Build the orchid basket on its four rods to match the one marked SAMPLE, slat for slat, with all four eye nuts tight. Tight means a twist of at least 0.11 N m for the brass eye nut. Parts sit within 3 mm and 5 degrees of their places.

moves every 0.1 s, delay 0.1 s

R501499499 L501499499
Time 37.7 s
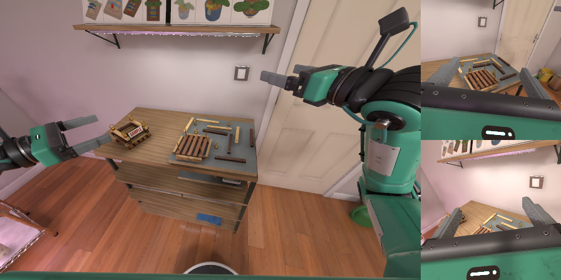C542 R545529344451508587587501549110e628597298 L427560329571507570570503429110e356615226

B502503499
B506510497
B511520494
B517530490
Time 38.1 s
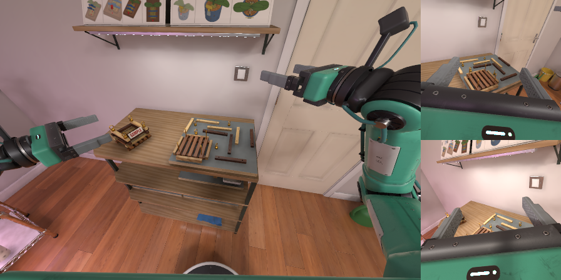C542 R545528344451508587587501549110e627597299 L427559329571507570570504429110e354615227

L495501500 B523538487
B527545486
B530551484
B533554482
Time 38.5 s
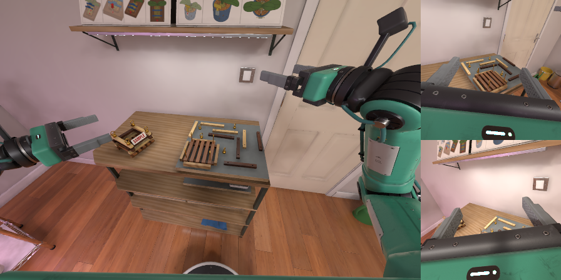C542 R545529344451508587587501549110e628597298 L427560329571507570570503429110e355615226

B534556482
B534556482
B533555482
B530551484
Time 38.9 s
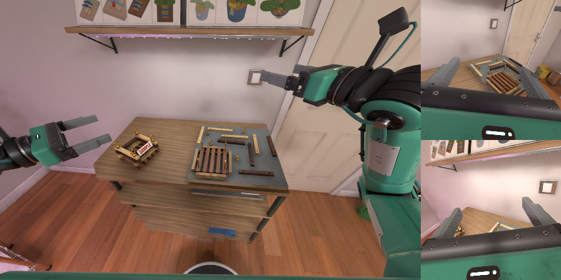C542 R545528344451508587587501549110e629597298 L427560329571507570570503429110e356615226

B527546486
B523538487
B518530490
B512521493
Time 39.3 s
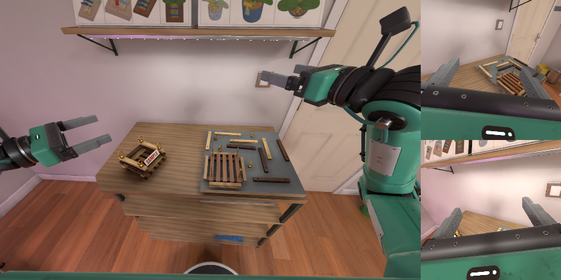C542 R545528343451508587587501549110e630597297 L427560328571507570570503429110e356615225

B506511497
hold
hold
hold
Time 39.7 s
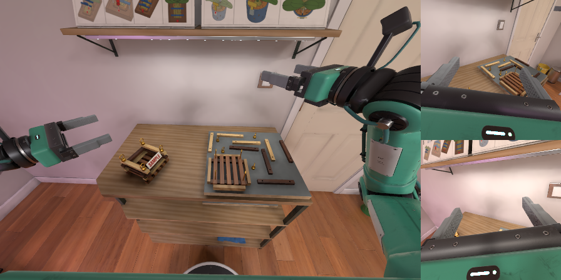C542 R545528343451508587587501549110e629597298 L427560328571507570570503429110e356615226

R499500500
hold
hold
hold
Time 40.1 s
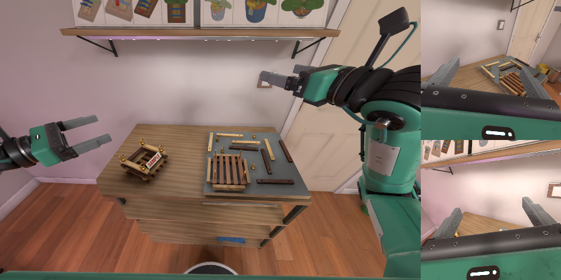C542 R545529344451508587587501549110e629597298 L427560329571507570570503429110e356615226

hold
R501500500
R498503504499499498500
R494509511496497494500
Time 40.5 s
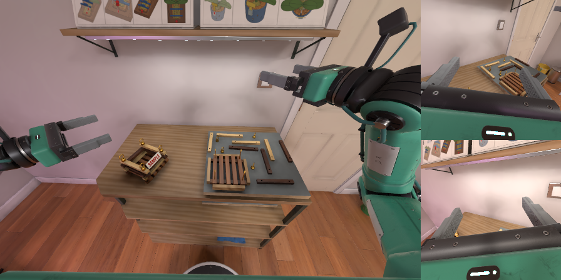C542 R544529345450509586587500550110e628597298 L427560329571507570570503429110e356615226

R491516519494495490500
R488523526492494486500
R485530530490492483500
R483537534489489480500
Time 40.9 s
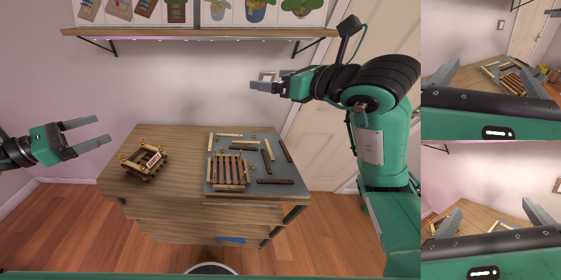C542 R539539355447529579581490558110e627594301 L427560329571507570570503429110e356615226

R484544536488486479500e496487509
R486551536487484479500e497484509
R490556535486482479500e496482510
R494558533486481480500e495481511
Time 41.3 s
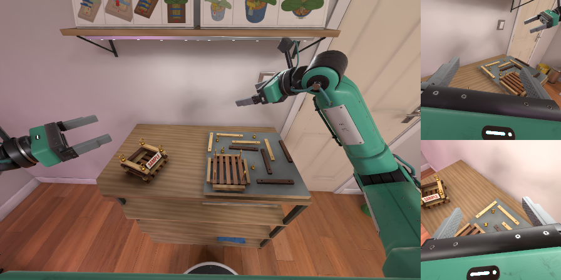C542 R532561371444560557560481578110e625588305 L427560328571507570570503429110e356615226

R499559531486481482500e494480511
R506558528487481484500e494481510
R513554525488482487500e495481509
R519550523489484490500e494482509
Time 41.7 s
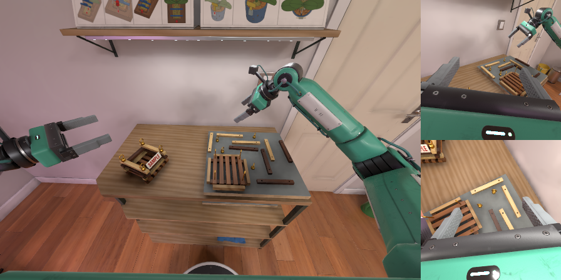C542 R534586384449581528531487594110e623579309 L427560328571507570570503429110e356615225

R523543521490486492500e495482507
R527536519492488494500e495481507
R528529516495490496500e496484506
R527523514496493498500e497486504
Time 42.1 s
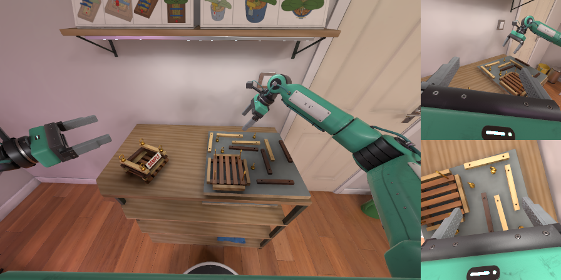C542 R544603393453588508511497599110e621572312 L427560328571507570570503429110e356615225

R525517512497495498500e496489504
R521511509499496499500e498491502
R515507505500497499500e498494502
R509503502e498496502
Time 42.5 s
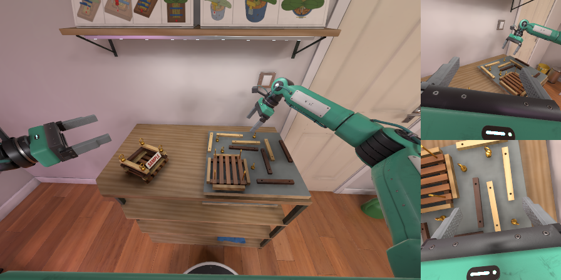C542 R553609397454589502505500600110e621568313 L427560328571507570570503429110e356615225

hold
R501499499500500500500
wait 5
R501498498
hold
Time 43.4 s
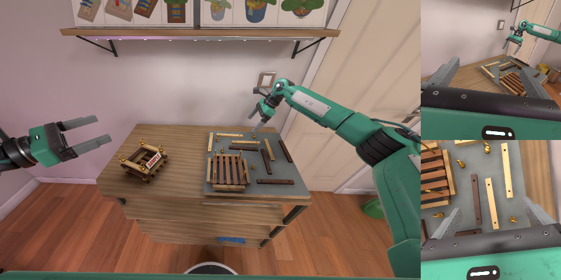C542 R554609397454589502504500600110e621567313 L427560328571507570570503429110e356615225

hold
hold
R500511499500500500460
R500524499500500500460
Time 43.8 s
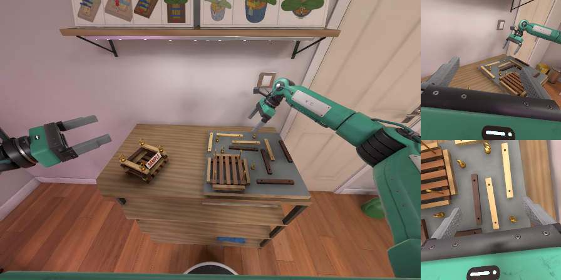C542 R554609397454589502504500600110e621568313 L427560328571507570570503429110e356615225

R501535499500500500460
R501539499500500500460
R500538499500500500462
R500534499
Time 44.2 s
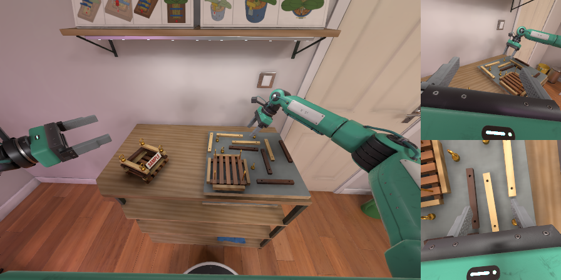C542 R554625397454589502504500600070e620575312 L427560328571507570570503429110e356615225

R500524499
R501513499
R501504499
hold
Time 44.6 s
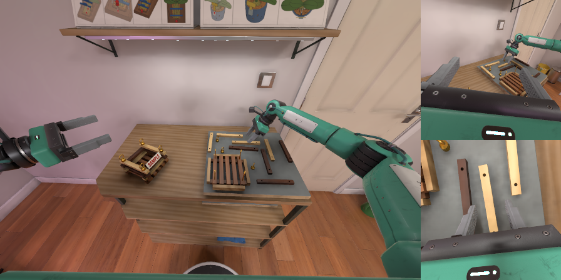C542 R554634397454589502504500600032e619579312 L427560328571507570570503429110e356615225

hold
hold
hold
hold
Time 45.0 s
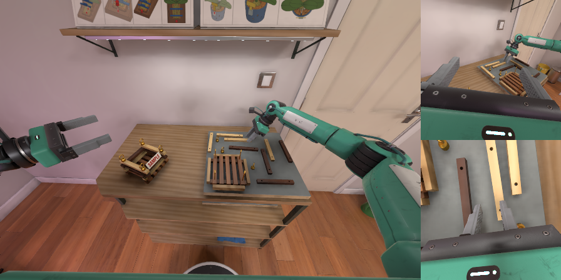C542 R554634397454589502504500600032e619579312 L427560328571507570570503429110e356615225

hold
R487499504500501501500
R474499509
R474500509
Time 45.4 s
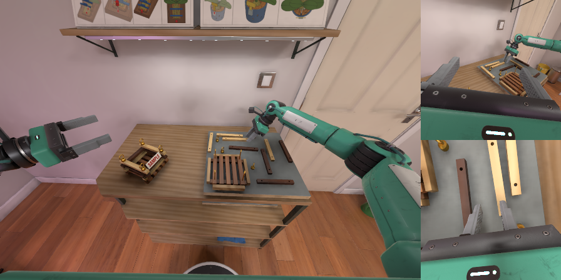C542 R550634399453589502505500600032e615579315 L427560328571507570570503429110e355615225

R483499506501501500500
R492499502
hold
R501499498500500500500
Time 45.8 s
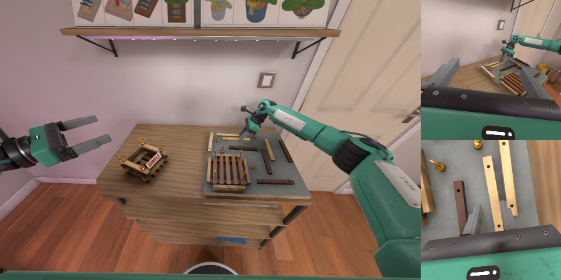C542 R544634401454589503506500600032e612579316 L427560328571507570570503429110e356615225

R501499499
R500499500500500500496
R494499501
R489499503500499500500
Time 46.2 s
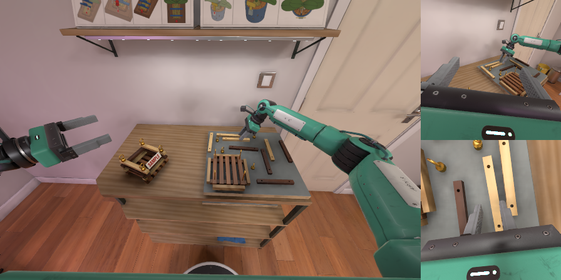C542 R543634401454589503506500600028e611579317 L427560328571507570570503429110e356615225

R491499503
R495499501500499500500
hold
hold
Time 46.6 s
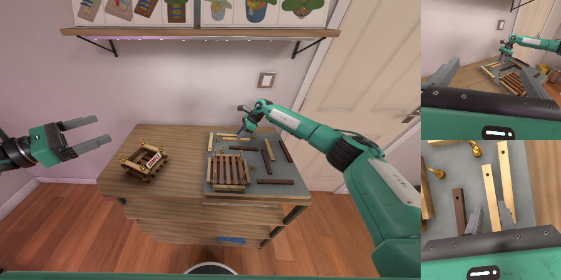C542 R540634403454589502504500600028e608579318 L427560328571507570570503429110e356615225

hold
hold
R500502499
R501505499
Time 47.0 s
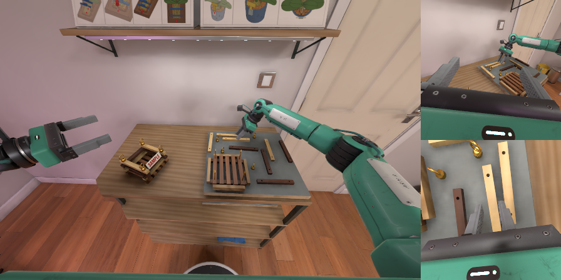C542 R540634403454589502504500600028e608579318 L427560328571507570570503429110e356615225

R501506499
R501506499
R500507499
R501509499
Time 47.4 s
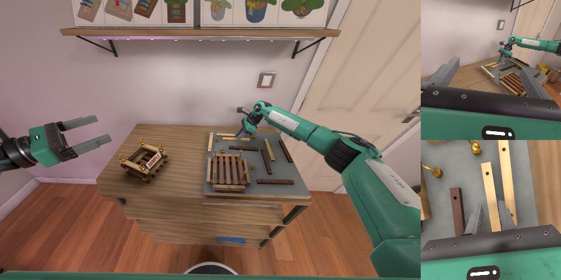C542 R540638403454589502504500600028e607581318 L427560328571507570570503429110e356615225

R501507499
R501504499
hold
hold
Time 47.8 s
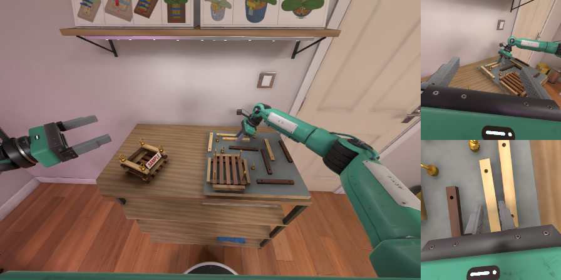C542 R540640403454589502504500600028e607582318 L427560328571507570570503429110e356615225

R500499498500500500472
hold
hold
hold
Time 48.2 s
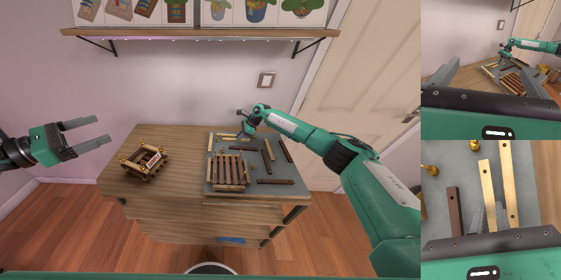C542 R540640402454589502504500600017e607582318 L427560328571507570570503429110e356615225

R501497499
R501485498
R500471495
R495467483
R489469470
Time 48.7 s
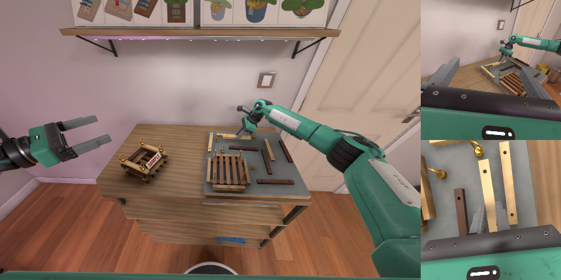C542 R539631400454589502504500600017e611578317 L427560328571507570570503429110e356615225

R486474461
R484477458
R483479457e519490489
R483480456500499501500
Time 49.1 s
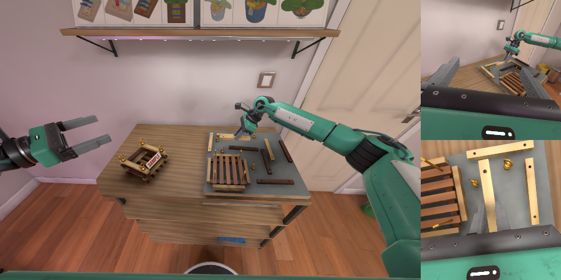C542 R532621383454589502505500600017e620574312 L427560328571507570570503429110e356615225

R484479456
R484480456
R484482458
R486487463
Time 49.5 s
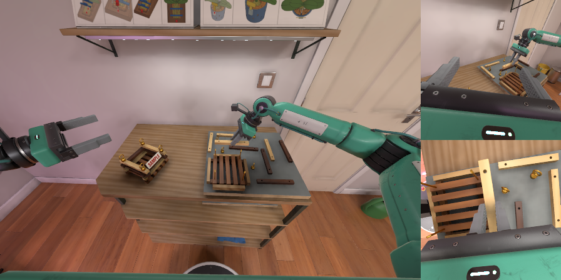C542 R525612365454589502504499600017e626570309 L427560328571507570570503429110e356615226

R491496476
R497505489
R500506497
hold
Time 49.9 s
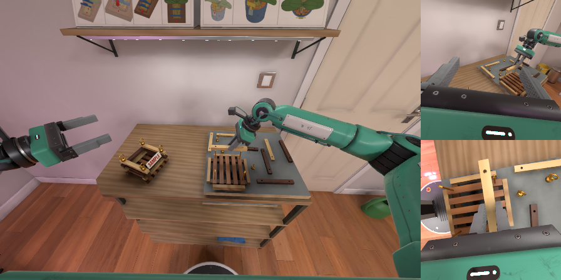C542 R523613359454589502504500600017e627571308 L427560328571507570570503429110e356615226

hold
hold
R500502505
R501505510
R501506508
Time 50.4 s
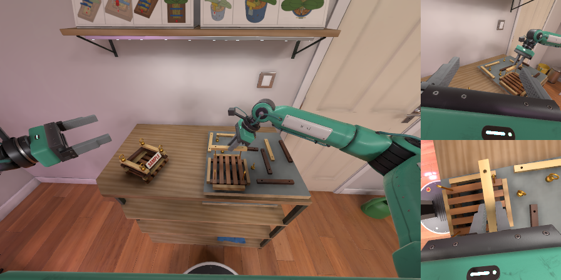C542 R522614360454589502504500600017e626571309 L427560328571507570570503429110e356615226

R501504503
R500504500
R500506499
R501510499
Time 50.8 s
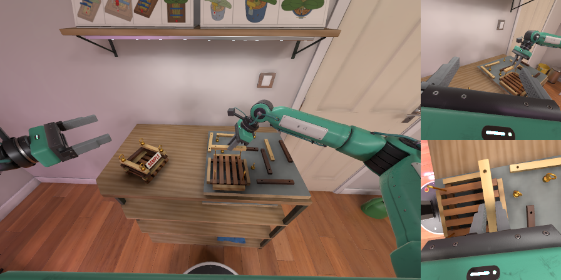C542 R522616362454589502504500600017e625573309 L427560328571507570570503429110e356615225

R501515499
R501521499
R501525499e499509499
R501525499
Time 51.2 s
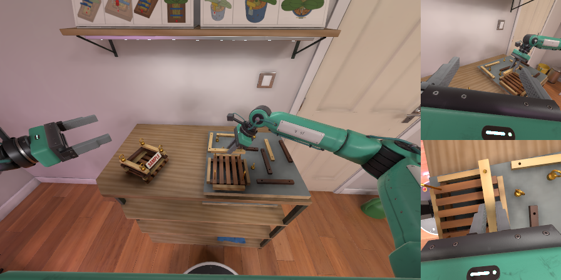C542 R523624362454589502504500600017e625576308 L427560328571507570570503429110e356615225

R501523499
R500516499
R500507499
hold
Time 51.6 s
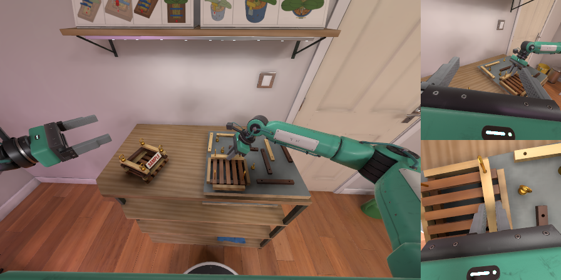C542 R522633362453588502504500600017e625579308 L427560328571507570570503429110e356615225

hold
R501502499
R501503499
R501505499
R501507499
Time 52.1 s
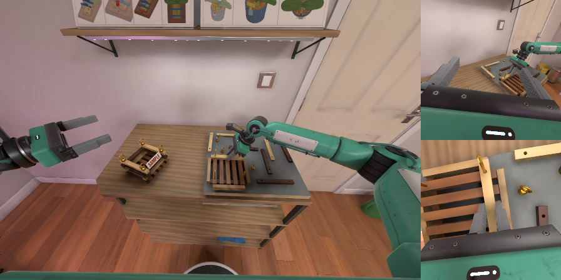C542 R523633362454589502504500600017e625579308 L427560328571507570570503429110e356615226

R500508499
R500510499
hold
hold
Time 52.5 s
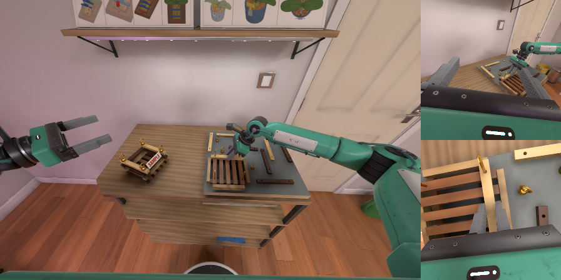C542 R522633363453588502504500600017e625580309 L427560329571507570570503429110e356615226

R501510499500500499511
hold
hold
hold
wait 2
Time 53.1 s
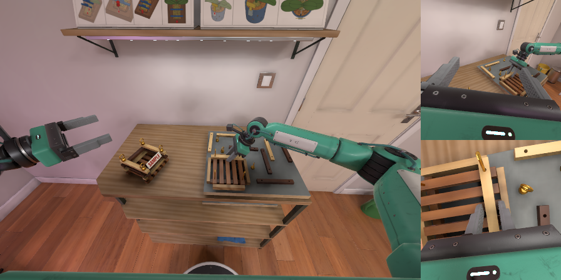C542 R523634363453588502504500600028e625580308 L427560329571507570570503429110e356615226

R499497499
R499483500
R502474511
R506479528500501499500
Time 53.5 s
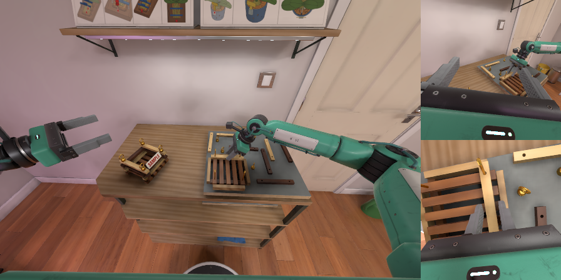C542 R523628364454589502504500600028e624578309 L427560328571507570570503429110e356615225

R508489542500501498504
R509496548500501498500
R510499549500502498500
R510500549500502497500
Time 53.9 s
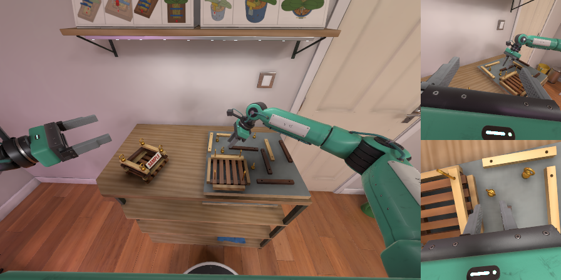C542 R526626384456590502506501600032e615576315 L427560328571507570570503429110e356615225

R509500548
R509501548501501498500
R509505545501502498500
R508512540501502498500
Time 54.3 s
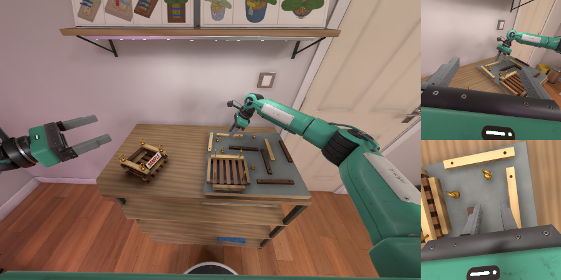C542 R530628405459591502507501600032e600575323 L427560328571507570570503429110e356615225

R506516527501501498500
R504515512
R502510502
hold
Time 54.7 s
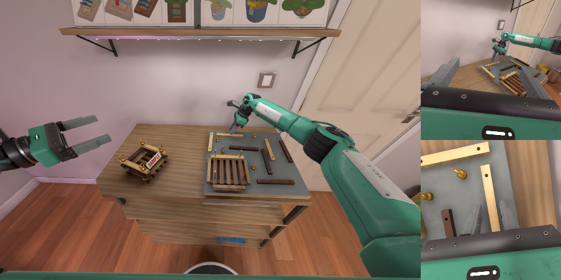C542 R531634412460592503508500600032e592576325 L427560328571507570570503429110e356615225

hold
R501500499
hold
R501503499
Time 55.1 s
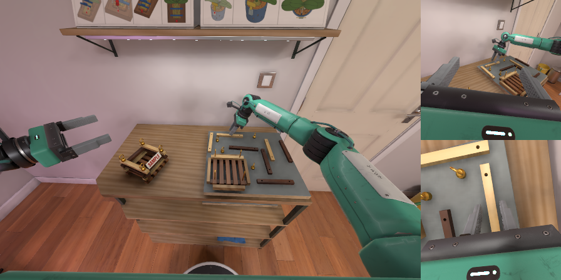C542 R531634412460592503508500600032e592577325 L427560328571507570570503429110e356615225

R502507499
R502511499
R501512499 L501499499
R501509499
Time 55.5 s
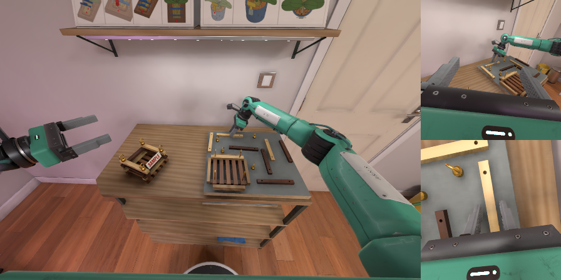C542 R531639412460592503508500600032e591579325 L427560328571507570570503429110e356615225

R501504498
R501501498
hold
R501500499500500500468
hold
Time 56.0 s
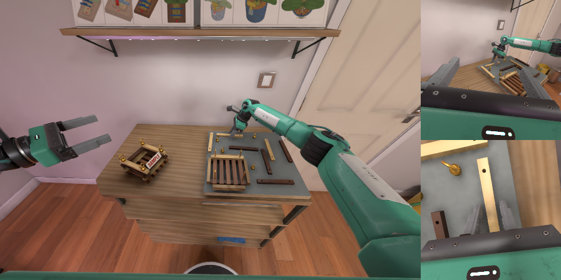C542 R531640412460592503508500600032e591580325 L427560328571507570570503429110e356615225

hold
hold
hold
hold
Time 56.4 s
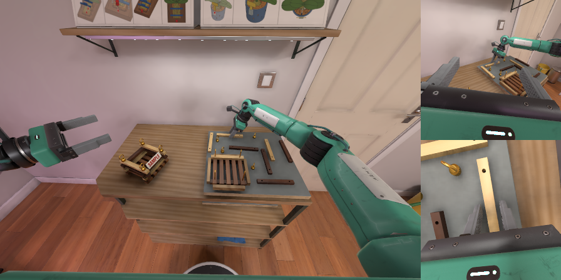C542 R531640412461592503508500600021e590580325 L427560328571507570570503429110e356615225

hold
hold
R501496498
R501482498
R501467497
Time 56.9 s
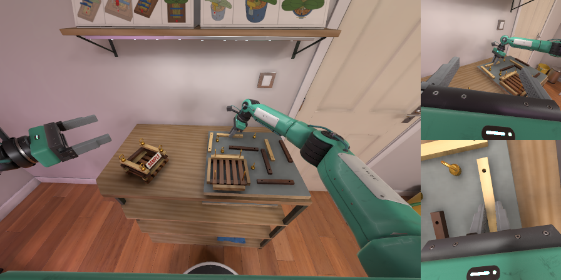C542 R531639412461592503508500600017e591578325 L427560328571507570570503429110e356615225

R500456490
R498454480
R497463467500499500500e530483491
R496475455
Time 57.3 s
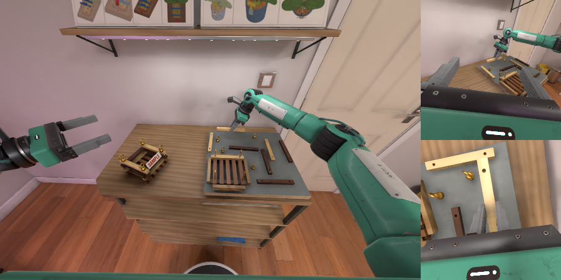C542 R531622407461592504508499600017e602570323 L427560328571507570570503429110e356615225

R495485448499499501500
R495490446
R494494445499499501500
R494494446
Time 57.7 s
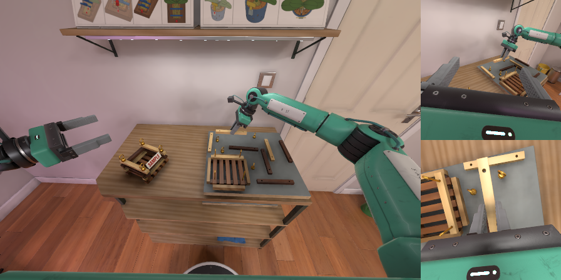C542 R528616385461592503507499600017e617569315 L427560328571507570570503429110e356615225

R494494446499499500500
R494494445
R494494445500498500500e518496487
R494494445e517496487
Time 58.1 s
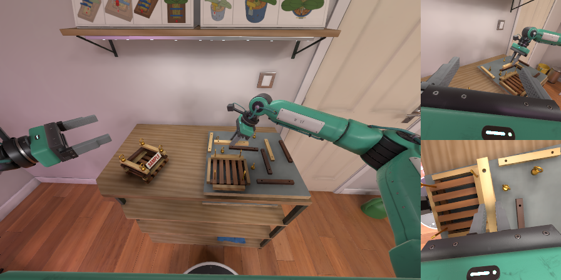C542 R525613362461592503506500600017e626568309 L427560328571507570570503429110e356615226

R494494445499499501500e515496488
R494494446499499501500
R494496448
R494498453
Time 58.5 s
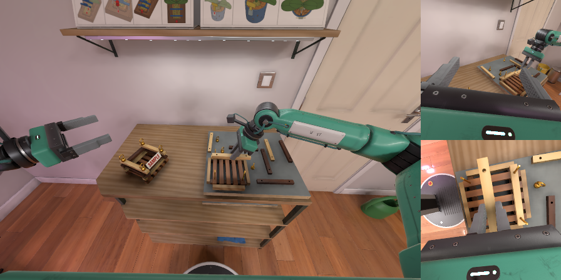C542 R523611340460592503505499600017e632566304 L427560328571507570570503429110e356615226

R497505468499499500500
R499509485
R500507496
hold
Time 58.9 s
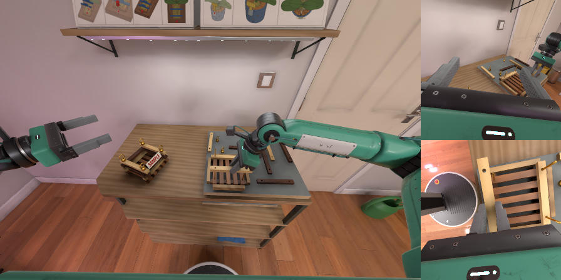C542 R522613329460592501504500600017e633568303 L427560329571507570570503429110e356615226

hold
hold
R501503505
R501506510501500500500
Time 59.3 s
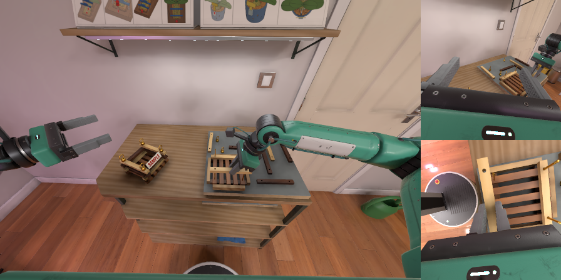C542 R522614330460592501504500600017e633568303 L427560329571507570570503429110e356615226

R500506508
R500504503
R501505500
R501506499
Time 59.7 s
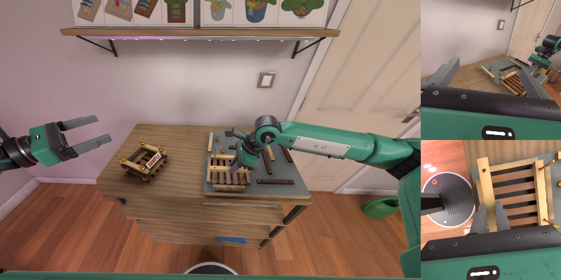C542 R521616332460592502504500600017e632570304 L427560328571507570570503429110e356615226

R501510499
R501515499
R501521499
R501525499e499509499
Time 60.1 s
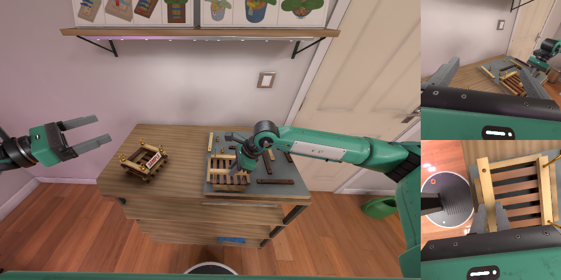C542 R521623332460592502504500600017e632573303 L427560328571507570570503429110e356615226

R500526499
R500524499
R501515499
R501507499
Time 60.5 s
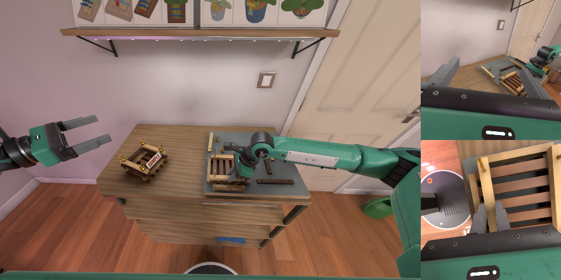C542 R521633332460592502504500600017e632577303 L427560328571507570570503429110e356615226

hold
hold
hold
R501501499500501500511
hold
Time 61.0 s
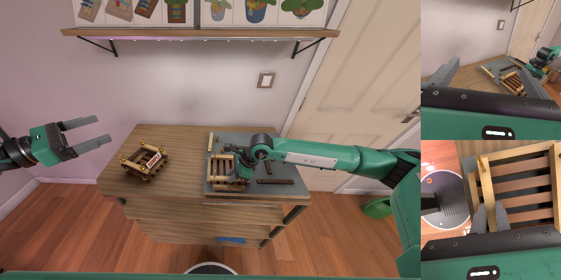C542 R521633332460592502504500600017e632577303 L427560329571507570570503429110e356615226

hold
hold
R501496499
R501483499
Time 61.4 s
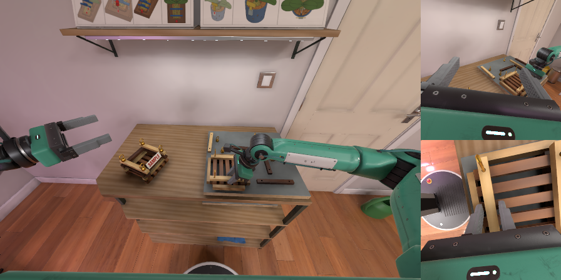C542 R521633332460592502505500600028e632577303 L427560329571507570570503429110e356615226

R502468500
R507458503500504501500
R516457509500509501504
R529471517500516501500e518482484
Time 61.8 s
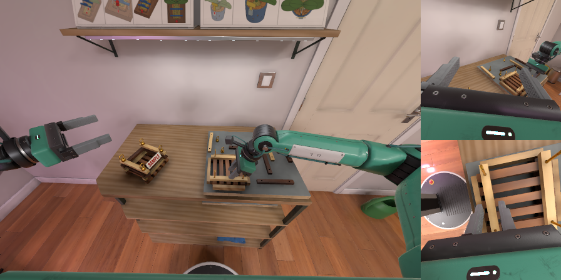C542 R524620333460592504509500600028e635570301 L427560328571507570570503429110e356615226

R540489524501522501500
R546501528501525501500
R548507529501525501500
R547509529501526501500
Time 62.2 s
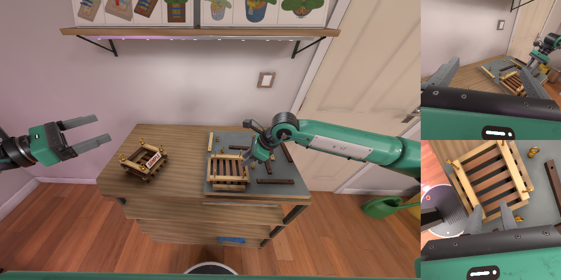C542 R540615344463591517540499592032e645567290 L427559329571507570570503429110e355615226

R546508528501526501500
R547507528501526500500
R548507528501525500500e509499485
R547507528501525501500e508497487
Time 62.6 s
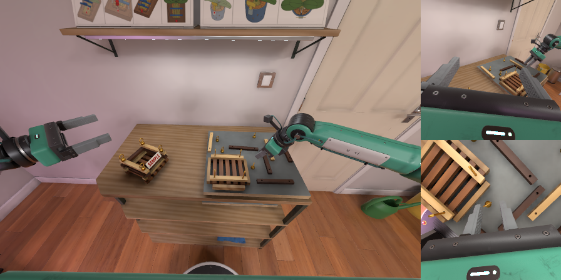C542 R560619357471591531572499569032e650568281 L427559329571507570570503429110e355615226

R548507528501526501500
R548508527501526500500
R547508527501526500500
R547508527501526501500
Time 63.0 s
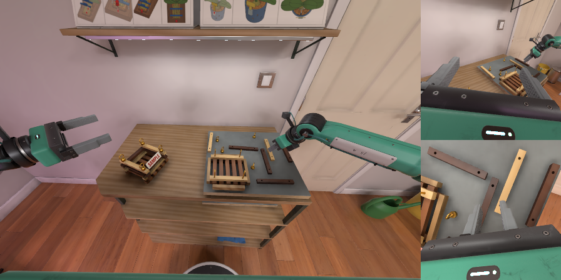C542 R581623370484590541593499537032e652569278 L427560329571507570570503429110e355615226

R547509526501525501500
R542513523501522500500
R535518519501519500500
R520519510501511500500
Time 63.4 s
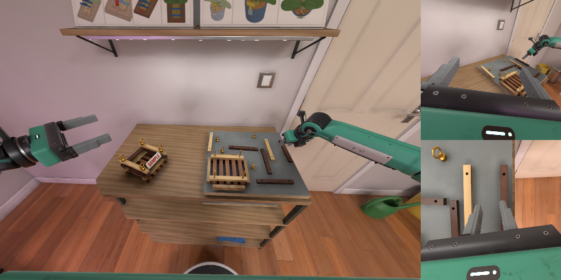C542 R600628381499590544600500503032e651571278 L427560329571507570570503429110e355615226

R506515503e498502503
R500507499
hold
hold
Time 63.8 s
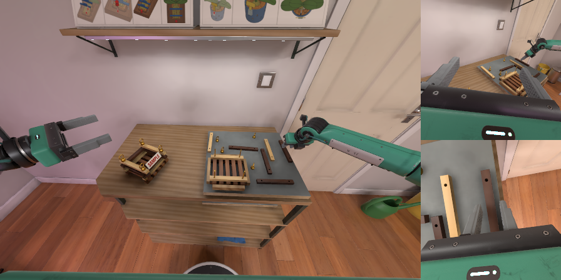C542 R603634382501589545600500497032e651572279 L427560328571507570570503429110e355615226

hold
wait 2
R499499499
R499499500
hold
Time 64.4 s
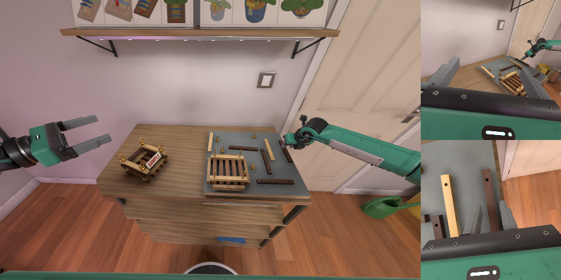C542 R603634382501589545600500497032e651572279 L427560329571507570570503429110e355615226

hold
hold
R500504498
R500510497
R500512497
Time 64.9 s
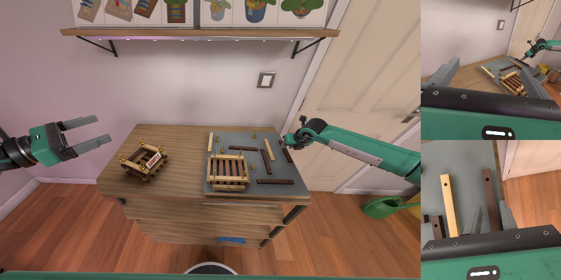C542 R603636382501589545600500497032e651572279 L427560329571507570570503429110e355615226

R500511498
R500507499
R500503499
hold
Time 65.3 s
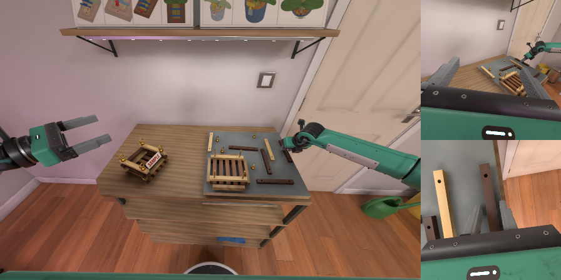C542 R603640382501589545600500497032e651574279 L427560329571507570570503429110e355615226

hold
R500499499500500500468
hold
hold
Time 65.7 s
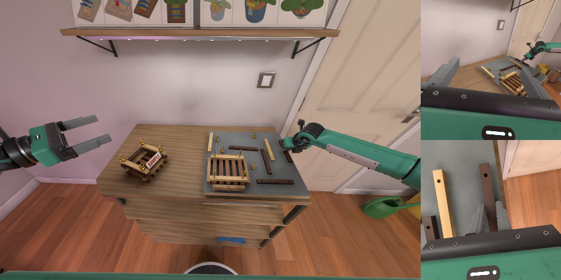C542 R603640382501589545600500497017e651574279 L427560329571507570570503429110e355615226

hold
R500491499
R499476499
R491465496
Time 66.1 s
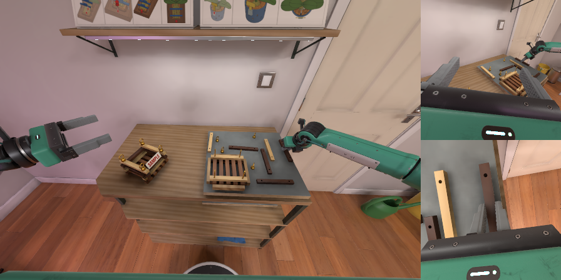C542 R603636382501589545600500497017e651572279 L427560328571507570570503429110e355615226

R478463491
R465470488
R456480486e492495515
R452488484e489495519
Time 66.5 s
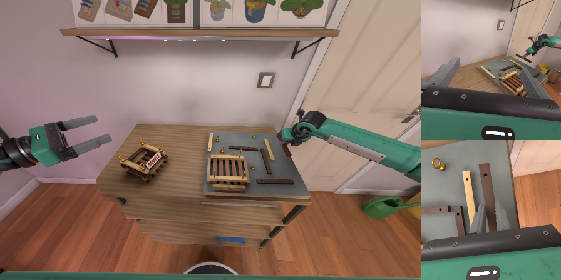C542 R590623378501589545600500497017e649569282 L427560329571507570570503429110e355615226

R451490483
R451489483
R452489483
R452490484
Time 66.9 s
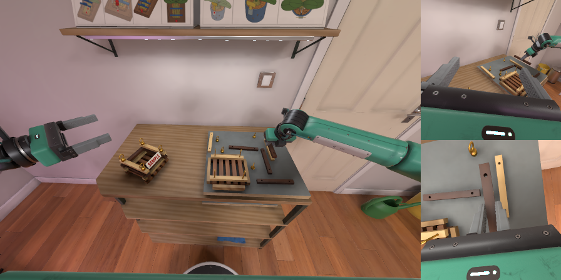C542 R569619371502589545600500497017e643569291 L427560329571507570570503429110e355615226

R451490484
R451489483500501500500e474499529
R452489483e472497529
R452489483e470495529
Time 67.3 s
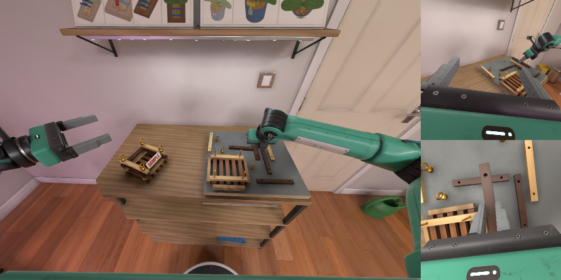C542 R548615364502589545600500496017e633569303 L427560328571507570570503429110e356615226

R451490483
R452490483
R452489483
R452489483500500501500
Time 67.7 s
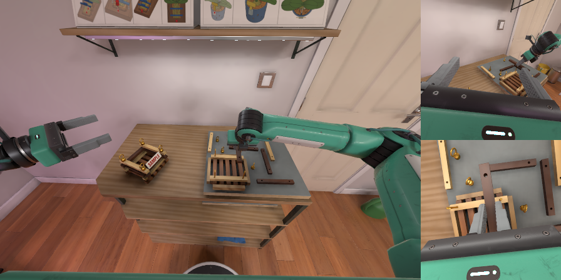C542 R526610357502589545600499496017e617567316 L427560328571507570570503429110e356615226

R452489484
R455495484
R459504485e461501516
R471511489
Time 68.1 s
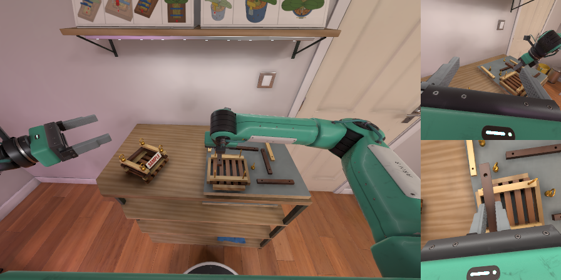C542 R507609350502589545600500496017e599568324 L427560328571507570570503429110e356615225

R487512494
R499511497
hold
hold
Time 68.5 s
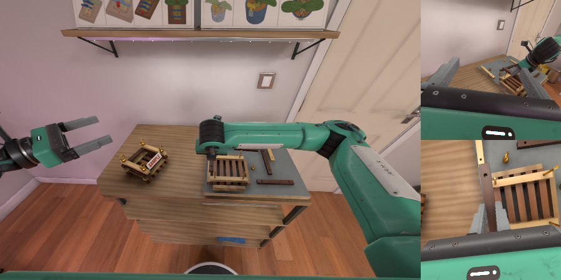C542 R503614349502589545600500496017e595570325 L427561328571507570570503429110e356615225

R500499499
hold
R504500499
R510503498
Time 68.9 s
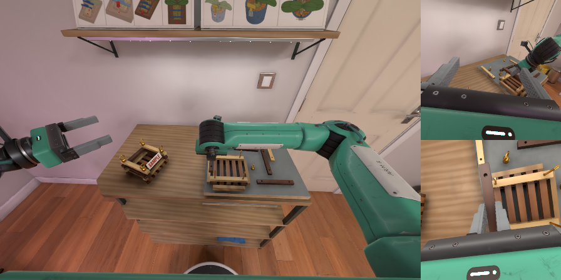C542 R504614349502589545600500496017e596570325 L427561328571507570570503429110e357616225

R512505498500499500500
R508504498
R503504498500500499500
R501505499
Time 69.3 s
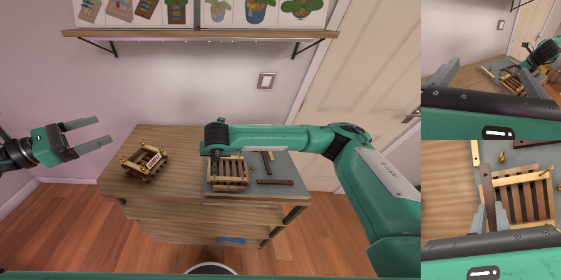C542 R506616349502589545600500497017e598571324 L427561328571507570570503429110e356616225

R501509499
R501516499
R502527499
R502540499
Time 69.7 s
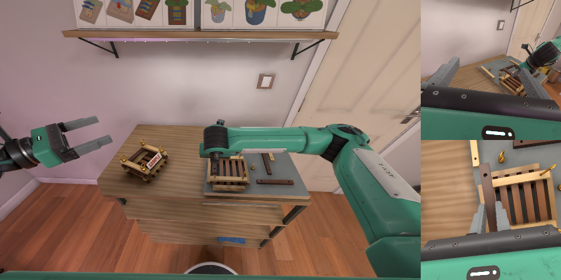C542 R506619350502588548600500496017e598574325 L427561329571507570570503429110e356616226

R502541500
R501527501
R501506500
R501500500
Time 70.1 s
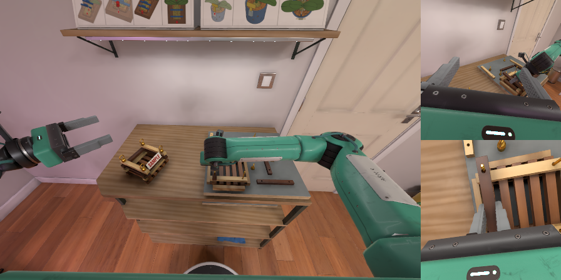C542 R507630349502590544600499496017e598579323 L427561329571507570570503429110e356615225

hold
hold
R501500500502500500511
hold
hold
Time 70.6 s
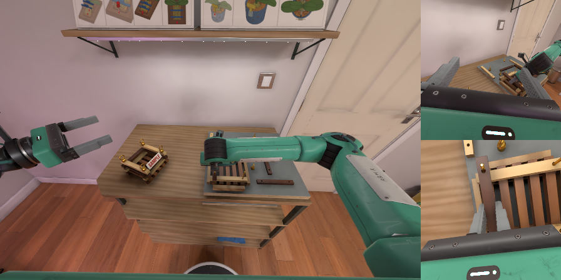C542 R507631349503589545600499496028e598579323 L427561329571507570570503429110e356616225

hold
R501495499
R501482499
R505470499e505482502
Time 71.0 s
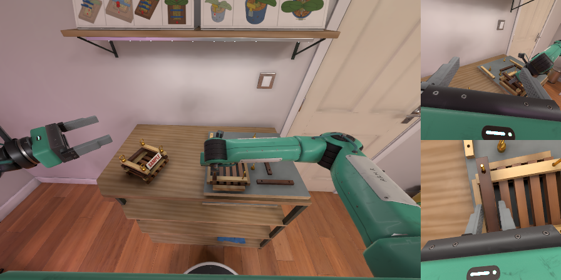C542 R507629349503589545600499496028e599578323 L427561328571507570570503429110e356616225

R518467503e519480497
R533472507499500500500e531483490
R545484509e542490482
R551494511e546496476
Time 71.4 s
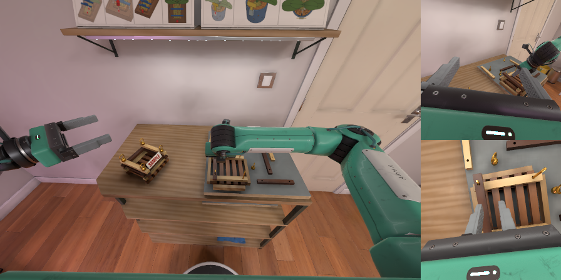C542 R516616351502589545600499496028e611569319 L427560328571507570570503429110e356615226

R552499511e546496473
R552500511
R551500512499500500500
R551499512
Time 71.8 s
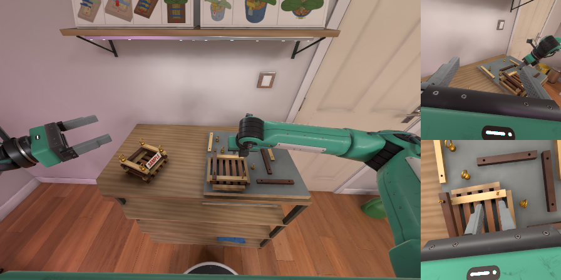C542 R538616356502590544600499496028e629569307 L427560328571507570570503429110e356615226

R552499511
R552501511500501500500
R549510511e526499470
R544519510
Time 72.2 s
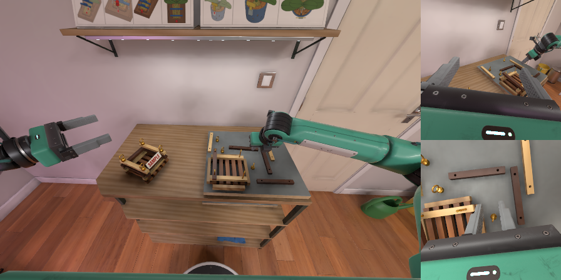C542 R560617362502590544600500496028e642568293 L427560328571507570570503429110e356615226

R531531507499500500500
R518539503
R507533501
R502520499
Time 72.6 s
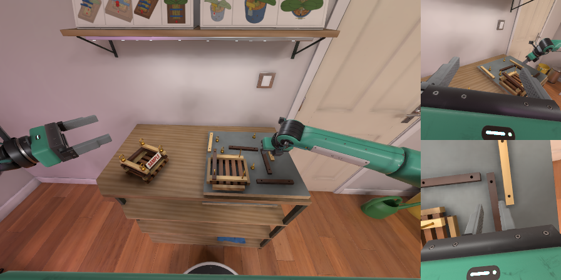C542 R571631365502591542600500496028e646573287 L427560329571507570570503429110e356615226

R500508499
hold
hold
hold
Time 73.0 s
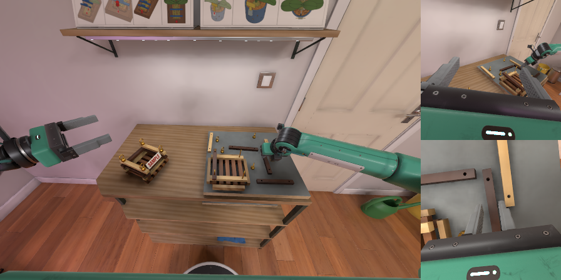C542 R571634365502590543600500496028e646574287 L427560329571507570570503429110e356615226

R500505498
R500510498
R500512499
R500510499
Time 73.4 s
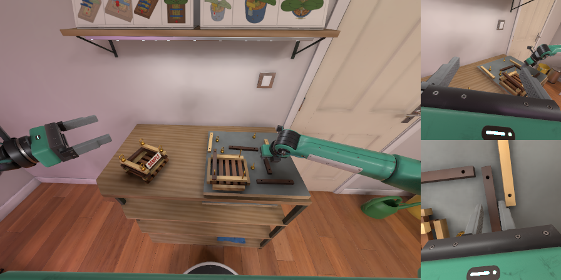C542 R571638365502590543600500496028e645576287 L427560329571507570570503429110e356615226

R500507499
R500504499
hold
hold
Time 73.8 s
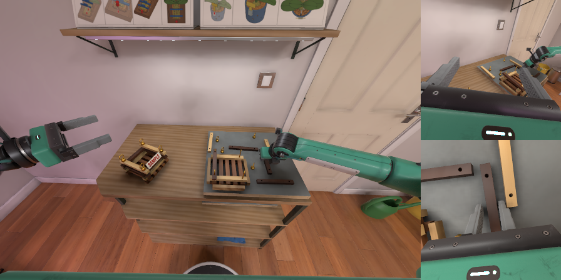C542 R571640365502590543600500496028e645577287 L427560329571507570570503429110e356615226

R500499499501500500472
hold
hold
R501499499
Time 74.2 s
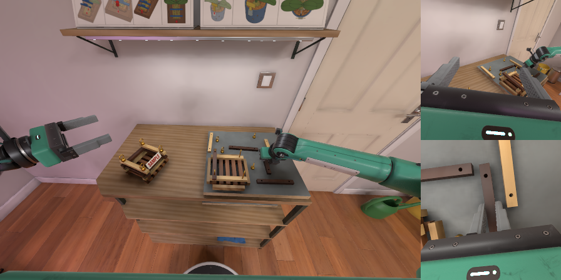C542 R571640365502590543600500496017e645577287 L427560329571507570570503429110e356615226

R501496499e500494502
R499483498
R495468497
R482464491
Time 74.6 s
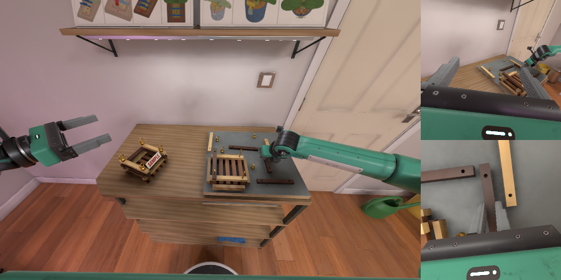C542 R570633364502590543600500496017e646573287 L427560328571507570570503429110e355615226

R468467485
R459472482
R456474481
R455476480e476492529
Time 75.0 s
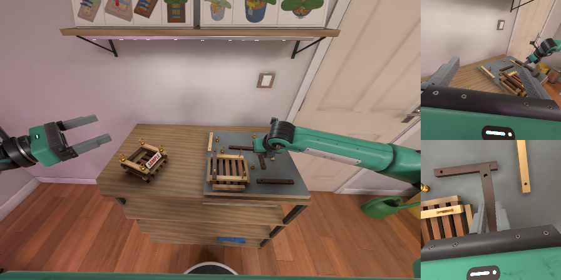C542 R554621357502590543600500496017e639571296 L427560329571507570570503429110e355615226

R456476479e472490530
R457477480e469491530
R461481482e469495527
R475493488e479500517
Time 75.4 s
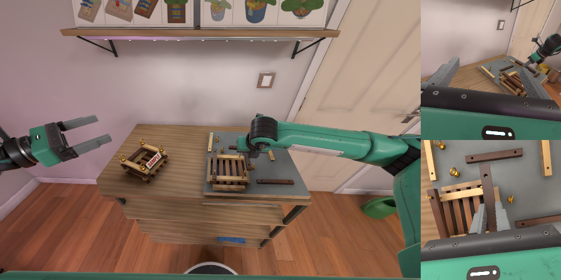C542 R536612349502590544600500496017e626567309 L427560328571507570570503429110e356615226

R489505494e492502507
R498507497e497503502
R501502499500500501500
hold
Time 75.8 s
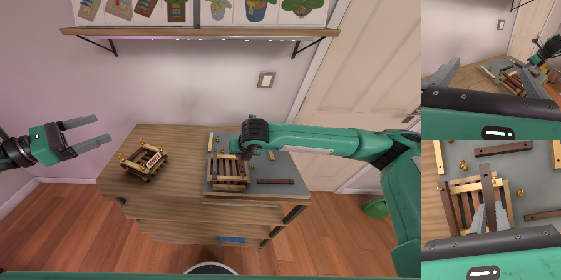C542 R533613348502590543600500496017e624567311 L427559328571507570570503429110e355615226

R501499499
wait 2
R502499499
R502500499
R502500499
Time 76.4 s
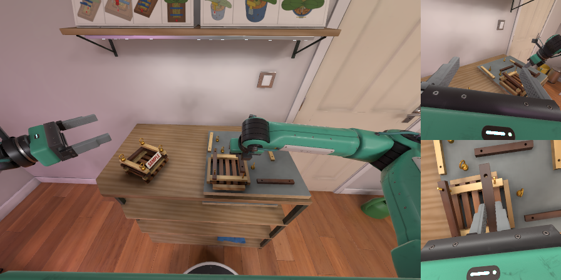C542 R533613348502590543600500496017e624568310 L427559328571507570570503429110e356615226

hold
hold
hold
R506502499
R511505500500499500500
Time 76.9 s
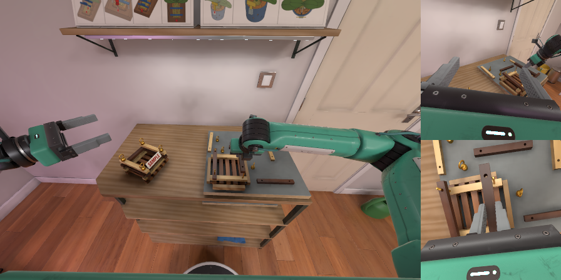C542 R534613348502590543600500496017e625568310 L427559328571507570570503429110e356615226

R510505500
R506504499
R502505499
R500507499
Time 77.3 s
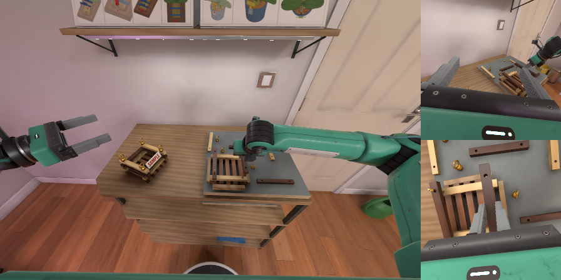C542 R537616348501590543600500497017e628569308 L427559328571507570570503429110e355615226

R500512499
R501519499
R501526499
R501528499
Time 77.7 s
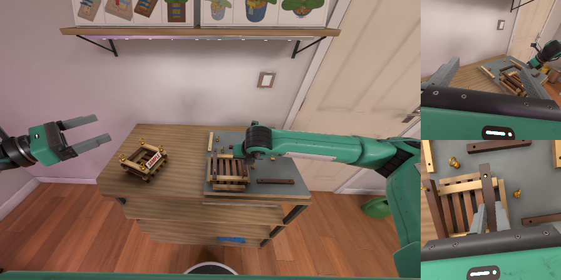C542 R537622348501590543600500497017e628574307 L427559328571507570570503429110e356615226

R501518499
R501508499
hold
hold
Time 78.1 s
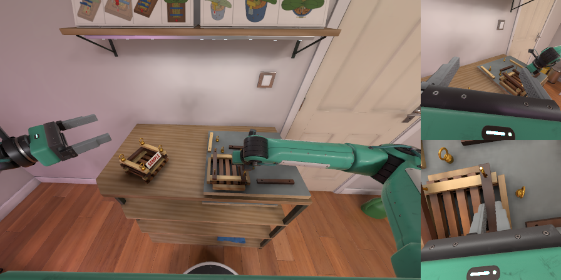C542 R537629348501590543600500497017e628577307 L427559328571507570570503429110e355615226

hold
R501501498500500500511
hold
hold
hold
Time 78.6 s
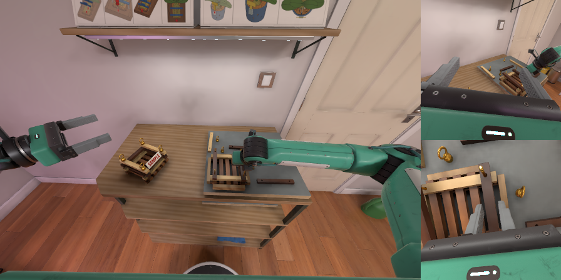C542 R537630348501590543600500497028e628577306 L427559329571507570570503429110e355615226

R500490499e499492502
R499475500e498485504
R488468503500500500479e488484512
R471474509e471489523
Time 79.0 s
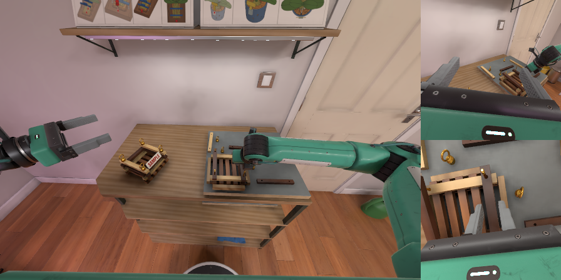C542 R536623349501590543600500497027e626572309 L427560328571507570570503429110e356615226

R457481514e460494529
R452486516499501500500e454496529
R454492515e455497525
R458500513e457501520
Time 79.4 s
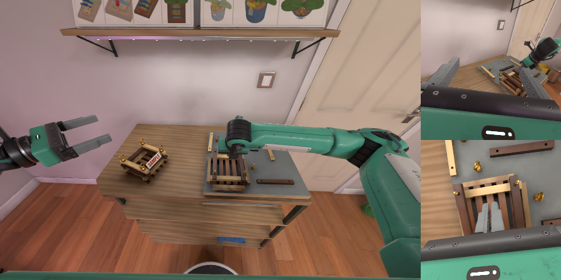C542 R518616355502591542600500496004e607570321 L427560329571507570570503429110e356615225

R470507509e468504513
R486511504
R498513500
R502512499
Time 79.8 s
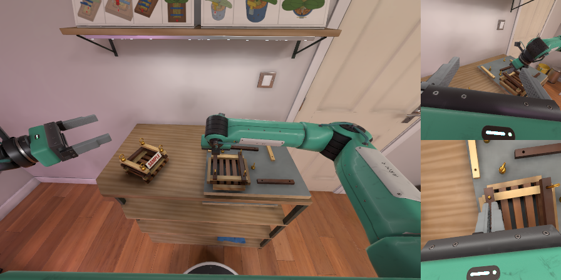C542 R507619358502591542600500496004e599572324 L427559328571507570570503429110e356615226

R502511499
R501510499
R501509499
R501508499
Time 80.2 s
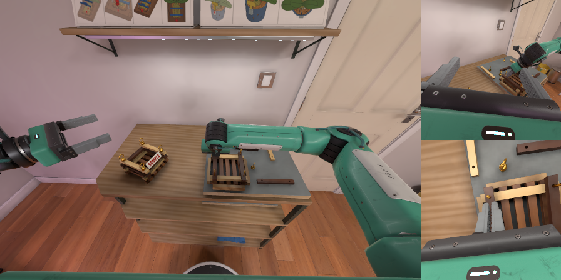C542 R507624358502591542600500496004e599575324 L427559328571507570570503429110e356615226

R501506499
hold
hold
R501493498
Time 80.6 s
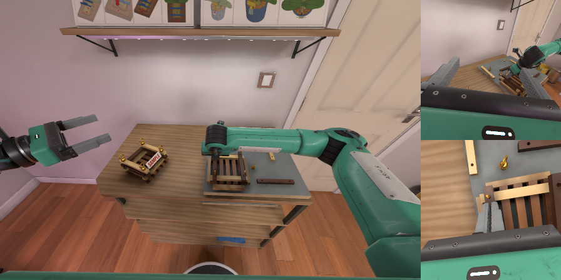C542 R507627358502591542600500496004e599575324 L427559328571507570570503429110e356615226

R501485497
R502474498
R505469497500498500500
R517477493500489500500
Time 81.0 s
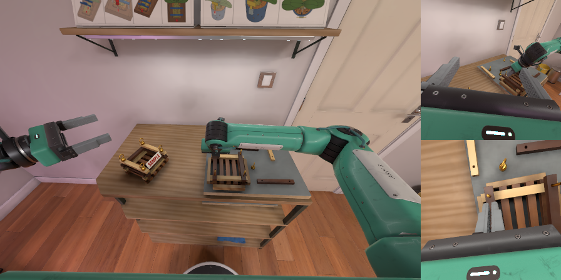C542 R508619358502591542600500496004e600571324 L427559328571507570570503429110e356615226

R530491488500479500528
R538501486500474500500
R540506485500473499500
R539508485499472499500e552498464
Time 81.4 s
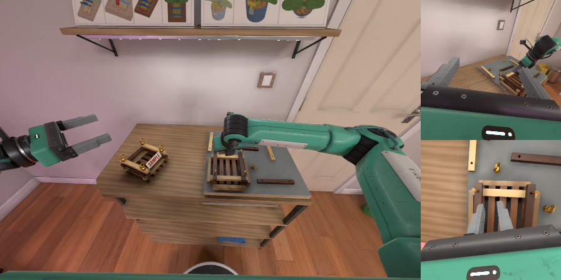C542 R520616353489591541596500527032e621570313 L427559328571507570570503429110e355615226

R538508485499472499500
R539508484499472500500
R540509483499473500500
R541508484500473499500
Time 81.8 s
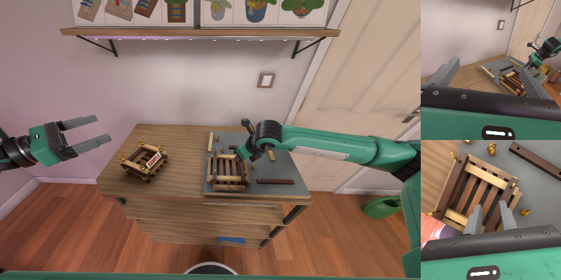C542 R536620347474591532577500564032e641569295 L427560328571507570570503429110e356615226

R540508483500472499500
R539508483500472499500
R540508484499472500500
R540508484499472499500
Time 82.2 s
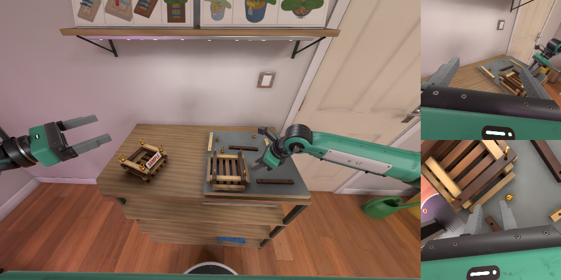C542 R553623340464591519545499589032e653569277 L427560329571507570570503429110e355615226

R540509484500473499500
R535514485500476499500e510496477
R528520488500480499500
R516519493500488500500
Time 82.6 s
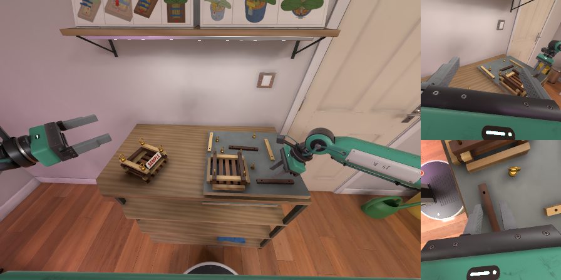C542 R569629334460591504510500600032e657568266 L427560329571507570570503429110e355615226

R506515497
R501508498
hold
hold
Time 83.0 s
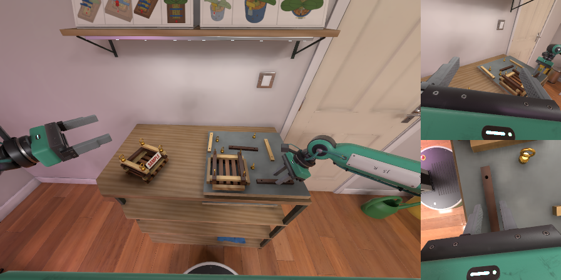C542 R572635333459591501503500600032e658569265 L427560329571507570570503429110e355615226

hold
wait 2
R499499500
R498498500
hold
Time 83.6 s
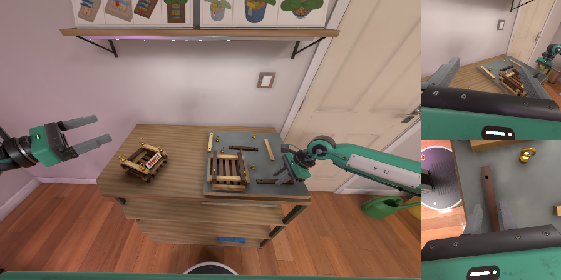C542 R572635333459591501503500600032e657569265 L427560329571507570570503429110e355615226

hold
hold
R500506499
R499511499
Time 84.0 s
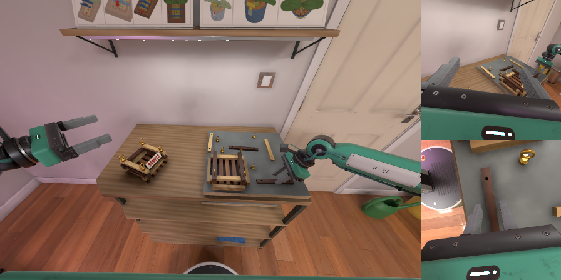C542 R571635333459591502503500600032e657569266 L427560329571507570570503429110e355615226

R499513499
R500510499
R500507499
R500503499
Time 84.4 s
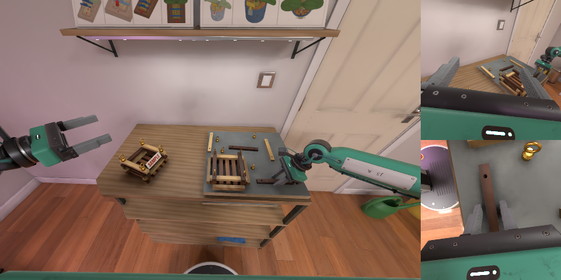C542 R571640333459591501503500600032e657571266 L427560329571507570570503429110e355615226

hold
hold
R500499499500500499468
hold
R500499500500500500500
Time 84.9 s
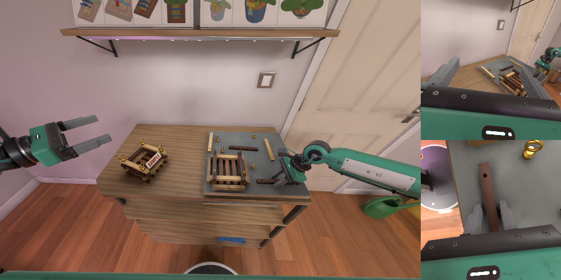C542 R571640333460592501503500600018e657571267 L427560329571507570570503429110e355615226

hold
R499490499
R498475499
R491464503
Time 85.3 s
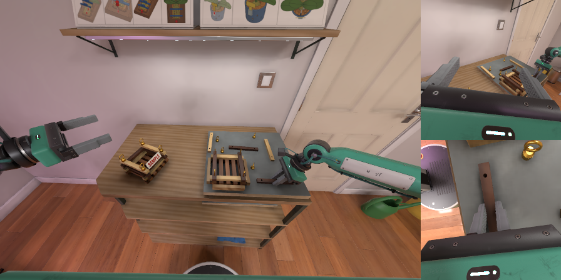C542 R571638333460592501503500600017e657570266 L427560329571507570570503429110e355615226

R478463510
R465470517e484494537
R457480522e478496545
R453485524500501500500
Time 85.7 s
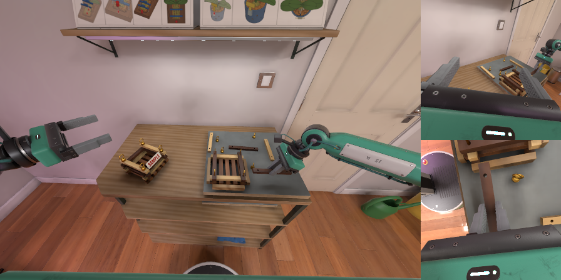C542 R560623339460592501503500600017e651567280 L427559329571507570570503429110e355615226

R453486523
R453486522
R453487522
R454487523
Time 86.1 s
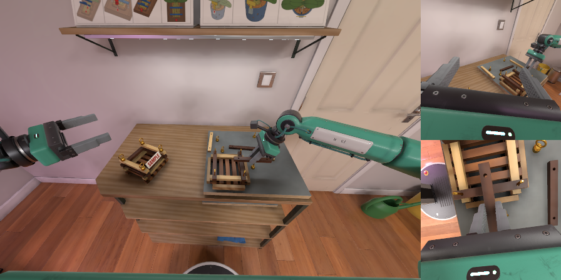C542 R540618349460592501504500600017e637567299 L427559328571507570570503429110e355614226

R455487523
R463489518
R475493511
R488496505
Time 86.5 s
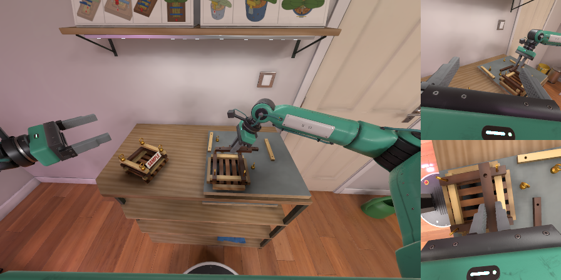C542 R523613358460592501504500600017e624566310 L427559328571507570570503429110e356614226

R497497501
hold
hold
hold
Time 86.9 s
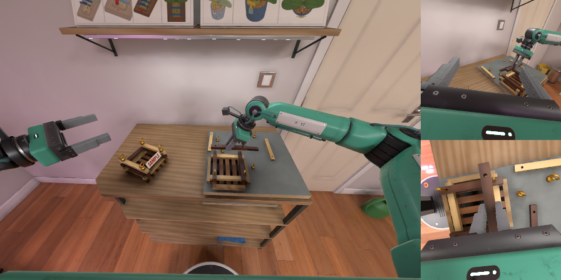C542 R520613359460592502504500600017e623566311 L427559328571507570570503429110e355615226

hold
hold
R502500498
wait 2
R501499499
hold
R501499500
R501502505
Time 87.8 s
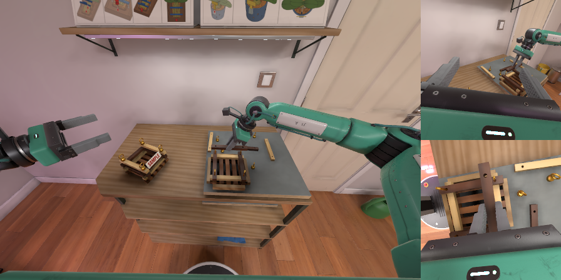C542 R521613359460592501504500600017e623566311 L427559328571507570570503429110e355614226

R501505510
R501505508e497500502
R501504503
R501504500
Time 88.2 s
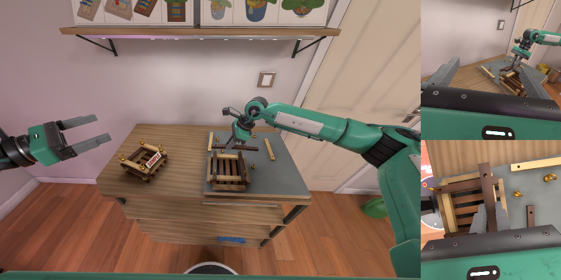C542 R521616362460592501504500600017e622567312 L427560328571507570570503429110e356615225

R501506499
R501509499
R501514499
R501518499
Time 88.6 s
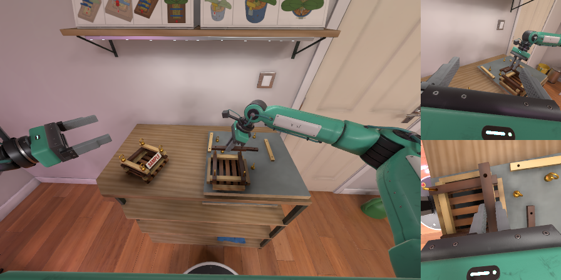C542 R521619362460592501504500600017e622569312 L427560328571507570570503429110e356615225

R501519499
R501514499
R501506499
hold
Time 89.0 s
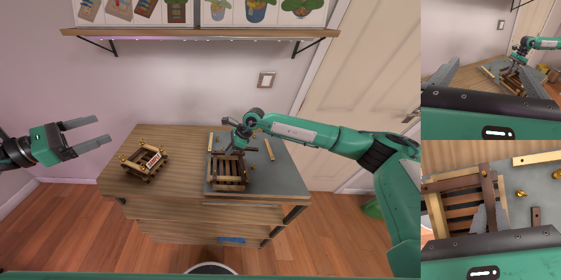C542 R521626362460592501504500600017e622572312 L427560328571507570570503429110e356615225

hold
hold
R501499499499500500511
hold
hold
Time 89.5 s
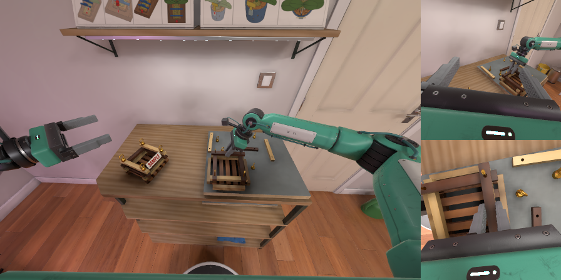C542 R521627362460592501504501600028e622572312 L427560328571507570570503429110e356615225

hold
R502491500
R504475501501500501500
R513474510501501501500
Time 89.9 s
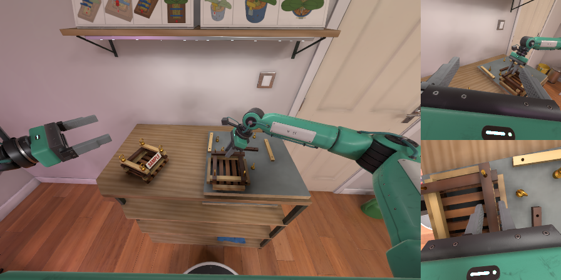C542 R521624363460592501504501600028e622570311 L427560328571507570570503429110e356615225

R527491523500502502500
R538508532500503502504
R542516535500504502500
R539518533501504502500
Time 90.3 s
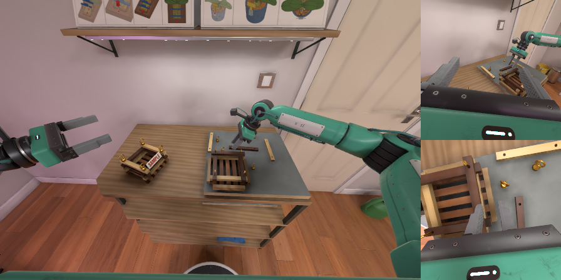C542 R533622374458591503507501600032e626572309 L427560328571507570570503429110e356615225

R534522529501503502500
R525524520501502502500
R512521509e498506501
R503513502e498503501
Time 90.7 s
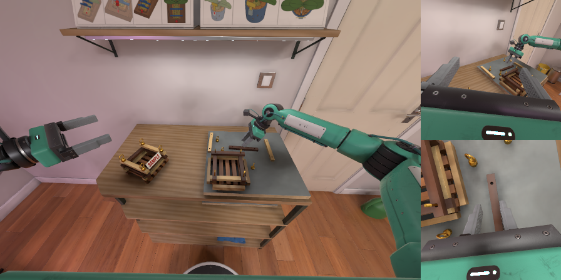C542 R546632384455589505511500599032e626576307 L427560328571507570570503429110e356615225

R500504499
hold
hold
R500500499
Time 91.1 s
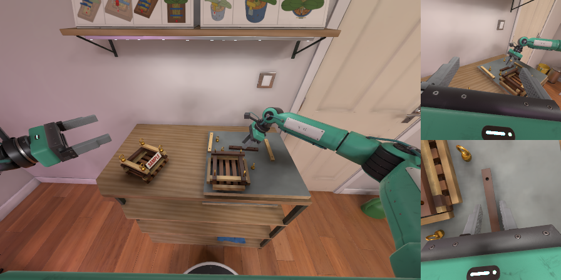C542 R546634385455589505511500599032e627576307 L427560328571507570570503429110e356615225

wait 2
R500499499
hold
R500499499
hold
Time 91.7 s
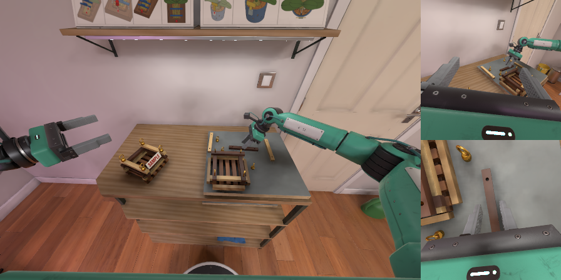C542 R545634385455589505511500599032e626576307 L427560328571507570570503429110e356615225

hold
R500505499
R500510500
R501512500
R501510499
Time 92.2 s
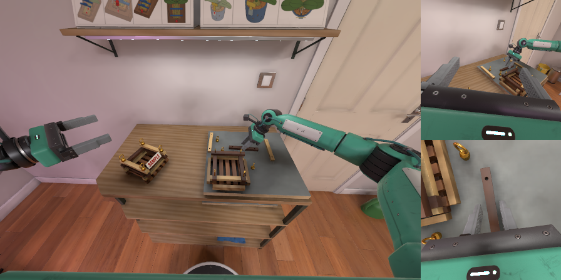C542 R545638385455589505511500599032e626578308 L427560328571507570570503429110e356615225

R501507499
R500503499
R500501499
hold
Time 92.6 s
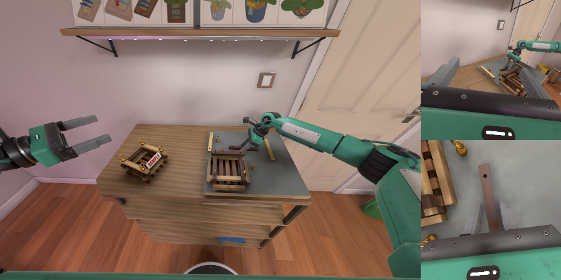C542 R545640385455589505511500599032e625579307 L427560328571507570570503429110e356615225

R501499499500500500468
hold
hold
hold
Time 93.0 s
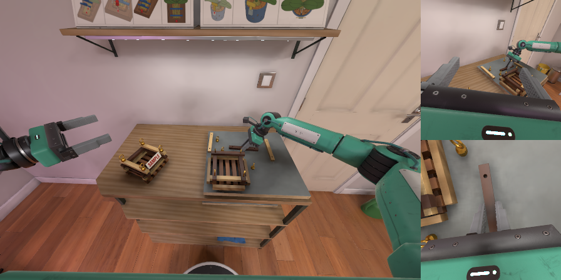C542 R545640385455589505511500599017e625579307 L427560328571507570570503429110e356615225

R500496499
R500482499
R500465498
R500452497
R498448492
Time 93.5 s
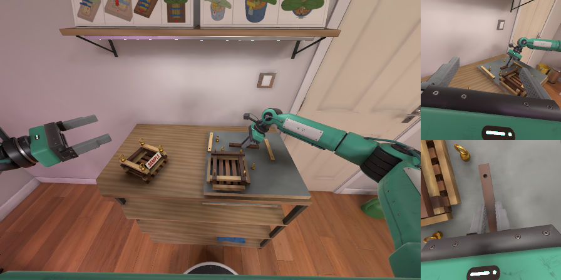C542 R545630385455589505511500599017e627574307 L427560328571507570570503429110e356615225

R492453480500499500500
R485464467500498500500
R480479457500498500500e510490492
R478493450499498500500e511494491
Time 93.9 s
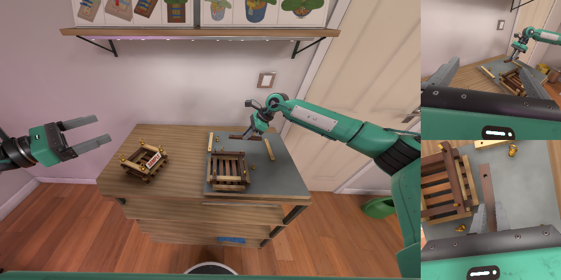C542 R541613375456589505510499600017e631567305 L427560328571507570570503429110e356615225

R476500448499498500500
R476502448499498500500
R476500449500498501500
R477502448500498501500
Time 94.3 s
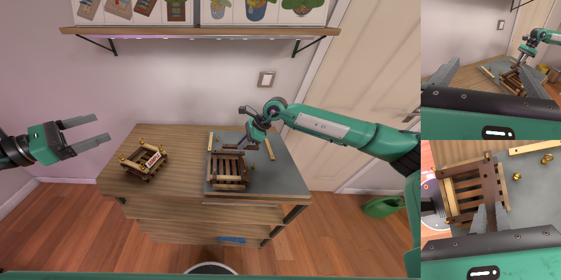C542 R530611353456590503507500600017e634566302 L427559328571507570570503429110e355614226

R477502449
R478502452499498500500e498497503
R484501464e496497504
R491500478
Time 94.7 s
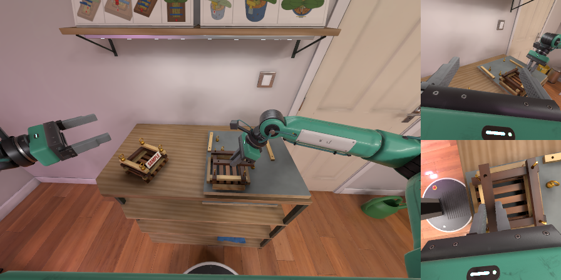C542 R521613333455590502505500600017e634566303 L427559329571507570570503429110e355615226

R496500490
hold
R501499499
hold
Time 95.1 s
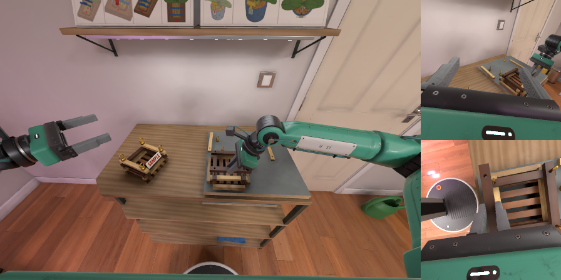C542 R519613329455590502505500600017e633566303 L427559329571507570570503429110e355615226

hold
hold
R501499499
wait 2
R502502505
R502505510501499500500
R501505508
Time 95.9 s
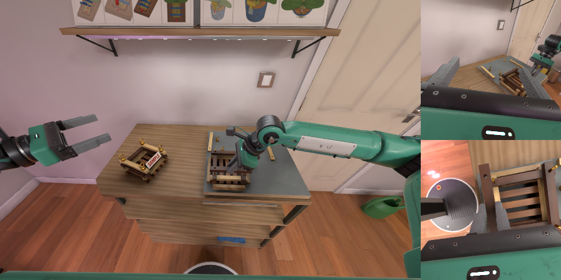C542 R520613331455590502504500600017e633567303 L427559329571507570570503429110e355615226

R501504503
R501504500
R501506499
R500510499
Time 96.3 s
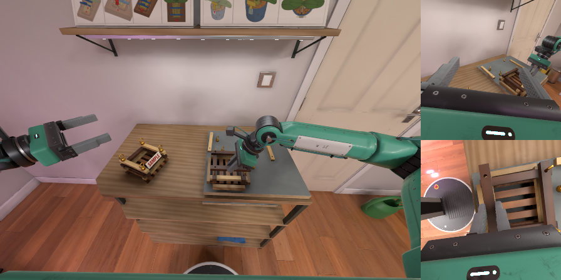C542 R520616333455590502504500600017e633568303 L427559328571507570570503429110e355615226

R500514499
R501517499
R501519499
R501513499
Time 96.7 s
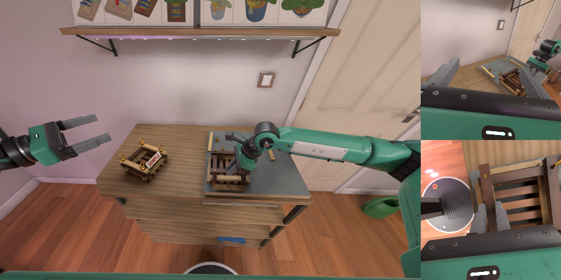C542 R520623333455590502504500600017e633572303 L427559328571507570570503429110e355615226

R501507499
hold
hold
hold
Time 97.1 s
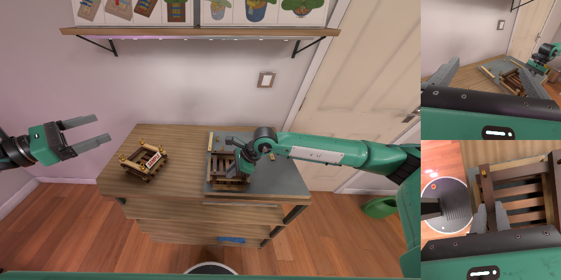C542 R520625333455589502504499600017e633573303 L427559329571507570570503429110e355615226

R501500499500500500511
hold
hold
hold
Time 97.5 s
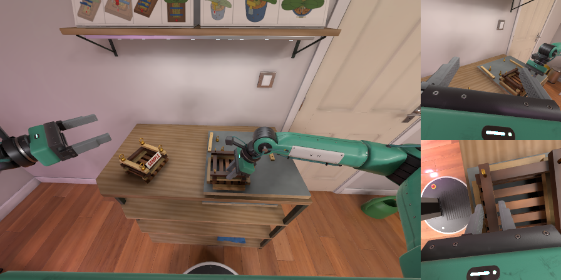C542 R520626333455589502504500600028e633573302 L427559329571507570570503429110e355615226

R500496499
R500482500500501500500
R499470503500504500500
R494474518500513500500e493484509
R489486533500523501500
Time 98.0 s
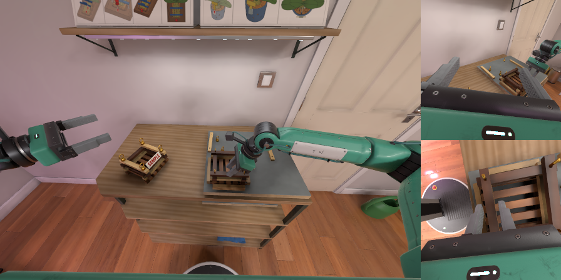C542 R519618334455589504509500600028e632568304 L427559329571507570570503429110e355615226

R487494541500529501500
R488497542501530501500
R489498542501530501500
R489499541501530501500
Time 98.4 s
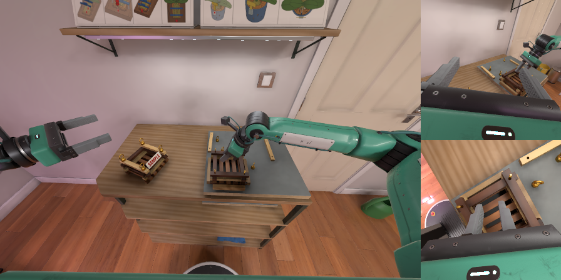C542 R514616352460589522548500587028e623567311 L427560329571507570570503429110e356615226

R489499541501530500500
R489499541501530500500
R489498541501531501500e466496519
R490498541502531501500
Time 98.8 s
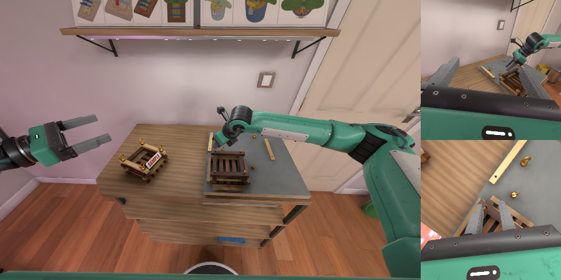C542 R509616370474589537581500558028e609566320 L427560328571507570570503429110e356615226

R490498541502530500500
R491500540501530500500
R491506539501530501500
R492514536501528501500
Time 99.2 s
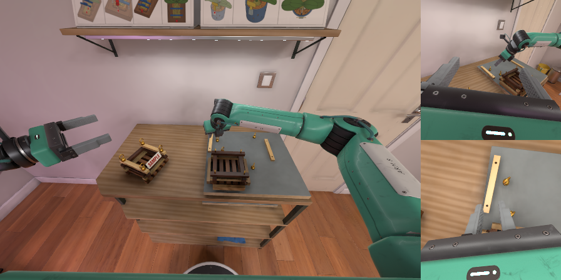C542 R504616388492589546599500517028e592567327 L427560328571507570570503429110e356615226

R495530524501520500500
R498542512501511500500
R500537504
R501523501
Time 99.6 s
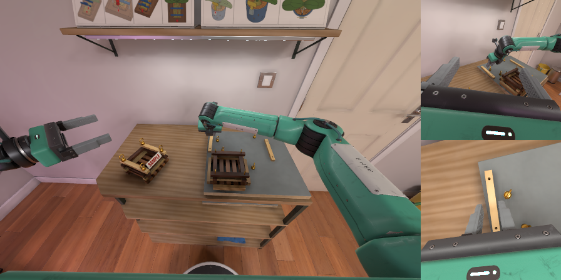C542 R502630397504588547600500491028e582574328 L427560328571507570570503429110e356615225

R501509499
hold
R501499499500500500500
R501500499
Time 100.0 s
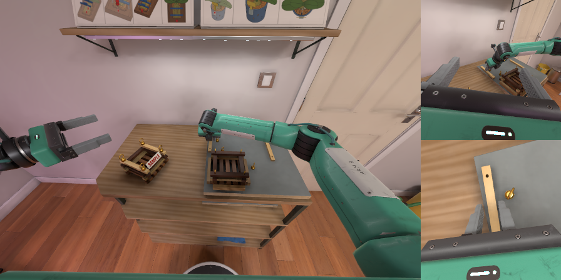C542 R502634397504588547600500492028e582575328 L427560328571507570570503429110e356615225

R501501499
R501505498
R502510498
R502512499
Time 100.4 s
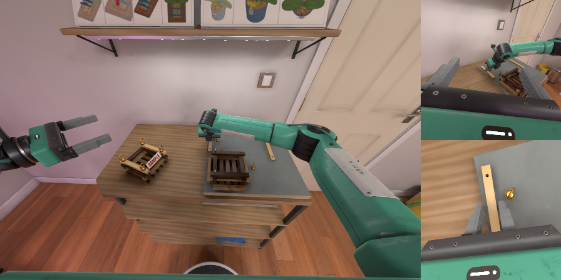C542 R502636397504588547600500492028e582577328 L427560328571507570570503429110e356615226

R501510499
R501507499
R501503499
hold
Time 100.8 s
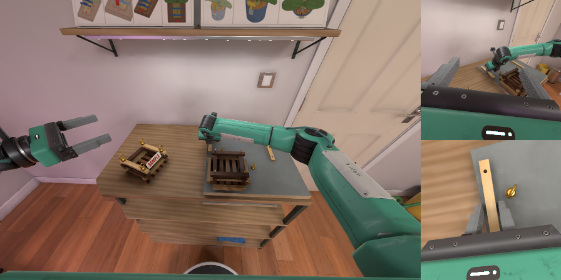C542 R502640397504588547600500491028e582579327 L427560328571507570570503429110e356615225

R501499499500500500472
hold
hold
hold
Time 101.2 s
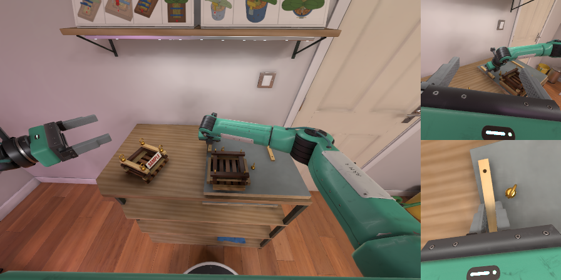C542 R502640397504588547600500491017e581579327 L427560328571507570570503429110e356615225

R501496499
R501483498
R501468496
R502458487e507478502
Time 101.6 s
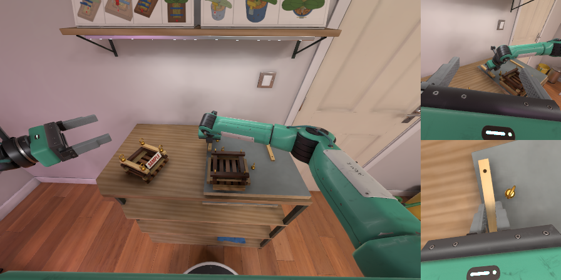C542 R502633397504588547600500492017e582575328 L427560328571507570570503429110e356615225

R502457476e511475501
R502465463500499500500
R502476454
R502483449500499500500
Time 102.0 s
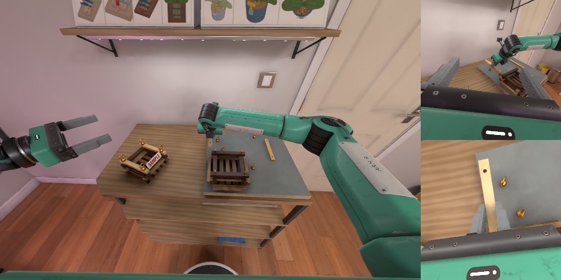C542 R502619383504588547600500492017e589567327 L427560328571507570570503429110e356615225

R502486448499498500500
R502486447
R502487447499499500500
R503489449500499500500
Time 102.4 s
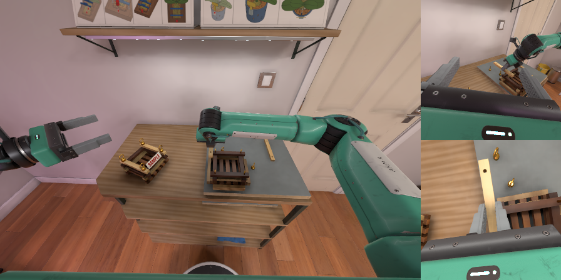C542 R503613361502588547600500495017e595565326 L427560328571507570570503429110e356615226

R503492454
R502500469e500499500
R501507486
R500507496499499500500
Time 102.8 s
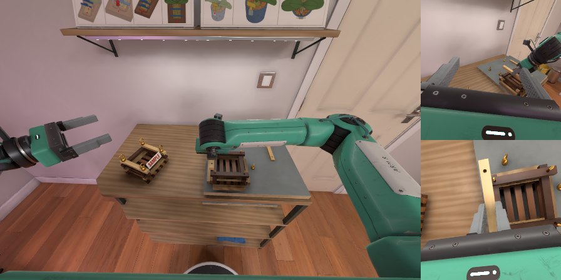C542 R504612348502588547600500495017e595565326 L427560328571507570570503429110e356615226

hold
R501500498500500500500
R501499498
R502500498
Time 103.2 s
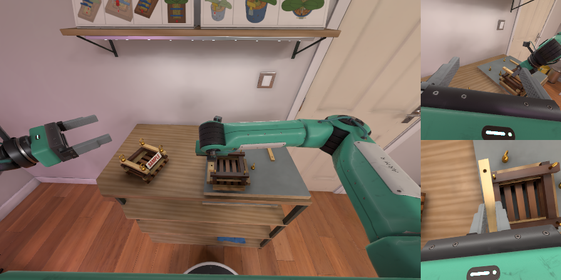C542 R503613347502588547600500496017e595566326 L427560328571507570570503429110e356615226

R507502498
R512505498
R510505498
R505504499
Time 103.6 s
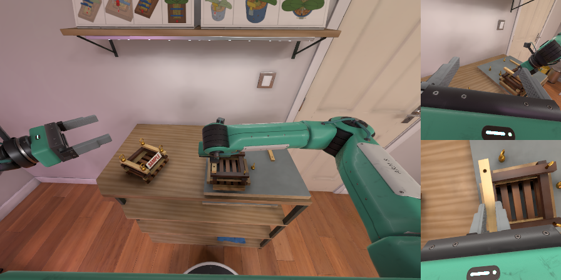C542 R507615347502588547600500496017e599567324 L427560328571507570570503429110e356615226

R502504499
R501506499
R501512499
R501517499
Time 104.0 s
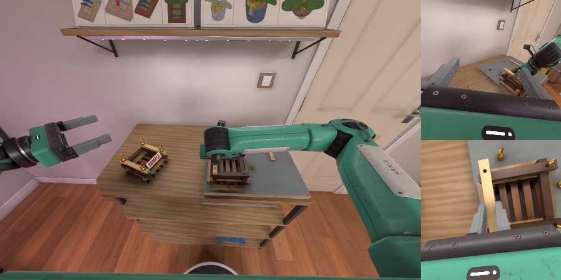C542 R507619347502588547600500496017e599569324 L427560328571507570570503429110e356615226

R501514499
R501506499
hold
hold
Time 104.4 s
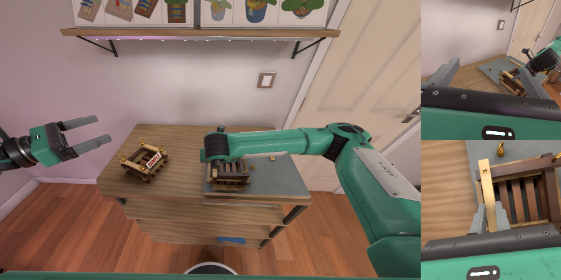C542 R507622347502588547600500496017e599571324 L427560328571507570570503429110e356615226

R501500499500500500511
hold
hold
hold
R502491499
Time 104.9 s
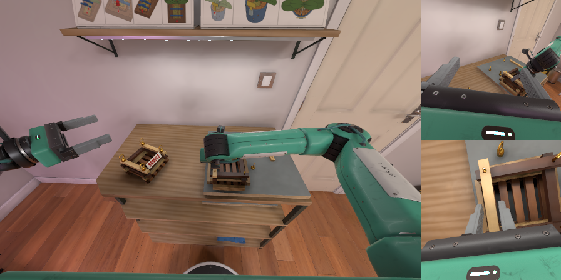C542 R507623347502588547600500496028e599571324 L427560328571507570570503429110e356615225

R504475500
R514471505
R531481514
R545492520500500500504e540490482
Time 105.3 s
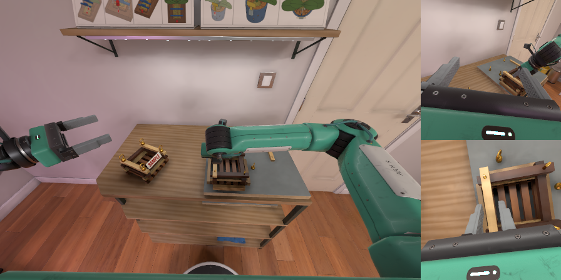C542 R511614349502588547600500496028e606567322 L427560328571507570570503429110e356615226

R550498523
R550500523499501500500
R549501523
R549502522
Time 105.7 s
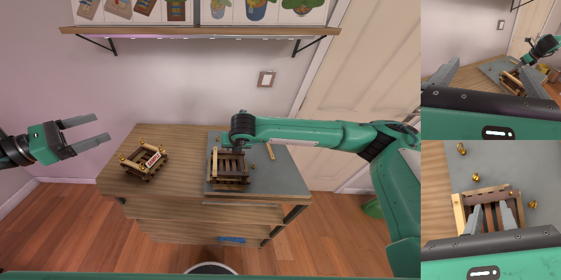C542 R531612359502589546600500495032e623564312 L427559328571507570570503429110e355614226

R549501522
R549501523e529497475
R549501523500501500500
R549501523
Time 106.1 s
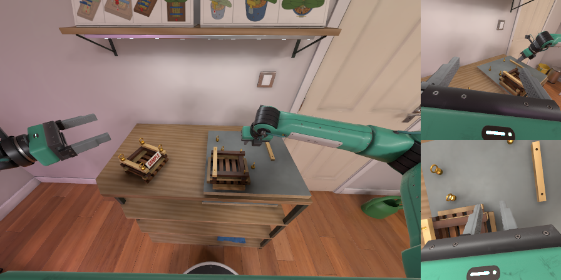C542 R552614370502589546600500495032e635564301 L427559328571507570570503429110e356615226

R549502522
R548506522500501500500
R545513521499501500500
R537525517e507506491
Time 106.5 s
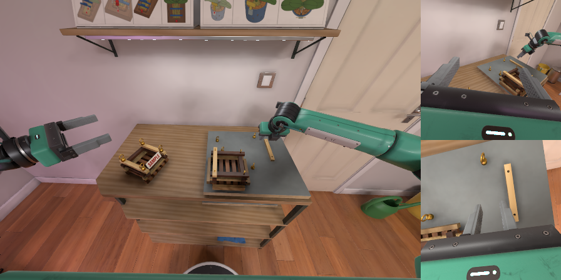C542 R573617380503589545600500494032e642566293 L427560328571507570570503429110e355615226

R524538511
R512538505
R504527501
R501514499
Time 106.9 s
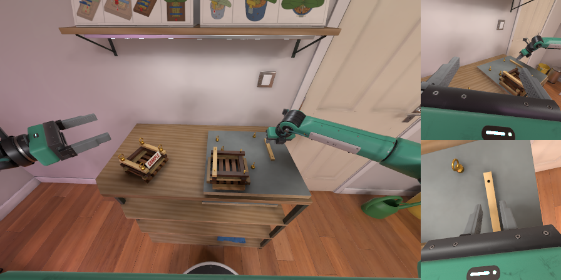C542 R582631384503590544600500494032e643570291 L427559328571507570570503429110e355614226

hold
hold
hold
hold
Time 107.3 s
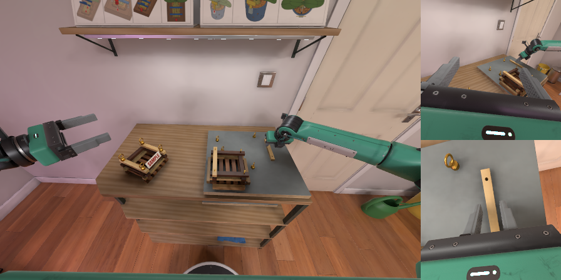C542 R582633384503590544600500493032e643571291 L427559328571507570570503429110e355614226

R500505499
R500511499
R500513499
R500510499
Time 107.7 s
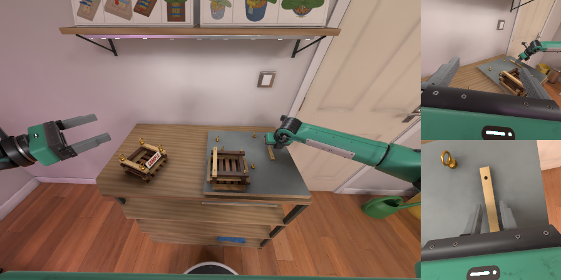C542 R582637384503590545600500493032e643572292 L427559328571507570570503429110e355614226

R500506498
R500503498
hold
hold
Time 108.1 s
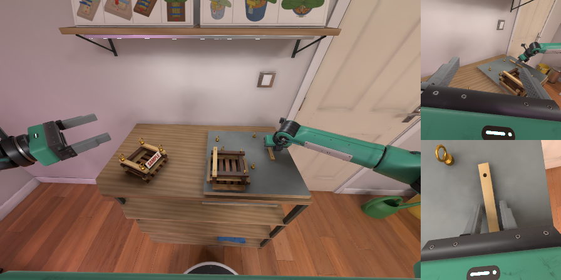C542 R582639384503590544600500493032e642573292 L427559328571507570570503429110e355614226

R500499500500500500468
hold
hold
hold
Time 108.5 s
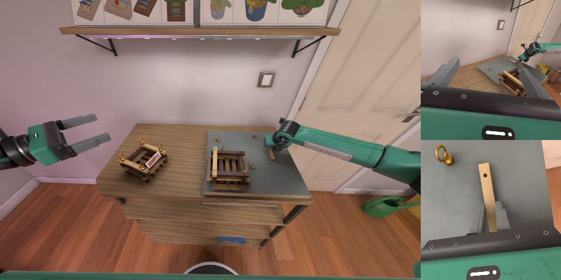C542 R582639384503590544600500493017e642573292 L427559328571507570570503429110e355614226

R501496498
R500484498
R497471496
R485468488e500486502
R473472479
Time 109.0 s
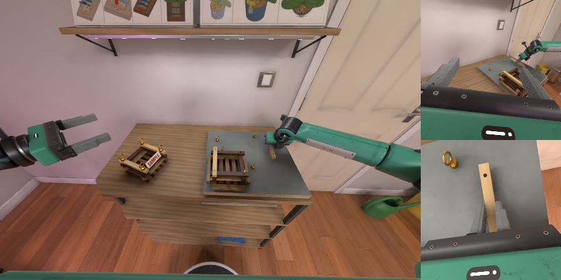C542 R581631383503589545600500493017e643570291 L427559328571507570570503429110e355614226

R465477474
R462482471500499500500
R462483471
R462484471
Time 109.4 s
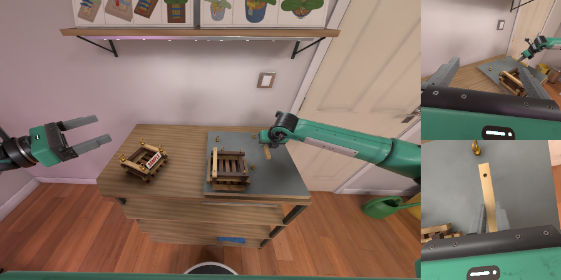C542 R566623372503589545600500494017e641568295 L427560328571507570570503429110e356615226

R461484471e486494517
R461483471e483493519
R462483470500499500500e480494520
R462484470e479493521
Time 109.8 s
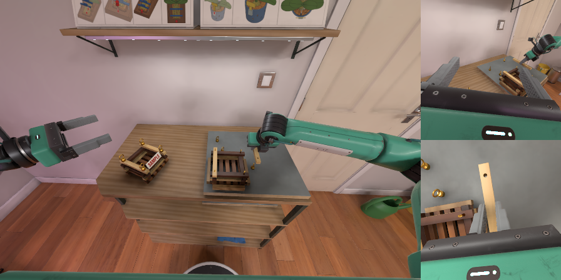C542 R549616360503589545600500495017e634566303 L427560328571507570570503429110e356615225

R464487472
R468490475
R480499484
R492505493
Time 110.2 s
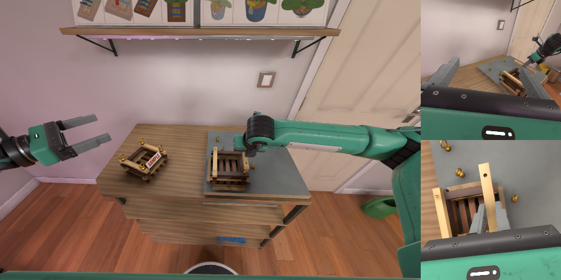C542 R534611349503589545600500495017e625564310 L427559328571507570570503429110e356615226

R499506498
R502502499500499501500
hold
R501499499500500500500
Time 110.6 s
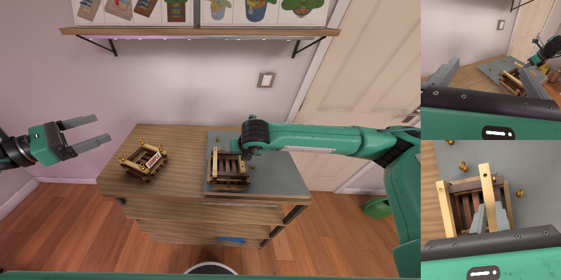C542 R533613348502589545600500496017e625565310 L427559328571507570570503429110e355615226

hold
R501500499
R507503499
R512505498
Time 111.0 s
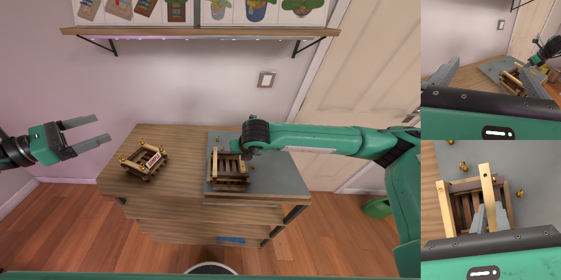C542 R534613348502589545600500496017e626565310 L427559328571507570570503429110e356615226

R510505498
R505504499
R501505499
R500507499
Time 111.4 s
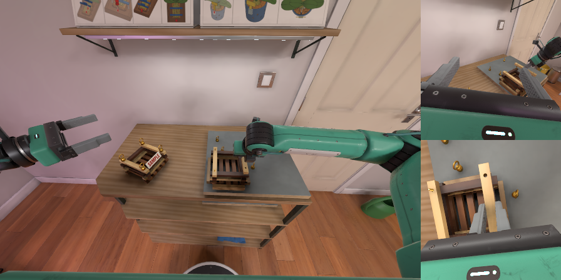C542 R537615348502589545600500496017e627566308 L427559328571507570570503429110e355615226

R501512499
R501516499
R501513499
R501506499
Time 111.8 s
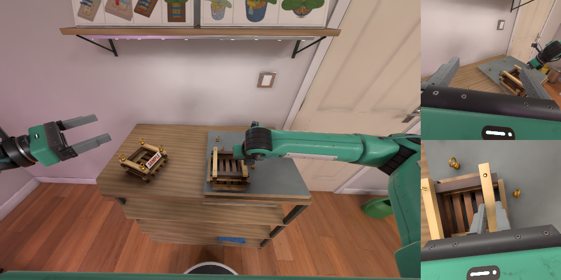C542 R537621348502589545600500496017e627570308 L427559328571507570570503429110e355615226

hold
hold
R500501499500500500511
hold
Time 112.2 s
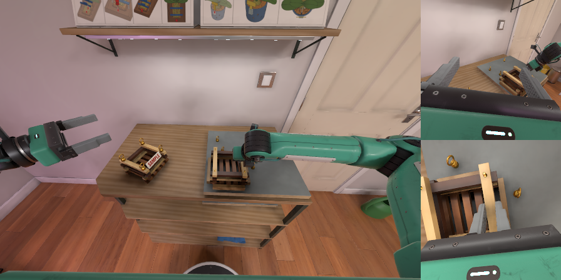C542 R537622348502589545600500496019e627570308 L427559328571507570570503429110e355615226

hold
hold
R501490499
R501474499e501485501
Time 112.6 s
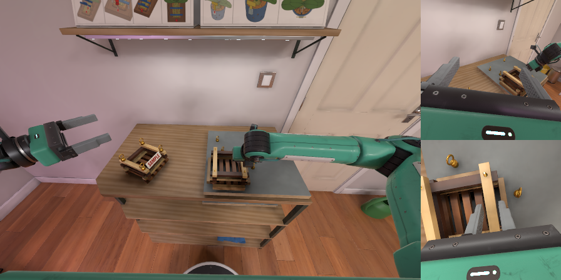C542 R537622348502590544600500496028e627570308 L427559328571507570570503429110e355615226

R502470499500493499500e504480498
R503478500498481498500
R505490500496471497500
R506498501495467496500
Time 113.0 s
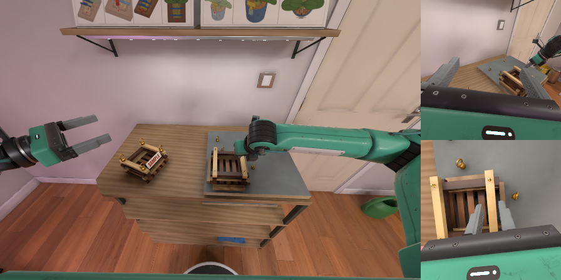C542 R537612348496590542599498514028e632563305 L427560328571507570570503429110e356615226

R506503501495466496497
R505504500495466496500
R505504499495465496500
R506504499495465496500e506498494
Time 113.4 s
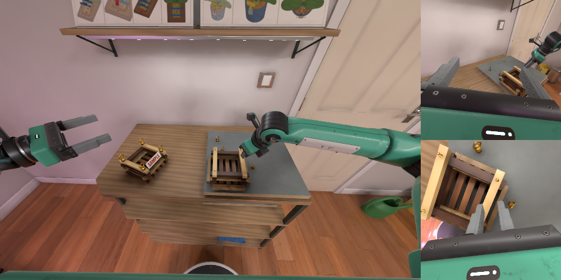C542 R539614349483594529579496561025e637563300 L427559329571507570570503429110e355615226

R507504499495465496500e503498497
R508505499495465496500e500500500
R508505499496465495500e496500504
R508504500498465495500e495500505
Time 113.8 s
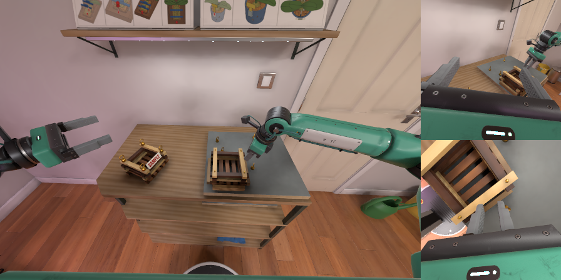C542 R542617349477597511538498593025e637563299 L427560329571507570570503429110e356616226

R508503501500465495500e494499506
R508503501502465494500
R509504501503465494500
R509504501503465494500
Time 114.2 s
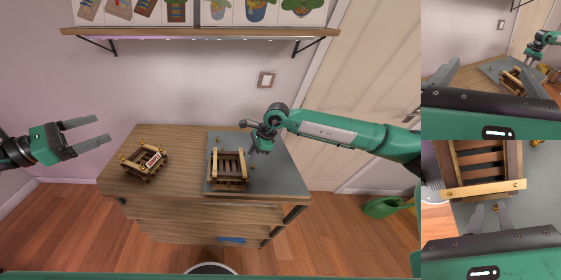C542 R545618349482598501486497599025e635562301 L427559328571507570570503429110e355615226

R509504501503465494500
R509504502503465494500
R510504503503466493500
R509504502503466493500e495495505
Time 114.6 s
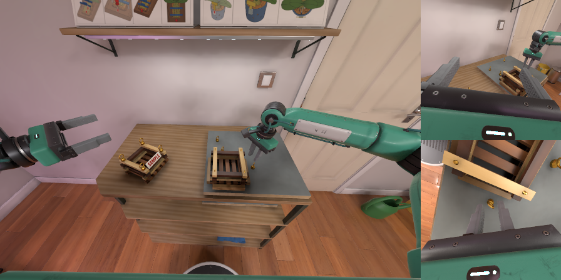C542 R549620351491600498438496578025e633562303 L427559328571507570570503429110e355615226

R509508502503467494500
R508514502503471495500
R506519501502479497500
R503517500501490499500
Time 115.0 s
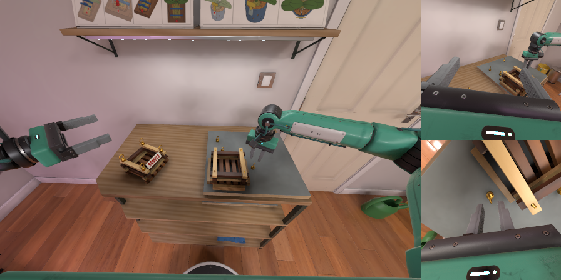C542 R553625352499600500410500543025e633563304 L427560328571507570570503429110e356615226

R501511500
R500504499
hold
hold
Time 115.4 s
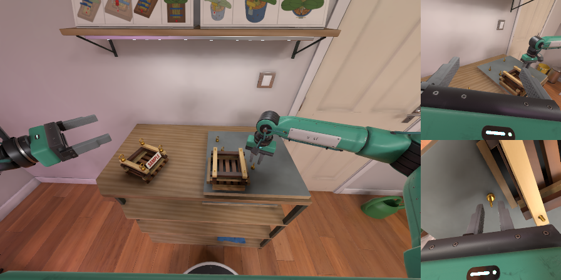C542 R553629352500600500408500538025e632564304 L427560328571507570570503429110e356615226

hold
R501509500500499500500
R501517500
R500519499
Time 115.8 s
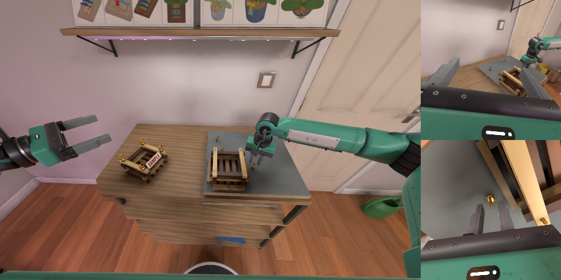C542 R553633352500600500407500538025e632566304 L427560328571507570570503429110e356615226

R500514499
R501508499
R501502499500500500475
hold
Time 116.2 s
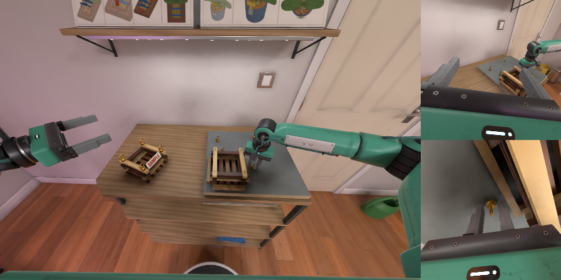C542 R553637352500600500407500538025e632568304 L427560328571507570570503429110e356615226

hold
hold
R500496499
R500484499
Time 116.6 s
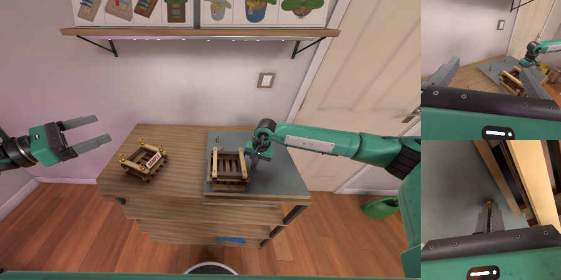C542 R553637352500600500407500538004e632568304 L427560328571507570570503429110e356615226

R500470498500499500500
R499459497500496500500
R496455494500490500500e499478502
R490463488500477499500
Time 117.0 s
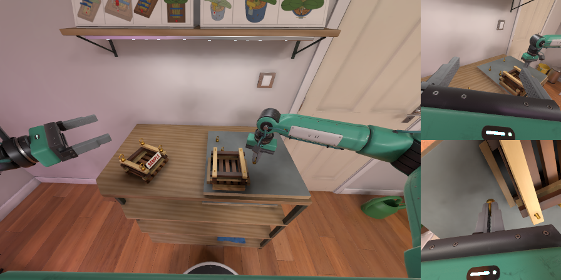C542 R552622351500600500405500531004e632561304 L427560328571507570570503429110e356615226

R485476482500464499500
R482485479500456499500
R481489478500454500500
R481491478499454500500
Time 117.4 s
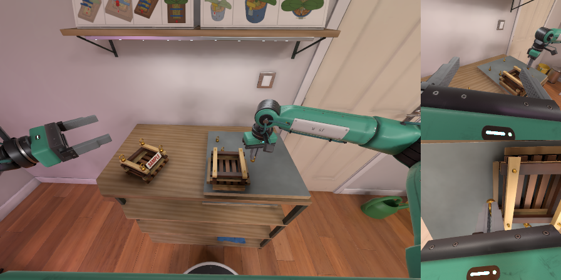C542 R545614343500600501404500471004e630558306 L427560328571507570570503429110e356615225

R481492478499454500500e490494508
R481492478500456499500
R483492480500459499500
R488493485500470500500
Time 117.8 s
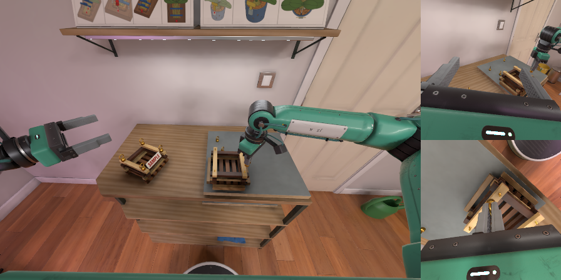C542 R536610334501600500442501418004e626555309 L427560328571507570570503429110e356615226

R493496491500483501500
R498498496500492500500
R500499499500498500500
hold
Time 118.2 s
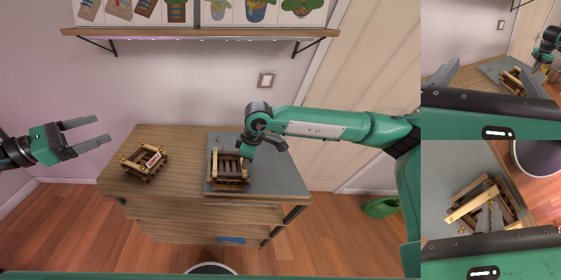C542 R534609332500600500456500410004e625555310 L427560328571507570570503429110e356615226

hold
R504505497500497500500
R506510496500495500500
R505510497
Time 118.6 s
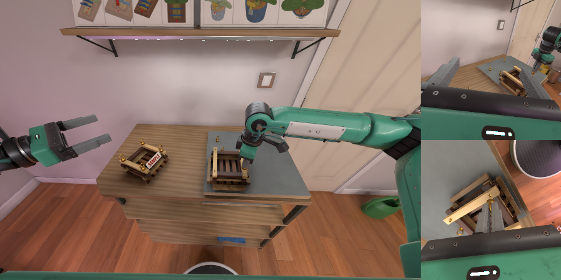C542 R535612332500600500460500408004e626557310 L427560328571507570570503429110e356615226

R502507499500499500500
R501506499
R501506499
R501505499
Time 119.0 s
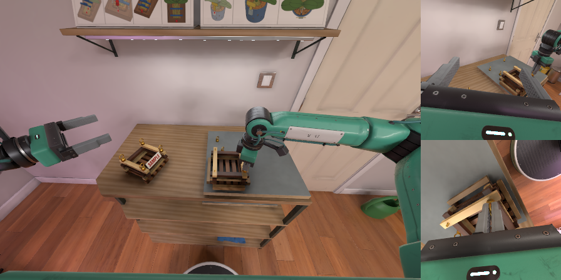C542 R536615332500600500461500408004e626558309 L427560328571507570570503429110e356615226

R501504499500504500500
R501502499500525501500
R501502499500547500500e498499501
R501502499500558500500
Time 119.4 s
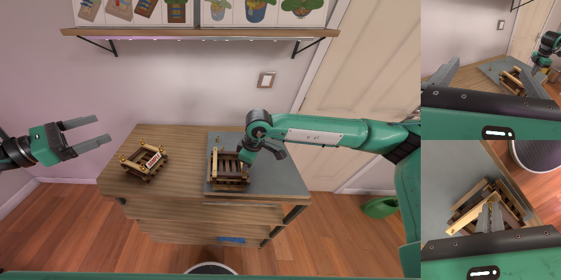C542 R536616332500600500431500427004e626559310 L427560329571507570570503429110e356615226

R501502499500561501500
R500502499500561501500
R500502499500561501500e500500500
R500502499501561501500
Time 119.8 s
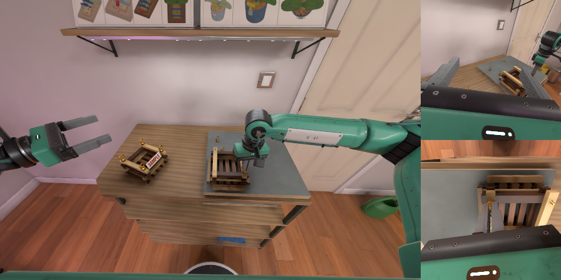C542 R536616332500600500400500508004e626559310 L427560329571507570570503429110e356615226

R500502499501561501500
R500502499500561501500
R500502499500561501500e500500500
R500502499501560501500
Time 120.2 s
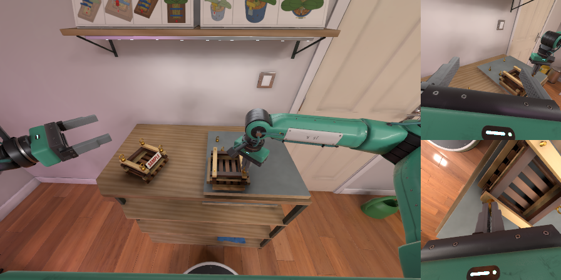C542 R536616332500600500445500583004e626559310 L427560329571507570570503429110e356615226

R500502499501560501500
R500502499500561501500
R500502499500561501500e500500500
R500502499501561501500
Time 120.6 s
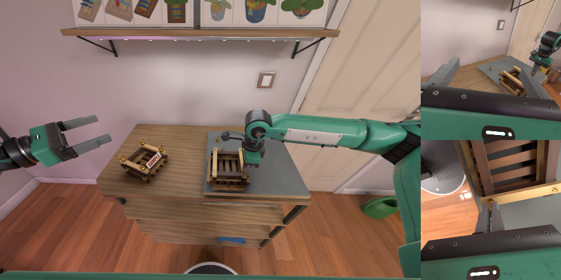C542 R536616332501600500530500595004e626559310 L427560329571507570570503429110e356615226

R500502499501561501500
R500502499501561502500
R500502499501560502500e500499499
R500502499501560501500
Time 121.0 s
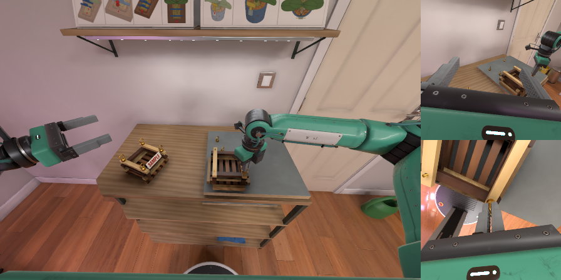C542 R536616332500600499593500536004e626559310 L427560329571507570570503429110e356615226

R500502500501561501500
R500502500501561501500
R500502499501561501500
R501502499501561500500e500500500
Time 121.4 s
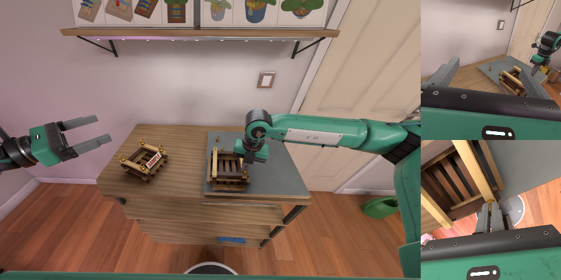C542 R536616332500600500586500450004e626560310 L427560329571507570570503429110e356615226

R501502499500561500500
R501502499500561501500
R501502499501557501500e500502500
R501502499500536500500
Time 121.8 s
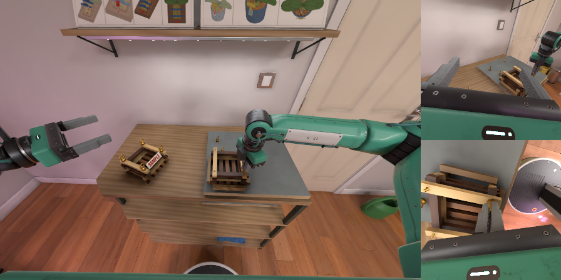C542 R536616332500600500516500401004e626560309 L427560329571507570570503429110e356615226

R501502499500513500500
hold
hold
R501502499500501500528
hold
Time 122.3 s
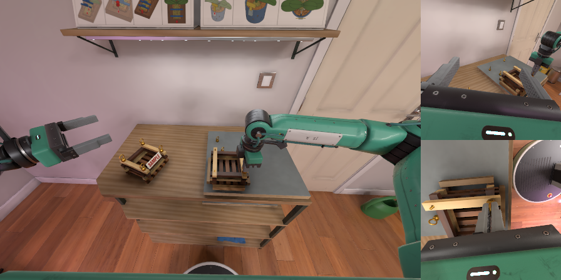C542 R536616332500600500505500400004e626560310 L427560329571507570570503429110e356615226

hold
hold
R500499499501496500500
R500499499501475500500
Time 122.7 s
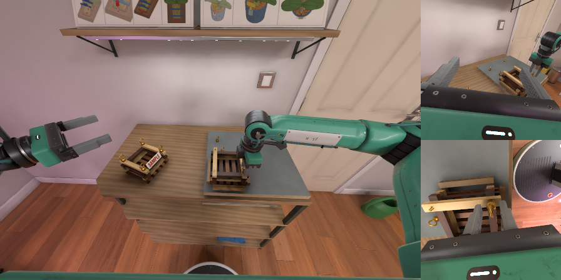C542 R536617332500600500505500400032e626560309 L427560328571507570570503429110e356615226

R501499499500452500500
R501499499500442500500e500497499
R501499499500440499500
R501499499500440499500
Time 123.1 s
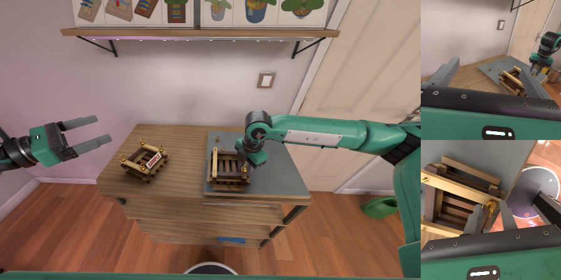C542 R536616332500600500568500426032e626559309 L427560328571507570570503429110e356615226

R500499499500440500500
R501499499500440500500
R501499499500441500500e500499500
R501499499500440499500
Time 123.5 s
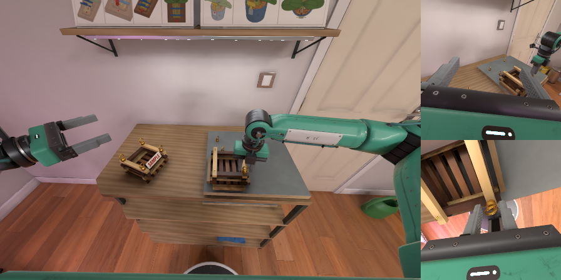C542 R536616332500600500600500507032e626559309 L427560328571507570570503429110e356615226

R500499499501440499500
R500500499500440500500
R501499499500439500500e501498499
R501499499500440500500
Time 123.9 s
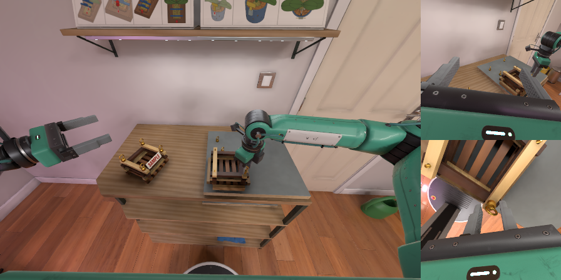C542 R536616332500600500557500582032e626559309 L427560328571507570570503429110e356615226

R501499498500440499500
R501499499500440499500
R501499499500440500500e499498500
R501499499500440500500
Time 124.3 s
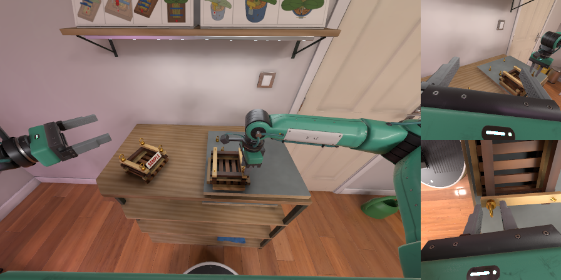C542 R536616332500600500471500596032e626559309 L427560328571507570570503429110e356615226

R501499499500440500500
R501499499500440499500
R501499499500440499500
R500499499500440499500e499497501
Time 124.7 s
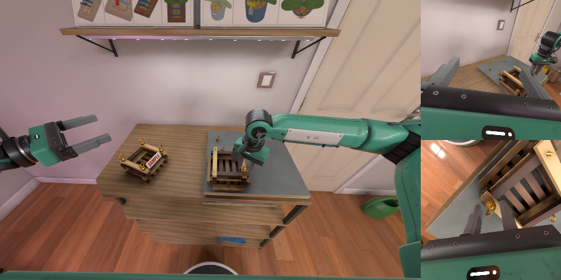C542 R536616332500600500407500537032e626559309 L427560328571507570570503429110e356615226

R501500499500440500500
R501499499500440500500
R501499499500440499500
R500499499500440499500e500500501
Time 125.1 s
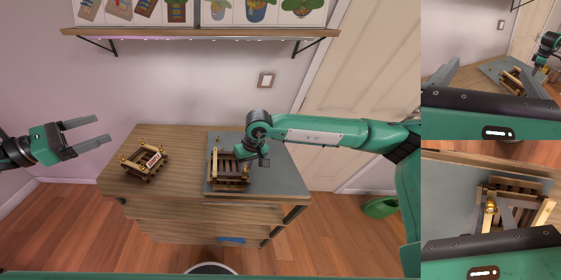C542 R536616332500600500413500451032e626559309 L427560328571507570570503429110e356615226

R500500499500444500500
R501500498500465500500
hold
R501499499
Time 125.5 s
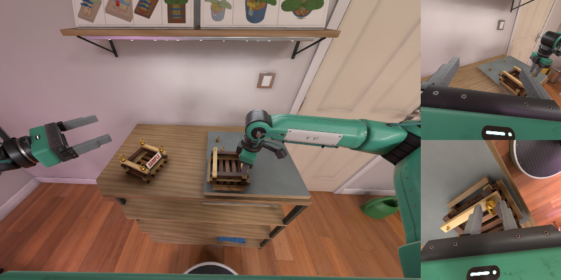C542 R536616332500600500460500408032e626560309 L427560328571507570570503429110e356615226

hold
R501499499500500500468
hold
hold
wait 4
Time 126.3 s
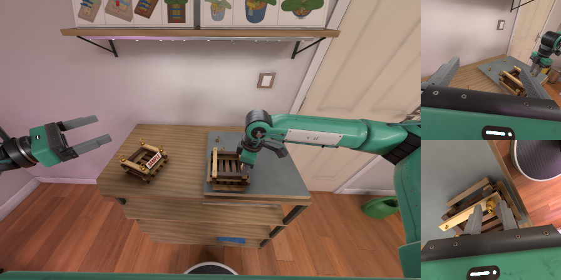C542 R536616332500600500460500408015e626560309 L427560328571507570570503429110e356615226

hold
R500500499501504500500
R500500499501525500500e498498501
R500500499500547500500
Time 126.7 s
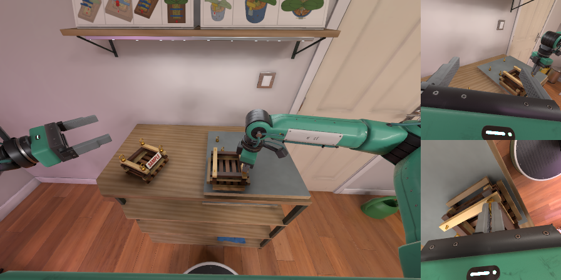C542 R536616332500600500454500411004e626559309 L427560328571507570570503429110e356615226

R500501499500558501500
R500501499500560501500
R500501499501560501500e500498500
R500501499501560501500
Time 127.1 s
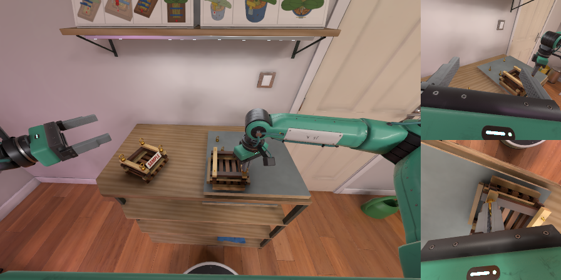C542 R536616332500600500403500475004e626559310 L427559329571507570570503429110e355615226

R500501499501560501500
R500501499501561501500
R500501499501561501500e500500500
R500501499501560501500
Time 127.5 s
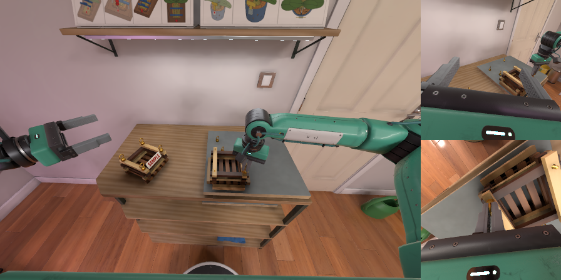C542 R536616332500600500420501561004e626559309 L427559329571507570570503429110e355615226

R500501499501560501500
R500501499500560501500
R500501499500560501500e500501500
R500501499501561501500
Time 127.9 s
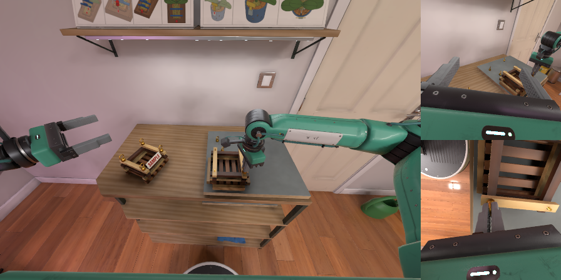C542 R536616332501600499497501600004e626559310 L427560329571507570570503429110e356615226

R500501499501561501500
R500501500501560501500e499499500
R500501500501560501500
R500501500501560501500
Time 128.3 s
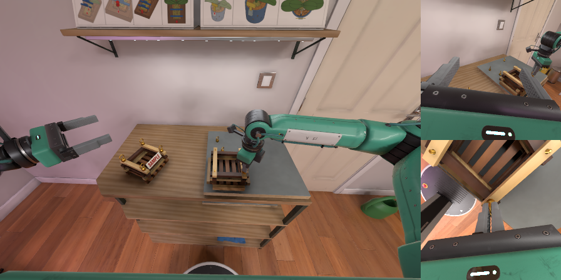C542 R536616332501600499576500565004e626559310 L427560329571507570570503429110e356615226

R500501500501561501500
R500501500502561501500e501501499
R500501500502560501500
R500501500501560501500
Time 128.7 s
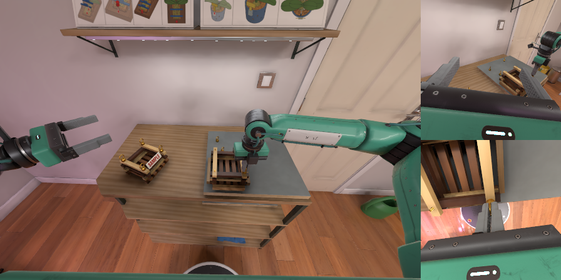C542 R536616332500600499598500481004e626560310 L427560329571507570570503429110e356615226

R500501500501561500500e500499500
R500501500501561500500
R500501500501560500500
R501501500501556501500
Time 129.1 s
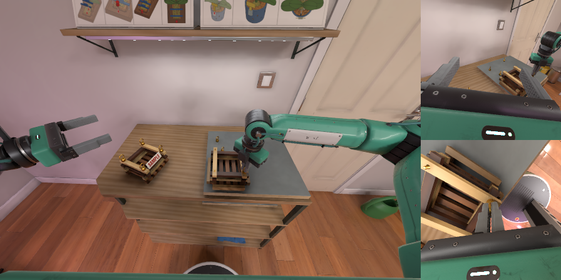C542 R536616332500600499546499411004e626560310 L427560329571507570570503429110e356615226

R501501500501536500500
hold
hold
R501501499500501500500
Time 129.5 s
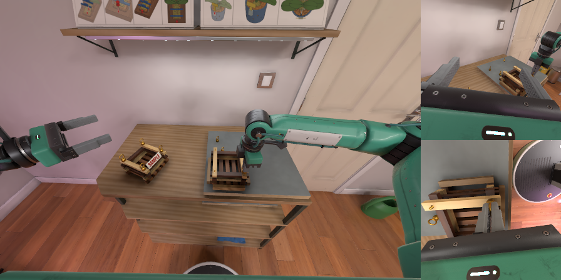C542 R536616332500600500505500400004e626560310 L427560329571507570570503429110e356615226

hold
hold
R501501499501499500528
hold
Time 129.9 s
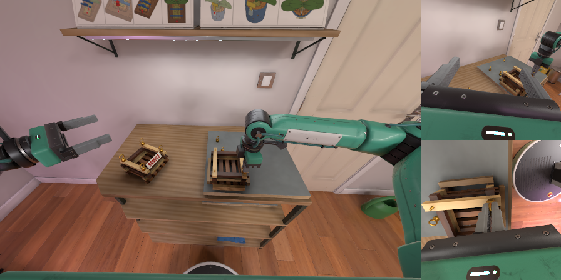C542 R536616332500600500504500400004e626560309 L427560329571507570570503429110e356615226

R501501499500500500500
hold
R500499499500496500500
R500499499501475500500e499495500
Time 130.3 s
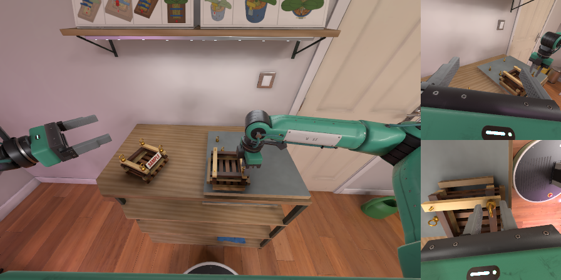C542 R536617332500600500505500400032e626561309 L427560328571507570570503429110e356615226

R501499499500453500500
R501499499500442500500
R501499499500440500500
R501499499500440499500
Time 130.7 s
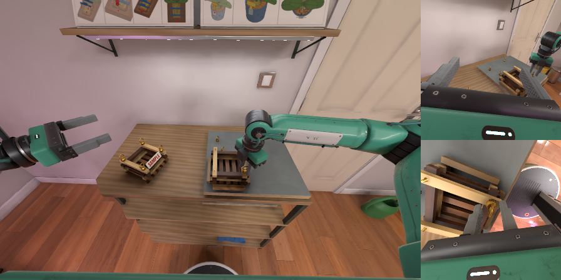C542 R536616332500600500568500426032e626560309 L427559328571507570570503429110e356615226

R501499499500440499500e499499501
R500499499500440500500
R501499499501440500500
R501500499501440500500e501499499
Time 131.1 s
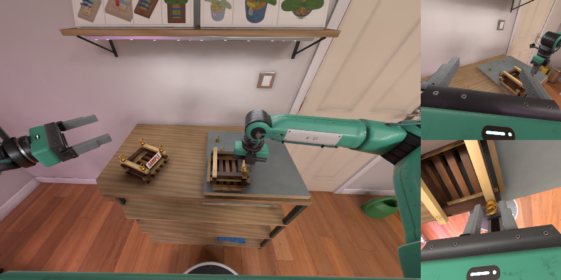C542 R536616332500600500600500507032e626560309 L427560328571507570570503429110e356615226

R501500499500440499500
R501499499500440499500
R500499499500440500500
R501499499500440500500e501499499
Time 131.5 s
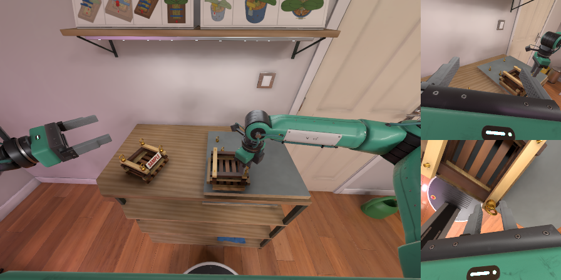C542 R536617332500600500557500582032e626560309 L427560328571507570570503429110e356615225

R501499499500440499500
R501499499500440499500
R500499499500440500500
R501500499500440500500e499500500
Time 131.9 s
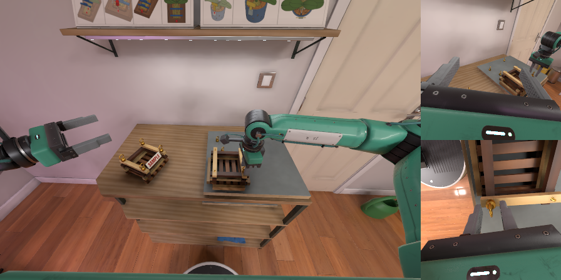C542 R536616332500600500471500596032e626560309 L427560328571507570570503429110e356615226

R501500499500440499500
R501499499500440499500
R501499499500440500500e499500500
R501499499500440500500
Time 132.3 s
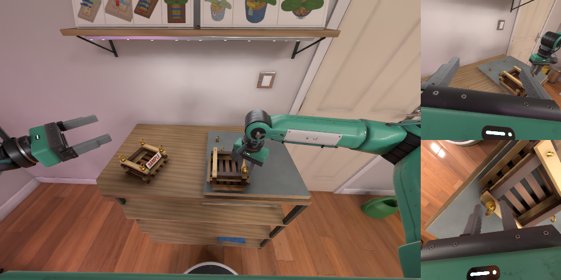C542 R536616332500600500407500537032e626560309 L427560328571507570570503429110e356615226

R501499499500440499500
R501499499500440499500
R500499499500440499500e498498501
R501500499500440500500
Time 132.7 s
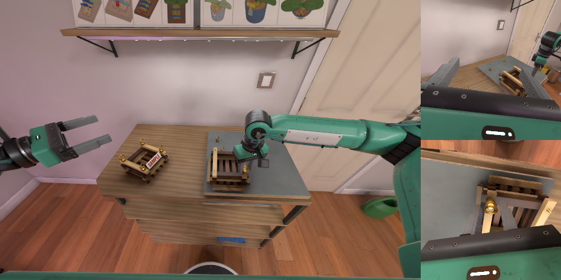C542 R536616332500600500413500451032e626560309 L427560328571507570570503429110e356615226

R501499499500444500500
R501498499500465500500
R501499498500487500500
hold
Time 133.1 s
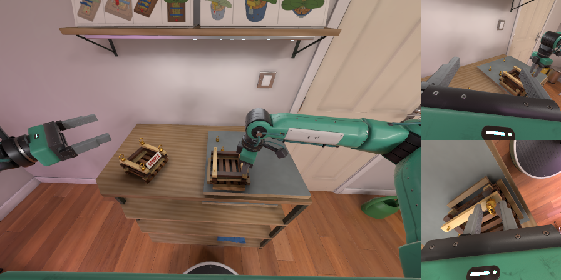C542 R536616332500600500460500408032e626559309 L427559328571507570570503429110e355615226

R500500499
R500500499500500500468
hold
R501499499
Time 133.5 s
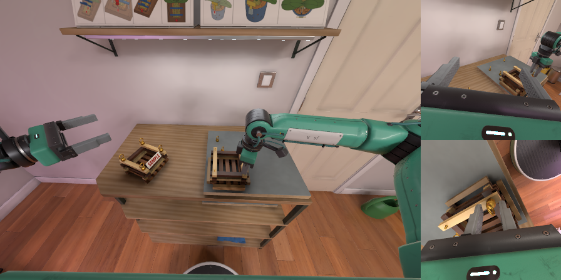C542 R536616332500600500461500408009e626559309 L427559328571507570570503429110e355615226

hold
R501499499501505500500
R501500499501525500500e498497501
R501500499500547500500
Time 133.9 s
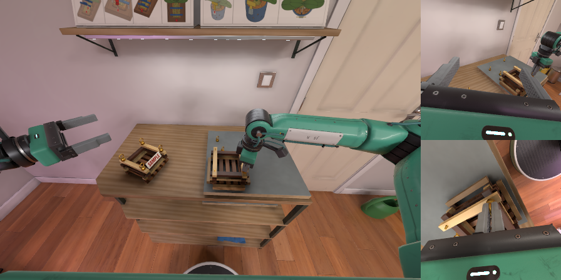C542 R536616332500600500454500411004e626559309 L427559328571507570570503429110e356615226

R501500499500558501500
R501500499500560501500
R501500499500560501500e499499499
R501500499500560501500
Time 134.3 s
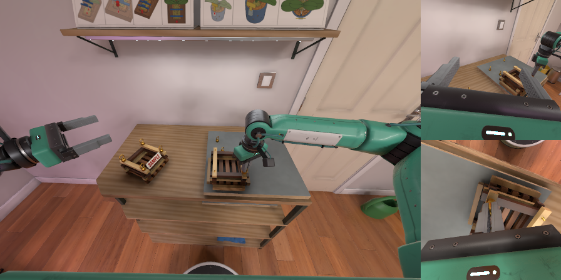C542 R536617332500600500403500476004e626560309 L427560328571507570570503429110e356615225

R500500498500560501500
R500500498501560501500
R500500499501560501500e499500500
R500500499500560501500
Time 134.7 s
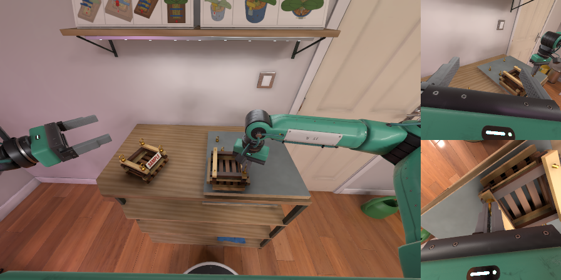C542 R536616332500600500421500561004e626560309 L427560328571507570570503429110e356615226

R500500499500560501500
R499500499501560501500e501501500
R499500500501560501500
R499500500501560501500e501500500
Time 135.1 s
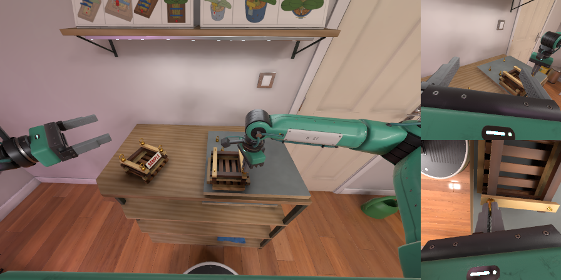C542 R536616332501600500497500600004e626560310 L427560329571507570570503429110e356615226

R499500500501560501500
R499500500501560501500
R499500500501560502500e501501500
R499500500501560502500
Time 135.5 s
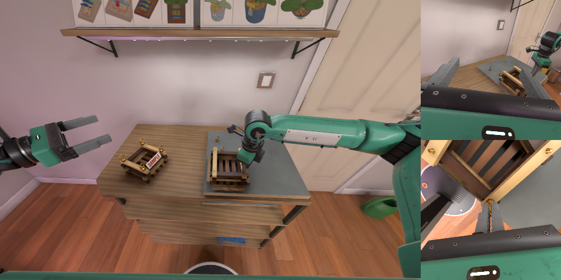C542 R536617332501600499576500564004e626560310 L427560329571507570570503429110e356615226

R500500500502560501500
R500500500502560501500e500501501
R500500500501560501500
R500500500501560501500e500500501
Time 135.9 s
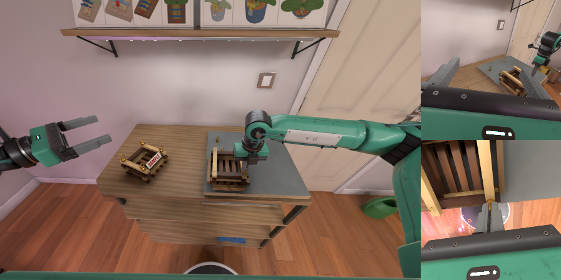C542 R536616332500600499598500481004e626560309 L427560329571507570570503429110e356615226

R501500500501561500500
R501500500501561500500
R501500500501560500500e500500501
R501500500501555500500
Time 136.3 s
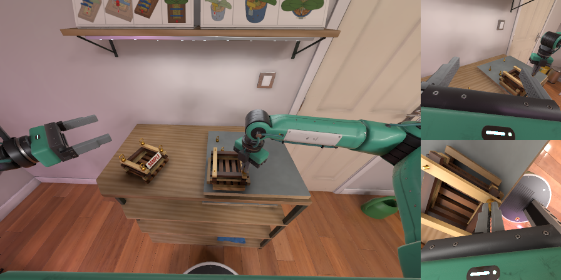C542 R536616332500600499545499411004e626560309 L427560329571507570570503429110e356615226

R501500499501535500500
R501500499501513500500
hold
hold
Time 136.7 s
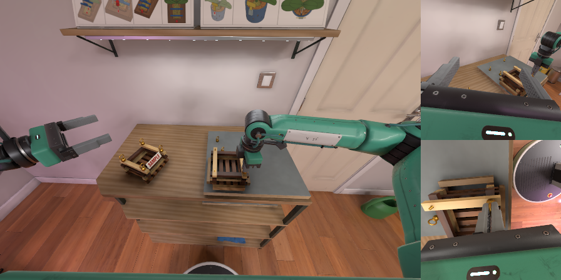C542 R536616332500600500505500400004e626560309 L427560329571507570570503429110e356615226

R501500499500500500528
hold
hold
hold
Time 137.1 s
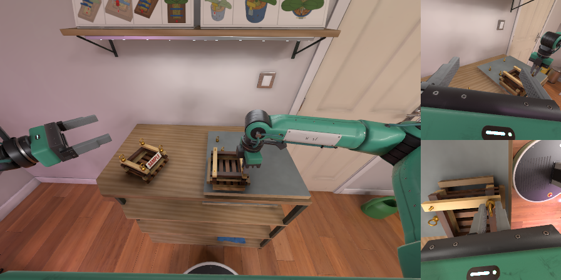C542 R536617332500600500504500400032e626560309 L427560328571507570570503429110e356615226

R501499499501496500500
R501499499501475500500
R501499499500453500500e500499500
R501500499500442499500
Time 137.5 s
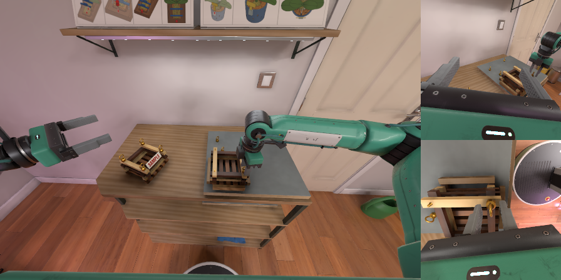C542 R536617332500600500529500404032e626560309 L427560328571507570570503429110e356615226

R501499499500440499500
R500499499500439500500e500499501
R500499499500440500500
R501500499500440499500
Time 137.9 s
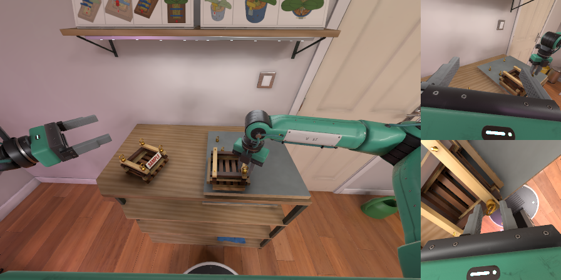C542 R536617332500600500593500463032e626560309 L427560328571507570570503429110e356615226

R501500499500440499500
R501499499500440500500e500499501
R501499499500440500500
R501499499500440500500
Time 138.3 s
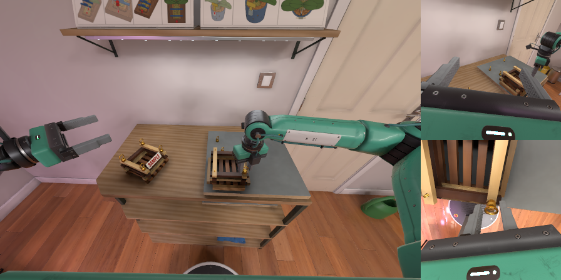C542 R536617332500600500587500549032e626560309 L427560328571507570570503429110e356615225

R501499499500440500500e500500501
R501499499500440500500
R501499499501440499500
R501500499501439499500e499498500
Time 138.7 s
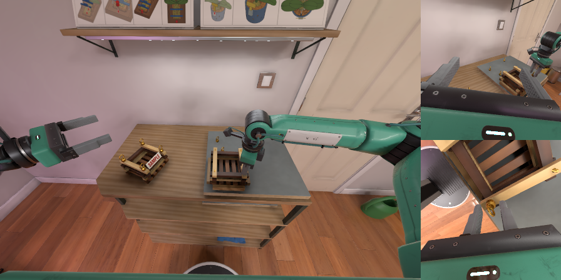C542 R536617332500600500516500599032e626560309 L427560328571507570570503429110e356615226

R501499499500439500500
R500499499499440500500
R500499499500440499500
R501500499500441499500e498499501
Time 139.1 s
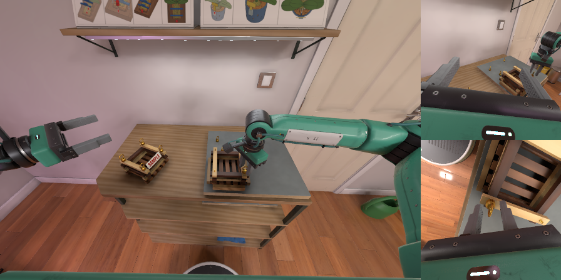C542 R536616332500600500432500574032e626560310 L427560328571507570570503429110e356615226

R501499498500440499500
R501499499500440500500
R501499499500440500500
R501499499500440499500e501498500
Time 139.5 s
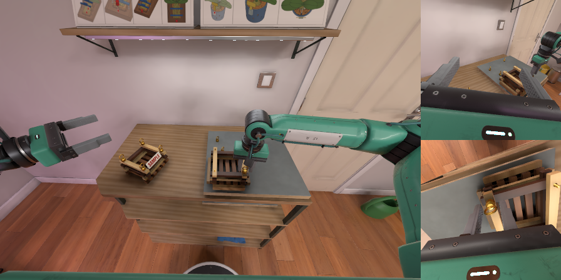C542 R536616332500600500400500494032e626560309 L427560328571507570570503429110e356615226

R501499499500440499500
R500499499500440499500
R500500499500444500500
R501500499500465500500
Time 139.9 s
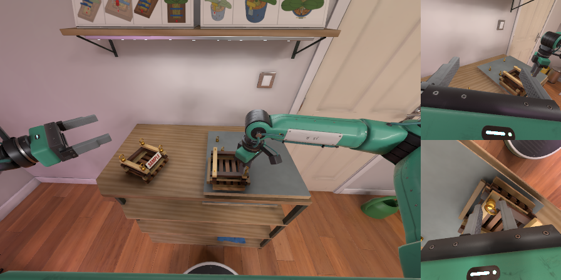C542 R536616332500600500442500418032e626560309 L427560328571507570570503429110e356615226

R501499499500487500500
R501499499e500496500
hold
hold
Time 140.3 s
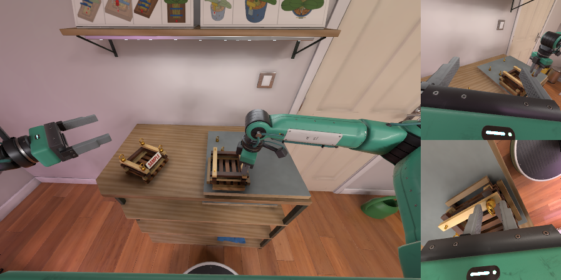C542 R536616332500600500461500408032e626559309 L427560328571507570570503429110e356615226

R501499499500500500468
hold
hold
hold
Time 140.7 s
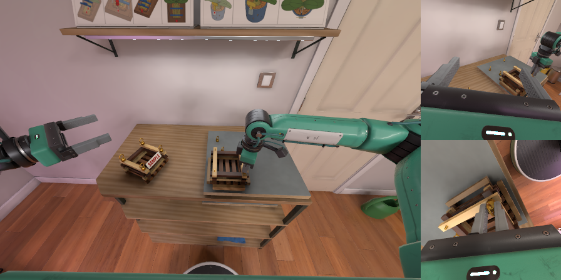C542 R536616332500600500461500408004e626559309 L427560328571507570570503429110e356615226

R500499499501505500500
R500500499501525500500
R500500499500547501500
R500500499500558501500
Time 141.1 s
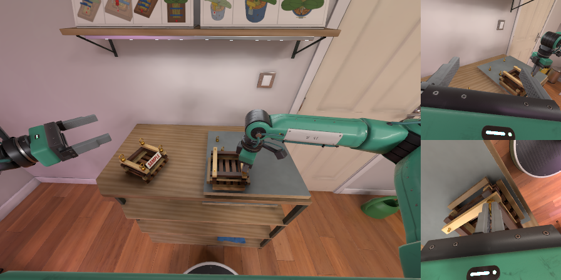C542 R536616332500600500439500421004e626559309 L427560328571507570570503429110e356615226

R500500499501560501500e500500500
R500500499501560501500
R500500499501560501500
R500500499501560501500e499501500
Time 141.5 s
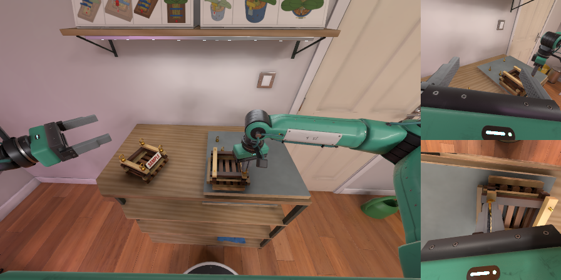C542 R536616332500600499400500498004e626560310 L427560328571507570570503429110e356615226

R500500499501560501500
R500500499501560501500
R500500499501560501500e500500500
R500500499501560501500
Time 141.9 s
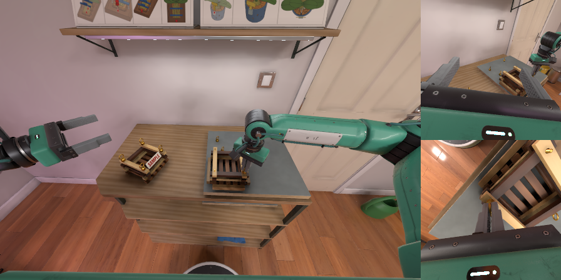C542 R536616332500600500436501577004e626560309 L427560328571507570570503429110e356615226

R500500499501560501500
R500500499500560501500e500501501
R500500499500560501500
R500500499501560501500
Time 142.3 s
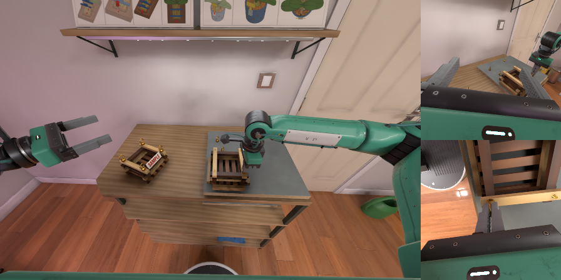C542 R536617332501600499520500598004e626560310 L427560328571507570570503429110e356615226

R500500499501560501500e500501501
R500500499501561501500
R500500499501560501500
R500500499501560501500e501501500
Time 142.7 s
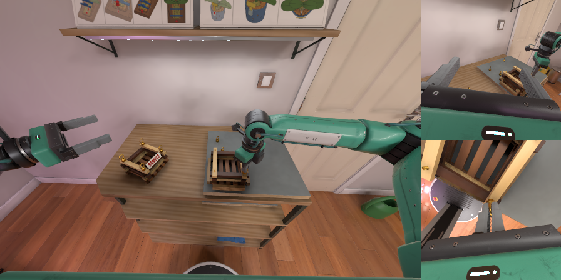C542 R536617332501600499589500545004e626560310 L427560328571507570570503429110e356615226

R500500500501560501500
R500500500501560501500
R500500499502560500500e500499501
R500500499501560500500
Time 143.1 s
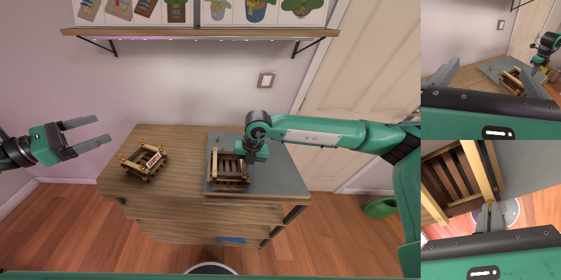C542 R536617332500600499591500459004e626560310 L427560329571507570570503429110e356615226

R500500500501560500500
R501500499501560500500e501500500
R501500499501556500500
R501500499501535500500
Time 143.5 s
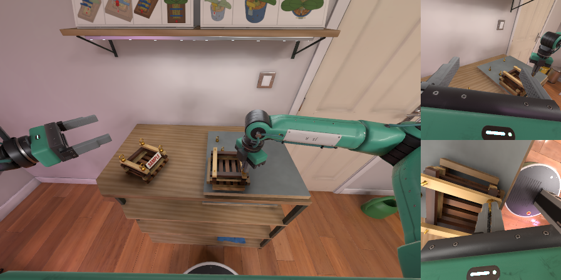C542 R536617332500600500526500403004e626560309 L427560328571507570570503429110e356615226

R501500499501513500500
hold
hold
R500500499500500500528
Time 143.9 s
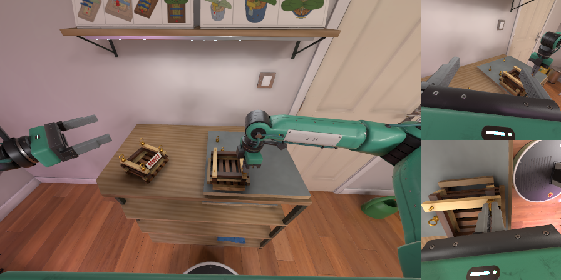C542 R536617332500600500505500400004e626561309 L427560328571507570570503429110e356615226

hold
hold
hold
R501499499501496500500
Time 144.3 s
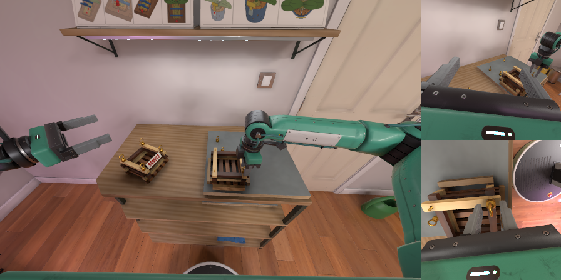C542 R536617332500600500505500400032e626561309 L427560328571507570570503429110e356615226

R501499499501475500500
R501499499500453500500
R501499499500442499500e499498501
R501499499500440499500
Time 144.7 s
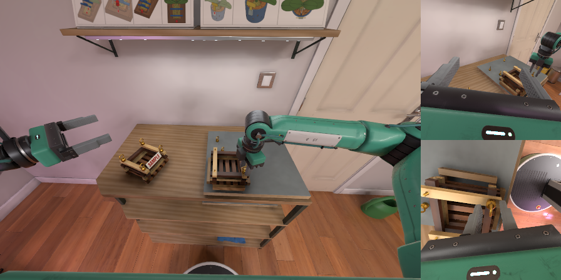C542 R536617332500600500549500413032e626560309 L427560328571507570570503429110e356615226

R501499499500440499500
R501500499500440500500
R501499499500440500500e501499500
R501499499500441500500
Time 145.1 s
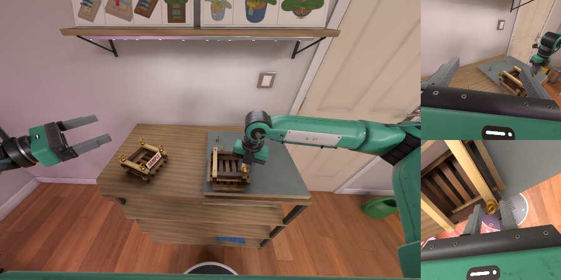C542 R536617332500600500599500485032e626560309 L427560328571507570570503429110e356615226

R500499499500440499500
R501500499500440499500e500497500
R501499499500440500500
R501499499500444500500
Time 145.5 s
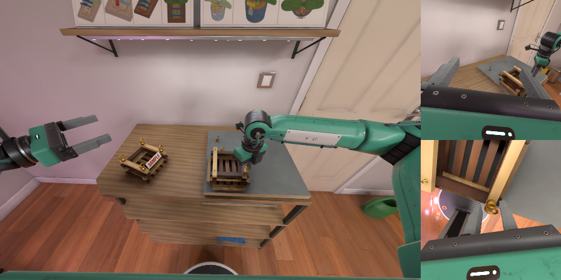C542 R536617332501600500574500567032e626559309 L427560328571507570570503429110e356615226

R500499499500465500500
R501499499500487500500
R501499499
hold
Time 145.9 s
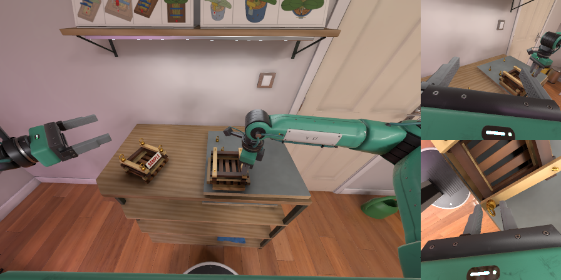C542 R536616332500600500539500592032e626560309 L427560328571507570570503429110e356615226

R501499499500501500468
hold
hold
R500500499
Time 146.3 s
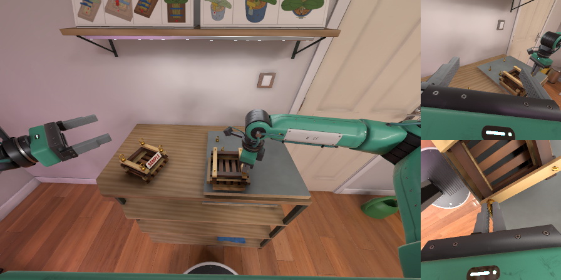C542 R536616332500600499540500592004e626560309 L427560328571507570570503429110e356615226

R500500499501503500500
R500500499501520500500
R500501499500538501500
R501501499500546501500e500500500
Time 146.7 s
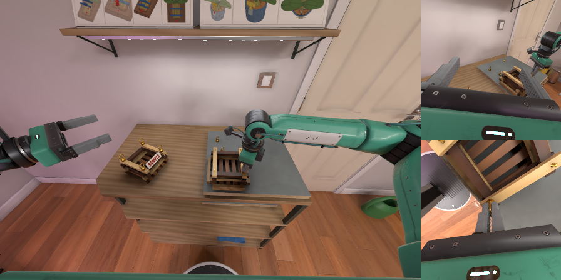C542 R536616332501600500557500582004e626560310 L427560329571507570570503429110e356615226

R501501499501545501500
R500501499501529500500
R500501499501512500500
hold
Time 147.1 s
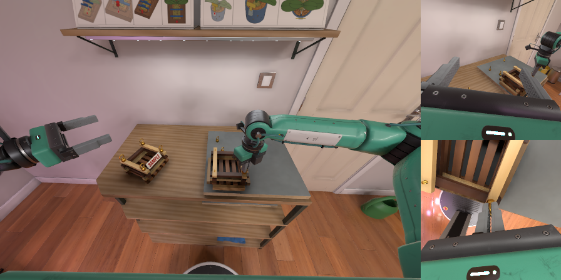C542 R536617332501600500590500545004e626560310 L427560329571507570570503429110e356615226

hold
R500501499501501501528
hold
hold
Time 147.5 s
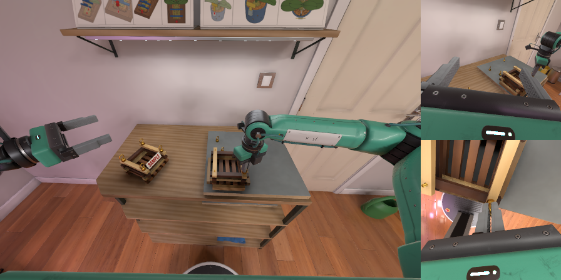C542 R536617332500600500590500543023e626560309 L427560329571507570570503429110e356615226

R501499499500500500500
R501496499
R501482500
R503469503500497500500
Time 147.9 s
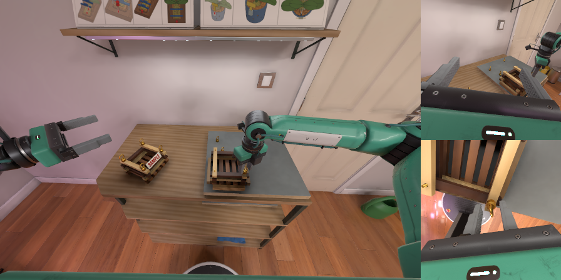C542 R536616332500600500590500543032e626559309 L427560328571507570570503429110e356615226

R509477518500484500500
R516493535500471500500
R520507546500463499500
R522513549501461499494e499506501
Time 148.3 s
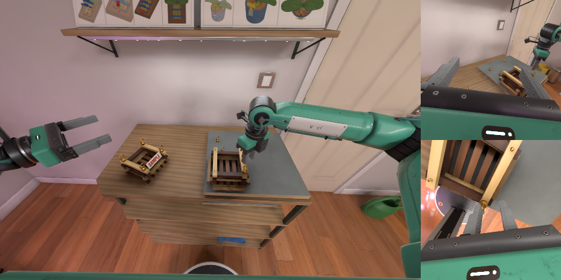C542 R540609343500600500574500568032e627558309 L427560329571507570570503429110e356615226

R522515549501460500500e496505503
R522514549501460500500
R521515549501459500500
R521515549500459499500
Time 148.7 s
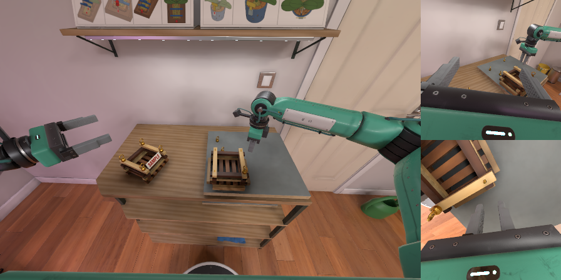C542 R549615364500600500523500597026e625560310 L427560328571507570570503429110e356615226

R522515549500460499500
R522515549501460500500
R521515549501459500500
R521515549501459499500
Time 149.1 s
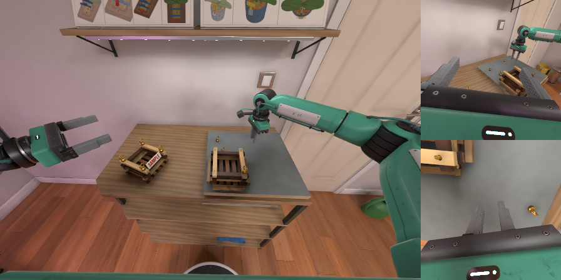C542 R558622385500600499464501593026e617564315 L427560328571507570570503429110e356615225

R520515548501461499500
R519514545501464500500
R514510533501472500500
R509506519501483499500
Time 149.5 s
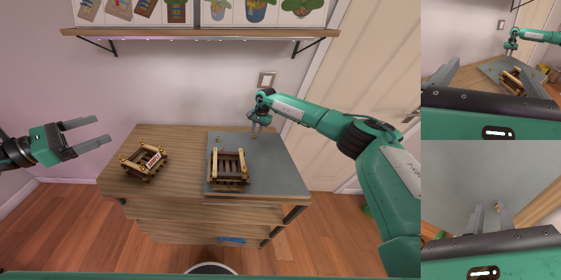C542 R566629405499600499420500560026e605566322 L427560328571507570570503429110e356615225

R504502508501492499500
hold
hold
R501499499501500500500
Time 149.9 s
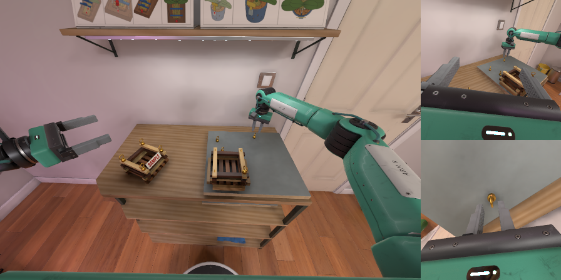C542 R568630409500600499414500551026e603567323 L427560328571507570570503429110e356615225

hold
hold
R500508499500501500500
R500516500500502500500
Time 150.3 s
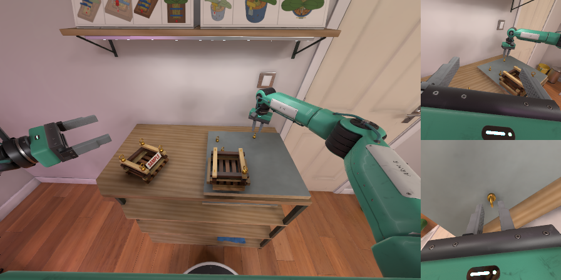C542 R568630409500600500414500551026e603567323 L427560328571507570570503429110e356615225

R500519500
R501515500
R501508499
R501501499501500500474
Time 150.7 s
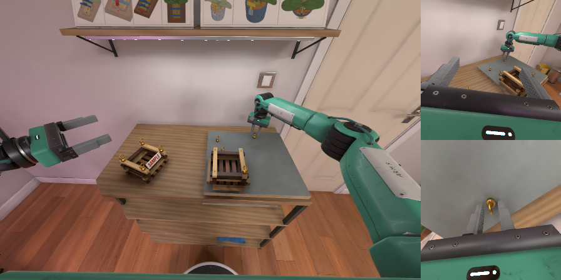C542 R568638409500600500415500553026e601570323 L427560328571507570570503429110e356615225

hold
hold
hold
R501496498
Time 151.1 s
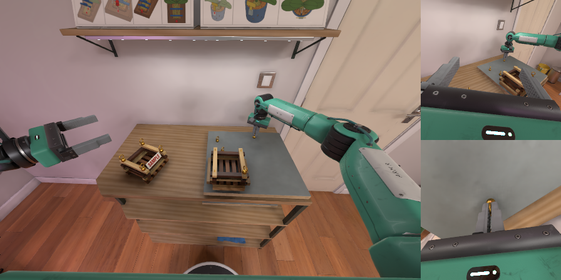C542 R568638410500600500415500553004e602570323 L427560328571507570570503429110e356615225

R500483497500499500500
R497470494500496500500
R488469481500484500500
R479476466499473500500
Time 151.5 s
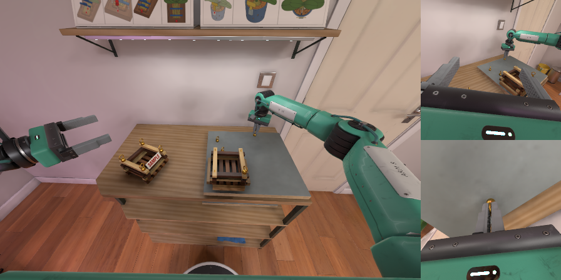C542 R566629408500600501412500548004e606566321 L427560328571507570570503429110e356615225

R474480459499467500500
R472482457499464500500
R472483457499464500500
R472483457499464500500
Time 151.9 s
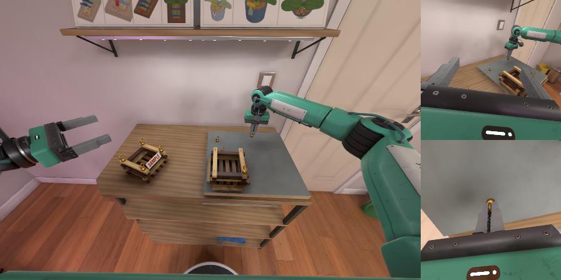C542 R555621391501600501400501500004e614562317 L427560328571507570570503429110e356615225

R472483457499464500500
R471482457499465500500e504489497
R472483459499466500500
R475485462499468500500
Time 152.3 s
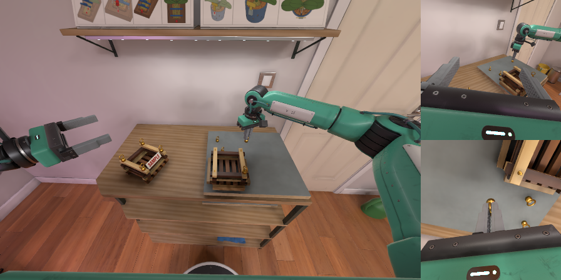C542 R543614373500600501413501450004e617558316 L427560328571507570570503429110e356615225

R482489471499476500500
R489493482499486500500
R495496492500493500500
hold
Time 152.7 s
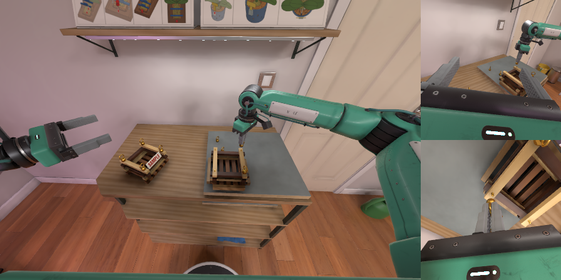C542 R536610363500600500432500426004e617557316 L427560328571507570570503429110e356615226

hold
hold
R503505496500498501500
R505509494500496501500
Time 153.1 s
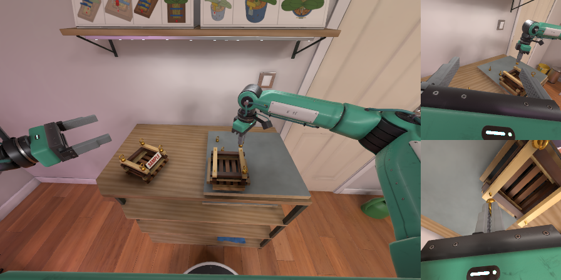C542 R536610362500600500434500425004e617557316 L427560328571507570570503429110e356615225

R504509495500497500500
R502507498
R501506499
R500505499
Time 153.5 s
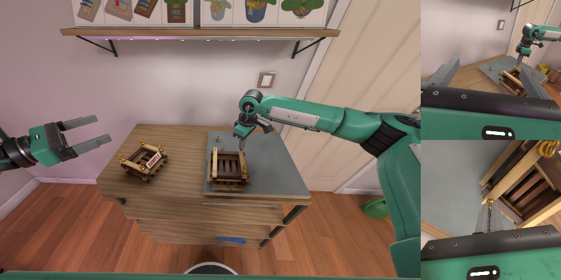C542 R537614362500600500436500423004e618559315 L427560328571507570570503429110e356615225

R501505499
R501504499500504500500
R501503499500525501500
R501502499500547500500
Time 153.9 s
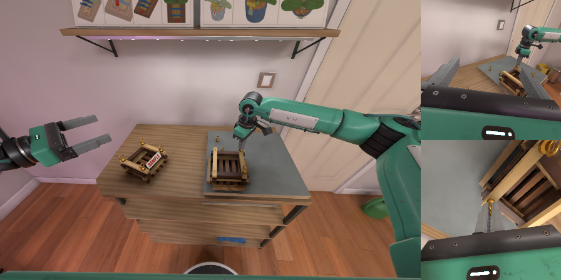C542 R537616362500600500425500433004e618560315 L427560328571507570570503429110e356615226

R501502499499558500500
R501502499500560501500e499500502
R501502499500561501500
R501502499500561501500
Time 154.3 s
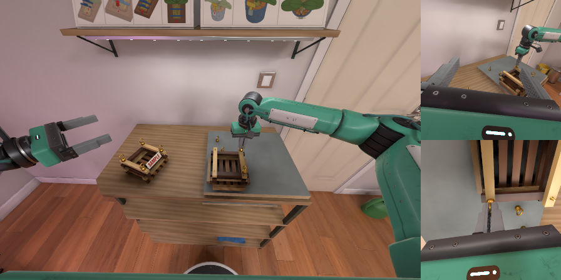C542 R537616362500600500401500515004e618560315 L427560328571507570570503429110e356615226

R501502499500561501500
R501502499500561501500e501501500
R501502499500560501500
R501502499500561501500
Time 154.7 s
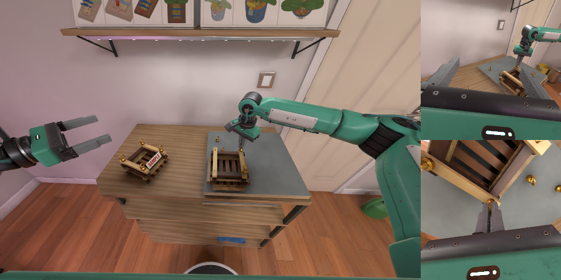C542 R537616362501600500449500586004e618560315 L427560329571507570570503429110e356615226

R501502498500561501500
R501502498500561502500e501501500
R501502498501561502500
R501502498501561501500
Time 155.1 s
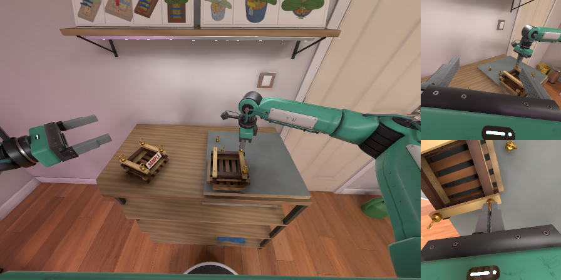C542 R537616362501600500536500593004e618560315 L427560328571507570570503429110e356615226

R501502498500560501500
R501502498500560501500e501501500
R501502498501561501500
R501502498501561501500
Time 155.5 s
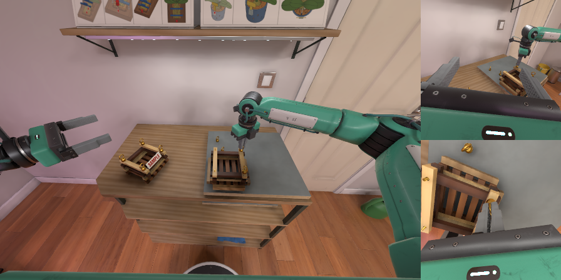C542 R537616362500600499595500530004e618560315 L427560328571507570570503429110e356615226

R501502498501561501500
R501502498501561501500e500500501
R501502498500560501500
R501502498500560500500
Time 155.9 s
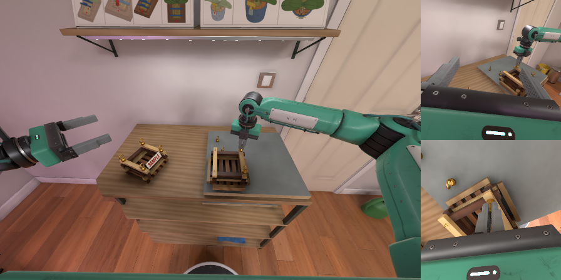C542 R537616362500600500583500444004e618560315 L427560328571507570570503429110e356615226

R501502498500561500500
R501502498500561501500
R501502498500561501500e499500501
R500502498500557501500
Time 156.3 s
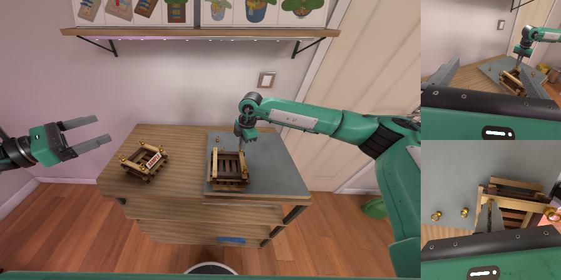C542 R537616362500600500508500400004e618560315 L427560328571507570570503429110e356615225

R500502498500536501500
R500502498500513501500
hold
hold
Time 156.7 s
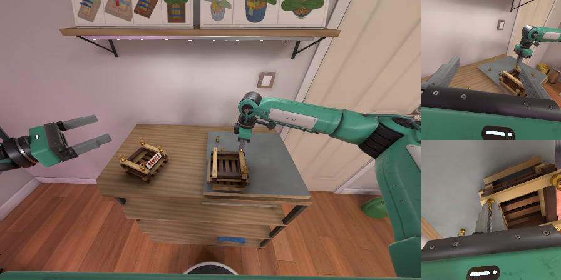C542 R537616362501600500476500403004e618560315 L427560328571507570570503429110e356615226

R500502498500500501528
hold
hold
hold
R501499499500487500500
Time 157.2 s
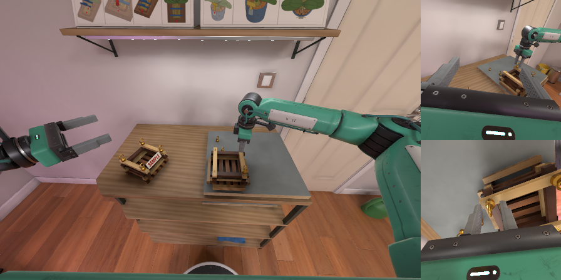C542 R537616361500600500476500403032e618560315 L427560328571507570570503429110e356615225

R501499499500463500500
R501499499500446500500
R502499499501441500500
R502499499501440500500
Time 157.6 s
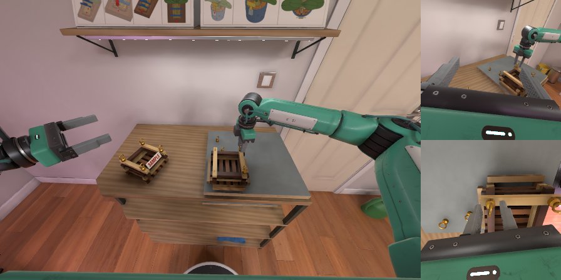C542 R537616361500600499534500406032e618561315 L427560328571507570570503429110e356615226

R501498499500440499500e499497501
R501499499500440499500
R501499499501440500500
R501500499500439500500
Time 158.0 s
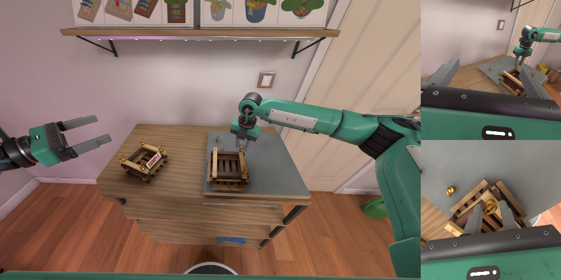C542 R537616361500600500594500467032e618561315 L427560328571507570570503429110e356615225

R501499499500439499500
R501499499500440499500
R501498499500440500500e501498500
R501498499500440500500
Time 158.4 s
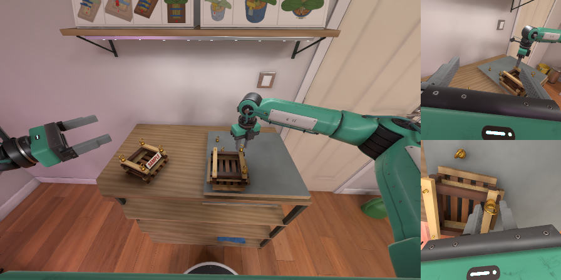C542 R537616361500600500584500554032e618560315 L427560328571507570570503429110e356615225

R501499499501441500500
R501500499500440500500
R501499499500440499500
R500499499500440499500
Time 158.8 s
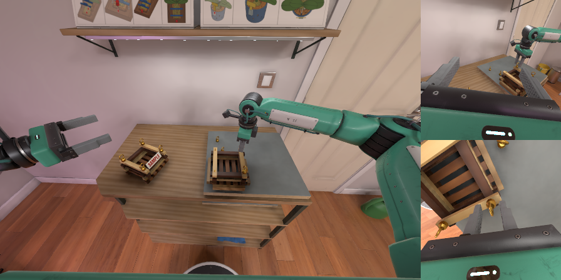C542 R537616362500600500510500599032e618560315 L427560328571507570570503429110e356615226

R500499499500440500500e499498502
R501499499500440500500
R501499499500440500500
R501500499500440499500
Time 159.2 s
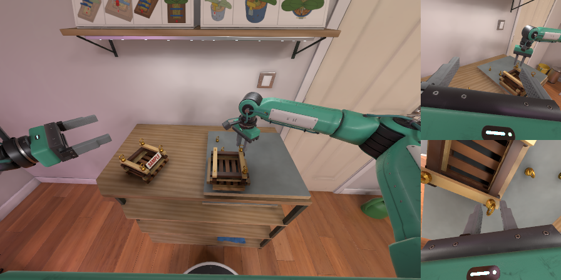C542 R537616362500600500429500570032e618560315 L427560328571507570570503429110e356615225

R501499499500440499500
R501499499500440499500
R501499499500440500500e499499501
R501499499500440500500
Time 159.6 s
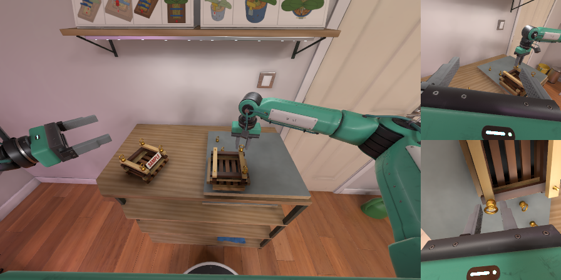C542 R537616362500600500401500488032e618560315 L427560328571507570570503429110e356615225

R501498499500440499500
R501499498500454499500
R500499499500477500500
hold
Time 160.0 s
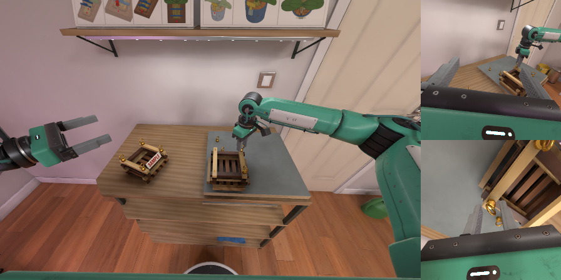C542 R537616361500600500435500424032e618560315 L427560328571507570570503429110e356615225

hold
hold
R501499499500500500468
hold
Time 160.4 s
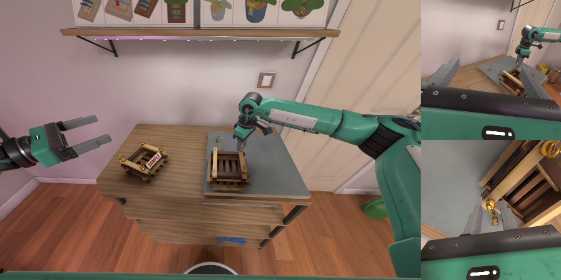C542 R537616362500600500436500423030e618560315 L427560328571507570570503429110e356615225

hold
hold
R501500498501514500500
R501500498501537500500e500499501
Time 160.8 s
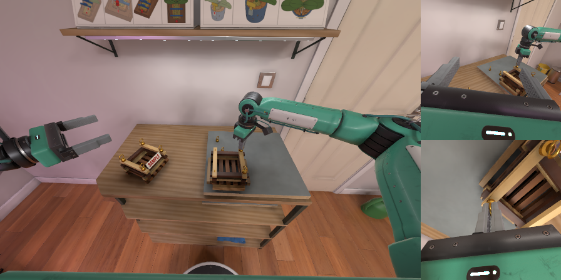C542 R537616362500600500434500424004e618560315 L427560328571507570570503429110e356615225

R501501499500554501500
R500501499500559501500
R501501499501560501500
R501501499501560501500e501500500
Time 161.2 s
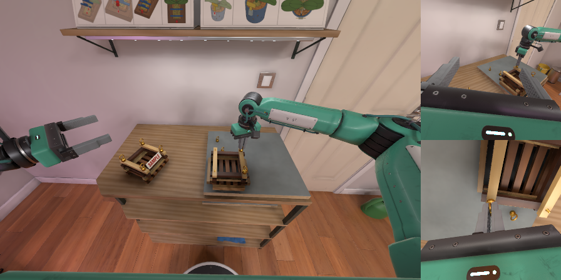C542 R537616362500600499400500493004e618561315 L427560328571507570570503429110e356615226

R501501499501560501500
R501501499501560501500
R501501499500560501500
R501501499500560501500e499500501
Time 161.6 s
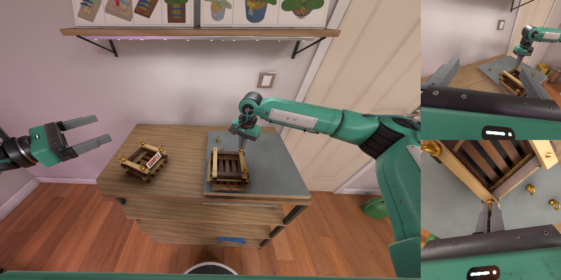C542 R537616362500600500432500573004e618560315 L427560328571507570570503429110e356615226

R501501499500560501500
R501501499500560501500
R501501499501561501500
R501501499501561501500e500500501
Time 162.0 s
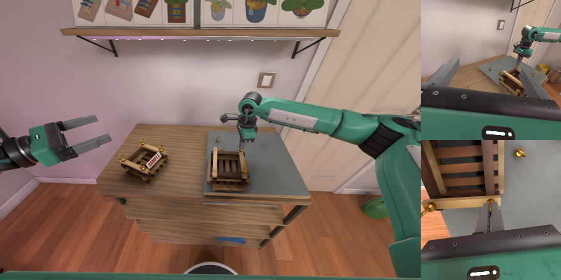C542 R537616362501600500515500599004e618560315 L427560328571507570570503429110e356615226

R501501499501560501500
R501501499501560501500
R501501499501560502500
R501501498501560501500e501500500
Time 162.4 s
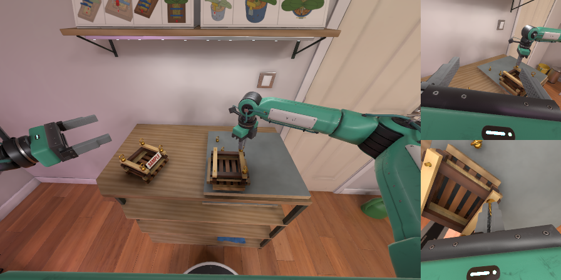C542 R537616362501600499587500550004e618560315 L427560328571507570570503429110e356615226

R501501498501560501500
R501501499501560501500
R501501499501560500500
R501501499501561500500
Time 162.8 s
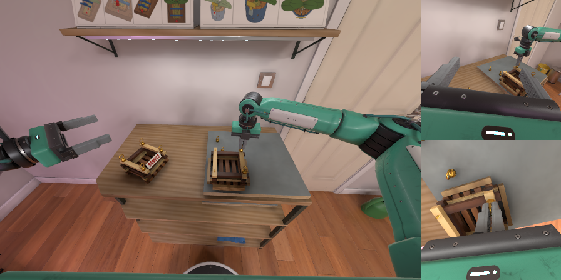C542 R537616362500600499593500464004e618560315 L427560328571507570570503429110e356615225

R501501499501560500500e501499500
R500501499501560501500
R500501499501560501500
R500501499500560501500
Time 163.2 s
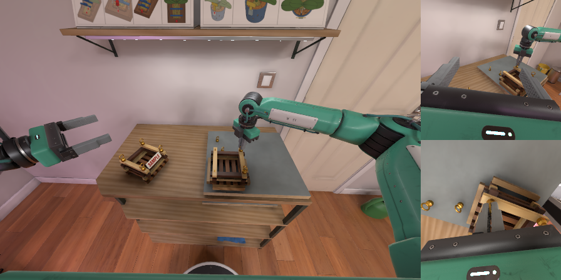C542 R537616362500600500529500404004e618560315 L427560328571507570570503429110e356615226

R500501499500547501500
R500501499500523501500
hold
hold
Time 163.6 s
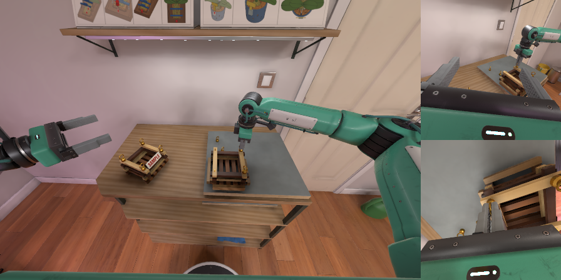C542 R537616362500600500476500403004e618561315 L427560328571507570570503429110e356615226

R500501499501499500528
hold
R501500499500500501500
hold
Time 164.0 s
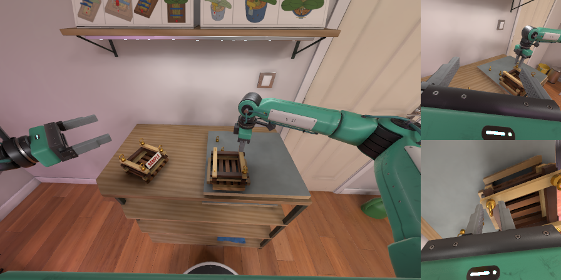C542 R537616362501600500476500403032e618561315 L427560328571507570570503429110e356615226

R501499499500496500500
R501499499500475500500e499497501
R501499499500452500500
R501499499501442500500
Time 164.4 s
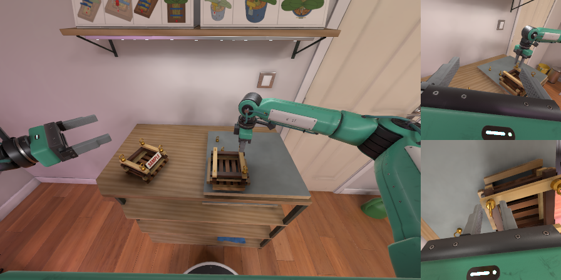C542 R537616362500600500501500400032e618560315 L427560328571507570570503429110e356615226

R501499499501440499500
R501499499500440499500
R500499499500440499500
R500499499500440500500e499498501
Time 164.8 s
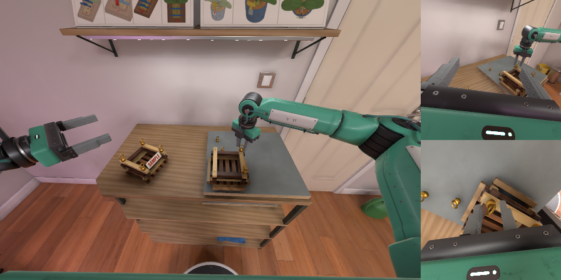C542 R537616362500600500579500438032e618561315 L427560328571507570570503429110e356615226

R501499499500440500500
R502499499500440500500
R501500498500440499500
R501499499500440499500
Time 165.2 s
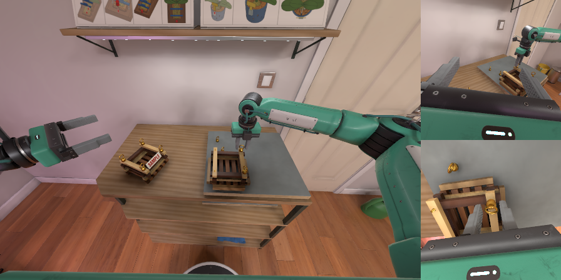C542 R537616362500600500597500523032e618560315 L427560328571507570570503429110e356615225

R501499499500440500500
R501499499500440500500e501499500
R501499499500440500500
R500499499500440500500
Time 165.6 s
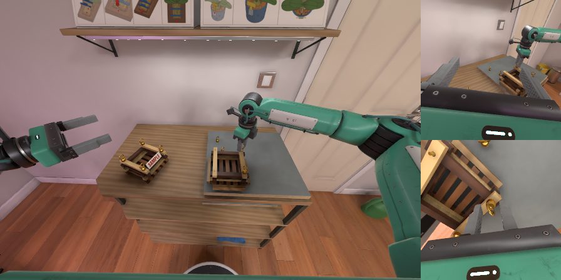C542 R537616362500600500543500590032e618560315 L427560328571507570570503429110e356615226

R500500499500440500500
R501499499500440500500
R501499499500440499500e500498501
R501499499501440499500
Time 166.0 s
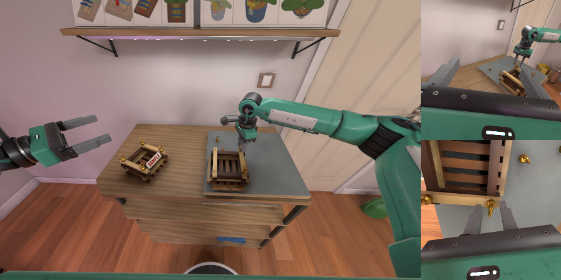C542 R537616362500600500456500590032e618560315 L427560328571507570570503429110e356615226

R501499499500440500500
R501499498500440500500
R501499499500440499500
R501499499500440499500
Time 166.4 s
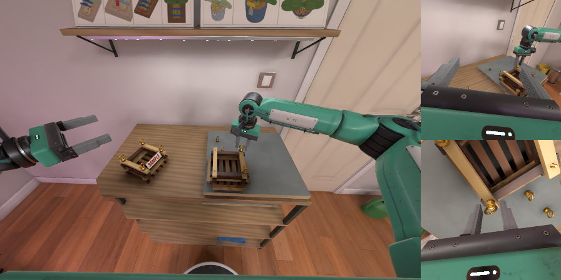C542 R537616361500600500402500522032e618560315 L427560328571507570570503429110e356615225

R501499499500440499500e499498502
R501499499500440500500
R501499499500444500500
R501500499500465500500
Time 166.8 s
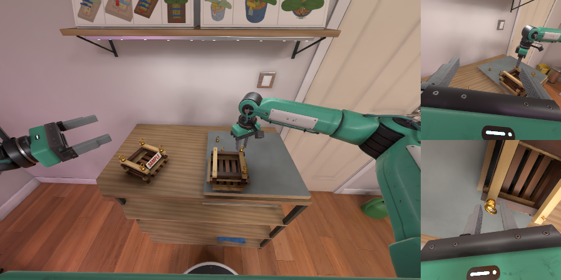C542 R537616362500600500421500438032e618560315 L427560328571507570570503429110e356615225

R501499499500487500500
hold
hold
R501499499501500500468
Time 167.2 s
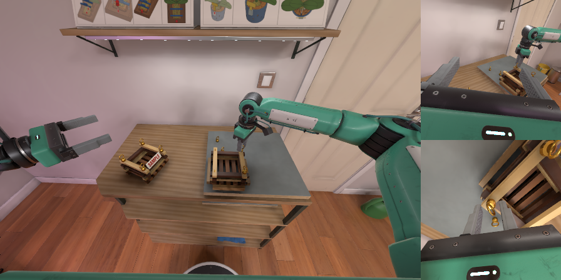C542 R537616362500600500436499423032e618560315 L427560328571507570570503429110e356615225

hold
hold
hold
R501499499500505500500
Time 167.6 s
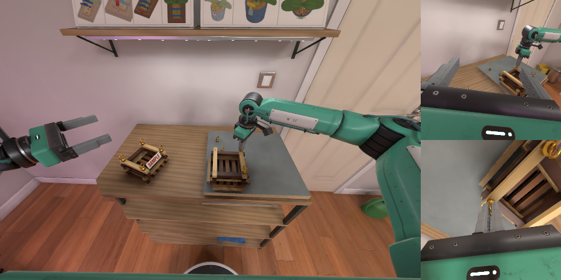C542 R537616362500600500437500423004e618560315 L427560328571507570570503429110e356615225

R501500499500525500500
R501500499500547500500e498499502
R501500499500558500500
R501500499500560501500
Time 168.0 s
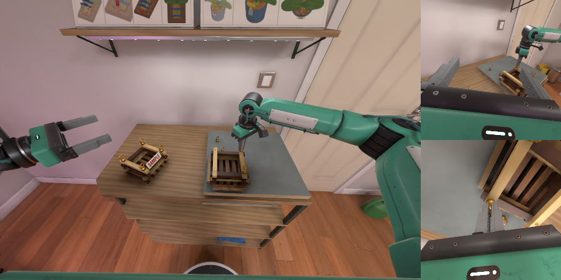C542 R537616362500600500408500460004e618560315 L427560328571507570570503429110e356615226

R501500499500560501500
R501500499500560501500e499499501
R500500499500560501500
R500500499500560501500
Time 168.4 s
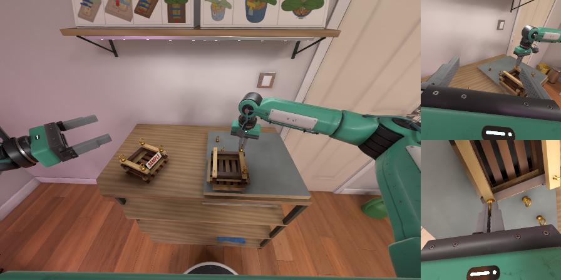C542 R537616362500600500412500547004e618560315 L427560328571507570570503429110e356615225

R500500499500560501500
R500500499500560501500
R500501499501560501500e501499500
R500501499501560502500
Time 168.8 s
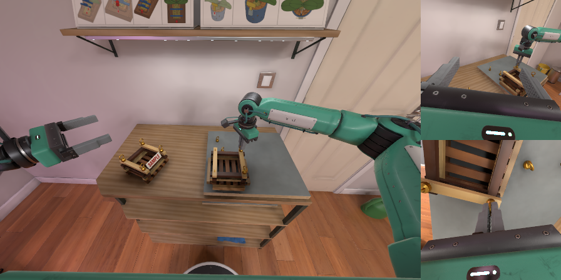C542 R537616362501600499482501598004e618560315 L427560328571507570570503429110e356615225

R500501499501560502500
R501500499501560502500
R500500499501560501500
R500501499501561501500e500499501
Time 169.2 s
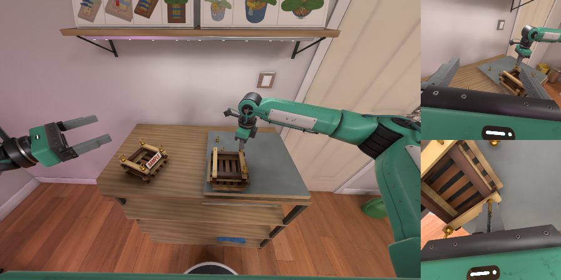C542 R537616362501600499565500576004e618561315 L427560328571507570570503429110e356615225

R500501499501560501500
R500501499501560501500
R501501499501560501500
R501501499501560501500
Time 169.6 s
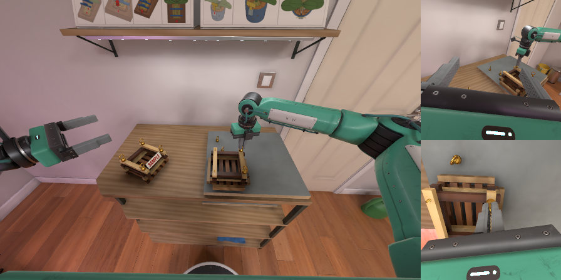C542 R537616362500600499600500496004e618561315 L427560328571507570570503429110e356615226

R501501499501560501500
R501501499501560500500e501498500
R501501499501560500500
R501501499501560500500
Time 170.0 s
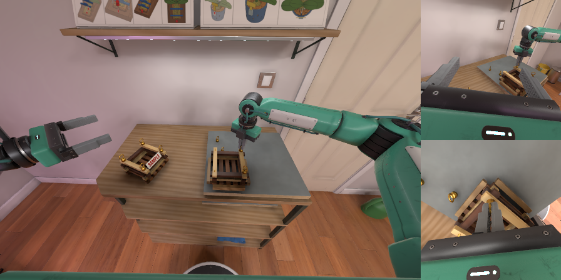C542 R537616362500600499560500420004e618560315 L427560328571507570570503429110e356615226

R501501499500560500500
R501501499500556501500
R501501499500535500500
R501501499500513500500
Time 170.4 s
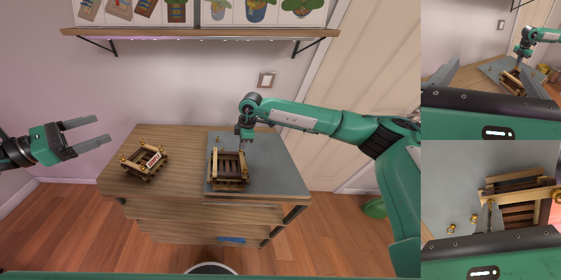C542 R537616362500600500481500402004e618561315 L427560328571507570570503429110e356615226

hold
hold
R501501499501499500528
hold
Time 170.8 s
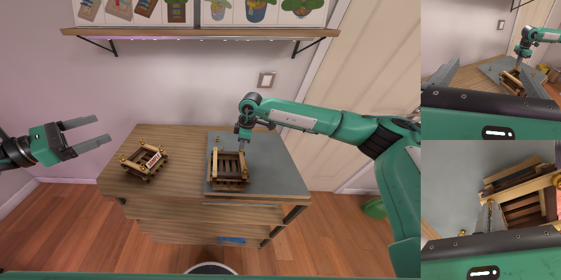C542 R537616362500600500476500403004e618561315 L427560328571507570570503429110e356615226

hold
hold
R500498498500496500500
R500498498500475500500
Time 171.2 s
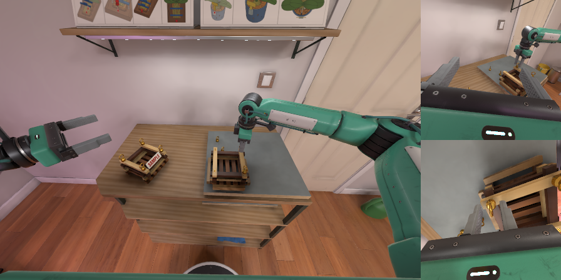C542 R537617362500600500477500403032e618561315 L427560328571507570570503429110e356615226

R501499499500453500500e499496501
R501499499500442500500
R501499499500440500500
R501500499500440499500
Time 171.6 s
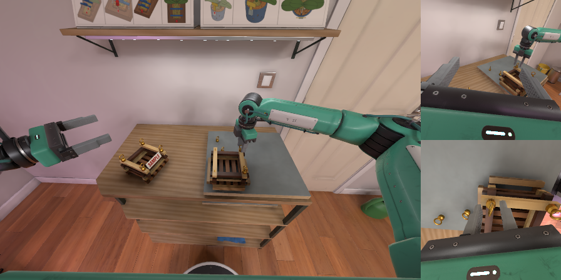C542 R537616361500600500544500410032e618560315 L427560328571507570570503429110e356615225

R501499499500440499500
R501499499500440500500
R501499499500440500500
R501499499501440500500
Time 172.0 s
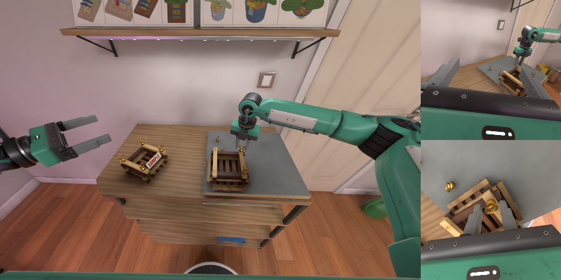C542 R537617361500600499598500478032e618561315 L427560328571507570570503429110e356615225

R501499499501440500500e500497501
R501499499500440499500
R501499499500440499500
R500500499500440500500
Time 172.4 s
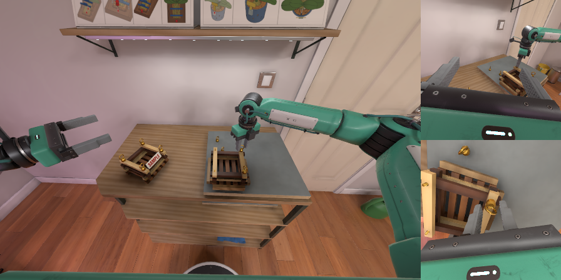C542 R537616362500600500578500563032e618560315 L427560328571507570570503429110e356615226

R501499499500440500500
R501499499500440500500
R501499499500440499500
R501499499500440499500e499498501
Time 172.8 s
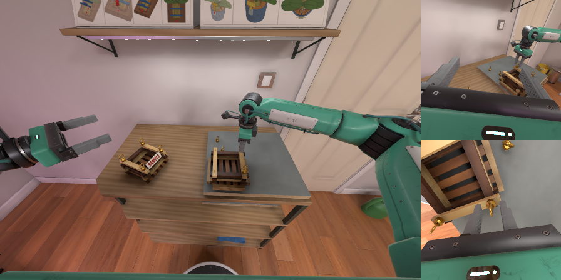C542 R537616362500600500500500600032e618561315 L427560328571507570570503429110e356615226

R501499499500440500500
R501499499500440500500
R501499498500440500500
R501499499500440499500
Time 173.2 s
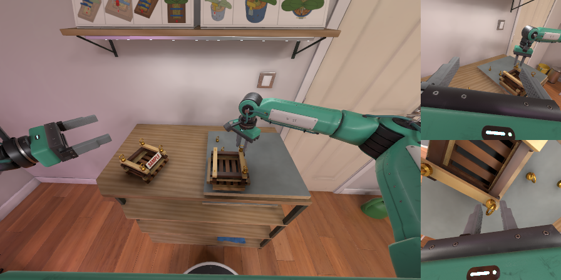C542 R537616362500600500422500562032e618561315 L427560328571507570570503429110e356615225

R501499499500440499500
R500499499500440500500e499498502
R501499499500440500500
R501499499500440499500
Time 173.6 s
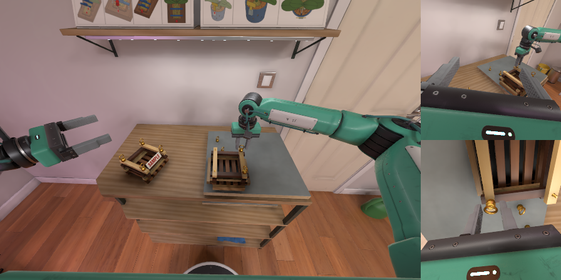C542 R537616362500600500402500478032e618560315 L427560328571507570570503429110e356615225

R501500499500444499500
R501499499500465500500
R501499499500487500500
hold
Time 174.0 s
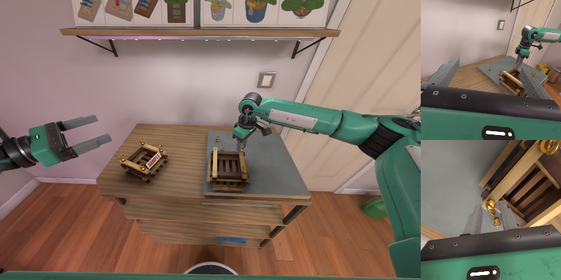C542 R537616362500600500436500423032e618560315 L427560328571507570570503429110e356615225

hold
R501499499501500500468
hold
hold
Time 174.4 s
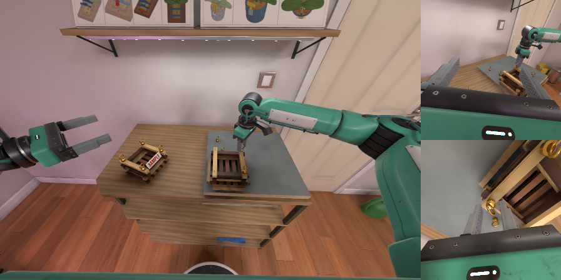C542 R537616362500600500436500423011e618560315 L427560328571507570570503429110e356615225

hold
R501500498500504500500
R501500499500525501500
R501500499500547501500e499499501
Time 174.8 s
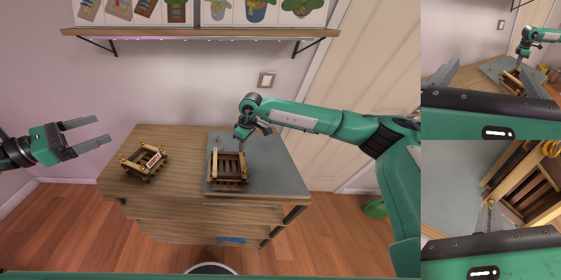C542 R537616362500600500431500427004e618561315 L427560328571507570570503429110e356615225

R501501499500558501500
R501501499500560501500
R500501499500560501500
R500501499500560501500
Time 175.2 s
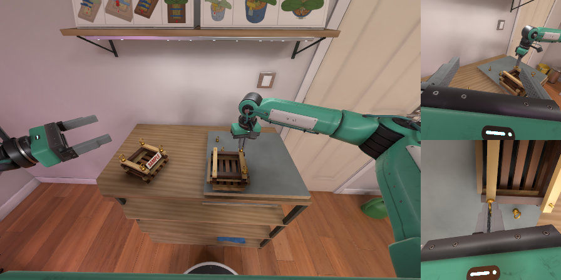C542 R537616362500600500400500504004e618561315 L427560328571507570570503429110e356615226

R500501499500560501500e499499501
R500501499500560501500
R500501499500560501500
R500501499501560501500
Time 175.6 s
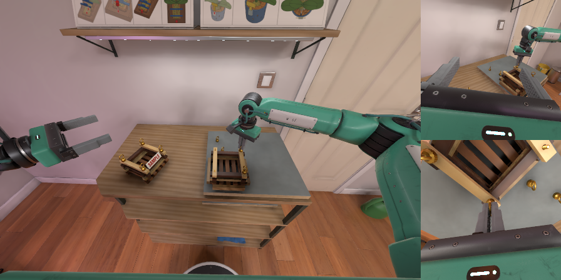C542 R537616362500600500441501581004e618560315 L427560328571507570570503429110e356615226

R500501499501560501500
R500501499500560501500e499500501
R500501499500560501500
R500501499501560501500
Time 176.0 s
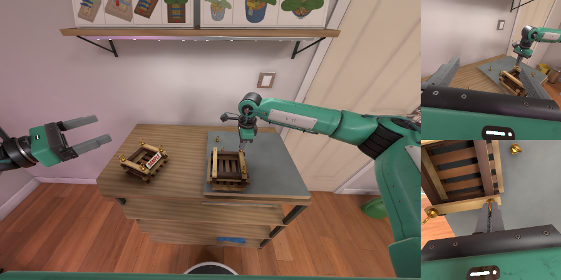C542 R537616362501600499526500597004e618560315 L427560328571507570570503429110e356615226

R500501499501560501500
R500501499501560501500
R500501499501560501500e502500499
R500501499502560501500
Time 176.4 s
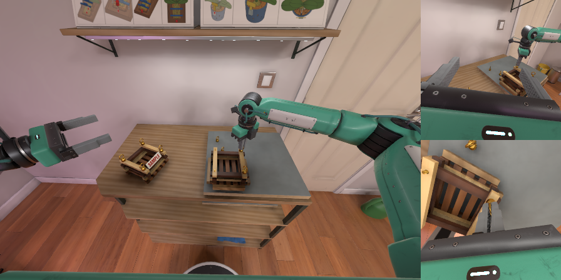C542 R537616362501600499592500540004e618560315 L427560328571507570570503429110e356615226

R500501499502560501500
R500501499501560501500
R500501499501560501500
R501501499501560501500e501498500
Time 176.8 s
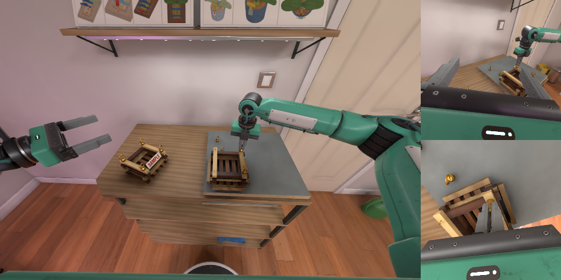C542 R537616362500600499589500453004e618561315 L427560328571507570570503429110e356615226

R501501499501560501500
R501501499500560500500
R501501499500560501500
R501501499500556501500
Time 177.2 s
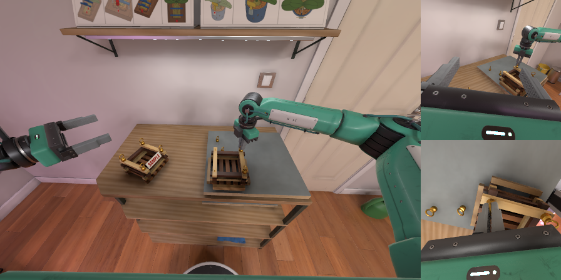C542 R537616362500600500519500402004e618560315 L427560328571507570570503429110e356615226

R501501499500536501500
hold
hold
hold
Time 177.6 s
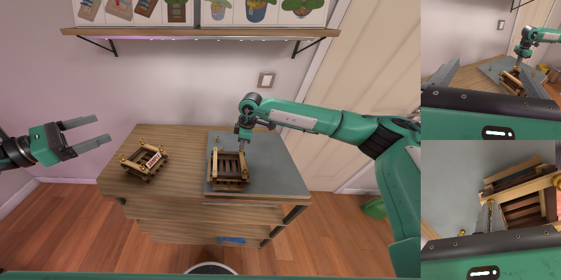C542 R537616362500600500476500403004e618561315 L427560328571507570570503429110e356615226

R501501499501500501528
hold
hold
hold
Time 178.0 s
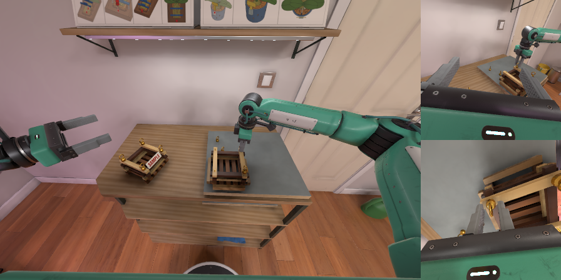C542 R537617362500600500476500403032e618561315 L427560328571507570570503429110e356615226

R500498499500486500500
R500498499500463499500
R501499499500446499500
R501499499500440500500
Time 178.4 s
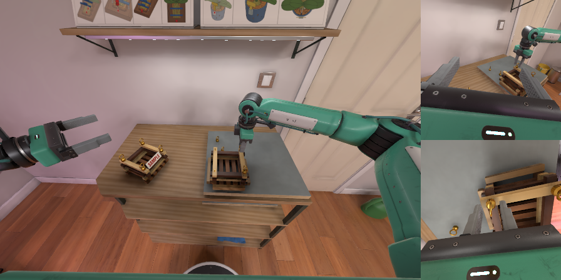C542 R537616362500600500512500401032e618561315 L427560328571507570570503429110e356615226

R501499499500440500500e499496501
R501499499500440499500
R501499499501440499500
R501500498500440500500
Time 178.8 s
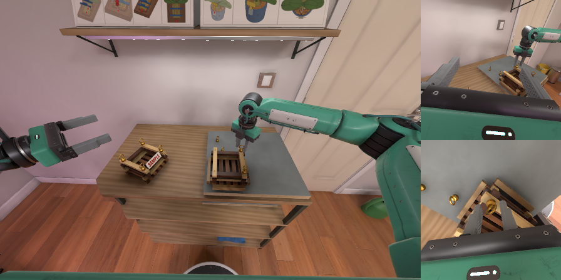C542 R537616362500600500585500447032e618560315 L427560328571507570570503429110e356615226

R501499499500440500500
R501499499500440499500
R501499499500440499500
R500499499500440500500
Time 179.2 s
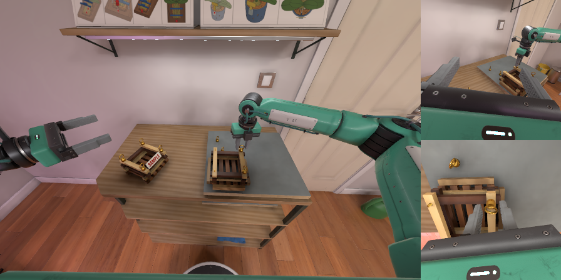C542 R537616361501600500594500534032e618561315 L427560328571507570570503429110e356615226

R500499499500454500500
R501499499500477500500
Re500496501
hold
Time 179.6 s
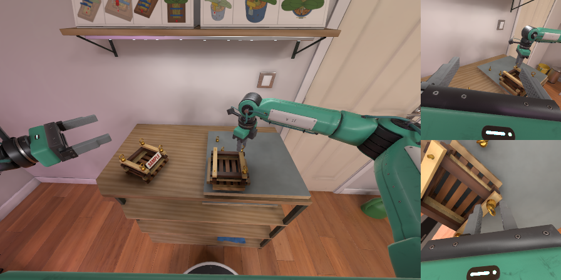C542 R537616362500600500563500577032e618560315 L427560328571507570570503429110e356615226

hold
hold
hold
R501499499500500500468
hold
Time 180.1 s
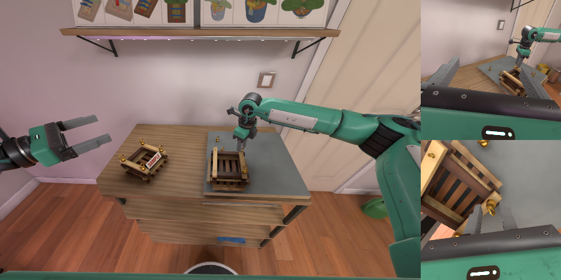C542 R537616362500600500564500577028e618560315 L427560328571507570570503429110e356615225

hold
hold
R501500499501503500500
R501500499501520501500
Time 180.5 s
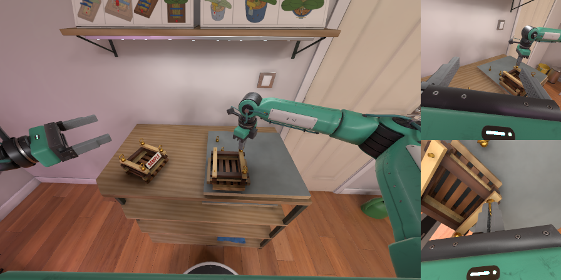C542 R537616362500600500564500577004e618560315 L427560328571507570570503429110e356615225

R501501499500538501500
R501501499500547501500
R501501499501545500500
R501501499501529500500
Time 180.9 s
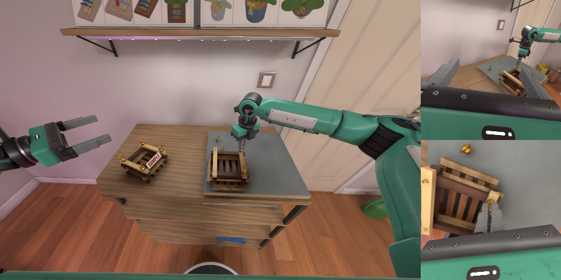C542 R537616362500600499595500533004e618561315 L427560328571507570570503429110e356615226

hold
hold
hold
R500501499501501500528
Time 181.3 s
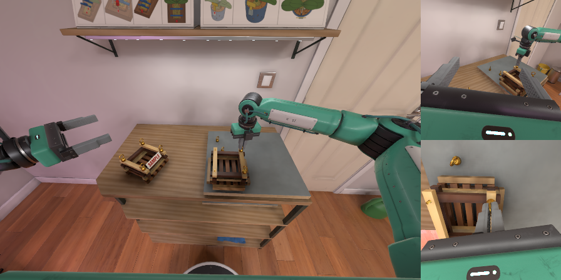C542 R537616362500600500599500517004e618561315 L427560328571507570570503429110e356615226

hold
hold
hold
R501489498
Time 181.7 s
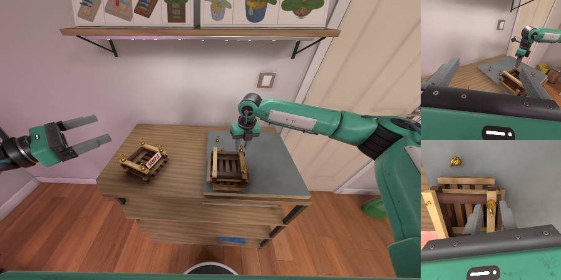C542 R537617362500600500599500516032e618561315 L427560328571507570570503429110e356615225

R501473498
R498471502500490500500
R493485506499472500500
R488501511500457500500
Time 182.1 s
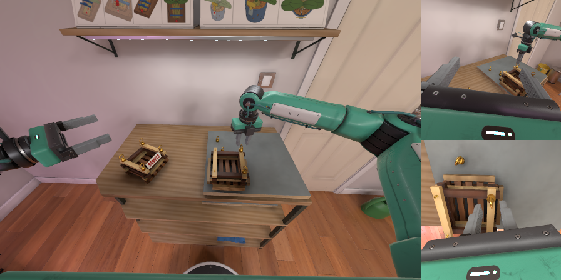C542 R536608363500600500596500527032e616557316 L427560328571507570570503429110e356615226

R486511513500451500500e483505510
R485515513500449499494e480505511
R485515513500448500500e481507511
R486515512500448500500e482508509
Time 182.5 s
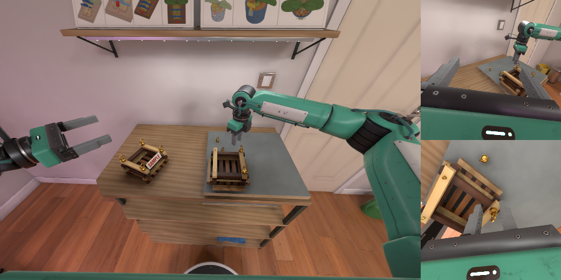C542 R530614368500600500553500585026e608560320 L427560328571507570570503429110e356616225

R486515512501448500500
R486515513501448500500
R486515513500449500500
R486516513500449500500
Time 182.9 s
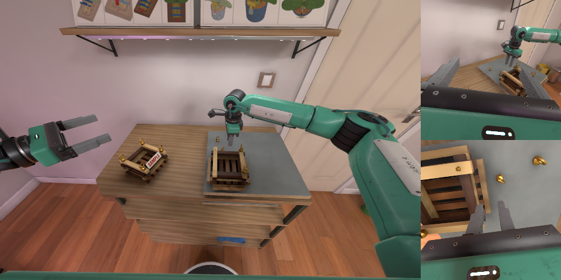C542 R523620374500600500479500598026e601562324 L427559328571507570570503429110e356615226

R486517512501450500500
R490516509501462500500
R496515504501481500500
R500511500500494500500
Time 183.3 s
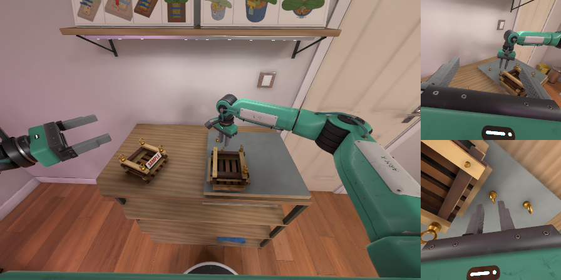C542 R518627379500600500426500567026e595566326 L427560328571507570570503429110e356615225

hold
hold
hold
hold
R501508500501500500500
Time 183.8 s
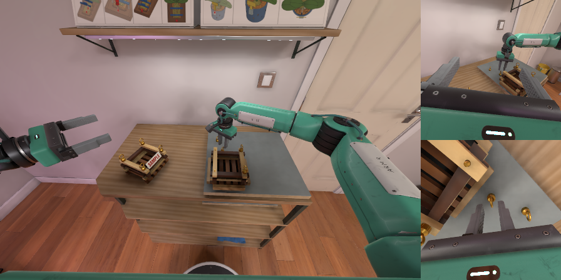C542 R518629379500600499425500566026e594567326 L427560328571507570570503429110e356615226

R501517500501499500500
R501519500
R501514500
R500508499
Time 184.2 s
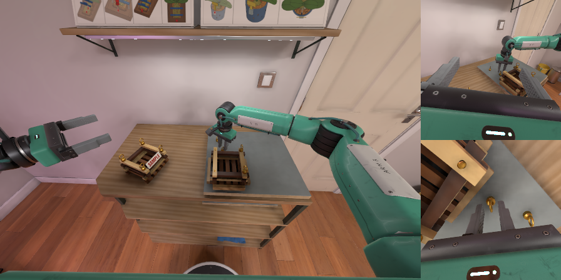C542 R518636379500600500424500565026e594570326 L427560328571507570570503429110e356615225

R500502498500500500474
hold
hold
hold
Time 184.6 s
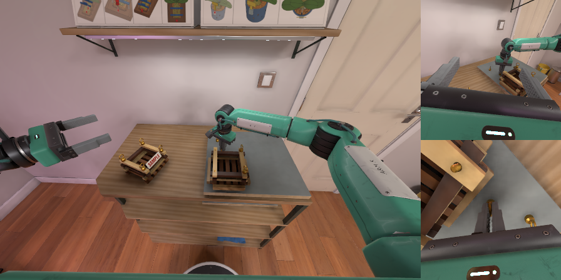C542 R518637379500600500424500565004e594571326 L427560328571507570570503429110e356615226

R501496499
R501482499
R501467499500499500500
R500455497500494500500
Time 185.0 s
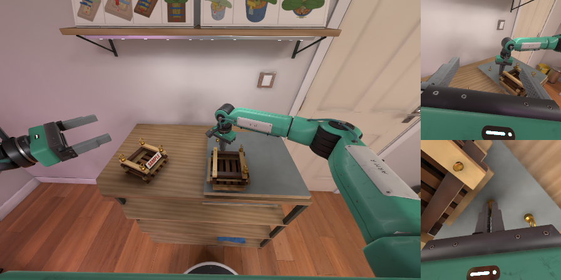C542 R517632379500600500424500565004e594567326 L427560328571507570570503429110e356615225

R498453494500487500500
R494464489500472500500
R490479485500458500500
R488488484500452499500
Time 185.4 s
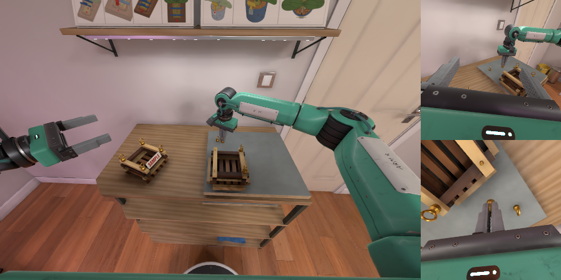C542 R516616376500600500408500538004e595560326 L427560328571507570570503429110e356615226

R488491483500451499500
R489491483499451500500
R489491483499451500500
R489491483500452499500
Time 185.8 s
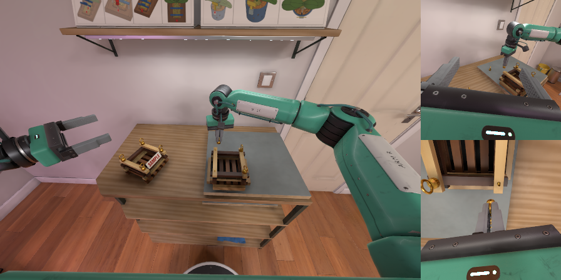C542 R510612370500600500406500467004e593558326 L427560328571507570570503429110e356615226

R490492484501456499500
R493494488500467500500
R497496493499480500500
R499498497500491500500
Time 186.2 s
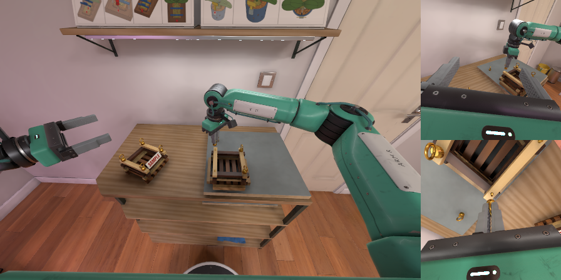C542 R506609364500600500439500421004e592557327 L427560328571507570570503429110e356615226

hold
hold
hold
R504504496500498500500
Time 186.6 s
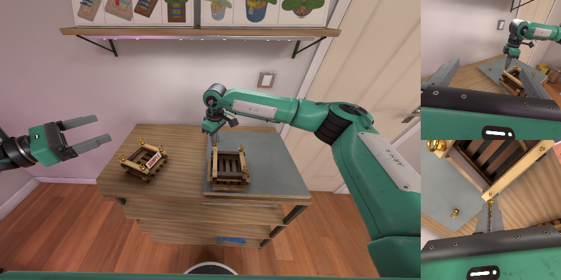C542 R506609364500600500443500418004e592557327 L427560328571507570570503429110e356615226

R507508494500496500500
R506509496
R503507498
R501506499
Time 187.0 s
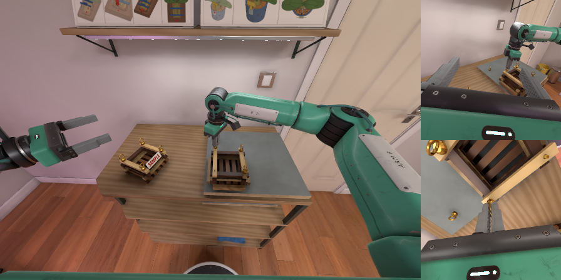C542 R507613363500600500446500416004e593559326 L427560328571507570570503429110e356615226

R501505499
R501505499
R501505499500504501500
R501502499500524501500e501499500
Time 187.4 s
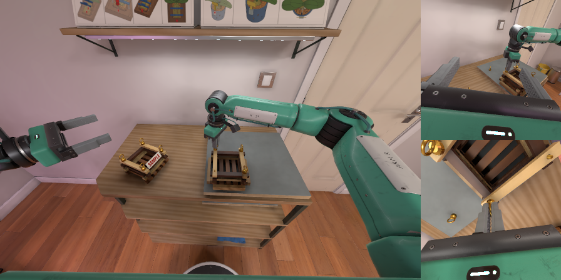C542 R507615363500600500444500417004e594561326 L427560328571507570570503429110e356615226

R501500498500547500500
R500500498500558500500
R500500499500560501500
R500500499500560501500
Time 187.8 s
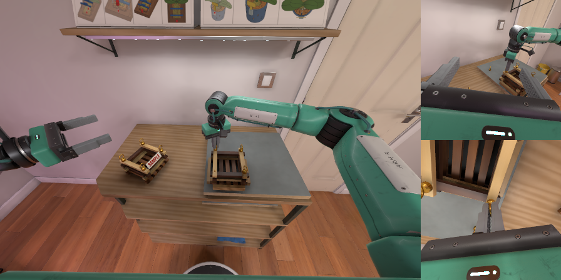C542 R507616363500600500402500481004e593560326 L427560328571507570570503429110e356615226

R500500499500560501500
R500500499500560501500
R500500499500561501500
R500500499500560501500
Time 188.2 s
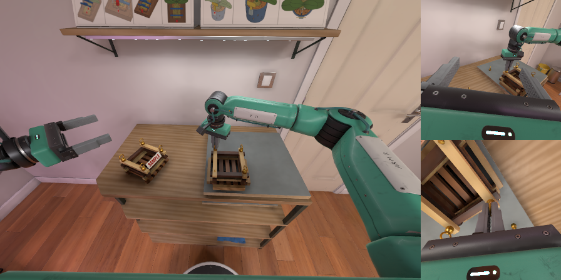C542 R507616363500600500424501565004e593561327 L427560328571507570570503429110e356615226

R500500499500560501500
R500500499501560501500e500499500
R500500499501560501500
R501500499501560502500
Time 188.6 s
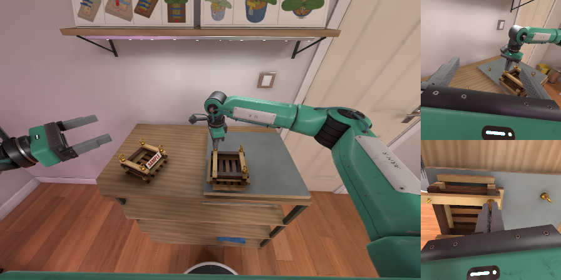C542 R507616363501600500503500600004e593560327 L427560328571507570570503429110e356615225

R501500499501560502500
R501500499500560502500
R501500499501560501500
R501500499501560501500
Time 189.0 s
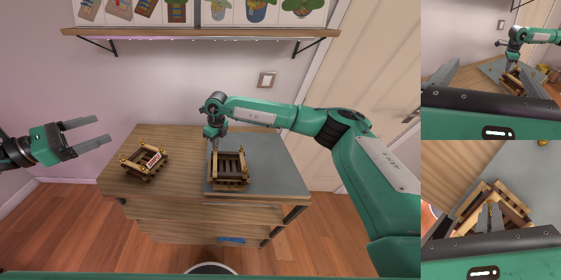C542 R507616363501600499580500560004e593561327 L427560328571507570570503429110e356615225

R501500499501560501500e500500500
R501500499501560501500
R501500499501560501500
R501500499501560501500
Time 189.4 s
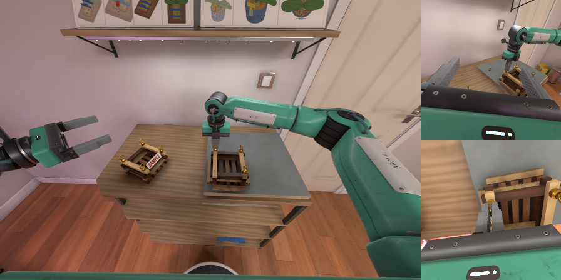C542 R507616363500600499597500475004e593562326 L427560328571507570570503429110e356615225

R501500499501560501500
R501500499501561500500
R501500499500560500500e500498500
R501500498500560501500
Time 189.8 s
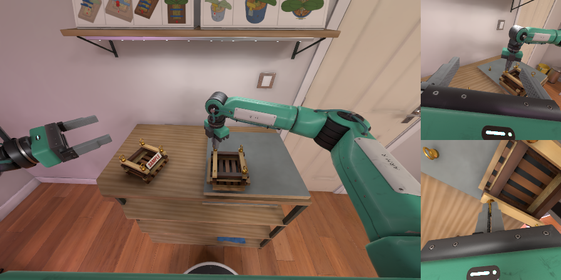C542 R507616363500600500541500409004e593562327 L427560328571507570570503429110e356615225

R501500498500556501500
R501500499500535501500
R501500499500513501500
hold
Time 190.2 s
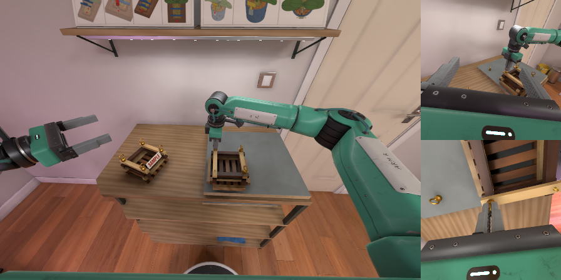C542 R507616363500600500488500401004e593561327 L427560328571507570570503429110e356615226

hold
R501500499501499500528
hold
R501500499500500501500
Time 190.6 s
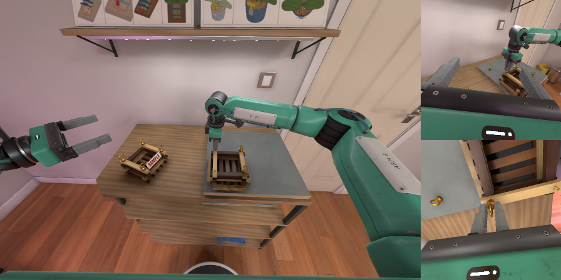C542 R507616363501600500488500401032e593561326 L427560328571507570570503429110e356615226

R501499499500500501500
R501499499500496500500
R501499499500475500500
R501499499500453500500
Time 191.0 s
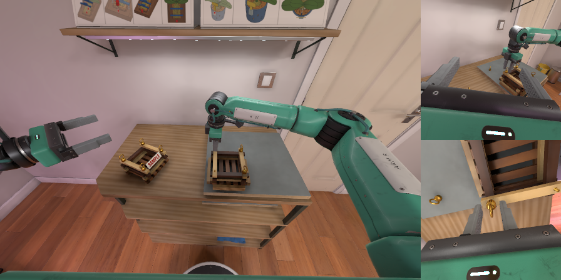C542 R507616363500600500503500400032e594562326 L427560328571507570570503429110e356615226

R501499499500442500500
R500499499501440500500
R500499499501440500500
R501499499500440499500
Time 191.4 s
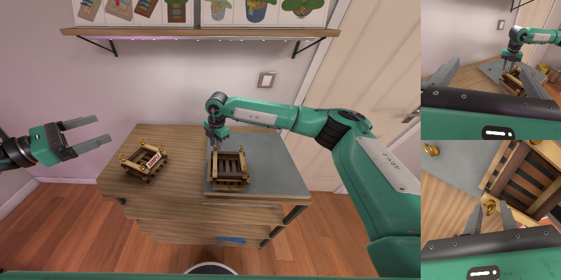C542 R507616363500600500579500438032e594562326 L427560328571507570570503429110e356615225

R501499499500440499500
R500499499500439500500
R501499499501439500500
R501499499501440500500
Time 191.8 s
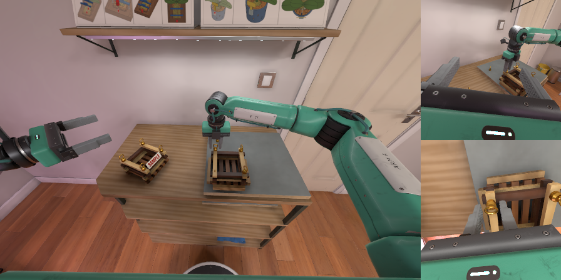C542 R507616363500600500597500524032e593561326 L427560328571507570570503429110e356615225

R501499499500440499500
R500499499500440499500
R500499499500440500500
R501499499500440500500
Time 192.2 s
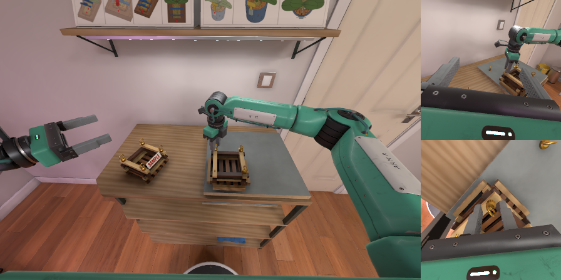C542 R507616363500600500542500591032e593561326 L427560328571507570570503429110e356615225

R502499498500441500500
R502499498500440499500
R501499499501440499500
R501499499500440500500
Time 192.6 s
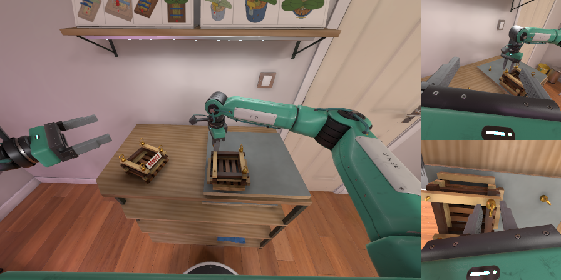C542 R507616363500600500456500590032e593561326 L427560328571507570570503429110e356615225

R501498499500440500500
R501499499500440500500
R501499499500440499500
R501499499500440499500
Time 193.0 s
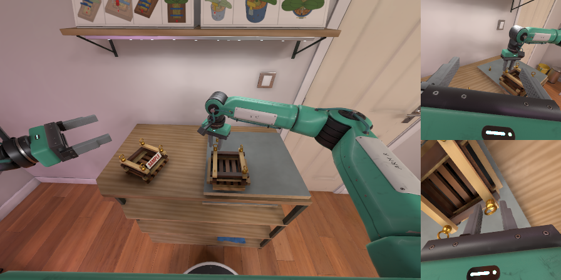C542 R507616363500600500402500522032e593561326 L427560328571507570570503429110e356615226

R501499499500440499500
R501499499500440500500
R501499499500440500500
R501499499501444500500
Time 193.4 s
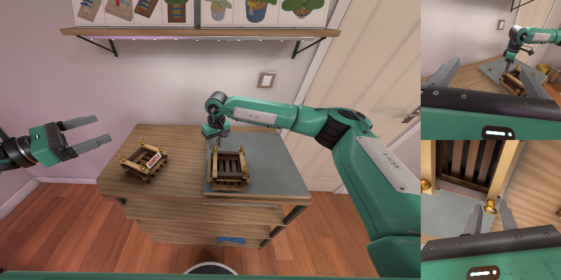C542 R507616363500600500422499437032e593561326 L427560328571507570570503429110e356615225

R501499499501464499500e499496501
hold
R501499499500498500500
hold
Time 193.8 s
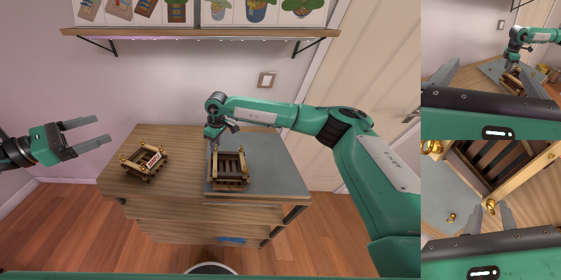C542 R507616363500600500446500416032e593560326 L427560328571507570570503429110e356615226

hold
R501499499500501500468
hold
R501499499500500500500
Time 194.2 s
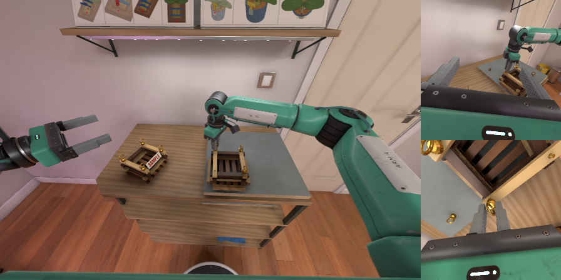C542 R507616363500600500446500416004e593560326 L427560328571507570570503429110e356615225

hold
R501499499500504500500
R501499499500525500500
R501500499500547501500
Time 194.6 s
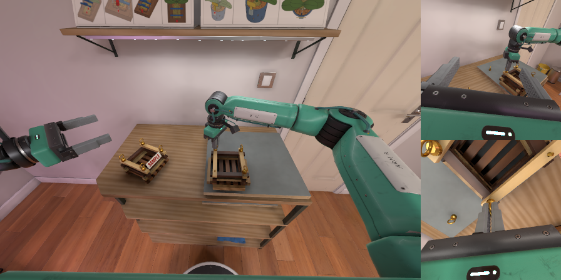C542 R507616363500600500433500425004e593560326 L427560328571507570570503429110e356615226

R501500499500558501500
R501500498500560501500
R501500498500560501500
R501500498500560501500
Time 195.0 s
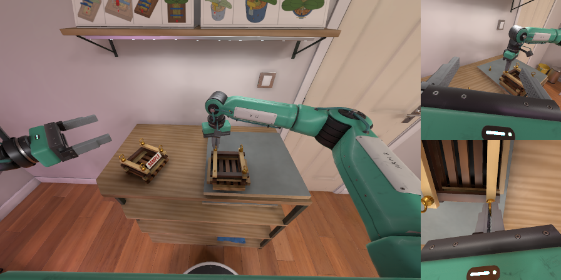C542 R507616363500600500400500503004e593561326 L427560328571507570570503429110e356615225

R501500498500560501500
R501500499500560501500
R500500499500560501500e500498500
R500500499500560501500
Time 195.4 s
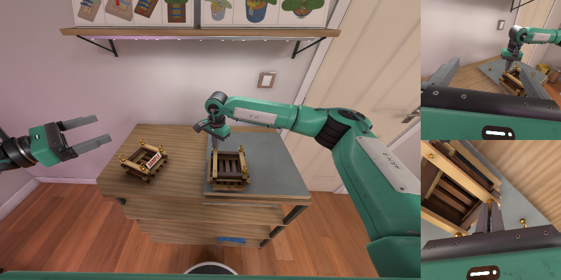C542 R507616363500600500440500580004e593561327 L427560328571507570570503429110e356615226

R500500499501560501500
R500500499501560501500
R500500499500560501500
R500500499501560501500
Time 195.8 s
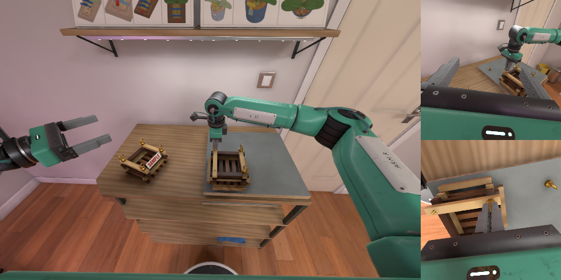C542 R507616363501600499525500597004e593561327 L427560328571507570570503429110e356615226

R500500499501560501500
R500500499501560502500
R500500499501560502500
R500500499501560501500
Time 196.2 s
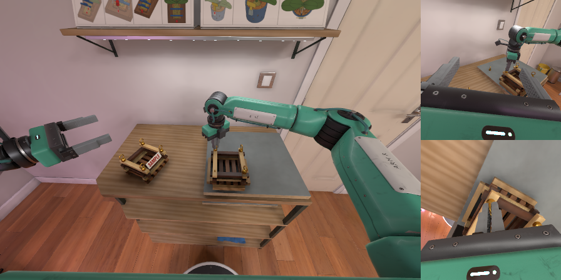C542 R507616363500600499591500541004e593562327 L427560328571507570570503429110e356615225

R501500499501560501500
R501500499501560501500e501498500
R501500500501560500500
R501500499501560500500
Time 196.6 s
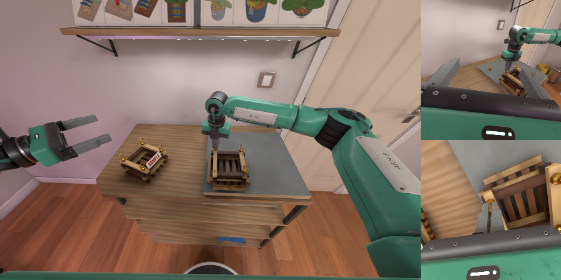C542 R507615363500600499589500454004e593560327 L427559328571507570570503429110e356615226

R501500499501560501500
R501500499501560501500
R501500499500560500500
R501500499500557500500
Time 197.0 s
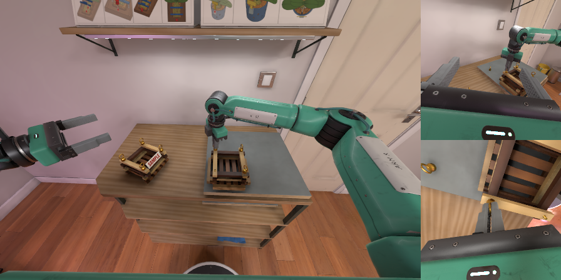C542 R507616363500600500520500402004e593561326 L427559328571507570570503429110e356614226

R501500499500536501500
hold
hold
R501500499501500500500
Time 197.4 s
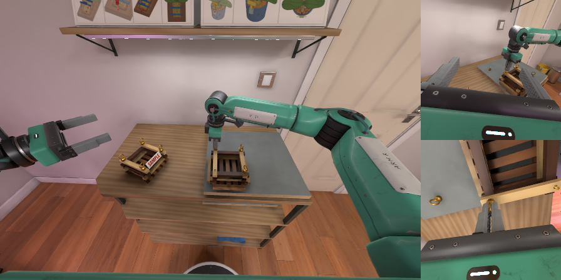C542 R507616363500600500488500401004e593561327 L427559328571507570570503429110e356615226

hold
hold
R501500499500500500528
hold
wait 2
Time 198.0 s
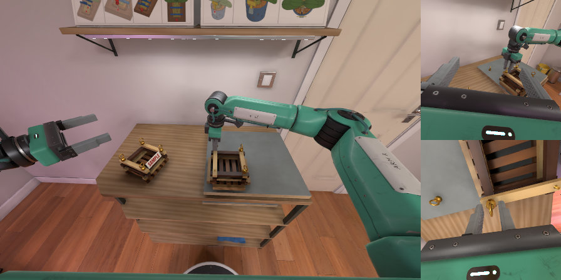C542 R507616363500600500488500401032e593561326 L427559328571507570570503429110e356614226

R501499499501496501500
R501499499500475500500
R501499499500452500500
R501499499500442500500
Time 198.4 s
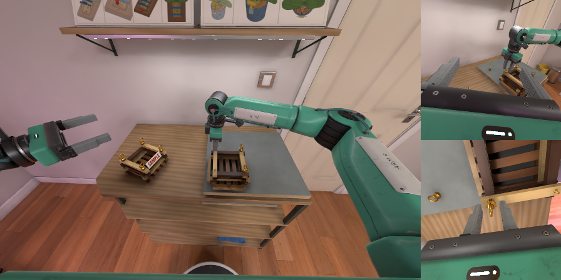C542 R507616363500600500513500401032e593561326 L427559328571507570570503429110e356614226

R501499499501441499500
R501499499501440499500
R501499498500439499500
R501499499500440500500
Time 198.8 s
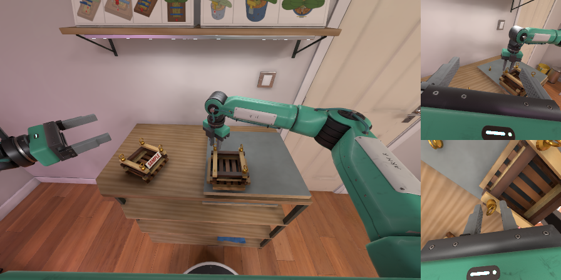C542 R507616363500600500585500448032e593561326 L427559328571507570570503429110e356614226

R501499499500440500500
R501499499500440500500
R501499499500440499500
R501499499501440499500
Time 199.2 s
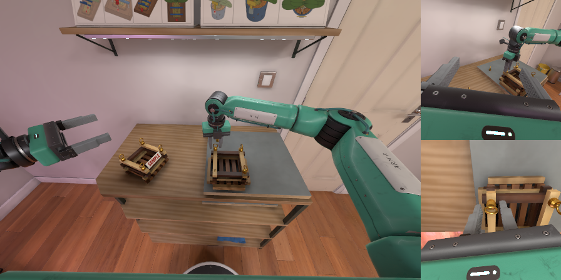C542 R507616363500600500594500534032e593561326 L427559328571507570570503429110e356614226

R501499499500440500500
R501499499500440500500e500496500
R501499499500440500500
R501498499500440499500
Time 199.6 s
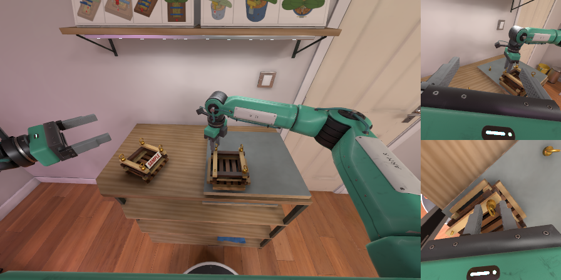C542 R507616363500600500532500595032e593560326 L427560328571507570570503429110e356615226

R501499499500440499500
R501499499500440500500
R501499499500440500500
R502499499500440500500
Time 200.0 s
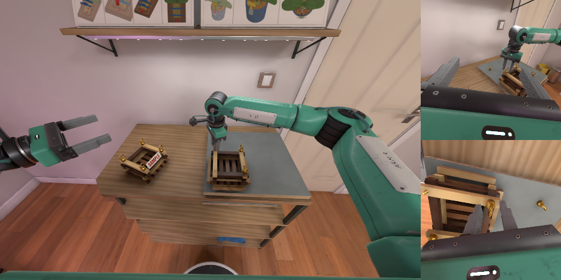C542 R507616363500600500446500584032e593560326 L427560328571507570570503429110e356615226

R501499499500439500500
R501499499500439499500
R501499499501440499500
R501499499500441500500
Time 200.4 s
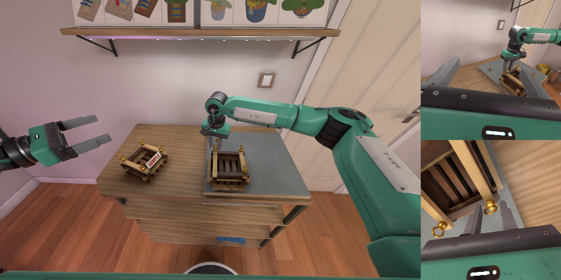C542 R507616363500600500400500510032e593560326 L427560328571507570570503429110e356615226

R501499498500441500500
R501499499500440499500
R501499499501444499500
R501499499500465500500
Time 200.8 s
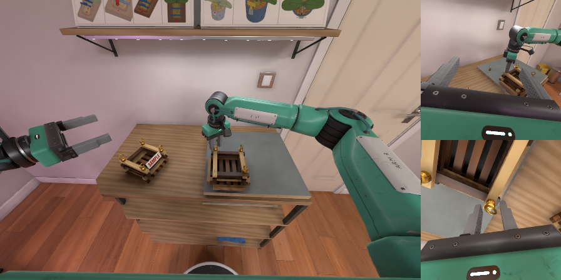C542 R507616363500600500430500429032e593561326 L427560328571507570570503429110e356615226

R501499499500487500500
hold
hold
R501499499500501500468
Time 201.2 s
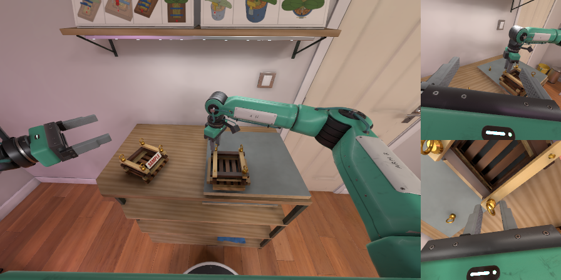C542 R507616363500600500446500416032e593561326 L427560328571507570570503429110e356615226

hold
hold
hold
R501499499500504500500
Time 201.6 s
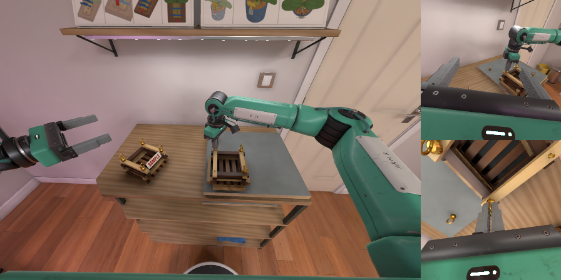C542 R507616363500600500445500416004e593561326 L427560328571507570570503429110e356615226

R501499499500524500500
R501500499501547501500
R501500498501558501500
R501500498500560501500e498498501
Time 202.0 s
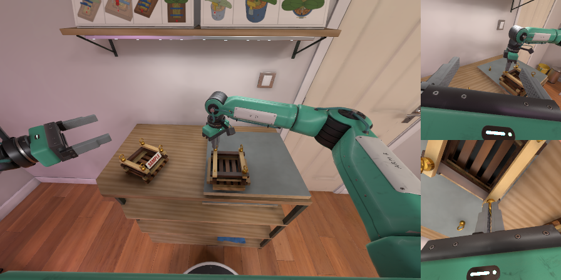C542 R507616363500600500413500450004e593561326 L427560328571507570570503429110e356615226

R501500498500560501500
R501500498501560501500
R501500499500560501500
R501500499500560501500
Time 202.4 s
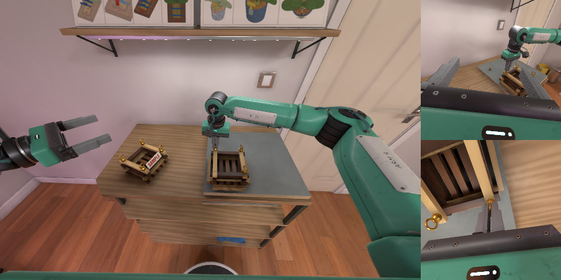C542 R507616363500600500407500536004e593560326 L427560328571507570570503429110e356615225

R500500499501560501500
R500500499500560501500
R500500499500560501500
R500500499501560501500
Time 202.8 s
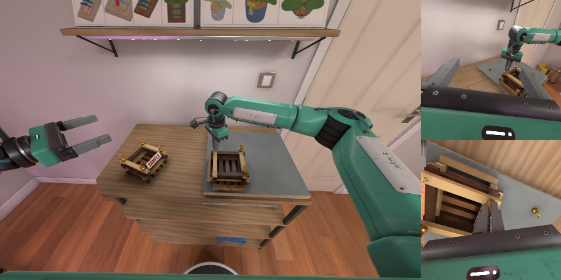C542 R507616363501600500470501595004e593561327 L427560328571507570570503429110e356615226

R500500499501560501500
R500500499501560501500
R500500499501560502500e501498500
R500500499501560502500
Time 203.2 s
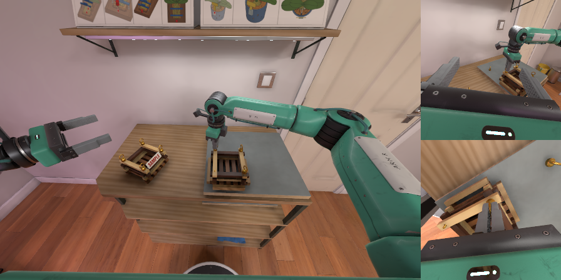C542 R507616363501600499556500583004e593561327 L427560328571507570570503429110e356615226

R500500499501560501500
R500500499501560501500
R500500499501561501500
R501500500501560501500
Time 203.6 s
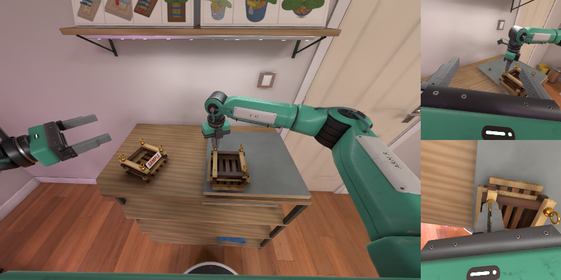C542 R507616363500600499600500508004e593561327 L427559328571507570570503429110e356615226

R501500500501560501500
R501500500501561501500
R501500499501560500500
R501500499501560500500
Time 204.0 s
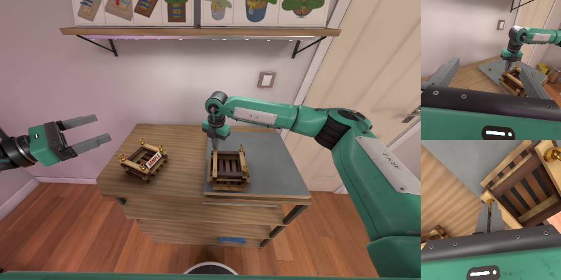C542 R507616363500600499568500427004e593562327 L427559328571507570570503429110e356615226

R501500499501560500500
R501500499500556500500
R501500499500536501500
hold
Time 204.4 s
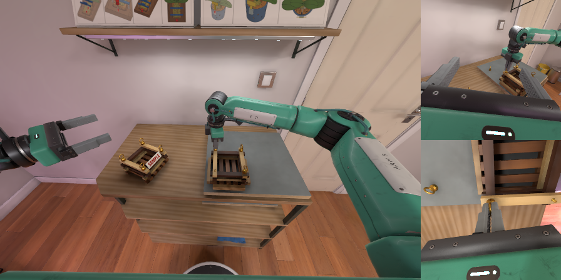C542 R507616363500600500492500400004e593562327 L427559328571507570570503429110e356615226

hold
hold
R501500499501500500528
hold
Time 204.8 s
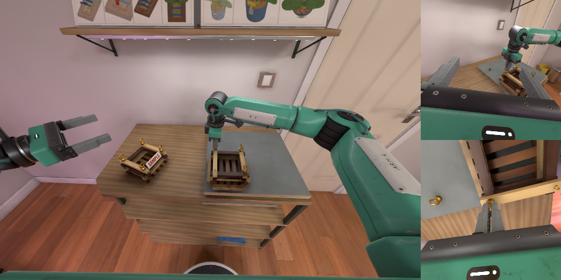C542 R507616363500600500488500401005e593562327 L427559328571507570570503429110e356615226

hold
hold
R501499499500486500500
R501499499500463500500
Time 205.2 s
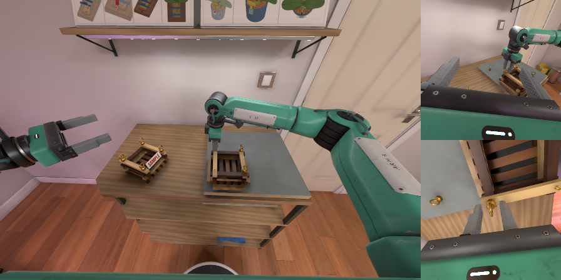C542 R507616363500600500496500400032e593562326 L427559328571507570570503429110e356615226

R501499499500446500500
R501499499500441500500
R501499499500440499500
R501499499500440499500
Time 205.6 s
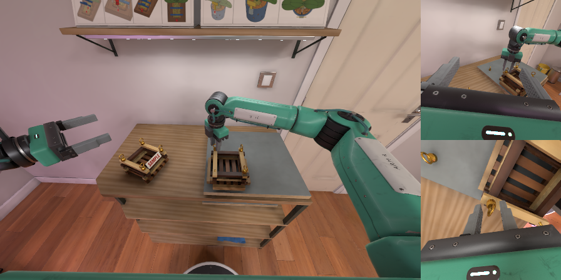C542 R507616363500600500571500430032e593562326 L427559328571507570570503429110e356615226

R501499499500440500500
R501499499500440500500e500496500
R501499498501440500500
R501499499501440500500
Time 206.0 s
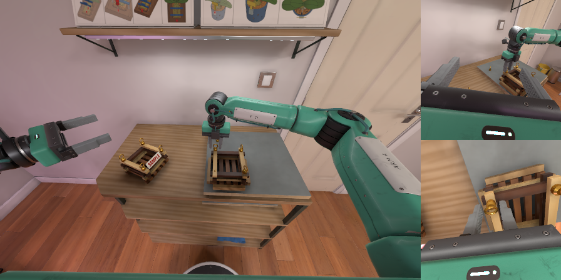C542 R507617363500600500599500512032e593561326 L427560328571507570570503429110e356615225

R501499499500439499500
R501498499500440499500
R501498499500440500500
R501499499500440500500
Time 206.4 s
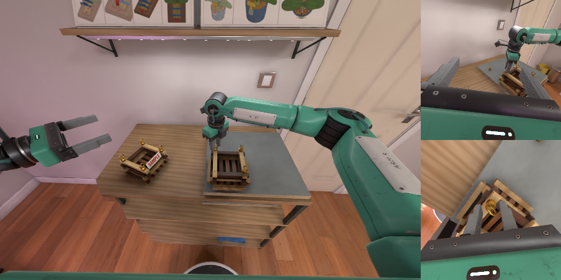C542 R507616363500600500552500585032e593561326 L427560328571507570570503429110e356615225

R501499499500440500500
R501499499500440500500
R501499499501440500500
R501499499501440499500
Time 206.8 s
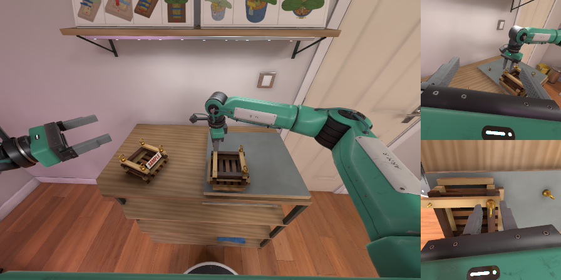C542 R507616363500600500466500594032e594561326 L427560328571507570570503429110e356615225

R501499499500440499500
R501499499500440499500
R501499499500440500500
R501499499500440500500
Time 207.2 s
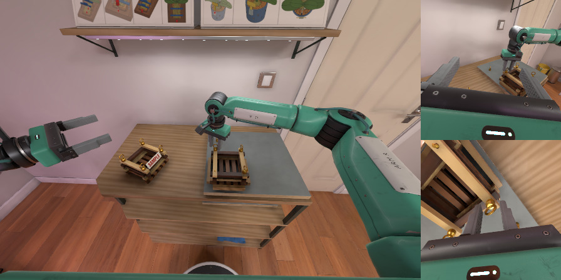C542 R507616363500600500405500532032e594561326 L427560328571507570570503429110e356615226

R501499499500440499500
R501499499500440499500
R501499499500440499500
R501499499500440500500
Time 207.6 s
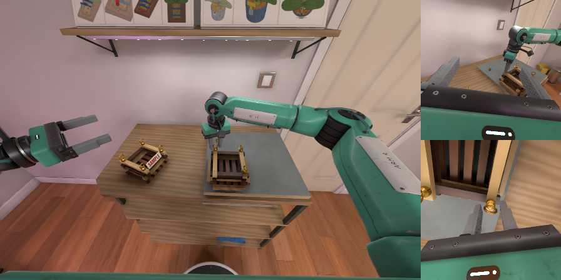C542 R507616363500600500416500446032e593561326 L427560328571507570570503429110e356615226

R501499499500453500500
R501499499501477500500
hold
hold
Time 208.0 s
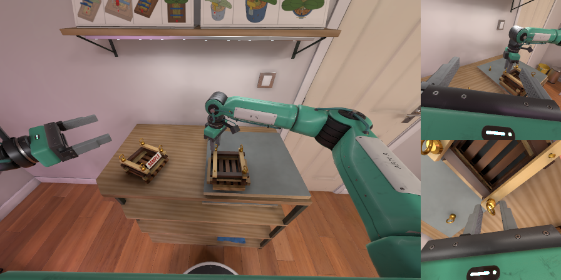C542 R507616363500600500446500416032e594561326 L427560328571507570570503429110e356615226

R501499498500500500468
hold
hold
R501499499
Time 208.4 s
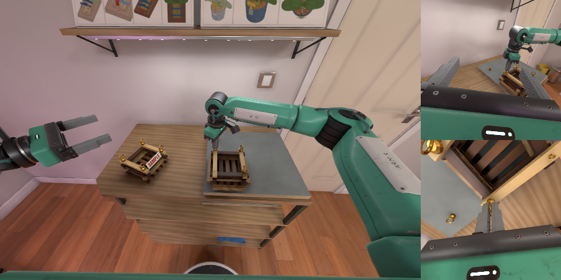C542 R507616363500600500446500416004e594561326 L427560328571507570570503429110e356615225

R501499499500505500500
R501500499500525500500
R501500499500547500500e498497501
R501500499500558501500
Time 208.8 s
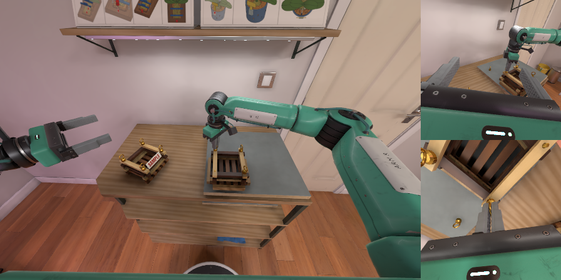C542 R507616363500600500420500440004e593560326 L427560328571507570570503429110e356615226

R501501499500560501500
R501500499500560501500
R501500499500560501500
R501500499500560501500
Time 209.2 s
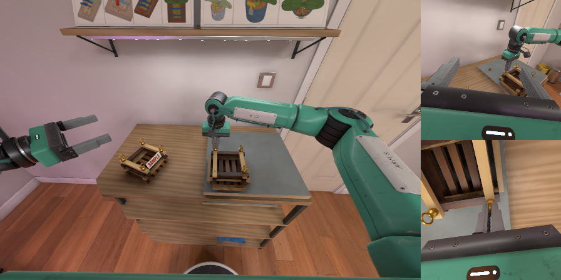C542 R507616363500600500403500525004e593560327 L427560328571507570570503429110e356615226

R501500499500560501500
R500501499500560501500
R500501499500560501500
R500501499501560501500
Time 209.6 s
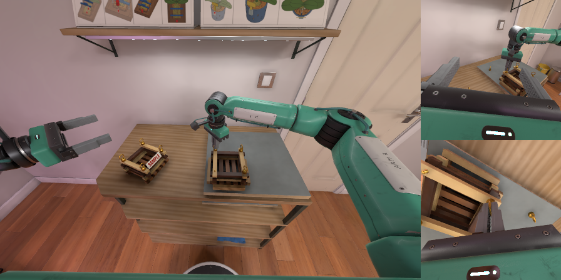C542 R507616363501600500459501591004e593561327 L427560328571507570570503429110e356615226

R500501499501560502500
R500501499501560502500e501499500
R500501499500560502500
R500501499501561502500
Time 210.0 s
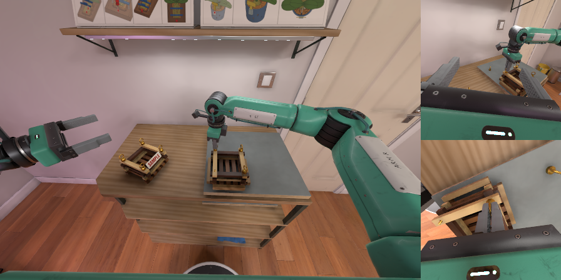C542 R507616363501600499546500589004e593560327 L427559328571507570570503429110e356615226

R500501499501561501500
R500501500501560501500
R500501500501559501500
R501501500501560501500
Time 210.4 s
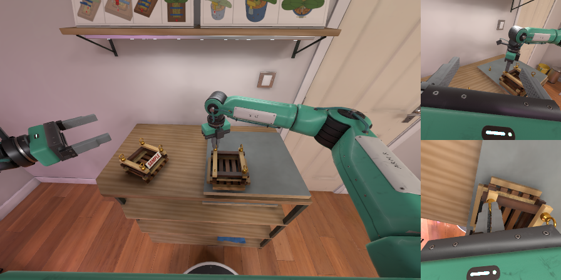C542 R507616363501600499598500519004e593561327 L427559328571507570570503429110e356615226

R501501500501560501500
R501501500501560501500
R501501500501560501500
R501501500501560500500
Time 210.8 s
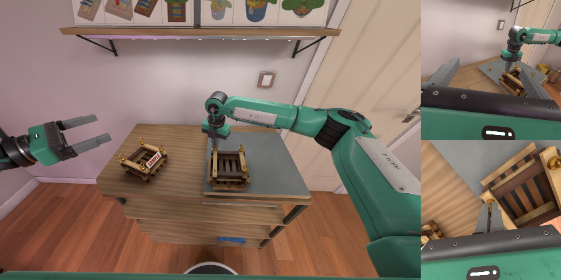C542 R507616363500600499576500435004e593562327 L427559328571507570570503429110e356615226

R501501500501560500500
R501501499501560500500
R501501499501556500500
R501501499500536500500
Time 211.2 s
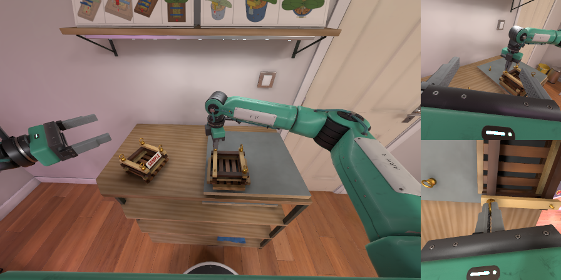C542 R507616363500600500500500400004e593563327 L427559328571507570570503429110e356615226

hold
hold
hold
R501501499501500500528
hold
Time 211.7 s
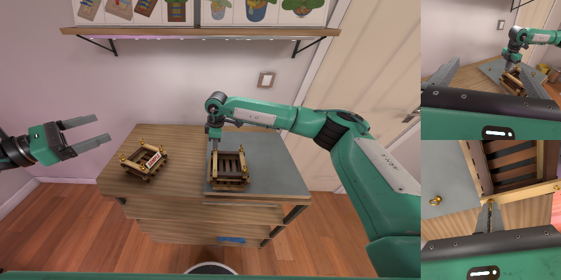C542 R507616363500600500488500401004e593563327 L427559328571507570570503429110e356615226

hold
hold
R501498499500486500500
R501498499500463500500e500495500
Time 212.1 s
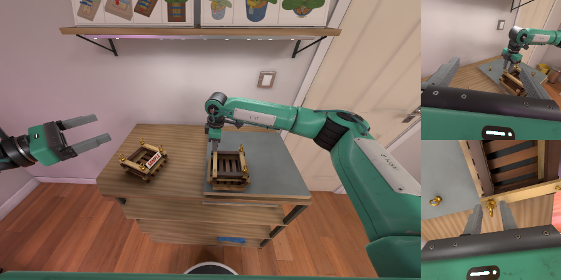C542 R507616363500600500490500401032e593563326 L427559328571507570570503429110e356615226

R501499499500446500500
R501499499500440500500
R501499499500440499500
R501499499500440499500
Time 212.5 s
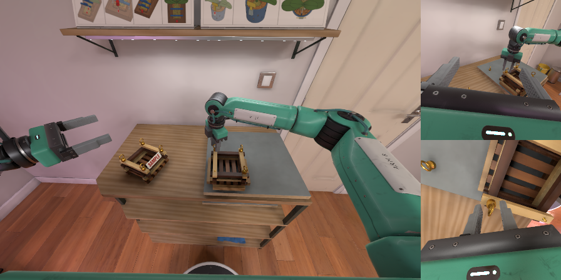C542 R507617363500600500563500423032e593562326 L427560328571507570570503429110e356615225

R501499499500440500500
R501499499500440500500
R501499499501440500500
R501499499501440500500
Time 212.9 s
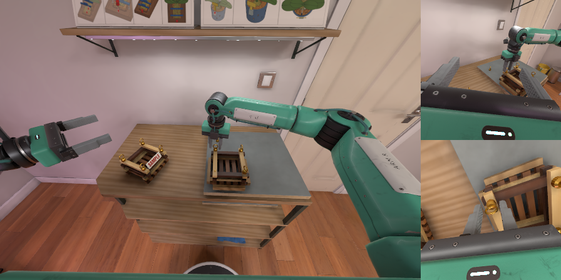C542 R507617363500600500600500501032e593562326 L427560328571507570570503429110e356615225

R501499499500440499500
R501499498500440499500
R501499499500454500500
R502498499500477500500
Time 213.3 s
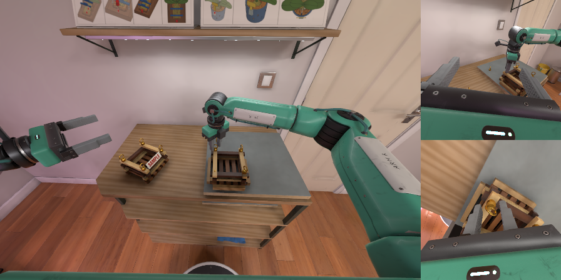C542 R507617363500600500564500577032e593562326 L427560328571507570570503429110e356615225

hold
R501499499
hold
R500499499500500500468
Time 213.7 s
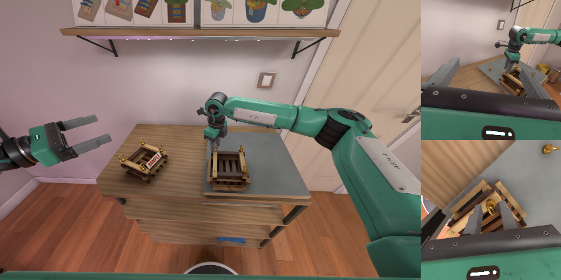C542 R507617363500600500554500584032e593561326 L427560328571507570570503429110e356615226

hold
R501499499
hold
hold
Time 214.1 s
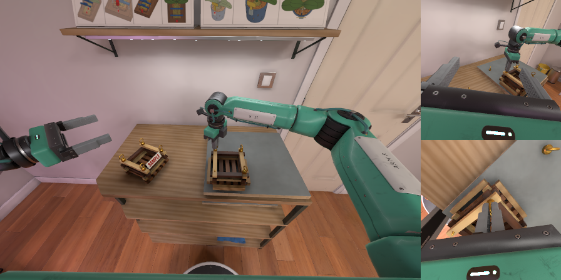C542 R507616363500600500554500584004e593561327 L427560328571507570570503429110e356615225

hold
R501500499501511501500
R501500499501530501500
R501501499500544501500
R501501499500548501500
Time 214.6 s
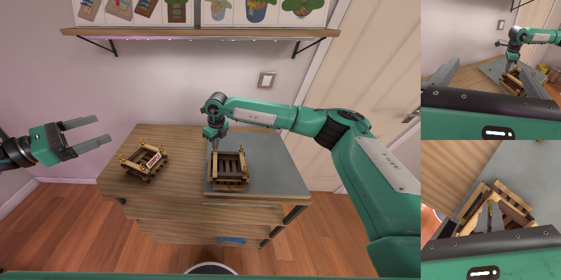C542 R507617363500600499581500558004e593562327 L427560328571507570570503429110e356615226

R501501499501538501500
R501501498501519500500
hold
hold
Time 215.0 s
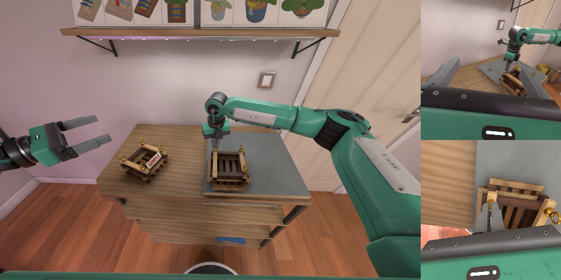C542 R507617363500600500596500528004e593562326 L427560328571507570570503429110e356615225

R501501498500501500528
hold
R501500499
hold
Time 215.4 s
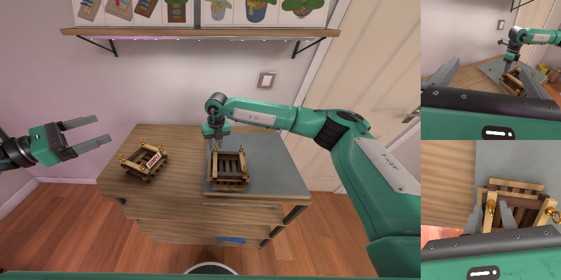C542 R507617363500600499596500527032e593562326 L427560328571507570570503429110e356615225

R501496499
R501483499
R501471500501498500500
R502469506501488500500
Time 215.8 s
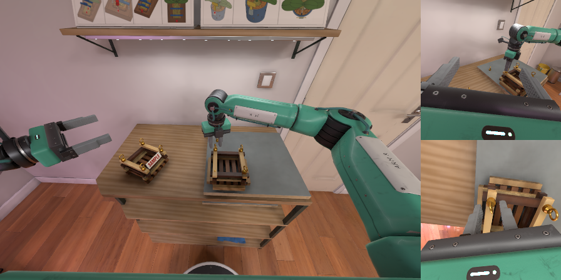C542 R507611363500600500596500528032e593559326 L427560328571507570570503429110e356615225

R503478514500475500500
R504496522500463500500
R504513527500455500494
R505521529500452499500
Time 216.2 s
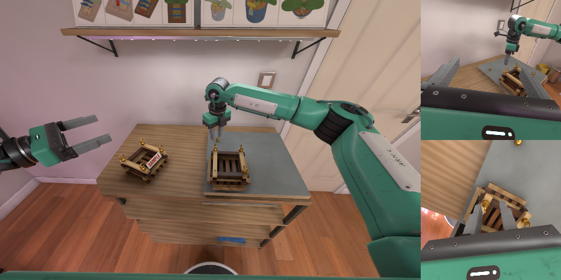C542 R508608372500600500570500571026e590558327 L427560328571507570570503429110e356615226

R505521530500451499500
R504521529500451500500
R504521529501451500500
R505521529501451500500
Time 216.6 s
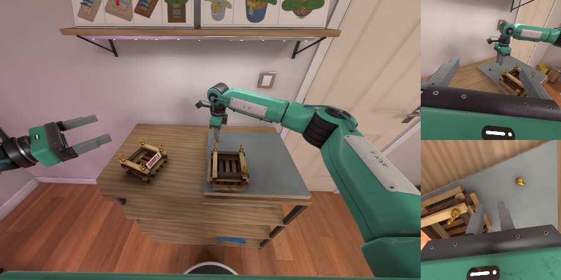C542 R510618385500600499505501600026e584562329 L427560328571507570570503429110e356615225

R505521529501451500500
R505521528501452500500
R505518526501455500500
R503513518501467500500
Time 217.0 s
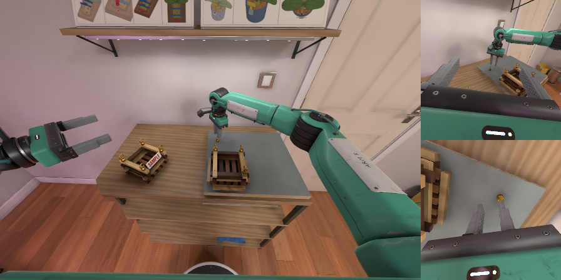C542 R511627398500600500439500579026e576566330 L427560328571507570570503429110e356615225

R502508510501480500500
R502503504501491499500
hold
R501498499500500500500
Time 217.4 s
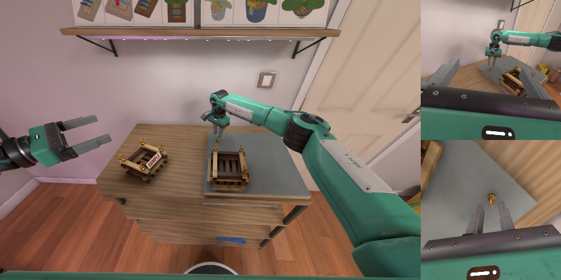C542 R512630401500600500426500567026e573567330 L427560328571507570570503429110e356615225

hold
hold
R500508499
R500517500
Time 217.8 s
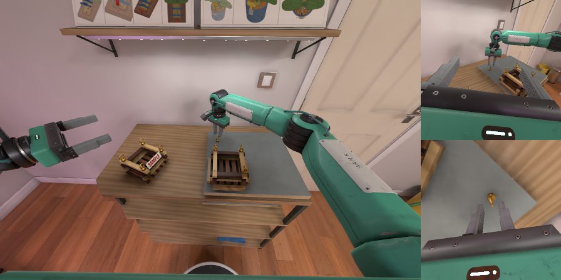C542 R512631401500600500426500567026e573568330 L427560328571507570570503429110e356615225

R501519500
R501514500
R501507499
R501501498500500500474
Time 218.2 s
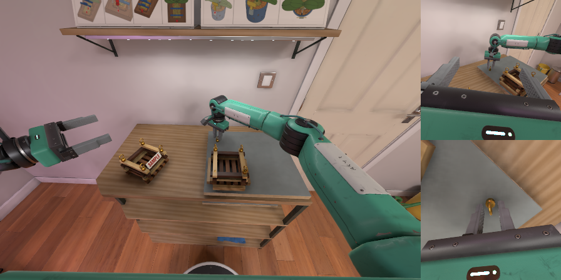C542 R512637401500600500426500567026e571571330 L427560328571507570570503429110e356615225

hold
R501499499
hold
R501496499
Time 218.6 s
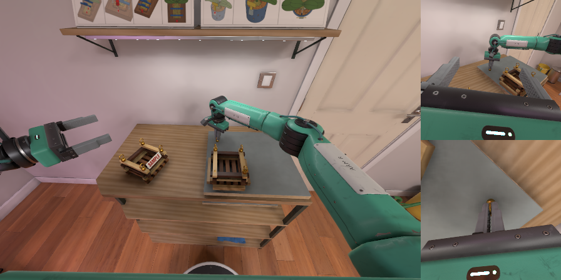C542 R512637401500600500426500567004e571571330 L427560328571507570570503429110e356615225

R501482498
R501466498
R501453499
R501447497
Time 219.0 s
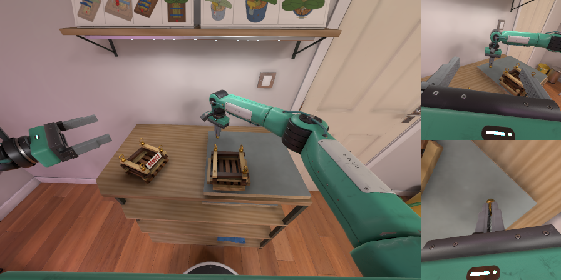C542 R512625401500600500426500567004e573565330 L427560328571507570570503429110e356615225

R501445495500497500500
R500448489500491500500
R498462473500478500500
R497478458500466500500
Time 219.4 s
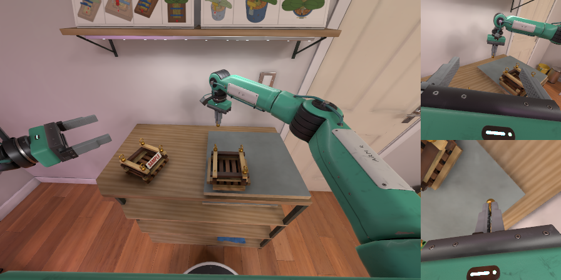C542 R511604396500600500416500554004e578555330 L427560328571507570570503429110e356615225

R496491448500458500500
R495497445499454500500
R494500444499453499500
R494500445499454499500
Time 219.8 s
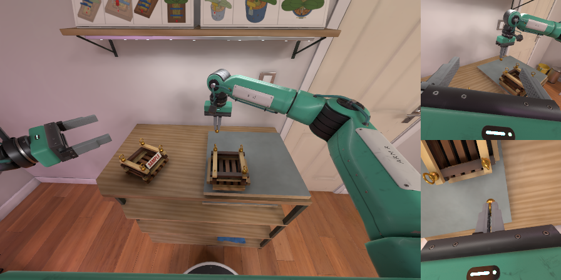C542 R509602374500600501400500491004e590554327 L427560328571507570570503429110e356615225

R494500444499454500500
R495500444499453500500
R495500444499453499500
R495501445499454499500
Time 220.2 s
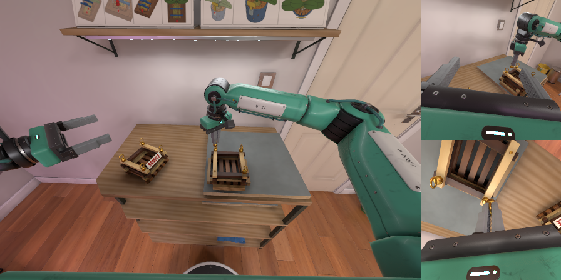C542 R506602350500600501429501430004e596555326 L427560328571507570570503429110e356615226

R495508451499459499500
R496516459499466500500
R498518476499480500500e501508500
R500515491
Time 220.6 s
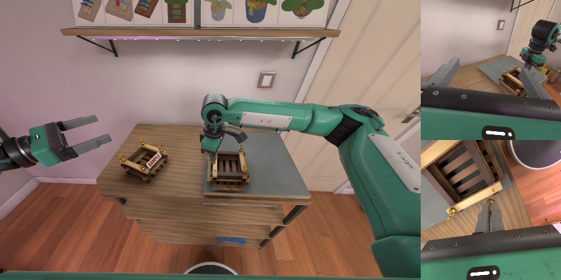C542 R504607334500600500470500405004e597558325 L427559328571507570570503429110e356615226

R500508498500499500500
hold
hold
hold
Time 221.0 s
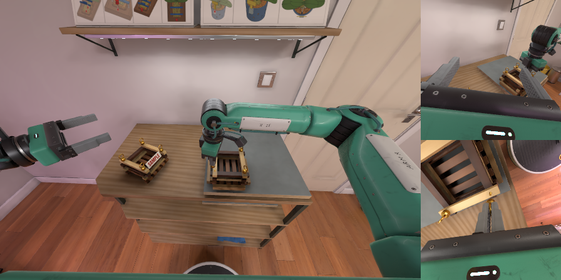C542 R504609333500600500471500404004e597558325 L427559328571507570570503429110e356614226

R505505498500498500500
R508510497500495500500
R507510497
R503507498
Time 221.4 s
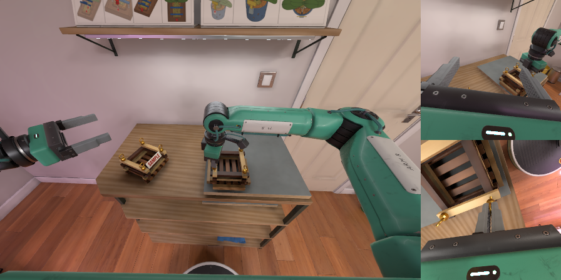C542 R506612333500600500475500403004e599560325 L427559328571507570570503429110e355614226

R501505499
R500505499
R500505499
R501504499500504501500
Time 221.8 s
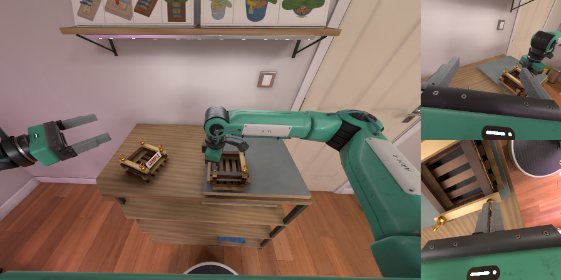C542 R506614333501600500475500403004e599561325 L427559328571507570570503429110e355614226

R501503499500525501500
R500503499500547501500
R500503499500558501500
R500503499500560501500
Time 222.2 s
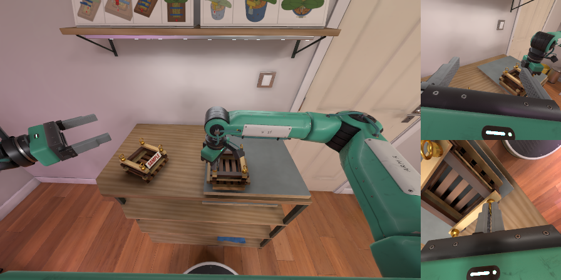C542 R506615333500600500426500432004e599562325 L427559329571507570570503429110e355615226

R500503499500561501500
R500503499500561501500
R500503499500561501500
R500503499500561501500
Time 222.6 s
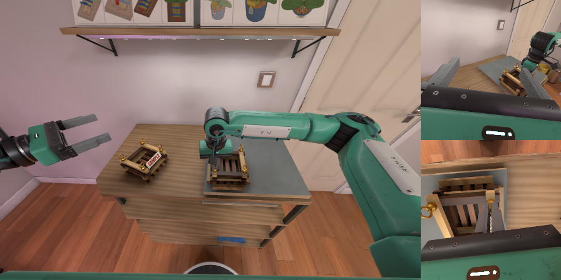C542 R506615333500600500401500515004e598563325 L427559329571507570570503429110e355614226

R500503499500561501500
R500503499500560501500e499500500
R500503499500561501500
R500503499500561501500
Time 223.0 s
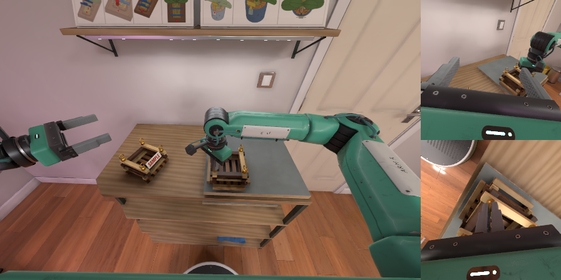C542 R506615333501600500451501587004e598564325 L427560329571507570570503429110e356615226

R500503499500560501500
R500503499501561501500
R501503499501561502500
R501503499500561502500
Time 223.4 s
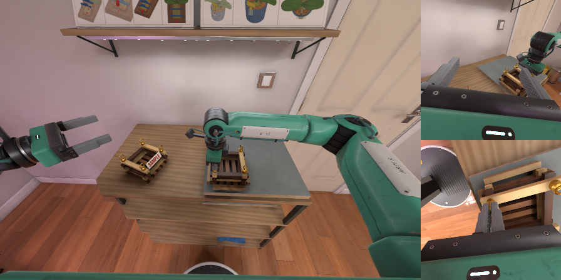C542 R506615333501600500537500593004e598565325 L427560329571507570570503429110e356615226

R501503499500561501500
R500503499501561501500
R500503499501561501500
R500503499501561501500e500502500
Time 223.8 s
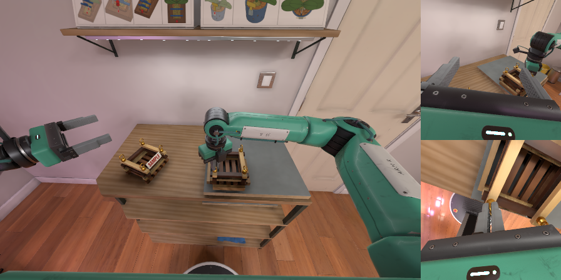C542 R506615333500600500596500529004e598567325 L427560329571507570570503429110e356615226

R500503499501560501500
R500503499501560501500
R500503499500561501500
R500503499500561501500
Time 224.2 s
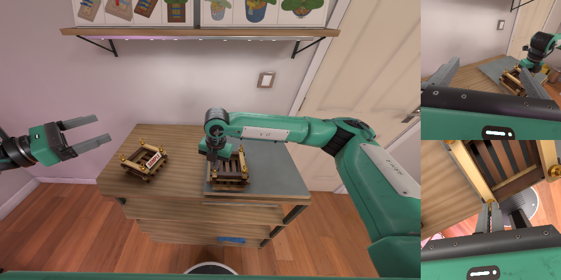C542 R506615333500600500582500443004e598568325 L427560329571507570570503429110e356615226

R500503499500561501500
R500503499500556501500
R500503499500535501500
R500503499500514501500
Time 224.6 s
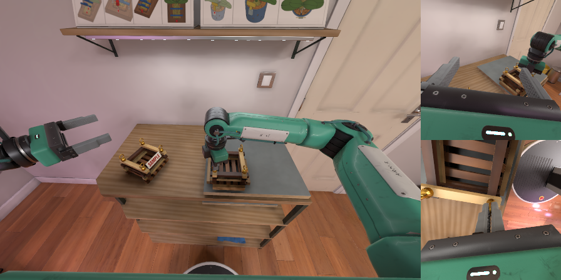C542 R506615333500600500523500403004e598569325 L427560329571507570570503429110e356615226

hold
hold
R500503499500500501528
hold
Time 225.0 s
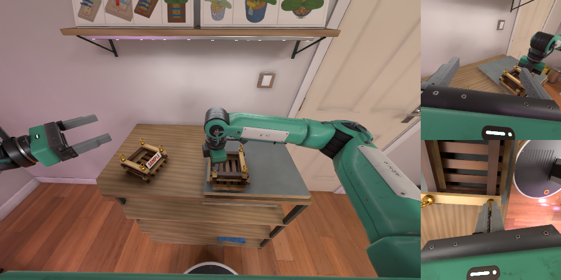C542 R506615333500600500520500402005e598569325 L427560329571507570570503429110e356615226

hold
hold
R501499498501496500500
R501499498501475500500
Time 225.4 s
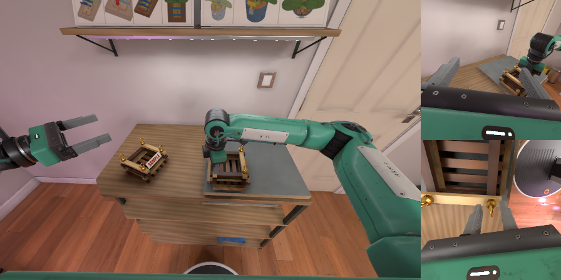C542 R506616333500600500522500402032e598570324 L427559328571507570570503429110e356615226

R501499499500453500500
R501499500500442499500
R501499499501440499500
R501498499500440500500
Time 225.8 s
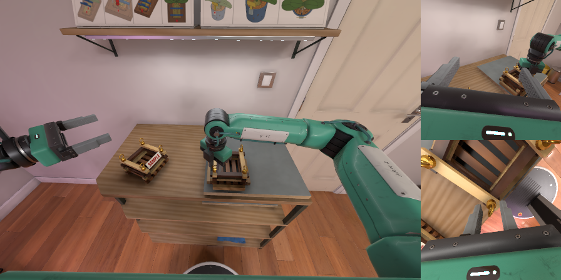C542 R506616333500600500585500447032e598569324 L427560328571507570570503429110e356615226

R501498499500440500500
R501499499500440500500e501495500
R501499499500440499500
R501499499501440499500
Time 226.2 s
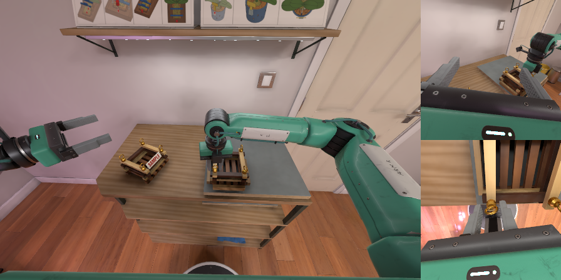C542 R506616333500600500594500533032e598567325 L427560328571507570570503429110e356615225

R501500498501440500500
R501499499500440500500
R501498499500440500500
R501499499500440500500
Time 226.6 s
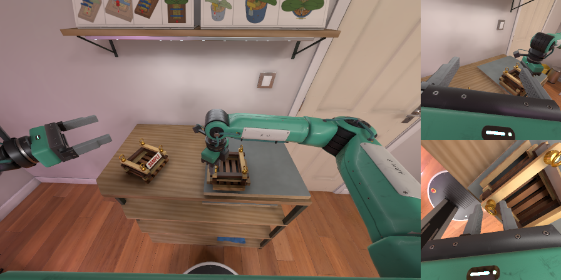C542 R506616333500600500533500594032e599566325 L427560328571507570570503429110e356615225

R501499499500440499500
R501499499500440499500
R501499499500440500500
R501499499500440500500
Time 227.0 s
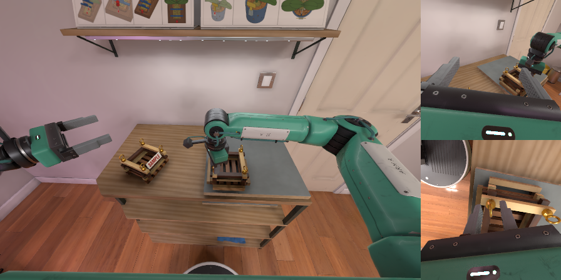C542 R506616333500600500447500585032e599565325 L427560328571507570570503429110e356615225

R501499499501440500500
R501499499501440499500
R501499499500440499500
R501499499500440499500
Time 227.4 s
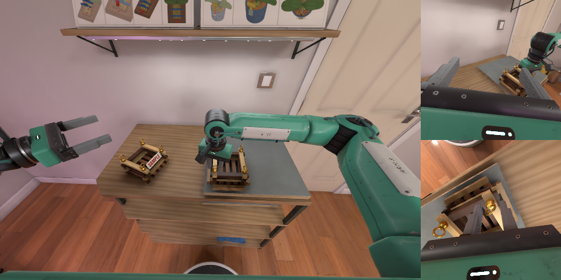C542 R506616333500600500401500512032e599565325 L427560328571507570570503429110e356615226

R501499499500440500500
R501499499500440500500
R501499499500440499500
R501499499501440499500
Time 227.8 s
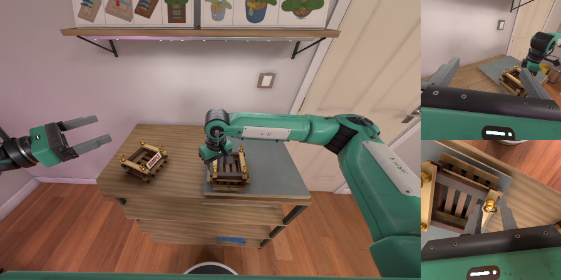C542 R506616333500600500429500430032e599564325 L427560328571507570570503429110e356615225

R501499499501444500500
R501499499500465500500
R501499498500487500500
hold
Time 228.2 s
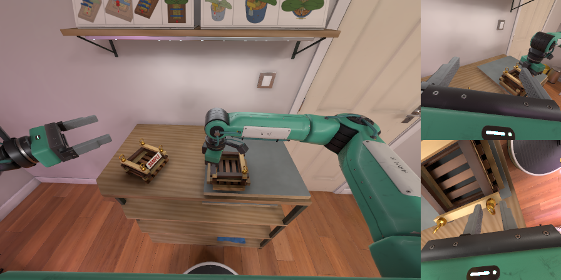C542 R506616333500600500475500403032e599564325 L427560328571507570570503429110e356615225

R501499499
R501499499500501500468
hold
hold
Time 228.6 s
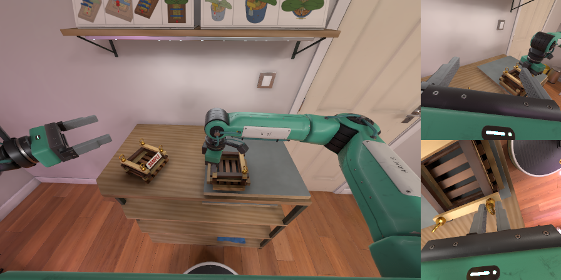C542 R506616333500600500475500403004e599564325 L427560328571507570570503429110e356615225

hold
R501499499500504500500
R501500499500524500500e500498500
R501500499500547500500 Le499499501
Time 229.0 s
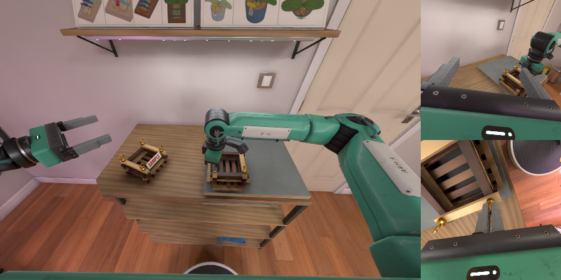C542 R506616333500600500461500408004e599564325 L427561328571507570570503429110e356616225

R501500499500558500500e498500501
R501500499500560501500 Le497500503
R501500499500560501500
R501500498500560501500
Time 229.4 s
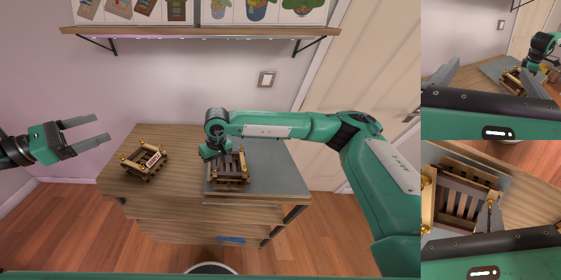C542 R506616333500600500404500472004e599563325 L427560328571507570570503429110e356615225

R500500498500560501500
R500500498500560501500
R500500498500560501500
R500500498500560501500
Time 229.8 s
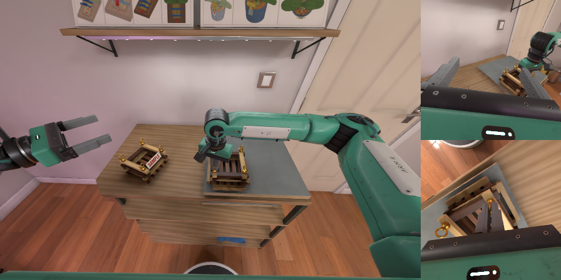C542 R506616333500600500418501557004e598564325 L427560328571507570570503429110e356615225

R500500499500560501500
R500500499500560501500
R499500499501560501500
R499500499501560501500
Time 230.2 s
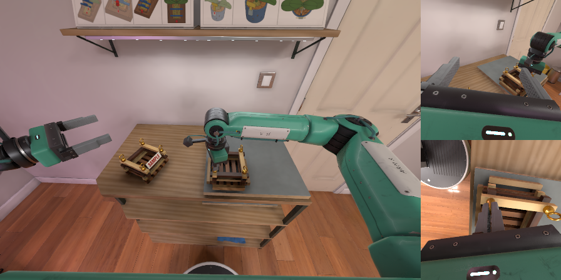C542 R506616333501600500494501600004e598565325 L427560328571507570570503429110e356615226

R499500499501560502500
R499500499501560502500
R499500500501560502500e500501500
R499501500501560502500
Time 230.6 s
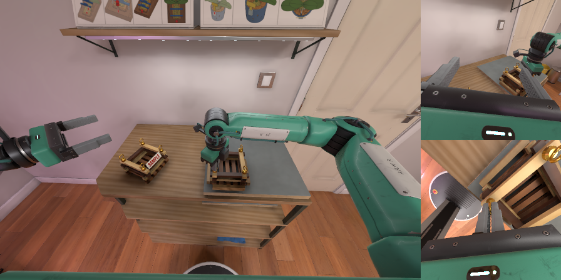C542 R506615333501600499574500568004e598565325 L427559328571507570570503429110e355615226

R500501500501560501500
R500501500501560501500
R500501500501561501500
R500501500501561501500
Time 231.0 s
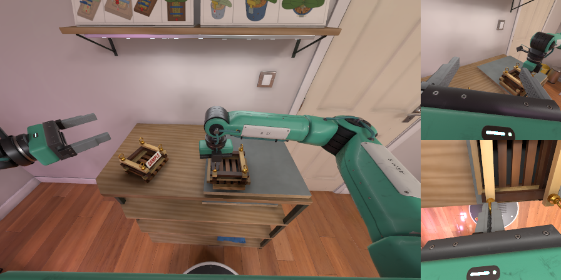C542 R506614333500600499599500484004e598566325 L427559329571507570570503429110e355614226

R500501500501560501500
R501501500501560500500
R501501500501560500500
R501501500501556500500
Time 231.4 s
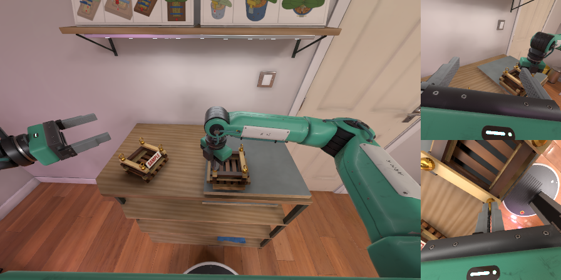C542 R506614333500600499549500413004e598568325 L427559329571507570570503429110e355614226

R501501500501535500500
hold
R501501500500502500500
hold
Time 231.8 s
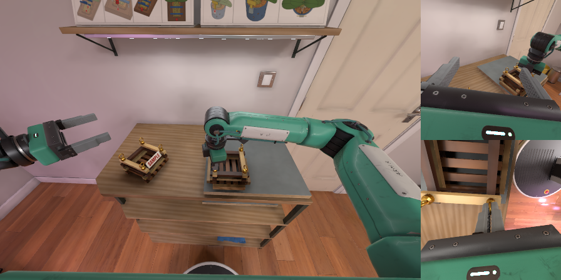C542 R506614333500600500520500402004e598568325 L427559329571507570570503429110e355614226

R501501499501500500528
hold
R501500499
hold
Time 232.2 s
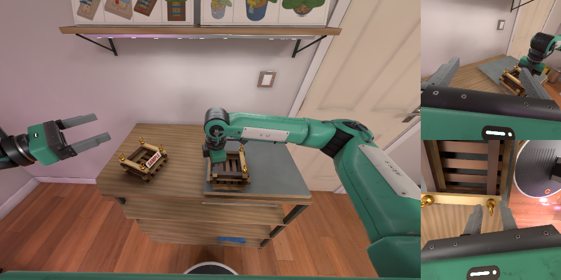C542 R506615333500600500519500402032e598569324 L427559328571507570570503429110e355614226

R501498499500495500500
R501499499500475500500
R501499499500453500500
R501499499500442500500
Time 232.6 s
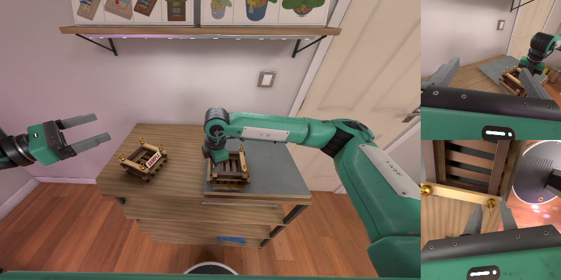C542 R506615333500600500553500415032e598568325 L427559328571507570570503429110e355614226

R501499499500440499500
R501499499501440499500
R501499499501440500500
R501499499500440500500
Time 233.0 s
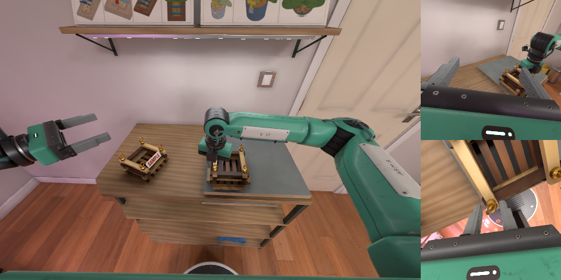C542 R506615333500600500599500488032e599567325 L427559328571507570570503429110e355614226

R501499499500440499500
R501499499500440499500
R501499499500440500500
R501499499500440500500
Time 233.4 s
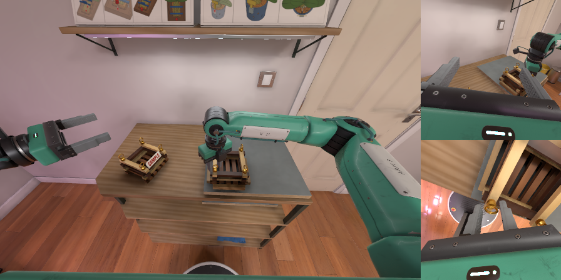C542 R506615333500600500571500571032e598566325 L427559328571507570570503429110e355614226

R502499499501440500500
R501500499501440500500
R501500499500440500500
R501499499500440499500
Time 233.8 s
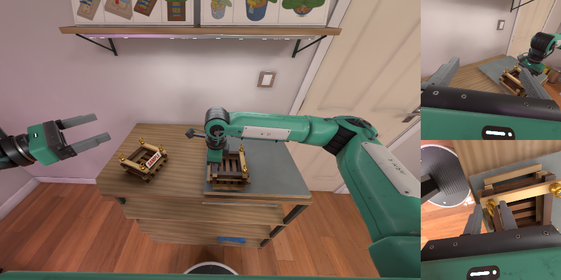C542 R506615333500600500489500599032e599566325 L427559328571507570570503429110e355614226

R501499499500440499500
R501499499500440500500
R501499499500440500500e501494500
R501499499500440499500
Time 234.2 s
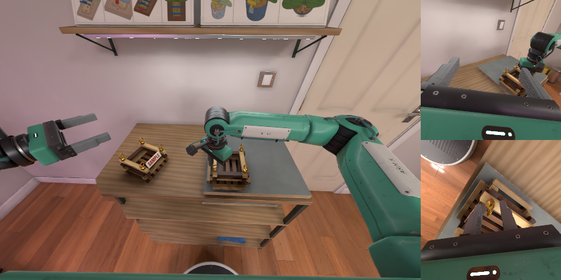C542 R506615333500600500416500554032e599564325 L427559328571507570570503429110e355614226

R501499499501440499500
R501499499500440500500
R501499499500440500500
R501499499500440499500
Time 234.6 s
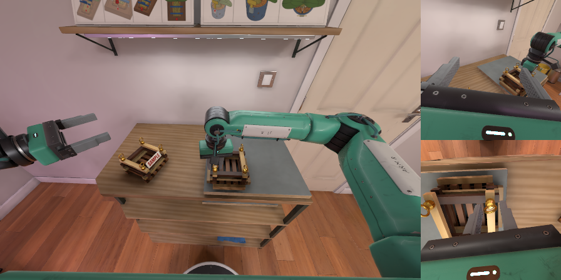C542 R506614333500600500405500468032e599563325 L427559328571507570570503429110e355614226

R501499498501440499500
R501499498500439499500
R501499499500444499500
R501499499500465500500
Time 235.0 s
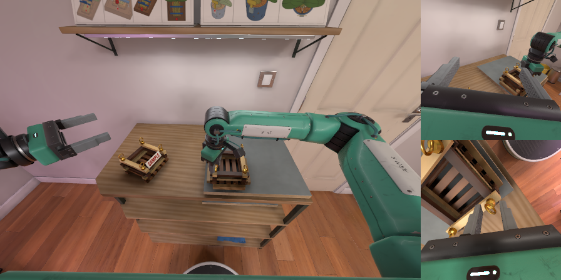C542 R506614333500600500464500407032e599563325 L427559328571507570570503429110e355614226

hold
R501500499500498500500
hold
hold
R501499499500500500468
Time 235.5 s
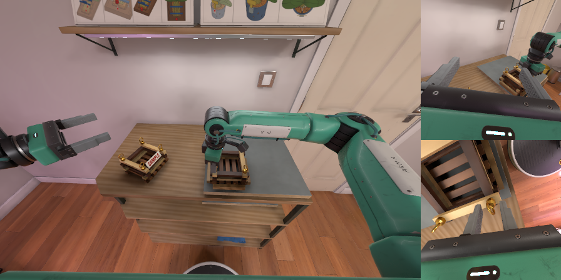C542 R506614333500600500475500403032e599563325 L427559328571507570570503429110e355614226

hold
hold
hold
R501499499501504500500
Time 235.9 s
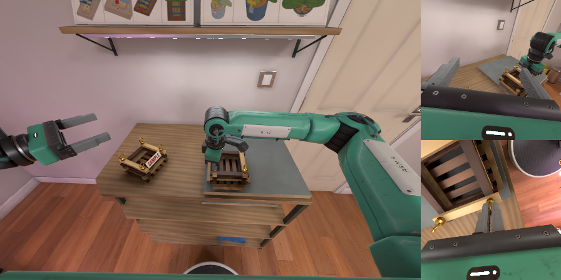C542 R506614333500600499475500403004e599563325 L427559328571507570570503429110e355614226

R501500499501525501500
R501500499500548501500
R501500499500558501500
R501500499500559501500
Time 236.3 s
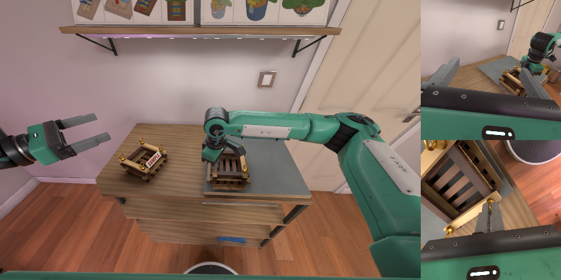C542 R506614333500600500433500425004e599564325 L427559328571507570570503429110e355614226

R501500499501560501500e500499500
R501500498501560501500
R500500498501560501500
R500500499500560501500
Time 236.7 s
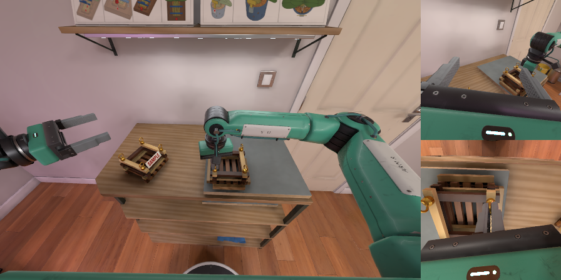C542 R506614333500600500400500505004e598564325 L427558328571507570570503429110e355614226

R500500499500560501500
R500500499501560501500
R500500499501560501500
R500500499501560501500
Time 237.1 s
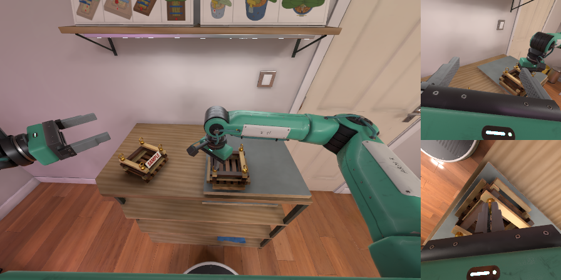C542 R506614333500600499441501581004e598565325 L427558328571507570570503429110e355614226

R499500499501560501500
R499500499501560501500e501500500
R499500499501560501500
R499500499501561501500
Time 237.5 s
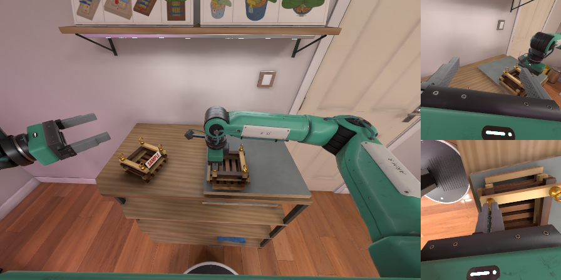C542 R506615333501600500527500596004e598565325 L427559328571507570570503429110e355614226

R499500500501560502500
R499500500501560502500
R499500500501560501500
R500500500501560501500
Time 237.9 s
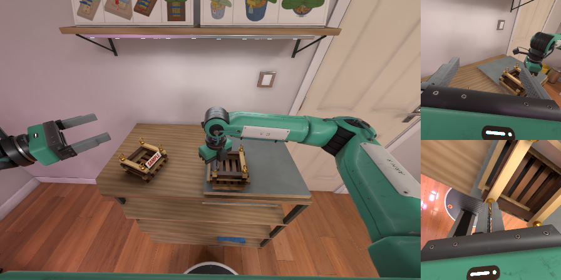C542 R506615333501600499592500539004e598567325 L427559329571507570570503429110e355614226

R500500500501560501500
R500500500501560501500e499501500
R500500500501560501500
R500500500501561501500
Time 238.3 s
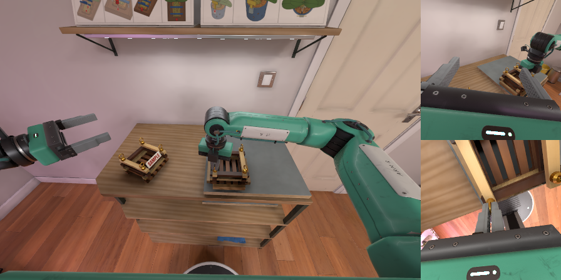C542 R506615333500600499588500453004e598568325 L427559329571507570570503429110e355614226

R501500500501560500500
R501500500501556500500
R501500500501535500500
R501500500501513500500
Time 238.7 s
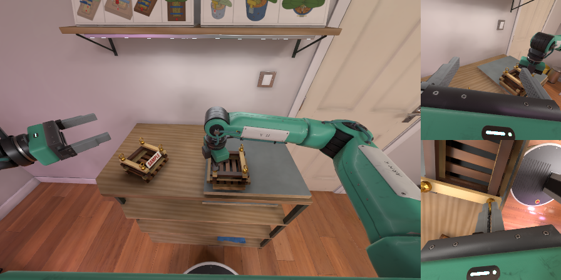C542 R506615333500600500524500403004e598569325 L427559328571507570570503429110e355614226

hold
hold
R501500500500499500528
hold
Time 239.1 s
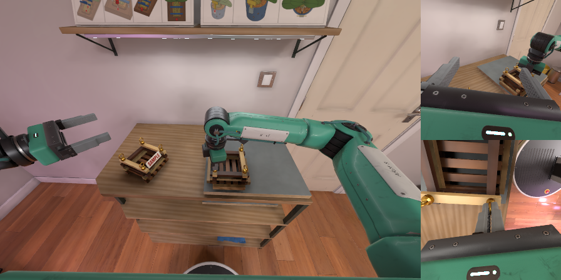C542 R506615333500600500519500402004e598569325 L427559329571507570570503429110e355614226

hold
R501499498501500500500
R501499498501496500500
R501499499500475500500
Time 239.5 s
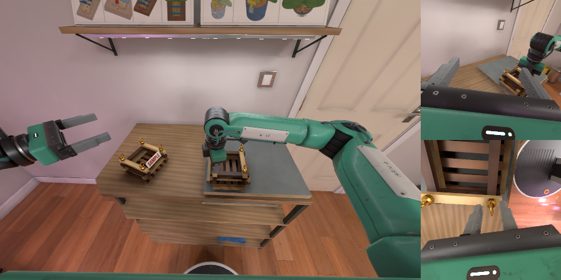C542 R506615333500600500520500402032e598569324 L427559328571507570570503429110e355614226

R501499499500453500500
R501499499500442500500
R501499499501440500500
R501499499501440500500
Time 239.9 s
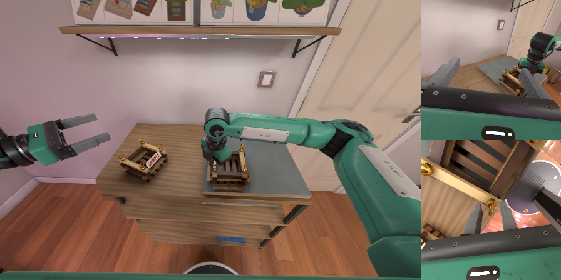C542 R506615333500600500578500437032e598568324 L427559328571507570570503429110e355614226

R501500499500440499500
R501500499500440499500e499493501
R501499499500440500500
R501498499501440500500
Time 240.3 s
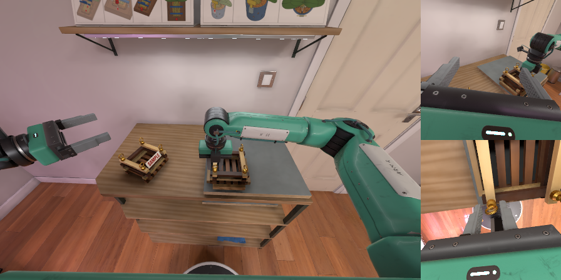C542 R506614333500600500598500522032e598566325 L427558328571507570570503429110e355614226

R501499499501440500500
R501499499500440499500
R501499499500440499500
R501499499500440500500
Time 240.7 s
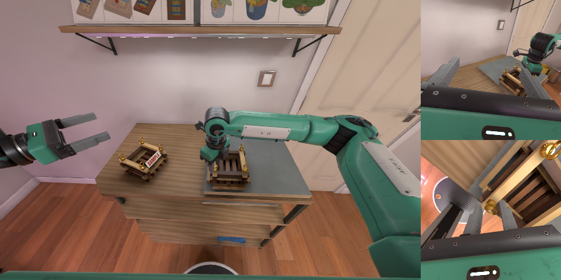C542 R506614333500600500544500590032e598565325 L427558328571507570570503429110e355613227

R501500499500439500500
R501499499500440500500
R501499499500440500500
R501499499500440499500
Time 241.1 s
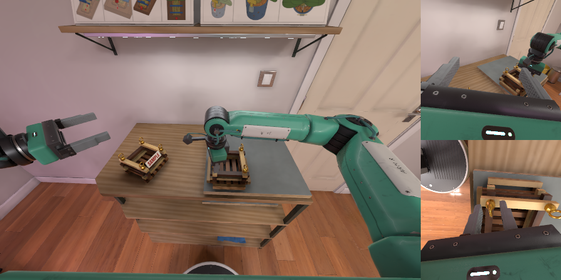C542 R506614333500600500457500590032e599565325 L427558328571507570570503429110e355613226

R501499498501440499500
R501499498501440500500
R501499499500440500500e500495500
R502499499500440499500
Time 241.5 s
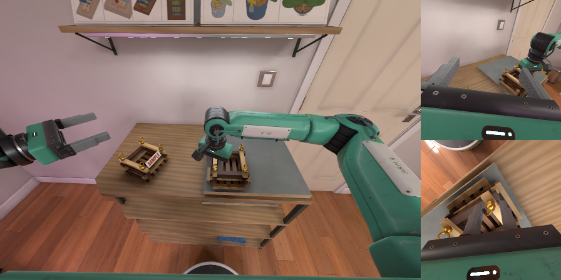C542 R506614333500600500403500523032e599564325 L427558328571507570570503429110e355613226

R501499499500439499500
R501500499500440499500
R501499499500440499500
R501499499500440500500
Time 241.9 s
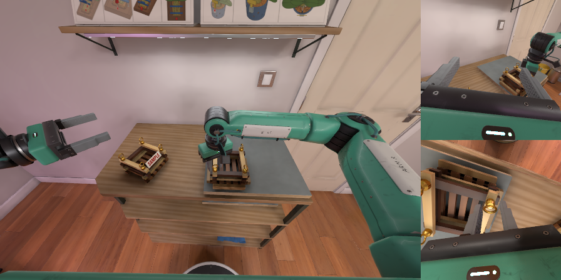C542 R506614333500600500421500438032e599563325 L427558328571507570570503429110e355614226

R501499499500444500500
R501499499501465500500
R501499499501487500500
hold
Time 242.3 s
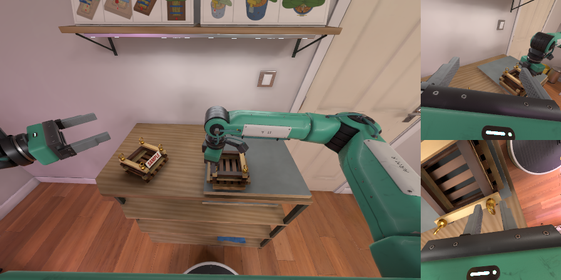C542 R506614333500600500475500403032e599563325 L427558328571507570570503429110e355614226

hold
R501499499500501500468
hold
R501499499500500500500
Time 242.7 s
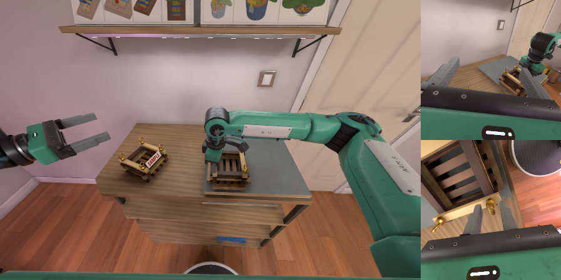C542 R506614333500600500475500403019e599563325 L427558328571507570570503429110e355614226

hold
R501500499500504500500
R501500499500525500500
R501501499500547500500
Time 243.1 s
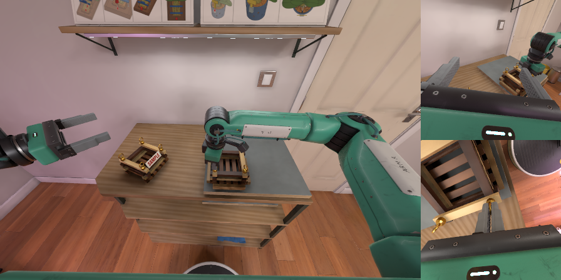C542 R506614333500600500468500405004e599563325 L427558328571507570570503429110e355614226

R501501499500558501500
R501501499500560501500
R501501499500560501500e499500500
R501501499500560501500
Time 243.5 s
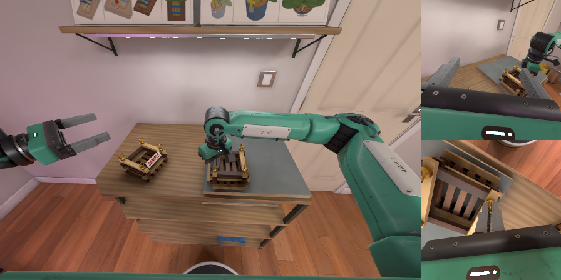C542 R506614333500600500408500461004e599564325 L427558328571507570570503429110e355614226

R500501498500560501500
R500501498500560501500
R500501498500560501500
R500501498500560501500
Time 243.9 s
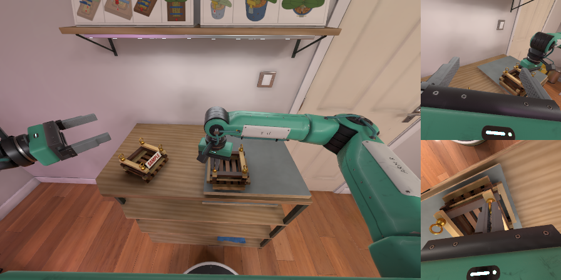C542 R506615333500600500412500547004e598565325 L427559328571507570570503429110e355614226

R500501499500560501500
R500501499501560501500
R500501499501560501500e500501500
R499501499500560501500
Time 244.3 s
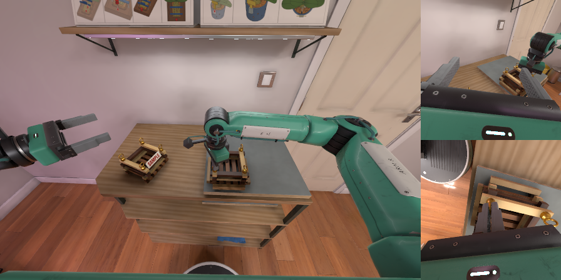C542 R506615333501600500482500598004e598565325 L427559328571507570570503429110e355614226

R499501499500560502500
R499501499501560502500
R499501500501560501500
R500501500501560501500
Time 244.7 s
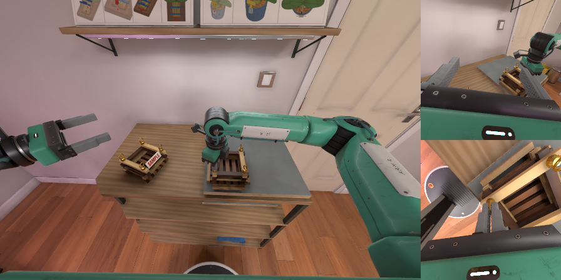C542 R506615333501600499566500575004e598567325 L427559329571507570570503429110e355614226

R500501500501561501500e500501500
R500501500501561501500
R500501500501560501500
R500501500501560501500
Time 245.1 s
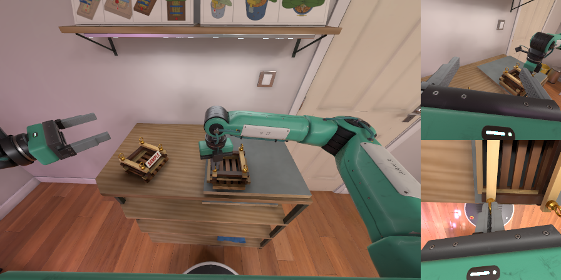C542 R506614333500600499600500495004e598567325 L427558329571507570570503429110e355613227

R500501500501560501500
R500501500501560501500
R501501500501560500500
R501501500501556500500
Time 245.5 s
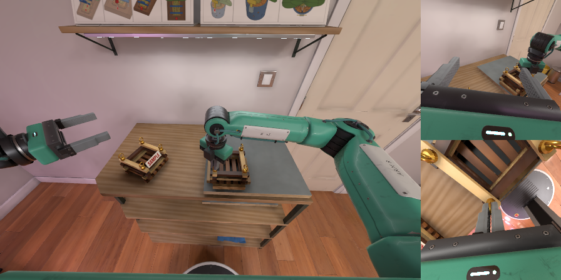C542 R506614333500600499559500419004e598568325 L427558329571507570570503429110e355614227

R501501500501536500500
hold
R501501499500502500500
hold
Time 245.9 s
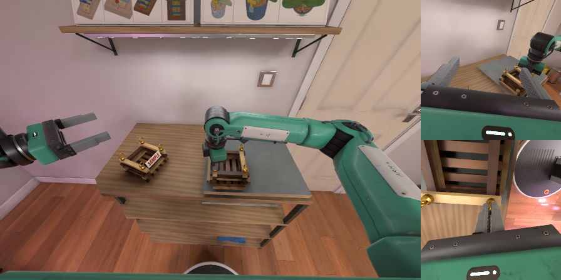C542 R506614333500600500520500402004e598569325 L427558329571507570570503429110e355614227

hold
R501501499501499500528
hold
hold
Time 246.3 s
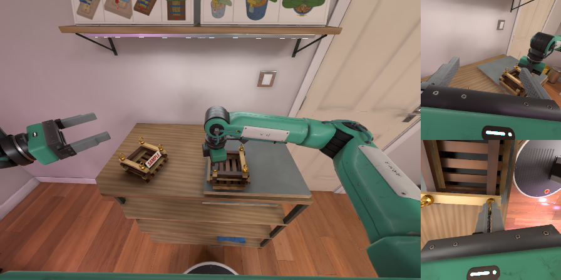C542 R506614333500600500520500402016e598569325 L427558328571507570570503429110e355614227

R501499499500500500500
R501499499500496500500
R501499499500475500500
R501499499500453500500
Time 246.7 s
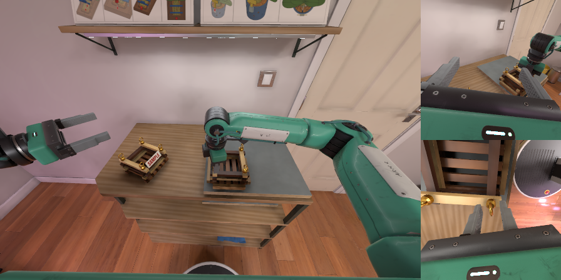C542 R506615333500600500527500404032e598569324 L427558328571507570570503429110e355614226

R501499499500442500500
R501499499501440500500
R501499499501440499500
R501499499500440499500
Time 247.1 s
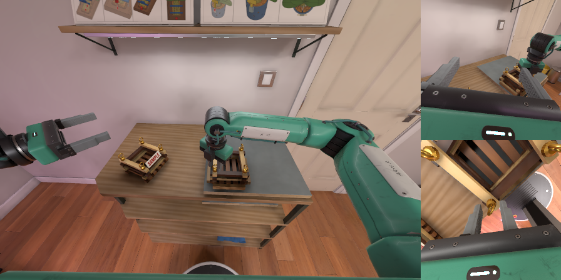C542 R506615333500600500590500456032e598568324 L427558328571507570570503429110e355614226

R501499499500440500500e500494500
R501499499500440500500
R501498499501440500500
R501499499501440500500
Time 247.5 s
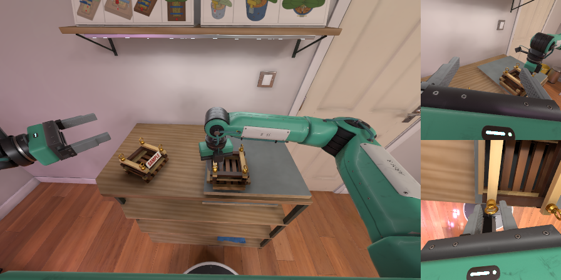C542 R506615333500600500590500543032e599567325 L427559328571507570570503429110e355614226

R501499499500440499500
R501499499500444499500
R501499499500464500500
hold
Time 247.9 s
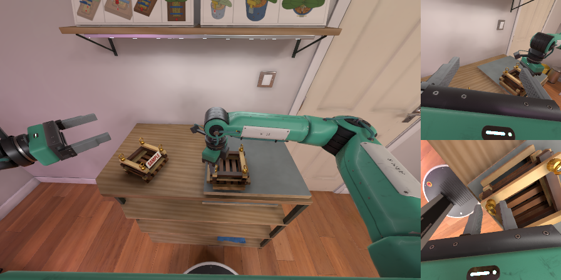C542 R506615333500600500529500596032e599566325 L427559328571507570570503429110e355614226

hold
hold
R501499499500500500468
hold
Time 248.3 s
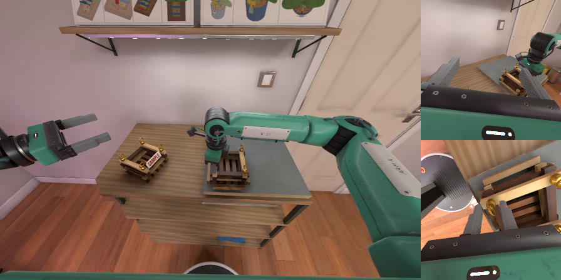C542 R506615333500600500525500597030e599566325 L427559328571507570570503429110e355614226

hold
hold
R501500499501511500500
R501500499501530501500
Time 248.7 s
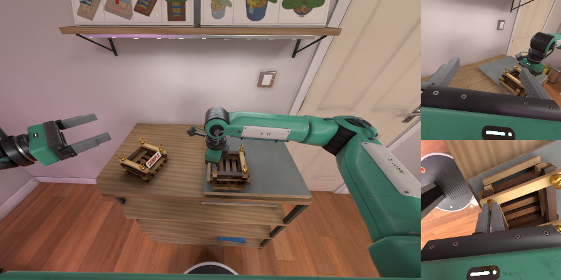C542 R506615333500600500527500596004e599566325 L427559328571507570570503429110e355614226

R501501499500543501500
R501501499500548501500
R501501499500538501500
R500501499500519500500
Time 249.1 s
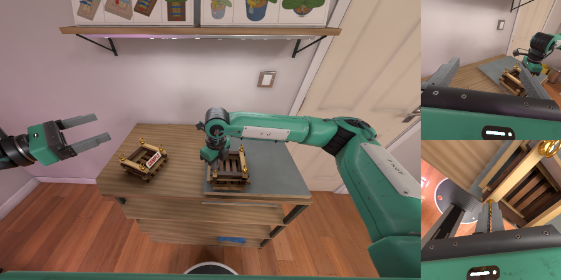C542 R506615333500600500577500564004e599567325 L427559328571507570570503429110e355614226

hold
hold
hold
R501501499501501500528
hold
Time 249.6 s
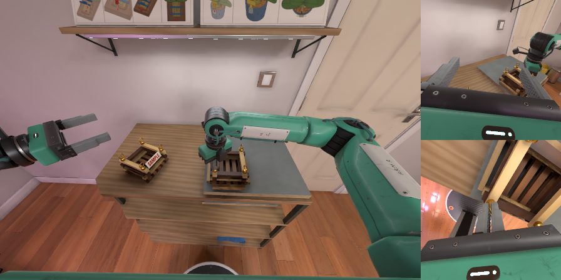C542 R506615333500600500582500557004e598567325 L427559328571507570570503429110e355614226

hold
R501499498
R501491498
R501477499
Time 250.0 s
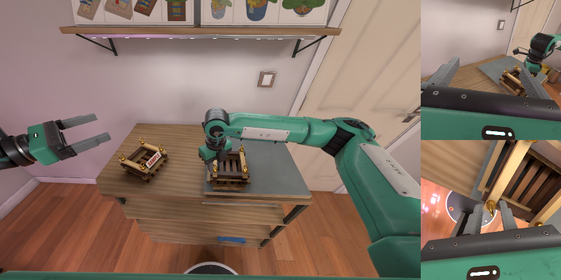C542 R506615333500600500583500556032e598567325 L427559328571507570570503429110e355614226

R497466498
R490462495
R481467491500500500538
R472476488
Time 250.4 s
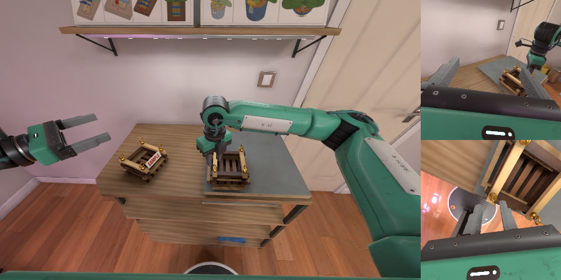C542 R503601332500600501583500556032e593559327 L427559328571507570570503429110e355614226

R472484488
R479491491
R490495495
R498498498500500501500e498496500
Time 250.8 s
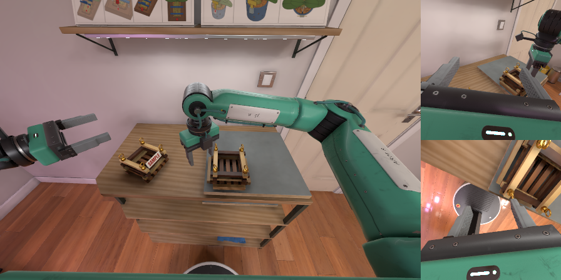C542 R492595328501600500583499556070e584555329 L427559328571507570570503429110e356614226

R501499499e499499500
Re500499500
hold
hold
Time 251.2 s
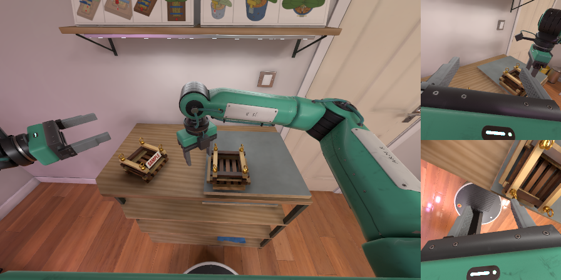C542 R492595328500600500583500556070e584555329 L427559328571507570570503429110e355614226

hold
hold
hold
hold
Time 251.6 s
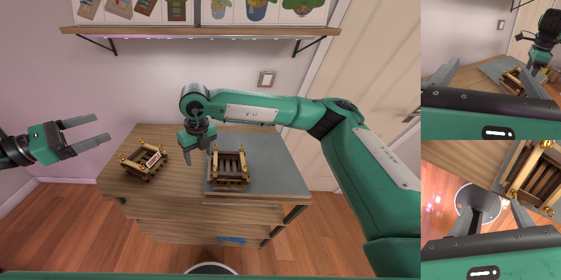C542 R492595328500600500583500556070e584554329 L427559328571507570570503429110e355614226

hold
hold
hold
hold
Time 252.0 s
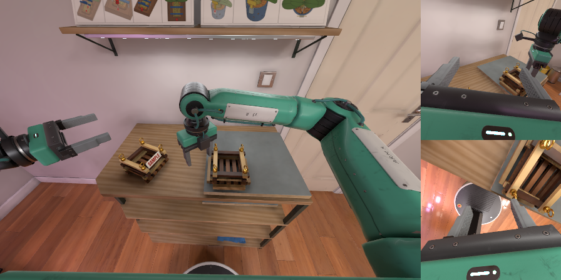C542 R492595328500600500583500556070e584554329 L427559328571507570570503429110e355614226

done
